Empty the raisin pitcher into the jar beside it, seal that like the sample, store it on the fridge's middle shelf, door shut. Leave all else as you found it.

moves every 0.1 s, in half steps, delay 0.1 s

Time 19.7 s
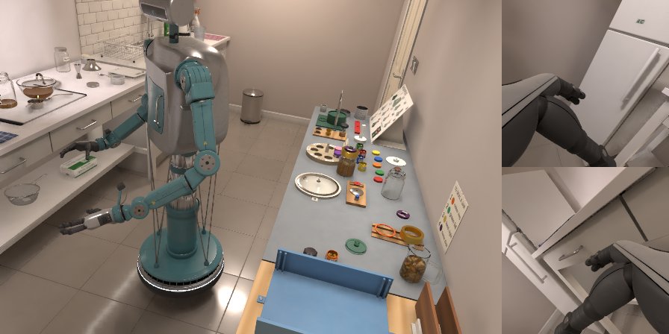C529 R312715633495515401400493504096t515488623i521606624m504606625e388666701 L368705506414537534538505592096t515512623i521394624m504394625e476656538

hold
R501490491503496501500t500505501i500495501m500495500 L502490499501498497500t500496501i500505501m500505500
R503474476508492506500 L504478499503494495500
R499450465512490511500m500495500 L508462498504492492500m500505500
R493428458515490514500t500505501i500497501m500499500 L512450498503492491500t500495501i500502501m500501500
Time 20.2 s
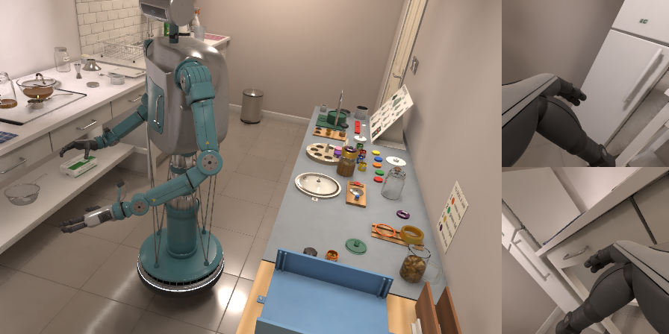C529 R313711630499519402400490499094t515492624i521601625m504602625e388665702 L369702506414539532536502593095t515508624i521399625m504398625e478656539

R480410464515498516500t500501500i500499500m500499500 L515438495505492490500t500499500i500501500m500501500
R466400477512506517500i500500499 L519430492505494488500i500501500
R455400495509514514500t500498500i500501500 L520426492503496489500
R448402508506520513500t500499500 L520424492503500489500i500499500
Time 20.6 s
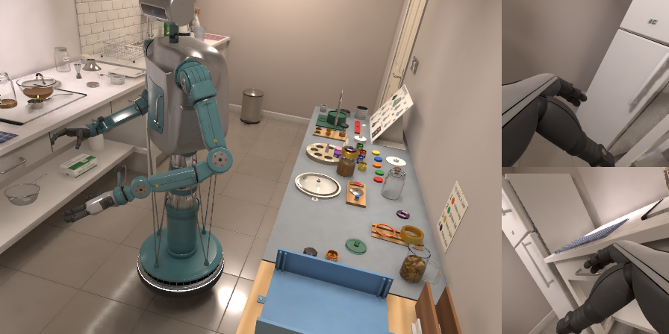C529 R307692624495529404402479498091t515494624i521599625m504601625e387662710 L373689504416545529531497595092t515507624i521401626m504399625e486653539

R445406519503524510500 L521424493503502491500i500499500
R444410528502524508500 L522424495503504491500
R444412536501524504500 L522426497501506491500e530430449
R444412543501526502500 L521426500500508492500
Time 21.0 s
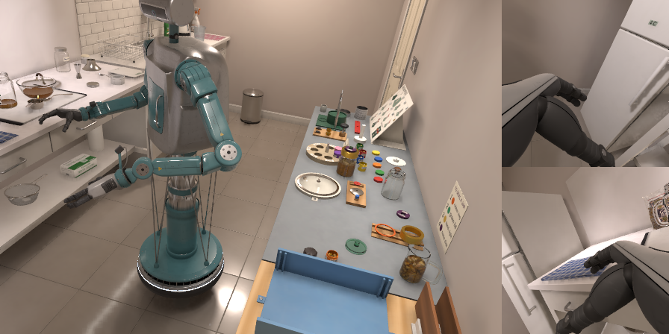C529 R293670630475531408405473516092t515493624i521600626m504601625e382658717 L378671503420551532532492594093t515507624i521400626m504399625e495639529

R445414546501526497500e465470534 L521426502498510492500
R449416551501526496500e456458541 L522426504498512494500
R455416556501524491500e454444548 L523426506498512494500
R460414561502522487500e452430555 L523426507496514495500
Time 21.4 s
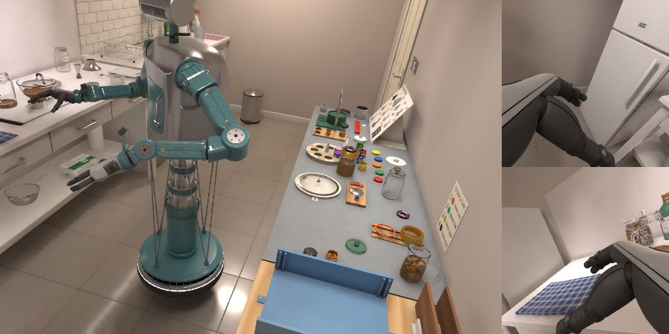C529 R283654639461532414409475532092t515493624i521600626m504601625e375652723 L383657504425555536538492592093t515507624i521400626m504399625e499626521

R472412563505516482500 L524426509494514495500
R484410564506508477500 L522426510494514495500
R505414557507498477500 L523430507495514497500
R523422541511488480500e496376562 L523438507496512499500
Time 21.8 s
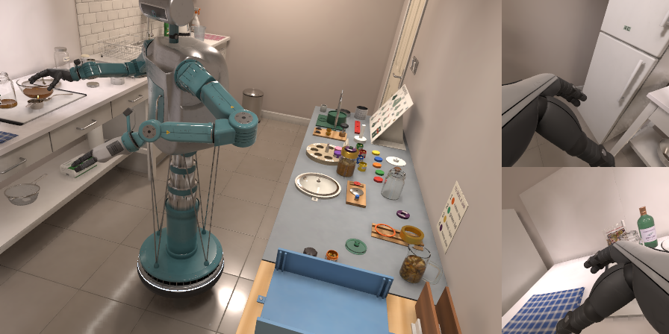C529 R278635653459541419409487539092t515493624i521600626m504601625e365632737 L388641506431560541547493588093t515507624i521400626m504399625e504611519

R538428528511482482500e516426539 L523442507496512499500
R551432522512474484500e531470526 L526438509494514500500
R562434523511468488500 L528432510492514500500
R569438520511464495500 L531430511492514500500
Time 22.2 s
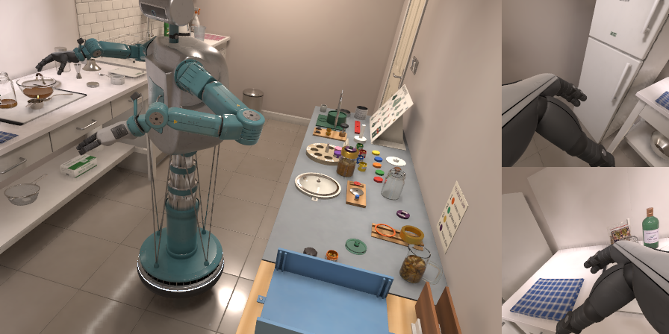C529 R288621659478553418403496524092t515493624i521600626m504601625e367614747 L393628508436562545555497583093t515507624i521400626m504399625e508610522

R573444519513462500500 L533430513492516500500
R575452519511462503500 L533434511492514502500
R573458519512464505500 L533438511490514503500
R566462517510466505500 L530446509492512502500
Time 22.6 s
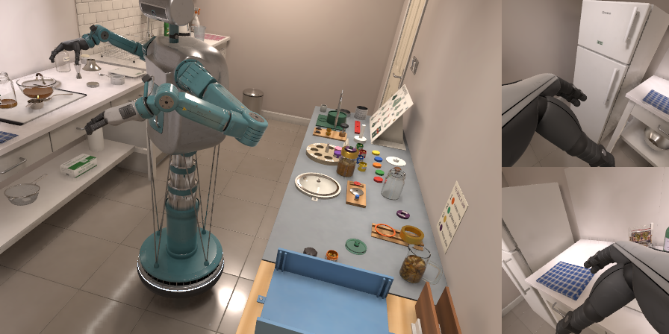C529 R304610664500560420400495497092t515493624i521600626m504601625e375615749 L401613511440564547563503577093t515507624i521400626m504399625e510613525

R557468514508470506500 L526454509494510502500
R541478510506478505500 L519468507494508502500
R526486509503486501500 L514478504
R512492505502492499500 L507488502
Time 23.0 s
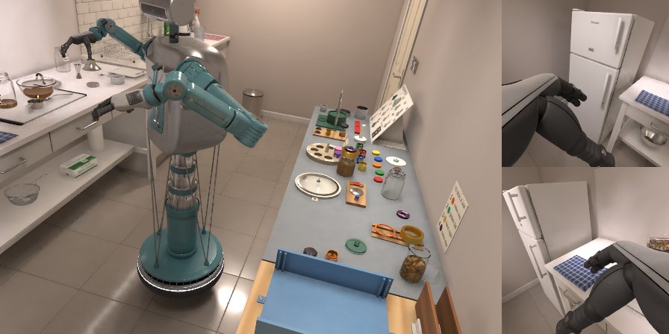C529 R316604667512565425403492478092t515493624i521600626m504601625e377618749 L406605513442566548569507572093t515507624i521400626m504399625e510614525

hold
R500500500500500500500
hold
hold
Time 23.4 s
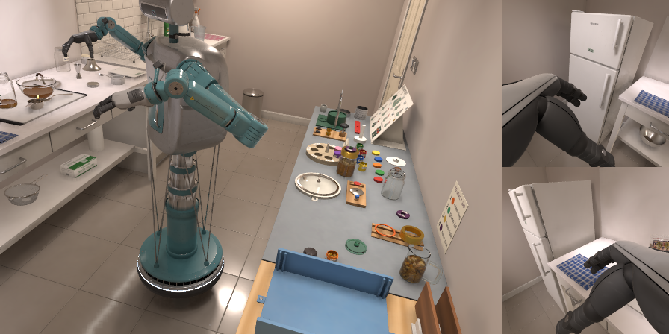C529 R317604667514566426403492475092t515493624i521600626m504601625e377618749 L406604513442566548569507572093t515507624i521400626m504399625e510614525

B500500502
B500500507
B500500512
B500500517
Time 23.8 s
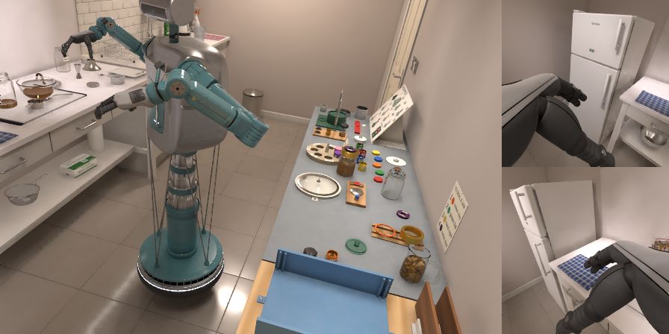C529 R316604665515566426404492474092t515493624i521600626m504601625e376618748 L408604512441566547568507573093t515507624i521400626m504399625e511614526

B500500522
B500500527
B500500531
B500500535
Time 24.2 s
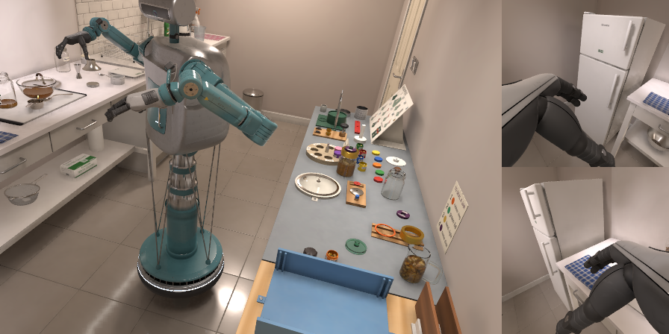C529 R315604656520566427406492467092t515493624i521600626m504601625e369618744 L417604510438566543562507578093t515507624i521400626m504399625e518614531

B500500540
B500500545
B500500549
B500500552
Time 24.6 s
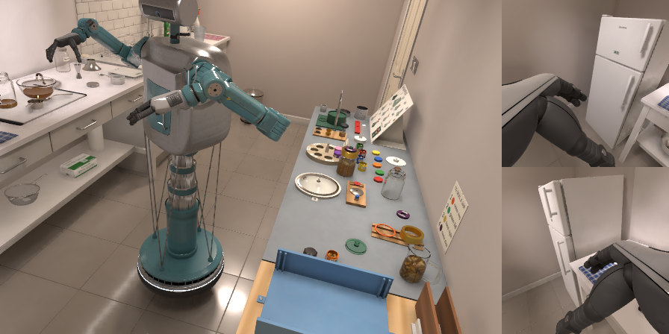C529 R313604640529566430411492455092t515493624i521600626m504601625e356618735 L433604509433566535551507585093t515507624i521400626m504399625e530614541

B500500556
B500500560
B500500563
B500500566
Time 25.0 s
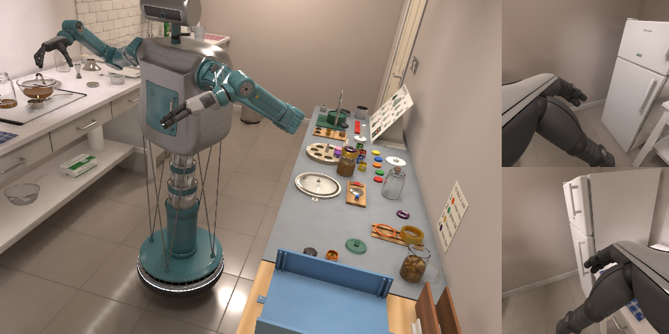C529 R314604614543566438422492438092t515493624i521600626m504601625e336618714 L459604510427566520533507594093t515507624i521400626m504399625e549614564

B500500569
B500500572
B500500575
B500500577
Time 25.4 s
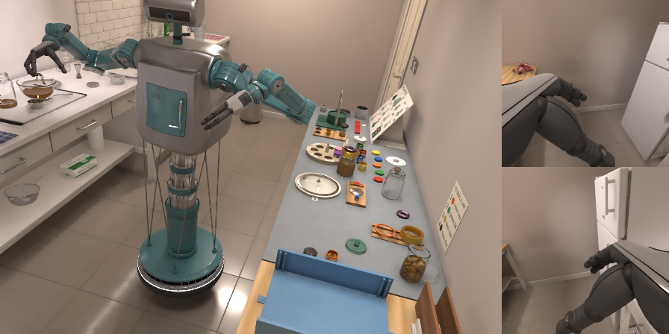C529 R320604591554566447435492424092t515493624i521600626m504601625e324618696 L483604516425566506514507599093t515507624i521400626m504399625e559614583

B500500579
B500500580
B500500582
B500500583
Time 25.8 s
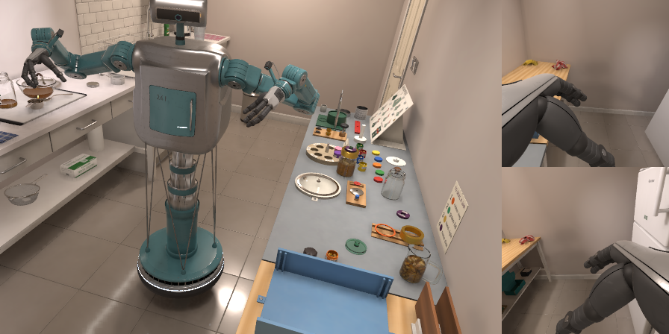C529 R335604563565566462456492411092t515493624i521600626m504601625e313618666 L510604531426566487490507599093t515507624i521400626m504399625e568614613

B500500584
B500500584
B500500584
B500500585
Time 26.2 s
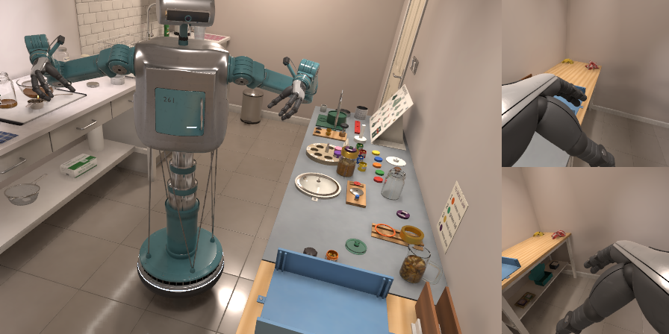C529 R357604539573566480480492402092t515493624i521600626m504601625e309618633 L535604553431566469465507593093t515507624i521400626m504399625e569614647

B500500585
B500500584
B500500583
B500500582
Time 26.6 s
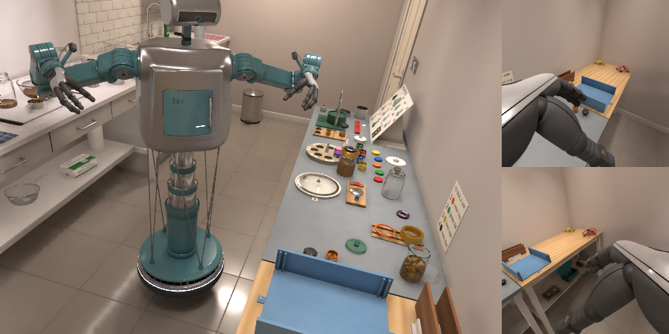C529 R385604521575566500506492400092t515493624i521600626m504601625e314618599 L553604580442566452442507581093t515507624i521400626m504399625e561614680

B500500580
B500500578
B500500577
B500500575
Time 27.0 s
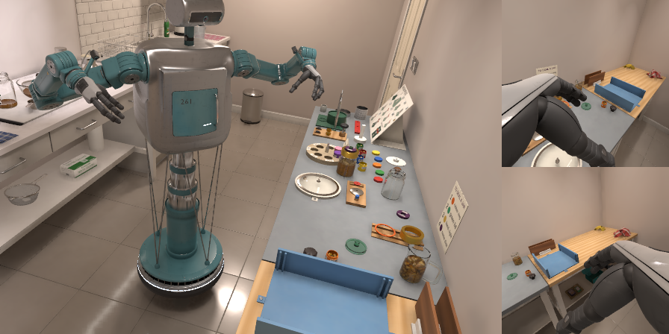C529 R414604511573566518531492405092t515493624i521600626m504601625e327618569 L563604610456566439423507564093t515507624i521400626m504399625e546614709

B500500572
B500500569
B500500567
B500500564
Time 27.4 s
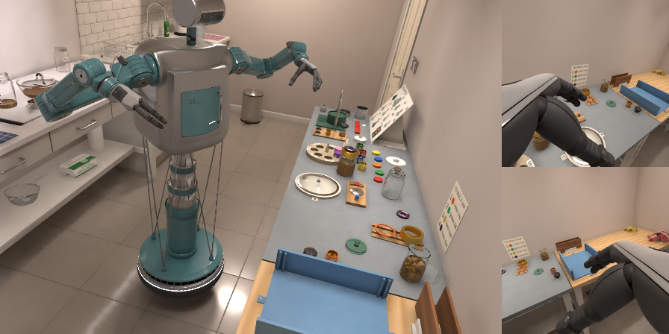C529 R442604508567566534551492414092t515493624i521600626m504601625e344618546 L565604638470566431411507545093t515507624i521400626m504399625e527614732

B500500560
B500500556
B500500552
B500500548
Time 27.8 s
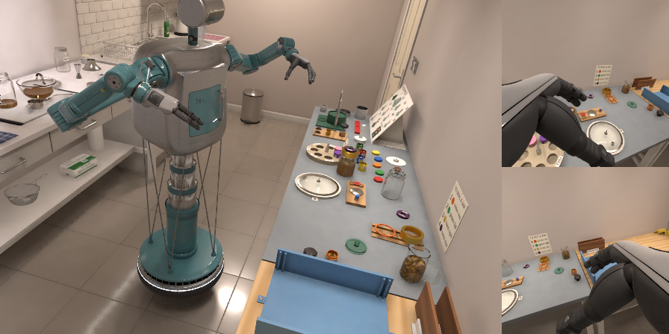C529 R465604511560566546566492425092t515493624i521600626m504601625e363618529 L562604661483566426404507529093t515507624i521400626m504399625e507614746

B500500545
B500500541
B500500536
B500500531
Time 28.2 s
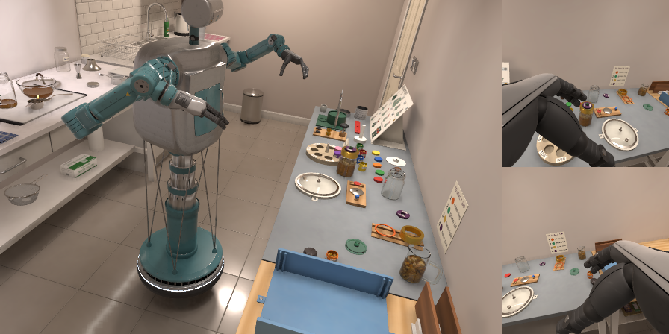C529 R481604516553566553575492434092t515493624i521600626m504601625e378618520 L558604677493566425401507515093t515507624i521400626m504399625e490614755

B500500526
B500500521
B500500517
B500500513
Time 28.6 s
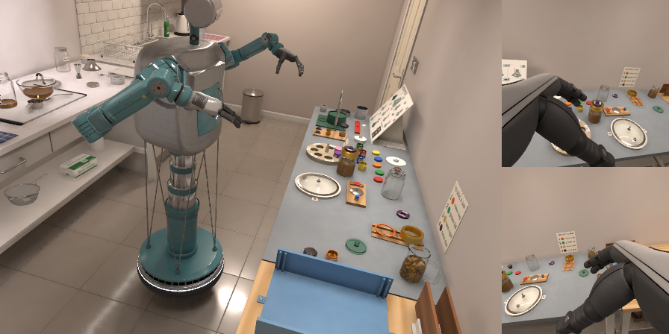C529 R490604519549566557580492440092t515493624i521600626m504601625e388618515 L554604686499566425401507508093t515507624i521400626m504399625e480614759

B500500507
hold
hold
B501500500
B506499497
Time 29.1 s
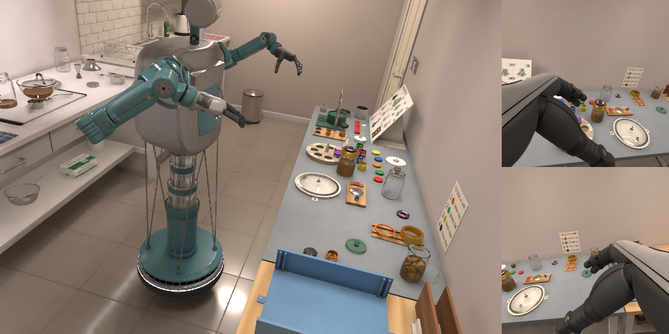C529 R492604520548566558581492442092t515493624i521600626m504601625e391618514 L553604688500566425400507506093t515507624i521400626m504399625e477614760

B514496491
B524494484
B534491477
B543489472
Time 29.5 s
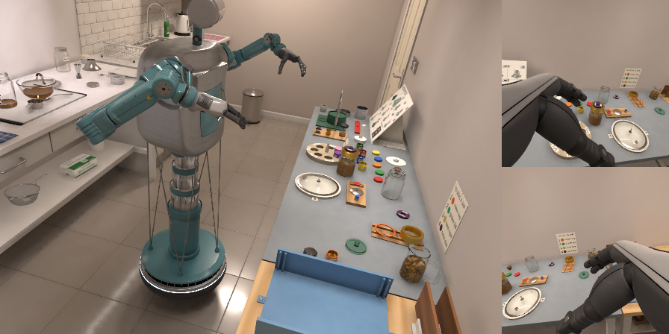C529 R494604516550566557579492440092t515493624i521600626m504601625e393618512 L559604682498566425401508509093t515507624i521400626m504399625e485614755

B549487468
B554485464
B559484460
B563483458
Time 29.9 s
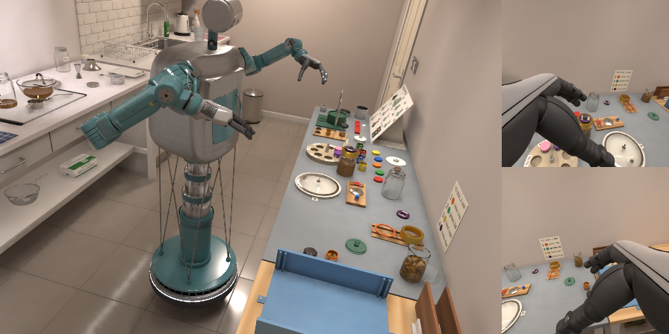C529 R500604498555566552573492432092t515493624i521600626m504601625e399618504 L581604657491566425402507518093t515507624i521400626m504399625e515614737

B564482457
B564482457
B563482458
B560483460
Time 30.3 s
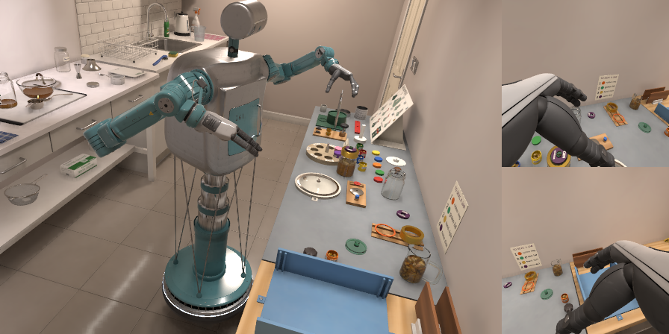C529 R505604473561566544563492423092t515493624i521600626m504601625e405618493 L607604620481566427405507531093t515507624i521400626m504399625e551614709

B555485463
B550487467
B544488471
B536490476
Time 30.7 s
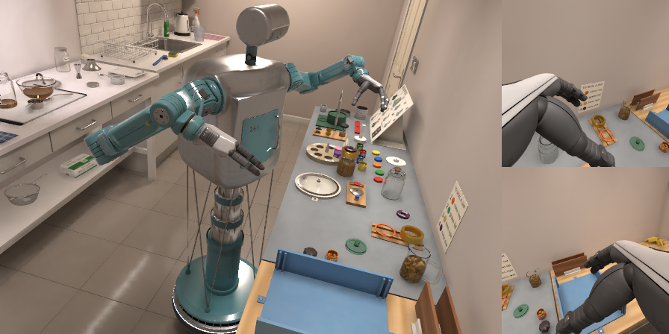C529 R507604451566566537554492416092t515493624i521600626m504601625e410618482 L625604585473566430410507542093t515507624i521400626m504399625e580614680

B527493481
B518496488
B509498494
hold
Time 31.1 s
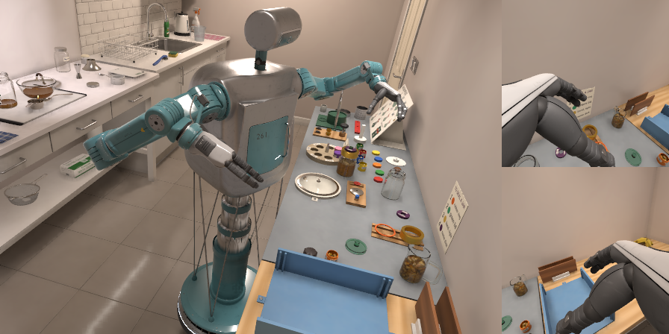C529 R507604439568566533549492413092t515493624i521600626m504601625e412618477 L632604566468566432412507547093t515507624i521400626m504399625e593614663

hold
hold
hold
hold
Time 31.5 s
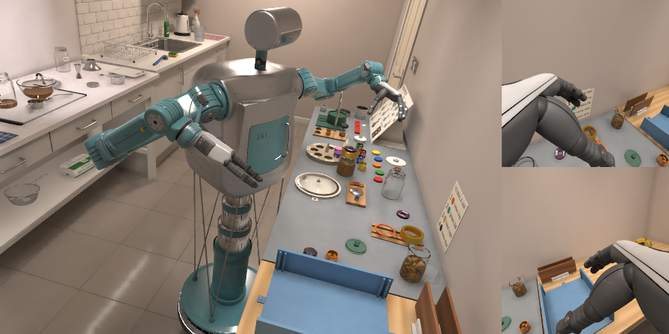C529 R507604440568566532549492413092t515493624i521600626m504601625e412618476 L632604566468566432412507548093t515507624i521400626m504399625e594614663

hold
hold
hold
Le507514489
Le511530482
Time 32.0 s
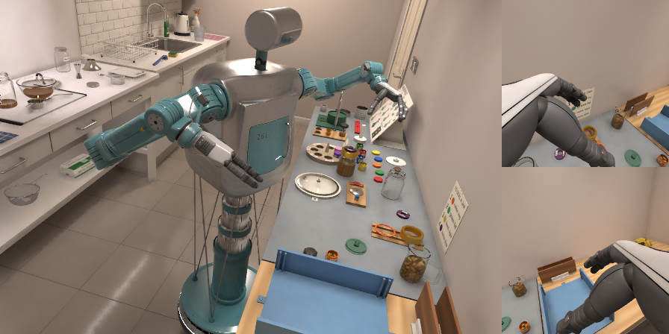C529 R507604440568566532549492413092t515493624i521600626m504601625e412618476 L632604566468566432412507548093t515507624i521400626m504399625e594614663

Le512536477
Le513534475
Le513534475
Le514534472
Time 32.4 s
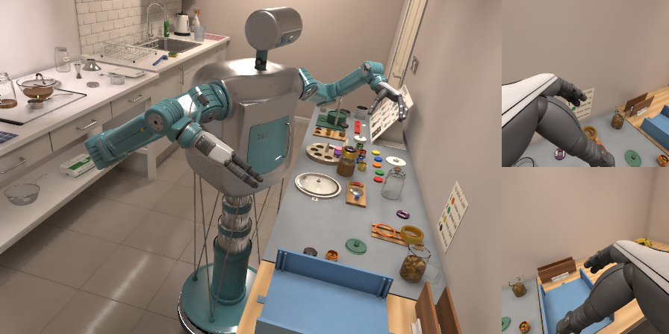C529 R507604439568566532549492413092t515493624i521600626m504601625e412618476 L632604566468566432412507548093t515507624i521400626m504399625e596621658

Le515534468
hold
Le505510490
hold
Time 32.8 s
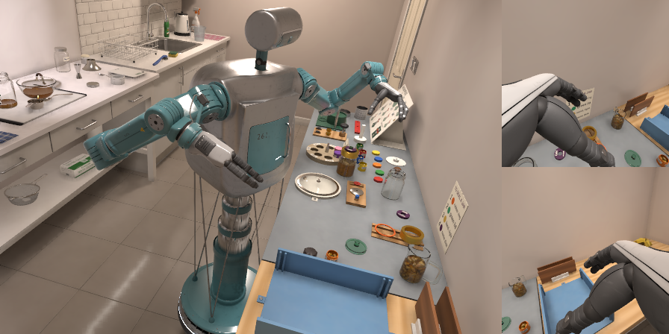C529 R507604439568566532549492413092t515493624i521600626m504601625e412618476 L633604566468566431412508548093t515507624i521400626m504399625e599628653

hold
hold
L502510480
L504522459
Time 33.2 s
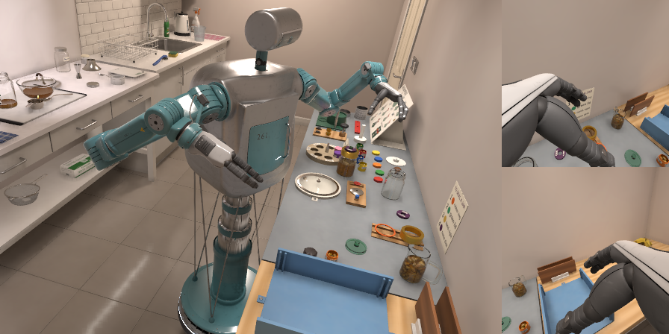C529 R507604439568566532549492413092t515493624i521600626m504601625e412618476 L633604566468566432412507548093t515507624i521400626m504399625e599628652

L506534439
L508542424
L509550414
L510552411
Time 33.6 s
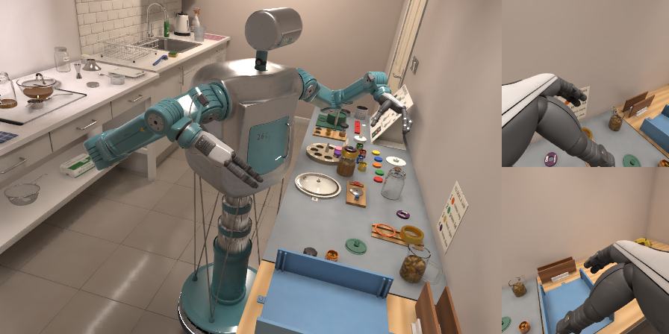C529 R507604439568566532549492413092t515493624i521600626m504601625e412618476 L634612551468566432413507548093t515507624i521400626m504399625e602625652

L508546426
L506538439
L505534448e534438487
L506536452500494500500e530472476
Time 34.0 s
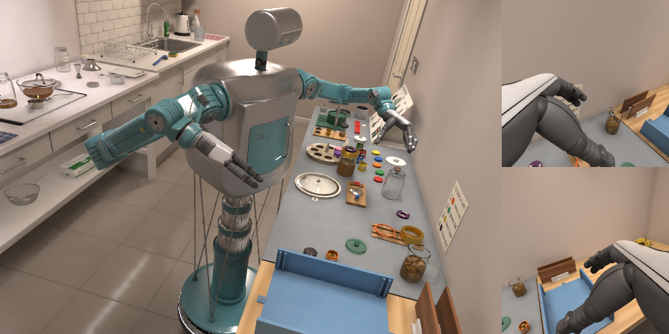C529 R507604439568566532549492413092t515493624i521600626m504601625e412618476 L635621536468566432413507548093t515507624i521400626m504399625e611614649

L507538450500486500500e524536455
L506536446501482502500
L504540440501478502500
L503548434503472501500
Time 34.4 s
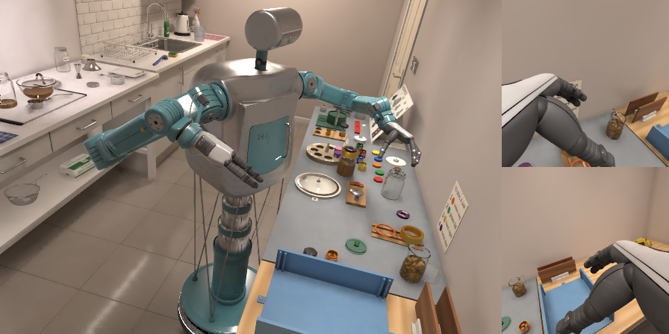C529 R507604439568566532549492413092t515493624i521600626m504601625e412618476 L637629525474566429408506539093t515507624i521400626m504399625e616618641

L503554430503466501500
L505556427503462503500
L504556425503462503500
L504558425503462501500
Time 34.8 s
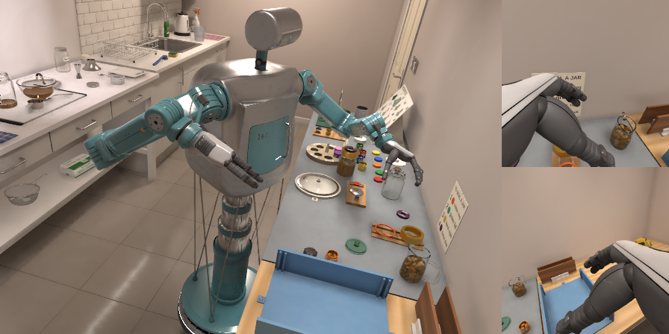C529 R507604439568566532549492413092t515493624i521600626m504601625e412618476 L638641510491567426401503515093t515507624i521400626m504399625e615638619

L504560425503462501500
L503562428503462501500
L505562427503462501500
L504564425503464503500e458514398
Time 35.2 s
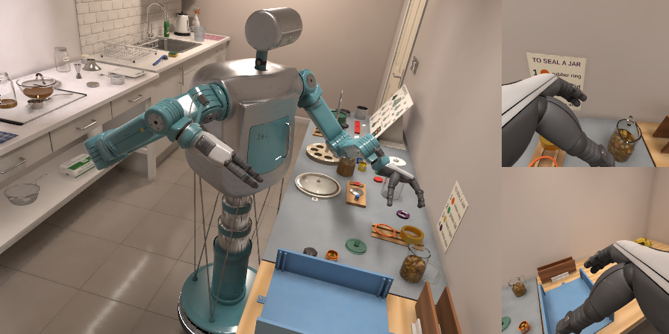C529 R507604439568566532549492413092t515493624i521600626m504601625e412618476 L640654494510568428401501488093t515507624i521400626m504399625e607650595

L505562429503466503500e460502404
L506558437503468501500e460496412
L503548449503474501500e467492427
L502534466503482501500
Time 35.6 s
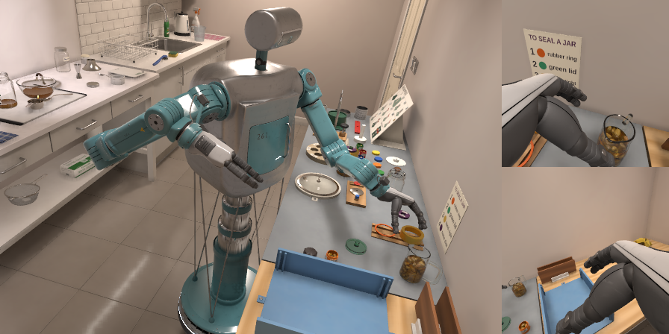C529 R507604439568566532549492413092t515493624i521600626m504601625e412618476 L641666479526570433407500464093t515507624i521400626m504399625e598651574

L502520480500488500500
L501510491
hold
hold
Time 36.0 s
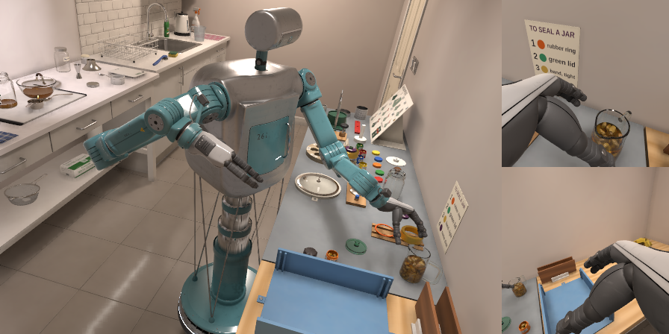C529 R507604439568566532549492413092t515493624i521600626m504601625e412618476 L642670475530570436410500457093t515507624i521400626m504399625e594650566

L504512492
L509526482
L514538472
L517542467
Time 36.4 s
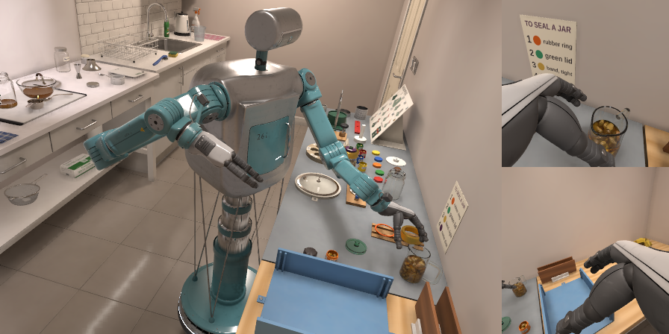C529 R507604439568566532549492413092t515493624i521600626m504601625e412618476 L643674473530570436410500457093t515507624i521400626m504399625e594649565

L515540466
L513536469
L511528474
L509520481e502474474
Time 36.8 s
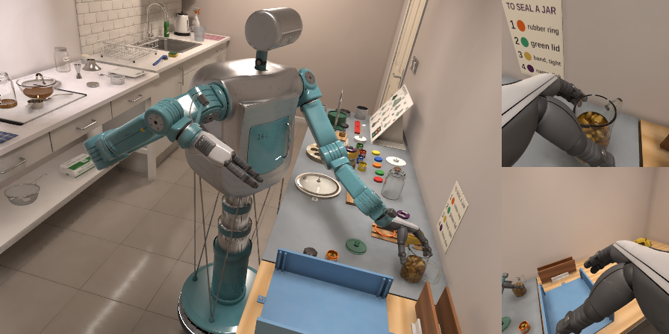C529 R507604439568566532549492413092t515493624i521600626m504601625e412618476 L646682466530570436410500457093t515507624i521400626m504399625e591645557

L505510490
hold
hold
hold
Lt500496500i500502500m500503500
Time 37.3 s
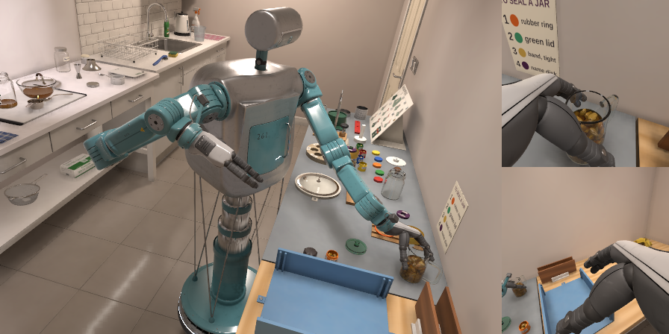C529 R507604439568566532549492413092t515493624i521600626m504601625e412618476 L647684464530570436410500457091t515506624i521400626m504400625e592642554

Lt500494500i500505500m500505500
Lt500494500m500505500
Lt500495500i500504500m500505500
Lt500494500i500504500m500505500
Lt500494500i500504500m500505500
Lt500494500i500504500m500505500
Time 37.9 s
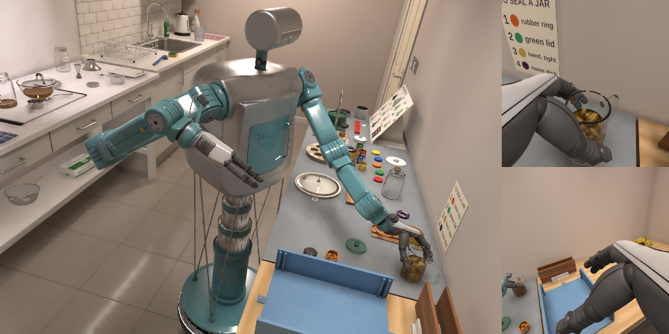C529 R507604439568566532549492413092t515493624i521600626m504601625e412618476 L647684464530570436410500457078t516499624i521406626m504406625e592642554

Lt500495500i500504500m500505500
Lt500495500i500504500m500505500
Lt500495500i500504500m500505500
Lt500495500i500504500m500505500
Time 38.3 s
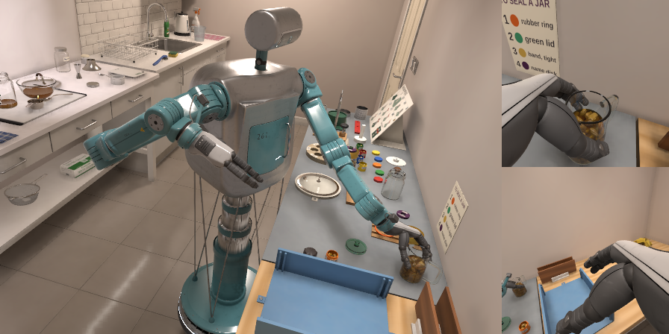C529 R507604439568566532549492413092t515493624i521600626m504601625e412618476 L647684464530570436410500457066t516492624i521411626m504413625e592642554

Lt500496500i500504500m500505500
Lt500501500i500504500m500505500
Li500504500m500499500
Li500504500m500499500
Li500505500
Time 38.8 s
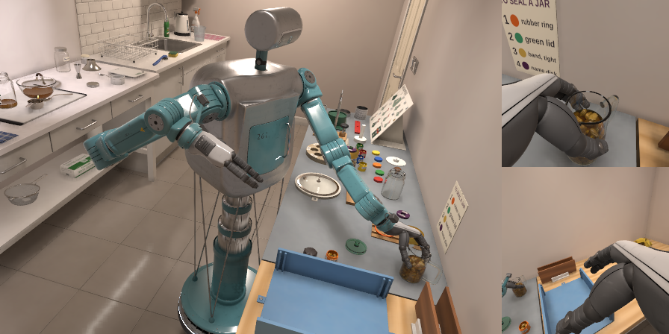C529 R507604439568566532549492413092t515493624i521600626m504601625e412618476 L647684464530570436410500457059t516491624i521417626m504417625e592642554

Li500505500
Lt500494500i500503500m500502500
Lt501480498i500511498m500507499
Lt502468494i500519496m500511498
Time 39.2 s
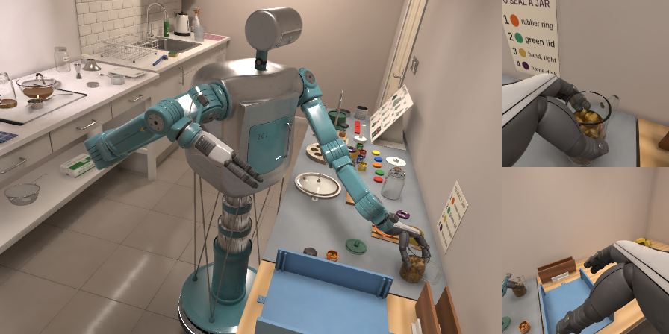C529 R507604439568566532549492413092t515493624i521600626m504601625e412618476 L647684464530570436410500457057t516490624i521420626m504417625e592642554

L500498500t502466492i499522495m500511497
L500488500t502465492i499523495m500514497
L496474501500502500500i499524495e520496511
L487456500500508500500
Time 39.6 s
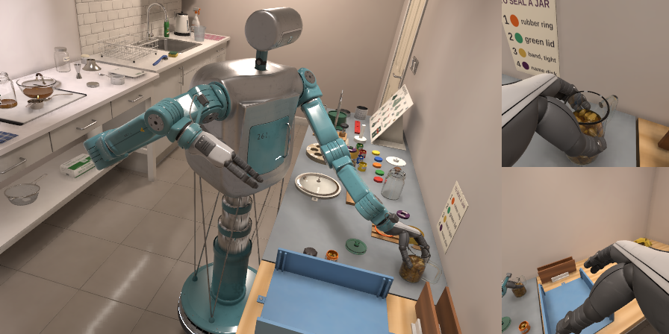C529 R507604439568566532549492413092t515493624i521600626m504601625e412618476 L647684464530571436410500457052t515487624i521422625m504418625e592642554

L475442501500516500500
L460434506500522500500
L452430513500526500500
L444434522500530500500e526514551
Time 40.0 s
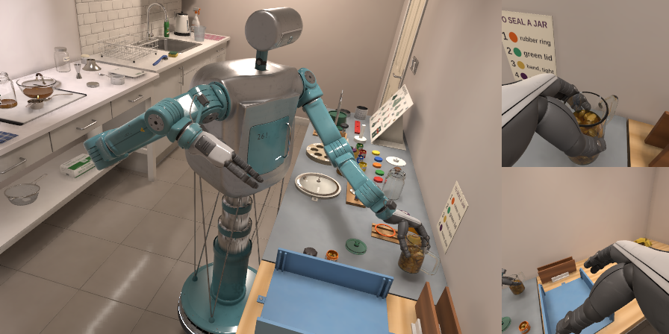C529 R507604439568566532549492413092t515493624i521600626m504601625e412618476 L642672464523571433406500467052t514487624i521423625m504418625e597644560

L438440530500530500500e527512552
L432452538500530500500t505465492i499522495e514520552
L430462543500530500500
L429472549500530500500
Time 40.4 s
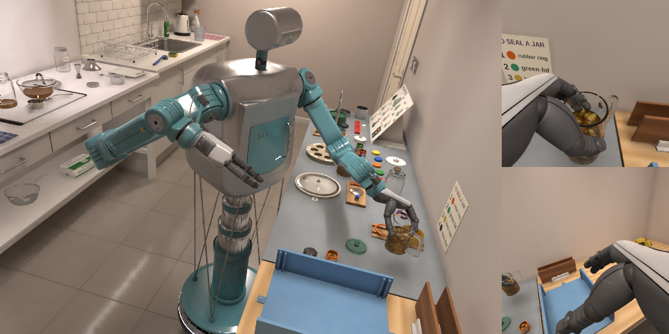C529 R507604439568566532549492413092t515493624i521600626m504601625e412618476 L628660470509571430401500488052t514487624i521423625m504418625e601647571

L431480555500528500500
L434492558500528500500
L435502560500528500500e512510572
L438512563501530502500e514506577
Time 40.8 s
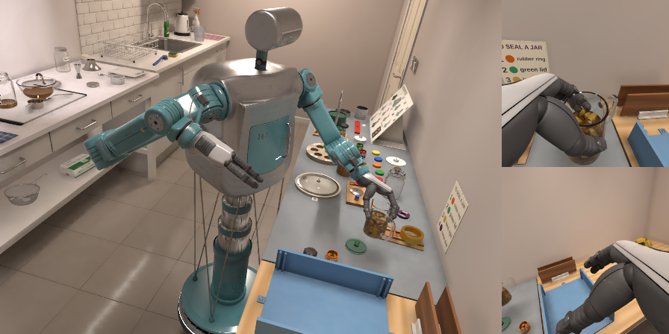C529 R507604439568566532549492413092t515493624i521600626m504601625e412618476 L613656481494571430400501509051t515487624i521423625m504418625e602651584

L442520564501530502500e509502583
L447530565500530500500e506498588
L453540563498530501500e508490592
L462552560501530502500
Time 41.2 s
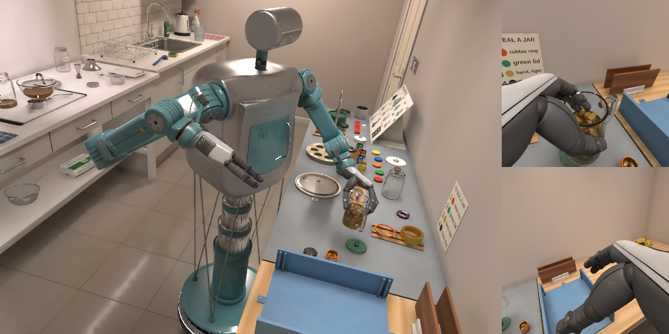C529 R507604439568566532549492413092t515493624i521600626m504601625e412618476 L600661495479571433405501530051t515487624i521423625m504418625e604652602

L472560557501530502500
L482562550500526500500
L492560540500522500500
L498550526500516500500
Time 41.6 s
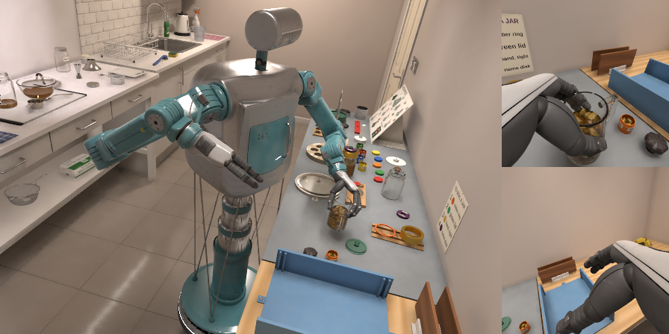C529 R507604440568566532549492413092t515493624i521600626m504601625e412618476 L592675508464571439414500551051t515487624i521423625m504419625e605647623

L500540515500510500500
L500530506
L499522503
hold
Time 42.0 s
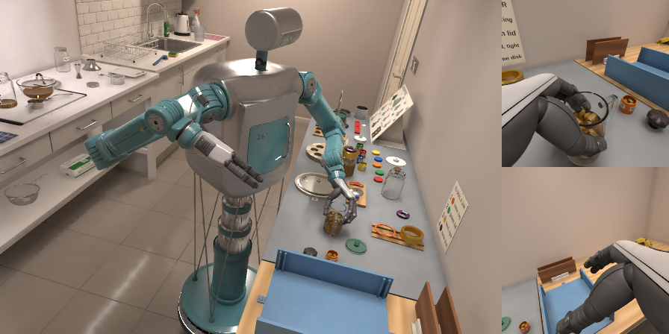C529 R507604439568566532549492413092t515493624i521600626m504601625e412618476 L592683511460571442418500557051t515487624i521423625m504419625e605646625

L500502500
hold
hold
L503502501t502473495i499517497m501510499
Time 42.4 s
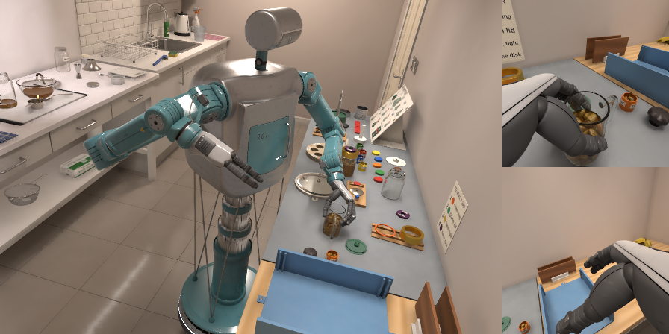C529 R507604439568566532549492413092t515493624i521600626m504601625e412618476 L592684511460571442418500557051t516487624i522423625m504419625e604647625

L503500501t500491499i499506499m500503499
L503500503t500501500i500499500m500499500
Lt500501500i500499500m500499500
L501498502t500501500i500498500m500498500
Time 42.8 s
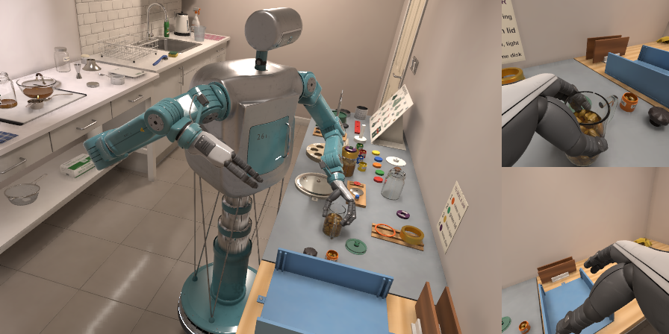C529 R507604439568566532549492413092t515493624i521600626m504601625e412618476 L592684511460571442418500557054t516489624i521422625m504418625e604647625

L501498502t500501500i500498500m500498500e509490501
L503498501t500505500i500493500m500494500e509490501
L503498503t499511500i500488500m500490500e505496503
L501498504t499516499i500484500m500485500e503498503
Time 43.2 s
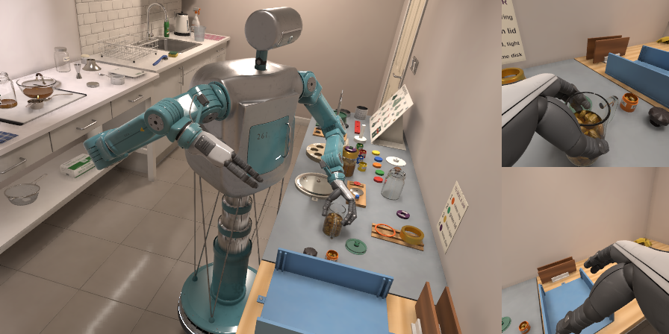C529 R507604439568566532549492413092t515493624i521600626m504601625e412618476 L592684512460571442418500557063t516493625i522416626m504413625e605646626

L501496504t499515499i500483500m500483500e503496503
L504488507t500513498m500487500e507490508
L511478515t500507499i499493499e512480517
L522464529i499496499
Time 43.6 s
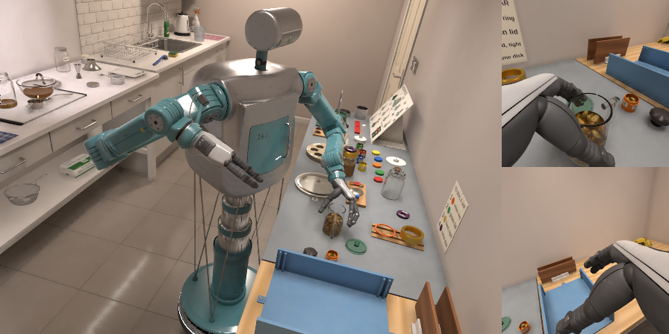C529 R507604439568566532549492413092t515493624i521600626m504601625e412618476 L593682513460571442418500557096t515509624i522398625m504396625e606644627

L530454541500498500500
L528460542498484501500
L522474537494470500500
L516486531493464498500
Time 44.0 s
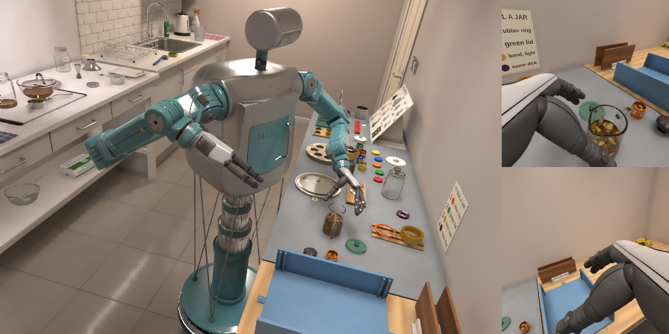C529 R507604439568566532549492413092t515493624i521600626m504601625e412618476 L598674520463570440415500553096t515512623i521394624m504394625e609637634

L513494523493462498500
L515498521493462498500
L515500522493462498500e454532508
L514502525493462498500e456530505
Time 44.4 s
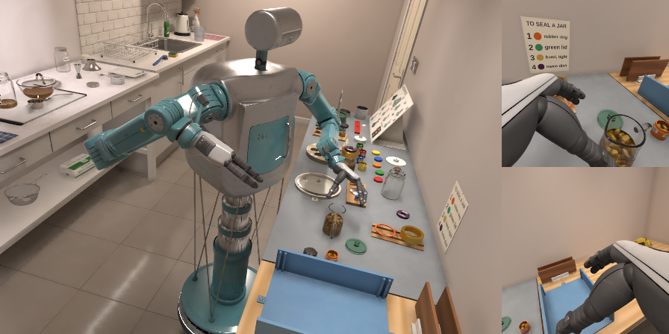C529 R507604439568566532549492413092t515493624i521600626m504601625e412618476 L602672526482567428404503528096t515512623i521394624m504394625e600642639

L517502526493462498500
L518502526493462498500
L519502528494462500500
L520504530494462500500
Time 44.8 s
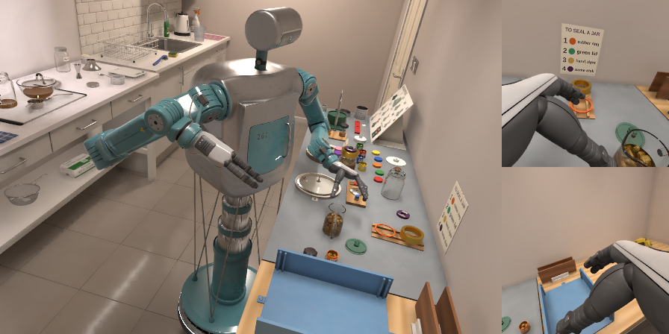C529 R507604439568566532549492413092t515493624i521600626m504601625e412618476 L607672531504563423400506499096t515512623i521394624m504394625e590648640

L522504531493462498500
L524504530495462497500e459524490
L524504530495462497500e465522488
L525504532493462498500
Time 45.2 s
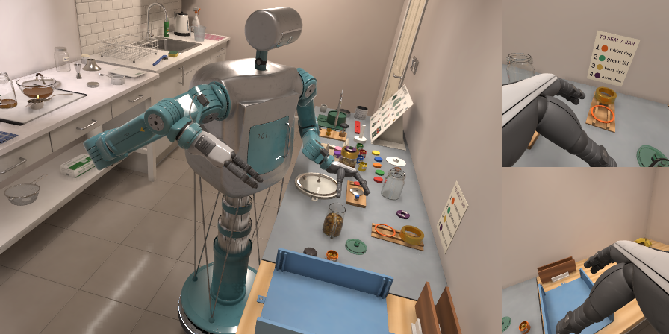C529 R507604439568566532549492413092t515493624i521600626m504601625e412618476 L613673538526560424404505471096t515512623i521394624m504394625e580654639

L525504534493462498500
L527504533494462500500
L527504533494462500500
L529504533493462498500e478518477
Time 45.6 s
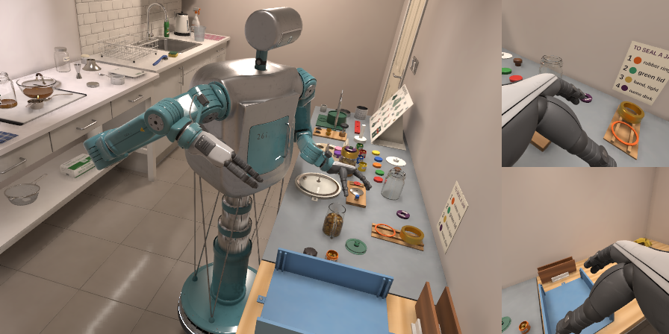C529 R507604440568566532549492413092t515493624i521600626m504601625e412618476 L619673545547556432416504446096t515512623i521394624m504394625e572658636

L530504535495462497500
L532504534495462497500
L535506537494464500500
L545506551494468500500e499502496
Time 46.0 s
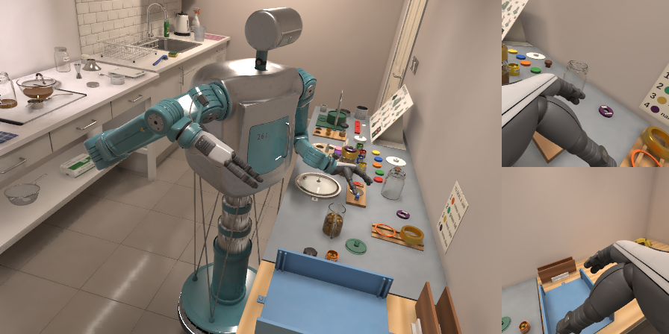C529 R507604439568566532549492413092t515493624i521600626m504601625e412618476 L626674553565552445435502424096t515512623i521394624m504394625e567662630

L558508566496474499500e512490517
L568508577497484499500e520476544
L571508581e526462563
L572508582
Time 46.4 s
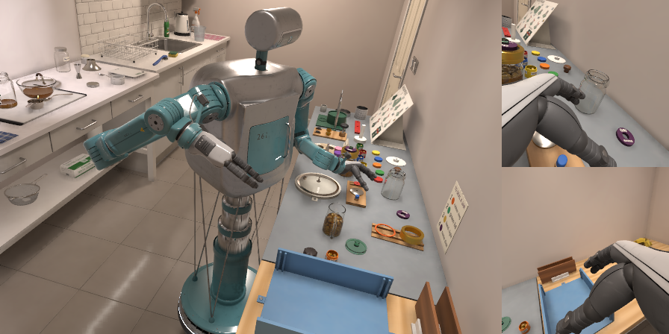C529 R507604439568566532549492413092t515493624i521600626m504601625e412618476 L638676567575550457450499413096t515512623i521394624m504394625e569660634

L571508581e500464552
L564506572e477482532
L553504563e479488521
L537504545e483496512
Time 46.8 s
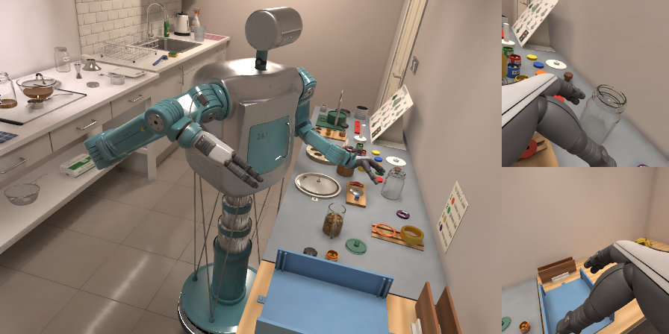C529 R507604440568566532549492413092t515493624i521600626m504601625e412618476 L653677584575550456450499413096t515512623i521394624m504394625e569653645

L523502528e483504499
L511502515e486506496
hold
hold
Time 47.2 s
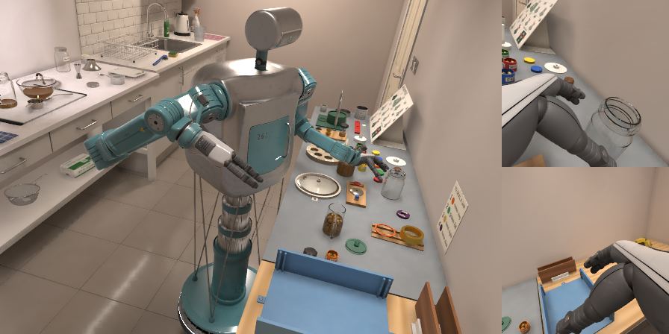C529 R507604439568566532549492413092t515493624i521600626m504601625e412618476 L659678591575550457450499413096t515512623i521394624m504394625e566652647

hold
L512510492
L522522485
L533530479
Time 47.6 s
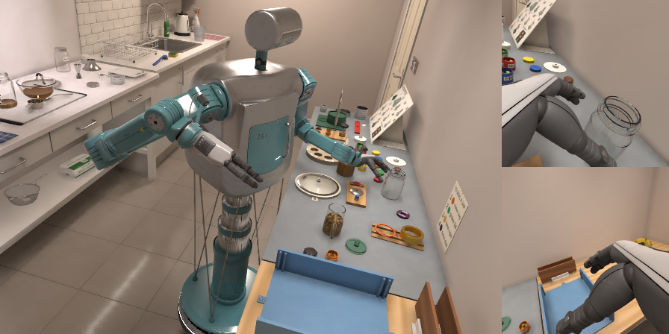C529 R507604440568566532549492413092t515493624i521600626m504601625e412618476 L661679590575550457450499413096t515512623i521394624m504394625e567653646

L537534478
L537536478
L535534479e528512470
L528526483
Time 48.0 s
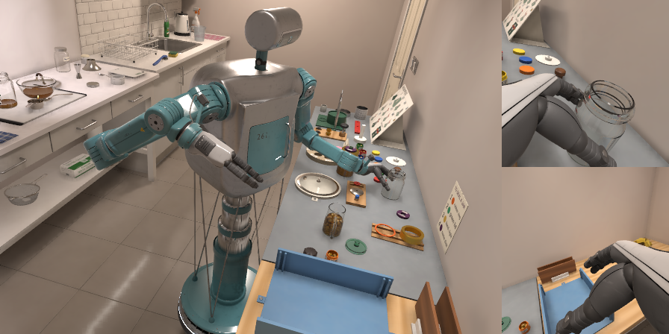C529 R507604439568566532549492413092t515493624i521600626m504601625e412618476 L669687586575550457450500413096t515512623i521394624m504394625e571657638

L522518489
L511510495
hold
hold
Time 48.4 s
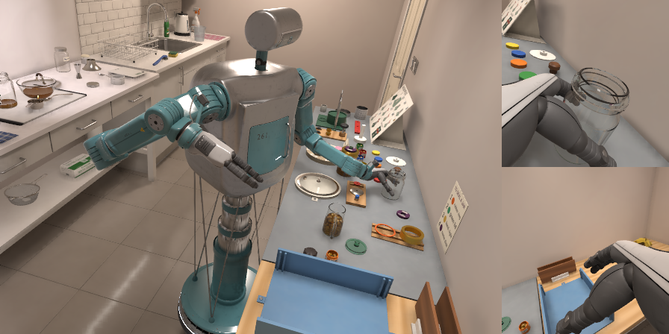C529 R507604439568566532549492413092t515493624i521600626m504601625e412618476 L672690584575550457450499413096t515512623i521394624m504394625e575658634

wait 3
L499500503
hold
L500500500
hold
hold
Lt500495501i500505501m500505500
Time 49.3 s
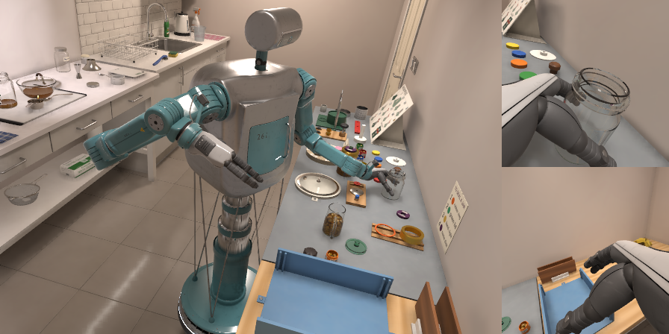C529 R507604439568566532549492413092t515493624i521600626m504601625e412618476 L672690584575550457450500413096t515512623i521394624m504394625e575658635

hold
Lt500495501i500505501m500505500
Lt500493500i500506500m500505500
Lm500505500
Lt499495500i500504500m500505500
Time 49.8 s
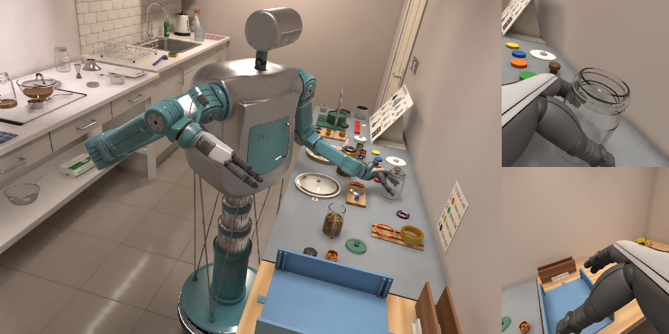C529 R507604439568566532549492413092t515493624i521600626m504601625e412618476 L672690584575550457450499413090t516506624i521401626m504400625e575658635

Lt499494500i500504500m500505500
Lt500493500i500505500m500505500
Lm500505500
Lt500499500i501505500m500505500
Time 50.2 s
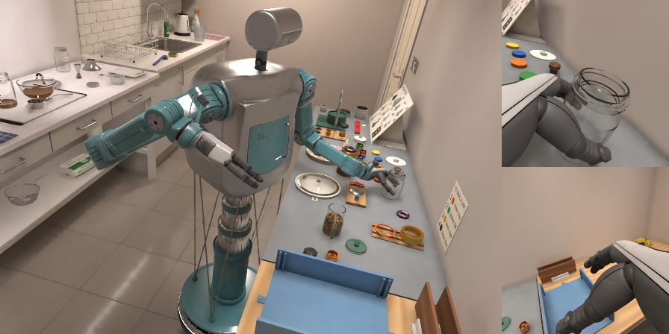C529 R507604439568566532549492413092t515493624i521600626m504601625e412618476 L672690584575550457450499413077t515498624i521408625m504406625e575658634

Li501500500m500501500
Lt500486500i500507500m500504500
Lt502471498i499515500m500507500
Lt503461495i499523499m500512499
R494510502502502499500 L500494500t503464495
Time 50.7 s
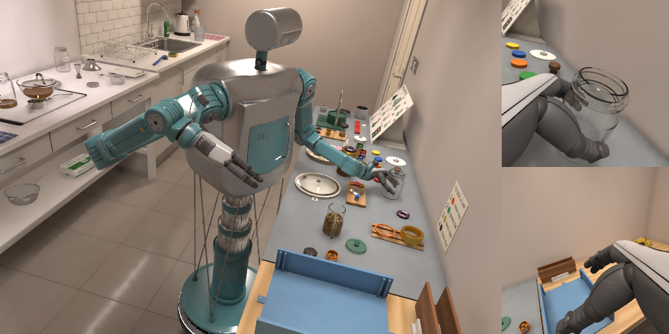C529 R507604439568566532549492413092t515493624i521600626m504601625e412618476 L672690584575550457450500413070t515494624i521411625m504408625e575658634

R487528506508506500500 L499482498500502500500t502464494i499524498m501515498
R487554510515508500500 L500472487500506500500t503464494
R495578510518510498500 L498468473500514500500
R510592512518508498500 L492468454500522500500e516488512
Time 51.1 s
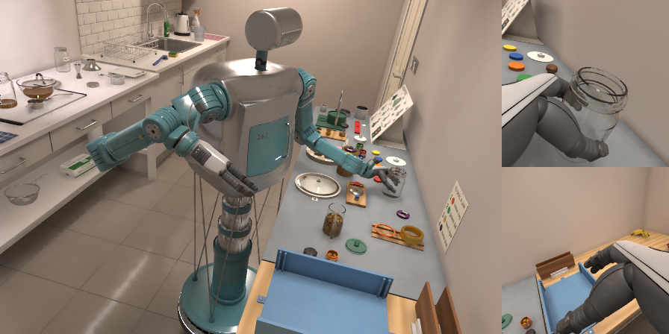C529 R505612441570563534545498411092t515493624i521600626m504601625e411622481 L672686582574550454448499415068t514493624i521411625m504409625e575658635

R529594518517502501500 L481470439500526500500e516488510
R545590524515498502500 L468474430500528500500e512492505
R557586528511496501500 L457480430500528500500e505498503
R563578535509494501500 L451484431499526498500e500502500
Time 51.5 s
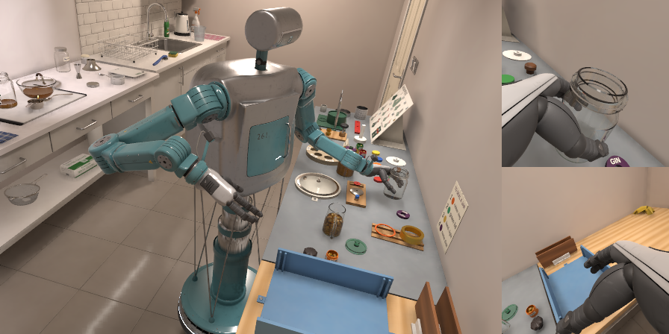C529 R512632445570558541544510411092t515493624i521600626m504601625e410627487 L667681568564550441432499426068t515493624i521411625m504409625e578656637

R569568539507490502500 L446488435499524498500e497502497
R574562544505488503500 L442494436500524500500e494504495
R577556547505488503500 L439498439500524500500e492504494
R578550549503486501500e548506439 L436500442500524500500e489504497
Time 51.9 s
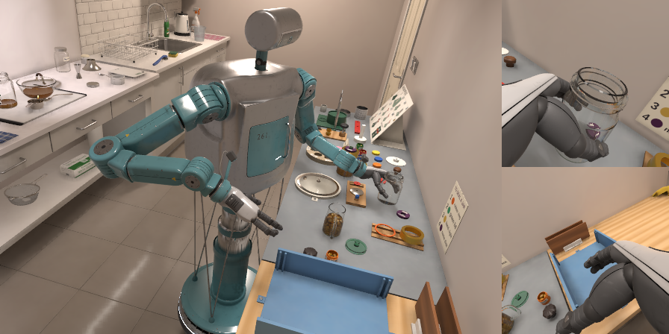C529 R527646455566557549550515415092t515493624i521600626m504601625e414625479 L655679554552550431420500440068t515493624i521411625m504409625e577656636

R579544551500484500500e561538454 L431504446500524500500e487504500
R582540554498484501500e575568472 L429510453500526500500e487502504
R582534556496484501500e586582488 L428514457500528500500e486498509
R584530560494482502500 L432518469500528500500e488494516
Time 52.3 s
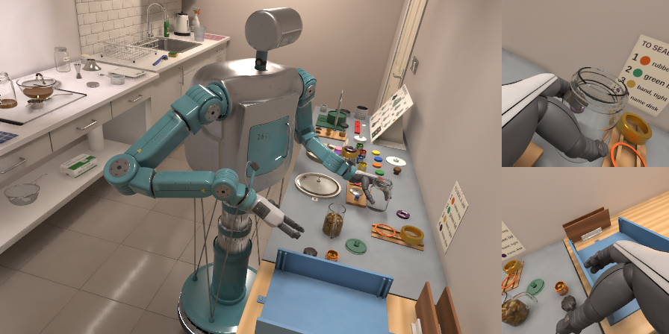C529 R544656467559557556560516421092t515493624i521600626m504601625e426633469 L639680542539550423411501455068t515493624i521411625m504409625e575658636

R583528564492480500500 L440522481500526500500e490490522
R583524566490478501500 L454526493499522503500e492488521
R581522567489478499500 L470528499499516503500e495490516
R581522567487476500500 L484526501500508500500t505464494e494496508
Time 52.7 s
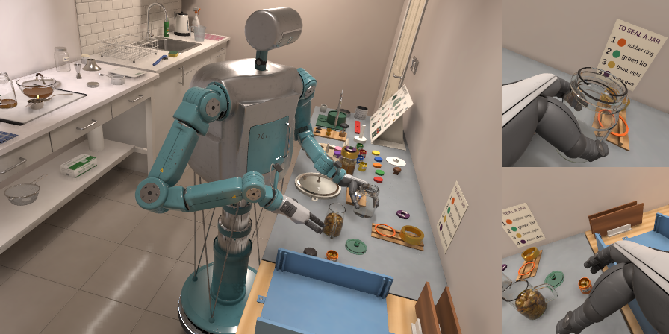C529 R562662481550561561571511431092t515493624i521600626m504601625e447648470 L627686538525550417404500471068t515493624i521411625m504409625e572656640

R581524565485476498500 L494524502
R577522560485478498500 L498516501500502500500
R569522554487480498500
R557518541489482497500 L500500500
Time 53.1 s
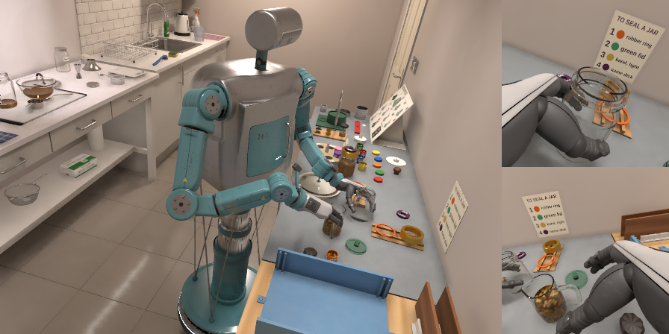C529 R578667495539567562582504443092t515493624i521600626m504601625e467655472 L626690538522550416403500474068t516493624i521411625m504409625e571656640

R540512527491488499500
R521506514494494500500
R508502506497498499500
hold
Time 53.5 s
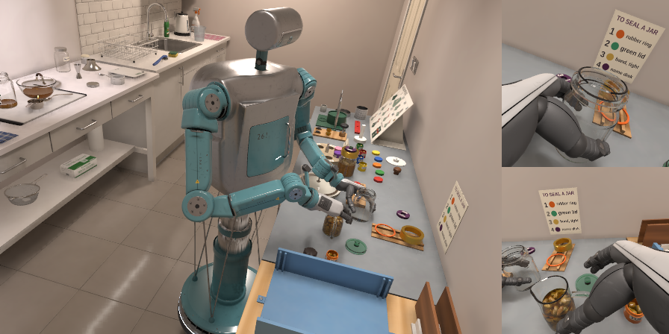C529 R586670500535571561587500450092t515493624i521600626m504601625e477656474 L626690538522550416403500474068t517493624i521411625m504409625e571656640

Lt502464494m500514499
hold
R499502503500502500500 Lt501481499i500512500m500507500
R500508508500508500500 Lt501500500i500500501m501500500
R503512516500514500500 Lt500501500i500499500m500499500
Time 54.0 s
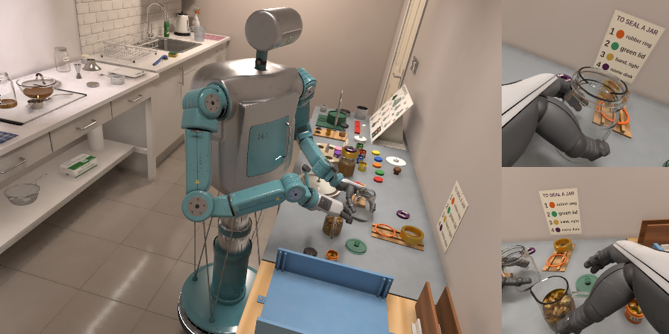C529 R586670500536571561586500449092t515493624i521600626m504601625e477658476 L626690538522550416403500474069t516494624i521411625m504409625e571656640

R505516522500522500500 Lt500501500i500499500m500498500
R507524529500526500500 Lt501501500i500499500m500498500
R509530535500528500500 Lt501501500i500498500m500497500
R516534537500524500500 Lt500509500i500492500m500492500
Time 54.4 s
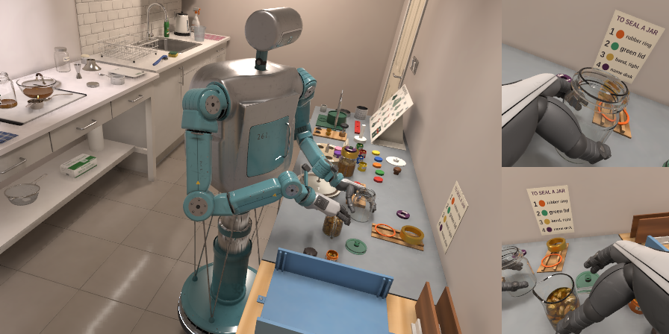C529 R587674504544571555578500437092t515493624i521600626m504601625e477662484 L626690538522550416403500474074t516497624i521409625m504407625e571656640

R523540535500516500500 L500502500t499512500i500491501m500490500
R523538528 L500502500t499509500m500494500
R519530521 Lm500499500
R512518513
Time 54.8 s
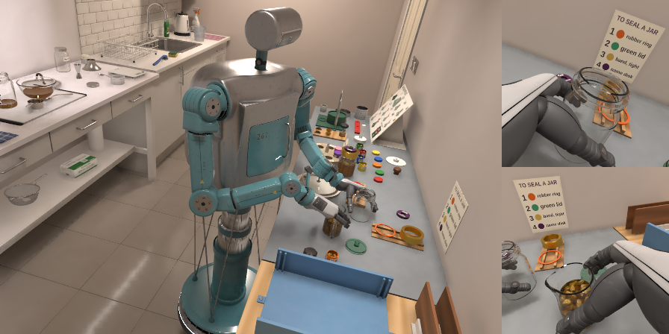C529 R591682511551570550570500428092t515493624i521600626m504601625e479667498 L626690538522550416403500474095t516508624i521399625m504398625e571656640

R506508506
hold
hold
Rt500503500i500498500m500497500 Lt500502499i500497499m500497500
Rt500505500i500496500m500495500
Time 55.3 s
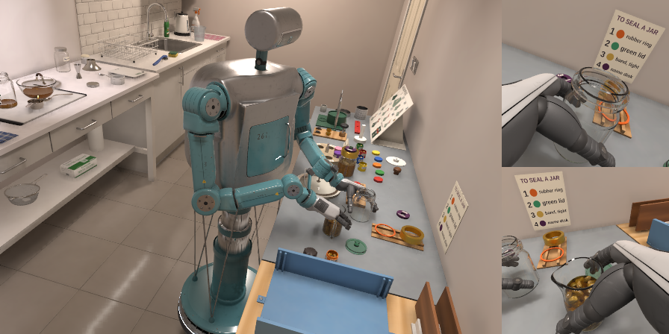C529 R593684513551571550570500429092t515493624i521600626m504601625e480667500 L626690538522550416403500474094t515508624i521399625m504399625e571656640

Rt500505500m500495500
Rt500505500i500497499m500495500 Li500499500
Rt500505500i500497499m500495500
Rt500505500i500497500m500495500
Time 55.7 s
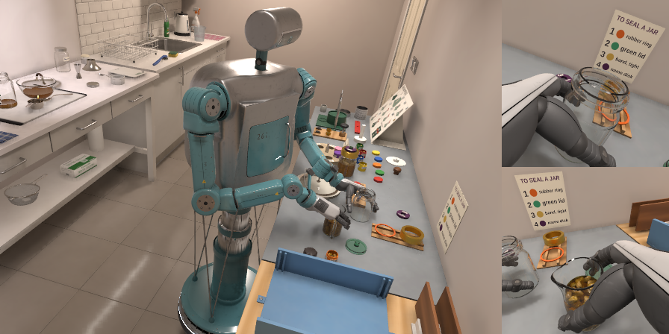C529 R593684513551571550570500429081t515499624i521596626m504595625e480667500 L626690538522550416403500474096t516510623i521396625m504396625e571656640

Rt500504500i500495500m500495500
Rt500504500i500494500m500495500
Rt500504500m500495500
Rt500504500i500495500m500495500 Li500501500
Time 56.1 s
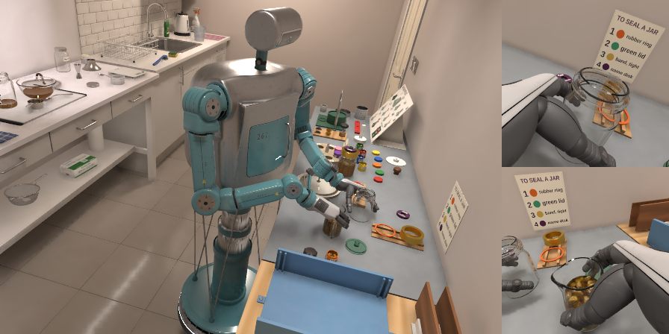C529 R593684513551571550570500429070t515504624i521590625m504589625e480667500 L626690538522550416403500474096t516510623i521396625m504396625e571656640

Rt500504500i500494500m500495500
Rt500504500m500495500
Rt500504500i500495500m500495500 Li500499500
Rt500504500i500495500m500501500
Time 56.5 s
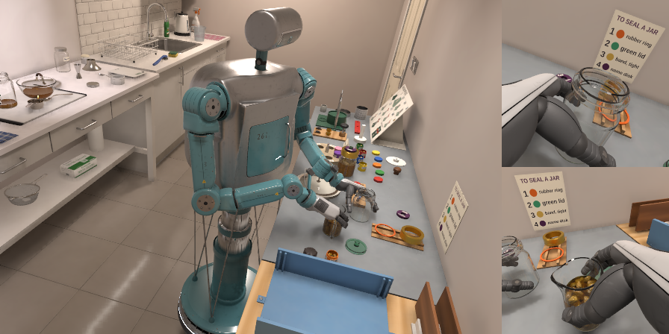C529 R593684513551571550570500429059t515509624i521583625m504584625e480667500 L626690538522550416403500474096t516510623i521397625m504396625e571656640

Rt500499500i500495500m500501500
Rt500506500m500497500
Rt501520498i500488499m500492499
Rt502533494i499481497m500488498
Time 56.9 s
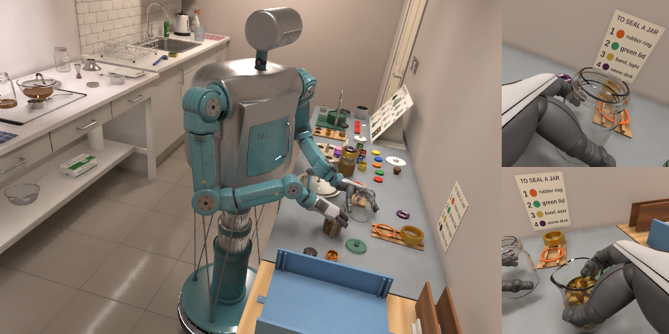C529 R593684513551571550570500429057t515510625i521581625m504583626e480667500 L626690538522550416403500474096t516510623i521396625m504396625e571656640

R500498500t502535492i499479496m500488497 L499498503
R499488498t502536491i499477495m500486497 L497490511
R494474495t502535492 L495480525
R482458489501502502500e496494474 L489466539
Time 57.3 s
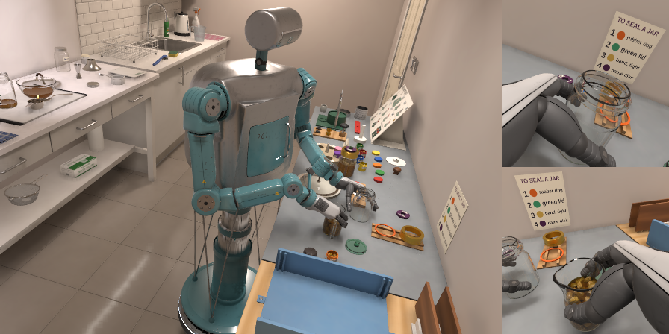C529 R593683513550571550570500428054t515512624i520580625m504582625e480667500 L625689540522550416403500474096t516510623i521396625m504396625e571655641

R466446479501502504500e489492459 L486456550
R453438471502502506500e483490457 L492442555502508499500
R447436464502502508500e479488460 L500432552506518498500
R445438456502502508500e478486457 L506430532508528498500
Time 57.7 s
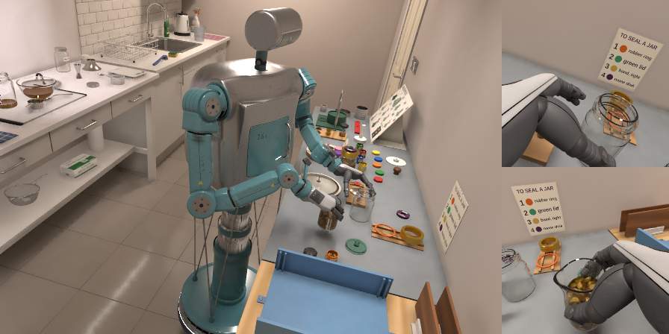C529 R585672508549572550569504427054t514512624i520580625m504582625e478666493 L623678551519551416402500478096t516510623i521396625m504396625e572646653

R444444446502502508500e474484451 L510436505508534498500
R443450438502504508500e472480450 L509444474508536498500
R444454436504504507500e468476449 L504452453510536497500
R446458433504502505500e463472449 L501462435510536497500
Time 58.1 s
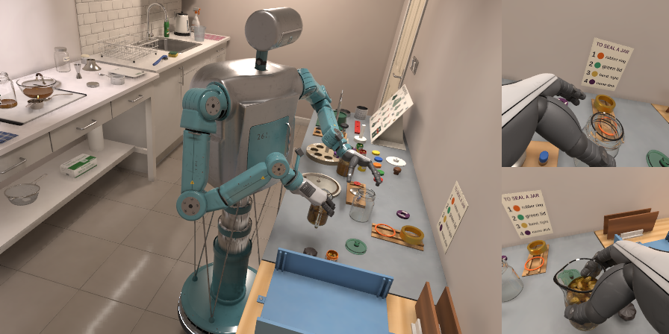C529 R573660497546573550566509426054t514512624i520580625m504582625e472662483 L624665550499556417400503503096t516510623i521396625m504396625e591624661

R447460431502502506500t505535492e459470450 L499470423510536497500e574484450
R452464433501502504500e461468456 L497476417508532498500e546522446
R458468440503502501500e461470462 L493480416508530498500e532546442
R460468437 L487482412508532498500e529558430
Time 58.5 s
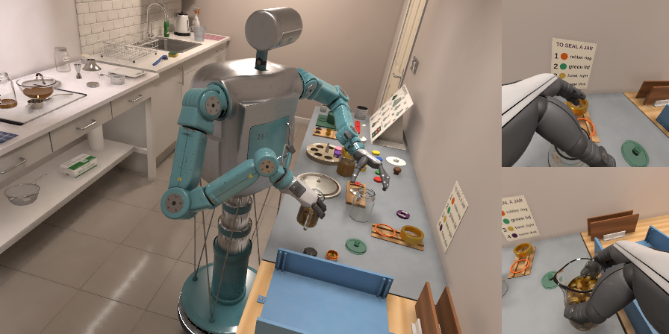C529 R562653482545574551565512425054t515512625i520580625m504582625e464656473 L623659533480561424404503528096t516510623i521396625m504396625e607620651

R457466430500502500500 L480482402508534498500e532558413
R455466424 L471480394508536498500e539544398
R457466421499502498500 L465478396510538497500e541528391
R460468418499502496500 L463476409510536497500e536514399
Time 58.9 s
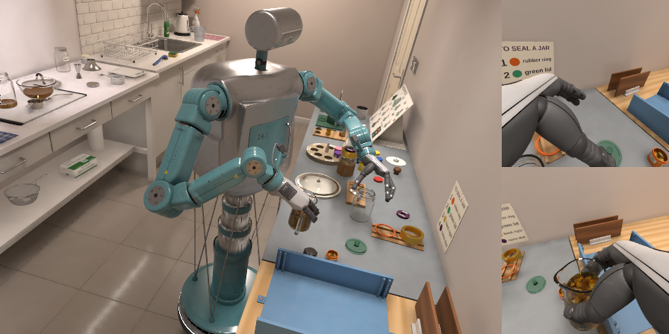C529 R553646467546573551564512424053t515512625i520579625m504582625e454648466 L617656513463566435414502552096t516510623i521396625m504396625e614631633

R462470418498500494500 L463476428508532498500e528502414
R466478416496498493500 L468480449506524498500
R473488414495498491500 L477484467504516499500
R484504421495498491500 L486490481502510499500
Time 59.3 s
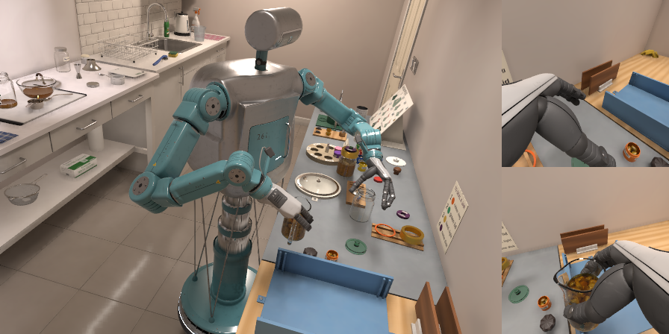C529 R545641449549572549565508424053t515512625i520579625m504582625e445641463 L610652499451570448427500569096t516510623i521396625m504396625e620632614

R496522434493496492500
R504528451494498494500
R506524467496498495500
R505514482
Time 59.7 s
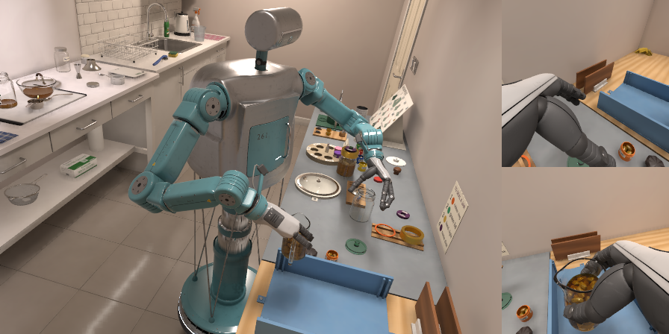C529 R545645436552571548567501426053t515512625i520579625m504582625e445641463 L608651497450571450429500571096t516510623i521396625m504396625e621632611

R502506493497500499500
hold
hold
hold
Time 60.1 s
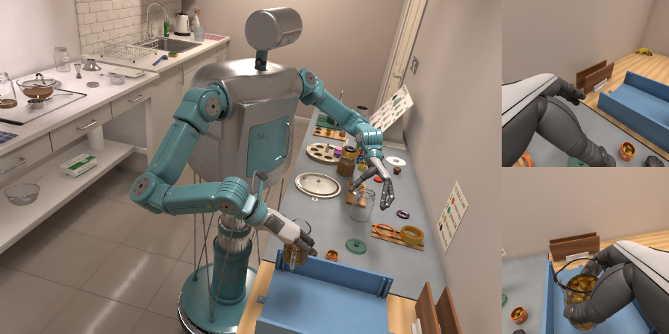C529 R545647434553570548567500426053t515512625i520579625m504582625e446642463 L608651498450571450429500571096t516510623i521396625m504396625e621632611

hold
hold
L500500500 B500500504
B500499512
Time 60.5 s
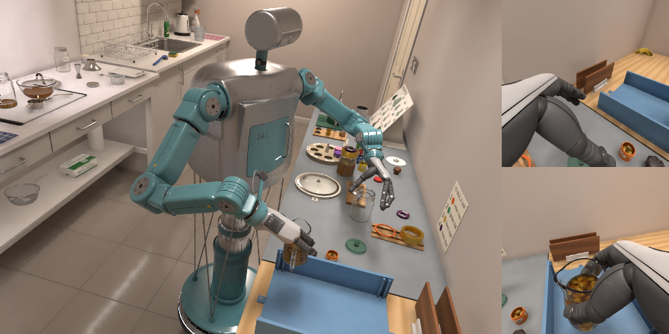C529 R546647434552571548567500426053t515512625i520579625m504582625e446642463 L609651498450571450429500571096t516510623i521396625m504396625e621632611

B500498521
B500497530
B500497539
B500496547
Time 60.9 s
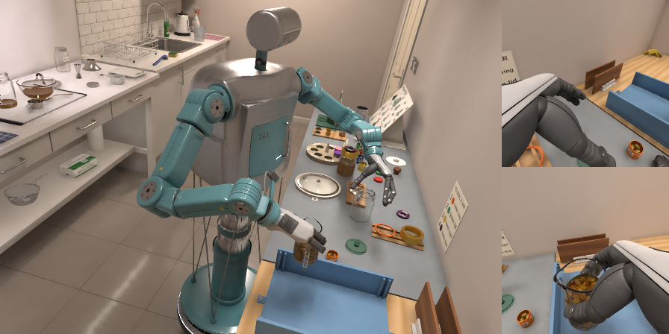C529 R554647437549571551573500431053t515512625i520579625m504582625e451642459 L613651505454571446424500565096t516510623i521396625m504396625e617632617

B501495554
B501494560
R499498498t502535492 B501494566
B500494571
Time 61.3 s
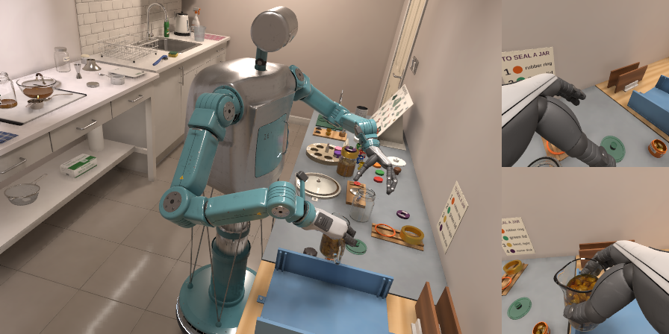C529 R575647445539571559583500445053t515512625i520579625m504582625e468642450 L620651522464571439414500551096t516510623i521396625m504396625e606632633

B501494574
B501493577
B501493579
B501493580
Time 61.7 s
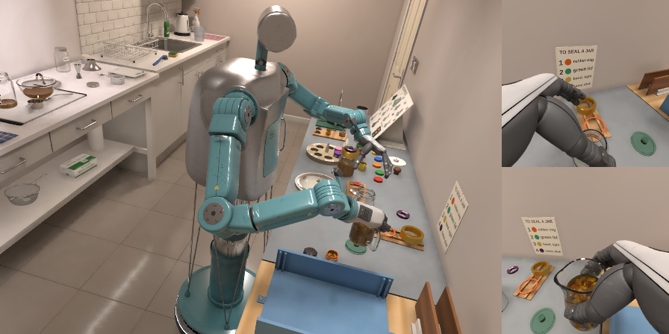C529 R599647462524571567594500466053t514512624i520579625m504582625e494642442 L626651547479571432404500530096t516510623i521396625m504396625e587632651

Rt503537491i500475495m501484497 B501493579
B501493578
B501494575
B501494571
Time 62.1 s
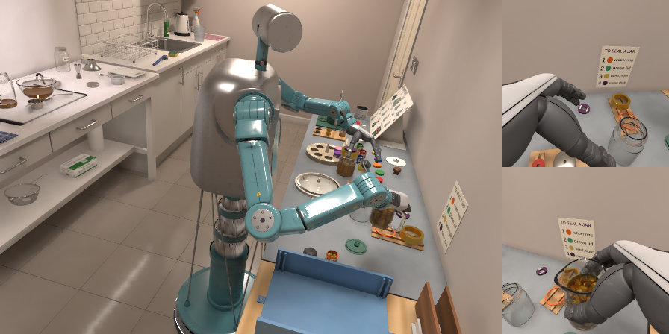C529 R620647485507571570599500490053t514512624i521579625m504582626e523642440 L625651574496571429400500506096t516510623i521396625m504396625e562632666

B500494567
B500495562
Rt504538490i499477494m500483496 B501495555
B501496548
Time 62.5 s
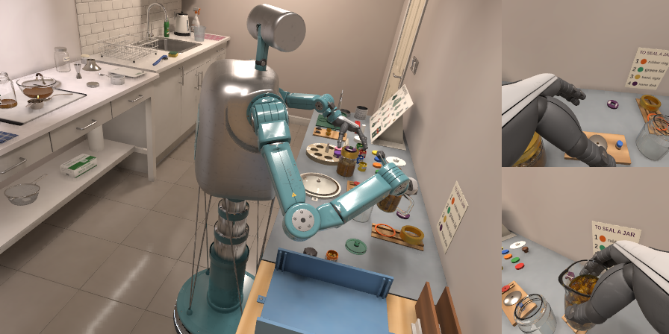C529 R632647508493571570600500510052t513512624i522577625m504582626e547642444 L619651596510571430401500485096t516510623i521396625m504396625e538632673

B500496541
B500497532
B500498523
B500499514
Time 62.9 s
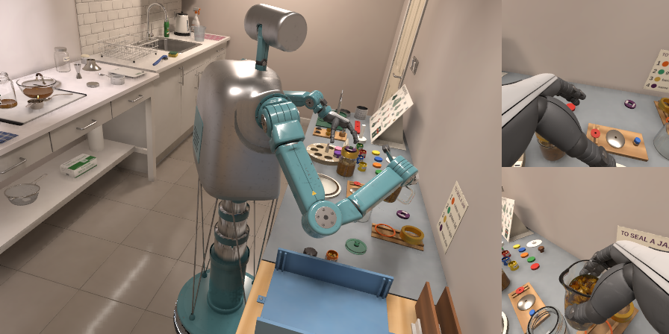C529 R637647522485571569598500521051t513513624i522576625m503582626e561642449 L614651608518571432403500474096t516510623i521396625m504396625e523632675

B500500506
hold
hold
hold
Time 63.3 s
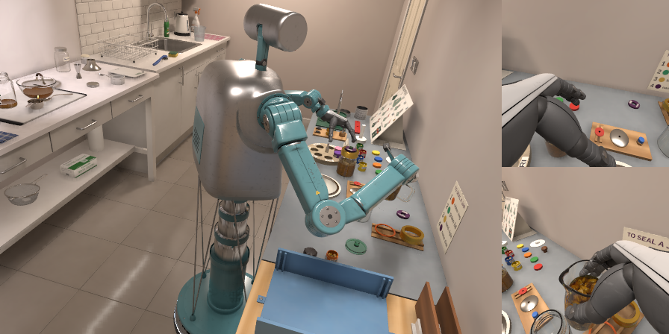C529 R638647524484571569597500523051t513513624i522576625m503582626e564642451 L613651610520571432404500472096t516510623i521396625m504396625e520632675

hold
hold
hold
R499498498497500497500
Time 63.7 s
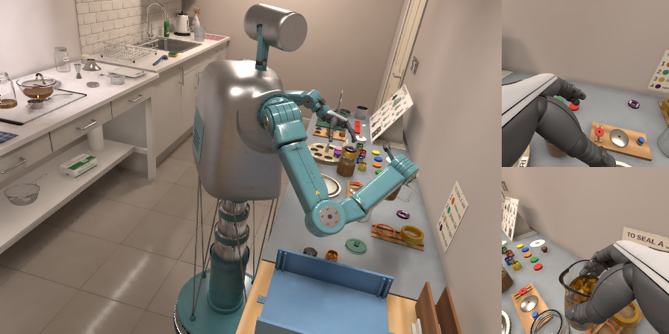C529 R638647524484571569597500523051t513513624i522576625m503582626e564642451 L613651610519571432404500472096t516510623i521396625m504396625e520632675

R501500496492500496500
R502506493487500493500
R503512489484502490500
R502522485479502488500
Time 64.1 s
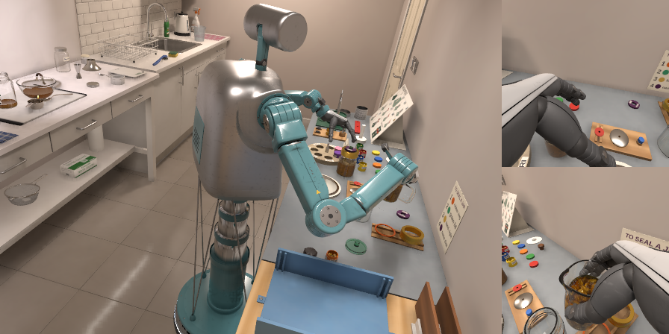C529 R638648523487575564597498523051t513513624i522576625m503582626e564641450 L613651610519571432404500472096t516510623i521396625m504396625e520632675

R503534482475500487500
R503548484472500484500
R501558489472502484500
R496558499472502484500
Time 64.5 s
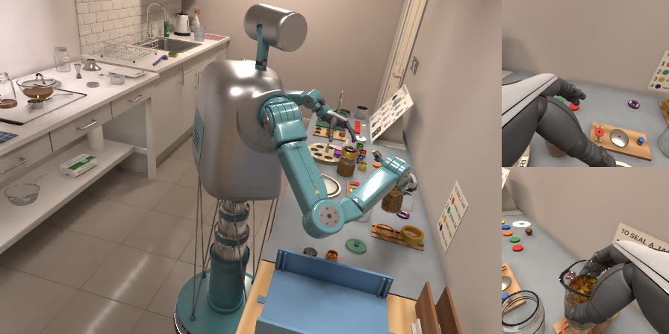C529 R639657519496587549597491523051t513513624i522576625m503582626e562641448 L613651610519571432404500472096t516510623i521396625m504396625e520632675

R490552509474502485500
R486536521479500486500
R480518531482500489500
R484506528487500492500
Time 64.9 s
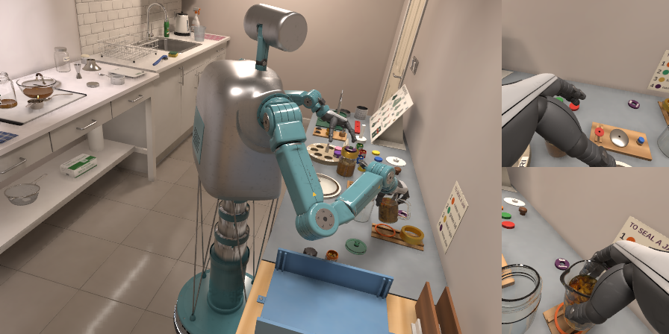C529 R637668521506594533596485524051t514513624i522576625m503581626e559645450 L613651610519571432404500472096t516510623i521396625m504396625e520632675

R488500521490500495500
R493498511
hold
hold
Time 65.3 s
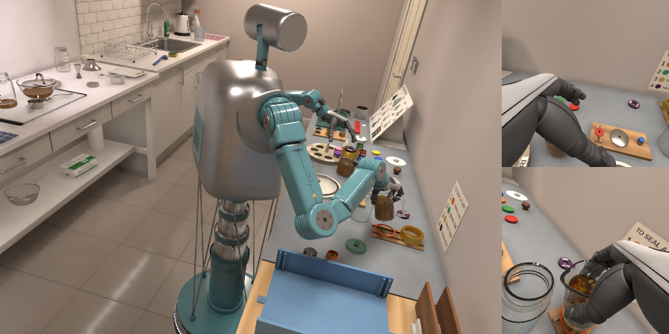C529 R635669524509596528595484525051t514513624i522576625m503581626e559647454 L613651610519571432404500472096t516510623i521396625m504396625e520632675

R500498500
hold
hold
hold
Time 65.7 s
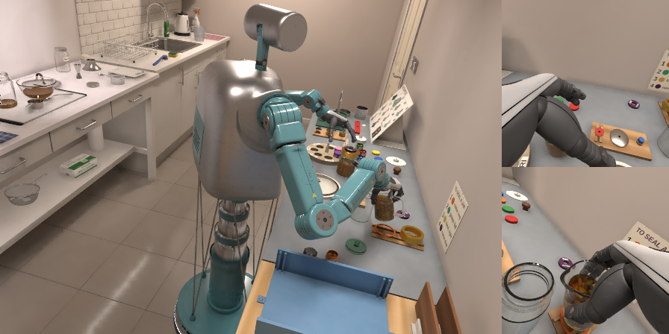C529 R635669525509596528595484525051t514513624i522576625m503581626e559647454 L613651610519571432404500472096t516510623i521396625m504396625e520632675

hold
hold
hold
hold
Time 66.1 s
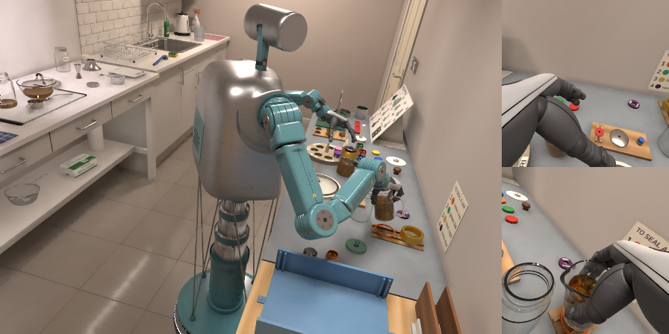C529 R635669525509596528595484525051t514513624i522576625m503581626e559647454 L613651610519571432404500472096t516510623i521396625m504396625e520632675

hold
hold
hold
hold
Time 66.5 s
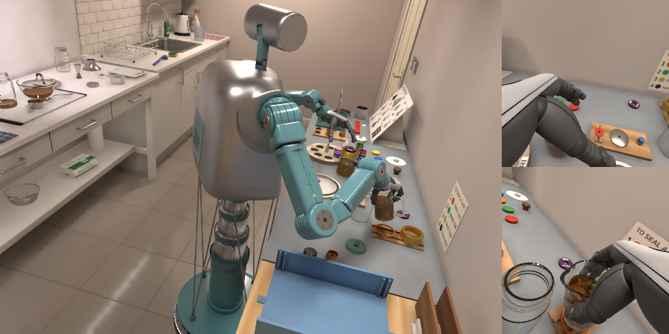C529 R635669525509596528595484525051t514513624i522576625m503581626e559647454 L613651610519571432404500472096t516510623i521396625m504396625e520632675

hold
hold
hold
hold
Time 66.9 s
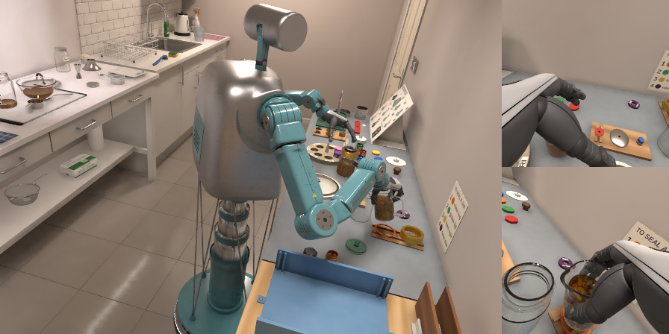C529 R635669525509596528595484525051t514513624i522576625m503581626e559647454 L613651610519571432404500472096t516510623i521396625m504396625e520632675

hold
hold
hold
hold
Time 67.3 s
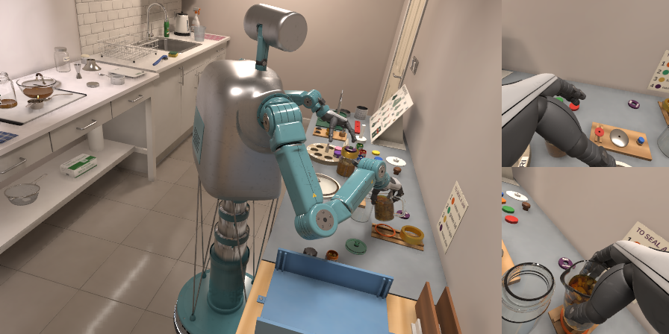C529 R635669525509596528595484525051t514513624i522576625m503581626e559647454 L613651610519571432404500472096t516510623i521396625m504396625e520632675

hold
hold
hold
hold
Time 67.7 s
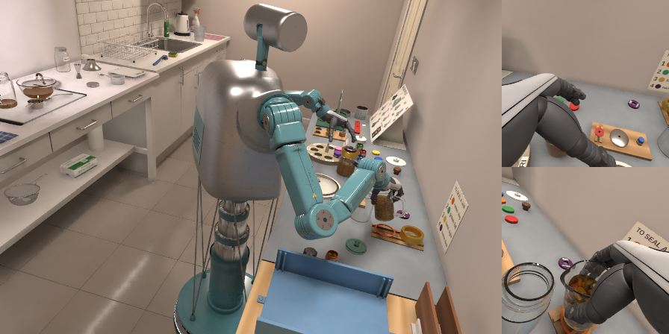C529 R635669525509596528595484525051t514513624i522576625m503581626e559647454 L613651610519571432404500472096t516510623i521396625m504396625e520632675

hold
hold
hold
hold
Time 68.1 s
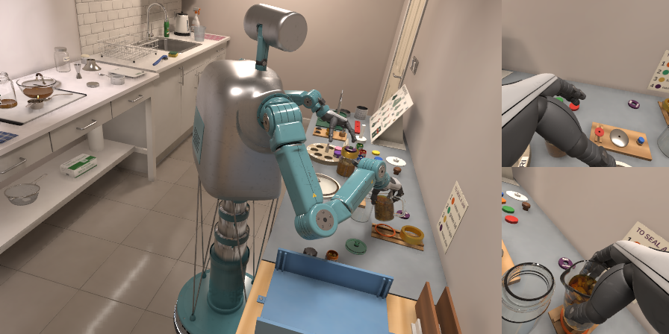C529 R635669525509596528595484525051t514513624i522576625m503581626e559647454 L613651610519571432404500472096t516510623i521396625m504396625e520632675

hold
hold
hold
hold
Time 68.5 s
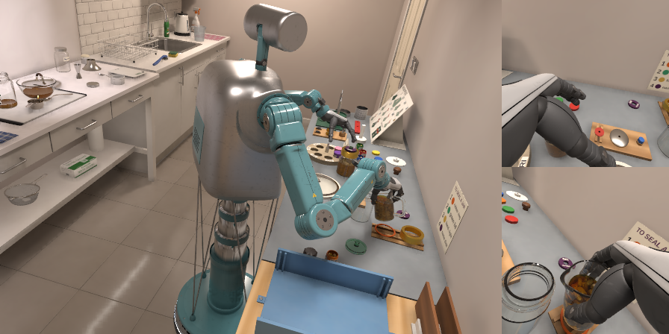C529 R635669525509596528595484525051t514513624i522576625m503581626e559647454 L613651610519571432404500472096t516510623i521396625m504396625e520632675

hold
hold
hold
hold
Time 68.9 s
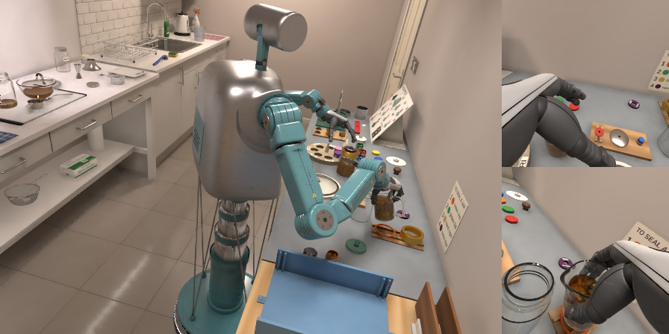C529 R635669525509596528595484525051t514513624i522576625m503581626e559647454 L613651610519571432404500472096t516510623i521396625m504396625e520632675

hold
hold
hold
hold
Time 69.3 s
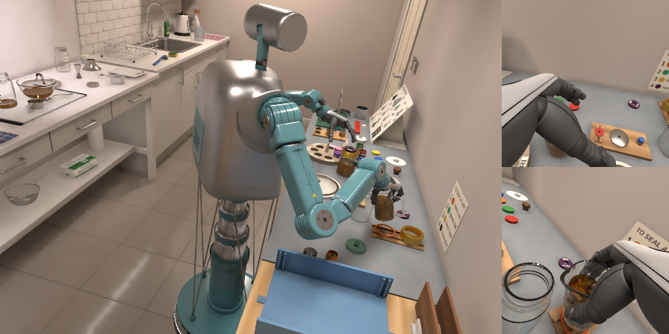C529 R635669525509596528595484525051t514513624i522576625m503581626e559647454 L613651610519571432404500472096t516510623i521396625m504396625e520632675

hold
hold
hold
hold
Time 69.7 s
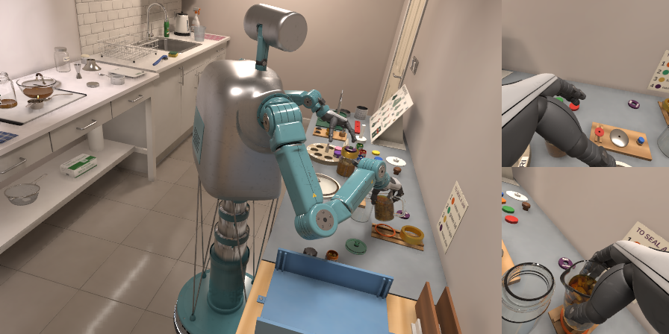C529 R635669525509596528595484525051t514513624i522576625m503581626e559647454 L613651610519571432404500472096t516510623i521396625m504396625e520632675

hold
hold
hold
hold
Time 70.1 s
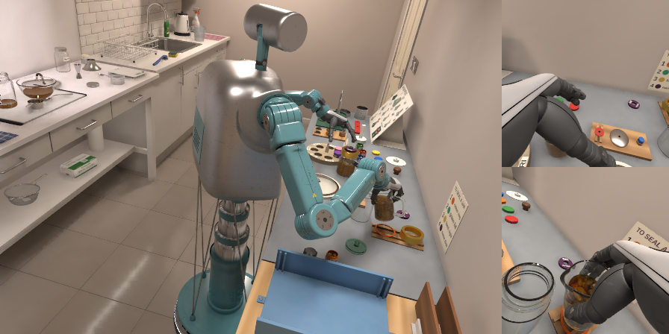C529 R635669525509596528595484525051t514513624i522576625m503581626e559647454 L613651610519571432404500472096t516510623i521396625m504396625e520632675

hold
hold
hold
hold
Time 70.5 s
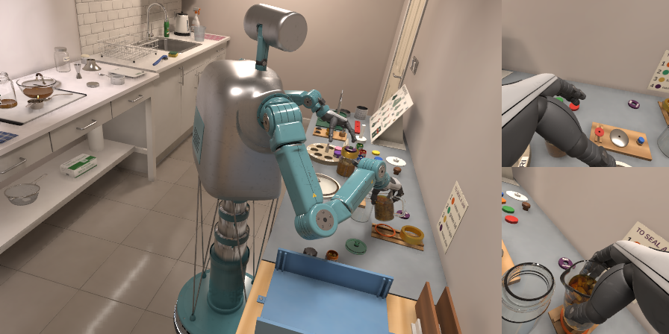C529 R635669525509596528595484525051t514513624i522576625m503581626e559647454 L613651610519571432404500472096t516510623i521396625m504396625e520632675

hold
hold
hold
hold
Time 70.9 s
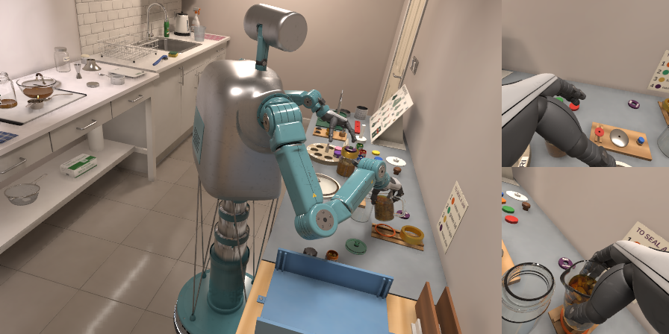C529 R635669525509596528595484525051t514513624i522576625m503581626e559647454 L613651610519571432404500472096t516510623i521396625m504396625e520632675

hold
hold
hold
hold
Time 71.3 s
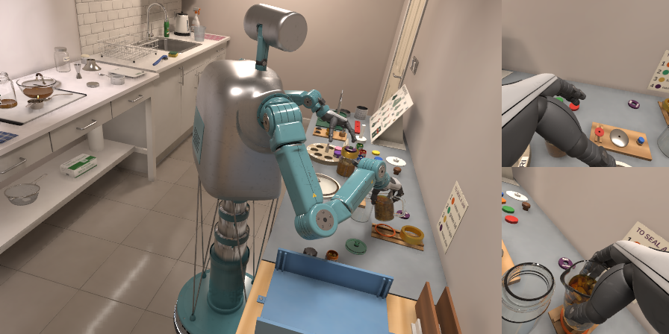C529 R635669525509596528595484525051t514513624i522576625m503581626e559647454 L613651610519571432404500472096t516510623i521396625m504396625e520632675

hold
hold
hold
hold
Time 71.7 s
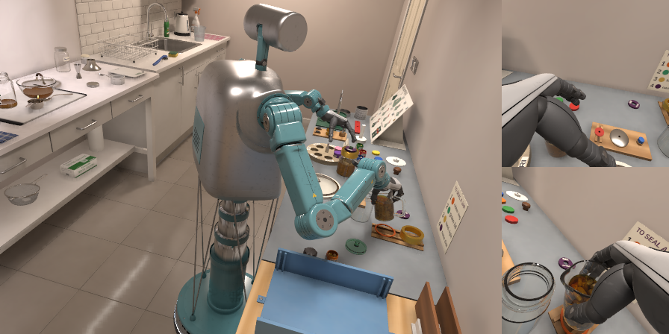C529 R635669525509596528595484525051t514513624i522576625m503581626e559647454 L613651610519571432404500472096t516510623i521396625m504396625e520632675

hold
hold
hold
hold
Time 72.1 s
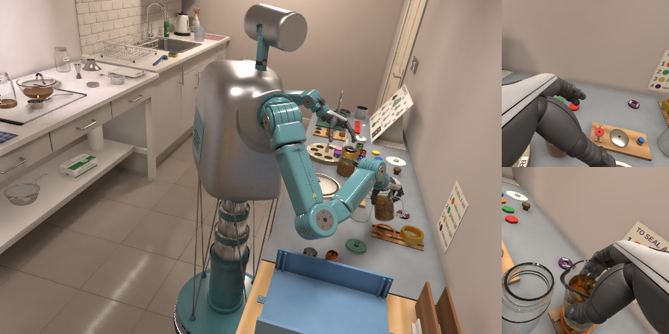C529 R635669525509596528595484525051t514513624i522576625m503581626e559647454 L613651610519571432404500472096t516510623i521396625m504396625e520632675

hold
hold
hold
hold
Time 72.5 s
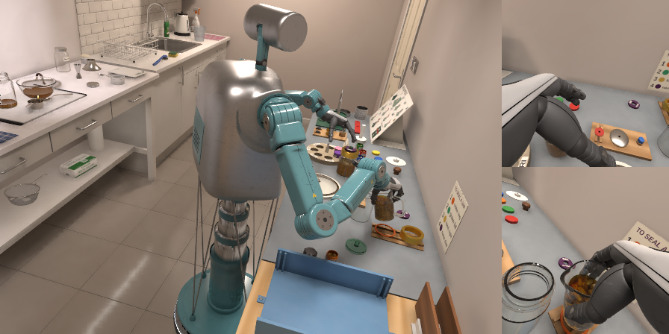C529 R635669525509596528595484525051t514513624i522576625m503581626e559647454 L613651610519571432404500472096t516510623i521396625m504396625e520632675

hold
hold
hold
hold
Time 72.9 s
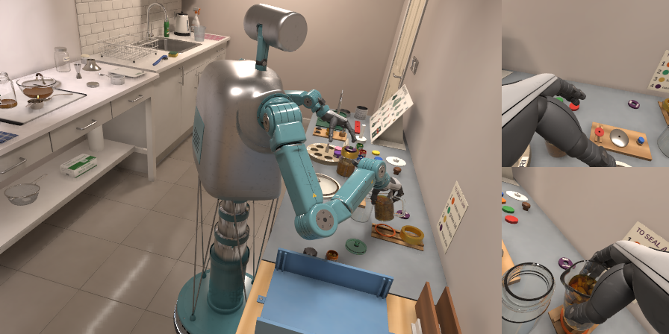C529 R635669525509596528595484525051t514513624i522576625m503581626e559647454 L613651610519571432404500472096t516510623i521396625m504396625e520632675

hold
hold
hold
hold
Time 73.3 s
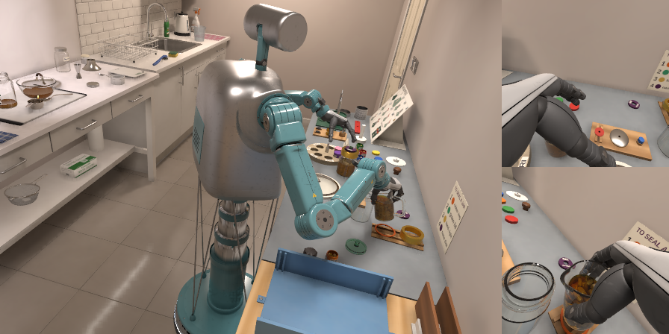C529 R635669525509596528595484525051t514513624i522576625m503581626e559647454 L613651610519571432404500472096t516510623i521396625m504396625e520632675

hold
hold
hold
hold
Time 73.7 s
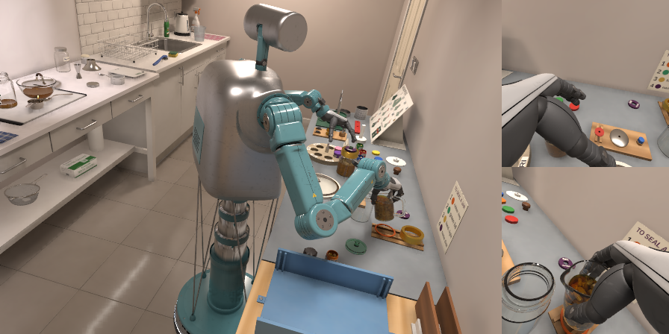C529 R635669525509596528595484525051t514513624i522576625m503581626e559647454 L613651610519571432404500472096t516510623i521396625m504396625e520632675

hold
hold
hold
hold
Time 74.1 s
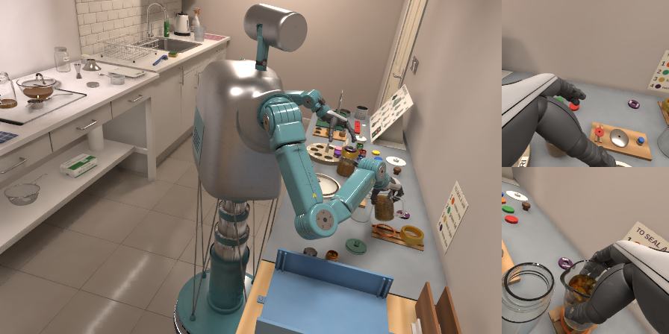C529 R635669525509596528595484525051t514513624i522576625m503581626e559647454 L613651610519571432404500472096t516510623i521396625m504396625e520632675

hold
hold
hold
hold
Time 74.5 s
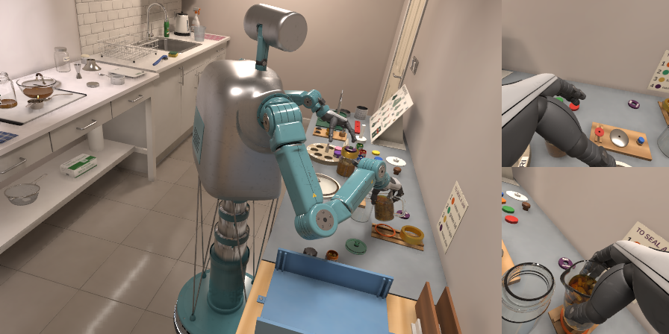C529 R635669525509596528595484525051t514513624i522576625m503581626e559647454 L613651610519571432404500472096t516510623i521396625m504396625e520632675

hold
hold
hold
hold
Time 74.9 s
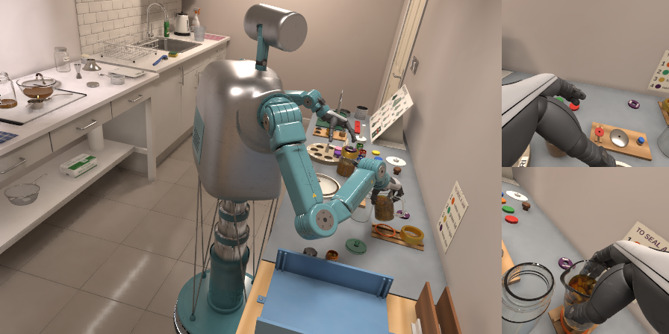C529 R635669525509596528595484525051t514513624i522576625m503581626e559647454 L613651610519571432404500472096t516510623i521396625m504396625e520632675

hold
hold
hold
hold
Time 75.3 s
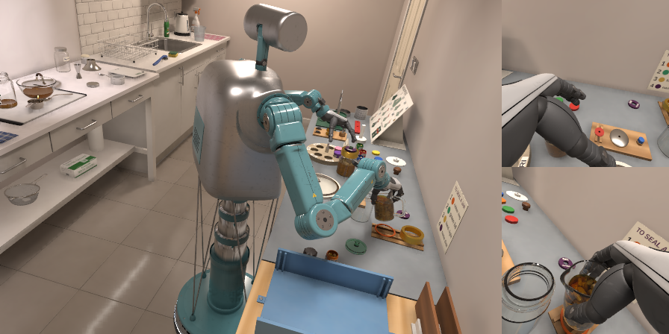C529 R635669525509596528595484525051t514513624i522576625m503581626e559647454 L613651610519571432404500472096t516510623i521396625m504396625e520632675

hold
hold
hold
hold
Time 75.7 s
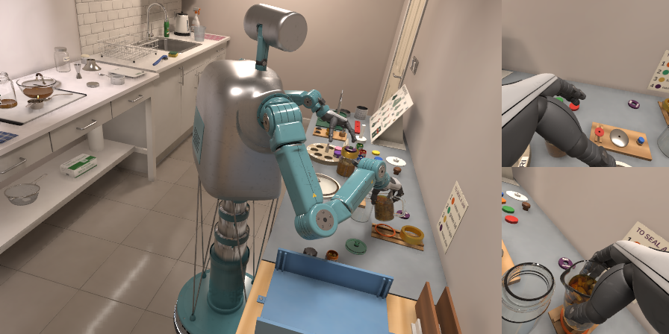C529 R635669525509596528595484525051t514513624i522576625m503581626e559647454 L613651610519571432404500472096t516510623i521396625m504396625e520632675

hold
hold
hold
hold
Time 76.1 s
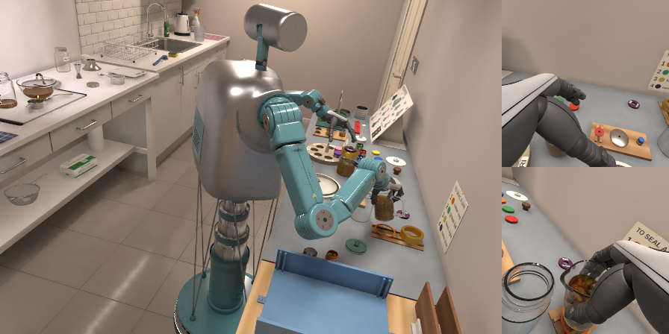C529 R635669525509596528595484525051t514513624i522576625m503581626e559647454 L613651610519571432404500472096t516510623i521396625m504396625e520632675

hold
hold
hold
hold
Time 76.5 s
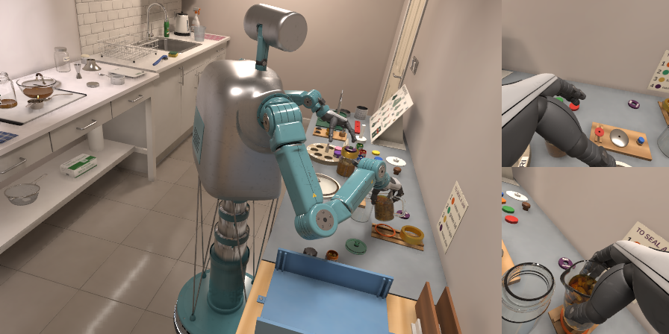C529 R635669525509596528595484525051t514513624i522576625m503581626e559647454 L613651610519571432404500472096t516510623i521396625m504396625e520632675

hold
hold
hold
hold
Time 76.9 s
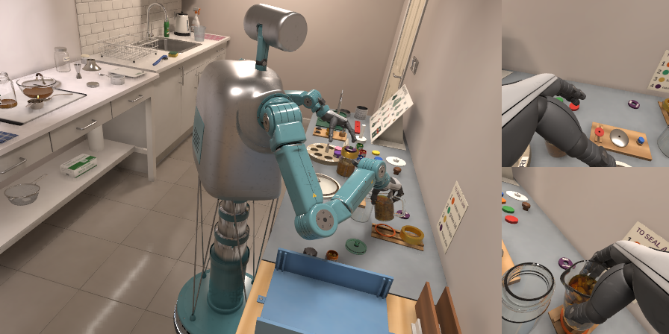C529 R635669525509596528595484525051t514513624i522576625m503581626e559647454 L613651610519571432404500472096t516510623i521396625m504396625e520632675

hold
hold
hold
hold
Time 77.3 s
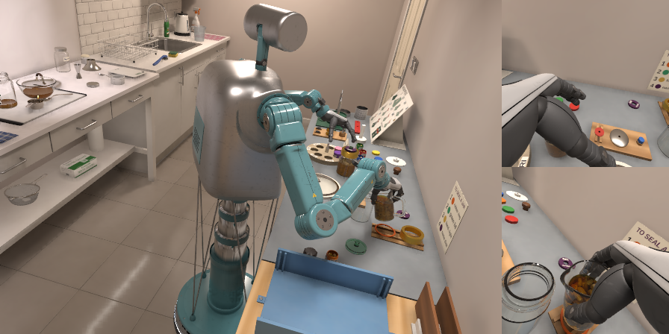C529 R635669525509596528595484525051t514513624i522576625m503581626e559647454 L613651610519571432404500472096t516510623i521396625m504396625e520632675

hold
hold
hold
hold
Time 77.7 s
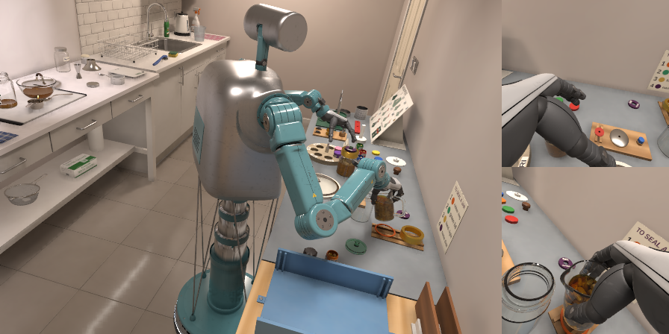C529 R635669525509596528595484525051t514513624i522576625m503581626e559647454 L613651610519571432404500472096t516510623i521396625m504396625e520632675

hold
hold
hold
hold
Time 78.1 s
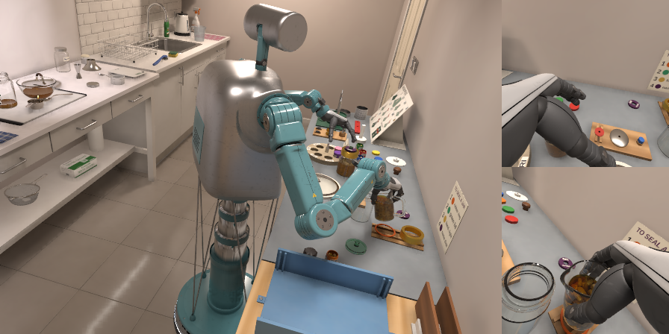C529 R635669525509596528595484525051t514513624i522576625m503581626e559647454 L613651610519571432404500472096t516510623i521396625m504396625e520632675

hold
hold
hold
hold
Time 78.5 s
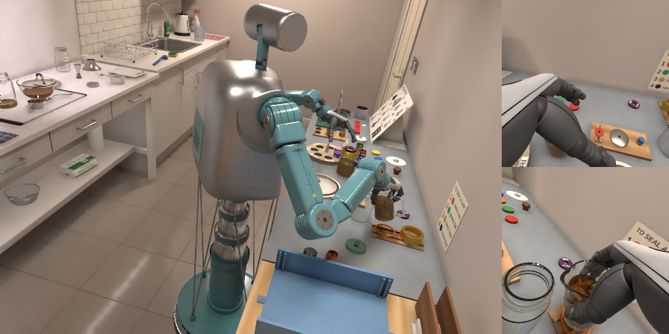C529 R635669525509596528595484525051t514513624i522576625m503581626e559647454 L613651610519571432404500472096t516510623i521396625m504396625e520632675

hold
hold
hold
hold
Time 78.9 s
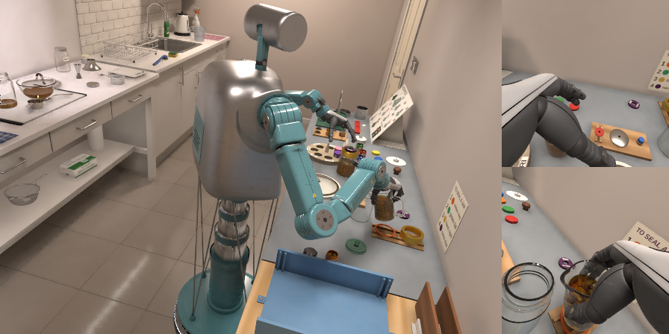C529 R635669525509596528595484525051t514513624i522576625m503581626e559647454 L613651610519571432404500472096t516510623i521396625m504396625e520632675

hold
hold
hold
hold
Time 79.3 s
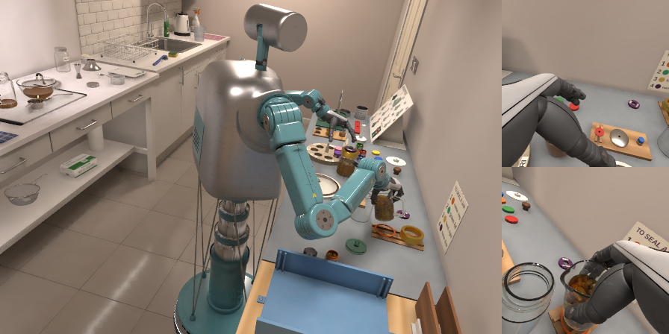C529 R635669525509596528595484525051t514513624i522576625m503581626e559647454 L613651610519571432404500472096t516510623i521396625m504396625e520632675

hold
hold
hold
hold
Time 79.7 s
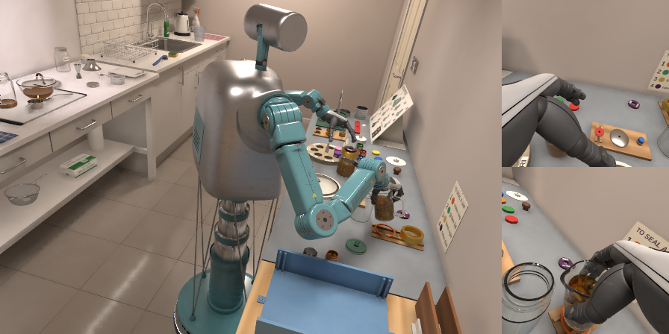C529 R635669525509596528595484525051t514513624i522576625m503581626e559647454 L613651610519571432404500472096t516510623i521396625m504396625e520632675

hold
hold
hold
hold
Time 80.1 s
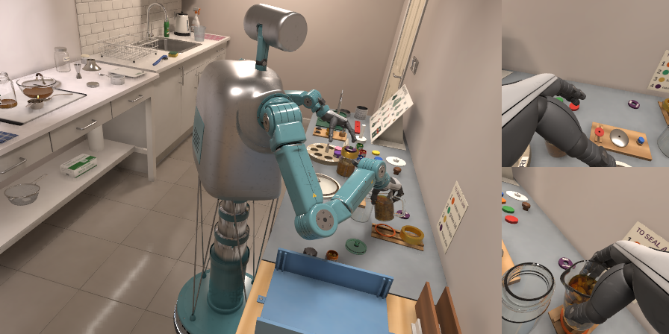C529 R635669525509596528595484525051t514513624i522576625m503581626e559647454 L613651610519571432404500472096t516510623i521396625m504396625e520632675

hold
hold
hold
hold
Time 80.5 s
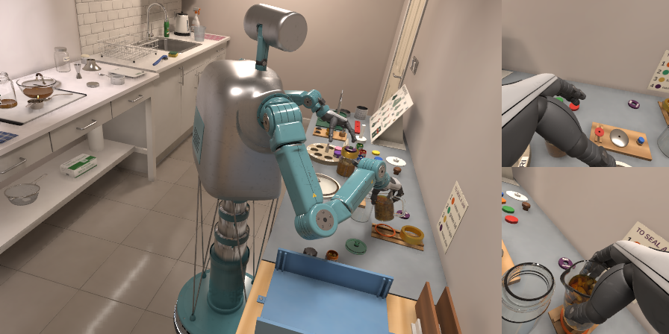C529 R635669525509596528595484525051t514513624i522576625m503581626e559647454 L613651610519571432404500472096t516510623i521396625m504396625e520632675

hold
hold
hold
hold
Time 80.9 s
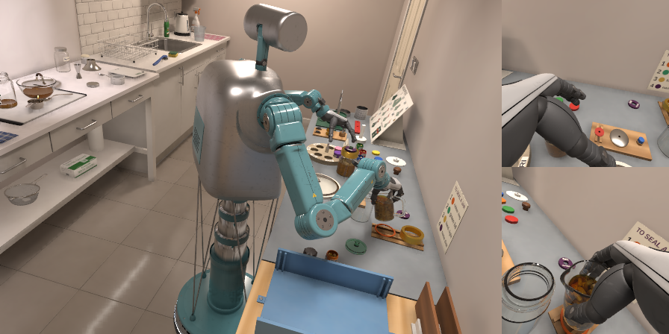C529 R635669525509596528595484525051t514513624i522576625m503581626e559647454 L613651610519571432404500472096t516510623i521396625m504396625e520632675

hold
hold
hold
hold
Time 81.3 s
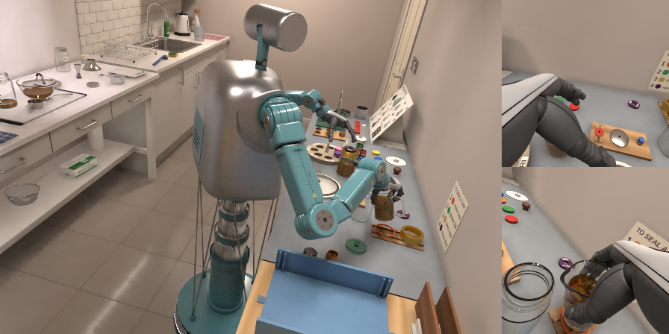C529 R635669525509596528595484525051t514513624i522576625m503581626e559647454 L613651610519571432404500472096t516510623i521396625m504396625e520632675

hold
hold
hold
hold
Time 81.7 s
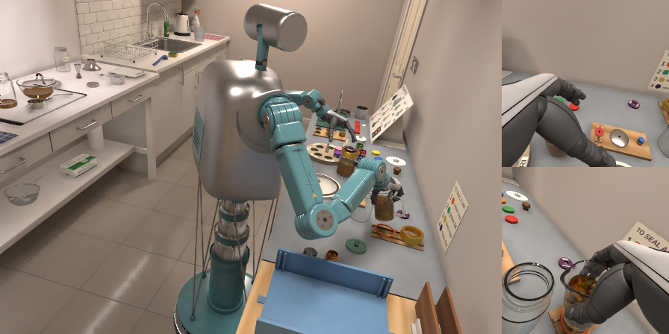C529 R635669525509596528595484525051t514513624i522576625m503581626e559647454 L613651610519571432404500472096t516510623i521396625m504396625e520632675

hold
hold
hold
hold
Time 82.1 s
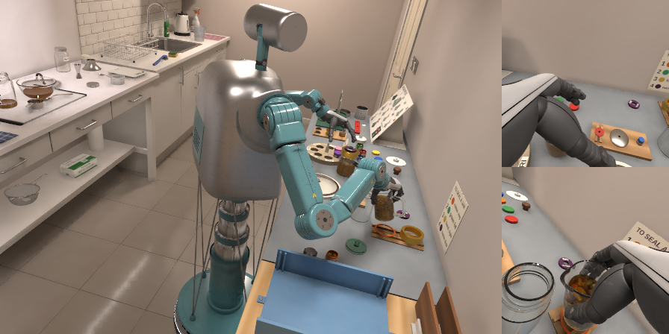C529 R635669525509596528595484525051t514513624i522576625m503581626e559647454 L613651610519571432404500472096t516510623i521396625m504396625e520632675

hold
hold
hold
hold
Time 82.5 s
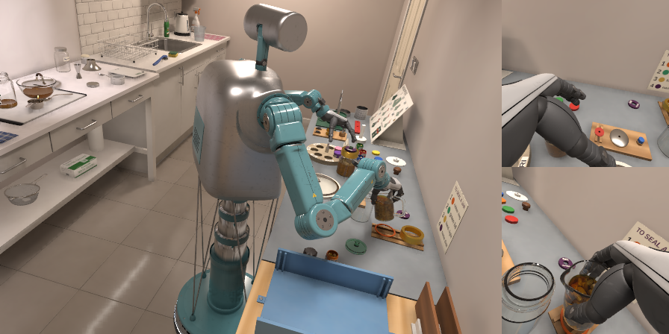C529 R635669525509596528595484525051t514513624i522576625m503581626e559647454 L613651610519571432404500472096t516510623i521396625m504396625e520632675

hold
hold
hold
hold
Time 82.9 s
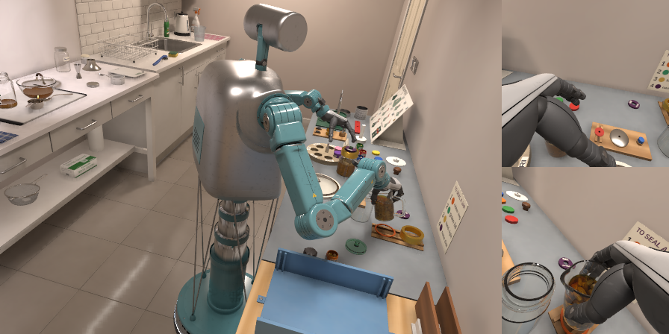C529 R635669525509596528595484525051t514513624i522576625m503581626e559647454 L613651610519571432404500472096t516510623i521396625m504396625e520632675

R501498502496506493500
R502498506494514487500
R500500508493516485500
R500500508491518486500
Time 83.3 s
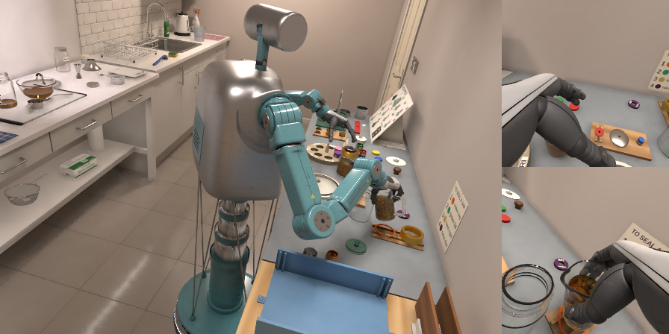C529 R636669525516596525596479520051t514513624i522576625m503581626e558649456 L613651610519571432404500472096t516510623i521396625m504396625e520632675

R502500508491518486500
R502498508491516484500
R499496509486508483500
R496494508483502484500
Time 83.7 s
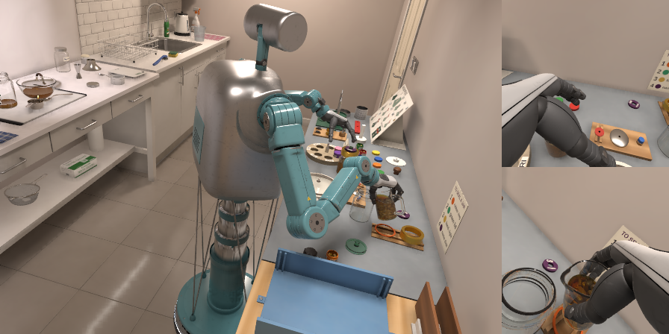C529 R637669527529594516595469510051t514512624i522576625m503581626e556655462 L613651610519571432404500472096t516510623i521396625m504396625e520632675

R495492506479500486500
R495492506479500486500
R495492506479500486500
R495494506481500487500
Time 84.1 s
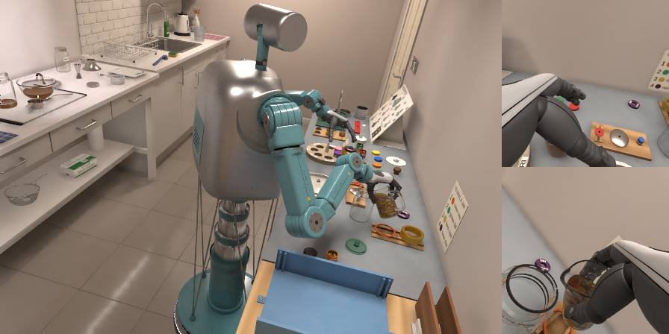C529 R636668527539592502591461515051t515512625i522576625m503581626e555657465 L613651610519571432404500472096t516510623i521396625m504396625e520632675

R497494503481500487500
R497494503481500487500
R497492503481500487500
R497494503481500487500
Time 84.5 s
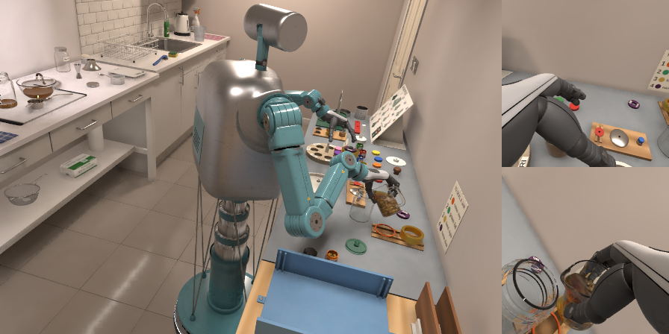C529 R636667528548587490587455520051t515512625i522576625m503581626e555658467 L613651610519571432404500472096t516510623i521396625m504396625e520632675

R497494503481500487500
R497494503481500487500
R497494503481500487500
R497494505482500489500
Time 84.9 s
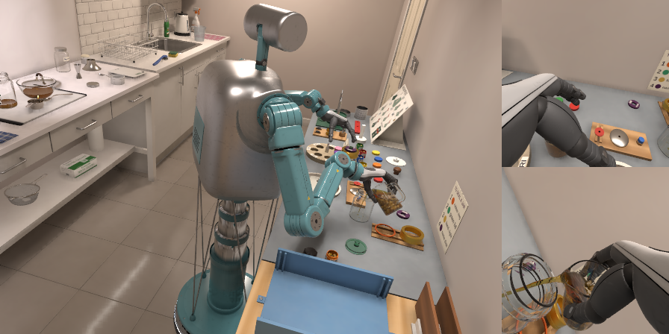C529 R636666528557579477582449528051t516512625i522576625m503581626e555659469 L613651610519571432404500472096t516510623i521396625m504396625e520632675

R497494505482500489500
R497494503481500487500
R497494503481498487500
R497496503481500487500
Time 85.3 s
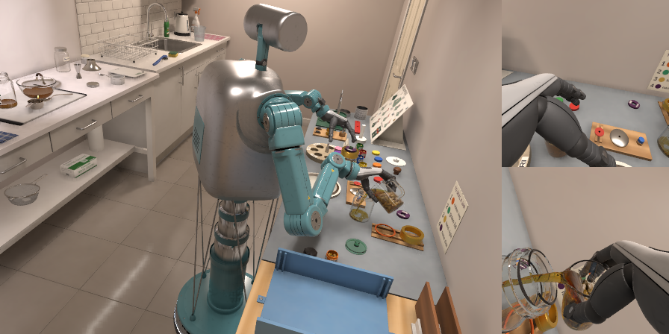C529 R636664528563571468577446534051t516512625i522576625m503581626e555660471 L613651610519571432404500472096t516510623i521396625m504396625e520632675

R497496503481500487500
R497496503482500489500
R497494503484500488500
R497496503484500488500
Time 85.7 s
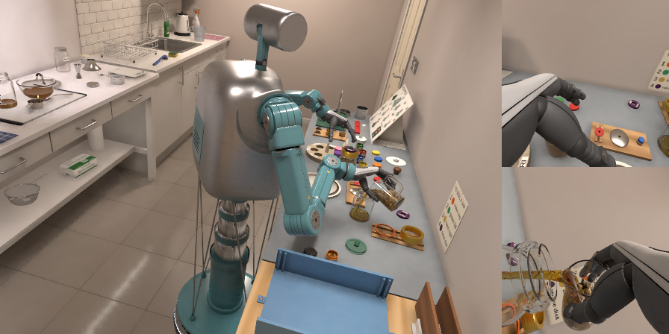C529 R635663528569560460573445541051t516512625i522576625m503581626e554660471 L613651610519571432404500472096t516510623i521396625m504396625e520632675

R497496503484500490500e506498500
R499496504487500492500
R501498502492500494500
R498500501
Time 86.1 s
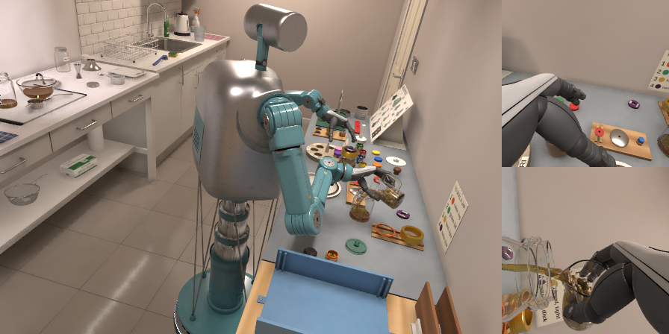C529 R635663529573551454569444547051t516512625i522576625m503581626e555660472 L613651610519571432404500472096t516510623i521396625m504396625e520632675

hold
hold
R498498501495500497500
R499498503492500494500
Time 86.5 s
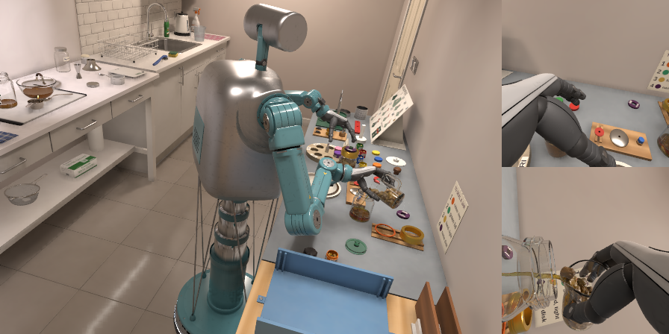C529 R635663529573550454568444548051t516512625i522576625m503581626e555660472 L613651610519571432404500472096t516510623i521396625m504396625e520632675

R499498503489500493500
R497498503491500492500
R497496503492500494500
R499498503492500496500
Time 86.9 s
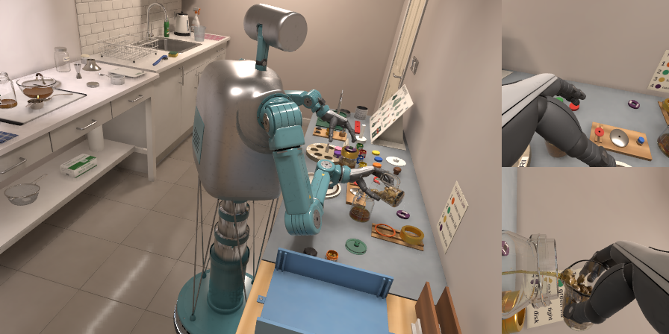C529 R635662529575544451565444551051t516512625i522576625m503581626e555660472 L613651610519571432404500472096t516510623i521396625m504396625e520632675

R499498503494500495500
R499498503495500497500
R498498501495500497500
R498498501494500495500
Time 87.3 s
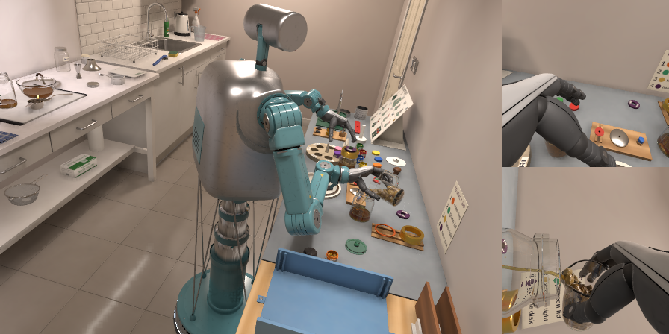C529 R635662529576540449564444553051t516512625i522576625m503581626e555660473 L613651610519571432404500472096t516510623i521396625m504396625e520632675

R499498503494500495500
R499498503495500497500
R499498503495500497500
R498498501494500495500
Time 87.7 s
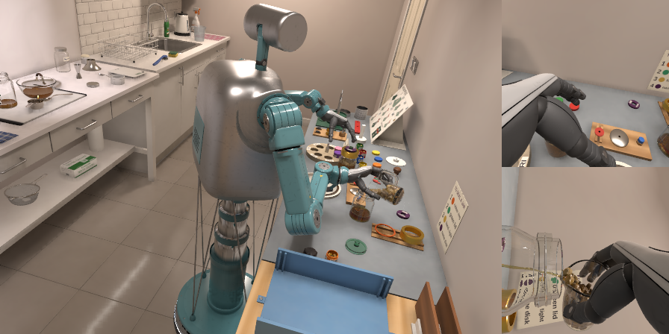C529 R634662530577536448563445555051t516512625i522576625m503581626e555660473 L613651610519571432404500472096t516510623i521396625m504396625e520632675

R498498501494500495500
R499498503495500497500
R499498503495500497500
R499498503494500495500
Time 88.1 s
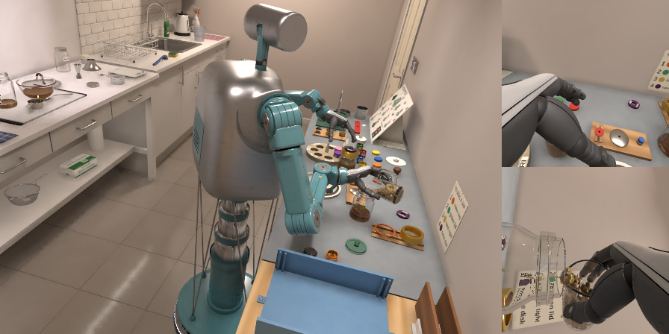C529 R634661530578532447561445557051t516512625i522576625m503581626e555660473 L613651610519571432404500472096t516510623i521396625m504396625e520632675

R498498501494500495500
R499498503495500497500
R499498503495500497500
R499498503495500497500
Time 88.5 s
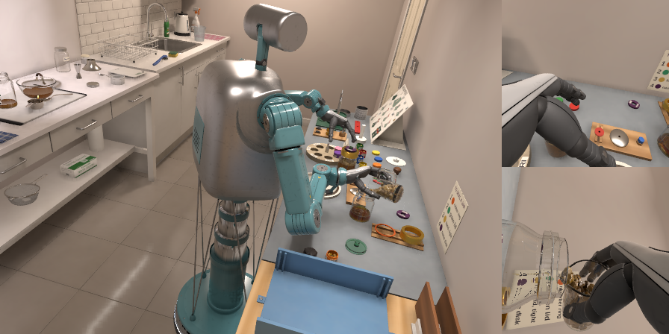C529 R634661530579528446560446559051t516512625i522576625m503581626e555661474 L613651610519571432404500472096t516510623i521396625m504396625e520632675

R498498501494500495500
R498498501494500495500
R498498501495500497500
R499498503495500497500
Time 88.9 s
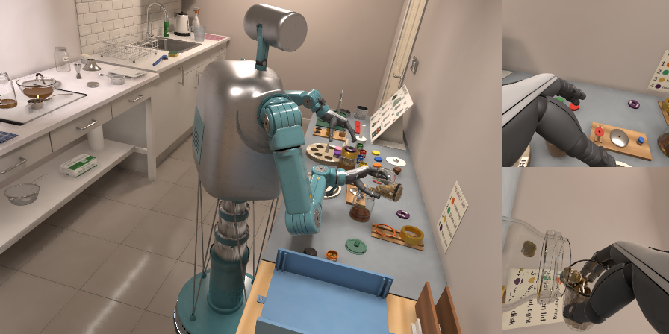C529 R634661531580524445558446561051t516512625i522576625m503581626e555661474 L613651610519571432404500472096t516510623i521396625m504396625e520632675

R499500503494500495500
R499500503494500495500
R498498501495500497500
R498498501495500497500
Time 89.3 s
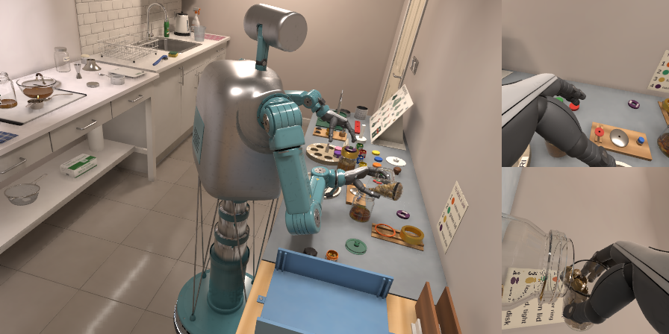C529 R634661531580520444557447563051t516512625i522576625m503581626e555661474 L613651610519571432404500472096t516510623i521396625m504396625e520632675

R499498503495500497500
R499498503494500495500
hold
R498498501495500497500
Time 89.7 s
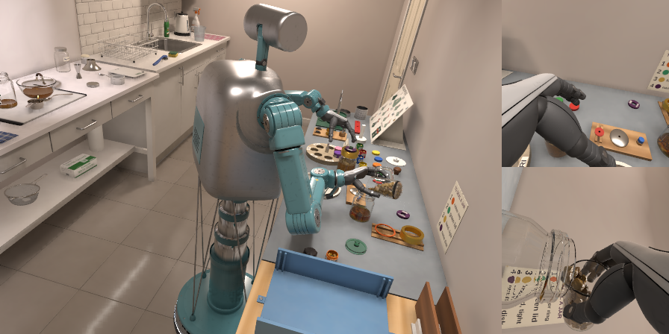C529 R633660531581516443556448565051t516512625i522576625m503581626e556661474 L613651610519571432404500472096t516510623i521396625m504396625e520632675

R498498501494500495500
R499500503494500495500
R499500503495500497500
R497498503495500497500
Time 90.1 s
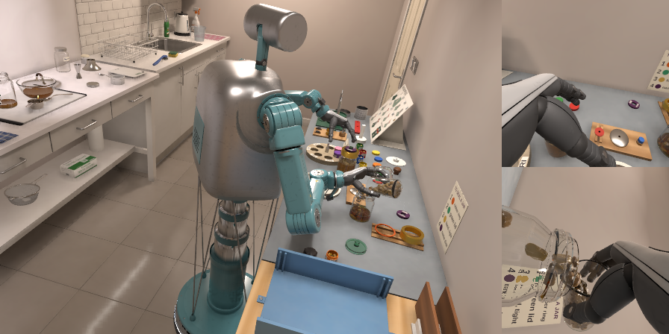C529 R633660532581512443555449566051t516512625i523576625m503581626e556661474 L613651610519571432404500472096t516510623i521396625m504396625e520632675

R496498501495500497500
R498498501495500497500
R498500501494500495500
R499500503494500495500
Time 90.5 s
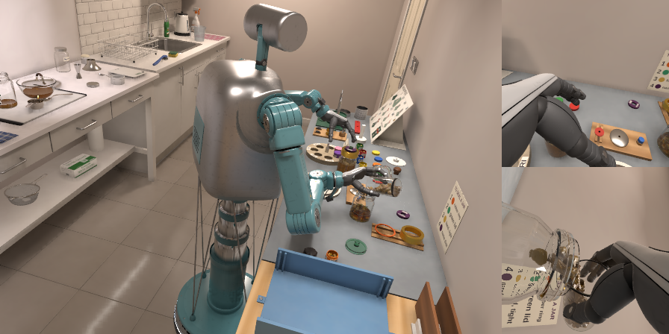C529 R633660532581508442553450568051t516512625i522576625m503581626e556661474 L613651610519571432404500472096t516510623i521396625m504396625e520632675

R499498503495500497500
R499498503495500497500
R499500503495500497500
R499500503495500497500
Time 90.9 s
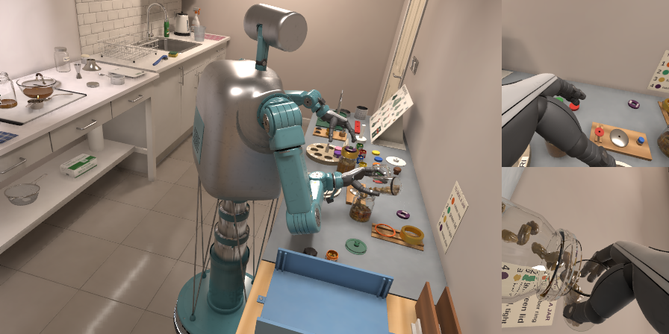C529 R632660532581504442552451570051t516512625i523576625m503581626e556661475 L613651610519571432404500472096t516510623i521396625m504396625e520632675

R498498501494500495500
R498498501494500495500
R498500501495500497500
R499500503494500495500
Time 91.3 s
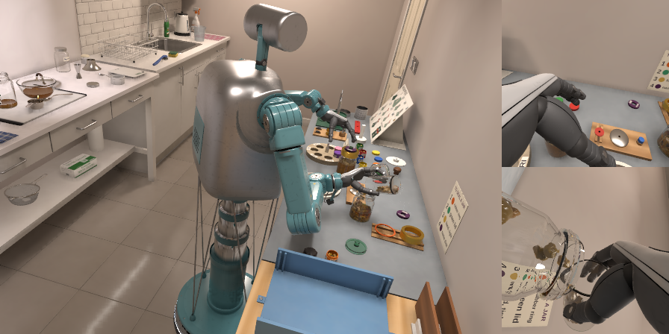C529 R632659533581499442551453572051t516512625i523576625m503581626e556661475 L613651610519571432404500472096t516510623i521396625m504396625e520632675

R499500503494500495500
R499498503494500495500
R499498503494500495500
R499500503495500497500
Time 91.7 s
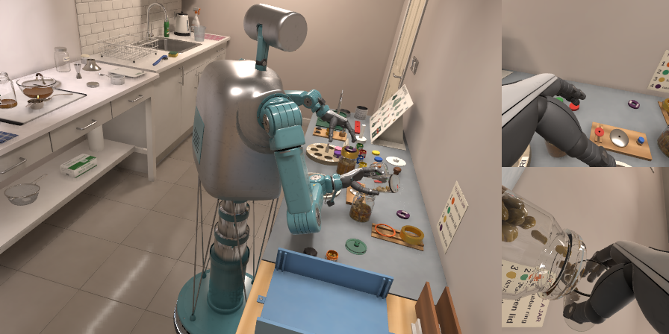C529 R632659533581494442549454574051t516512625i523576625m503581626e556661475 L613651610519571432404500472096t516510623i521396625m504396625e520632675

R498500501497500499500
hold
R500500500
hold
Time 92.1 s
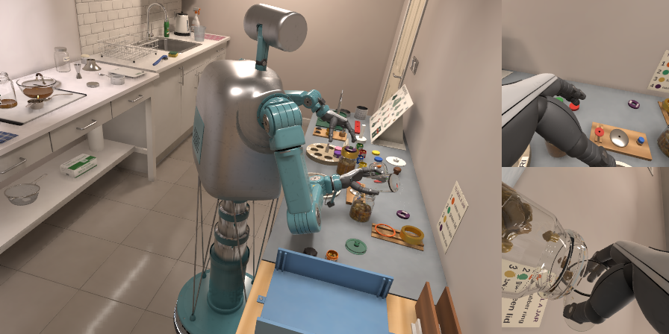C529 R632659533581493442549455575051t516512625i523576625m503581626e556661475 L613651610519571432404500472096t516510623i521396625m504396625e520632675

hold
hold
hold
hold
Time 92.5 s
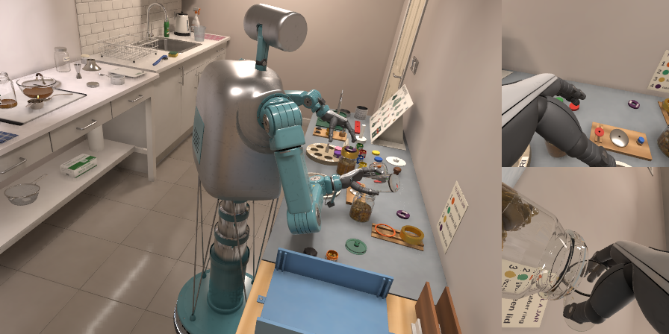C529 R632659533581493442549455575051t516512625i523576625m503581626e556661475 L613651610519571432404500472096t516510623i521396625m504396625e520632675

hold
hold
hold
R501498497506500505500e505496496
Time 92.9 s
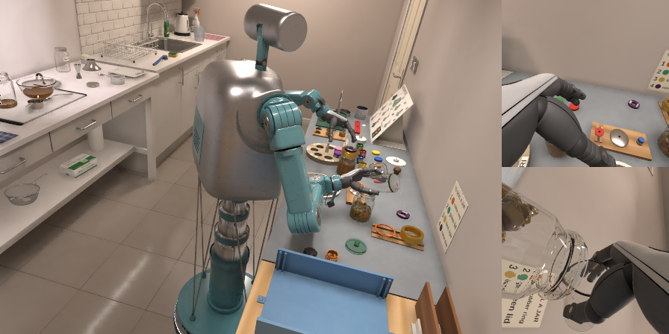C529 R632659533581493442549455575051t516512625i523576625m503581626e556661475 L613651610519571432404500472096t516510623i521396625m504396625e520632675

R502498493511500509500
R505500490517502514500
R505502488522502518500
R507500487527502521500
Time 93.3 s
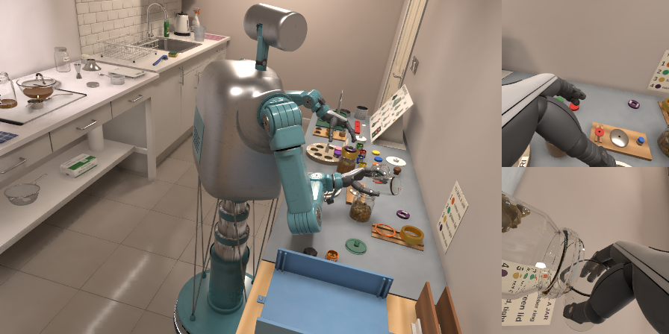C529 R632660532581505441553452570051t516512625i523576625m503581626e556660474 L613651610519571432404500472096t516510623i521396625m504396625e520632675

R507500487529502520500
R507502489529500520500
R507502489529500520500
R505502490530500522500
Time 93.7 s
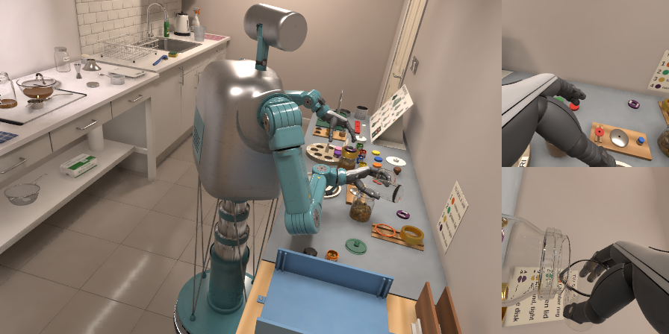C529 R634661529578530445562447558051t516512625i523576625m503581626e555661473 L613651610519571432404500472096t516510623i521396625m504396625e520632675

R504502492532500522500e502498493
R505502494531500520500
R505502494529500520500
R505504494530500522500
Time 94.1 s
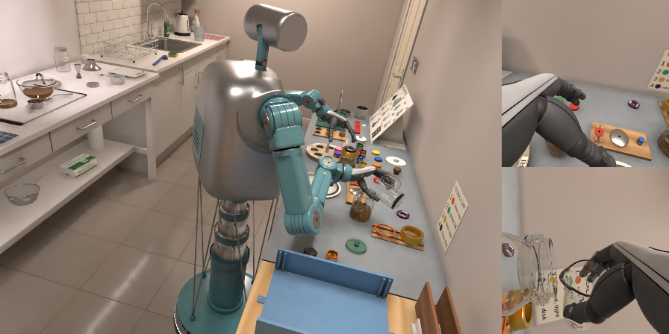C529 R635663528571554455570445546051t516512625i522576625m503581626e555660472 L613651610519571432404500472096t516510623i521396625m504396625e520632675

R505504494530500522500
R503504495529500520500
R502504493529500520500
R503504491529500520500e503490484
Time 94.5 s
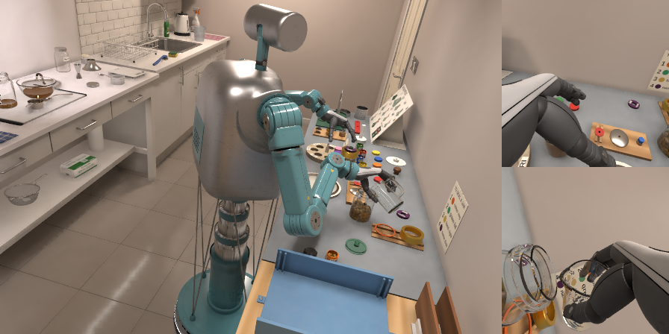C529 R635665527561573469579449534051t516512625i522576625m503581626e554660471 L613651610520571432404500472096t516510623i521396625m504396625e520632675

R506502486530500522500e507486475
R511492467530498522500
R515482447528496523500
R517472428528494523500
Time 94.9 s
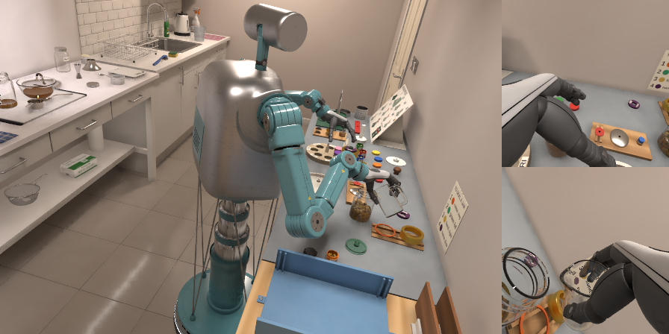C529 R637665523547587488587456524051t516512625i522576625m503581626e555657465 L613651610519571432404500472096t516510623i521396625m504396625e520632675

R519466414528492523500
R518466404527492525500
R519468398527494525500
R520476395529494525500
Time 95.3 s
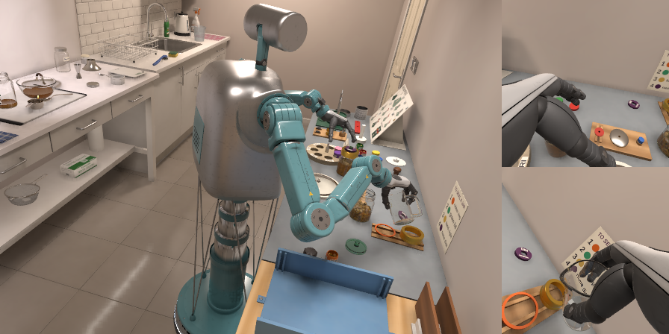C529 R640659505531595508592468521051t516512625i522576625m503581626e555643446 L613651610519571432404500472096t516510623i521396625m504396625e520632675

R520486395529494525500
R520500397528494523500e481438460
R520518402528496523500e490466480
R518544411528496523500e501494497
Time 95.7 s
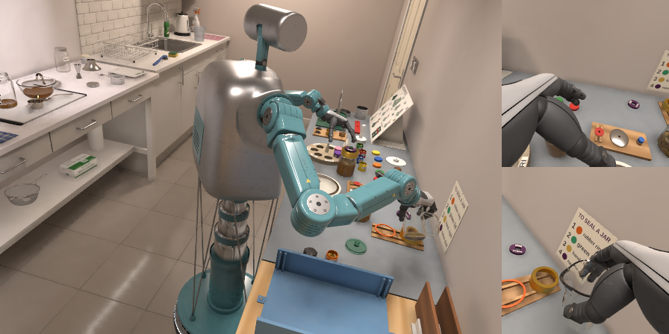C529 R644658483513595529596481520051t516512625i522576625m503581626e550625433 L613651610519571432404500472096t516510623i521396625m504396625e520632675

R516566422526494523500e517518514
R511582440523494520500
R507586460520496517500
R504574478514498512500
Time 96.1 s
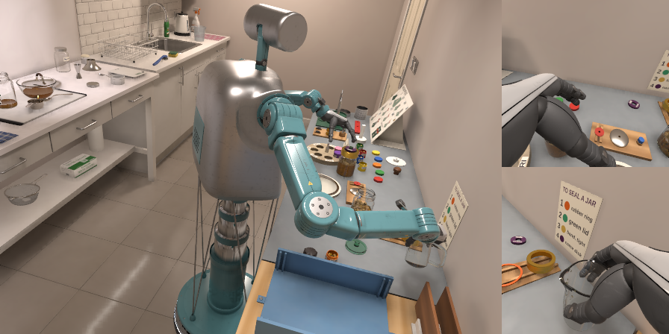C529 R646672469497588547597492521051t515512625i522576625m503581626e553628435 L613651610520571432404500472096t516510623i521396625m504396625e520632675

R503554489506498506500
R501538496
R499526498500500500500
R498512501t503539490i498477495m501483496
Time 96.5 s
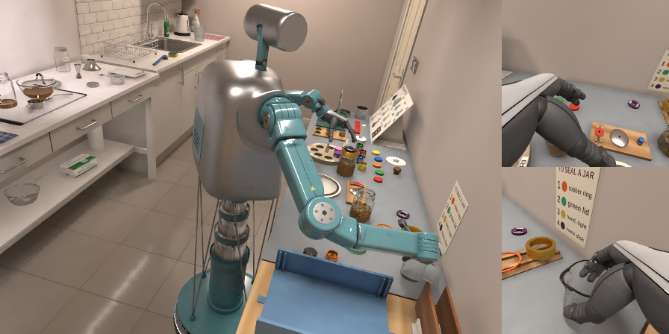C529 R647683467492585552597496522051t515512625i522576625m503581626e557635441 L613651610520571432404500472096t516510623i521396625m504396625e520632675

R498504501
hold
hold
Rt501520497i499488498m501491498
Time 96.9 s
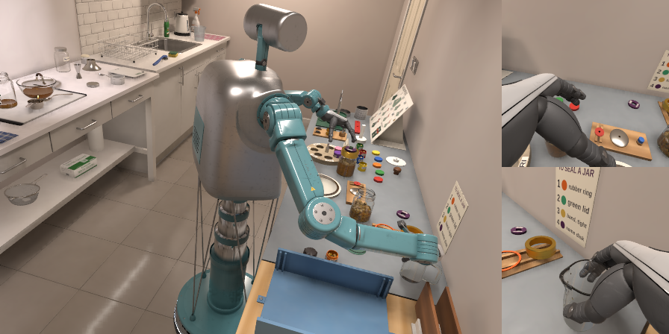C529 R647683467492585552597495522051t516513625i522576625m503581626e557635441 L613651610520571432404500472096t516510623i521396625m504396625e520632675

R499502498t499500500i500499500m500499500
Rt500499500i500501500m500501500
Rt500499500i500501500m500502500
R499500498t500499500i500502500m500502500
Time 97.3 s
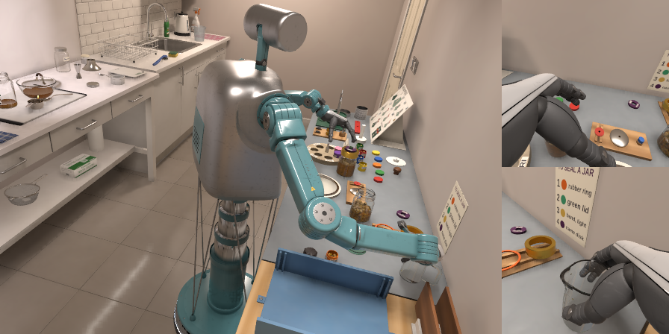C529 R647684466492585552597496522055t516510625i522578626m503582626e557635441 L613651610519571432404500472096t516510623i521396625m504396625e520632675

R499496498t500498500i500502500m500503500
Rt499493500i499509500m500507500
Rt499490499i499514499m501512499
R499498498t499487499i499517499m501515499
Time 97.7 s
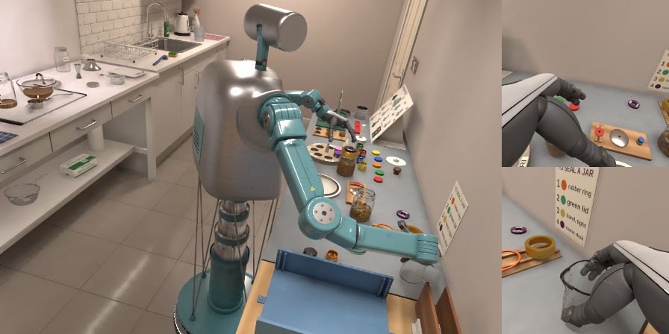C529 R647683466492585552597495522065t516506625i522584626m503588626e557635441 L613651610519571432404500472096t516510623i521396625m504396625e520632675

R501496497t499485499i500516500m501517499
R502488493i500509501m500511500
R502478487i500504500m500504500
R502464480i500502500
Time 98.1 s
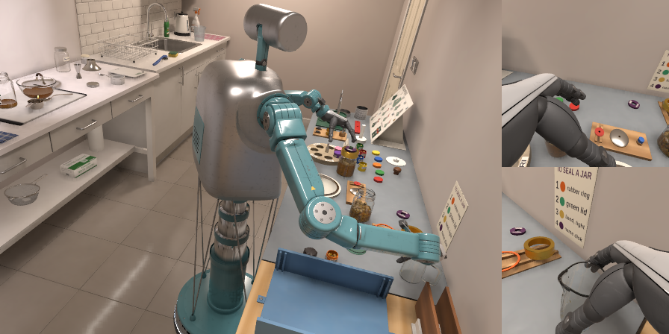C529 R647681465492585552597495522096t515490624i521602625m504605625e557634441 L613651610520571432404500472096t516510623i521396625m504396625e520632675

R504450474
R505442469
R504442467
R503454476
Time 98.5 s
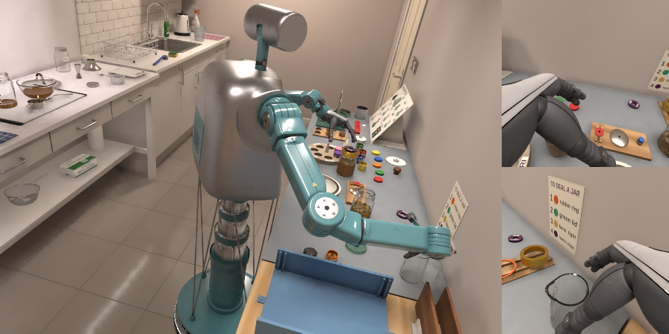C529 R648671459492585552597495522096t515489623i521602625m504604625e558629438 L613651610520571432404500472096t516510623i521396625m504396625e520632675

R503468484
R503482491
hold
hold
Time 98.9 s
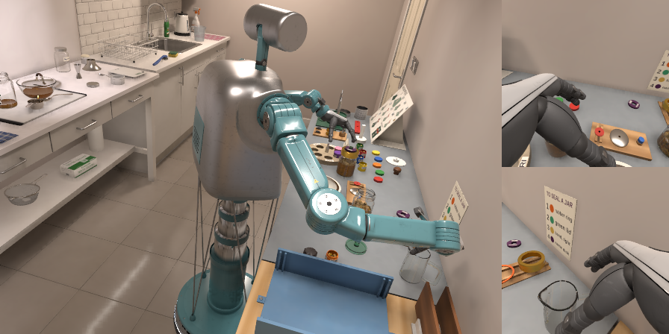C529 R648665456492585552597495522096t515489623i521602625m504604625e559626436 L613651610520571432404500472096t516510623i521396625m504396625e520632675

hold
Ri499502499m500499500
Ri498502499m500485499
Rt500499500i496503499m500460487
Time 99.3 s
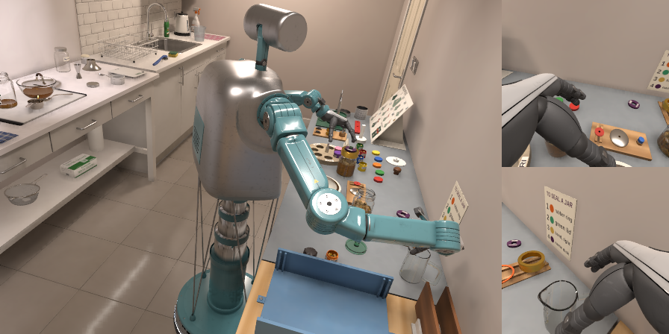C529 R648665456492585552597495522096t515489623i521602626m504604625e559626436 L613651610520571432404500472096t516510623i521396625m504396625e520632675

Ri495504498m501446464
Rm502457453
Rt501499500i498503499m502479463
hold
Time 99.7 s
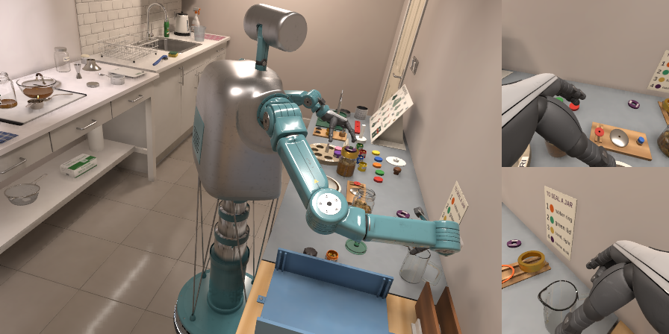C529 R648665456492585552597495522070t515489623i516602625m505546585e559626436 L613651610520571432404500472096t516510623i521396625m504396625e520632675

Rm501499494
hold
R499500511498496501500t500505501i500493501m500500499 L503504491t500496501i500505501m500505500
R499502532493492498500t500511501i500488501 L507508475t500490502i500504501m500502500
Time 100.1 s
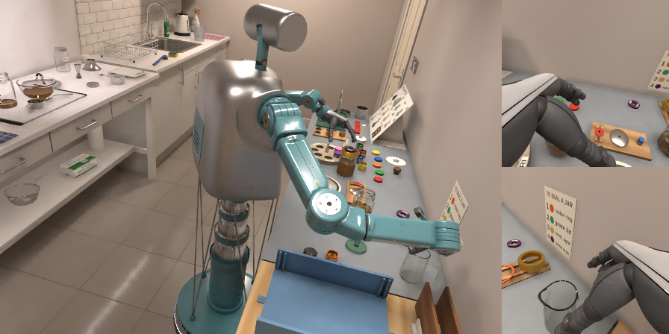C529 R648665456492585552597496522071t516488623i516605624m507544574e559626436 L613651610520571432404500472096t516510623i521396625m504396625e520632675

R503504556488488495500t500515501i500488501 L511516455497500499500t500496501i500501500
R503508577485484492500t500513497i500492498e505500503 L516520436t500496501i500501500m500501500
R504512593481480491500t499511491i499492490 L521524425496502499500t499502500m500502500
R502518600478476490500t500513483i500488483 L523526418496502499500
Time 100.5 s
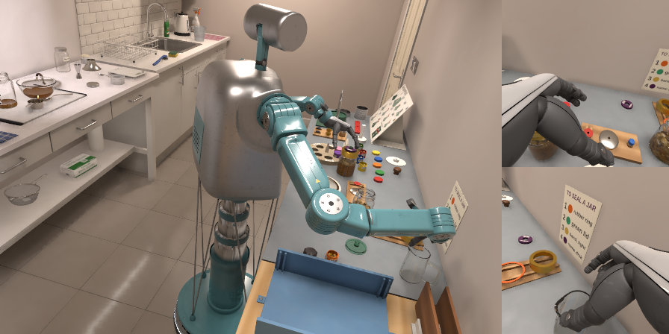C529 R648666469491590542594495533047t516504623i516590625m506544574e559626436 L616654599520569431404500473090t516504625i521400626m504399625e524637670

R503522604480476489500i500489484 L521528420
R503526604480478489500t501511490i501490491 L520524429497500499500
R502528602480478489500t501511496i501490497 L516518443
R502532600480476489500t501510499i501490500 L510512459497500499500
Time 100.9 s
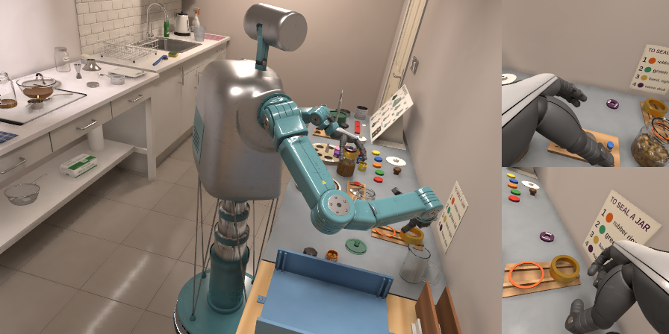C529 R649672491492596525587495549026t516518607i516575608m506544574e565629441 L620660582519568429404500474090t515506625i521401626m504400625e532645657

R501538598478478490500t501510500i501489500 L505508475
R501542598478478490500i501495500
R501542590482480491500i501496500 L501500497
R501538577485482492500t500501499i500499499
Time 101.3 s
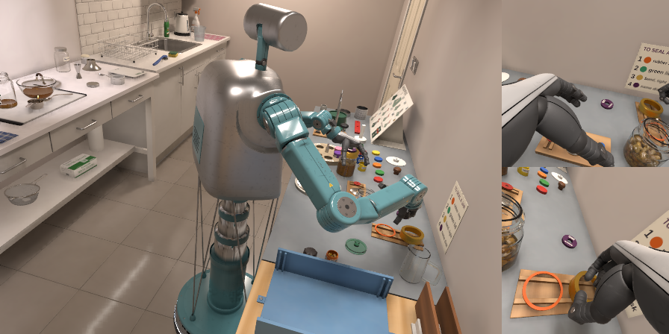C529 R649680511496600509577498564010t517529607i518564608m506544574e572636451 L621661578520567429404500474090t515506625i521401626m504400625e534648652

R499530559487486493500t500498498i501494497m500500499
R500522540492492496500t500498500i500499500m499500500
R499514523495496497500t500500499i500499500m500500501 L498500501
R501506510t501507498i501495498m500500498
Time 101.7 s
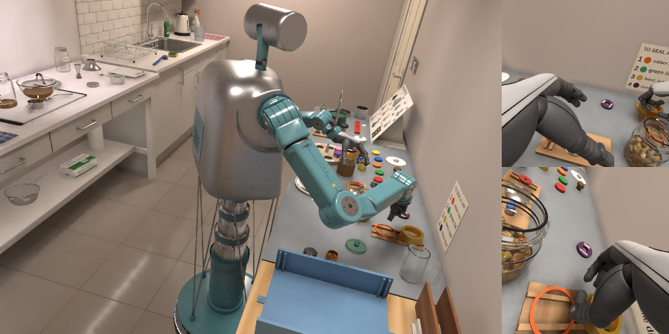C529 R650686522499600501571500570009t517528606i518561607m506544574e576641461 L622661578520567428404500474090t515506625i521401626m504400625e534648652

Rt500502500i500501500m500500501
Rt500501500i500499500m500499500
Rt500499502i499504502m500500501
R499508498
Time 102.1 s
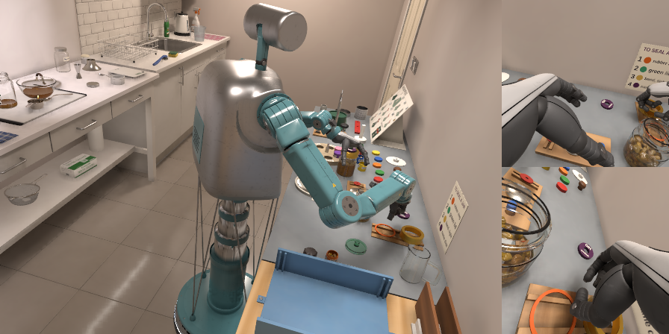C529 R650687523500600500571500571005t518531605i518561607m506543574e577641462 L621661578520567428404500474090t515506625i521401626m504400625e534648652

R499526498
R498540501
R498548501
R500544500
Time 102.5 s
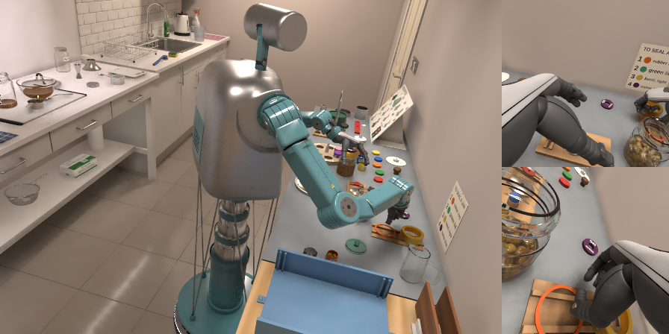C529 R649693523500600500571500571007t518532607i518563608m506543574e576643463 L621661578520567428404500474090t515506625i521401626m504400625e534648652

R500534500
R500520500
hold
hold
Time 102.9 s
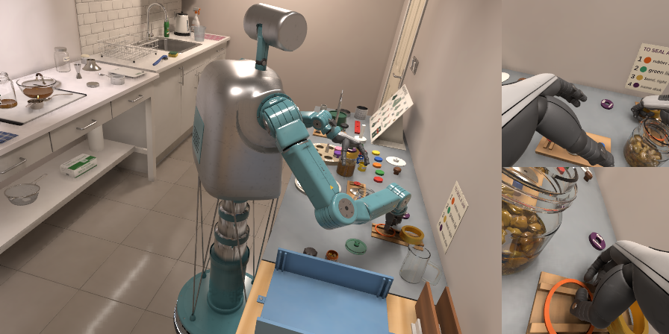C529 R649699523500600500571500571006t518532606i518563608m506543574e575645464 L621661578520567428404500474090t515506625i521401626m504400625e534648652

hold
Rt500505500i501495500
hold
Ri501495500
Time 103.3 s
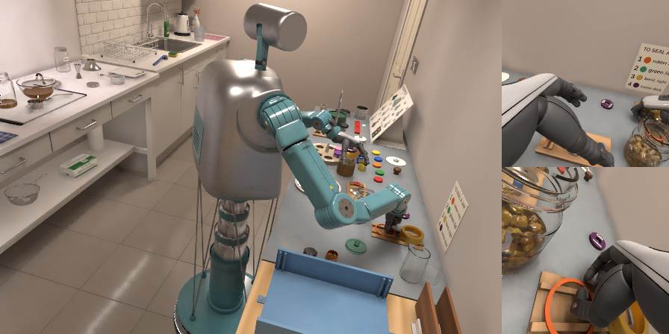C529 R649699523500600500571500571003t518534606i518561608m506543574e575645464 L621661578520567428404500474090t515506625i521401626m504400625e534648652

Ri500495500
Ri500495500
Ri500495500
Rt500502501i501495500
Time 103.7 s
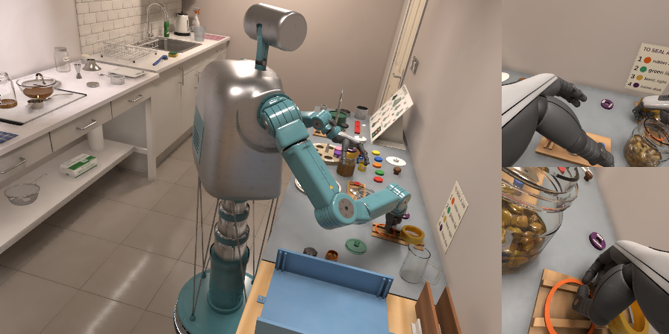C529 R649699523500600500571500571000t518537606i519555608m506543574e575645464 L621661578520567428404500474090t515506625i521401626m504400625e534648652

hold
R501496502t500498500i500499499
R501484502t500500499i500498498m500500499
R504464507t500502498i500497497m500500497
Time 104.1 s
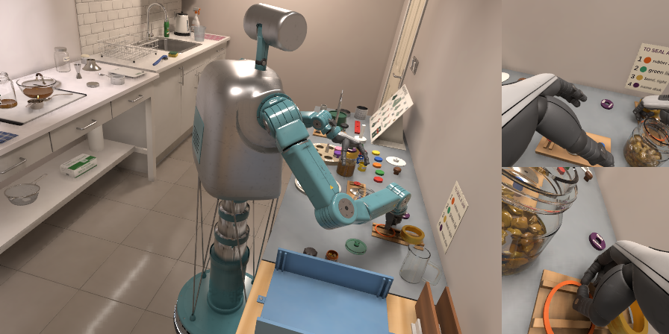C529 R649698523499600500571500571000t518537606i519552608m506543574e575645464 L621661578520567428404500474090t515506625i521401626m504400625e534648652

R509446514t501504498i501496498
R512432524m500500497
R510420532t500504498m500500497
R504412541m500500497
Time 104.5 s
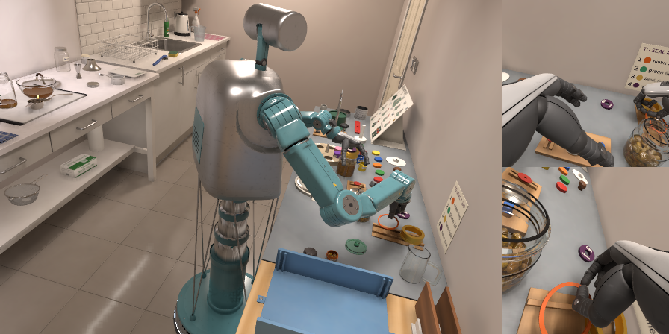C529 R651686527500600500571500571000t518536606i520551607m506544571e578642465 L621661578520567428404500474090t515506625i521401626m504400625e534648652

R497410545m500500497
R488412550
R477418553m500500497
R460434552
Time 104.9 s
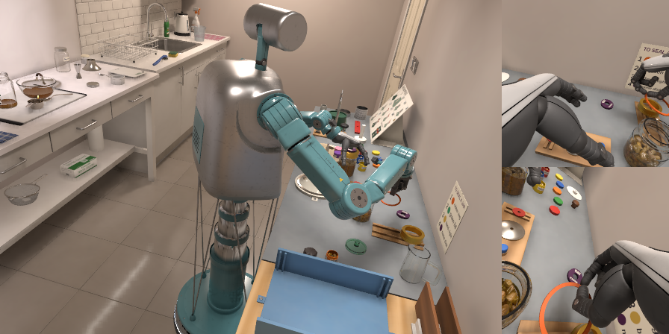C529 R650667537500600500571500571000t518536606i520551607m506544567e584638469 L621661578520567428404500474090t515506625i521401626m504400625e534648652

R438460551
R432494538
R438530517
R454548502
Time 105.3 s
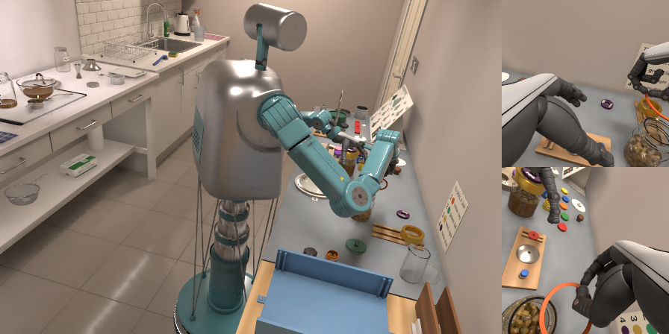C529 R637661546500600500571500571000t518536606i520551607m506544565e586639472 L621661578520567428404500474090t515506625i521401626m504400625e534648652

R472544496
R487530498i500497499m500501499
hold
R499504498
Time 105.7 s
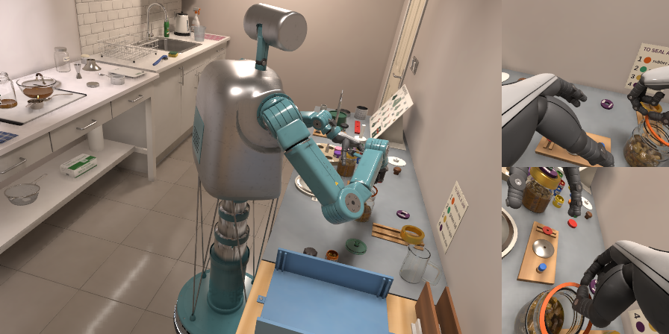C529 R632669545500600500571500571000t518536606i519551608m506544565e580643469 L621661578520567428404500474090t515506625i521401626m504400625e534648652

hold
hold
R498500501506498498500
R496502501511498495500
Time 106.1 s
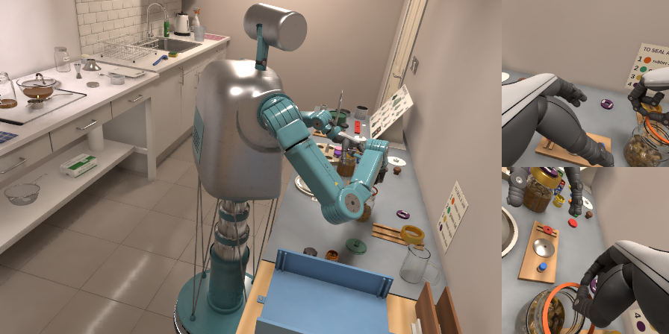C529 R632669545500600500571500571000t518536606i519551608m506545564e580643469 L621661578520567428404500474090t515506625i521401626m504400625e534648652

R497504499509500495500
R497506499
R500508500502500499500
R501508502
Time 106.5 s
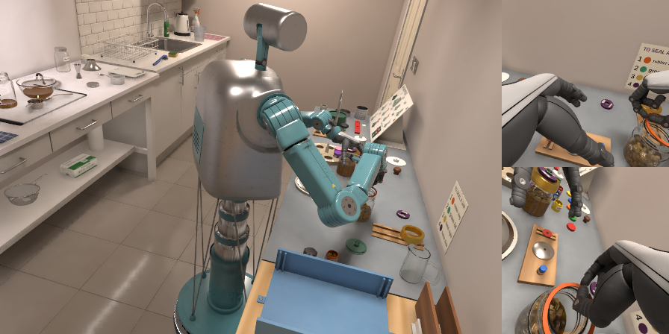C529 R631670545502600506570494571000t518536606i519551608m506545564e577644466 L621661578520567428404500474090t515506625i521401626m504400625e534648652

R503506501
R503502503
R503502503
R503502503
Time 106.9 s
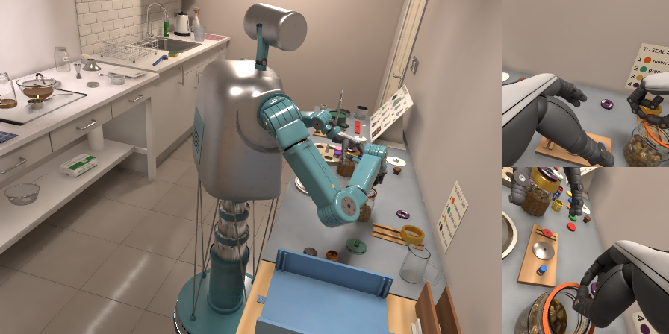C529 R632671546502600506570494571000t518536606i519551608m506545564e577644467 L621661578520567428404500474090t515506625i521401626m504400625e534648652

hold
R501500502
hold
hold
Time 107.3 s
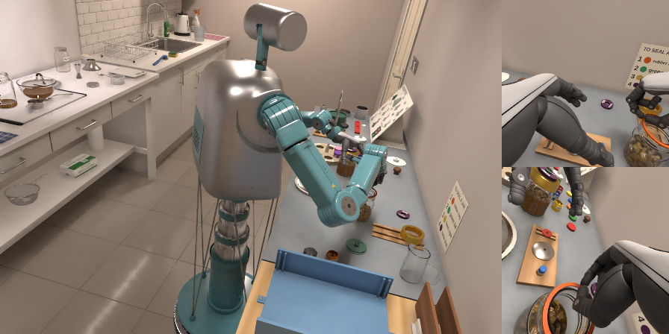C529 R632671546502600506570494571000t518536606i519551608m506545564e577644467 L621661578520567428404500474090t515506625i521401626m504400625e534648652

Rt501503498i501498498
Rt500501499i500499499
Rt500499500i500501500
Rt500498500
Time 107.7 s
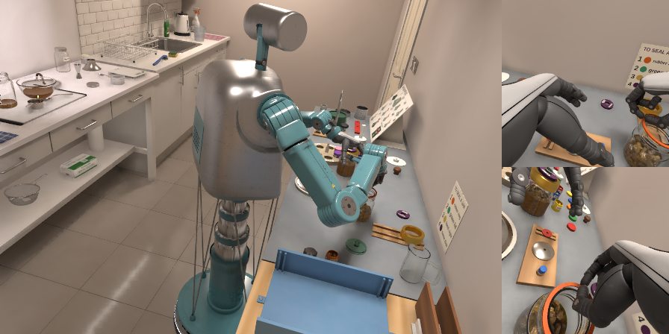C529 R632671546502600506570494571000t518536606i519551608m506545564e577645467 L621661578520567428404500474090t515506625i521401626m504400625e534648652

Rt500498500i500503500
Rt500495501i499508500m500500502
Rt500495500i499509500m500499505
Rt500498500i499507500m500500506
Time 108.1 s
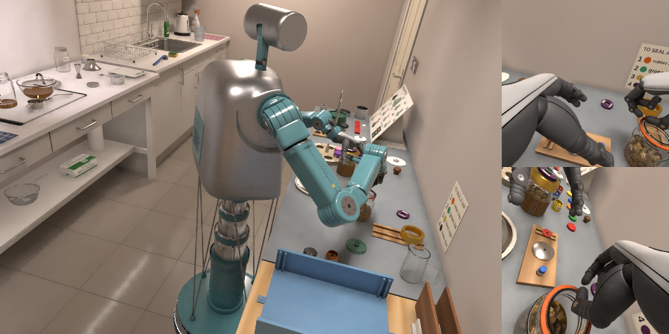C529 R632671546502600506570494571003t518533607i519557608m506544565e577644467 L621661578520567428404500474090t515506625i521401626m504400625e534648652

Rt500501500m500500506
Rm500500505
R500496500
R500480500498500501500
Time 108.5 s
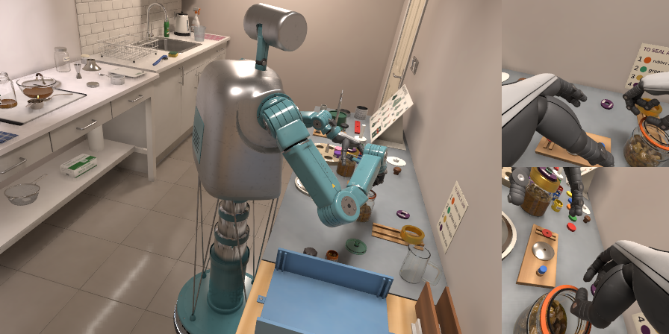C529 R632671546502600506570494571005t518532607i518562608m506544573e577644467 L621661578520567428404500474090t515506625i521401626m504400625e534648652

R500464500494500502500m500500501
R501460502493500504500
R501468502491500505500
R501482502
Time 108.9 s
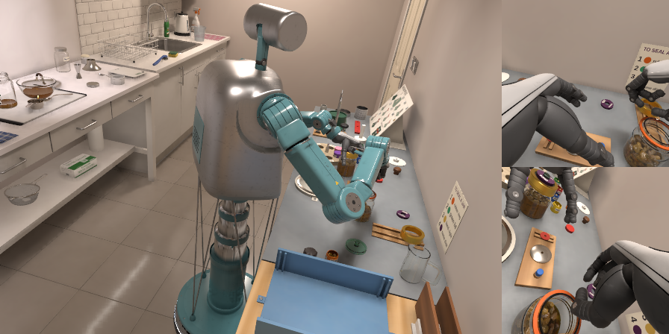C529 R632664546500600502570498571005t518533607i518562608m506544574e581642469 L621661578520567428404500474090t515506625i521401626m504400625e534648652

hold
hold
hold
Rt500499501i499501502m500500501
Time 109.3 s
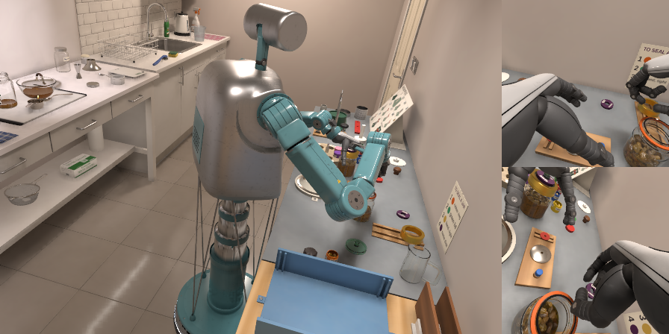C529 R632663546500600500570500571005t518533607i518562608m506544574e583641470 L621661578520567428404500474090t515506625i521401626m504400625e534648652

Rt500492509i498510511m499501511
Rt500477517i497526517m498509532
Rt500464515i500537513m497537547
Rt499467509i505532505m498559539
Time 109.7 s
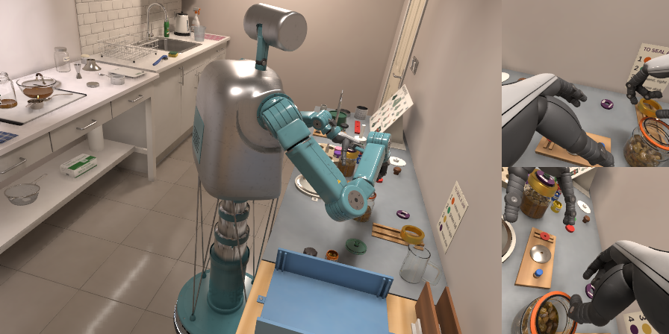C529 R632663546500600500570500571043t518512623i515587625m505552606e583641470 L621661578520567428404500474090t515506625i521401626m504400625e534648652

Rt498476500i503517499m498553519
Ri504507499m501527503
Rt498495499m501511499
hold
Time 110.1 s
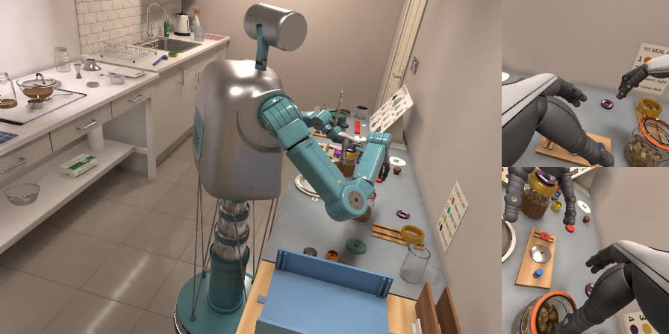C529 R632663546500600500570500571096t516489623i520605624m504602626e583641470 L621661578520567428404500474090t515506625i521401626m504400625e534648652

hold
R503494476500498500500t500511501i500491501m500494500
R505490450500496500500i500485501m500488500
R503490424500494500500t500512501i500486501m500488500
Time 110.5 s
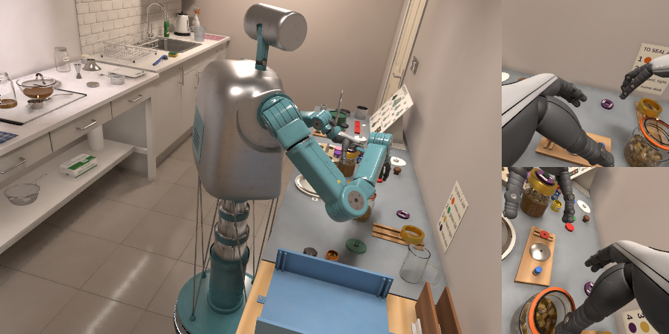C529 R633662543500600500570500572093t515493624i521600625m504602625e582640468 L621661578520567428404500474090t515506625i521401626m504400625e534648652

R500494406500492500500t500512500i500488500m500488500
R489504397500492500500t500513500i500488500m500488500
R476518394501492502500t500512500i500489500m500488500
R465532400501492502500t500512500i500489500m500488500
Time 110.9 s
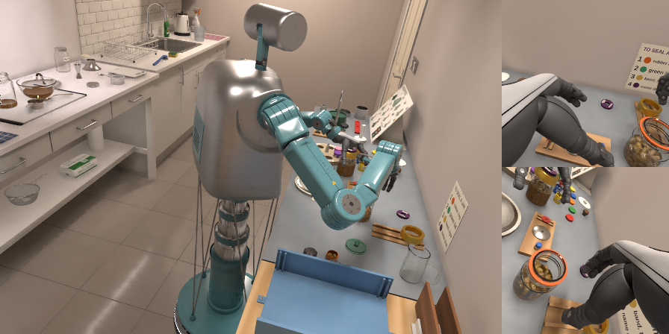C529 R631662523500600500566500576061t515508624i521583625m504586625e575634452 L621661578520567428404500474090t515506625i521401626m504400625e534648652

R454542407500490500500t500509500i500495500m500490500
R445552419498492501500t500503500i500495500m500495500
R438558429498492501500t500502500m500497500e442408436
R440558441500494500500i500497500e468388451
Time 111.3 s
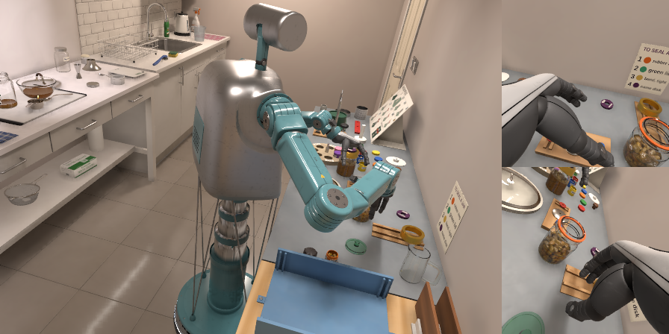C529 R621672504500600500561500580043t515517624i521575626m504576625e559622434 L621661578520567428404500474090t515506625i521401626m504400625e534648652

R447552456500494500500t501509499i500493499m500496499e506372473
R459540471501496502500t500501500i500499500m500499500e530394495
R471528482i500502500
R486514490t499497500
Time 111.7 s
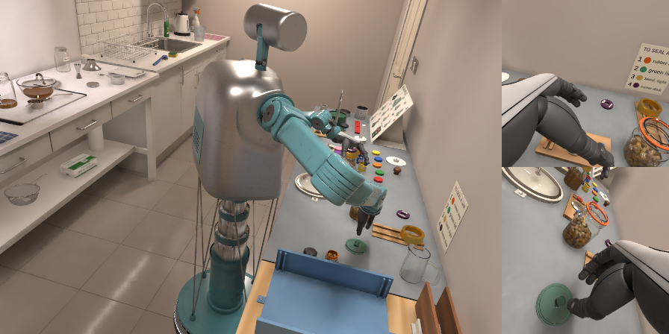C529 R611681495500600500557500582036t516521624i521571625m504573625e558598428 L621661578520567428404500474090t515506625i521401626m504400625e534648652

R494504495500498500500
hold
hold
R500518500
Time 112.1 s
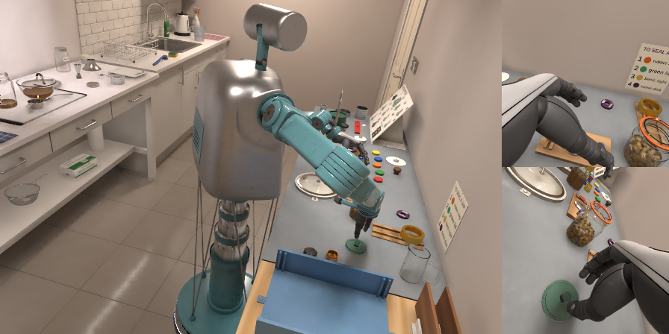C529 R610683494500600500557500582040t515519624i521574625m504574625e560593429 L621661578520567428404500474090t515506625i521401626m504400625e534648652

R500536500e462586493
R499546498e462592499
R501546502e473576506
R499540503e484554509
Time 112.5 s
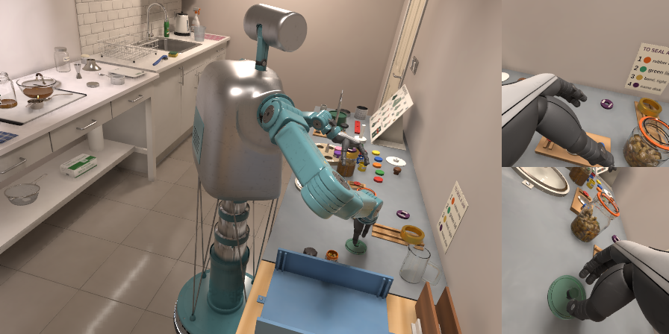C529 R610690494500600500557500582040t515519624i521574625m504574625e554607428 L621661578520567428404500474090t515506625i521401626m504400625e534648652

R500528500
R500514500
hold
hold
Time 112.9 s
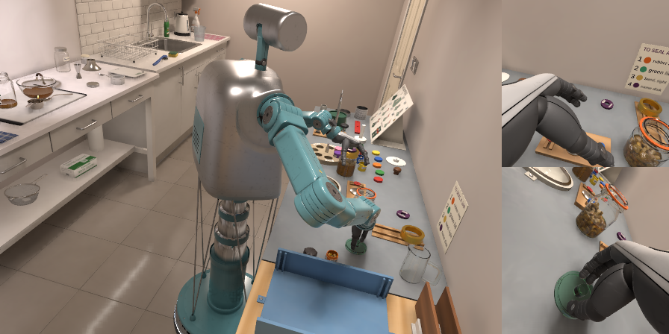C529 R610695495500600500557500582040t515519624i521574625m504574625e552615429 L621661578520567428404500474090t515506625i521401626m504400625e534648652

Rt500505500i500495500m500495500
hold
Rm500495500
Rt500504500i500495500m500495500
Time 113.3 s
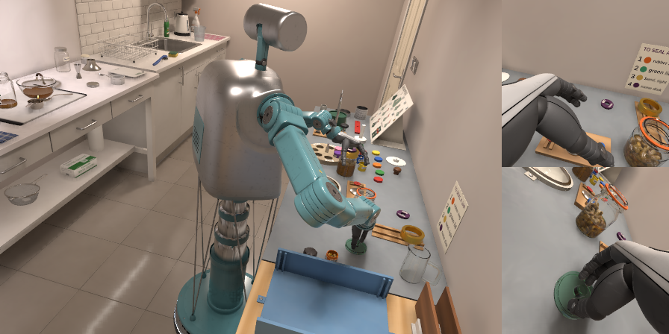C529 R610695495500600500557500582033t515522624i521570625m504570625e552615429 L621661578520567428404500474090t515506625i521401626m504400625e534648652

Rt500504500i500495500m500495500
Ri500495500m500495500
Rt500504500i500495500m500495500
Rt500504500i500495500m500495500
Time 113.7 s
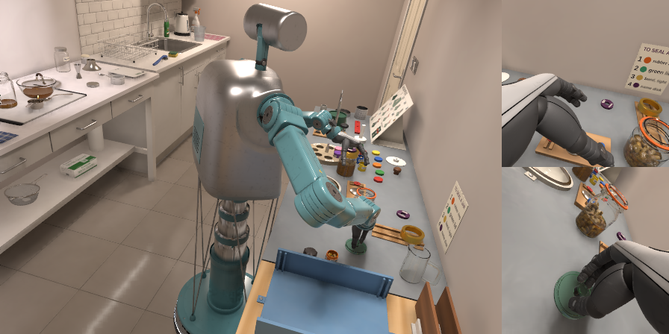C529 R610695495500600500557500582025t515525624i521565625m504564625e552615429 L621661578520567428404500474090t515506625i521401626m504400625e534648652

Rt500505500i500495500m500495500
Rt500505500i500495500m500495500
Rt500505500i500495500m500499500
Rt500505500i500495500
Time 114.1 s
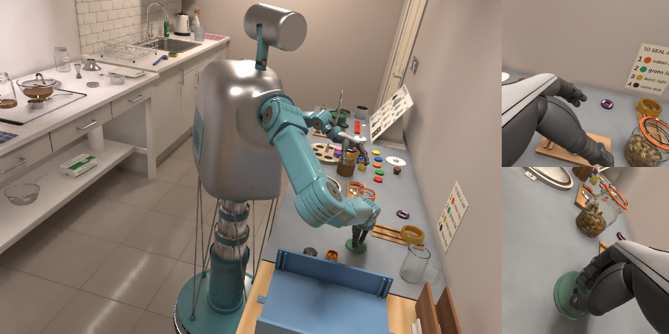C529 R610695495500600500557500582015t515530624i521559626m504559626e552615429 L621661578520567428404500474090t515506625i521401626m504400625e534648652

Rt500505500
Rt500504499i500497499m500497499
Rt501511496i500492497m500495498
Rt502518494i499488495m500493497
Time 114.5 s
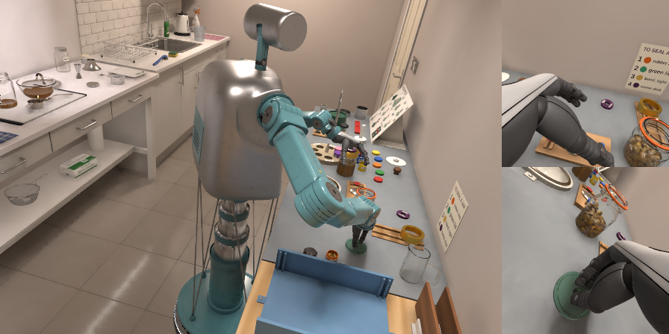C529 R610695495500600500557500582012t515532625i521558626m504559626e552615429 L621661578520567428404500474090t515506625i521401626m504400625e534648652

R499496498t502519493i499487494m500493497
R500484500t502519493i499487494m500493497
R502464508t501516495i499489496m501494498
R505446517t501513496i499492497m501495498
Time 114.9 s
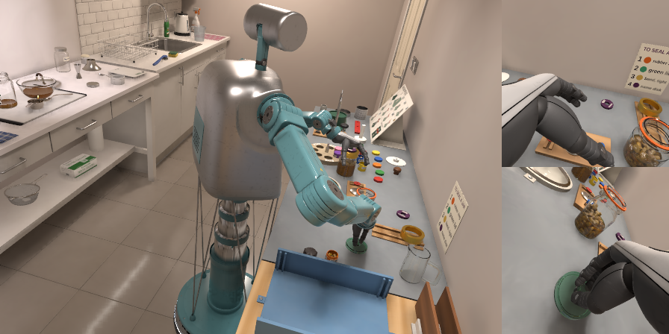C529 R610692495500600500557500582008t515533624i521556625m503558625e552613429 L621661578520567428404500474090t515506625i521401626m504400625e534648652

R510434532t501514496i499491497m501494498
R515426548t502516495i499490496
R520422559t502518494i499488496m500493497
R523424566t502519493i499488495
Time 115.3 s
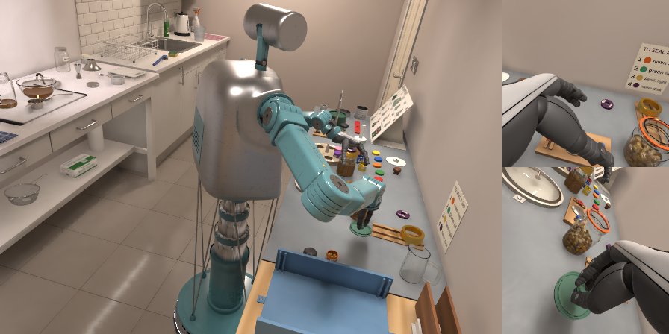C529 R613678503500600500557500582009t515533624i521556625m504558626e555610429 L621661578520567428404500474090t515506625i521401626m504400625e534648652

R523432574
R527438580m501493497
R528446583
R529454587
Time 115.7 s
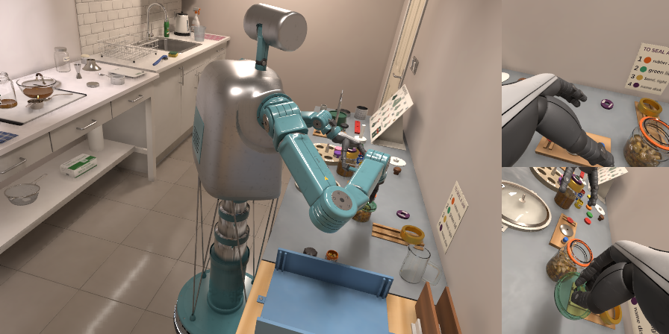C529 R618664519500600500557500582008t515533624i520556625m504558625e563625438 L621661578520567429404500473090t515506625i521401626m504400625e534648652

R529468585
R527488580
R521508562
R512524538
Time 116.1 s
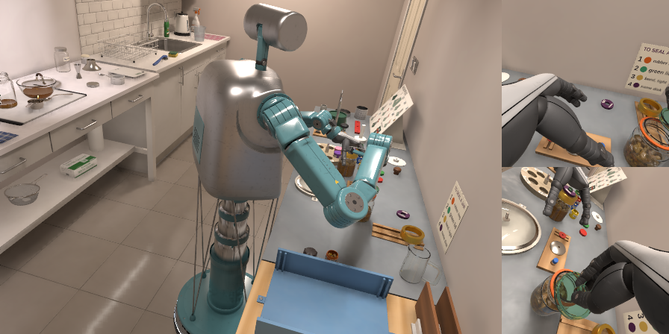C529 R623659536500600500557500582008t515533624i520556625m504558625e577635455 L621661578520567429404500473090t515506625i521401626m504400625e534648652

R505524517t501515495i500490496
R501514504t501513496i500491497m501494498
Ri500492497
hold
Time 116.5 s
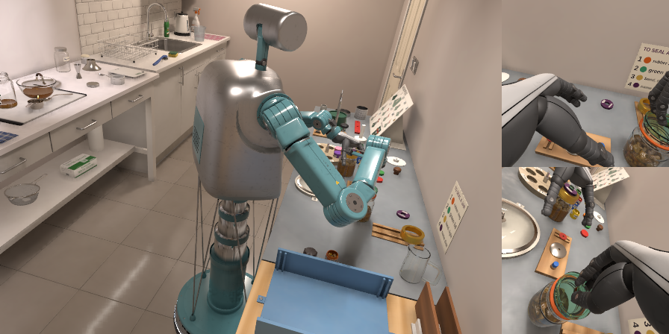C529 R625663540500600500557500582009t515533624i521556625m504558626e579638460 L621661578520567428404500474090t515506625i521401626m504400625e534648652

Rm500494497
R500500500
R501504502
R501506502
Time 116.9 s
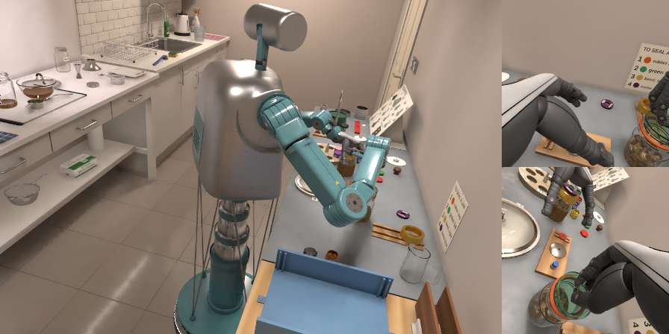C529 R625663540500600500557500582009t515533624i522556625m504558626e579638460 L621661578520567428404500474090t515506625i521401626m504400625e534648652

R501506502
R500506500
R500508500
R500510500
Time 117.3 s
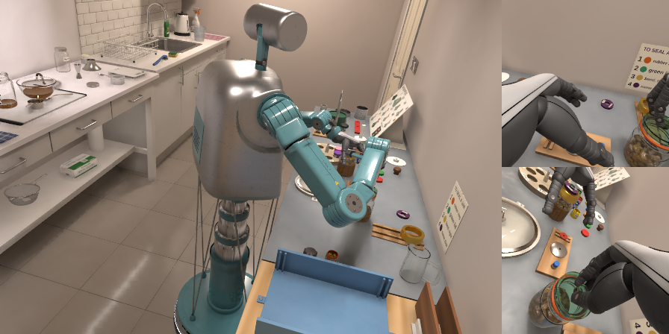C529 R625664540500600500557500582009t515533624i522556625m504558625e578638460 L621661578520567428404500474090t515506625i521401626m504400625e534648652

R500512500
R500510500
hold
hold
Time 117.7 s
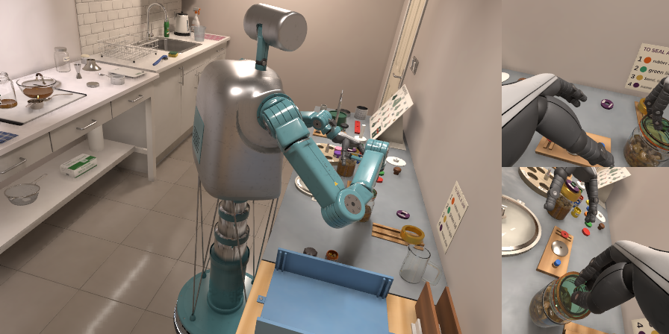C529 R625666540500600500557500582009t515533624i522556625m504558625e578639460 L621661578520567428404500474090t515506625i521401626m504400625e534648652

R500502500500498500500t500507498i499496499m500497499
R500502500500494500500t500499500i500499500m500499500
R500502500500494500500i500501500m500501500
R500502500498494501500t500499500i500502500m500502500
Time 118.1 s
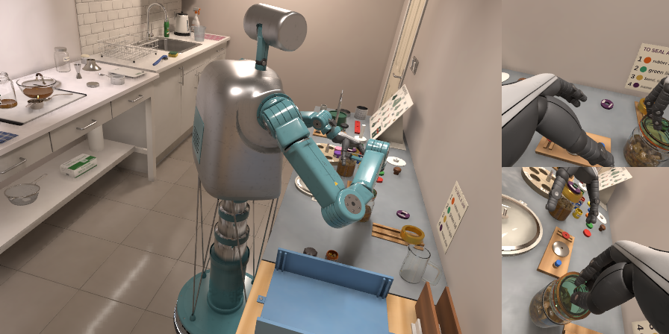C529 R625666540500600500555500584011t515531624i521556626m504558626e578639460 L621661578520567428404500474090t515506625i521401626m504400625e534648652

R499502498498492501500t500498500i500502500m500503500
R500502500501492502500t500497500i500503500m500503500
R500502500500494500500t500491500i500512500m500511500
R500498500500494500500t500484499i500519499m501516499
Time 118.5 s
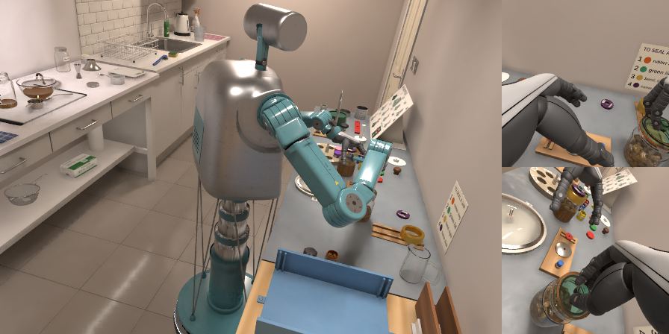C529 R625666540499600500550500586015t515530624i521559625m504561625e578638460 L621661578520567428404500474090t515506625i521401626m504400625e534648652

R501482497t500477499i500527498m501522499
R508464493500500500500t500480500i499523499m501519500
R529462478500508500500t500484500i500517500m500516500
R555476460500516500500t500486500i500513501m500515500
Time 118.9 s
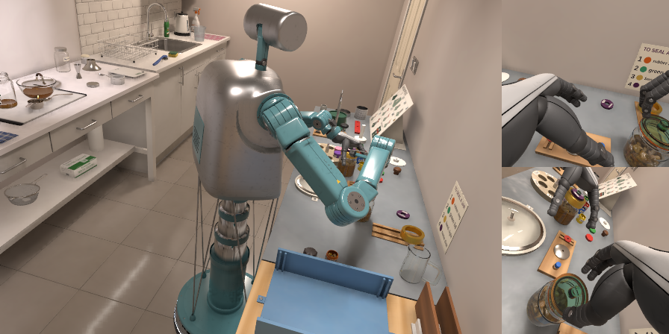C529 R626662539500600500549500587064t515507624i521587624m504585625e580637460 L621661578520567428404500474090t515506625i521401626m504400625e534648652

R571502446500518500500t500486500i500513501m500516500
R576522441500518500500i500509501
R576536441500516500500i500505500
R574542441499512498500
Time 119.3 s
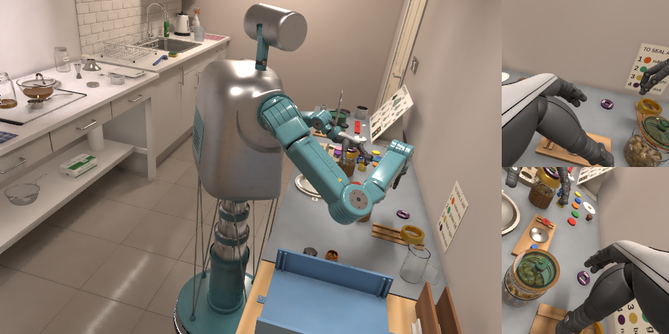C529 R641663528499600500560501580096t515491624i521602625m504602625e581634458 L621661578520567428404500474090t515506625i521401626m504400625e534648652

R573546444499512498500
R571550446499512498500
R563548453499512498500
R551544461500510500500
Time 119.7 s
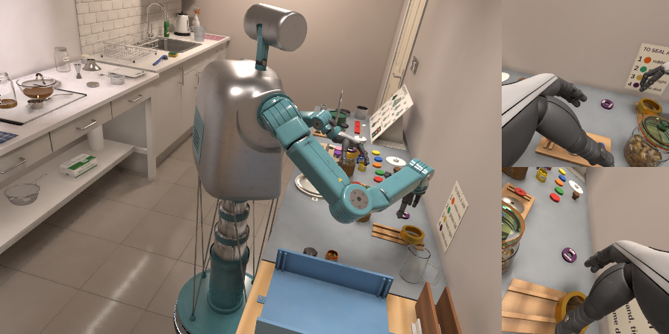C529 R658674515499600500568500574096t515491624i521603625m504603625e582634460 L621661578520567429404500473090t515506625i521401626m504400625e534648652

R537532472500508500500
R526522482
R512512490
hold
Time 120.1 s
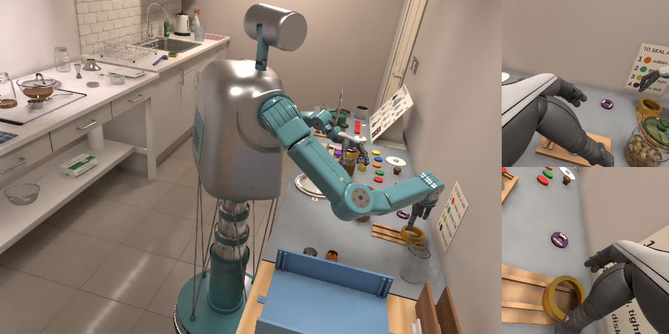C529 R664679510499600500570500571096t515491624i521603625m504603625e584634463 L621661578520567428404500474090t515506625i521401626m504400625e534648652

R500500500
hold
R500502500
R501518502
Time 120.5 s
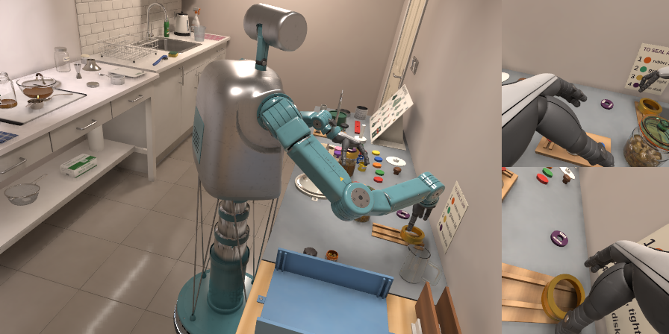C529 R664680510499600500570500571096t515491624i521603625m504603625e584634463 L621661578520567428404500474090t515506625i521401626m504400625e534648652

R501534502
R501546502
R500548500
R500540500
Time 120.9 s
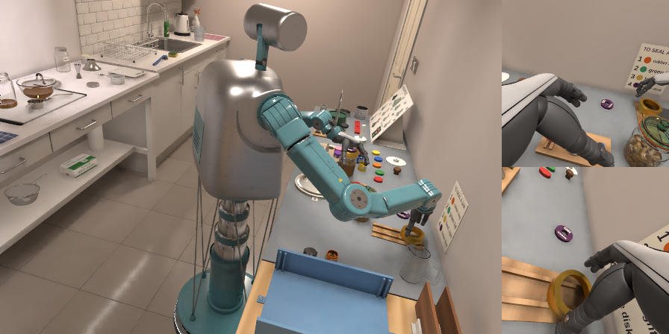C529 R664688511499600500570500571096t515491624i521603625m504603625e583637465 L621661578520567428404500474090t515506625i521401626m504400625e534648652

R500526500
R500514500
hold
hold
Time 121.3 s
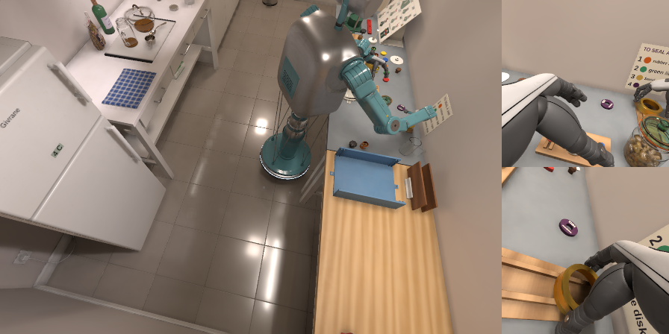C563 R758771472499600500567500574096t515491624i521603625m504603625e679717424 L712740537523567429405500469090t515506625i521401626m504400625e622727608

hold
Rt500506500i500497500m500494500 Lt500505499i500495499m500496500
Ri500497500
Rt500505500i500498500m500494500
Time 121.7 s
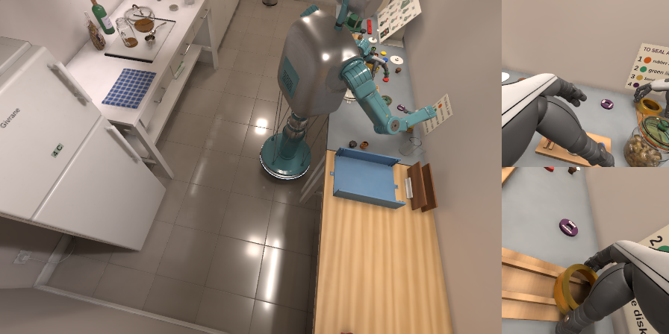C563 R758771472499600500567500574091t515494624i521600626m504600625e679717424 L712740537523567429405500469095t515508624i521398625m504398626e622727608

Rt500505500m500494500
Rt500506500m500494500
Rt500506500i500505498m500495500
Rt500501500i500508498m500495500
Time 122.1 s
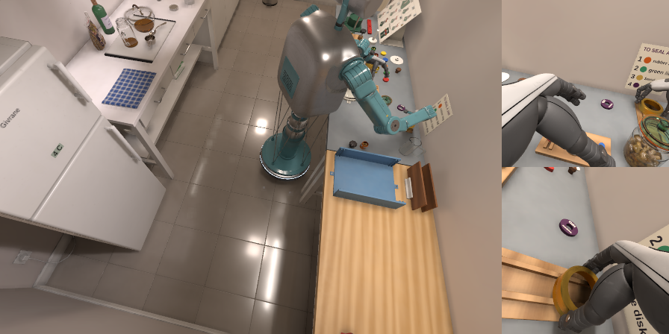C563 R758771472499600500567500574079t515500624i521596627m504592625e679717424 L712740537523567429405500469096t515510624i521396625m504396625e622727608

Rm500495500
Rt500514500i500499500m500496500
Rt501529499i500486503m500493500
Rt502539495i499478503m500489499
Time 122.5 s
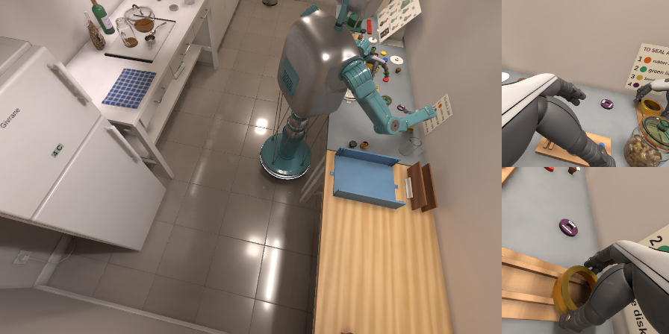C563 R758771472499600500567500574077t516503624i521599626m504591625e679717424 L712740537523567429405500469096t515510624i521396625m504396625e622727608

Rt501533496m500484498
R500494500t501533495i499482502m500481498 L505498503499498498500
R500480500 L511496512498492499500
R498464507500494500500t500534495m501481498 L518492520495484497500e499504496
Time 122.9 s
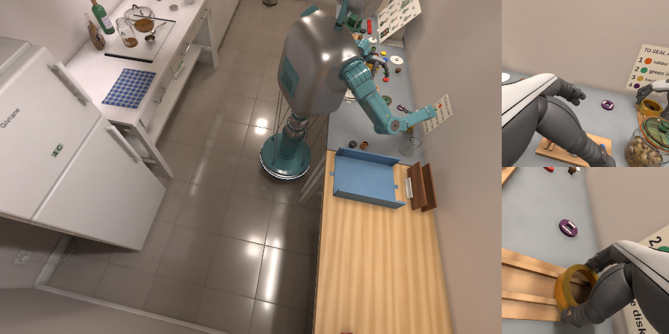C563 R758769472499600500567500575072t516506625i521594628m503592625e679717424 L714739538525566430406500467096t515510624i521396625m504396625e622727607

R494452516500484500500 L524488529495476495500
R491442529500474500500 L529486534495472495500
R484438543500466500500 L534486535495470495500
R478438557500462500500 L534486535495470495500
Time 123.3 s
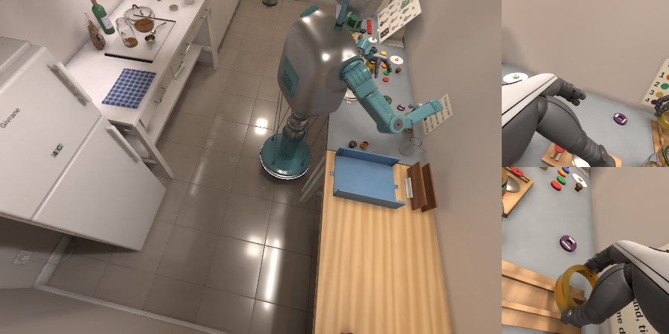C563 R756759477500600500556500583072t516506625i521593628m503592625e681714423 L719737544538563432412501452096t515510624i521396625m504396625e621728606

R474442567500462500500 L529488532495472495500
R470448576500462500500 L523490525497478495500
R466454583501462502500 L517494516497484497500
R465456590501462502500 L511496512
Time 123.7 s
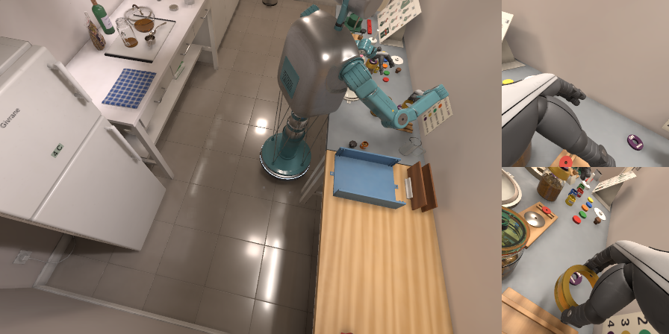C563 R750747492500600500530500595072t516506625i521593628m503592625e686711429 L725734551552559439423502437096t515510624i521396625m504396625e622731600

R466460592500462500500 L505498505500496500500
R464464592500464500500
R464464592501464502500
R464464592502464501500
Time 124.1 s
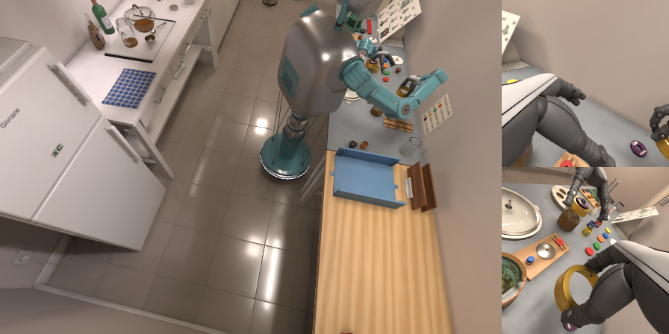C563 R743739511500600500503500600072t516506625i521593628m503592625e692708441 L727734552554559440425502434096t515510624i521396625m504396625e622732599

R465464590502464499500
R469466580500468500500
R473470565500472500500
R482476548500478500500
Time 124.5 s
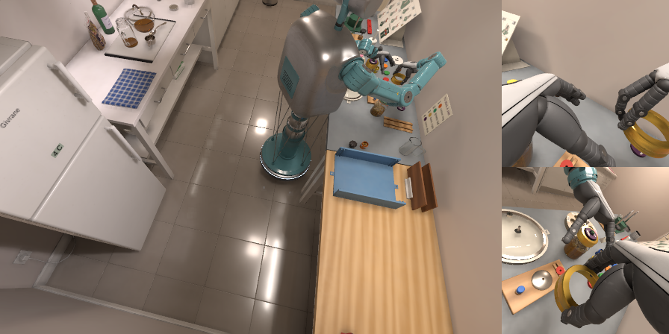C563 R736731529500600500477500597072t516506625i521593628m503592625e696702457 L727734552554559440425502434096t515510624i521396625m504396625e622732599

R486482535500484500500
R493488520502492499500
hold
R500498500500500500500t499535494i499485501m502482498
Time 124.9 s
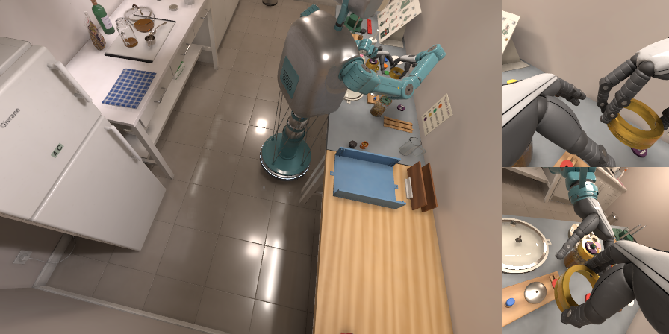C563 R733728536500600500468500595072t516506625i521593628m503592625e697698465 L726734552554559440425502434096t515510624i521396625m504396625e622732599

hold
hold
hold
hold
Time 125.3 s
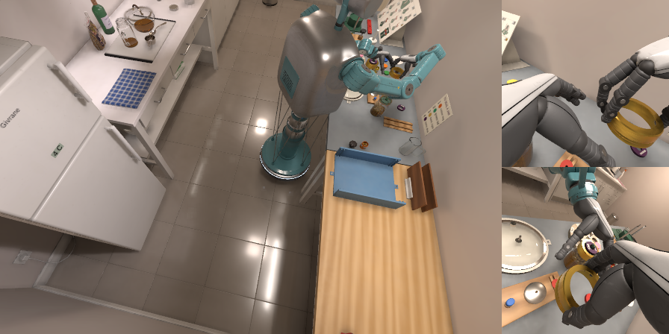C563 R733728536500600500468500595072t514506625i521593628m504593625e697698465 L727734552554559440425502434096t515510624i521396625m504396625e622732599

Rt502534495
L502500499
hold
hold
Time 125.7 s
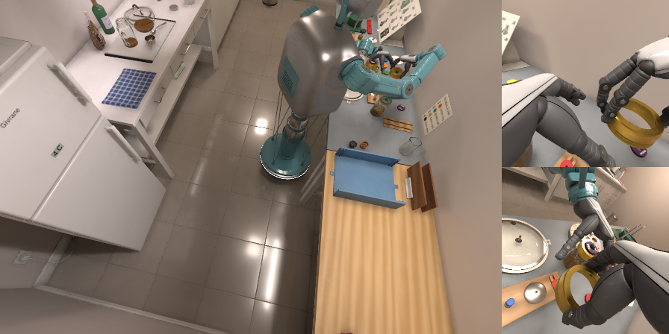C563 R733728536500600500468500595072t514506625i521593628m504593625e697698465 L727734552554559440425502434096t515510624i521396625m504396625e622732599

Rt503535495i498486501
hold
B500503495
B500508487
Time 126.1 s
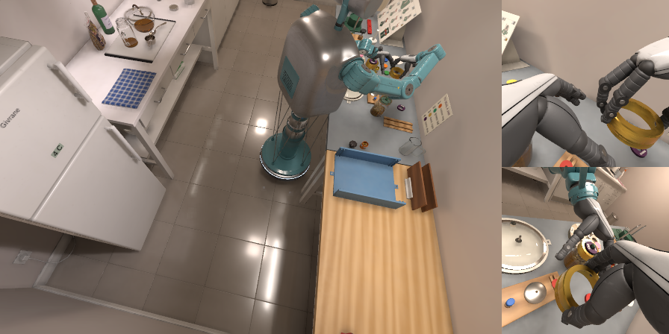C563 R733728536500600500468500595072t515506625i521593628m504592625e697698465 L727734551554559440425502434096t515510624i521396625m504396625e622732599

B500514477
B501519469
B501524460
B502529452
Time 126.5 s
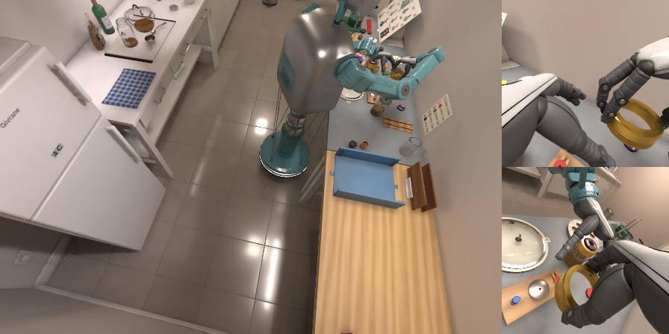C563 R733728531500600500475500597072t515506625i521593627m504592625e692698464 L728734548549559436420502440096t515510624i521396625m504396625e627732602

B502533445
B502537439
B503540433
B504543428
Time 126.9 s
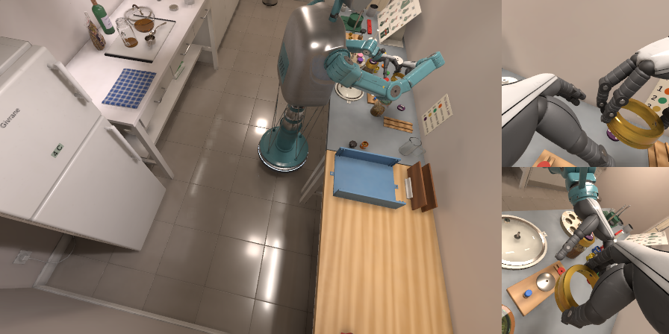C563 R731728522500600500493500600072t515506625i521593627m504592625e680698463 L729734538537559428410502456096t515510624i521396625m504396625e638732610

B504545425
B504547423
B504548421
B504548420
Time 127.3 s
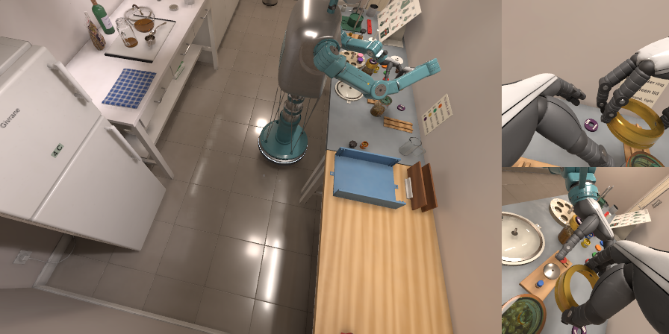C563 R727728510500600500516500599072t515506625i521593627m504592625e664698464 L729734526519559422403502478096t515510624i521396625m504396625e657732617

B504547421
L500500500 B504546423
B504544426
B503542429
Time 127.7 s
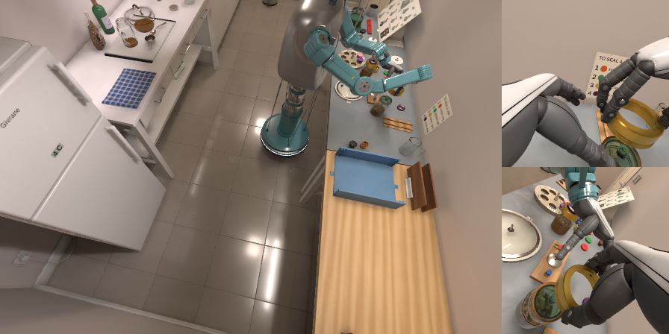C563 R720728498500600500540500592072t515506625i521593627m504592625e647698470 L726734514500559419400502502096t515510624i521396625m504396625e678732620

B503539434
B502536440
Rt503535494 B502532447
B501527455
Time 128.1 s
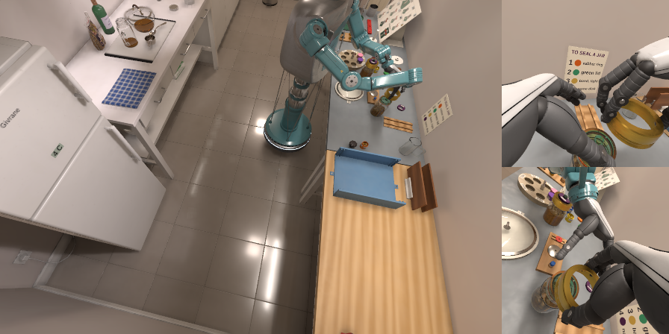C563 R712728491500600500557500582072t515506625i521593627m504592625e635698477 L721734505484559421402502522096t515510624i521396625m504396625e695732618

B501522463
B501518471
B501512480
B500506489
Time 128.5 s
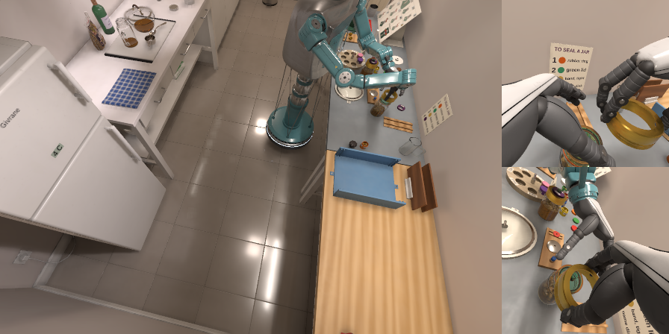C563 R707728488500600500565500576071t517506625i521593627m504593625e628698483 L718734501475559423405502532096t515510624i521396625m504396625e705732615

hold
hold
Rt500534495
hold
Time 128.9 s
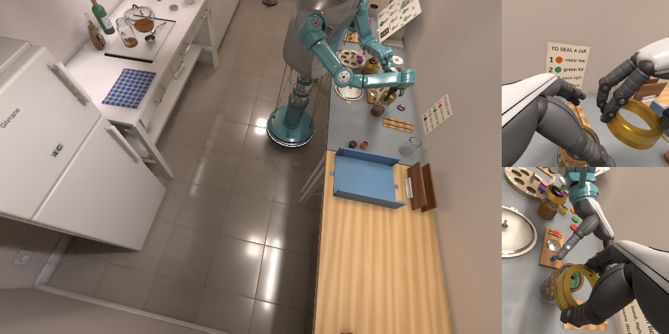C563 R706728487500600500566500575071t517506625i521593627m504593625e627698484 L717734500474559423406502533096t515510624i521396625m504396625e707732614

hold
hold
R508504508 L507482504498496501500
R517510518 L517462510498490501500
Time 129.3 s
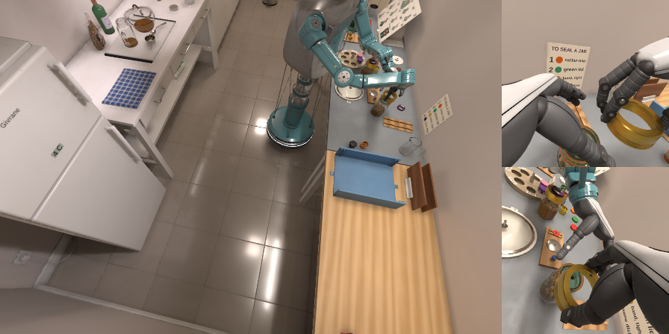C563 R706728487500600500566500575072t516506625i521593627m504593625e627698484 L717734500475559423406502533096t515510624i521396625m504396625e707732615

R526512530 L527440518496482501500
R535516538 L532430527494476502500
R540522543500502500500 L529440540491470504500
R538526542 L523462548491466504500e488512509
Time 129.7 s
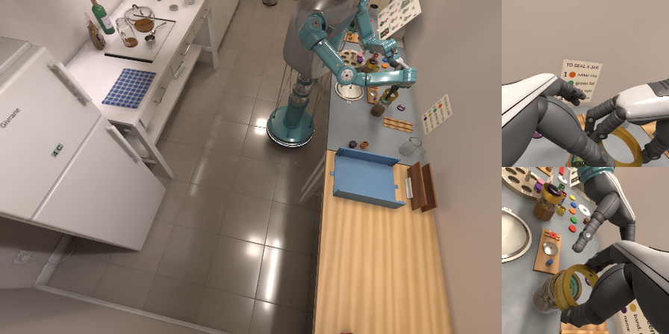C563 R713731494500600500566500575072t516506625i521593627m504593625e631698488 L723721505486556418402502519096t515510624i521396625m504396625e707731613

R526528530 L508502547492466502500e474524519
R514528515 L497538542492470502500
R505518505t499534494 L484574527494482502500
R501506502499500498500 L478594512e457530542
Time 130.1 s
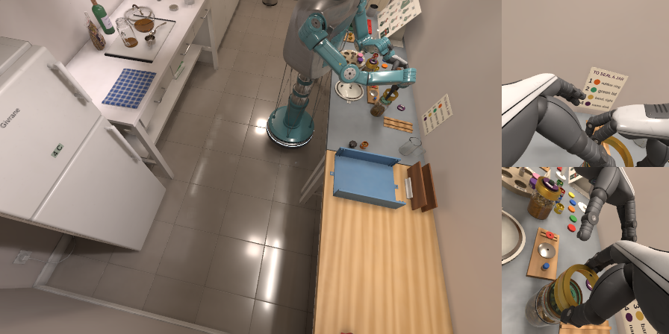C563 R718737499499600500567500574072t516506625i521593627m504593625e636699493 L725723515504550414400500496096t515510624i521396625m504396625e702736617

L477604500e462522535
R500500500 L477604491e462520520
L475602484e461518508
L477600477e462514496
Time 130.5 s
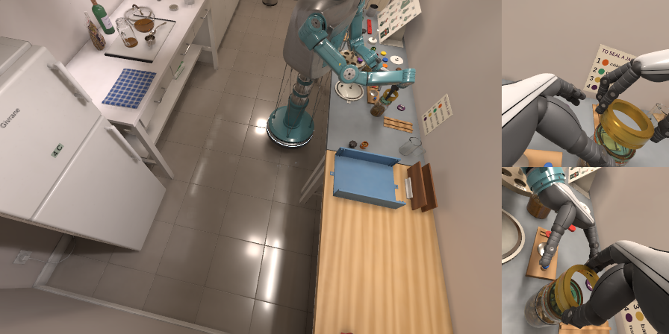C563 R718737500500600500567500574072t515506624i521593627m504593625e635700493 L720745514505550413400500495096t515510624i521396625m504396625e692741624

L485584467e469508477
L491566457
L498552451
L502544452
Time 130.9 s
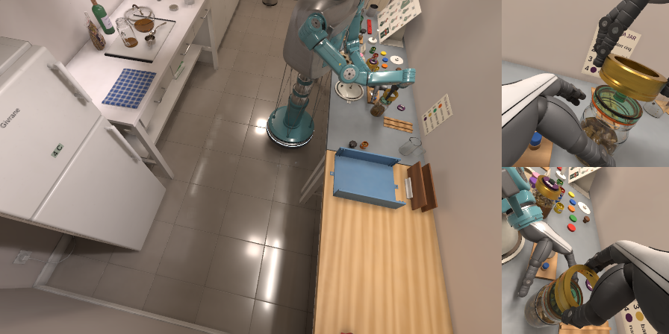C563 R718737500500600500567500574072t515506624i521593627m504593625e636700493 L717762506504550413400500495096t515510624i521396625m504396625e686743620

L504530460
L501522471
L500510485
L501504496
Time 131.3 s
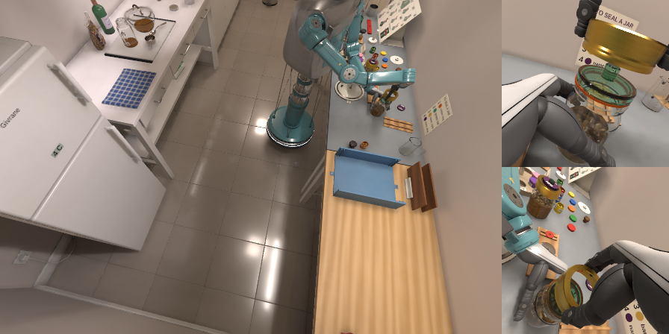C563 R718737500500600500567500574072t515506624i521593627m504593625e636700493 L718768498504550413400500495096t515510624i521396625m504396625e683742611

hold
hold
Lt500495501i500504501m500502500
Lt500493501i500506501m500505500
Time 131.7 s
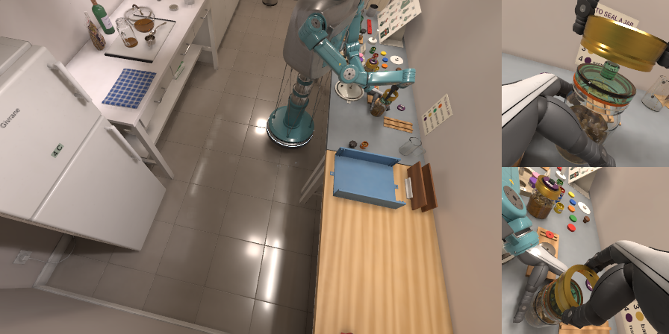C563 R718737500500600500567500574072t515506624i521593627m504593625e636700493 L718768498504550413400500495096t515510624i521396625m504396625e683742610

Lt500493501i500506501
Lt500495500i500504500m500505500
Lt500496500i500503500m500505500
Rt502534495 Lt500497500i500503500m500505500
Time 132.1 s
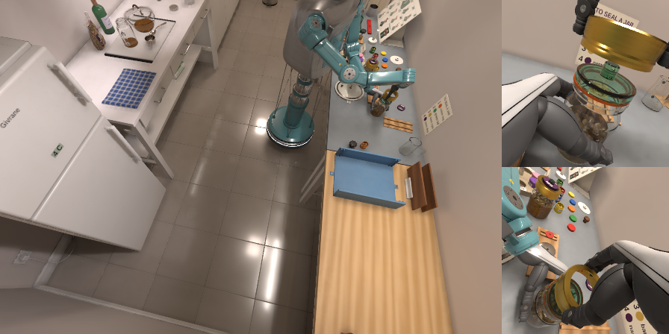C563 R718737500500600500567500574072t515506624i521593627m504593625e636700493 L718768498505550413400500495084t515502625i521403626m504402625e683742610

Lt500496500i500503500m500505500
Lt500496500m500505500
Li500503500m500505500
Lt500499500m500505500
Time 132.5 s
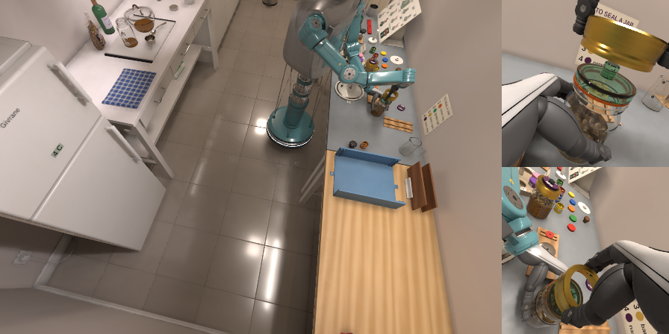C563 R718737500500600500567500574072t515506624i521593627m504593625e636700493 L718768498504550413400500495076t515498625i521407626m504408625e683742610

Lt500502500i500503500m501500500
Lm500499500
Lt500501500i500503500
hold
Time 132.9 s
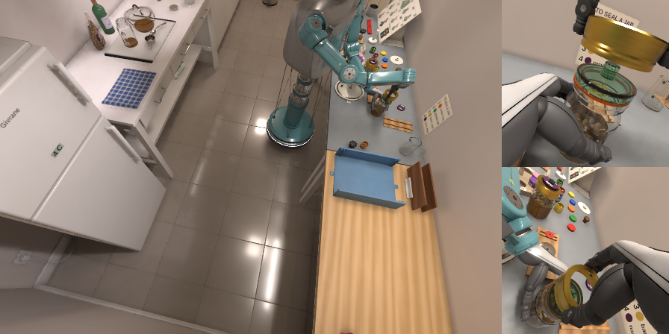C563 R718737500500600500567500574072t515506624i521593627m504593625e636700493 L718768498505550413400500495076t515500625i521410626m504408625e683742610

Lt500495501i500501500m500502500
Lt501481500i500510500m500507499
Lt501468498i500518499m500511499
Lt502466496i500521499m500512499
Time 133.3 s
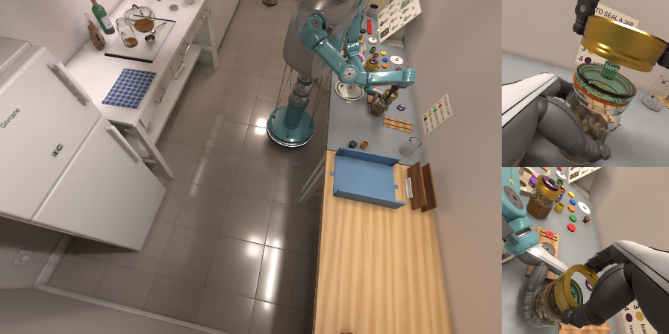C563 R718737500500600500567500574072t515506624i521593627m504593625e636700493 L718768498504550413400500495071t515496625i521411626m504409625e683742610

Lt502466495i500523498m500514498
hold
Li499523498
hold
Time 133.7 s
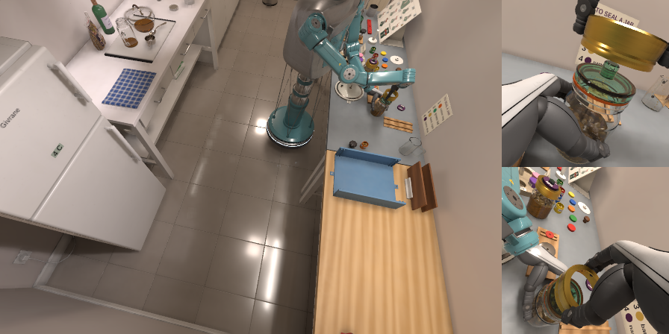C563 R718737500500600500567500574072t515506624i521593627m504593625e636700493 L718769498505550413400500495069t515495625i521412626m504410625e683742610

hold
R498510501
R496518501
R496524499
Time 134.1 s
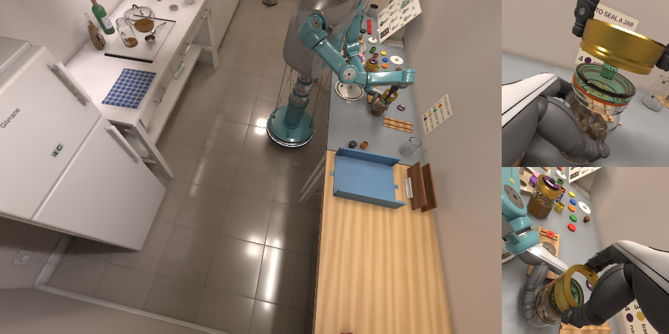C563 R717738500500600500567500574072t515506624i521593627m504593625e635700493 L718769498505550413400500495069t515495625i521412625m504410625e683742610

R498522499
R500520500
R500518500
R500518500
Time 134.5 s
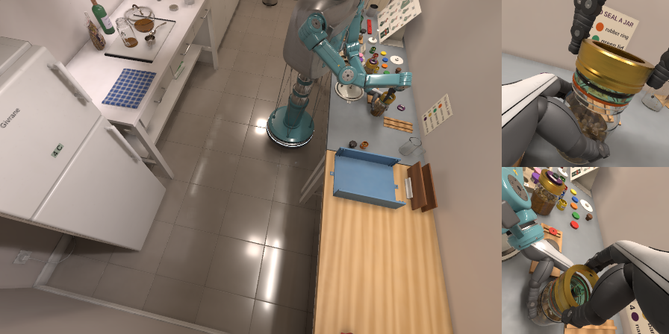C563 R717743500500600500567500574072t515506624i521593627m504593625e635702493 L718769498505550413400500495069t515495625i521412625m504410625e683742610

R500518500
R500518500
R500516500
R500510500
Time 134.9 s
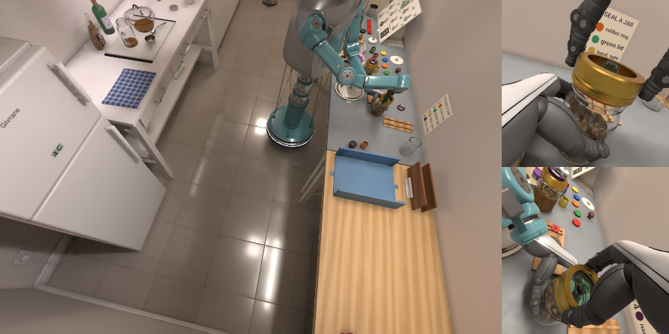C563 R717747500500600500567500574072t515506624i521593627m504593625e634704494 L718769498505550413400500495069t515495625i521412625m504410625e683742610

hold
hold
R502502499500518500500
R502502501500536500500
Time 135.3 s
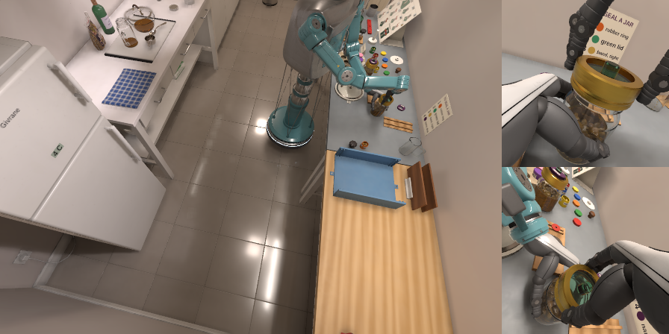C563 R717747500500600500568500573072t516506625i521593627m504592625e634704494 L718768498504550413400500495069t515495625i521412625m504410625e683742610

R501502502500556500500
R501502502500570500500
R502502501500576500500
R502502501500576500500
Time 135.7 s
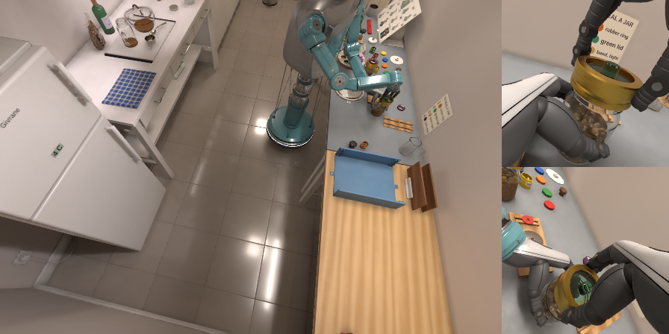C563 R717748500500600500592500538072t516506625i521593627m504592625e627711492 L718768498504550413400500495069t515495625i521412625m504410625e683742610

R502502501500576500500
R502502501500576500500
R502502501500576500500
R504502501500576500500
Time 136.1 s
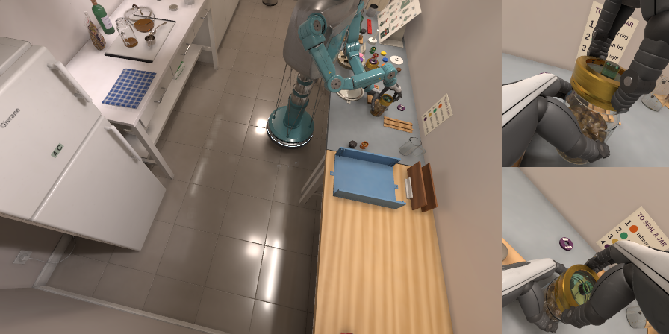C563 R717748501500600500599500483072t516506624i521593627m504592625e624717495 L718768498504550413400500495069t515495624i521412625m504410625e683742610

R504502499500576500500
R504502499500576500500
R504502499500576500500e539490537
R502502499500576500500e542470520 L500500500
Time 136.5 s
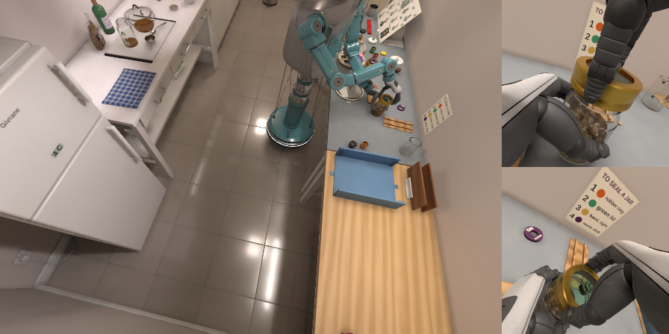C563 R718748501500600500575500433072t515506624i521593627m504593625e629720504 L718768498504550413400500495069t515495624i521412625m504410625e683742610

R502502499500576500500e548452508
R503502497500574500500e553442511
R503502497500562500500e545446515
R501502498500546500500e535458514
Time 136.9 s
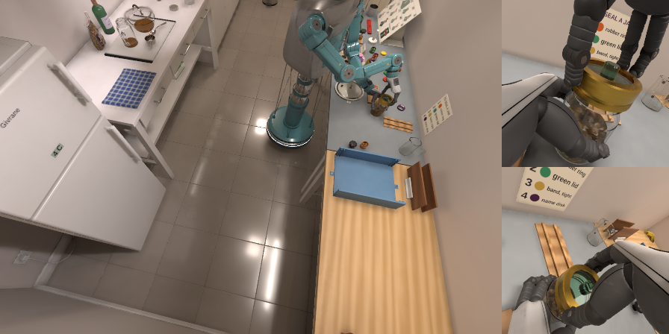C563 R719748501500600500530500404072t515506624i521593627m504592625e639711507 L718768498504550413400500495069t515495624i521412625m504410625e683742610

R499502498500526500500i498487501
hold
hold
R499502498500496500500t501526497i499490501m501486499
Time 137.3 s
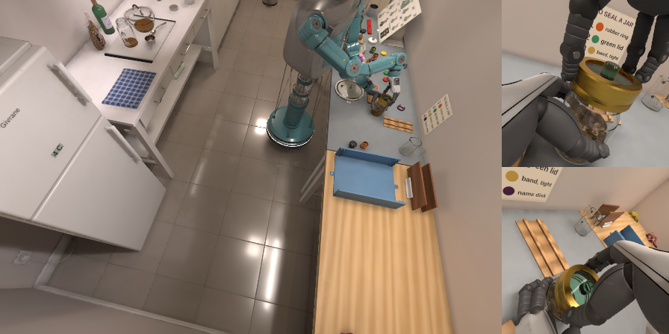C563 R719748500500600500514500401072t515506624i521593627m504593625e644705509 L718768498504550413400500495069t515495624i521412625m504410625e683742610

R499502498500494500500t500509500i500497501m500495500e497494488
R499502498500494500500t500499500i500501500m500501500e496490485
R499502498500492500500i500501500e495492483
R499500498500484500500t499499500i500501500m500503500e490494476
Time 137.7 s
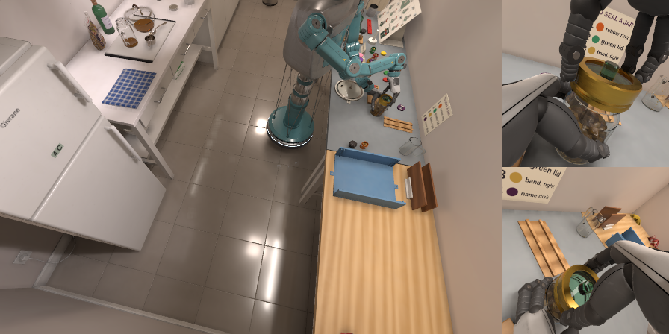C563 R719748500500600499517499402076t516503624i521595627m504593625e643704507 L718768498505550413400500495069t515495624i520412625m504410625e683742610

R499500498502470499500t499500500m500503500e480494462
R499500498502442499500t499496500i500504499m500506500
R498500499500414500500t499490499i500507498
R496500499501398502500i500507498m500502500e435498424
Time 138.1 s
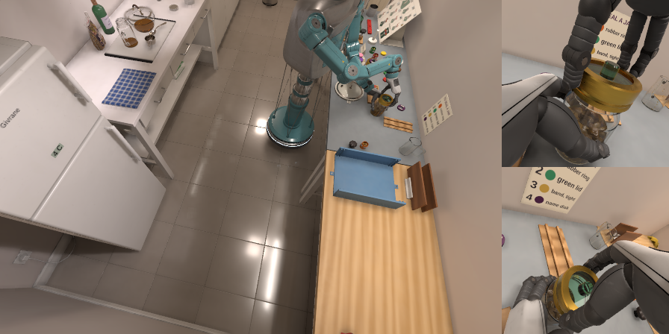C563 R719748500500600500548500412083t515499624i521598627m504598625e639704500 L718768498505550413400500495069t515495624i521412625m504410625e683742610

R498500501502396501500t500496500i500506498
R500498500502396499500t500501501
R501498502501396498500
R500498500501400498500i500501500
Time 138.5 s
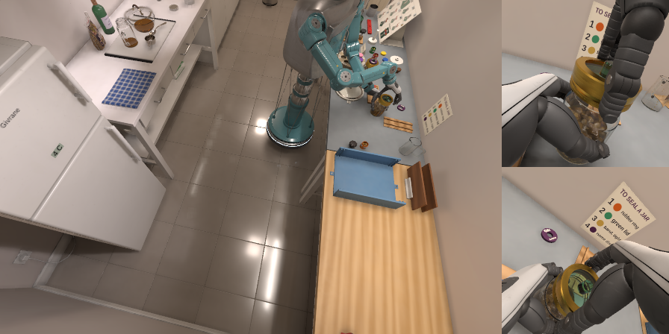C563 R718748500499600500595501469092t515494624i521603625m504599625e626703486 L718768498504550413400500495069t515495624i521412625m504410625e683742610

R500498500502404499500i500499500
R502496499502408499500i500498500e513466495
R501496498501412498500i500497500
R501498498499420498500i500497500
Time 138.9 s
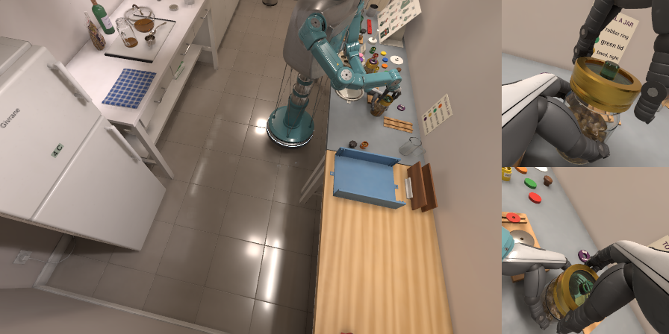C563 R718748500499600500593501538090t515495625i521601625m504599625e625698482 L718768498505550413400500495069t515495624i520412625m504410625e683742610

R501500502500432500500
R501498502500450500500
R499500502500474500500
hold
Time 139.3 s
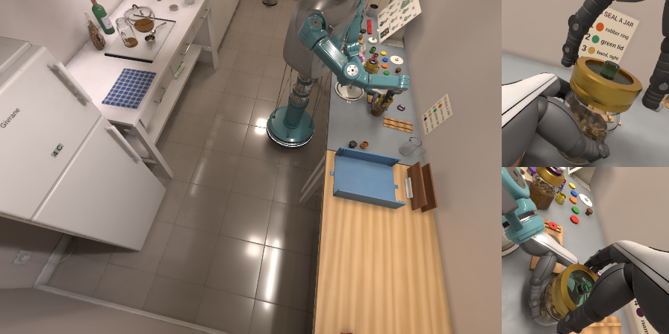C563 R718748500500600500568500573089t515495625i521598625m504599625e633695488 L718768498505550413400500495069t515495624i521412625m504410625e683742610

R499500498
hold
hold
Rt500504500i500495500m500495500
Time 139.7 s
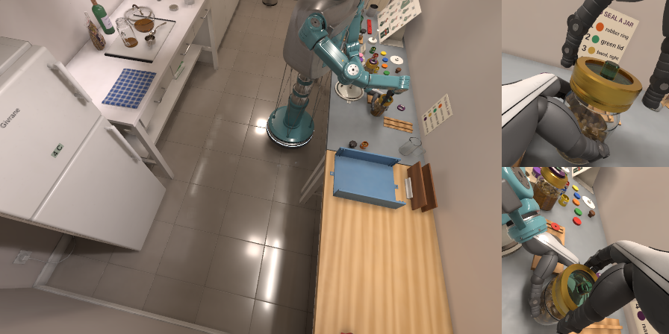C563 R718748500500600500567500574089t515495625i521598625m504599625e634695489 L718768498505550413400500495069t515495624i521412625m504410625e683742610

hold
Rm500495500
Rt500503500i500496500m500495500
Rt500503500i500496500m500495500
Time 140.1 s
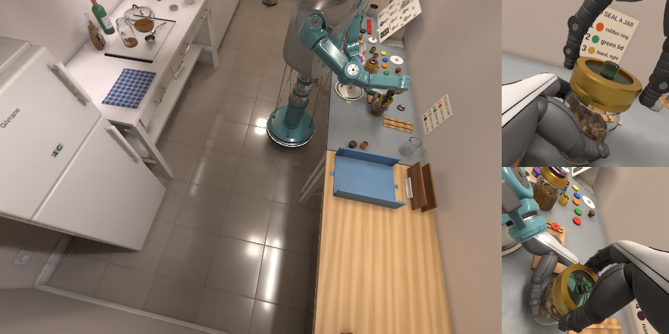C563 R718748500500600500567500574079t515499625i521593625m504593625e634695489 L718768498505550413400500495069t515495624i521412625m504410625e683742610

Rt500503500i500496500m500495500
Rt500503500i500501500m500501500
Rt500509501i500494501m500497500
Rt501523500i500484500m500492499
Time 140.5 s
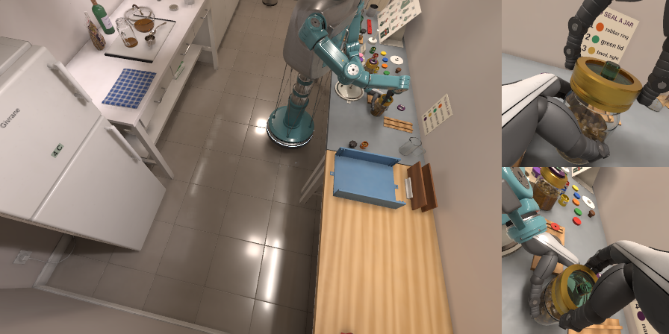C563 R718748500500600500567500574075t515502625i521592625m504592625e634695489 L718768498505550413400500495069t515495624i521412625m504410625e683742610

Rt502534497i500475498m500486498
R500500500500508500500
R500500500500524500500t502534496i499476498m500487498
R500500500500542500500e463504468
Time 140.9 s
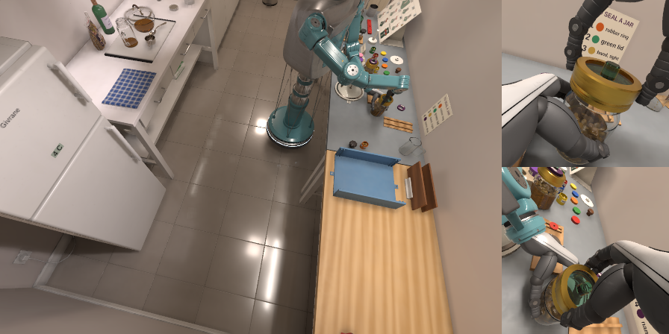C563 R718748500500600500570500571071t515503625i522589625m504590625e634695489 L718768498505550413400500495069t515495624i521412625m504410625e683742610

R500502500500560500500
R500502500499572498500m501488499
R500500500499576498500
R500500500502576499500
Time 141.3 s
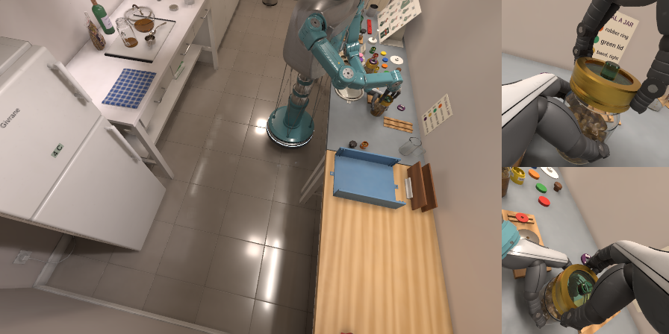C563 R718748500500600499594500533071t515503625i521589625m504590625e626696482 L718768498504550413400500495069t515495624i521412625m504410625e683743610

R500502500502576499500
R500502500502576499500
R500502500500578500500
R500502500500578500500
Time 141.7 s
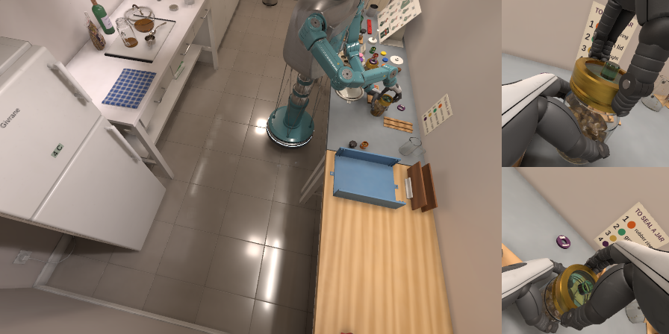C563 R718748500500600500598500479071t514503625i521589625m504590625e624697481 L718768498504550413400500495069t515495624i521412625m504410625e683742610

R500502500500578500500
R500502500500576500500e541506539
R500502500500576500500
R500500500500576500500
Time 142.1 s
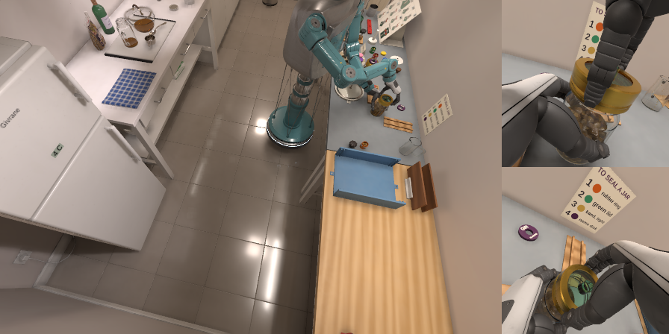C563 R718749500500600500571500430071t514503625i521589625m504590625e631699488 L718768498504550413400500495069t515495624i521412625m504410625e683742610

R500500500500576500500
R500502500498570501500t504534496e548490556
R501502502498556501500e543474545
R500500500500538500500
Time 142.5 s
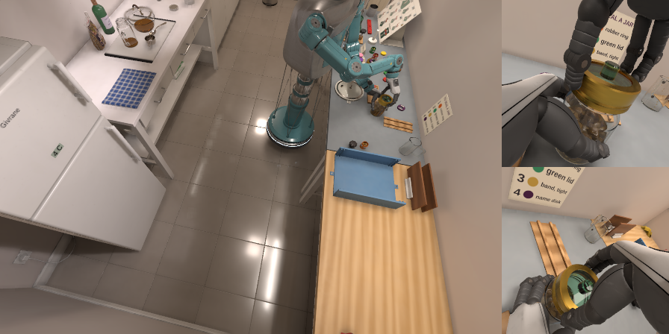C563 R718749500500600500526500403071t514503625i521589625m504590625e641699499 L718768498504550413400500495069t515495624i521412625m504410625e683742610

R500500500500518500500e514486513
hold
hold
hold
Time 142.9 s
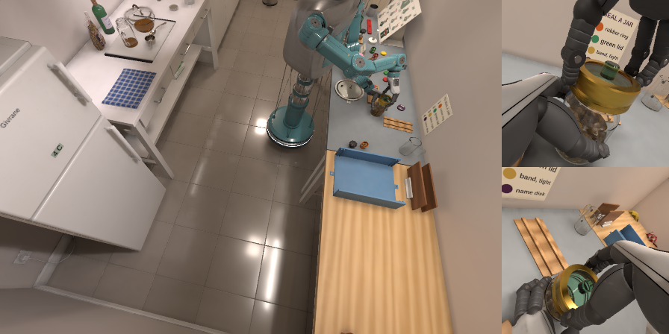C563 R718749500500600500514500401071t515503625i521589625m504590625e645696503 L718768498504550413400500495069t515495624i521412625m504410625e683742610

R501500502500498500500t502519500i499487500m500493500
R501500502500494500500t500502500i500499500m500499500e498492492
R502500499500492500500t500499500i500501500m500501500e497488490
R502500499500492500500t500499500i500501500m500501500e497488490
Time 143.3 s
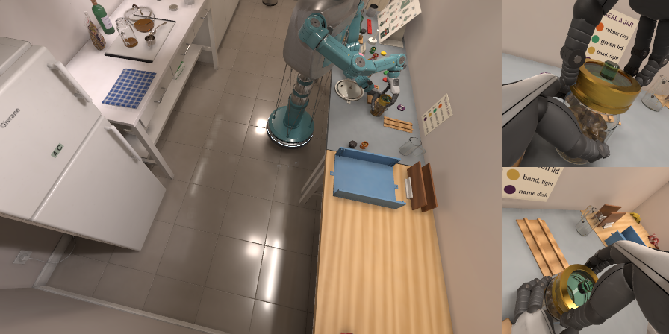C563 R718749500500600500517500401074t515502625i521591625m504591625e644695502 L718768498504550413400500495069t515495624i521412625m504410625e683742610

R500500500500484500500t500499500i500502500m500502500
R500500500500472500500t500498500i500502500m500503500
R500500500500442500500t500494500i500507500m500507500
R500500500500414500500i500506500
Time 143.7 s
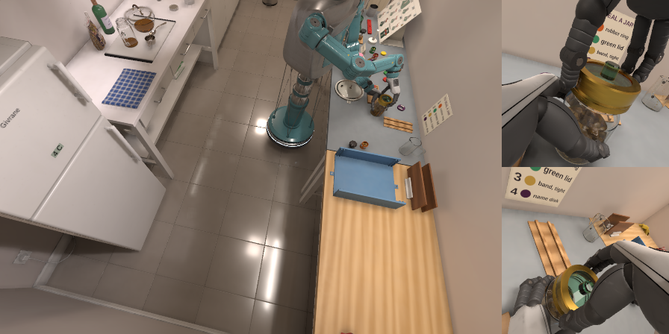C563 R718749500500600500533500406079t515499625i521593625m504593625e642694498 L718769498505550413400500495069t515495624i521412625m504410625e683742610

R498500501502400499500t500497500i500504500m500504500
R498500501502396499500
R498500501500396500500
R498500501500400500500
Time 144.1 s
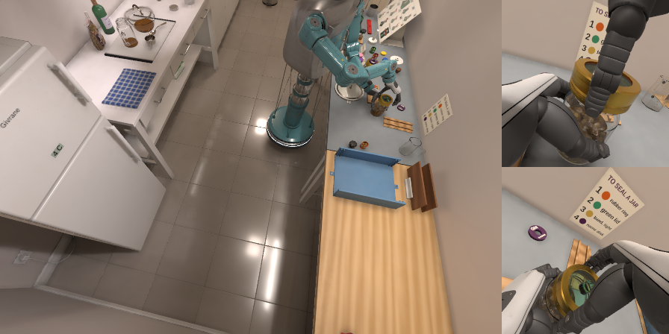C563 R718749500499600500588500452088t515495625i521599625m504598625e630694485 L718769498505550413400500495069t515495624i521412625m504410625e683742610

R500498500502408499500
R501498498502416499500
R501498498502420499500
R499500498501422498500
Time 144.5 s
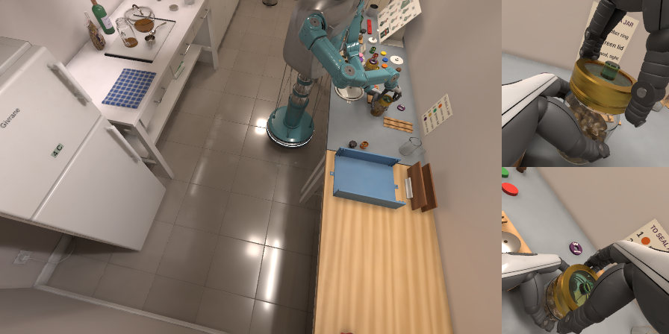C563 R718749500499600500599501517088t515495625i521599625m504598625e625691479 L718769498505550413400500495069t515495624i521412625m504410625e683742610

R500500500500424500500
R500500500500430500500
R500500500500436500500
R498500501500458500500
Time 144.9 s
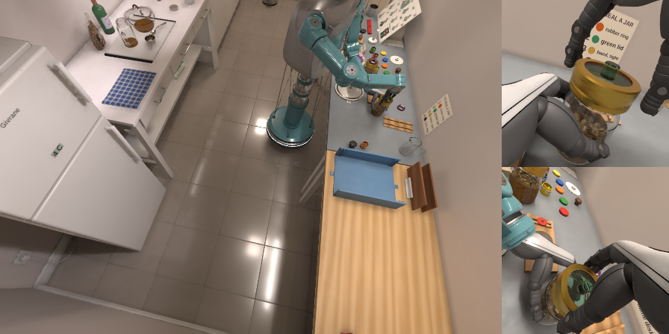C563 R718749500500600500577500564088t515495625i521599625m504598625e630693484 L718769498505550413400500495069t515495624i521412625m504410625e683742610

R501500502500482500500
hold
R500500500
Ri500499500m500499500
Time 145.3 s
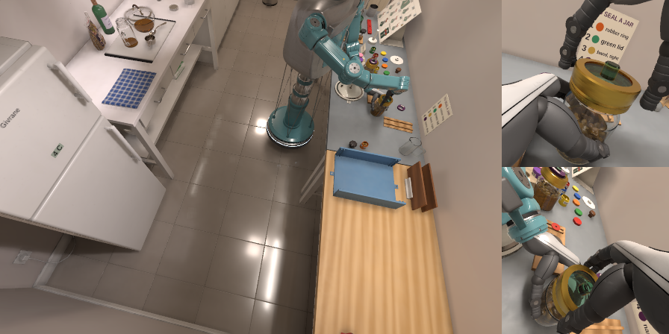C563 R718749500500600501567500574088t515495625i521599625m504598625e634693488 L718769498505550413400500495069t515495624i521412625m504410625e683742610

Rt500504500i500495500m500495500
hold
Rt500504500i500495500m500495500
Rt500504500i500495500m500495500
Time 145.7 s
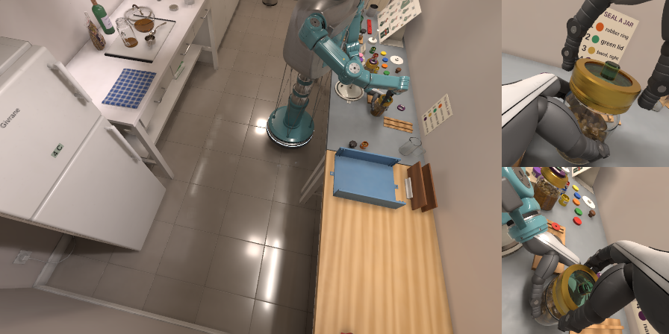C563 R718749500500600500567500574080t515499625i521594625m504594625e634693488 L718769498505550413400500495069t515495624i521412625m504410625e683742610

Rt500504500i500495500m500495500
Rt500504500i499500500m500495500
Rt500501500i500498500m500499500
Rt500515501i500489501m500495500
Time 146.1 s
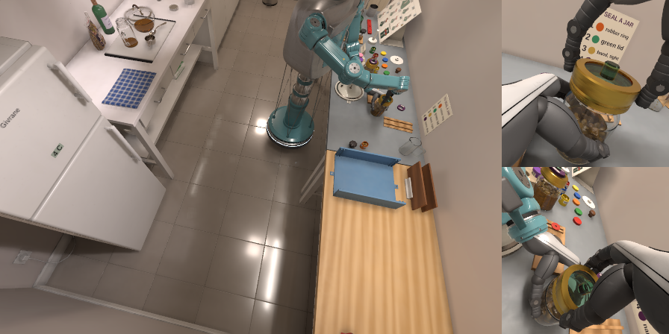C563 R718749500500600500567500574075t515501625i521592625m504591625e634693488 L718769498505550413400500495069t515495624i521412625m504410625e683742610

Rt501528499i500480500m500491499
Rt502536497i499476499m500488499
R500500500500512500500
R500500500499530498500t502535496i499476498m501487499e472496472
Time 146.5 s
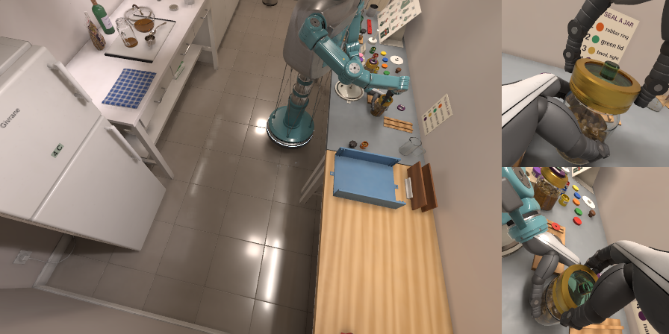C563 R718749500500600500568500573071t515504625i522590626m504590625e634693488 L718769498505550413400500495069t515495624i521412625m504410625e683742610

R500500500499550498500
R499500498500564500500
R500502500500572500500
R500502500500576500500 Lm501513499
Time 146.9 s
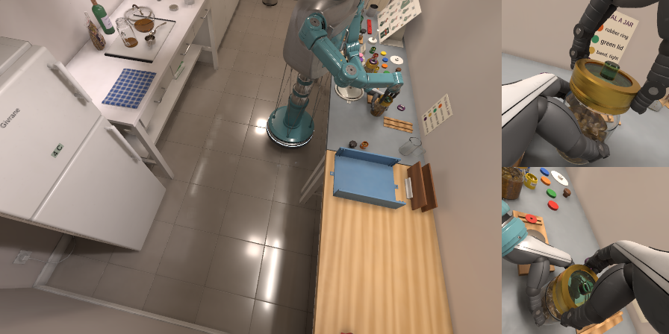C563 R718749500500600499591500542071t515504625i522590626m504590625e627692482 L718768498504550413400500495069t515495624i521412625m504410625e683742610

R500502500502578499500
R500502500502578499500
R500502500502576499500
R500502500500576500500
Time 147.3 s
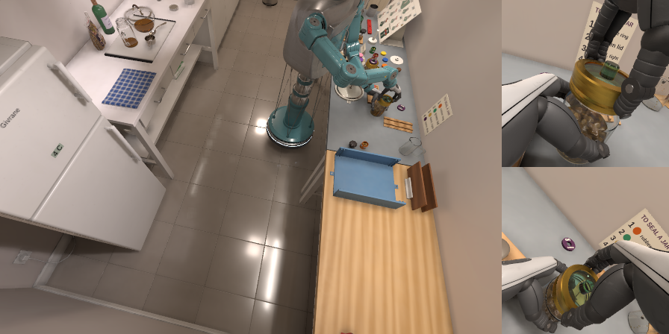C563 R718749500500600500598500481071t514504625i522590626m504590626e626690480 L718768498504550413400500495069t515495624i521412625m504410625e683742610

R500502500501578502500t504534496
R500502500501578502500e540508535
R500502500500578500500
R500502500500578500500
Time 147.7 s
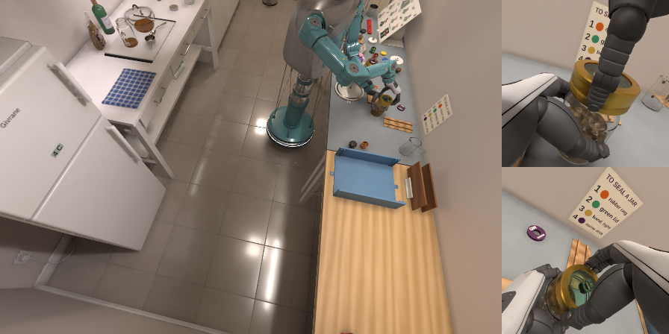C563 R718749500500600500578500437071t515504625i522590626m504590626e631692484 L718769498504550413400500495069t515495624i521412626m504410625e683742610

R500502500501576502500
R500502500501576502500e551502559
R500500500498566501500
R498500501498552501500
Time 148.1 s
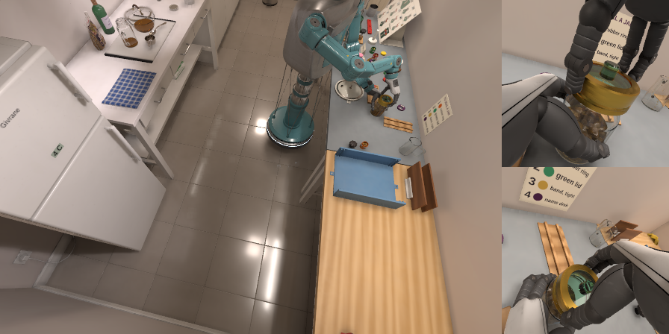C563 R718749500500600500533500405071t515503625i522589626m504590626e640694495 L718769498504550413400500495069t515495624i521412625m504410625e683742610

R498500501500532500500
hold
hold
R500500500500496500500t503531497i498479499m500489499
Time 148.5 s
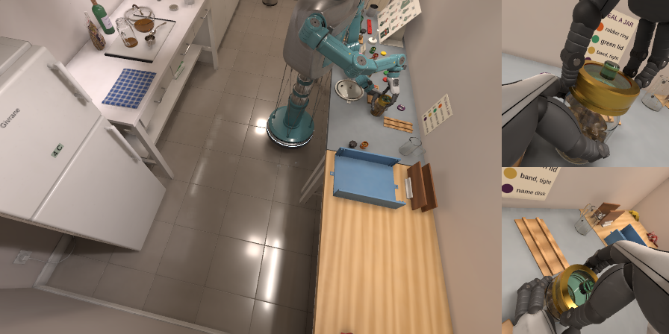C563 R718749500500600500514500401071t516504625i522590626m504590626e645694502 L718768498504550413400500495069t515495624i521412625m504410625e683742610

R500500500500494500500t501514500i499490500m500495500
R500500500500494500500t499500500i501500500m501500500
R500500500500492500500t499499500i501501500m500501500
R501500502500486500500t499499500i500501500m500502500
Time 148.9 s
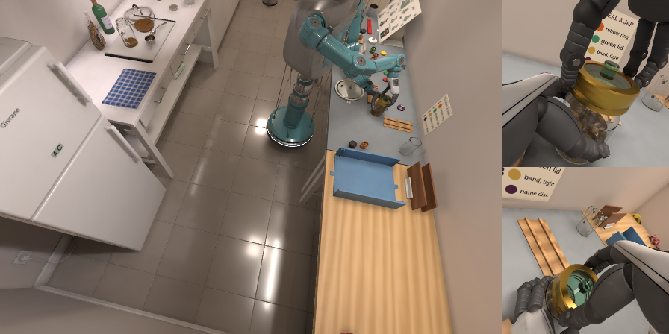C563 R718749500500600500517500402074t517502625i522591625m504591626e644694501 L718769498504550413400500495069t515495624i521412625m504410625e683742610

R501500502500474500500t499499500i500502500m500502500
R500500500500446500500t499497500i500503500m500504500 Lt503467496i499522498
R500500500500420500500t499494500i499506500m500507500e450490435
R498500501500408500500t499496500m500506500
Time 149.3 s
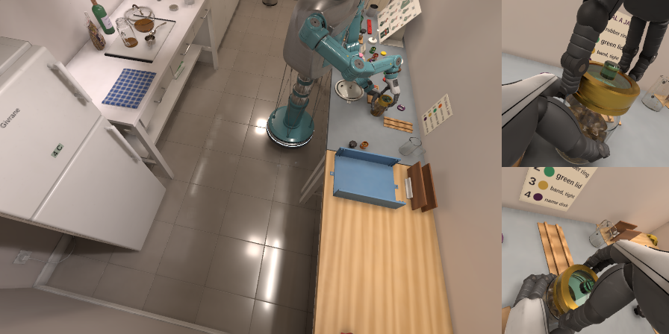C563 R718749500500600500546500411080t516499625i522594626m504594626e640694496 L718769498504550413400500495069t515495625i521412625m504410625e683742610

R498500501502406499500m500503500
R498500501502406501500e448486450
R498500501500406500500t500499500
R500500500502410499500
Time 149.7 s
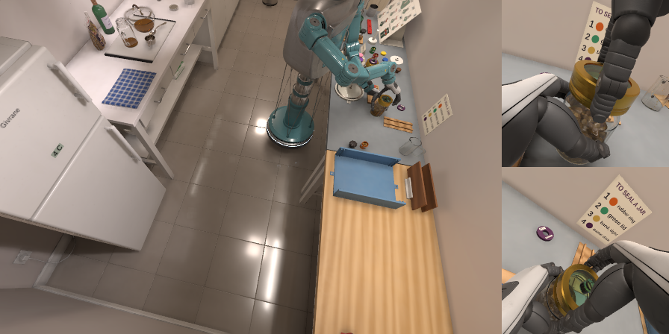C563 R718749500499600499592500461088t515496625i521599625m504599626e629691483 L718769498505550413400500495069t515495625i521412625m504410625e683742610

R500500500502418499500e485480481
R501498498502428499500
R501498498500440500500
R501498498499460498500
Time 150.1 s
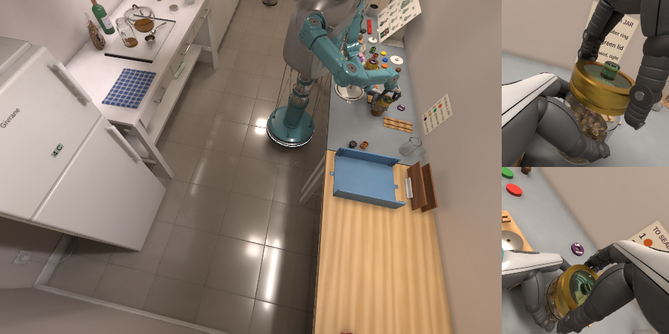C563 R718749500500600500598500518089t515495625i521598625m504599626e625688479 L718769498505550413400500495069t515495625i521412625m504410625e683742610

R500500500500482500500
hold
hold
R500500500500500500500t500499500
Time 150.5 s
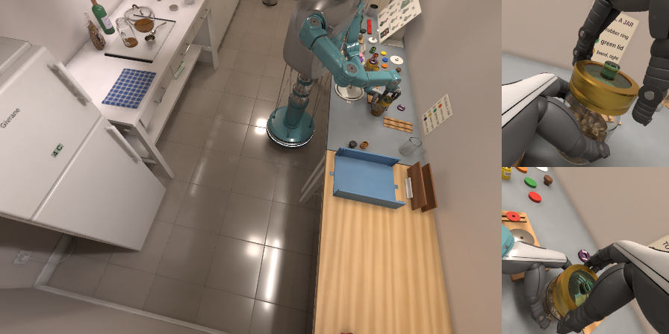C563 R718749500500600500595500530089t515495625i521598625m504599626e626689479 L718769498505550413400500495069t515495625i521412625m504410625e683742610

Rt500503500i500495500m500496500
hold
Ri500496500m500496500
Rt500502500i500496500m500496500
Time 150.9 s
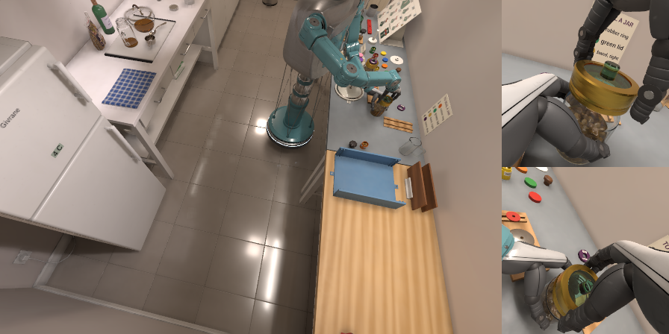C563 R718749500500600500595500531082t515498625i521594626m504595626e626689479 L718769498505550413400500495069t515495625i521412625m504410625e683742610

Rt500503500i500495500m500496500
Rm500496500
Ri500501500m500495500
Rt500502500m500500499
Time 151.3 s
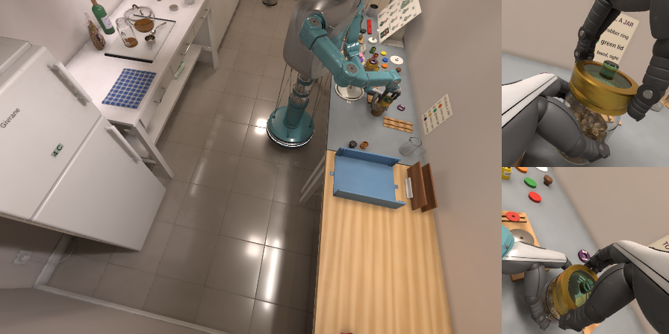C563 R718749500500600500595500530076t515500625i521591625m504591626e626689479 L718769498505550413400500495069t515495625i521412625m504410625e683742610

hold
Rt500500499m500501500
Rt500511501i500491501m500494500
Rt501525499i499482500m500490499
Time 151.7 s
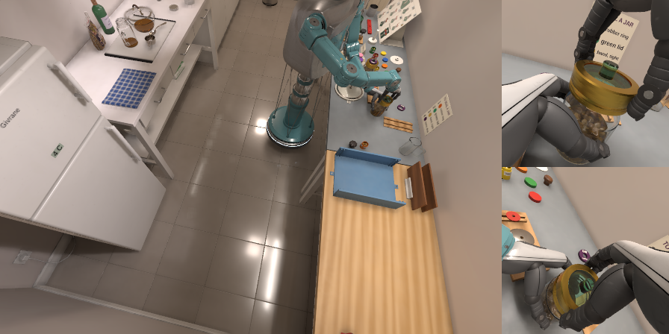C563 R718749500500600500595500530076t515501625i521593625m504593625e626689479 L718769498505550413400500495069t515495625i521412625m504410625e683742610

Rt502534498i499476499m500487499
Rt502533497
R500500500500510500500t502534496i499477498m500486499
R500500500500526500500
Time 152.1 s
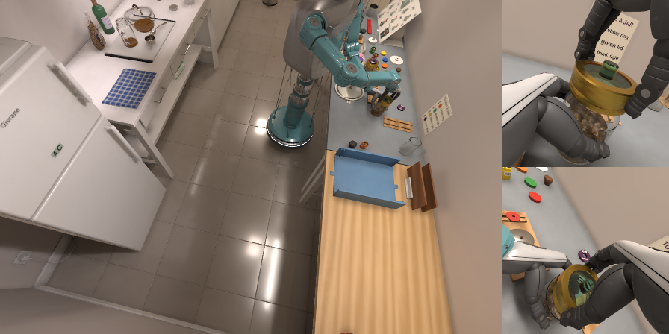C563 R718749500500600500595500530071t515504625i521590626m504590625e626689479 L718769498505550413400500495069t515495625i521412625m504410625e683742610

R500502500500544500500
R500502500500560500500e502486499
R500502500500570500500
R500500500500574500500
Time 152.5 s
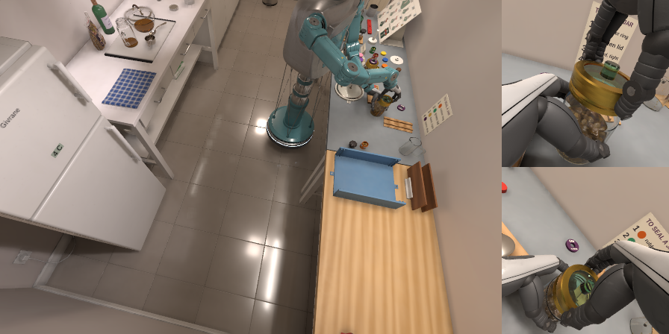C563 R718749500499600500600501495071t515504625i521590626m504590625e626687479 L718768498504550413400500495069t515495625i521412625m504410625e683742610

R500500500499574498500
R500502500499572498500
R500500500500572500500e535508532
R500502500500572500500
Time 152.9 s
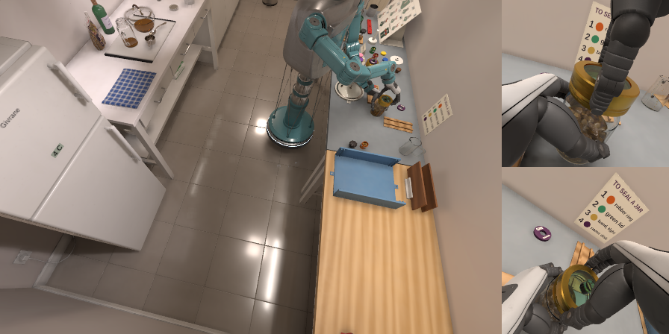C563 R718750500500600500583500445071t515504625i521590625m504590625e630689483 L718768498504550413400500495069t515495625i521412625m504410625e683742610

R500502500500564500500
R500500500500552500500
R500500500500534500500
hold
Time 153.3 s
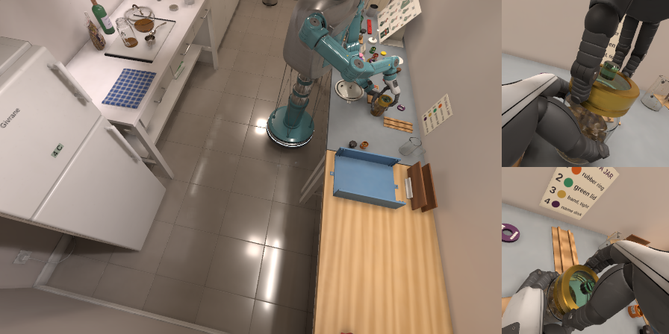C563 R718750500500600500553500415071t511504625i522589625m504590625e638691491 L718768498504550413400500496069t514495624i521412625m505410625e683742610

R498502499t508534496m500486498
Lt505466496i499521498m499513499
Rt510535496
R498502499500516500500
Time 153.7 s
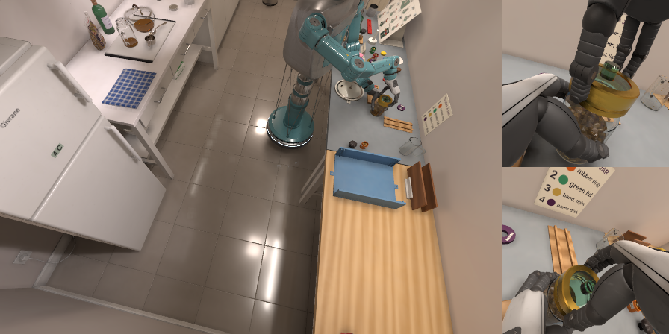C563 R718750500500600500551500414071t511503624i522589625m505590625e639691492 L718768498503550413400500496069t514495624i521412625m504410625e683742611

R498502499500536500500e524498527
R499502498500536500500
R499500498501522502500t512535496 Lt507466496m499514499
hold
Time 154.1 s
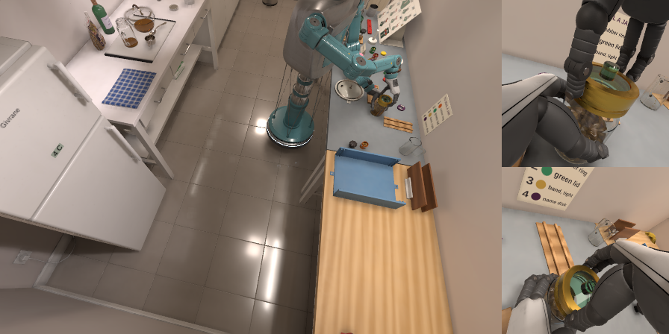C563 R718750500500600500535500406071t509504624i524588626m505591625e642691496 L718768498503550413400500497069t513495624i521413625m504410625e684742611

Rt515535496i495478498m499486498
R498502499500504500500
R498502499500510500500t517535496
R498502499500522500500
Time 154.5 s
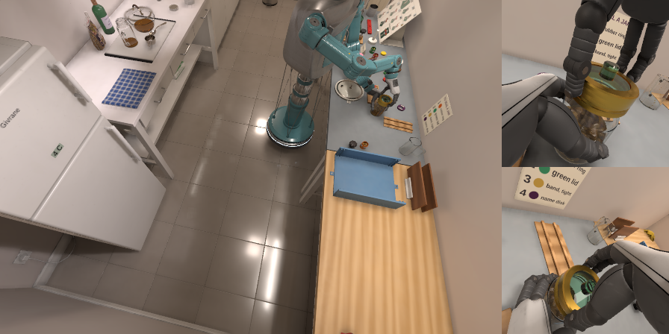C563 R718750500500600500534500406071t510504624i524589625m504590625e642691496 L718768498502550413400500497069t513495624i521413625m504410626e684742611

R499502498500524500500
Lt504463494i499523497m500516497
hold
Lt502464494i499523497m500516497
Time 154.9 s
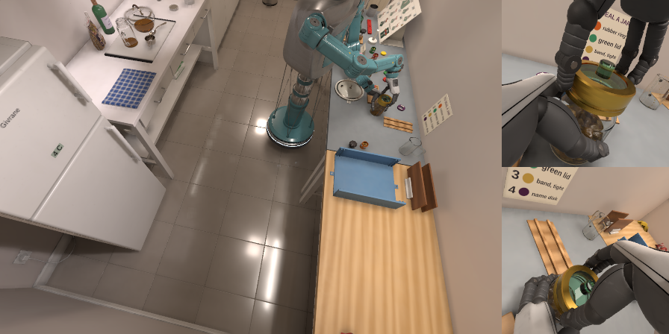C563 R718750501500600500525500403071t516503625i522588625m504589625e644691499 L718769498502550413400500497065t515493624i521415625m504411626e684742611

R498500494 Lt503464493i499523497m500516497
R498500494498508501500
R500502492498516501500i497479499m500489499
R500502494498520501500 Lt504463494i498524497m499517497
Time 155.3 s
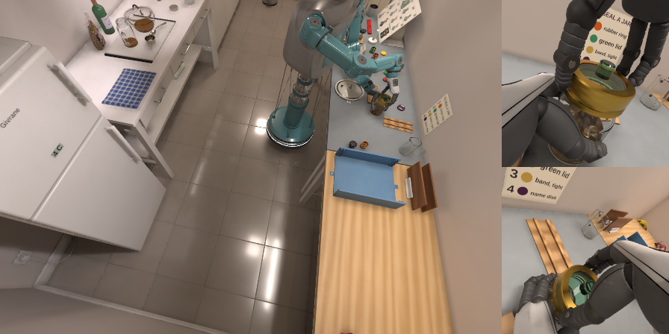C563 R718750501500600501523501403071t517502625i522588625m503588625e644691499 L718768498503550413400500497064t513493623i522416625m505412625e684742611

hold
hold
hold
R498502492498512501500t509536496i497480498m501489499
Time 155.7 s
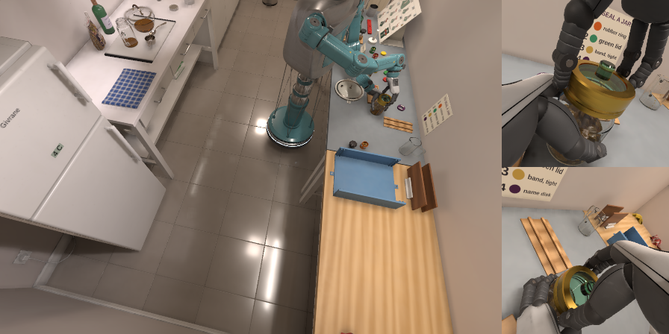C563 R718750501500600501517501402071t516502625i522587626m503589625e645692501 L718768498502550413400500497064t512493623i522417625m505412625e684742611

R498502492498520501500
hold
hold
hold
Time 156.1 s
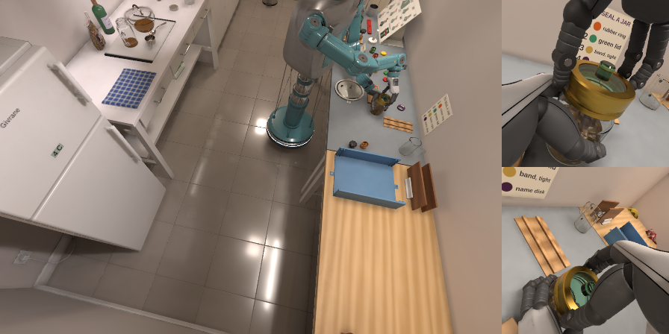C563 R718750501500600500511501401071t514502624i522587626m504589625e646692503 L718768498502550413400500498063t511493623i522417625m505412625e684742611

R500502492498504501500t508526499i498487499m500492499
R500502492498502501500t502507501i499496500m500498500
R500502492498498501500t500499500i500501500m500501500
R498502492500496500500i500502500m500502500
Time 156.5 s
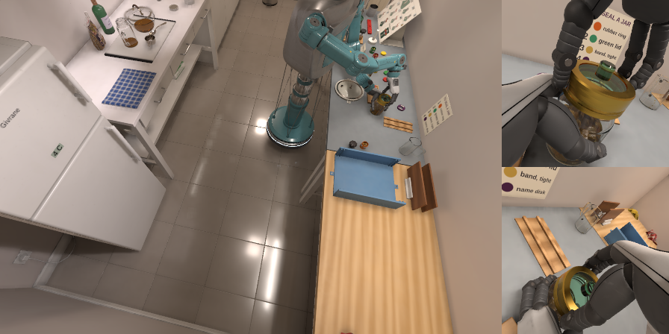C563 R718750501500600500512500401073t515499624i523587626m504588625e646692503 L718768498503550413400500497063t512493624i521417625m504413625e684742611

R498502494500496500500t499500500i500503500m500503500
R501498496500496500500t499501500i500503500m500504500
R501486498498496499500t499497500i500508500m500508500
R501472498t499497501i499508500
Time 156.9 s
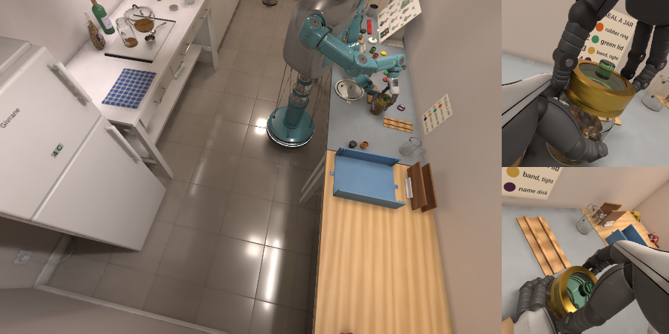C563 R718750500500600500515500401080t515496624i523590626m504592626e645692502 L718768498504550413400500495063t514493624i521417625m504413625e683742610

R501462498t500497501
R500460500i499503500
R500466500t501502500 Lt503461493m501517497
R500478500t500503500e501482496
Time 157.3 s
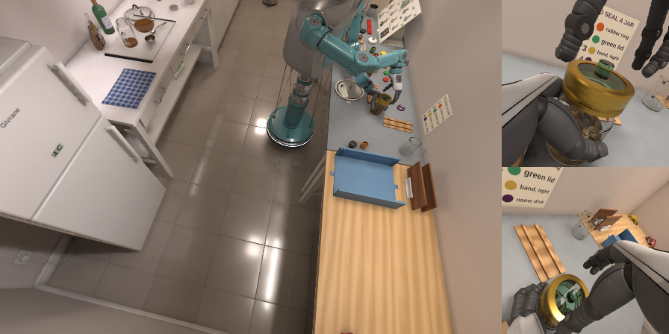C563 R718742500501600499516499401090t515492624i522598626m504598625e645689500 L718768498504550413400500495063t514493624i521417625m504413625e683742611

R500488500
Rt500501500
hold
R500502500
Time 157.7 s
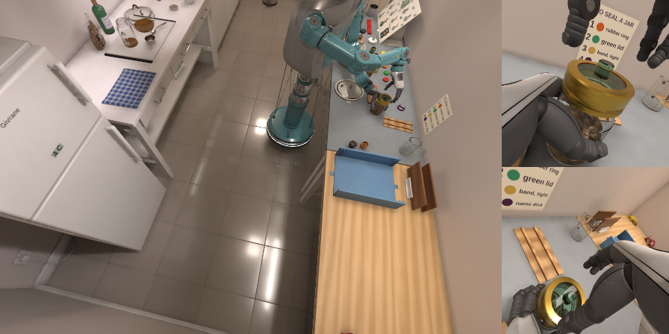C563 R718739500500600499516499401088t515495624i521598626m504598625e645686499 L718768498504550413400500495063t514493624i521417625m505413625e683742610

hold
hold
R496500499502500493500t500494499i500506499m500506500 L500500500t501480498i500512499m500509499
R491500498504500484500 L500498500t501500500i500501500m500501500
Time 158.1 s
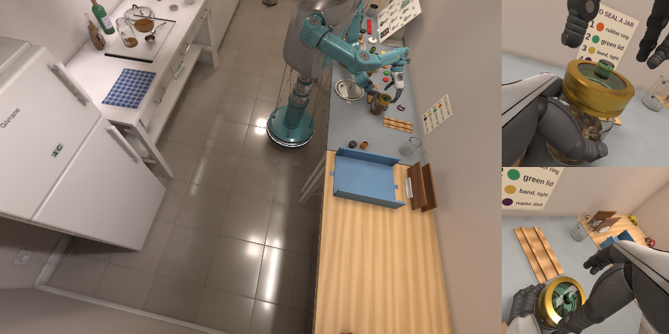C563 R718739500501600500516499401088t515495624i521599626m504598626e645686499 L718768498504550413400500495063t514493624i521417625m505413625e683742610

R482500496504500476500 L499498502t500501500i500499500m500499500
R479502497505502470500 Lt500502500i500499500m500499500
R477506498505502466500 L501496502t500501500i500499500m500498500
R474512496505500464500 L499494504t500502500i500498500m500498500
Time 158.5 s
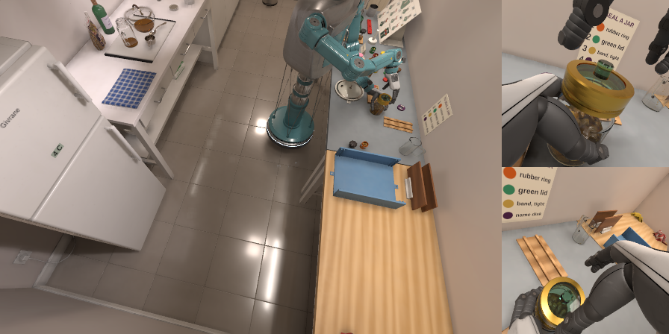C563 R715740499520598503515500401096t515489623i522604625m504604626e638689491 L718768499504550413400500495069t514496624i521414625m505411625e683742611

R472516497504500462500 L498486515t501508500i500491500m500492500
R472520497507500463500e439530464 L497478530t501513500i500484500m500488500e512504532
R474524496507500463500e441530470 L500464548t502513500i500483499m500485500
R477528498505502464500 L501456558504502499500i500492500m500490500
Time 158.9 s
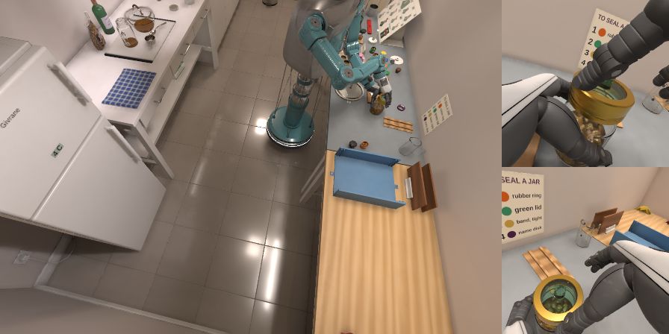C563 R710743499546588507515500401096t515489623i522604625m504604626e625696482 L718764503505550413400500495090t514506624i521401625m505401626e684743614

R481530497505502464500 L509462558514510496500i500498500m500497500
R483534498507500463500 L518476553523516492500
R487538497506500461500 L528488542528520489500t500499500
R494542500505502464500 L533494531530522488500
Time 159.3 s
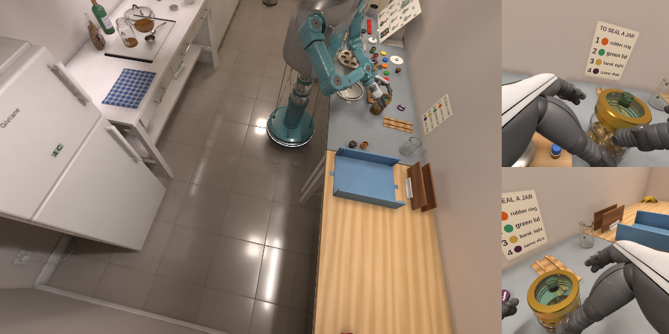C563 R707749498569572510514500401096t515489623i522604625m504604626e613705478 L720758516500560420400504503096t516511623i521396625m505395626e691742626

R511548501503500472500e471564530 L540498520530522490500e572462514
R530552505503500481500e487570547 L545502515530520490500e570458507
R543552505501500489500e506564556 L551504512530520490500
R547548506e519552557 L553504507530522490500
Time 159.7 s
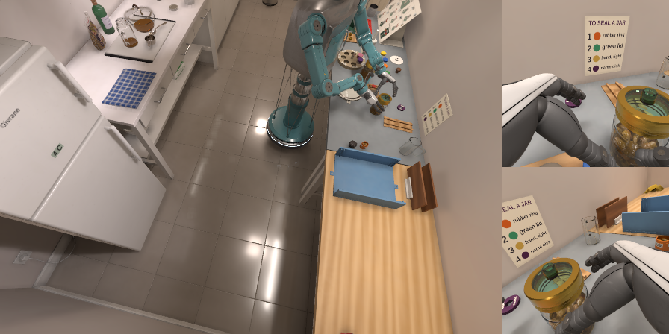C563 R711759499581558512514500401096t515489623i522604625m504604626e606718484 L728758520494576436403510520096t516510623i521396625m505395626e706734630

R540538504e521538548 L556506500530522490500
R530526503e519520534 L556506494530522488500
R516514500 L557508489530522488500
Rt501502501 L560508484530520490500
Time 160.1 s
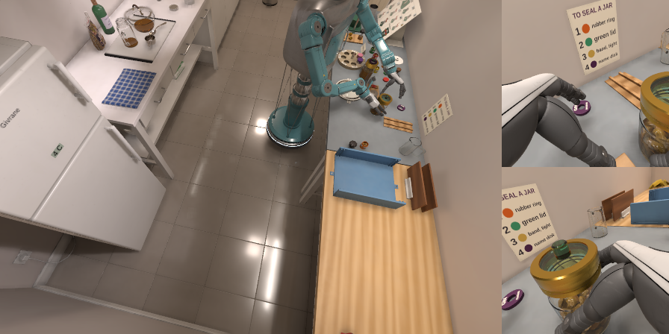C563 R719766500581557512514500401096t515488623i522604625m504604626e610726494 L740760521492589456408511538096t516510623i521396625m505395626e717725626

L559508480530520490500
Rt500503501 L560508476530522488500
Rt500503501 L559508472530522488500
Rt500503501 L556508469530520490500
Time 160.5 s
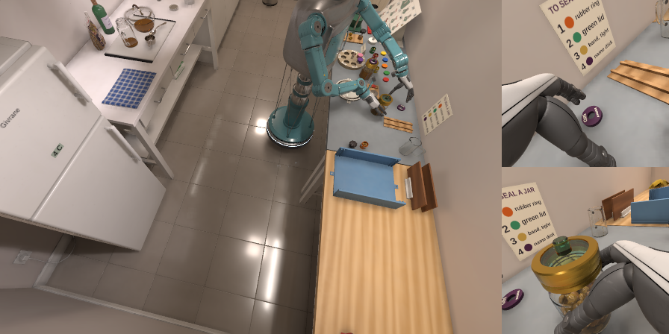C563 R719766500581557511514500401096t515489623i522604625m504604626e611726495 L753763518494597478416507554096t516510623i521396625m505395626e723716616

L548508469527518491500
L538506471522516490500
L528504480514512492500
L517502487509506496500
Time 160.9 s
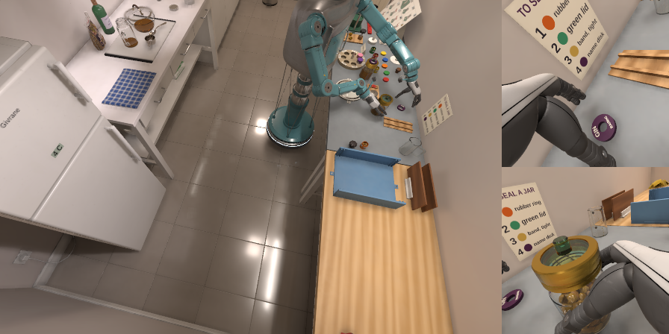C563 R719766500581557511514500401096t516490624i522604625m504604626e611726495 L763764512499600497425501566096t516510623i521396625m505395626e722708600

L509502496506502498500
Rt499501500
hold
Rt499500500
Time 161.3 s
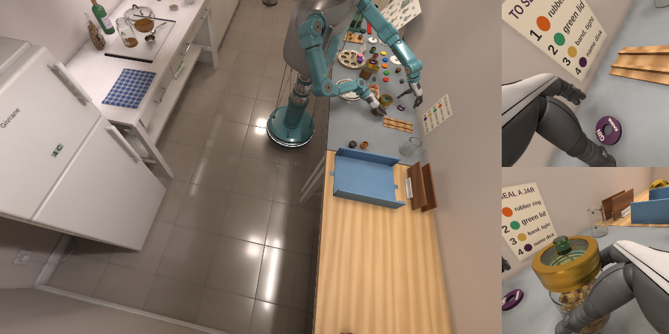C563 R719766500581557511514500401096t515491624i522604625m504604626e611726495 L765764511500600500426499567096t516510623i521396625m505395626e721705595

Rt500498500 Lt499494501i500502501m500501500
L500506500t499489501i500508501m500507500
L499512498t500485501i500512501m500511500
L498518499t500488500i500511500m500511500
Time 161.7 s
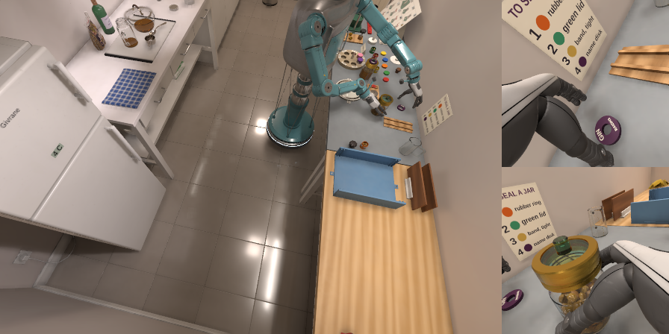C563 R719766500581557511514500401096t515490624i522604625m504604626e611726495 L765765511500600500426500567087t515502624i521402626m505399626e721705595

L498520501t500496500i500509500m499511500
L500524500t500497500i500502500m499504500
L500526500i500503500m500505500
L500526500t500497500i500499500m500500499
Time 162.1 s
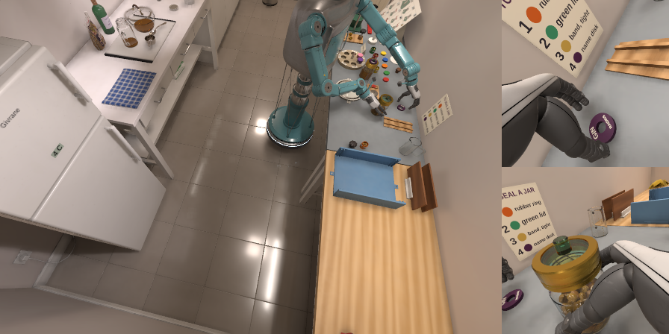C563 R719766500581557511514500401096t515490623i522604625m504604626e611726495 L764770511500600500426499567069t515494625i521411626m504410626e719707594

L500524500t500490500i500504500m500503500
L500522500t500499500i500501500m500502500
L500520500t500495500i500503500m500503500
L499514498t500505500i500500499m500501500
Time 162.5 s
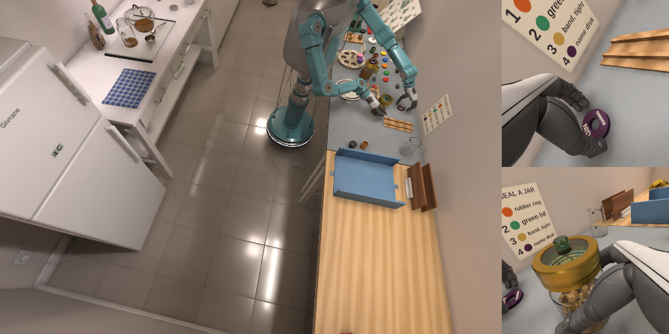C563 R719766500581557511514500401096t515490623i522604625m504604626e611726495 L764775511500600500426499567061t515489625i521413626m504413625e717708591

L500510500
L500506500
hold
L500504500500500500500
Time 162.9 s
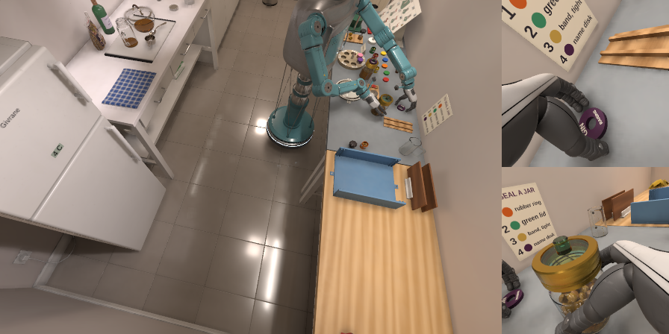C563 R719766500581557511514500401096t515490623i522604625m504604626e611726495 L764776511500600500426500567064t515492625i521414625m504414625e716708590

hold
Lt500499499i500503500m500502500
Lt500496499i500506500m500505500
Lt500495500
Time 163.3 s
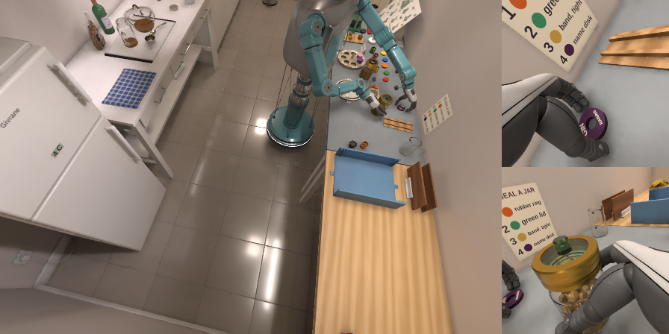C563 R719766500581557511514500401096t515490623i522604625m504604626e611726495 L765776511500600500426500567063t515492624i521415625m504415625e716708590

Lt500494500i500506500m500505500
Lt500495500i500505500m500505500
Lt500495500i500505500m500505500
Lt500495500i500505500m500505500
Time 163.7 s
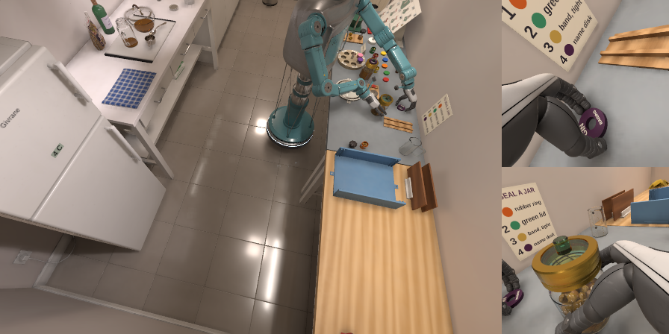C563 R719766500581557511514500401096t515490623i522604625m504604626e611726495 L764776511500600500426500567051t515487624i521422625m504420625e716708590

Lt500495500m500505500
Li500504500m500504500
Lt500501500i500499500m500504500
Lt500499500i501500500m500499500
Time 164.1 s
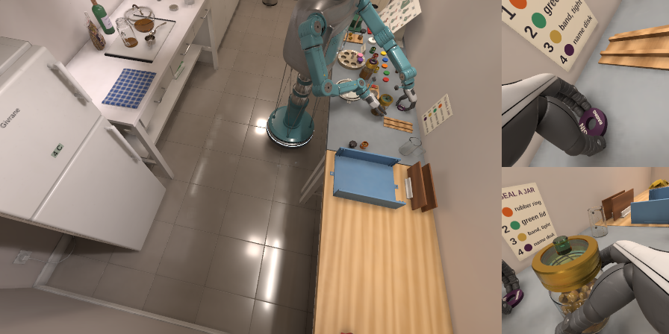C563 R719766500581557511514500401096t515490623i522604625m504604626e611726495 L764776511500600500426500567045t515485624i521425625m504425625e716708590

Lt500497500i500501500m500499500
Lt500496500m500499500
Li500502500m500501500
hold
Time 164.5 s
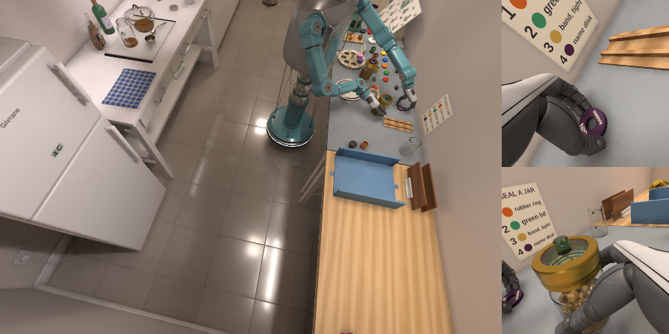C563 R719766500581557511514500401096t515490623i522604625m504604626e611726495 L764776511500600500426500567045t515485624i521424625m504425625e716708590

hold
L501496502
L499488502
L496476499
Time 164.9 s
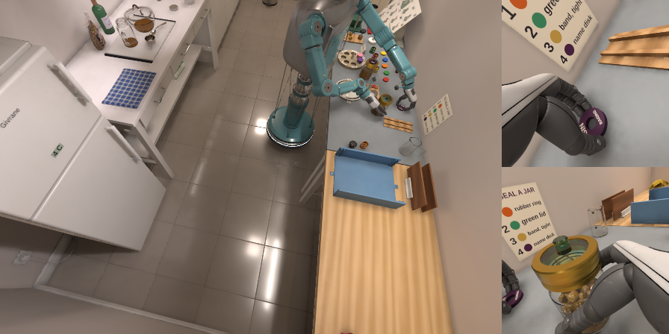C563 R719766500581557511514500401096t515490623i522604625m504604626e611726495 L764776511500600500426500567045t515484624i521425625m504425625e716708591

L493466498
L489454497
L482446496e522486521
L472440495e522484521
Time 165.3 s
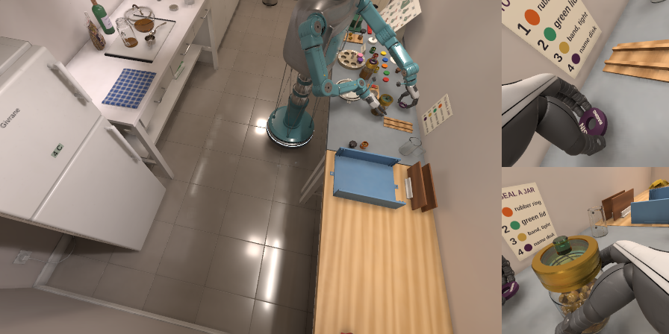C563 R719766500581557511514500401096t515490623i522604625m504604626e611726495 L763768510500600500426500567045t515484624i521425625m504425625e719708594

L463436493e519484516
L458434490
L452436490
L449440488
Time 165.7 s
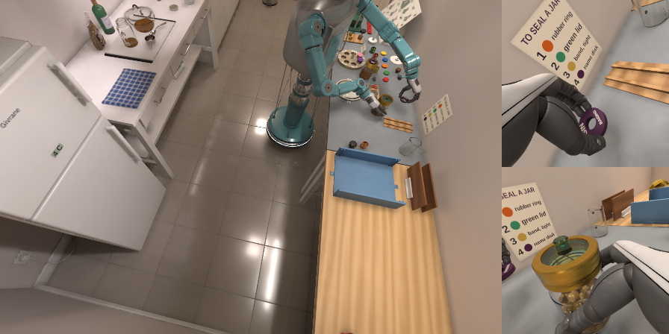C563 R719766500581557511514500401096t515490623i522604625m504604626e611726494 L754754509500600500426500567045t515484624i521425625m504425625e723704597

L445442487
L441446487
L439450487
L436454486
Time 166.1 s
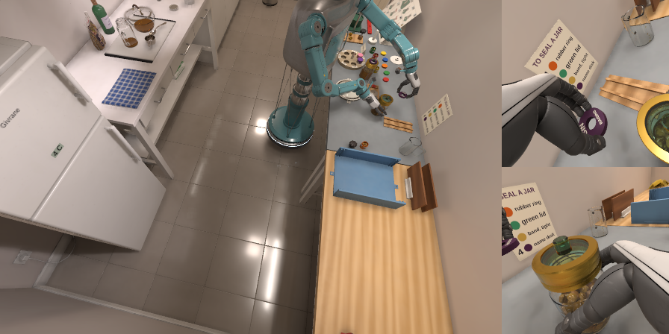C563 R719766500581557511514500401096t515490623i522604625m504604626e611726494 L742742506500600500426500567045t515484624i521425625m504425625e724702596

L434460484
L432470485
L430482485e485494475
L439502487e486500479
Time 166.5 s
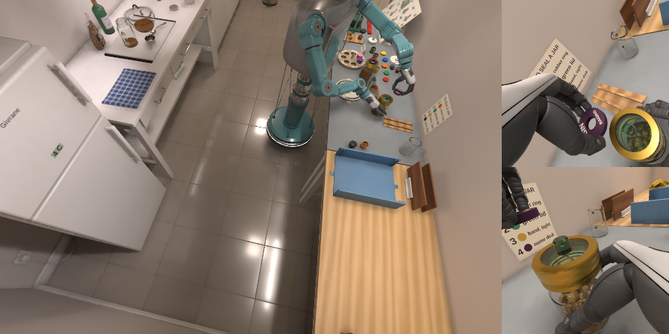C563 R719766500581557511514500401096t515490623i522604625m504604626e611726494 L728734503500600500426500567045t515484624i521425625m504425625e721700591

L454520489
L471530493
L484526496
L494518500
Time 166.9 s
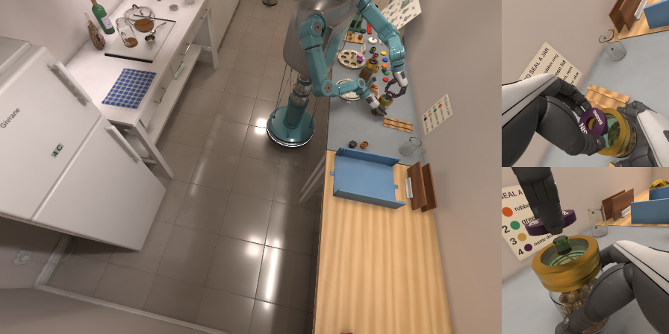C563 R719766500581557511514500401096t515490623i522604625m504604626e611726494 L719738501500600500426500567045t515484624i521425625m504425625e718702588

hold
hold
hold
L502500499
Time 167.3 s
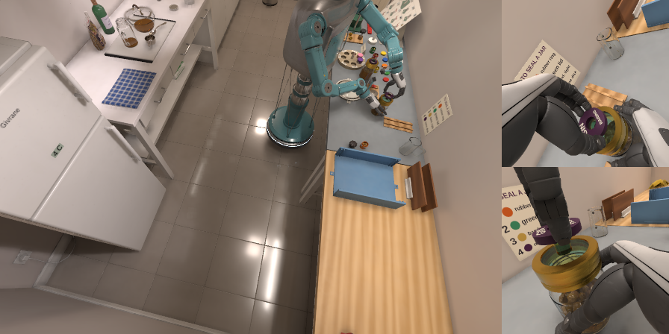C563 R719766500581557511514500401096t515490623i522604625m504604626e611726494 L719739501500600500426500567045t515484624i521425625m504425625e718703588

L504502501
L504504501
L502506499
L500508500
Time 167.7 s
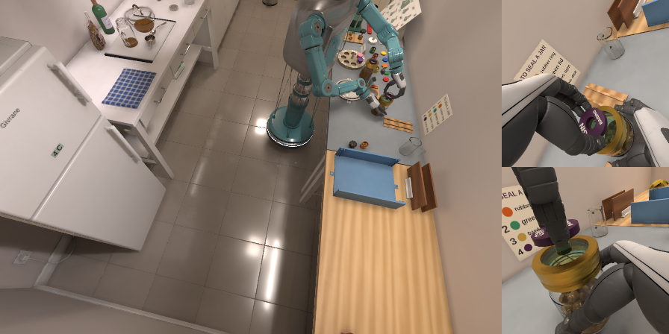C563 R719766500581557511514500401096t515490623i522604625m504604626e611726494 L719740501500600500426500567045t515484624i521425625m504425625e718703588

L498510501
L500512500
L500512500
L500514500
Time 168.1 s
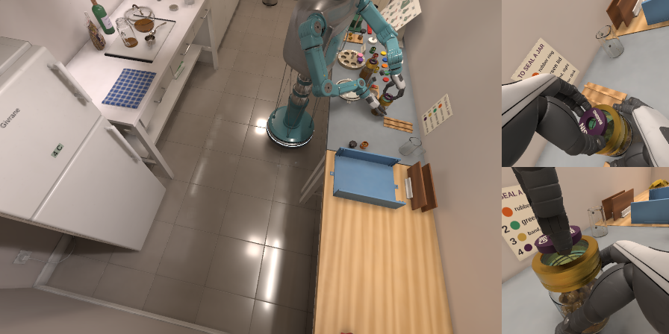C563 R719766500581557511514500401096t515490623i522604625m504604626e611726494 L719742501500600500426500567045t515484624i521425625m504425625e718704589

L500512500
hold
L500502500
hold
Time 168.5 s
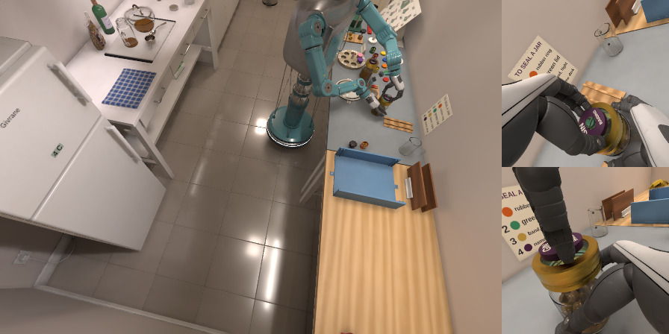C563 R719766500581557511514500401096t515490623i522604625m504604626e611726494 L719744501500600500426500567045t515484624i521425625m504425625e717705589

hold
L500500500500498500500t501497500
L500500500500494500500t500499500i500501500
L499500498500492500500t500501500i500499500m500499500
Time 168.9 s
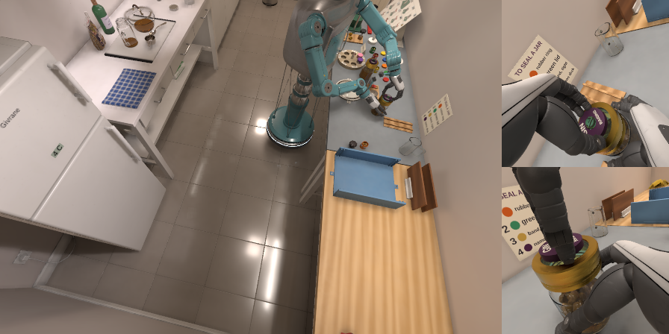C563 R719766500581557511514500401096t515490623i522604625m504604626e611726494 L719744501500600500425500566045t515484624i521425625m504425625e717705589

L499498498500492500500t500502500i500498500m500498500
L500498500500494500500t500502500i500497500m500497500
L501496502500494500500t500503500i500497500m500496500
L501480502498494501500t500508500i500491500m500491500
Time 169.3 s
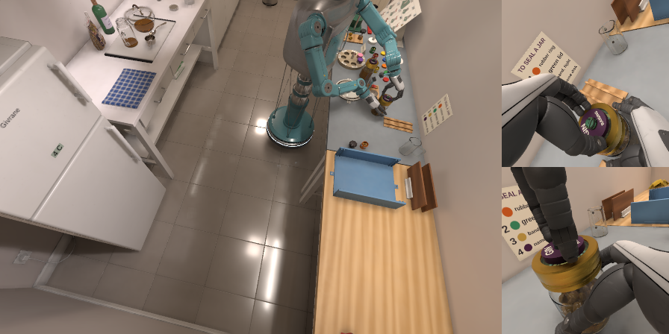C563 R719766500581557511514500401096t515490623i522604625m504604626e611726494 L719744501500600500422500562049t515486624i521422625m504423625e716705588

L501460504496494499500t500507500m500491500
L507460513488488501500
L514470523480480503500i500497500
R500500500 L519478532476474504500
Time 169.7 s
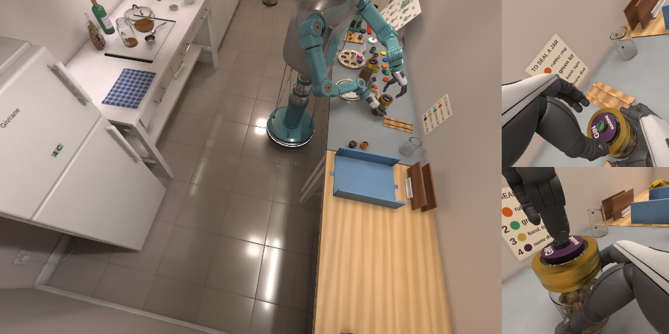C563 R719766500581557511514500401096t515490623i522604625m504604626e611726494 L720737502499600493417503556064t515493624i521414625m504414625e717704589

L520480538476472504500e518516547
L524482543476472504500e519516551
L527480549474474505500
L531480554475474507500
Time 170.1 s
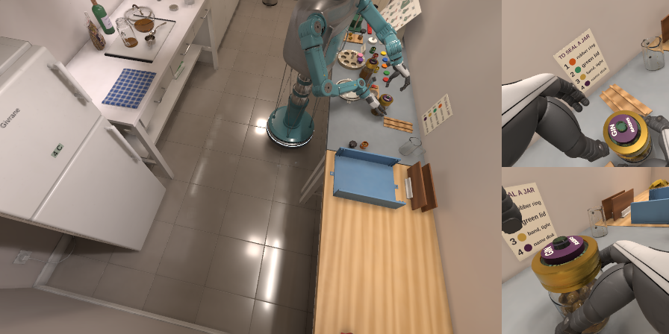C563 R719766500581557511514500401096t515490623i522604625m504604626e610726494 L725732510500597475407509537065t515493624i521413625m504413625e721708598

L532478558474472505500
L532478560476472504500
L534478559476474504500
L535480561476474504500e508508564
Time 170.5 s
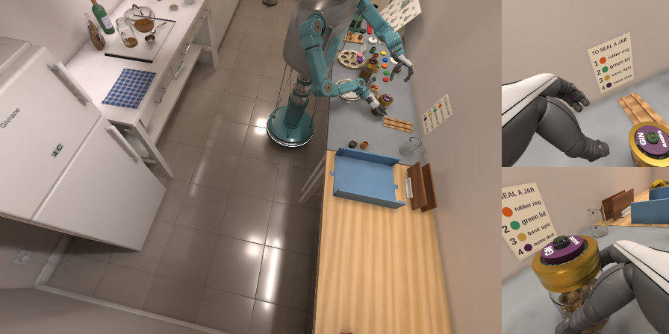C563 R719766500581557511514500401096t515490623i522604625m504604626e610726494 L732727522503590457402511515065t515493624i521413625m504413625e724713611

L535480563474472505500e507506566
L536478565474472505500
L535478563476472504500
L535478561476472504500
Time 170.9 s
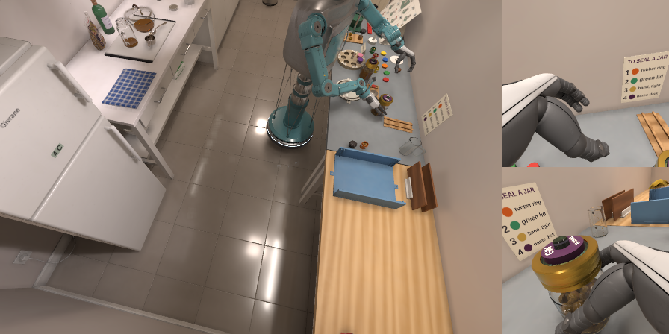C563 R719766500581557511514500401096t515490623i522604625m504604626e610726494 L740722535511581442401508493065t515493624i521413625m504413625e725714626

L534480557476474504500
L528482551478478504500e496498549
L523486541482480503500e497496538
L516490529486486502500
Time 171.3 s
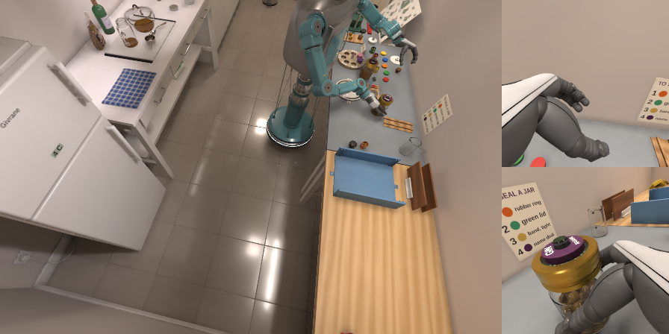C563 R719766500581557511514500401096t515490623i522604625m504604626e610726494 L747717547520570432403503474065t515493624i521413625m504413625e724715637

L511494518492490502500
hold
hold
hold
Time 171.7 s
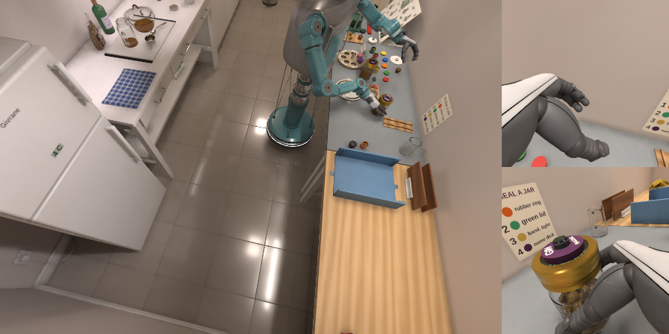C563 R719766500581557511514500401096t515490623i522604625m504604626e610726494 L749716550523567430405500468065t515493624i521413625m504413625e723715641

Rt500508501i500495501m500496500 L500500500
hold
Rt500507501i500495501m500496500
Rt500505500i500496500m500495500
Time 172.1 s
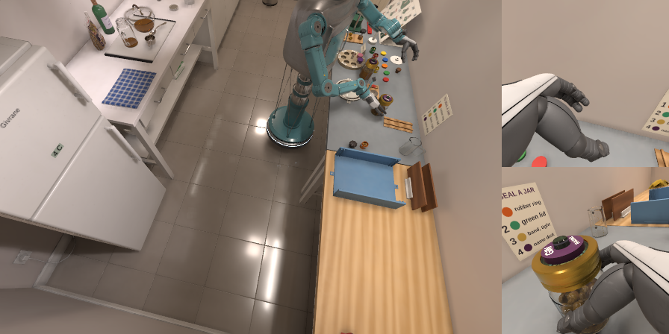C563 R719766500581557511514500401088t515496624i521599626m504600625e611726494 L749716550523567430405500468065t515493624i521413625m504413625e723715641

Rt500499500
Rt500499500i500497499m500495500
Ri500497500m500495500
Ri500496500m500495500
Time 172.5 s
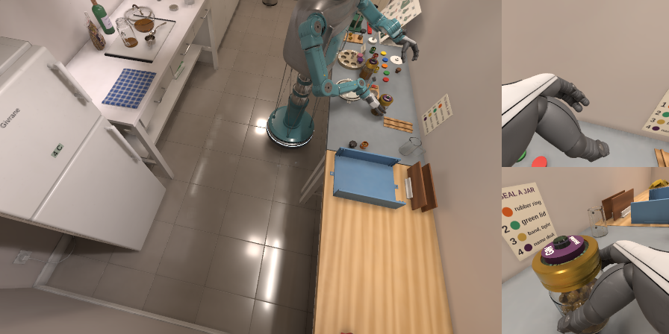C563 R719766500581557511514500401084t515496624i521595625m504595625e611726494 L749716550523567430405500468065t515493624i521413625m504413625e723715641

Ri500495500m500495500
Rm500495500
Ri500496500m500495500
Ri500496500m500495500
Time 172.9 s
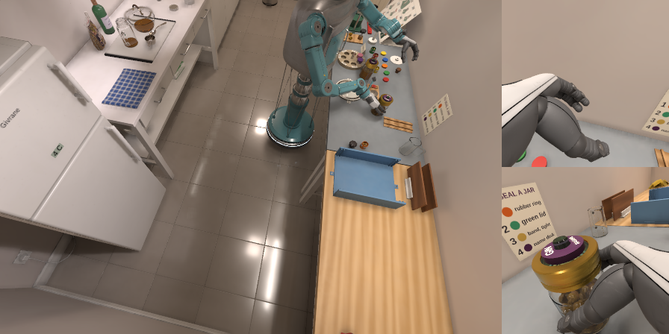C563 R719766500581557511514500401078t515496624i521590625m504589625e611726494 L749716550523567430405500468065t515493624i521413625m504413625e723715641

Ri500495500m500500499
Ri500496500m500501500
Rt500501500i499500500m500499500
Rt500515502i500492500m500494500
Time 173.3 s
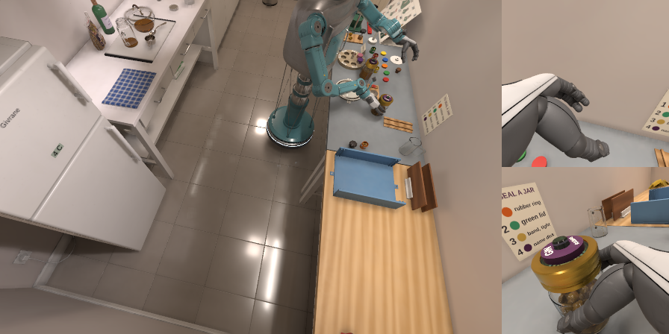C563 R719766500581557511514500401077t515496624i521587625m504589625e611726494 L749716550523567430405500468065t515493624i521413625m504413625e723715641

Rt501528501i499484499m500490499
Rt501537498i500477497m500487498
R500494500
R498482499500502500500i499477497m500486498
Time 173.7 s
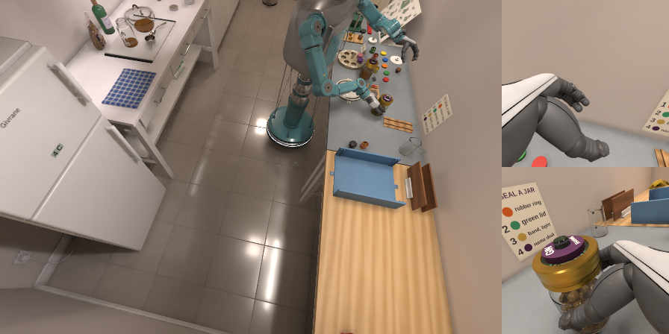C563 R719766500581557511514500401072t515500625i521586625m504588625e611726494 L749716550523567430405500468065t515493624i521413625m504413625e723715641

R489470490500504500500t502534498
R473460482500508500500t504534498m501486498
R455456470500512500500e468490471
R442454461499512498500e456486464
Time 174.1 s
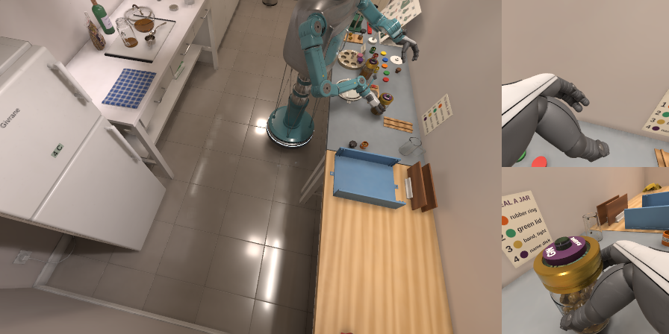C563 R715760497581558508510500400071t513500625i520586625m503588625e608725492 L749716550523567430405500468065t515493624i521413625m504413625e723715641

R435456457499512498500e447484462
R430460454500512500500e441482466
R430460454500510500500e440480466
R432460454500510500500e438476469
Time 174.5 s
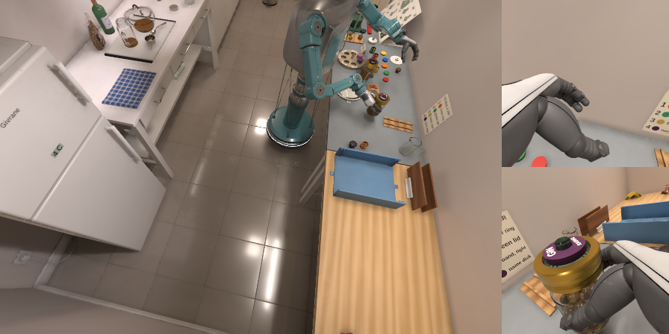C563 R701752487582558500501500400071t513500625i521586625m504588625e597722485 L749716550523567430405500469065t515493624i521413625m504413625e724715641

R432462452500510500500t505534498e437472471
R430462452500508500500e435468472
R428464455500508500500e433466474
R430464452500510500500e434462478
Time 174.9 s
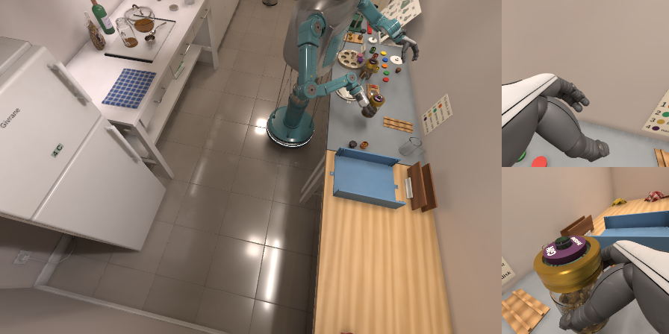C563 R686744477582558495494500400071t514500625i521586625m504588625e584716478 L749716550523567430405500468065t515493624i521413625m504413625e723715641

R432464452500510500500e433456480
R430464454500508500500e432454485
R430462454500508500500e433450489
R432462454500508500500e434446492
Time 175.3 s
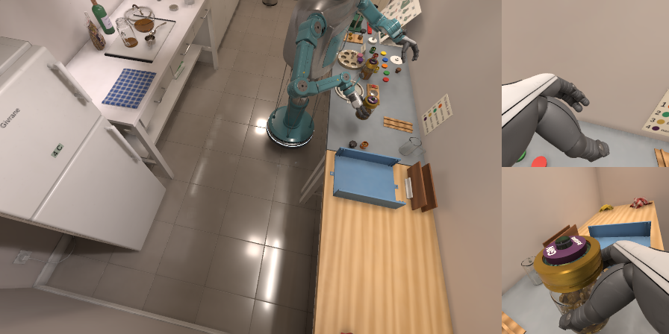C563 R671737467581558490488500401071t515500625i521586625m504588625e569707474 L749716550523567430405500468065t515493624i521413625m504413625e724715641

R439466458500508500500e441448497
R447472464500508500500e451454500
R458476474500506500500e466464503
R470482479500506500500e473472501
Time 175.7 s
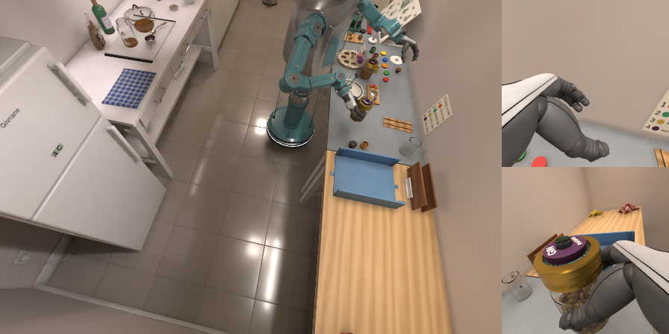C563 R659730458580558485482500402071t515500625i521586625m504588625e556697473 L749716550523567430405500468065t515493624i521413625m504413625e723715641

R482488488
hold
R498496501
hold
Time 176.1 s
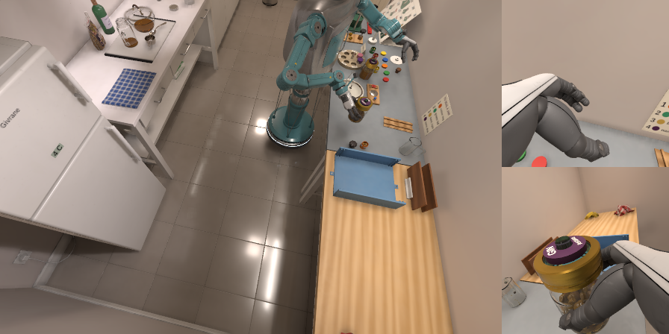C563 R656729456580557484480500402071t515500625i521586625m504588625e552693473 L749716550523567430405500468065t515493624i521413625m504413625e724715641

R498498501
B501498497
B503491489
B507481477
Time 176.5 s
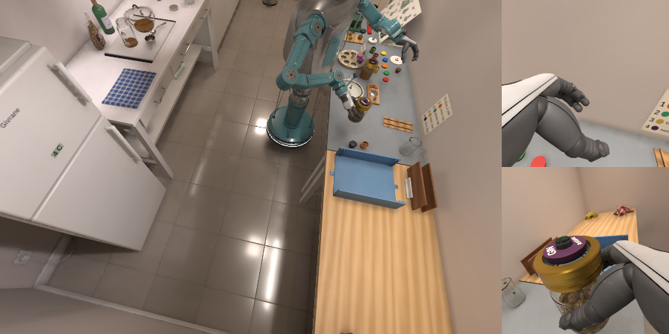C563 R654729455580558483479500402071t515500625i521586625m504588625e552693473 L748716549523567429405500469065t515493624i521413625m504413625e724715640

B510472464
B513464452
B515456443
B517450436
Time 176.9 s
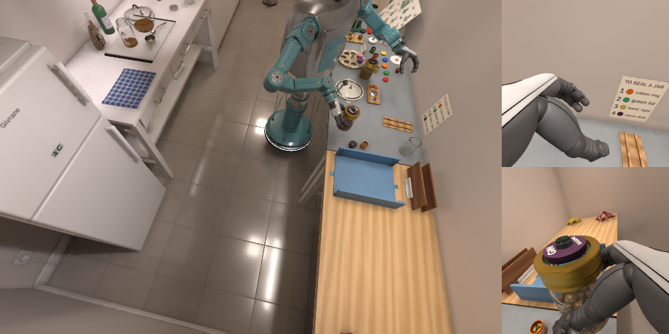C563 R632729438577558473468500405071t515500625i521586625m504587625e535693469 L736716519514567427402500481065t515493624i521413625m504413625e723715618

B518446431
B519443427
B519442425
B518443426
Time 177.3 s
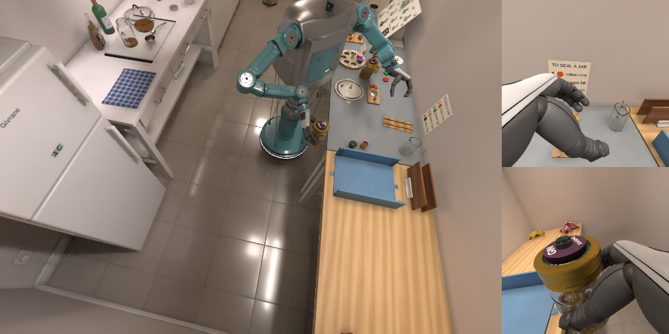C563 R586729414570558457448500415071t515500625i521586625m504587625e500693466 L706716471498567426400500503065t515493624i521413625m504413625e715715571

B517445429
B516449434
B515455441
L503500503498500501500 B513462450
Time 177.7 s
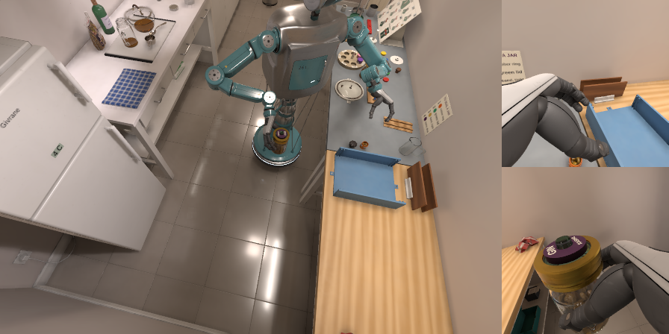C563 R538729402559557444431500428071t515500625i521586625m504587625e464692471 L667716432483567428403500524065t515493624i521413625m504413625e697715527

L503500503 B511470460
B508479472
B505488484
B502496493
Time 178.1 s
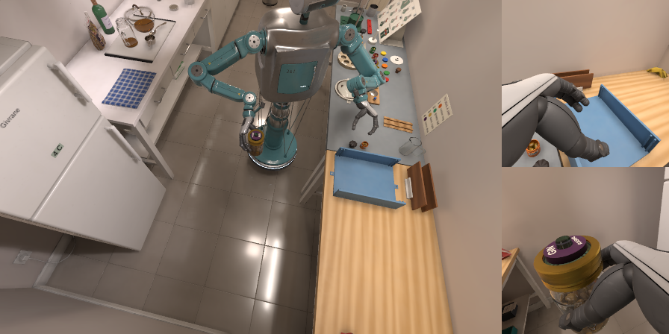C563 R512729399553557437423500436071t515500625i521586625m504587625e444692477 L644716415475567430406500534065t515493624i521413625m504413625e682715503

B501500492
B503499483
B505498471
Rt502536497 B507496461
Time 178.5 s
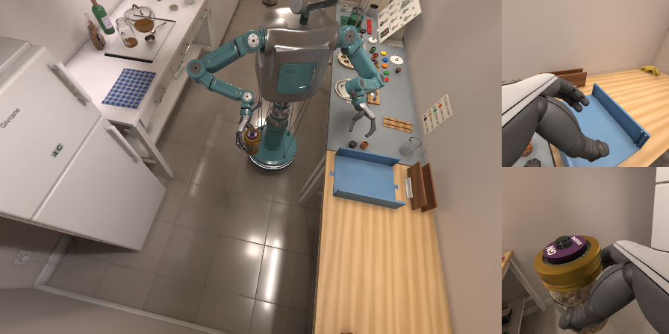C563 R507728401550558435421500439071t515500625i521586625m504587625e441693480 L639716411471567431408500538065t515493624i521413625m504413625e680715498

B509495452
B510495443
B511494436
B512494431
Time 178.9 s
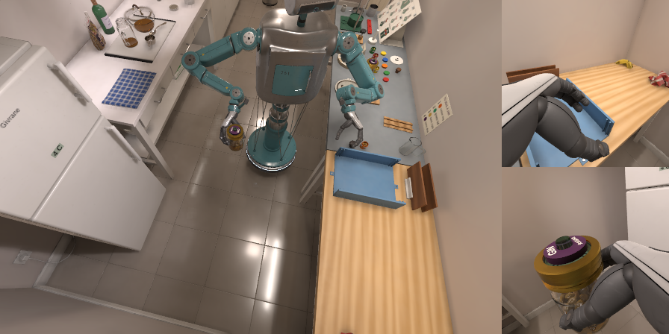C563 R485729407539558428412500452071t514501625i521586625m504588625e434693495 L617716396461567437415500552065t515493624i521413625m504413625e673715478

B512493427
B512493424
B513493423
B513493423
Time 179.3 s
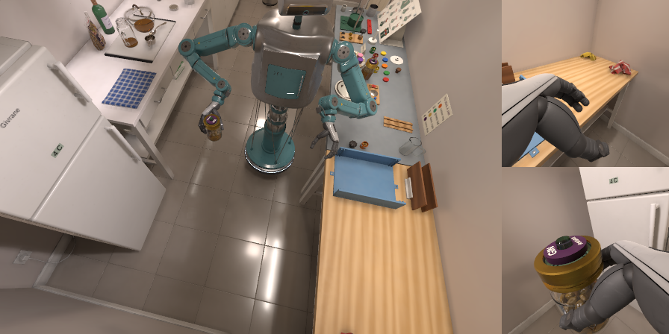C563 R456729423522557421404500473071t514501625i521586625m504588625e426693520 L583716382448567447429500570065t515493624i521413625m504413625e655715449

B513493424
B512494427
B511494432
B510494438
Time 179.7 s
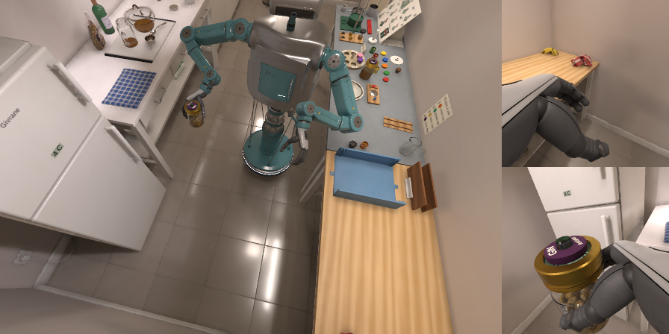C563 R432729445503557418400500496071t514501625i521586625m504588625e425693546 L546716376437567461447500585065t515493624i521413625m504413625e631715425

B510495445
B508496454
B506497463
B505498473
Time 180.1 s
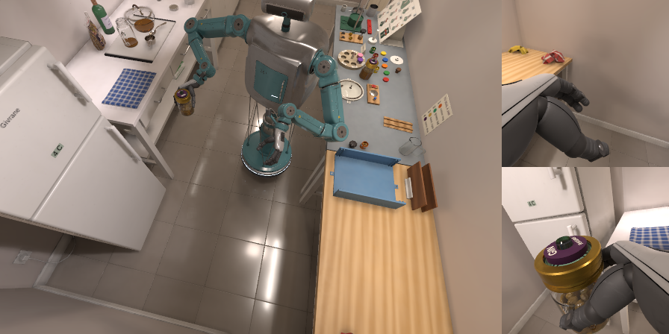C563 R418729463490558419401500512071t514501625i521586625m504588625e428692566 L519716377432567471461500592065t515493624i521413625m504413625e610715410

B503499483
B502500492
B505502493
B513505484
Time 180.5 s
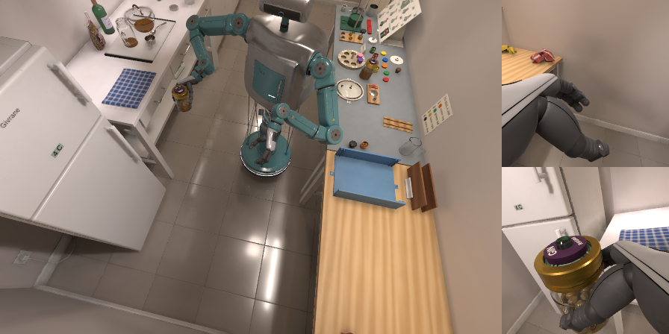C563 R415729469486557419401500517071t514501625i521586625m504588625e430693572 L512716378430567474466500594065t515493624i521413625m504413625e603715406

B523508470
B533510458
B541512448
B548514440
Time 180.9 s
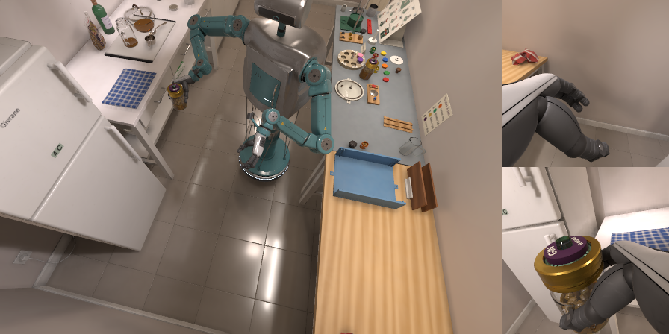C563 R407729472478557421404500527071t514501625i521586625m504588625e431693573 L494716372428567482475500597065t515493624i521413625m504413625e590715393

B553515433
B556516428
B558517425
B559517425
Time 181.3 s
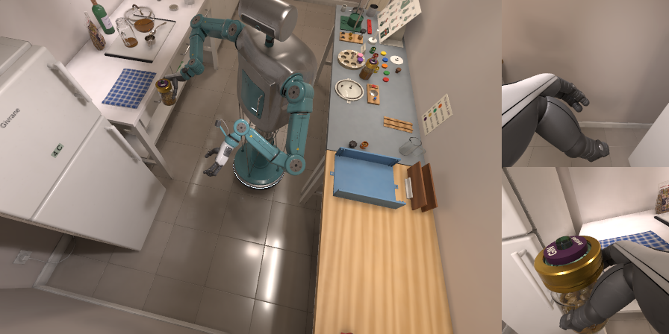C563 R390729480462558428412500547071t514501625i521586625m504588625e435693574 L454716364426567497496500600065t515493624i521413625m504413625e554715366

B558516427
B555515430
B550514436
B544513444
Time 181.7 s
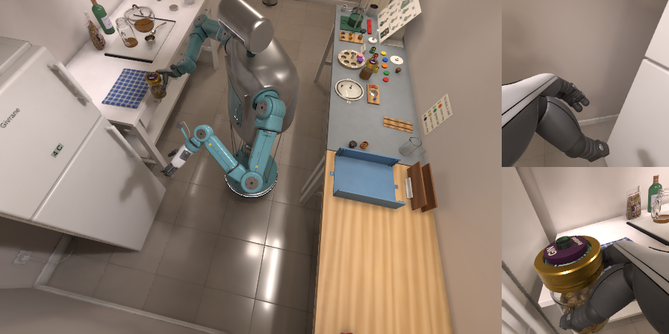C563 R374729493447558438424500565071t514501625i521586625m504588625e440693575 L411716366427567514519500598065t515493624i521413625m504413625e509715345

B536511453
B528509464
B519506475
B509503488
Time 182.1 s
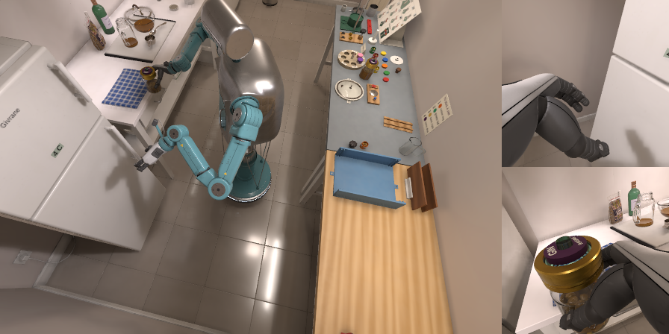C563 R367729503439558446433500575071t514501625i521586625m504588625e443693575 L386716372430567523532500595065t515493624i521413625m504413625e477715338

hold
hold
hold
hold
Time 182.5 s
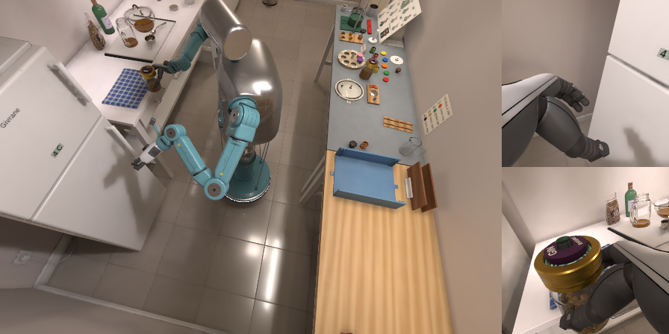C563 R367729504438557446434500575071t514501625i521586625m504588625e443693575 L385716373430567524533500594065t515493624i521413625m504413625e472715337

hold
hold
L499502502t500499500i500501500m500501500
L487512514500504500500t500495500i500505500m500505500
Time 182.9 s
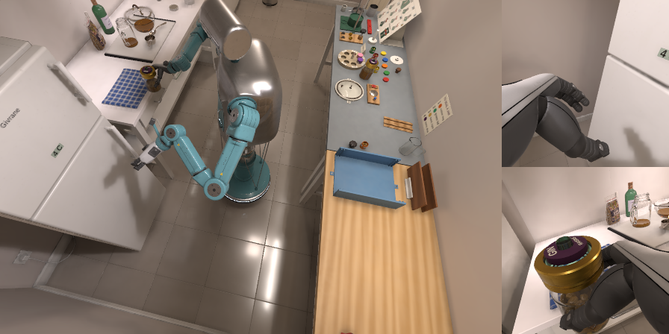C563 R366729504438558446434500575071t514501625i521586625m504588625e443693575 L385716372430567524533500595065t515493624i521413625m504413625e472715337

L473524530499508498500
L458536546499512498500t500495500i500505500m500505500
L445546558497514497500i500502500m500501500
L438552564497516497500t500488499i499508499m500504499e458516546
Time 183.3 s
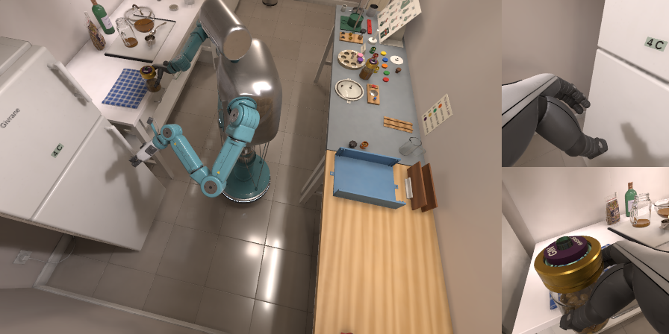C563 R366729504438558446434500576071t514501625i521586625m504588625e443693575 L378723380432568529539500592055t515489624i521418625m504419625e469718341

L435554569497516497500t500499500i500501500m500501500e458512546
L435556569499518498500t500492499i500506499m500504499e459512550
L436556570499518498500t500504500i500497500m500499500e460510554
L435556569499518496500e459506556
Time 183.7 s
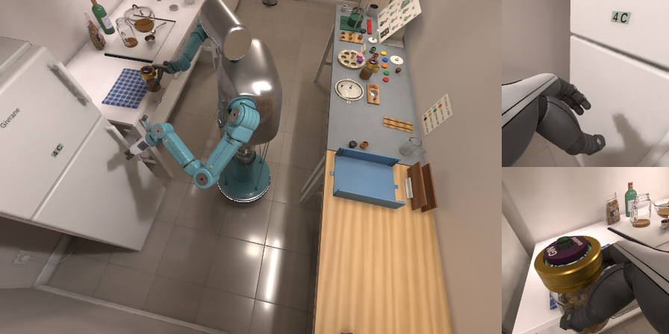C563 R366729504438558446434500576071t514501625i521586625m504588625e443693575 L364735395438570535550500587045t515482624i521423625m504421625e460721352

L435554569497516497500i500496501m500498501e457500559
L440550563498516499500
L448542555499514498500
L461532539499510498500
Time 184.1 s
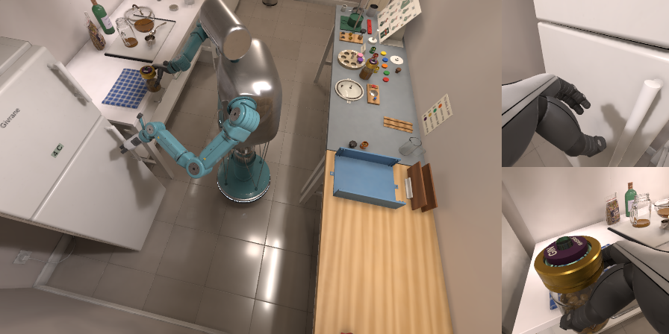C563 R366729504438558446434500576071t514501625i521586625m504588625e443693575 L350746409445572541560500580052t515486624i521419626m504419625e451722364

L474522525500506500500
L489510513500504500500
L497502503
hold
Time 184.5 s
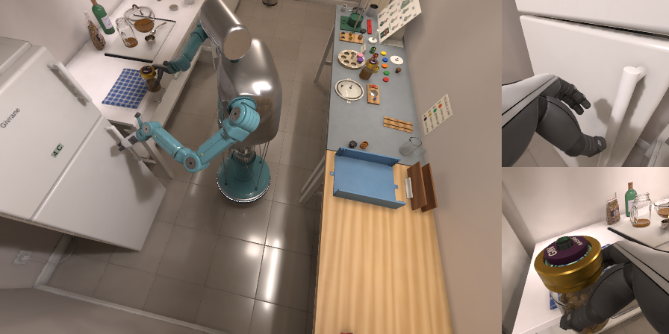C563 R366729504438558446434500575071t514501625i521586625m504588625e443693575 L346750414447573544564500577052t515486624i521419626m504419625e447721371

hold
hold
L502500499
hold
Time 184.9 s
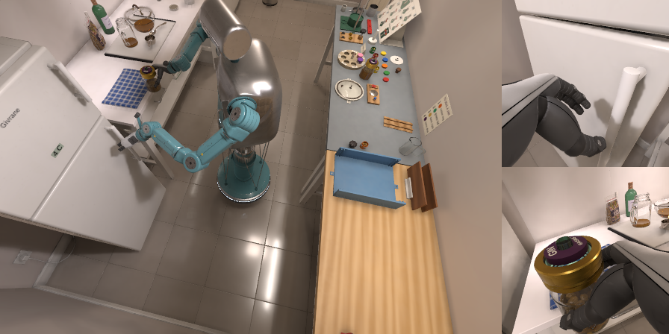C563 R366729504438558446434500575071t514501625i521586625m504588625e443693575 L346750414447573544564500577052t515486624i521419626m504419625e447721371

L504500499
hold
hold
hold
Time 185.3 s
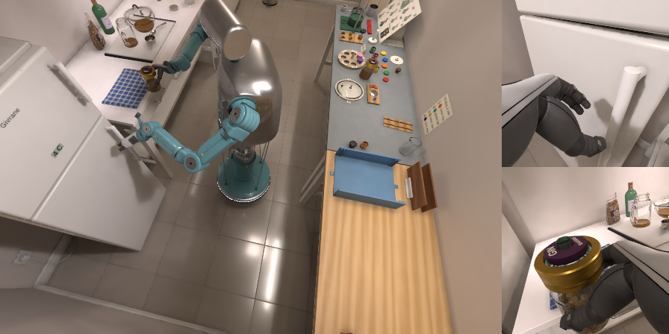C563 R366729504438558446434500575071t514501625i521586625m504588625e443693575 L346750414447573544564500577052t515486624i521419626m504419625e447721370

L486512508
L471524516
L461534525
L458542528
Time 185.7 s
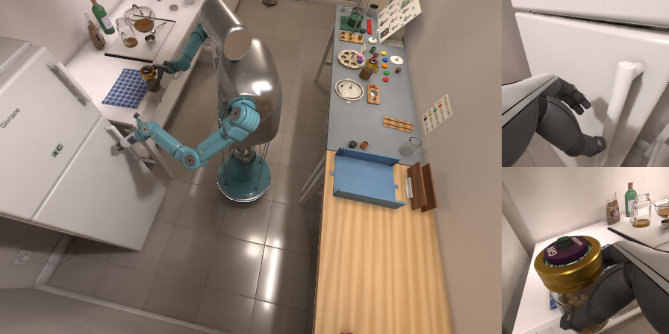C563 R366729504438558446434500576071t514501625i521586625m504588625e443693575 L342754416447573544564500577052t515486624i521419626m504419625e445721374

L461544531
L464542530
L473534524e476474550
L481522515e478472535
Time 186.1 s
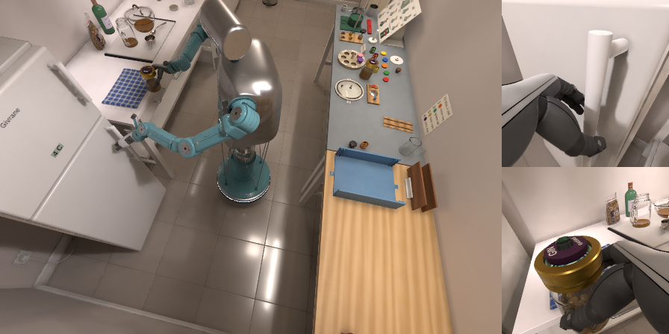C563 R366729504438558446434500576071t514501625i521586625m504588625e443693575 L333763423448573544564500577052t515486624i521419626m504419625e440718387

L491512506e488484518
Rt505536498i500476497
hold
hold
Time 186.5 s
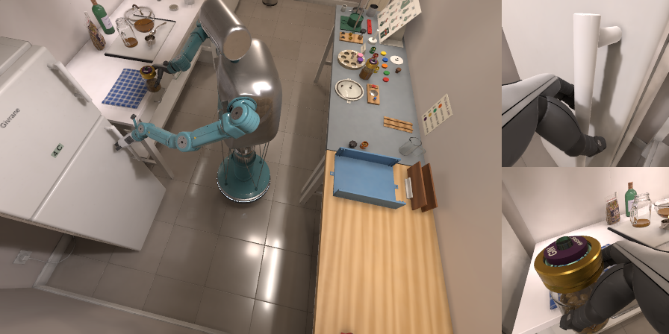C563 R366729504438558446434500575071t514501625i521586625m504588625e443693575 L332765424447573544564500577052t515486624i521419626m504419625e437714392

hold
hold
Lt500494500i500505500m500505500
hold
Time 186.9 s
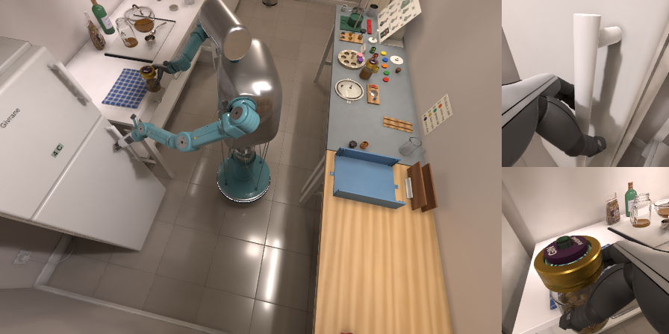C563 R366729504438558446434500575071t515501625i521586625m504588625e443693575 L332765424447573544564500577052t515486624i521420626m504419625e437714392

Li500505500m500505500
Lt500496500i500506500m500505500
Lt500497500i500506500m500505500
Lt500497500i500506500m500505500
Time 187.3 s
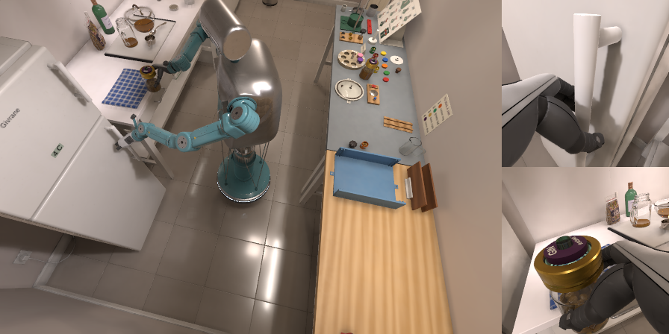C563 R366729504438558446434500575071t515501625i521586625m504588625e443693575 L332765424447573544564500577038t515480624i521427626m504426625e437714392

Lt500497500i500506500m500505500
Lt500497500i500506500m500505500
Lt500496500i500506500m500505500
Li500506500m500505500
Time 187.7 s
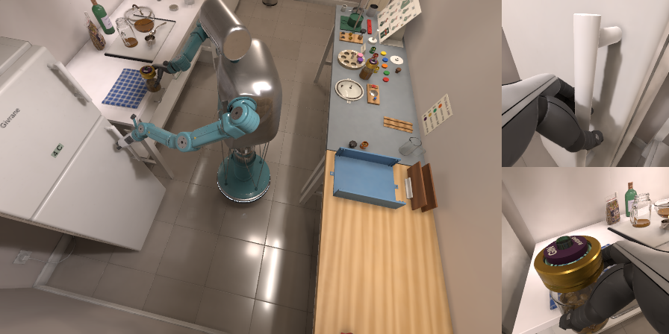C563 R366729504438558446434500575071t515501625i521586625m504588625e443693575 L332765424447573544564500577028t516476624i521434626m504432625e437714392

Lt499496500i500506500m500505500
Lt499496500i500507500m500505500
Lt500496500i500507499m500501499
Lt500496500i500507499m500500499
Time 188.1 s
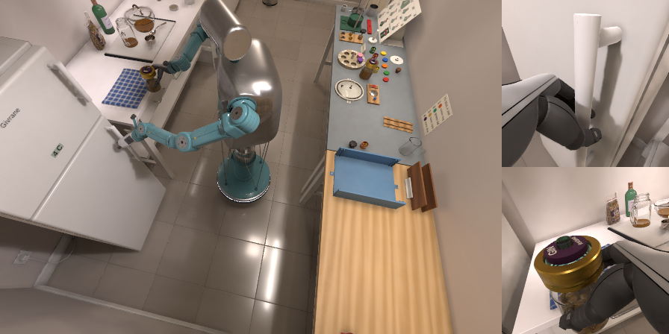C563 R366729504438558446434500575071t515501625i521586625m504588625e443693575 L332765424447573544564500577017t515471624i521443626m504437626e437714392

Lt500496500i500506499
Lt500495500i500505500
Lt500495500i500499500
Lt500495500
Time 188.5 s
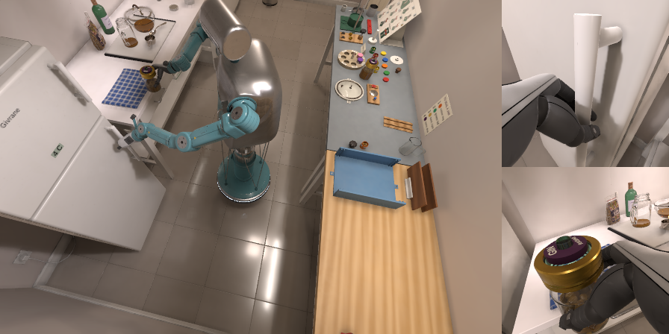C563 R366729504438558446434500575071t515501625i521586625m504588625e443693575 L332765424447573544564500577011t515467624i521446626m504436625e437714392

Lt500495500
Lt501490497i499510497m500503499
Lt502479491i498518493m500508497
Lt503471485i498523489m501512495
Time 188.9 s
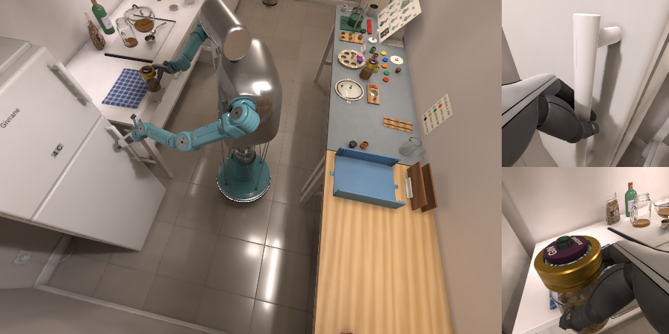C563 R366729504438558446434500575071t515501625i521586625m504588625e443693575 L332765424447573544564500577006t516462624i521447625m504437625e437714392

Rt503536497 L503500497
L509500496i501522489
L514498492t501476488i499521490m500510496e504504476
L518498489e506506467
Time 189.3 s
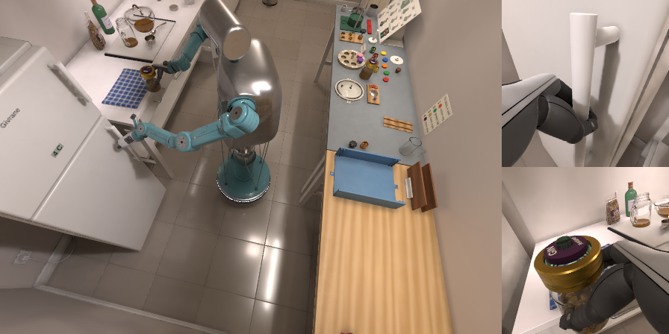C563 R366729504438558446434500575071t514501625i521586625m504588625e443693575 L332765425447573544564500577000t517459622i521449624m505439624e437714392

L524498488500500500500e509510464
L531498486t502475487m500509496
L537498482
L542498479500500500500
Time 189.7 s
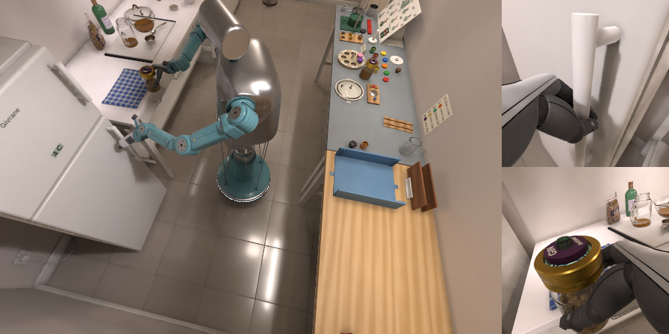C563 R365729504438558446434500576071t514501625i521586625m504588625e443693575 L334765424448573544565500576000t518459622i522448625m505438625e438715387

L534498481
L520498489t502474487
Li497521489m500505498
hold
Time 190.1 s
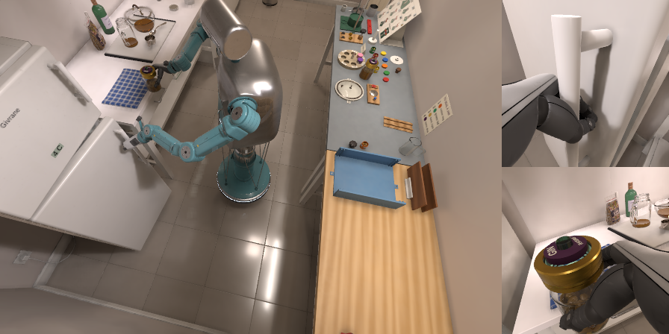C563 R367729504438557446434500575071t514501625i521586625m504588625e443693575 L340765421448573544564500576000t515455621i521450625m505447621e441718381

L499500498i497522489
L514500492t504480491i497519491m500502500
L541500481500502500500t503490497i498509496m499500502
L559500472501504502500t501503502i500495501m499497503
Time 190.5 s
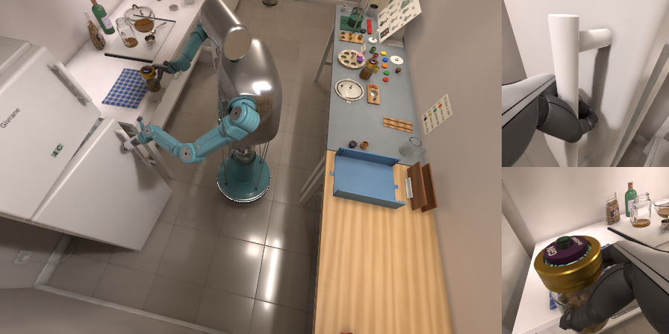C563 R366729504438558446434500575071t514501625i521586625m504588625e443693575 L342765421448573544565500576000t514455621i522451625m505447622e442719379

L559500464t501507502i500490501m499496503e538516432
L558500462502502499500t501507502m500497502
L560502462502504499500t500507502i500497499
L565500456
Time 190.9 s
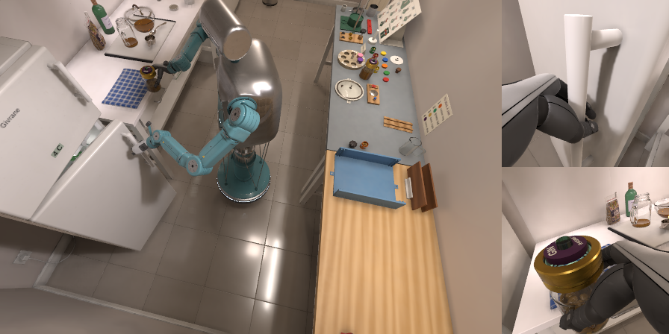C563 R366729504438558446434500575071t514501625i521586625m504588625e443693575 L354765414448572546566500575005t515463624i521442626m504443625e450723366

L573500446500504500500t500501500
L575500439t500499499e563492424
R502498499 L573500438502504501500m500502499e563484426
L570500436502504501500t500499500e566480429
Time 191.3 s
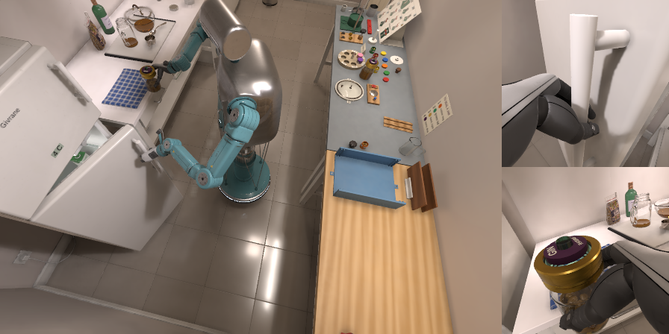C563 R366729504438557446434500575071t514501625i521586625m504588625e443693575 L369765402449572547568500573007t515464624i521443625m504442626e463723351

L567500433500504500500i500499500e568474435
L564500428500504500500t500496499i500502500m500503499e568468437
L561500426t501492498i499504499e567462441
L558500423502504499500t500493498m500503499e566456445
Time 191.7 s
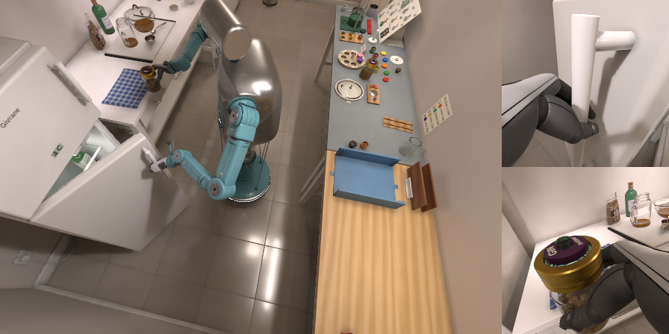C563 R366729504438558446434500575071t514501625i521586625m504588625e443693575 L383765388450571549570500571005t515463624i521444625m504443625e477718337

L556500421i500503499m500503499e565450450
L551500417501504502500t500497499e561446457
L546500416501504502500t501498499i501500500e556444463
L544500414i500499500m500502499e552442468
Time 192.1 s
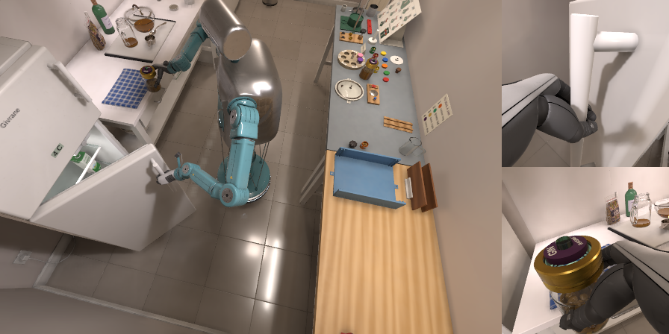C563 R366729504438557446434500575071t514501625i521586625m504588625e443693575 L395765371451570551572500569000t515461623i521447624m504444625e491708326

L541500411502502499500t500499500i500498501
Rt505536498i499476497 L536500410502504499500
L534502408501504502500t500498500
L530502409501504502500t500498500
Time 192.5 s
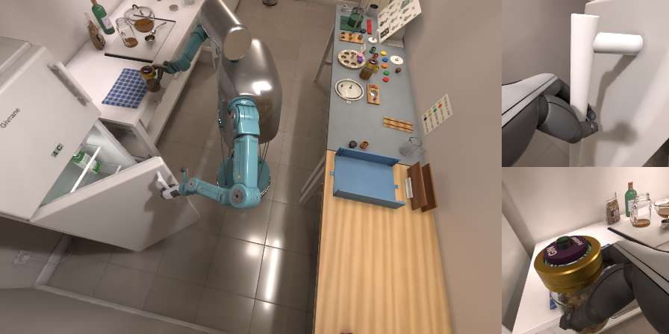C563 R366729504438557446434500575071t515501625i521586625m504588625e443693575 L404765352452570553574500568002t515461624i521445625m504445625e501696320

L526502410500504500500t500499500m500499500
L520500410500504500500i500499500e536498503
L517500407t500501500
L518502402502502499500t500501500i500498500
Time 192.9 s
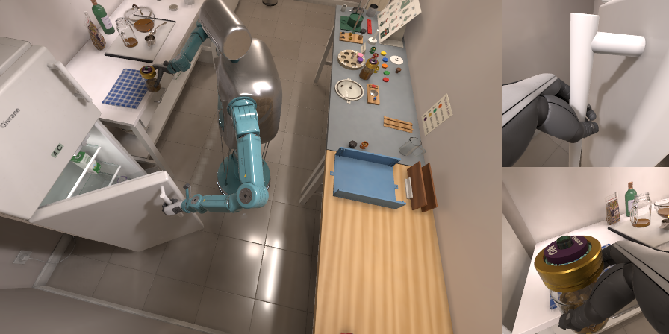C563 R366729504438557446434500575071t515501625i521586625m504588625e443693575 L409765334453570554576500565003t516462624i521445625m504444625e509692320

L512500402502502501500m500499500e510520508
L508500403501502502500t499500500
L502498404501504502500
Rt503536497 L499498409
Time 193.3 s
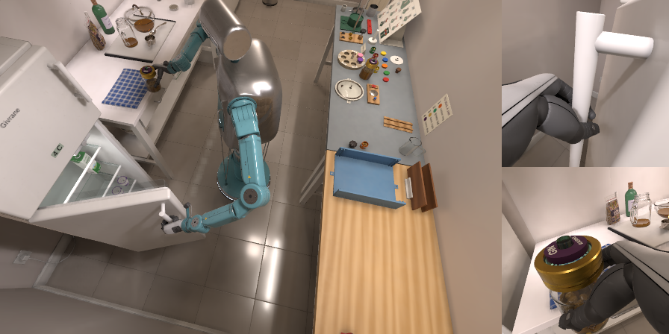C563 R366729504438558446434500575071t515501625i521586625m504588625e443693575 L412765313454569556577500564007t515465625i521443625m504443625e511696321

L496498420500502500500
L495500435500502500500
L497502447t500498499
L498502459t500499500
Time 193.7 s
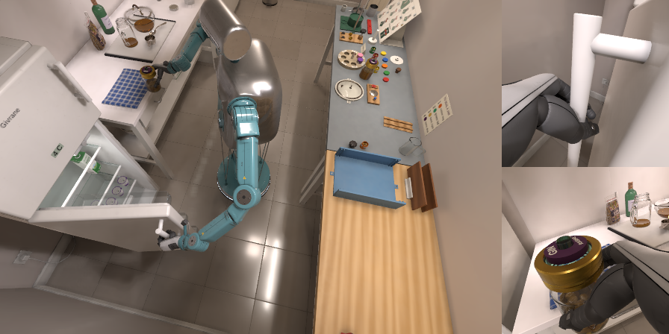C563 R366729504438558446434500575071t515501625i521586625m504588625e443693575 L411765297455568558578500562006t515464624i521443625m504443625e504701322

L497500472498500501500
L497500482
L500500492500500500500
hold
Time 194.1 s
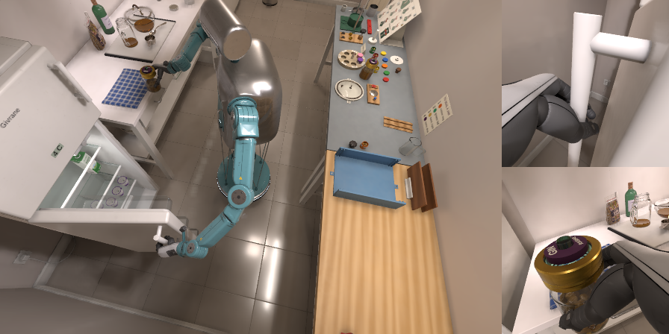C563 R366729504438558446434500575071t515501625i521586625m504588625e443693575 L411765292455568557579500562006t515464625i521443625m504443625e498704324

hold
hold
Re506512498
Re514526498
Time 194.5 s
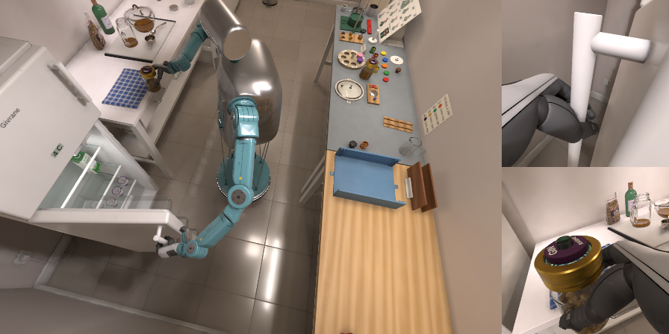C563 R366729504438558446434500575071t515501625i521586625m504588625e443693575 L411765292455568557579500562006t515463625i521443625m504443625e498704324

Re517534495
Re521538494
Re522544490 Lt500499499
R500496500t502535497e524548488
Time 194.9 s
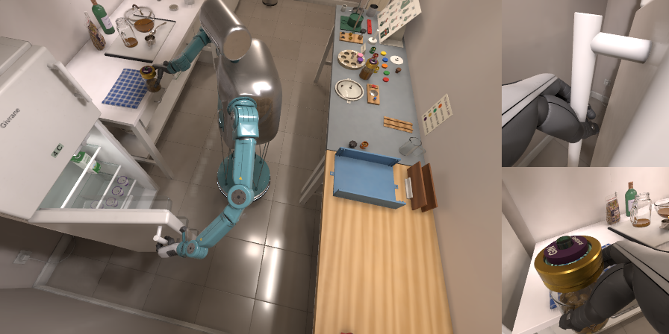C563 R366729504438558446434500575071t515501625i521586625m504588625e447700574 L411765292455568557578500562006t515463625i521443625m504443625e498704323

Re527552483
Re529556478
Re532562471
Re534566464 Lt500500501
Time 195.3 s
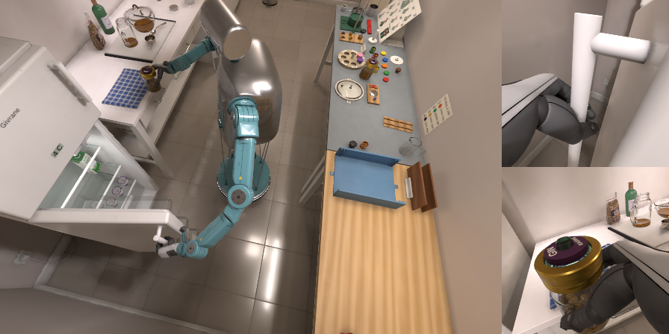C563 R366729504439558446434500575071t513501625i521586625m504588625e453711570 L411765292455568557578500562005t515463624i521443625m504443625e498704324

Re534568456
Re534568448
Re532566440
Rt505536498e532564432
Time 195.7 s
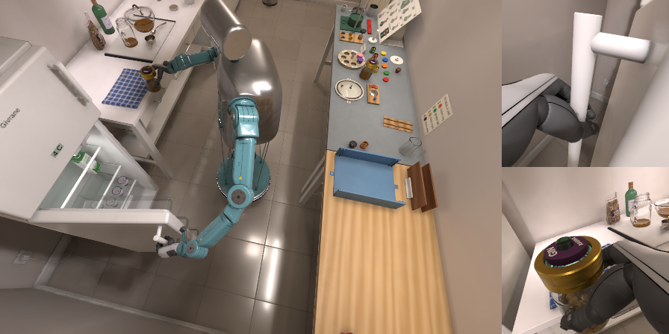C563 R366729504438558446434500575071t513501625i521586625m504588625e460725561 L411765292455568557579500562006t515463625i521443625m504443625e498704324

Re530560424
Re521544439 Lt500500499
hold
hold
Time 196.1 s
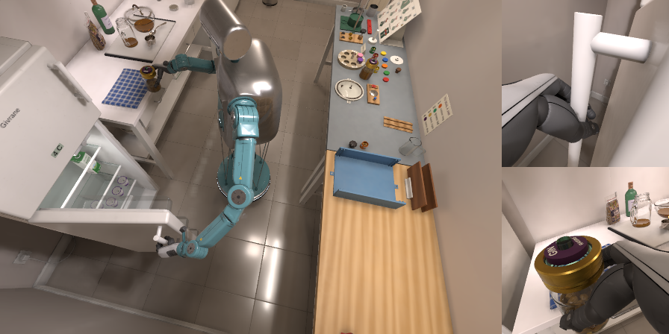C563 R366729504438558446434500575071t514501625i521586625m504588625e466737547 L411765292455568557579500562005t515463624i521443625m504443625e498704324

L500500500
hold
Lt500503500i500497500m500497500
R499490498 L501500498t500508500i500492500m500491500
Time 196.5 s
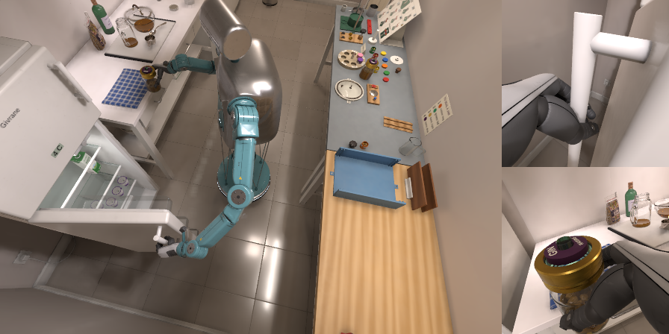C563 R366729504438558446434500575071t514501625i521586625m504588625e466738546 L411765292455568557579500562006t515463624i521443625m504443625e498704324

R497482497 L501498498t500514500i500486500m500486500
R492470492500502500500 L503498497t500517500i500483500m500485500
R486456487500504500500 L503498497t500518500i500482500m500483500
R482442480500504500500 L503500495
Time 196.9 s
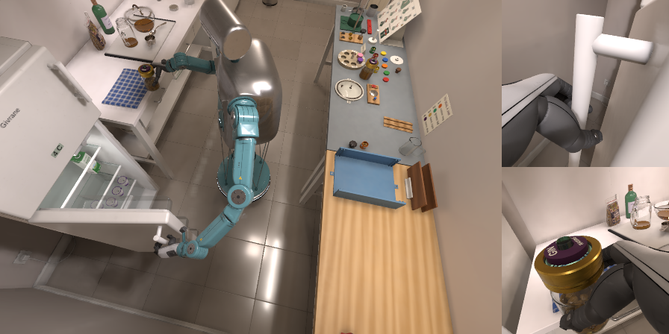C563 R365725503438558447435500576071t514501625i521586625m504588625e463738545 L411765291455568557579500562036t515478624i521427625m504428625e498704324

R477432475500506500500 L503498495
R475428467500506500500 L505498497
R473428461500508500500 L506496492
R474450447500510500500e423480442 L514492482
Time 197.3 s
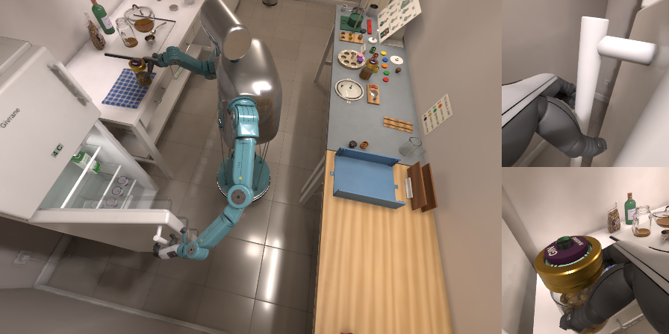C563 R360711497436558450439500579071t514500625i521586625m504588625e447736537 L412764290455568557579500562055t515488624i521418625m504418625e498703323

R477476434500514500500e442486435 L525486469
R487514435500514500500e477502442 L535482458
R497544443500510500500e510516458 L535480454
R507568455500508500500t502536497e530526474 L531482461
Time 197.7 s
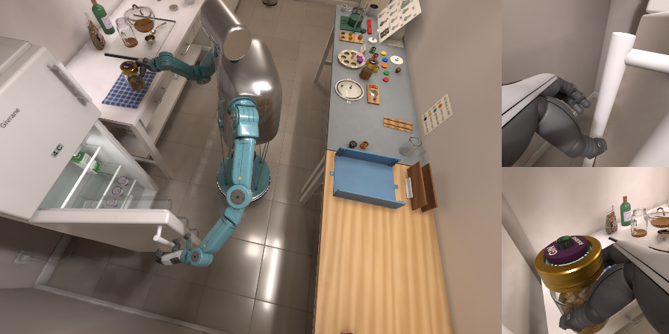C563 R355709484431558456446500584071t515500625i521586625m504588625e435733524 L417761283455568557578500562055t515488624i521418625m504418625e497702323

R509574463498508501500e539528482 L523486471
R512578468498506501500e540526487 L512492484
R513576470500504500500e541522489
R514578474500504500500e539520492 L502500499
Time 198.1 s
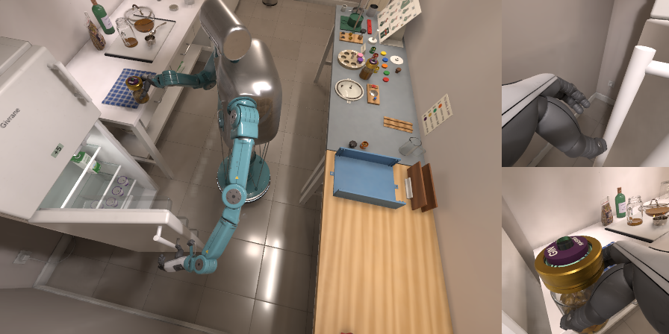C563 R357726476429558460451500587071t514501625i521586625m504588625e442739519 L421759278455568557579500562055t515488624i521418625m504418625e492702323

R514578476500504500500e537516492
R517580477500504500500e535514493
R517576477500504500500e524510498
R516570481500504500500e508502508
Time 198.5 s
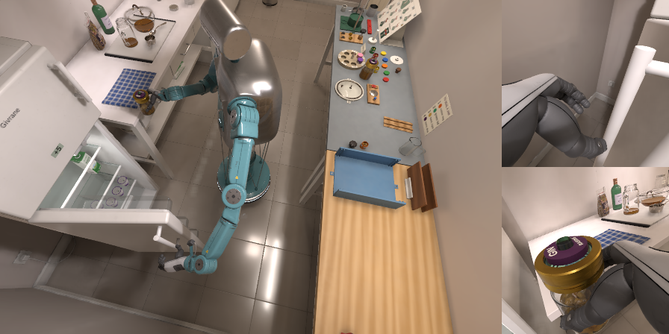C563 R360743471427557462454500589071t513501625i521586625m504588625e451742518 L421759278455568557579500562055t515488624i521418625m504418625e492702323

R513562486e505502505
R510548489499502498500e508504498
R508534492499502498500e509504494
R505516495
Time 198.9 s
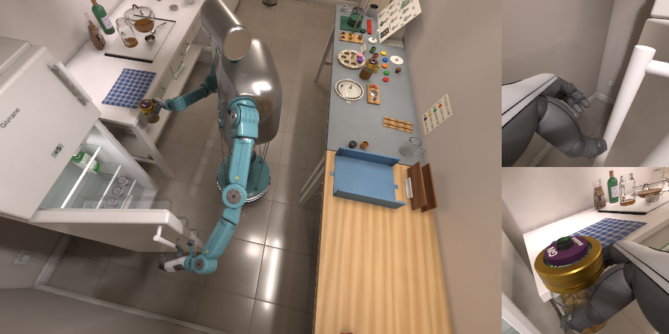C563 R362756468427558464456500590071t513501625i521586625m504588625e453743518 L421759278455568557579500562055t515488624i521418625m504418625e492702323

hold
hold
hold
hold
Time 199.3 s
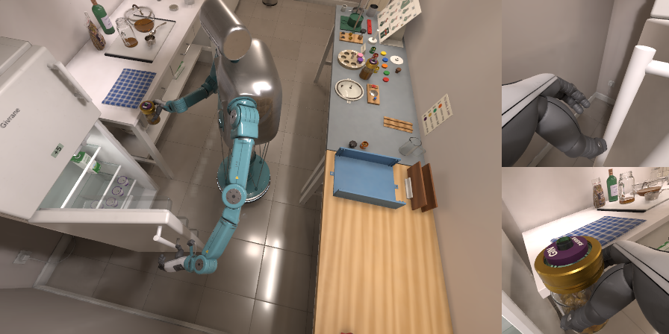C563 R363757467427558464456500590071t513501625i521586625m504588625e454744518 L421759278455568557579500562055t515488624i521418625m504418625e492702323

hold
hold
hold
B501501503
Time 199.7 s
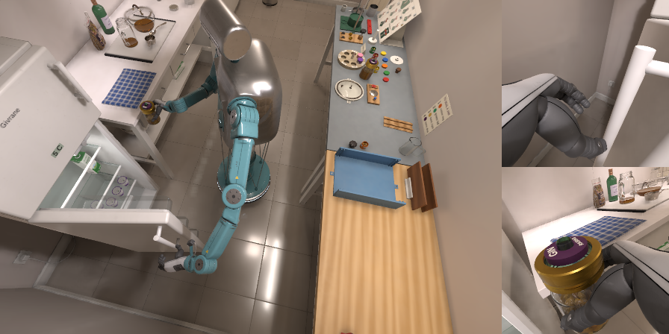C563 R363757467427558464456500590071t513501625i521586625m504588625e454744518 L421759278455568557579500562055t515488624i521418625m504418625e492702323

B508507513
R502496499 B518516528
B528524544
B535531556
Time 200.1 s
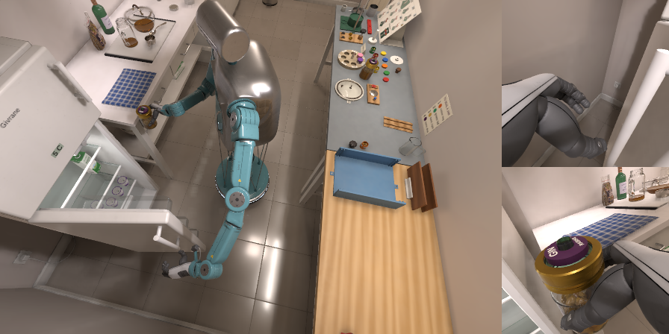C563 R358757454429557460451500587071t513501625i521586625m504588625e448744512 L428758268451568554575500567055t515488624i521418625m504418625e495702319

B540536564
B541538566
B540537564
B535533558
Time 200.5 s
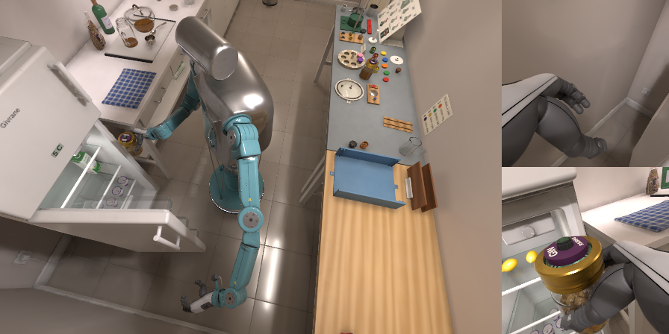C563 R347757406438558447435500576071t513501625i521586625m504588625e425744482 L452759238442568544560500580055t515488624i521418625m504418625e507702302

B529526548
B520518534
B510509517
hold
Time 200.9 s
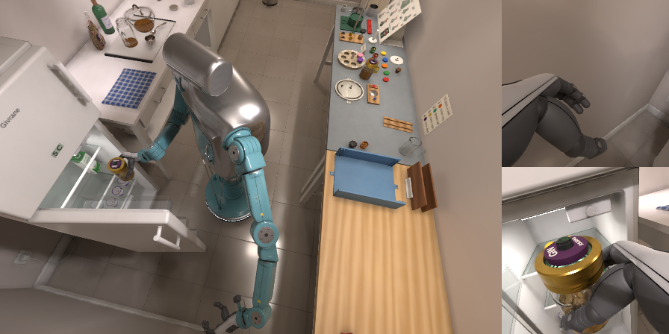C563 R346757374446558439425500567071t513501625i521586625m504588625e411744456 L472759220436568536549500587055t515488624i521418625m504418625e519702290

hold
hold
hold
hold
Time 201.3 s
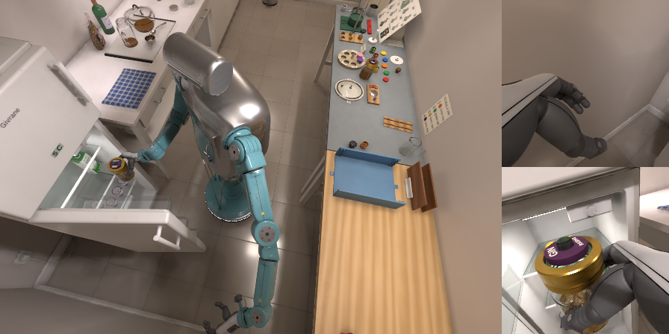C563 R346757375446558439425500567071t513501625i521586625m504588625e411744455 L472759221436568536549500587055t515488624i521418625m504418625e520702290

hold
hold
hold
hold
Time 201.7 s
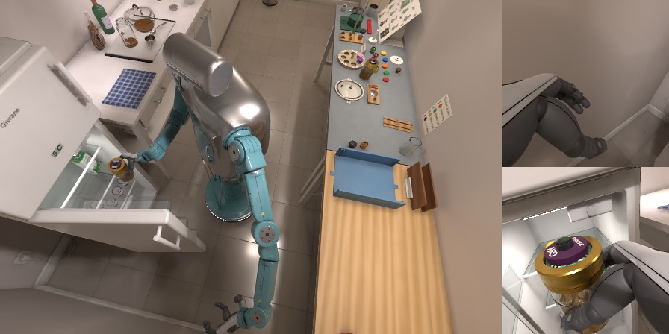C563 R346757374446558439425500566071t513501625i521586625m504588625e411744455 L472759221436568536549500587055t515488624i521418625m504418625e520702289

R501500502 L500502500
R501506502e500508500 L500508500e500508500
R501514502e500518500 L500516500e504516499
R502522499e498526499 L502524499e506522498
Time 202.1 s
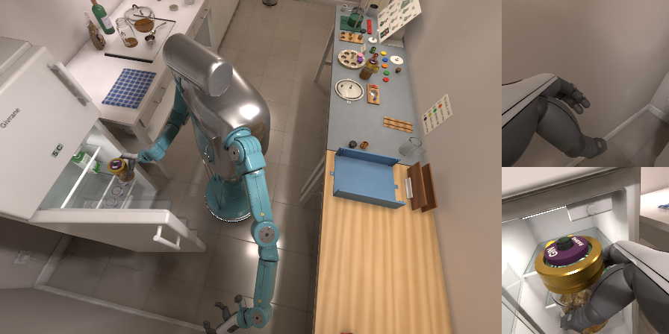C563 R346759374446558439425500566071t513501625i521586625m504588625e411744455 L472760221437568536549500587055t515488624i521418625m504418625e520702289

R502528499e498532499 L502532499e508528498
R500536500e498540499 L500540500e508536498
R500542500e498546501 L500546500e503540497
R500548500e498546501 L500550500e499544496
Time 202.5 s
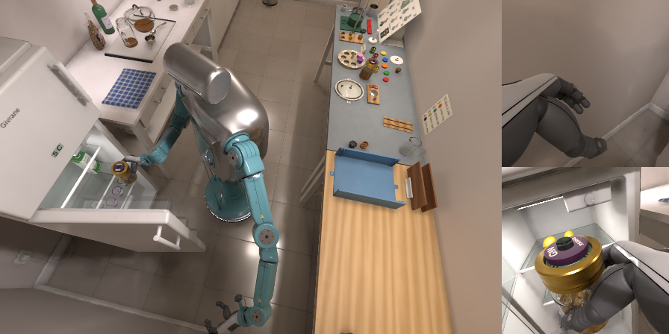C563 R346766374446558439425500566071t513501625i521586625m504588625e411751455 L472768221436568536549500587055t515488624i521418625m504418625e521709289

R502550501e501546502 L502554499e493548498
R502546501e498544501 L500548500e499544498
R502540499e498544499 L500540500e508536498
R500536500e498544499 L502538499e510534497
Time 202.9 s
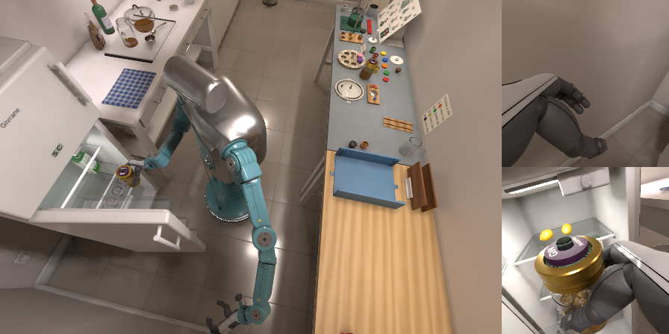C563 R346777374446558439425500566071t513501625i521586625m504588625e410761455 L472779221437568536549500587055t515488624i521418625m504418625e520718288

R501538502501500498500e498544499 L502542499e505538497
R501540502e496544501 L500544500502500499500e503538497
R500538500500500500500e496544501 L500542500e507534496
R500540500e496546501 L500542500500500500500e507536496
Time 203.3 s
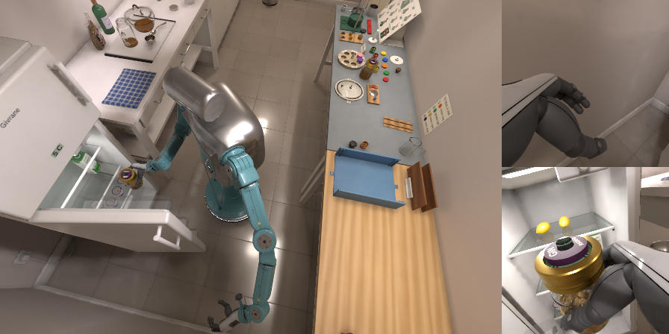C563 R346786374446559439425500566071t513501625i521586625m504588625e410771455 L472788221437568536549499587055t515488624i521418625m504418625e522726288

R502542499e498546501 L500544500e505538497
R502540501e498546501 L500542500e505536497
R501542502e498546501 L502544499e503536495
R501540502e496546501 L500542500e503534495
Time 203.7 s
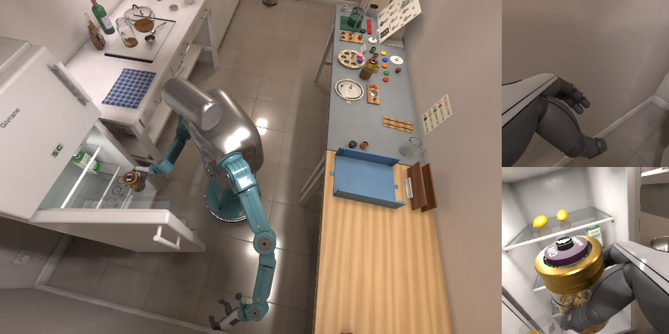C563 R346796374446558439425500566071t513501625i521586625m504588625e409781455 L472797221437568536549499587055t515488624i521418625m504418625e523734287

R500542500e496546501 L500542500e503534495
R500538500e496544499 L500542500e503532495
R502540499e498544501 L500544500e501534496
R502538499e498544501 L502542499e501532496
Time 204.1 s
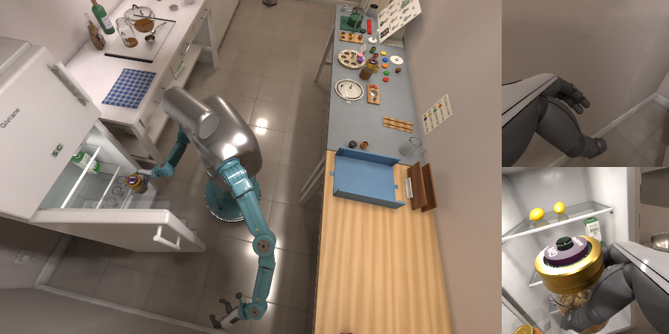C563 R346805374446558439425500566071t513501625i521586625m504588625e409790455 L472807221437569536549499587055t515488624i521418625m504418625e523741286

R502542501e498544501 L502542501e500532494
R501538502e496544501 L500540500e500530494
R500538500e496544499 L500540500e498530494
R500538500e496544499 L500542500e498530494
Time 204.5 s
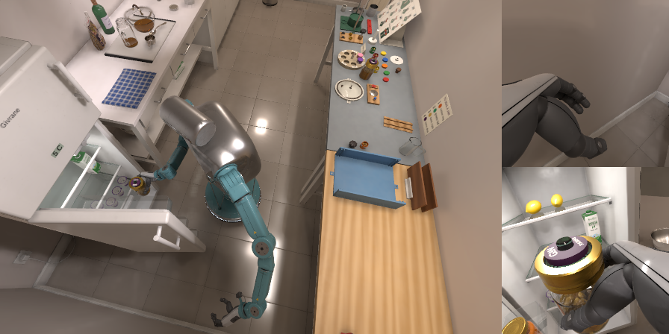C563 R346814374446558439425500566071t513501625i521586625m504588625e408800456 L472815221437568536549499587055t515488624i521418625m504418625e523748285

R502538499e498544499 L500542500e498530492
R502540499e498544501 L500542500e496530493
R500538500e498544501 L500540500e496528493
R501540502e496544501 L500542500e494528491
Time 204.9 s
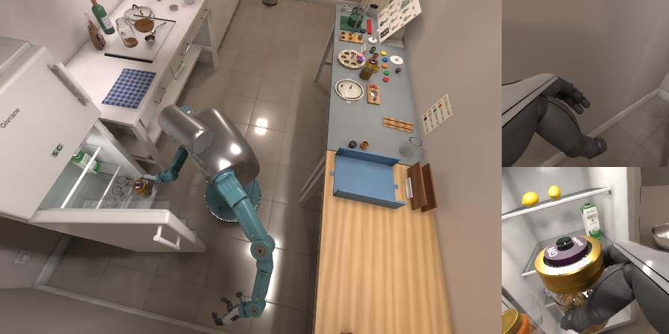C563 R346823374446559439425500566071t513501625i521586625m504588625e407810455 L472825221437569536549499587055t515488624i521418625m504418625e523755283

R501540502e496544501 L502542499e494528491
R500538500e498544501 L501542502e491526490
R500534500e498542499 L501540502e491522490
R502534499e496542501 L500536500e489520488
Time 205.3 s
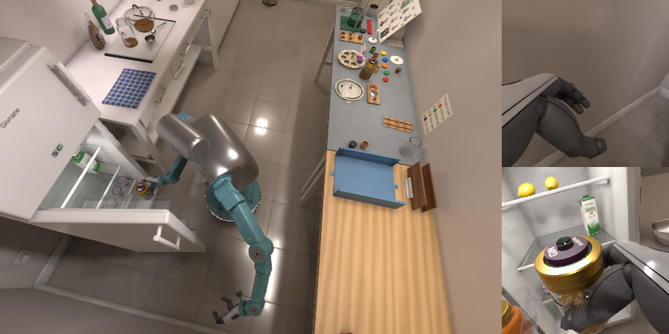C563 R346832374446558439425500566071t513501625i521586625m504588625e407819456 L472834221437569536549499587055t515488624i521418625m504418625e521761281

R502530499e496542499 L500532500e485512483
R500522500e496540499 L500526500e475498476
R500516500e498528501 L500518500e476496479
R501508502499500502500e498514501 L500510500e484498488
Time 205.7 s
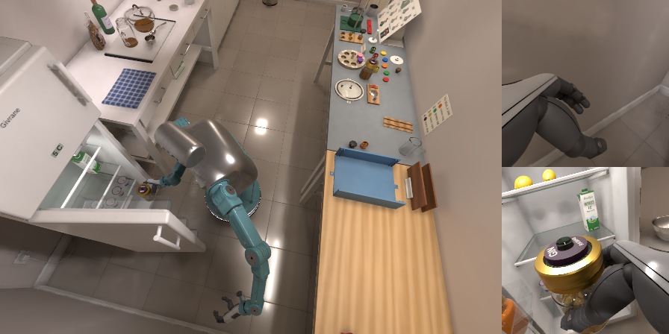C563 R346838374446558439425500566071t513501625i521586625m504588625e406828455 L472840221437569536549499587055t515488624i521418625m504418625e517763277

R502500501 L501502502499500502500
hold
R500498500 L501500502500500500500
hold
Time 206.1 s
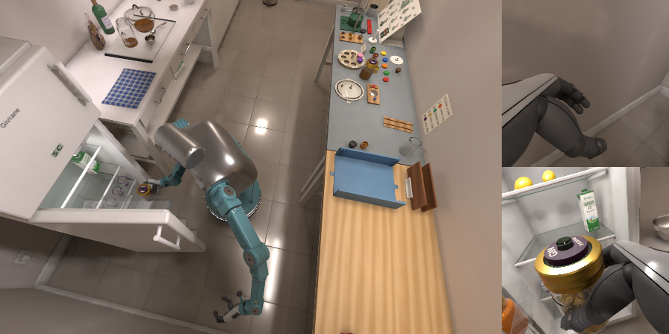C563 R346839374446557439425500566071t513501625i521586625m504588625e406830455 L472840221436568536549500587055t515488624i521418625m504418625e516763276

hold
R487500499500502500500
R472502497
R453502496499504498500
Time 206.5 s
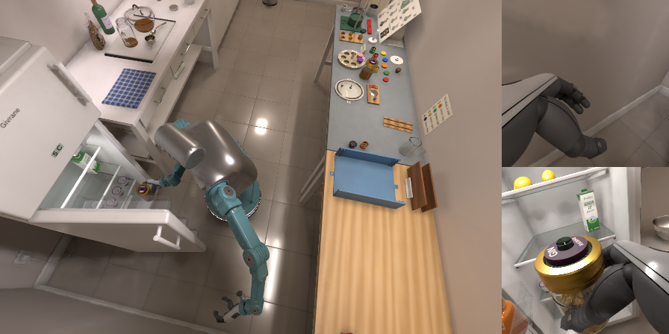C563 R344839374445557439426500567071t513501625i521586625m504588625e405830455 L472841221436568536549500587055t515488624i521418625m504418625e515762276

R437504496499506498500
R424504493500508500500e458498472
R417506491500510500500e453496469
R413504492500510500500e452492467
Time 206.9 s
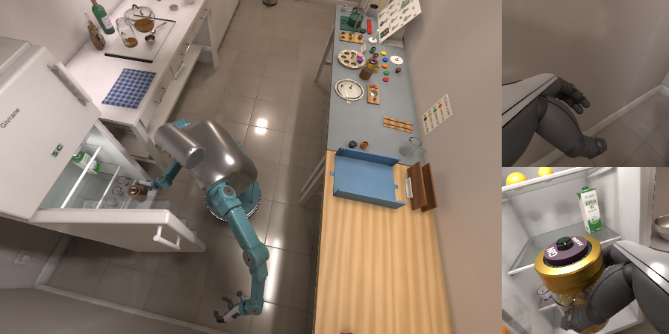C563 R329841372443558442429500570071t513501625i521586625m504588625e399830450 L472841221436568536549500587055t515488624i521418625m504418625e515762276

R412504496500508500500e455490468
R411504500500508500500e456490472
R412504502500508500500e454488473
R413500508500508500500e455484477
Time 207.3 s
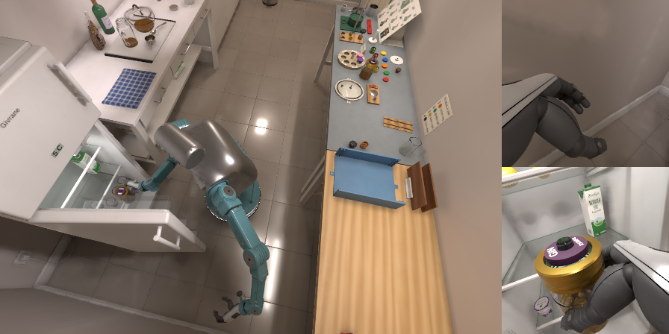C563 R307842372439558446434500575071t513501625i521586625m504588625e386827442 L472841221437568536549500587055t515488624i521418625m504418625e515762276

R415498514500508500500e456482481
R418496517500508500500e456480482
R420498519500508500500e457480484
R424496518501506502500
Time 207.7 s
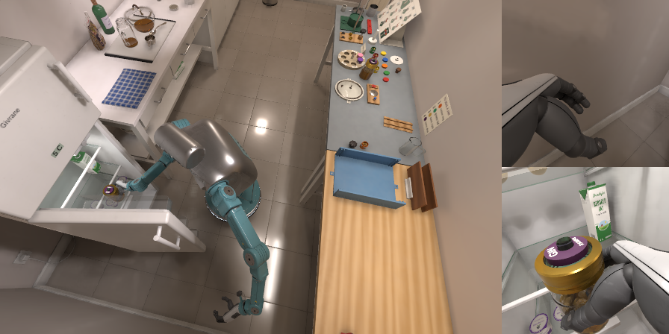C563 R291843374436558449438501579071t513501625i521586625m504588625e379824439 L472841221436568536549500587055t515488624i521418625m504418625e516763276

R426496519501506502500
R430496518500506500500
R434498517500506500500
R439498514
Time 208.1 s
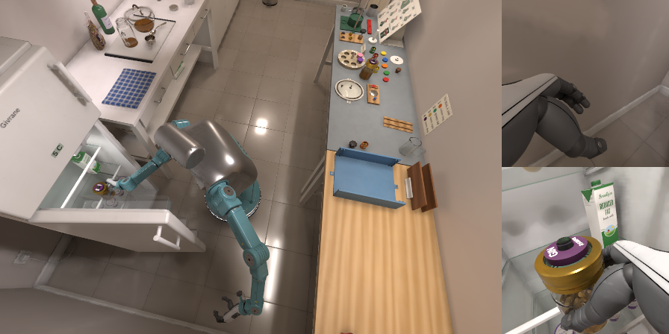C563 R275843378434558452442500581071t513501625i521586625m504588625e371820435 L472841221436568536549500587055t515488624i521418625m504418625e516763276

R443496513500504500500
R448496514
R452498513500502500500
R455498512
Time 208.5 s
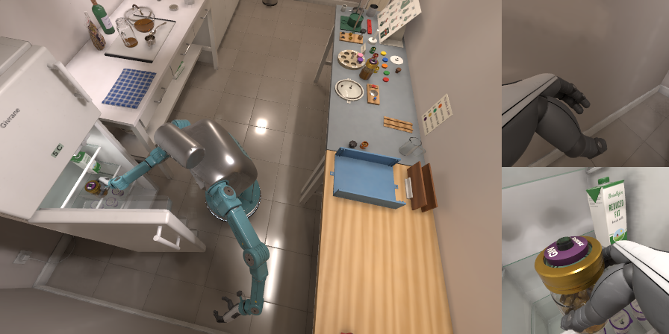C563 R263843381433558454444500583071t513501625i521586625m504588625e364814431 L472841221436568536549500587055t515488624i521418625m504418625e516762276

R457496511
R459498511500502500500
R463502510
R474506505
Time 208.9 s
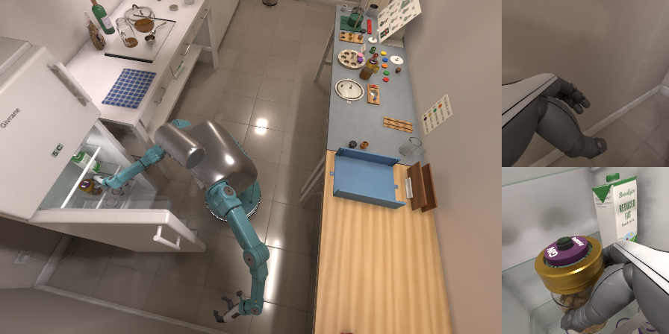C563 R254843383432558455445500583071t513501625i521586625m504588625e359809427 L472841221436568536549500587055t515488624i521418625m504418625e516762276

R486512504
R496514501
R500512500
hold
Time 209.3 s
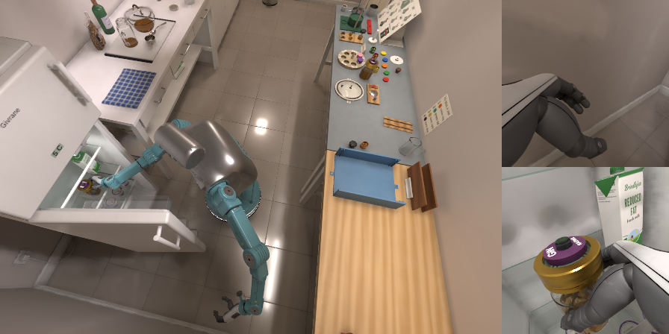C563 R251846383432557454445500583071t513501625i521586625m504588625e356805424 L472841221436568536549500587055t515488624i521418625m504418625e516762276

hold
R502506501t502527499i500482498m500489498 Lt500496500i500503500m500502500
Rt500509501i500494500m500496500 Lt500494500i500505500m500504500
R503504503t499500500i500501500m500501500 Lm500504500
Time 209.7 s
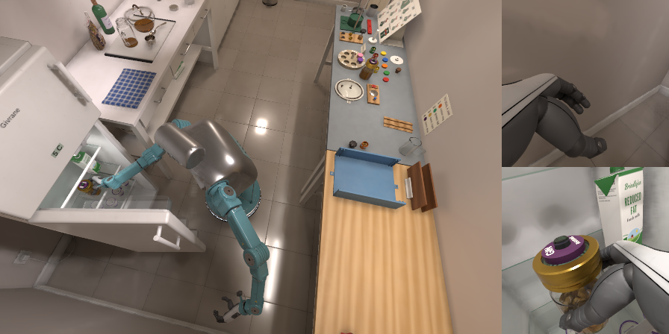C563 R251846383432557454445500583071t515500625i522586625m504588625e356805423 L472841221436568536549500587053t515487624i521419625m504419625e516762276

R503502503t499499500i499502500m500502500 Lt500496500i500505500m500505500
R503502503t499499500i499502500m500502500 Lt500496500i500505500m500504500
R503500503t499499500i499502500m500502500 Lm500504500
Rt499495500i500507500m500507500 Lt500497500i500504500m500504500
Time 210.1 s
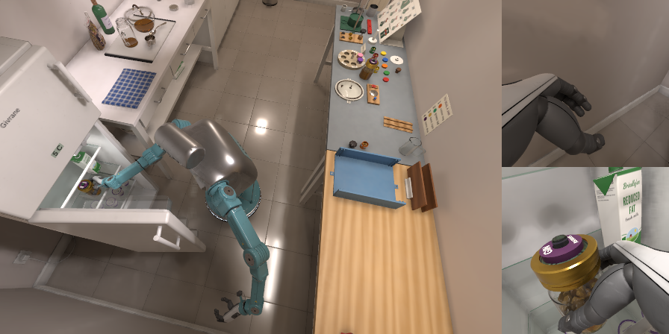C563 R251847384432558455445500583077t515497624i521588626m504590625e357806424 L472841221436568536549500587041t515481624i521426625m504425625e516763276

R503496503t500491499i500511501m500512500 Lt500497500i500504500m500504500
R513498509 Lt500497500m500504500
R527498516t501497500i500506500e516526539 Lt500497500i500504500m500504500
R542498526t501501501 Lt500497500i500504500m500504500
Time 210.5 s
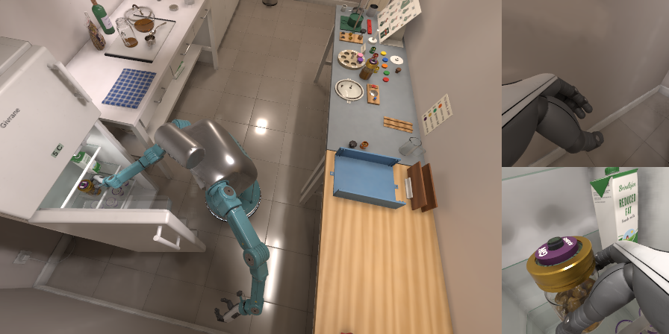C563 R253846385432558455445500583096t514489623i521600626m504601626e358808426 L472841221436568536549500587034t515478624i521430625m504429625e516763276

R554496533t501503501 L496500501t500497500m500504500
R570496529 L480504511501502502500t500497500i500504500m500504500
R585496517500498500500 L461508525503506503500t500496500i500504500m500504500
R596498494500494500500e551534547 L440512538505510503500m500504500
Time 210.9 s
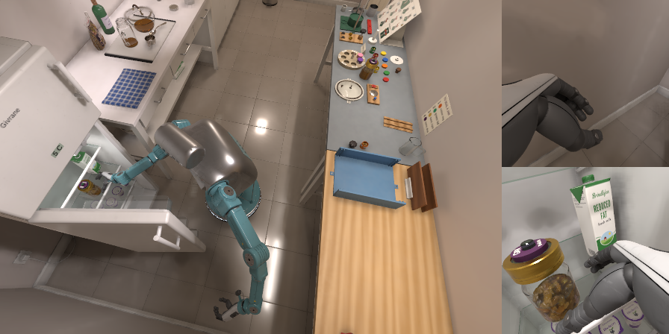C563 R267845391432558455445500583095t515492624i521601626m504602625e366816439 L469841223436568537550500586026t515475624i521435625m504434625e515762276

R600498470500492500500e549528529 L422516549505514505500t500496500i500504500m500504500
R600500455500492500500e549526512 L411518556506514507500t500496500i500504500m500504500
R599500453500492500500 L407520557506514507500t500496500m500504500
R601506466502490499500 L407518557508514506500t499496500i500504500m500504500
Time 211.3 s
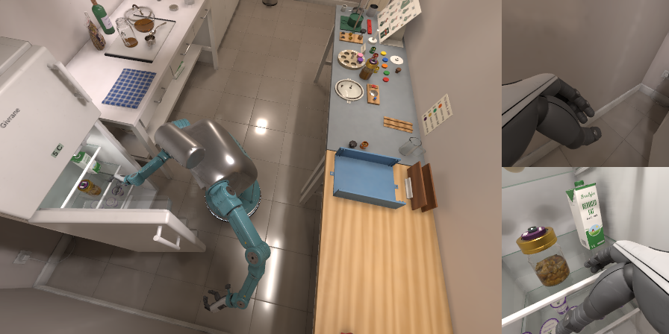C563 R288845385435558451440500580095t515492624i521601626m504602625e377823446 L452845234438563546558498581016t516470624i521439625m504439625e517767278

R605512481503490497500 L405518558508514506500t499496500i500504500m500504500
R606518501505490495500e555514537 L406518560506516507500t500496500i500504500m500504500
R602524519507490494500e552508550 L405518558506516507500t500496500i500504500m500504500
R596532535508490492500e551502561 L405516558506514507500t500496500i500504500m500505500
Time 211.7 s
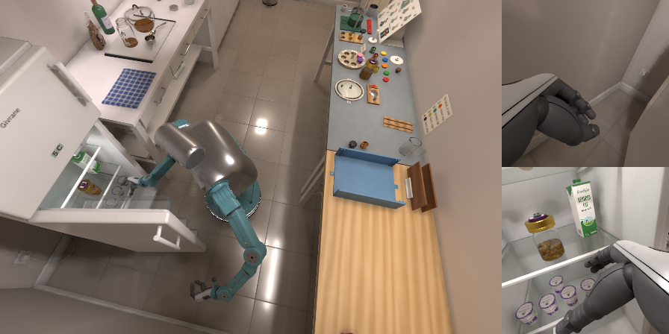C563 R311848383440561449435499576095t515492624i521601626m504602625e389827451 L432849247441558556567497574007t515466624i521444625m504444625e515777279

R589536547510492491500e550496565 L405518558506514507500t500496500i500504500m500505500
R584536554510492489500e547490570 L406518560506514507500t500496500i500504500
R580538560510492489500e546482573 L405518558506514507500t500496500i500503500
R575540565512492489500e542474574 L405518558508514506500t500496500
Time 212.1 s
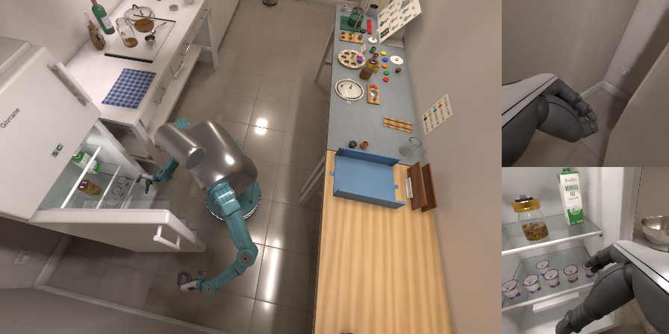C563 R330856394448569450430499571095t515492624i521601626m504602625e400827465 L411852260445552565575497566000t515461624i521448625m504449625e506789279

R572540570512492489500e538468573 L405518558508514506500t500498499i500502499m500501500
R571540573512492489500e533464572 L406520560506514507500t501487495i499510496m500504498
R569540573512492489500e530460569 L406520560506514507500t503476489i498517492m500508496
R567542574512492489500e523454564 L406518560505516505500t502483493i499512495m500505497
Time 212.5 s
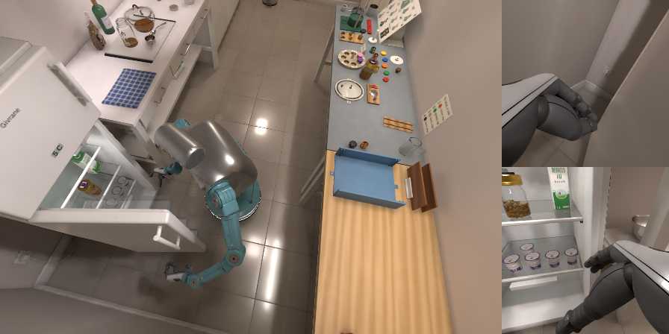C563 R346865409456577453426499567095t515492624i521601626m504602625e408820481 L391856273450546573582498557000t515458624i521450625m504451624e492799280

R567542574512494489500e522452560 L407518557505514505500t502492498i499506498m500501500
R567540574512494489500e519454551 L415518553505512505500t501501500i499501500m501499501
R566540572512494491500e516454547 L425516546505512505500
R561538567512494491500 L445510535503508505500
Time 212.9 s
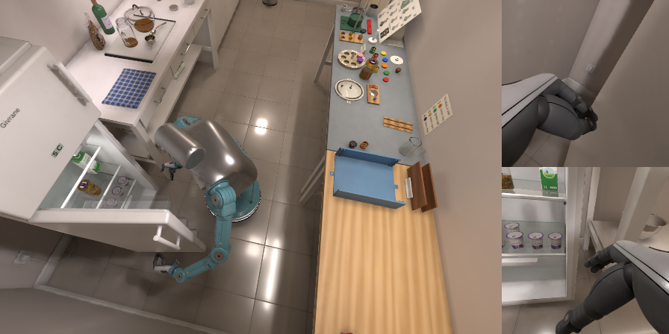C563 R363875427466584458422500562095t515492624i521601626m504602625e414808496 L370860286457539581588499547000t515459624i522449626m504451625e467808286

R555534560510494491500 L465508524503504503500
R543526545506496492500 L484506510500502500500t500498499
R526516530505498495500
R514508515503498497500 L500500500500500500500
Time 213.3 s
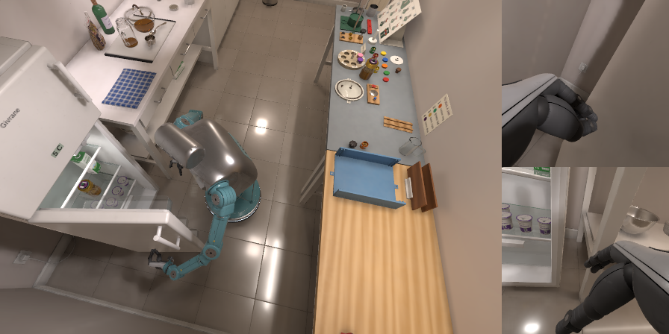C563 R372880436472588462420500560095t515492624i521601626m504602625e416802500 L366861289459538583589500545000t515459623i522449626m504451625e461809289

hold
hold
hold
hold
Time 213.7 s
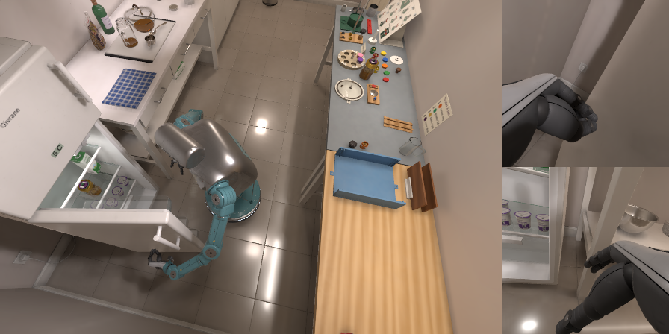C563 R373881438473588462420500559095t515492624i521601626m504602625e416801501 L366861289459538583589500545000t515459623i521450626m504451625e461809289

L499500498
hold
hold
hold
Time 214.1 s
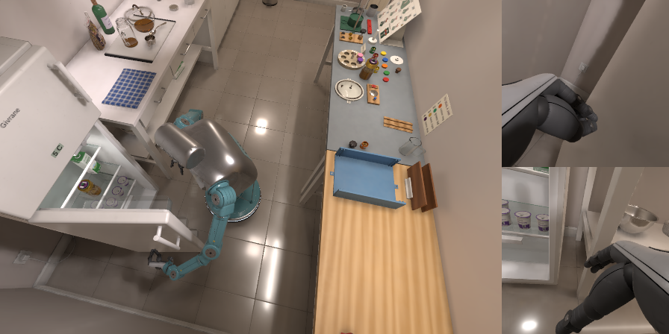C563 R373881438473589462420500559095t515492624i521601626m504602625e416801501 L366861289459538583589500545000t515459623i521450626m504451625e461809289

L500500515
L500500531t501497500
L500500541
L501498543
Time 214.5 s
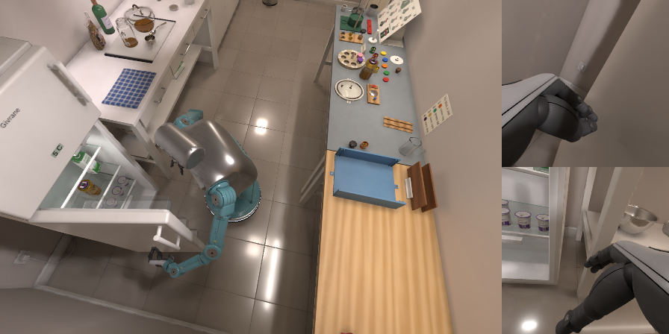C563 R373881438473588462420500559095t515492624i521601626m504602625e416801501 L365861293459538583589500545000t515459624i521450626m504451625e463809289

L501498535498498499500
L500498531498498499500t501493498i499506498m500502499
L500496539498498499500t503482492i498514494m500506497
L499496546498496499500t505471484i498521489m501510494
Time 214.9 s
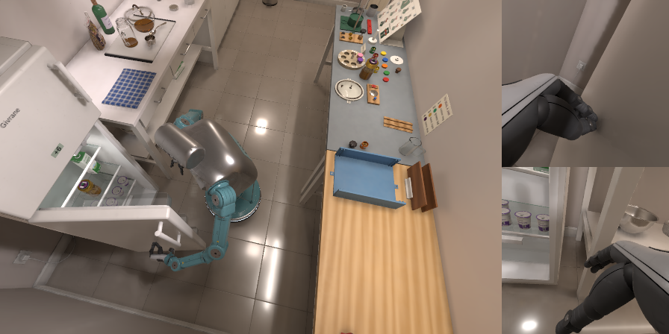C563 R373881438473588462420500559095t515492624i521601626m504602625e416801501 L366861300458540581589500546000t514457624i521449626m504451625e468810289

L497494552498496499500t505474486i498519490m501509495
L495494561496496499500t503483491i499513493m500506496
L491492570495496497500t504474486i499520490m498510494
L489490577495494497500t505474485i498520489
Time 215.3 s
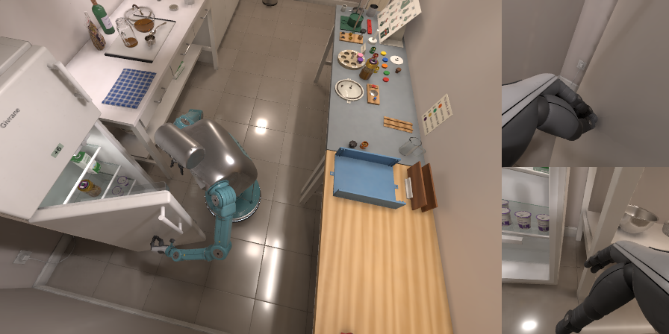C563 R373881438473589462420500559095t515492624i521601626m504602625e416801501 L365860311455543578587500550000t514455622i522450625m506450625e472810288

L485490576495494497500t505474486
L480490573495494497500i498520489
L477492570495494497500i498521489
L473492569495494497500e455494503
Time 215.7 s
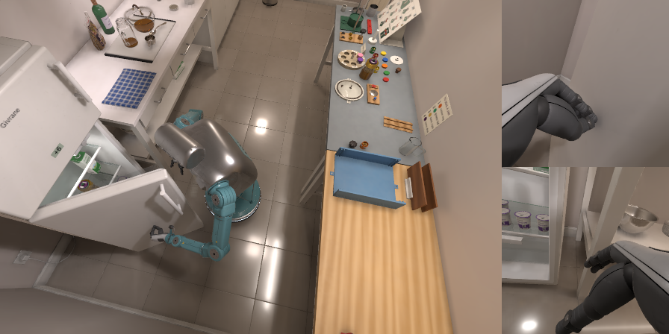C563 R373881438473589462420500559095t515492624i521601626m504602625e416801501 L361858326452547574584500554000t514454622i521451625m507450625e469808287

L470492568495496495500e451498511
L466490569495496495500t504480491i499515493m498508496e446500514
L463490565493494498500t502488494i499510495m497505497e441500520
L458492563493494498500t502496498i501505498m498502499
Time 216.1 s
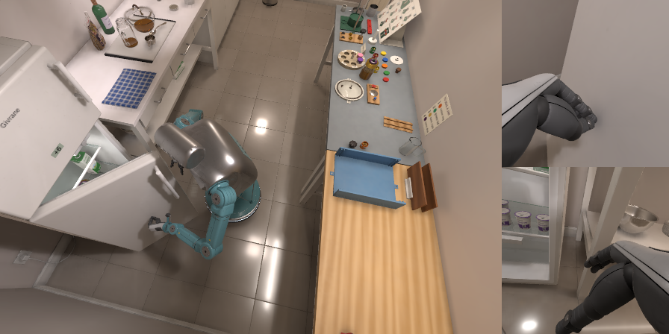C563 R373881438473589462420500559095t515492624i521601626m504602625e416801501 L355857341451551570582500557000t512455622i519450625m505450625e459808288

L455492559495494495500t502503500i504500500m499499500
L454490560495494495500t501504500m500498501
L451490556495494495500i501499501
L450492552495494497500e439498545
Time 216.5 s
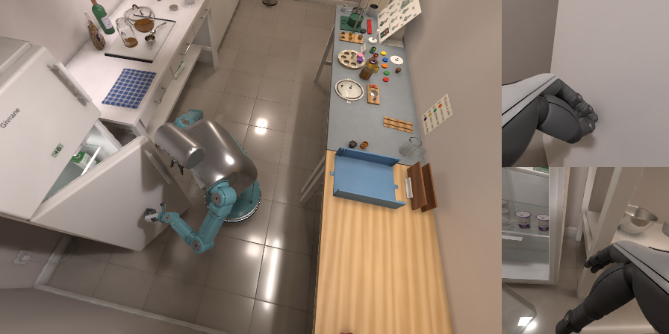C563 R373881438473589462420500559095t515492624i521601626m504602625e416801501 L346855353449556566579500561000t513458622i522450625m503449626e447808294

L447492549495494497500m500501500e438494547
L444492546495492495500t501495499i500502499m501503499e439492551
L441490542495492495500t503483493i499510495m501507496e442488554
L440492540495494495500t504479491i498512494m501508496e445486558
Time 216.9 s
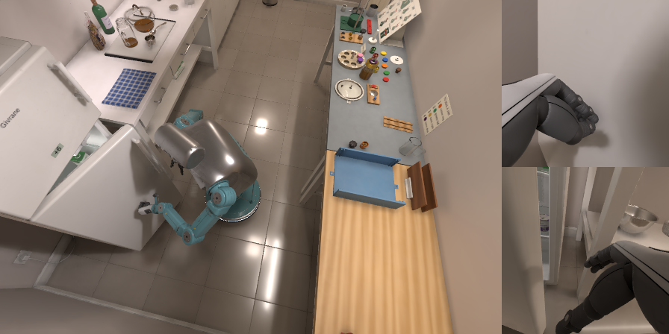C563 R373881438473589462420500559095t515492624i521601626m504602625e416801501 L334854363448560561576500565000t513458622i522452625m504450626e434807304

L439492536495494495500t502488495i498505497m501504497e446482562
L440492532495494495500t501500500i498496502m501501499e451480565
L447492526495494497500t500506502i499492504m501500500e459480558
L457494517496494499500
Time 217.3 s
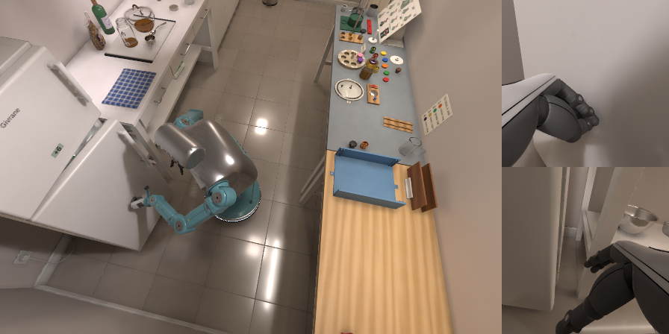C563 R373881438472589462420500559095t515492624i521601626m504602625e416801501 L322852370448564557573500568000t513454620i522456623m504449625e423803317

L466498511498496499500i501495502m499500500
L473498509498498499500
L481498507498498499500t500504501
L488498503499498498500
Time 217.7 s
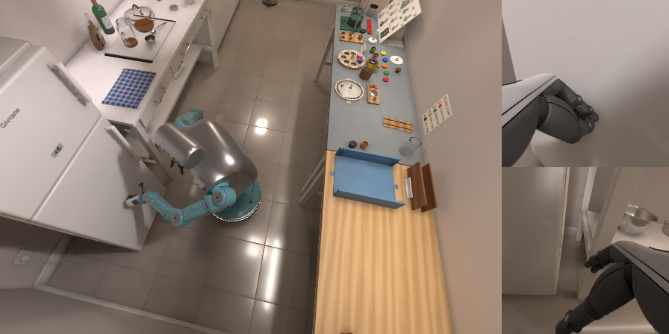C563 R373881438472588462420500559095t515492624i521601626m504602625e416801501 L315852373447565554572500570000t513457621i523450626m503449626e417800327

Lt500502500
Lm501501500
Lt501500500
Li501496501
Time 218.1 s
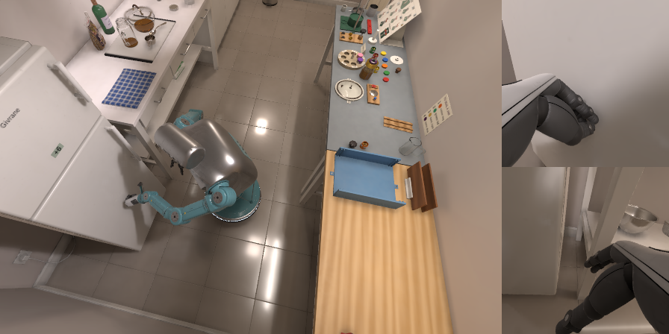C563 R373881438473589462420500559095t515492624i521601626m504602625e416801501 L314852372447566553571500570000t512459621i522453625m503449626e416800328

L499498502
L514494496t501505501i502492502m500496500
L532490488t501515502i502481504m500484502
L551490472t501520501i501477502m500482500e528510433
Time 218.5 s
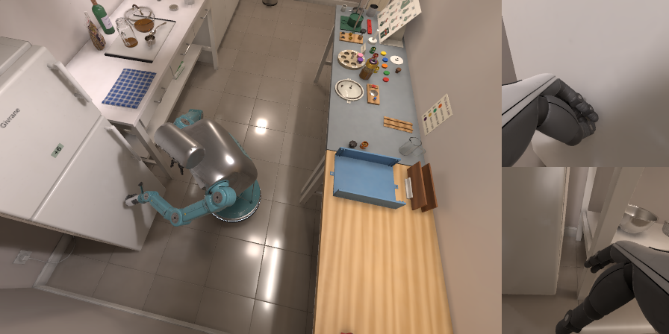C563 R373881438473588462420500559095t515492624i521601626m504602625e416801501 L316851372447566554571500570000t513461622i524448626m504447626e417800327

L562486467t501516501i500484500m500487499e534508425
L562484467i499490498m500491498e538506430
L556486471500500500500i498496499m500495500e536506441
L544490478i498498499e528504458
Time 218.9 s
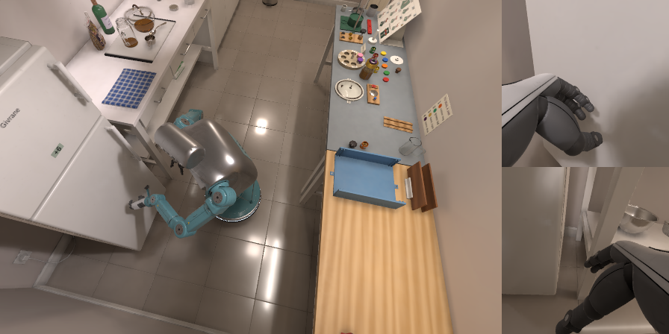C563 R373881438473588462420500559095t515492624i521601626m504602625e416801501 L328847365447566553571500571035t514479623i524428626m504430625e424802312

L529494486t501500500m500499500e520502472
L515498494t501499501i499501500
L505500497
Lt501499501i499501500
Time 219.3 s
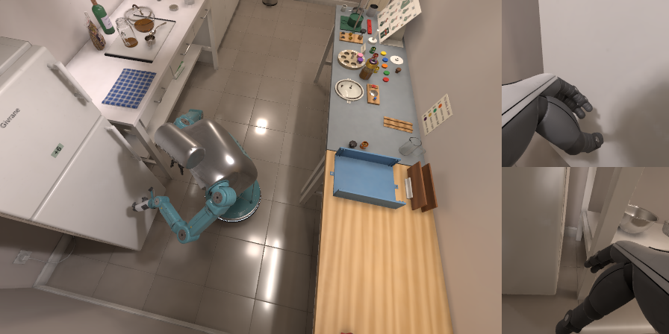C563 R373881438473588462420500559095t515492624i521601626m504602625e416801501 L334846363447566553571500571037t515479624i522427626m504428625e428802305

hold
hold
hold
hold
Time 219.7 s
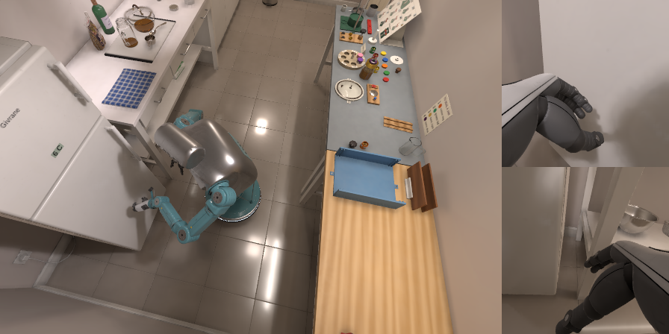C563 R373881438473589462420500559095t515492624i521601626m504602625e416801501 L334846363447566553571500571036t515479625i521428626m504428625e428802305

hold
hold
hold
hold
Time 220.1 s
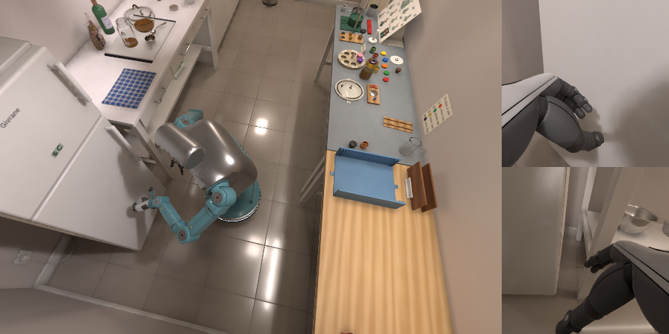C563 R373881438473589462420500559095t515492624i521601626m504602625e416801501 L334846363447566553571500571036t515479625i521428626m504428625e428802305

hold
hold
hold
hold
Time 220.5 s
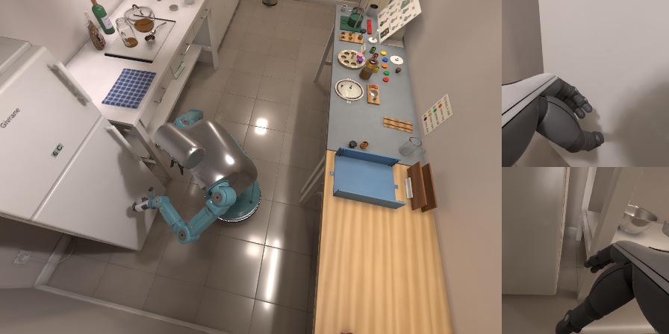C563 R373881438473588462420500559095t515492624i521601626m504602625e416801501 L334846363447566553571500571036t515479625i521428626m504428625e428802305

hold
hold
hold
hold
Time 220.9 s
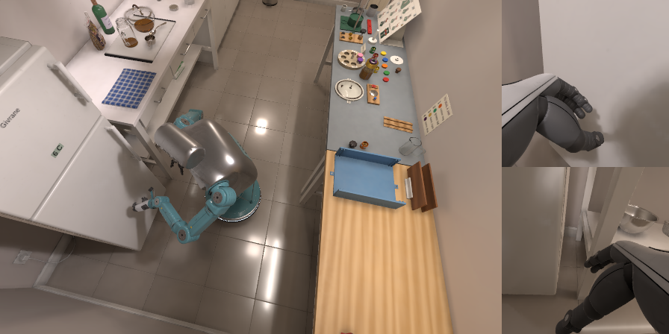C563 R373881438473588462420500559095t515492624i521601626m504602625e416801501 L334846363447566553571500571036t515479625i521428626m504428625e428802305

done
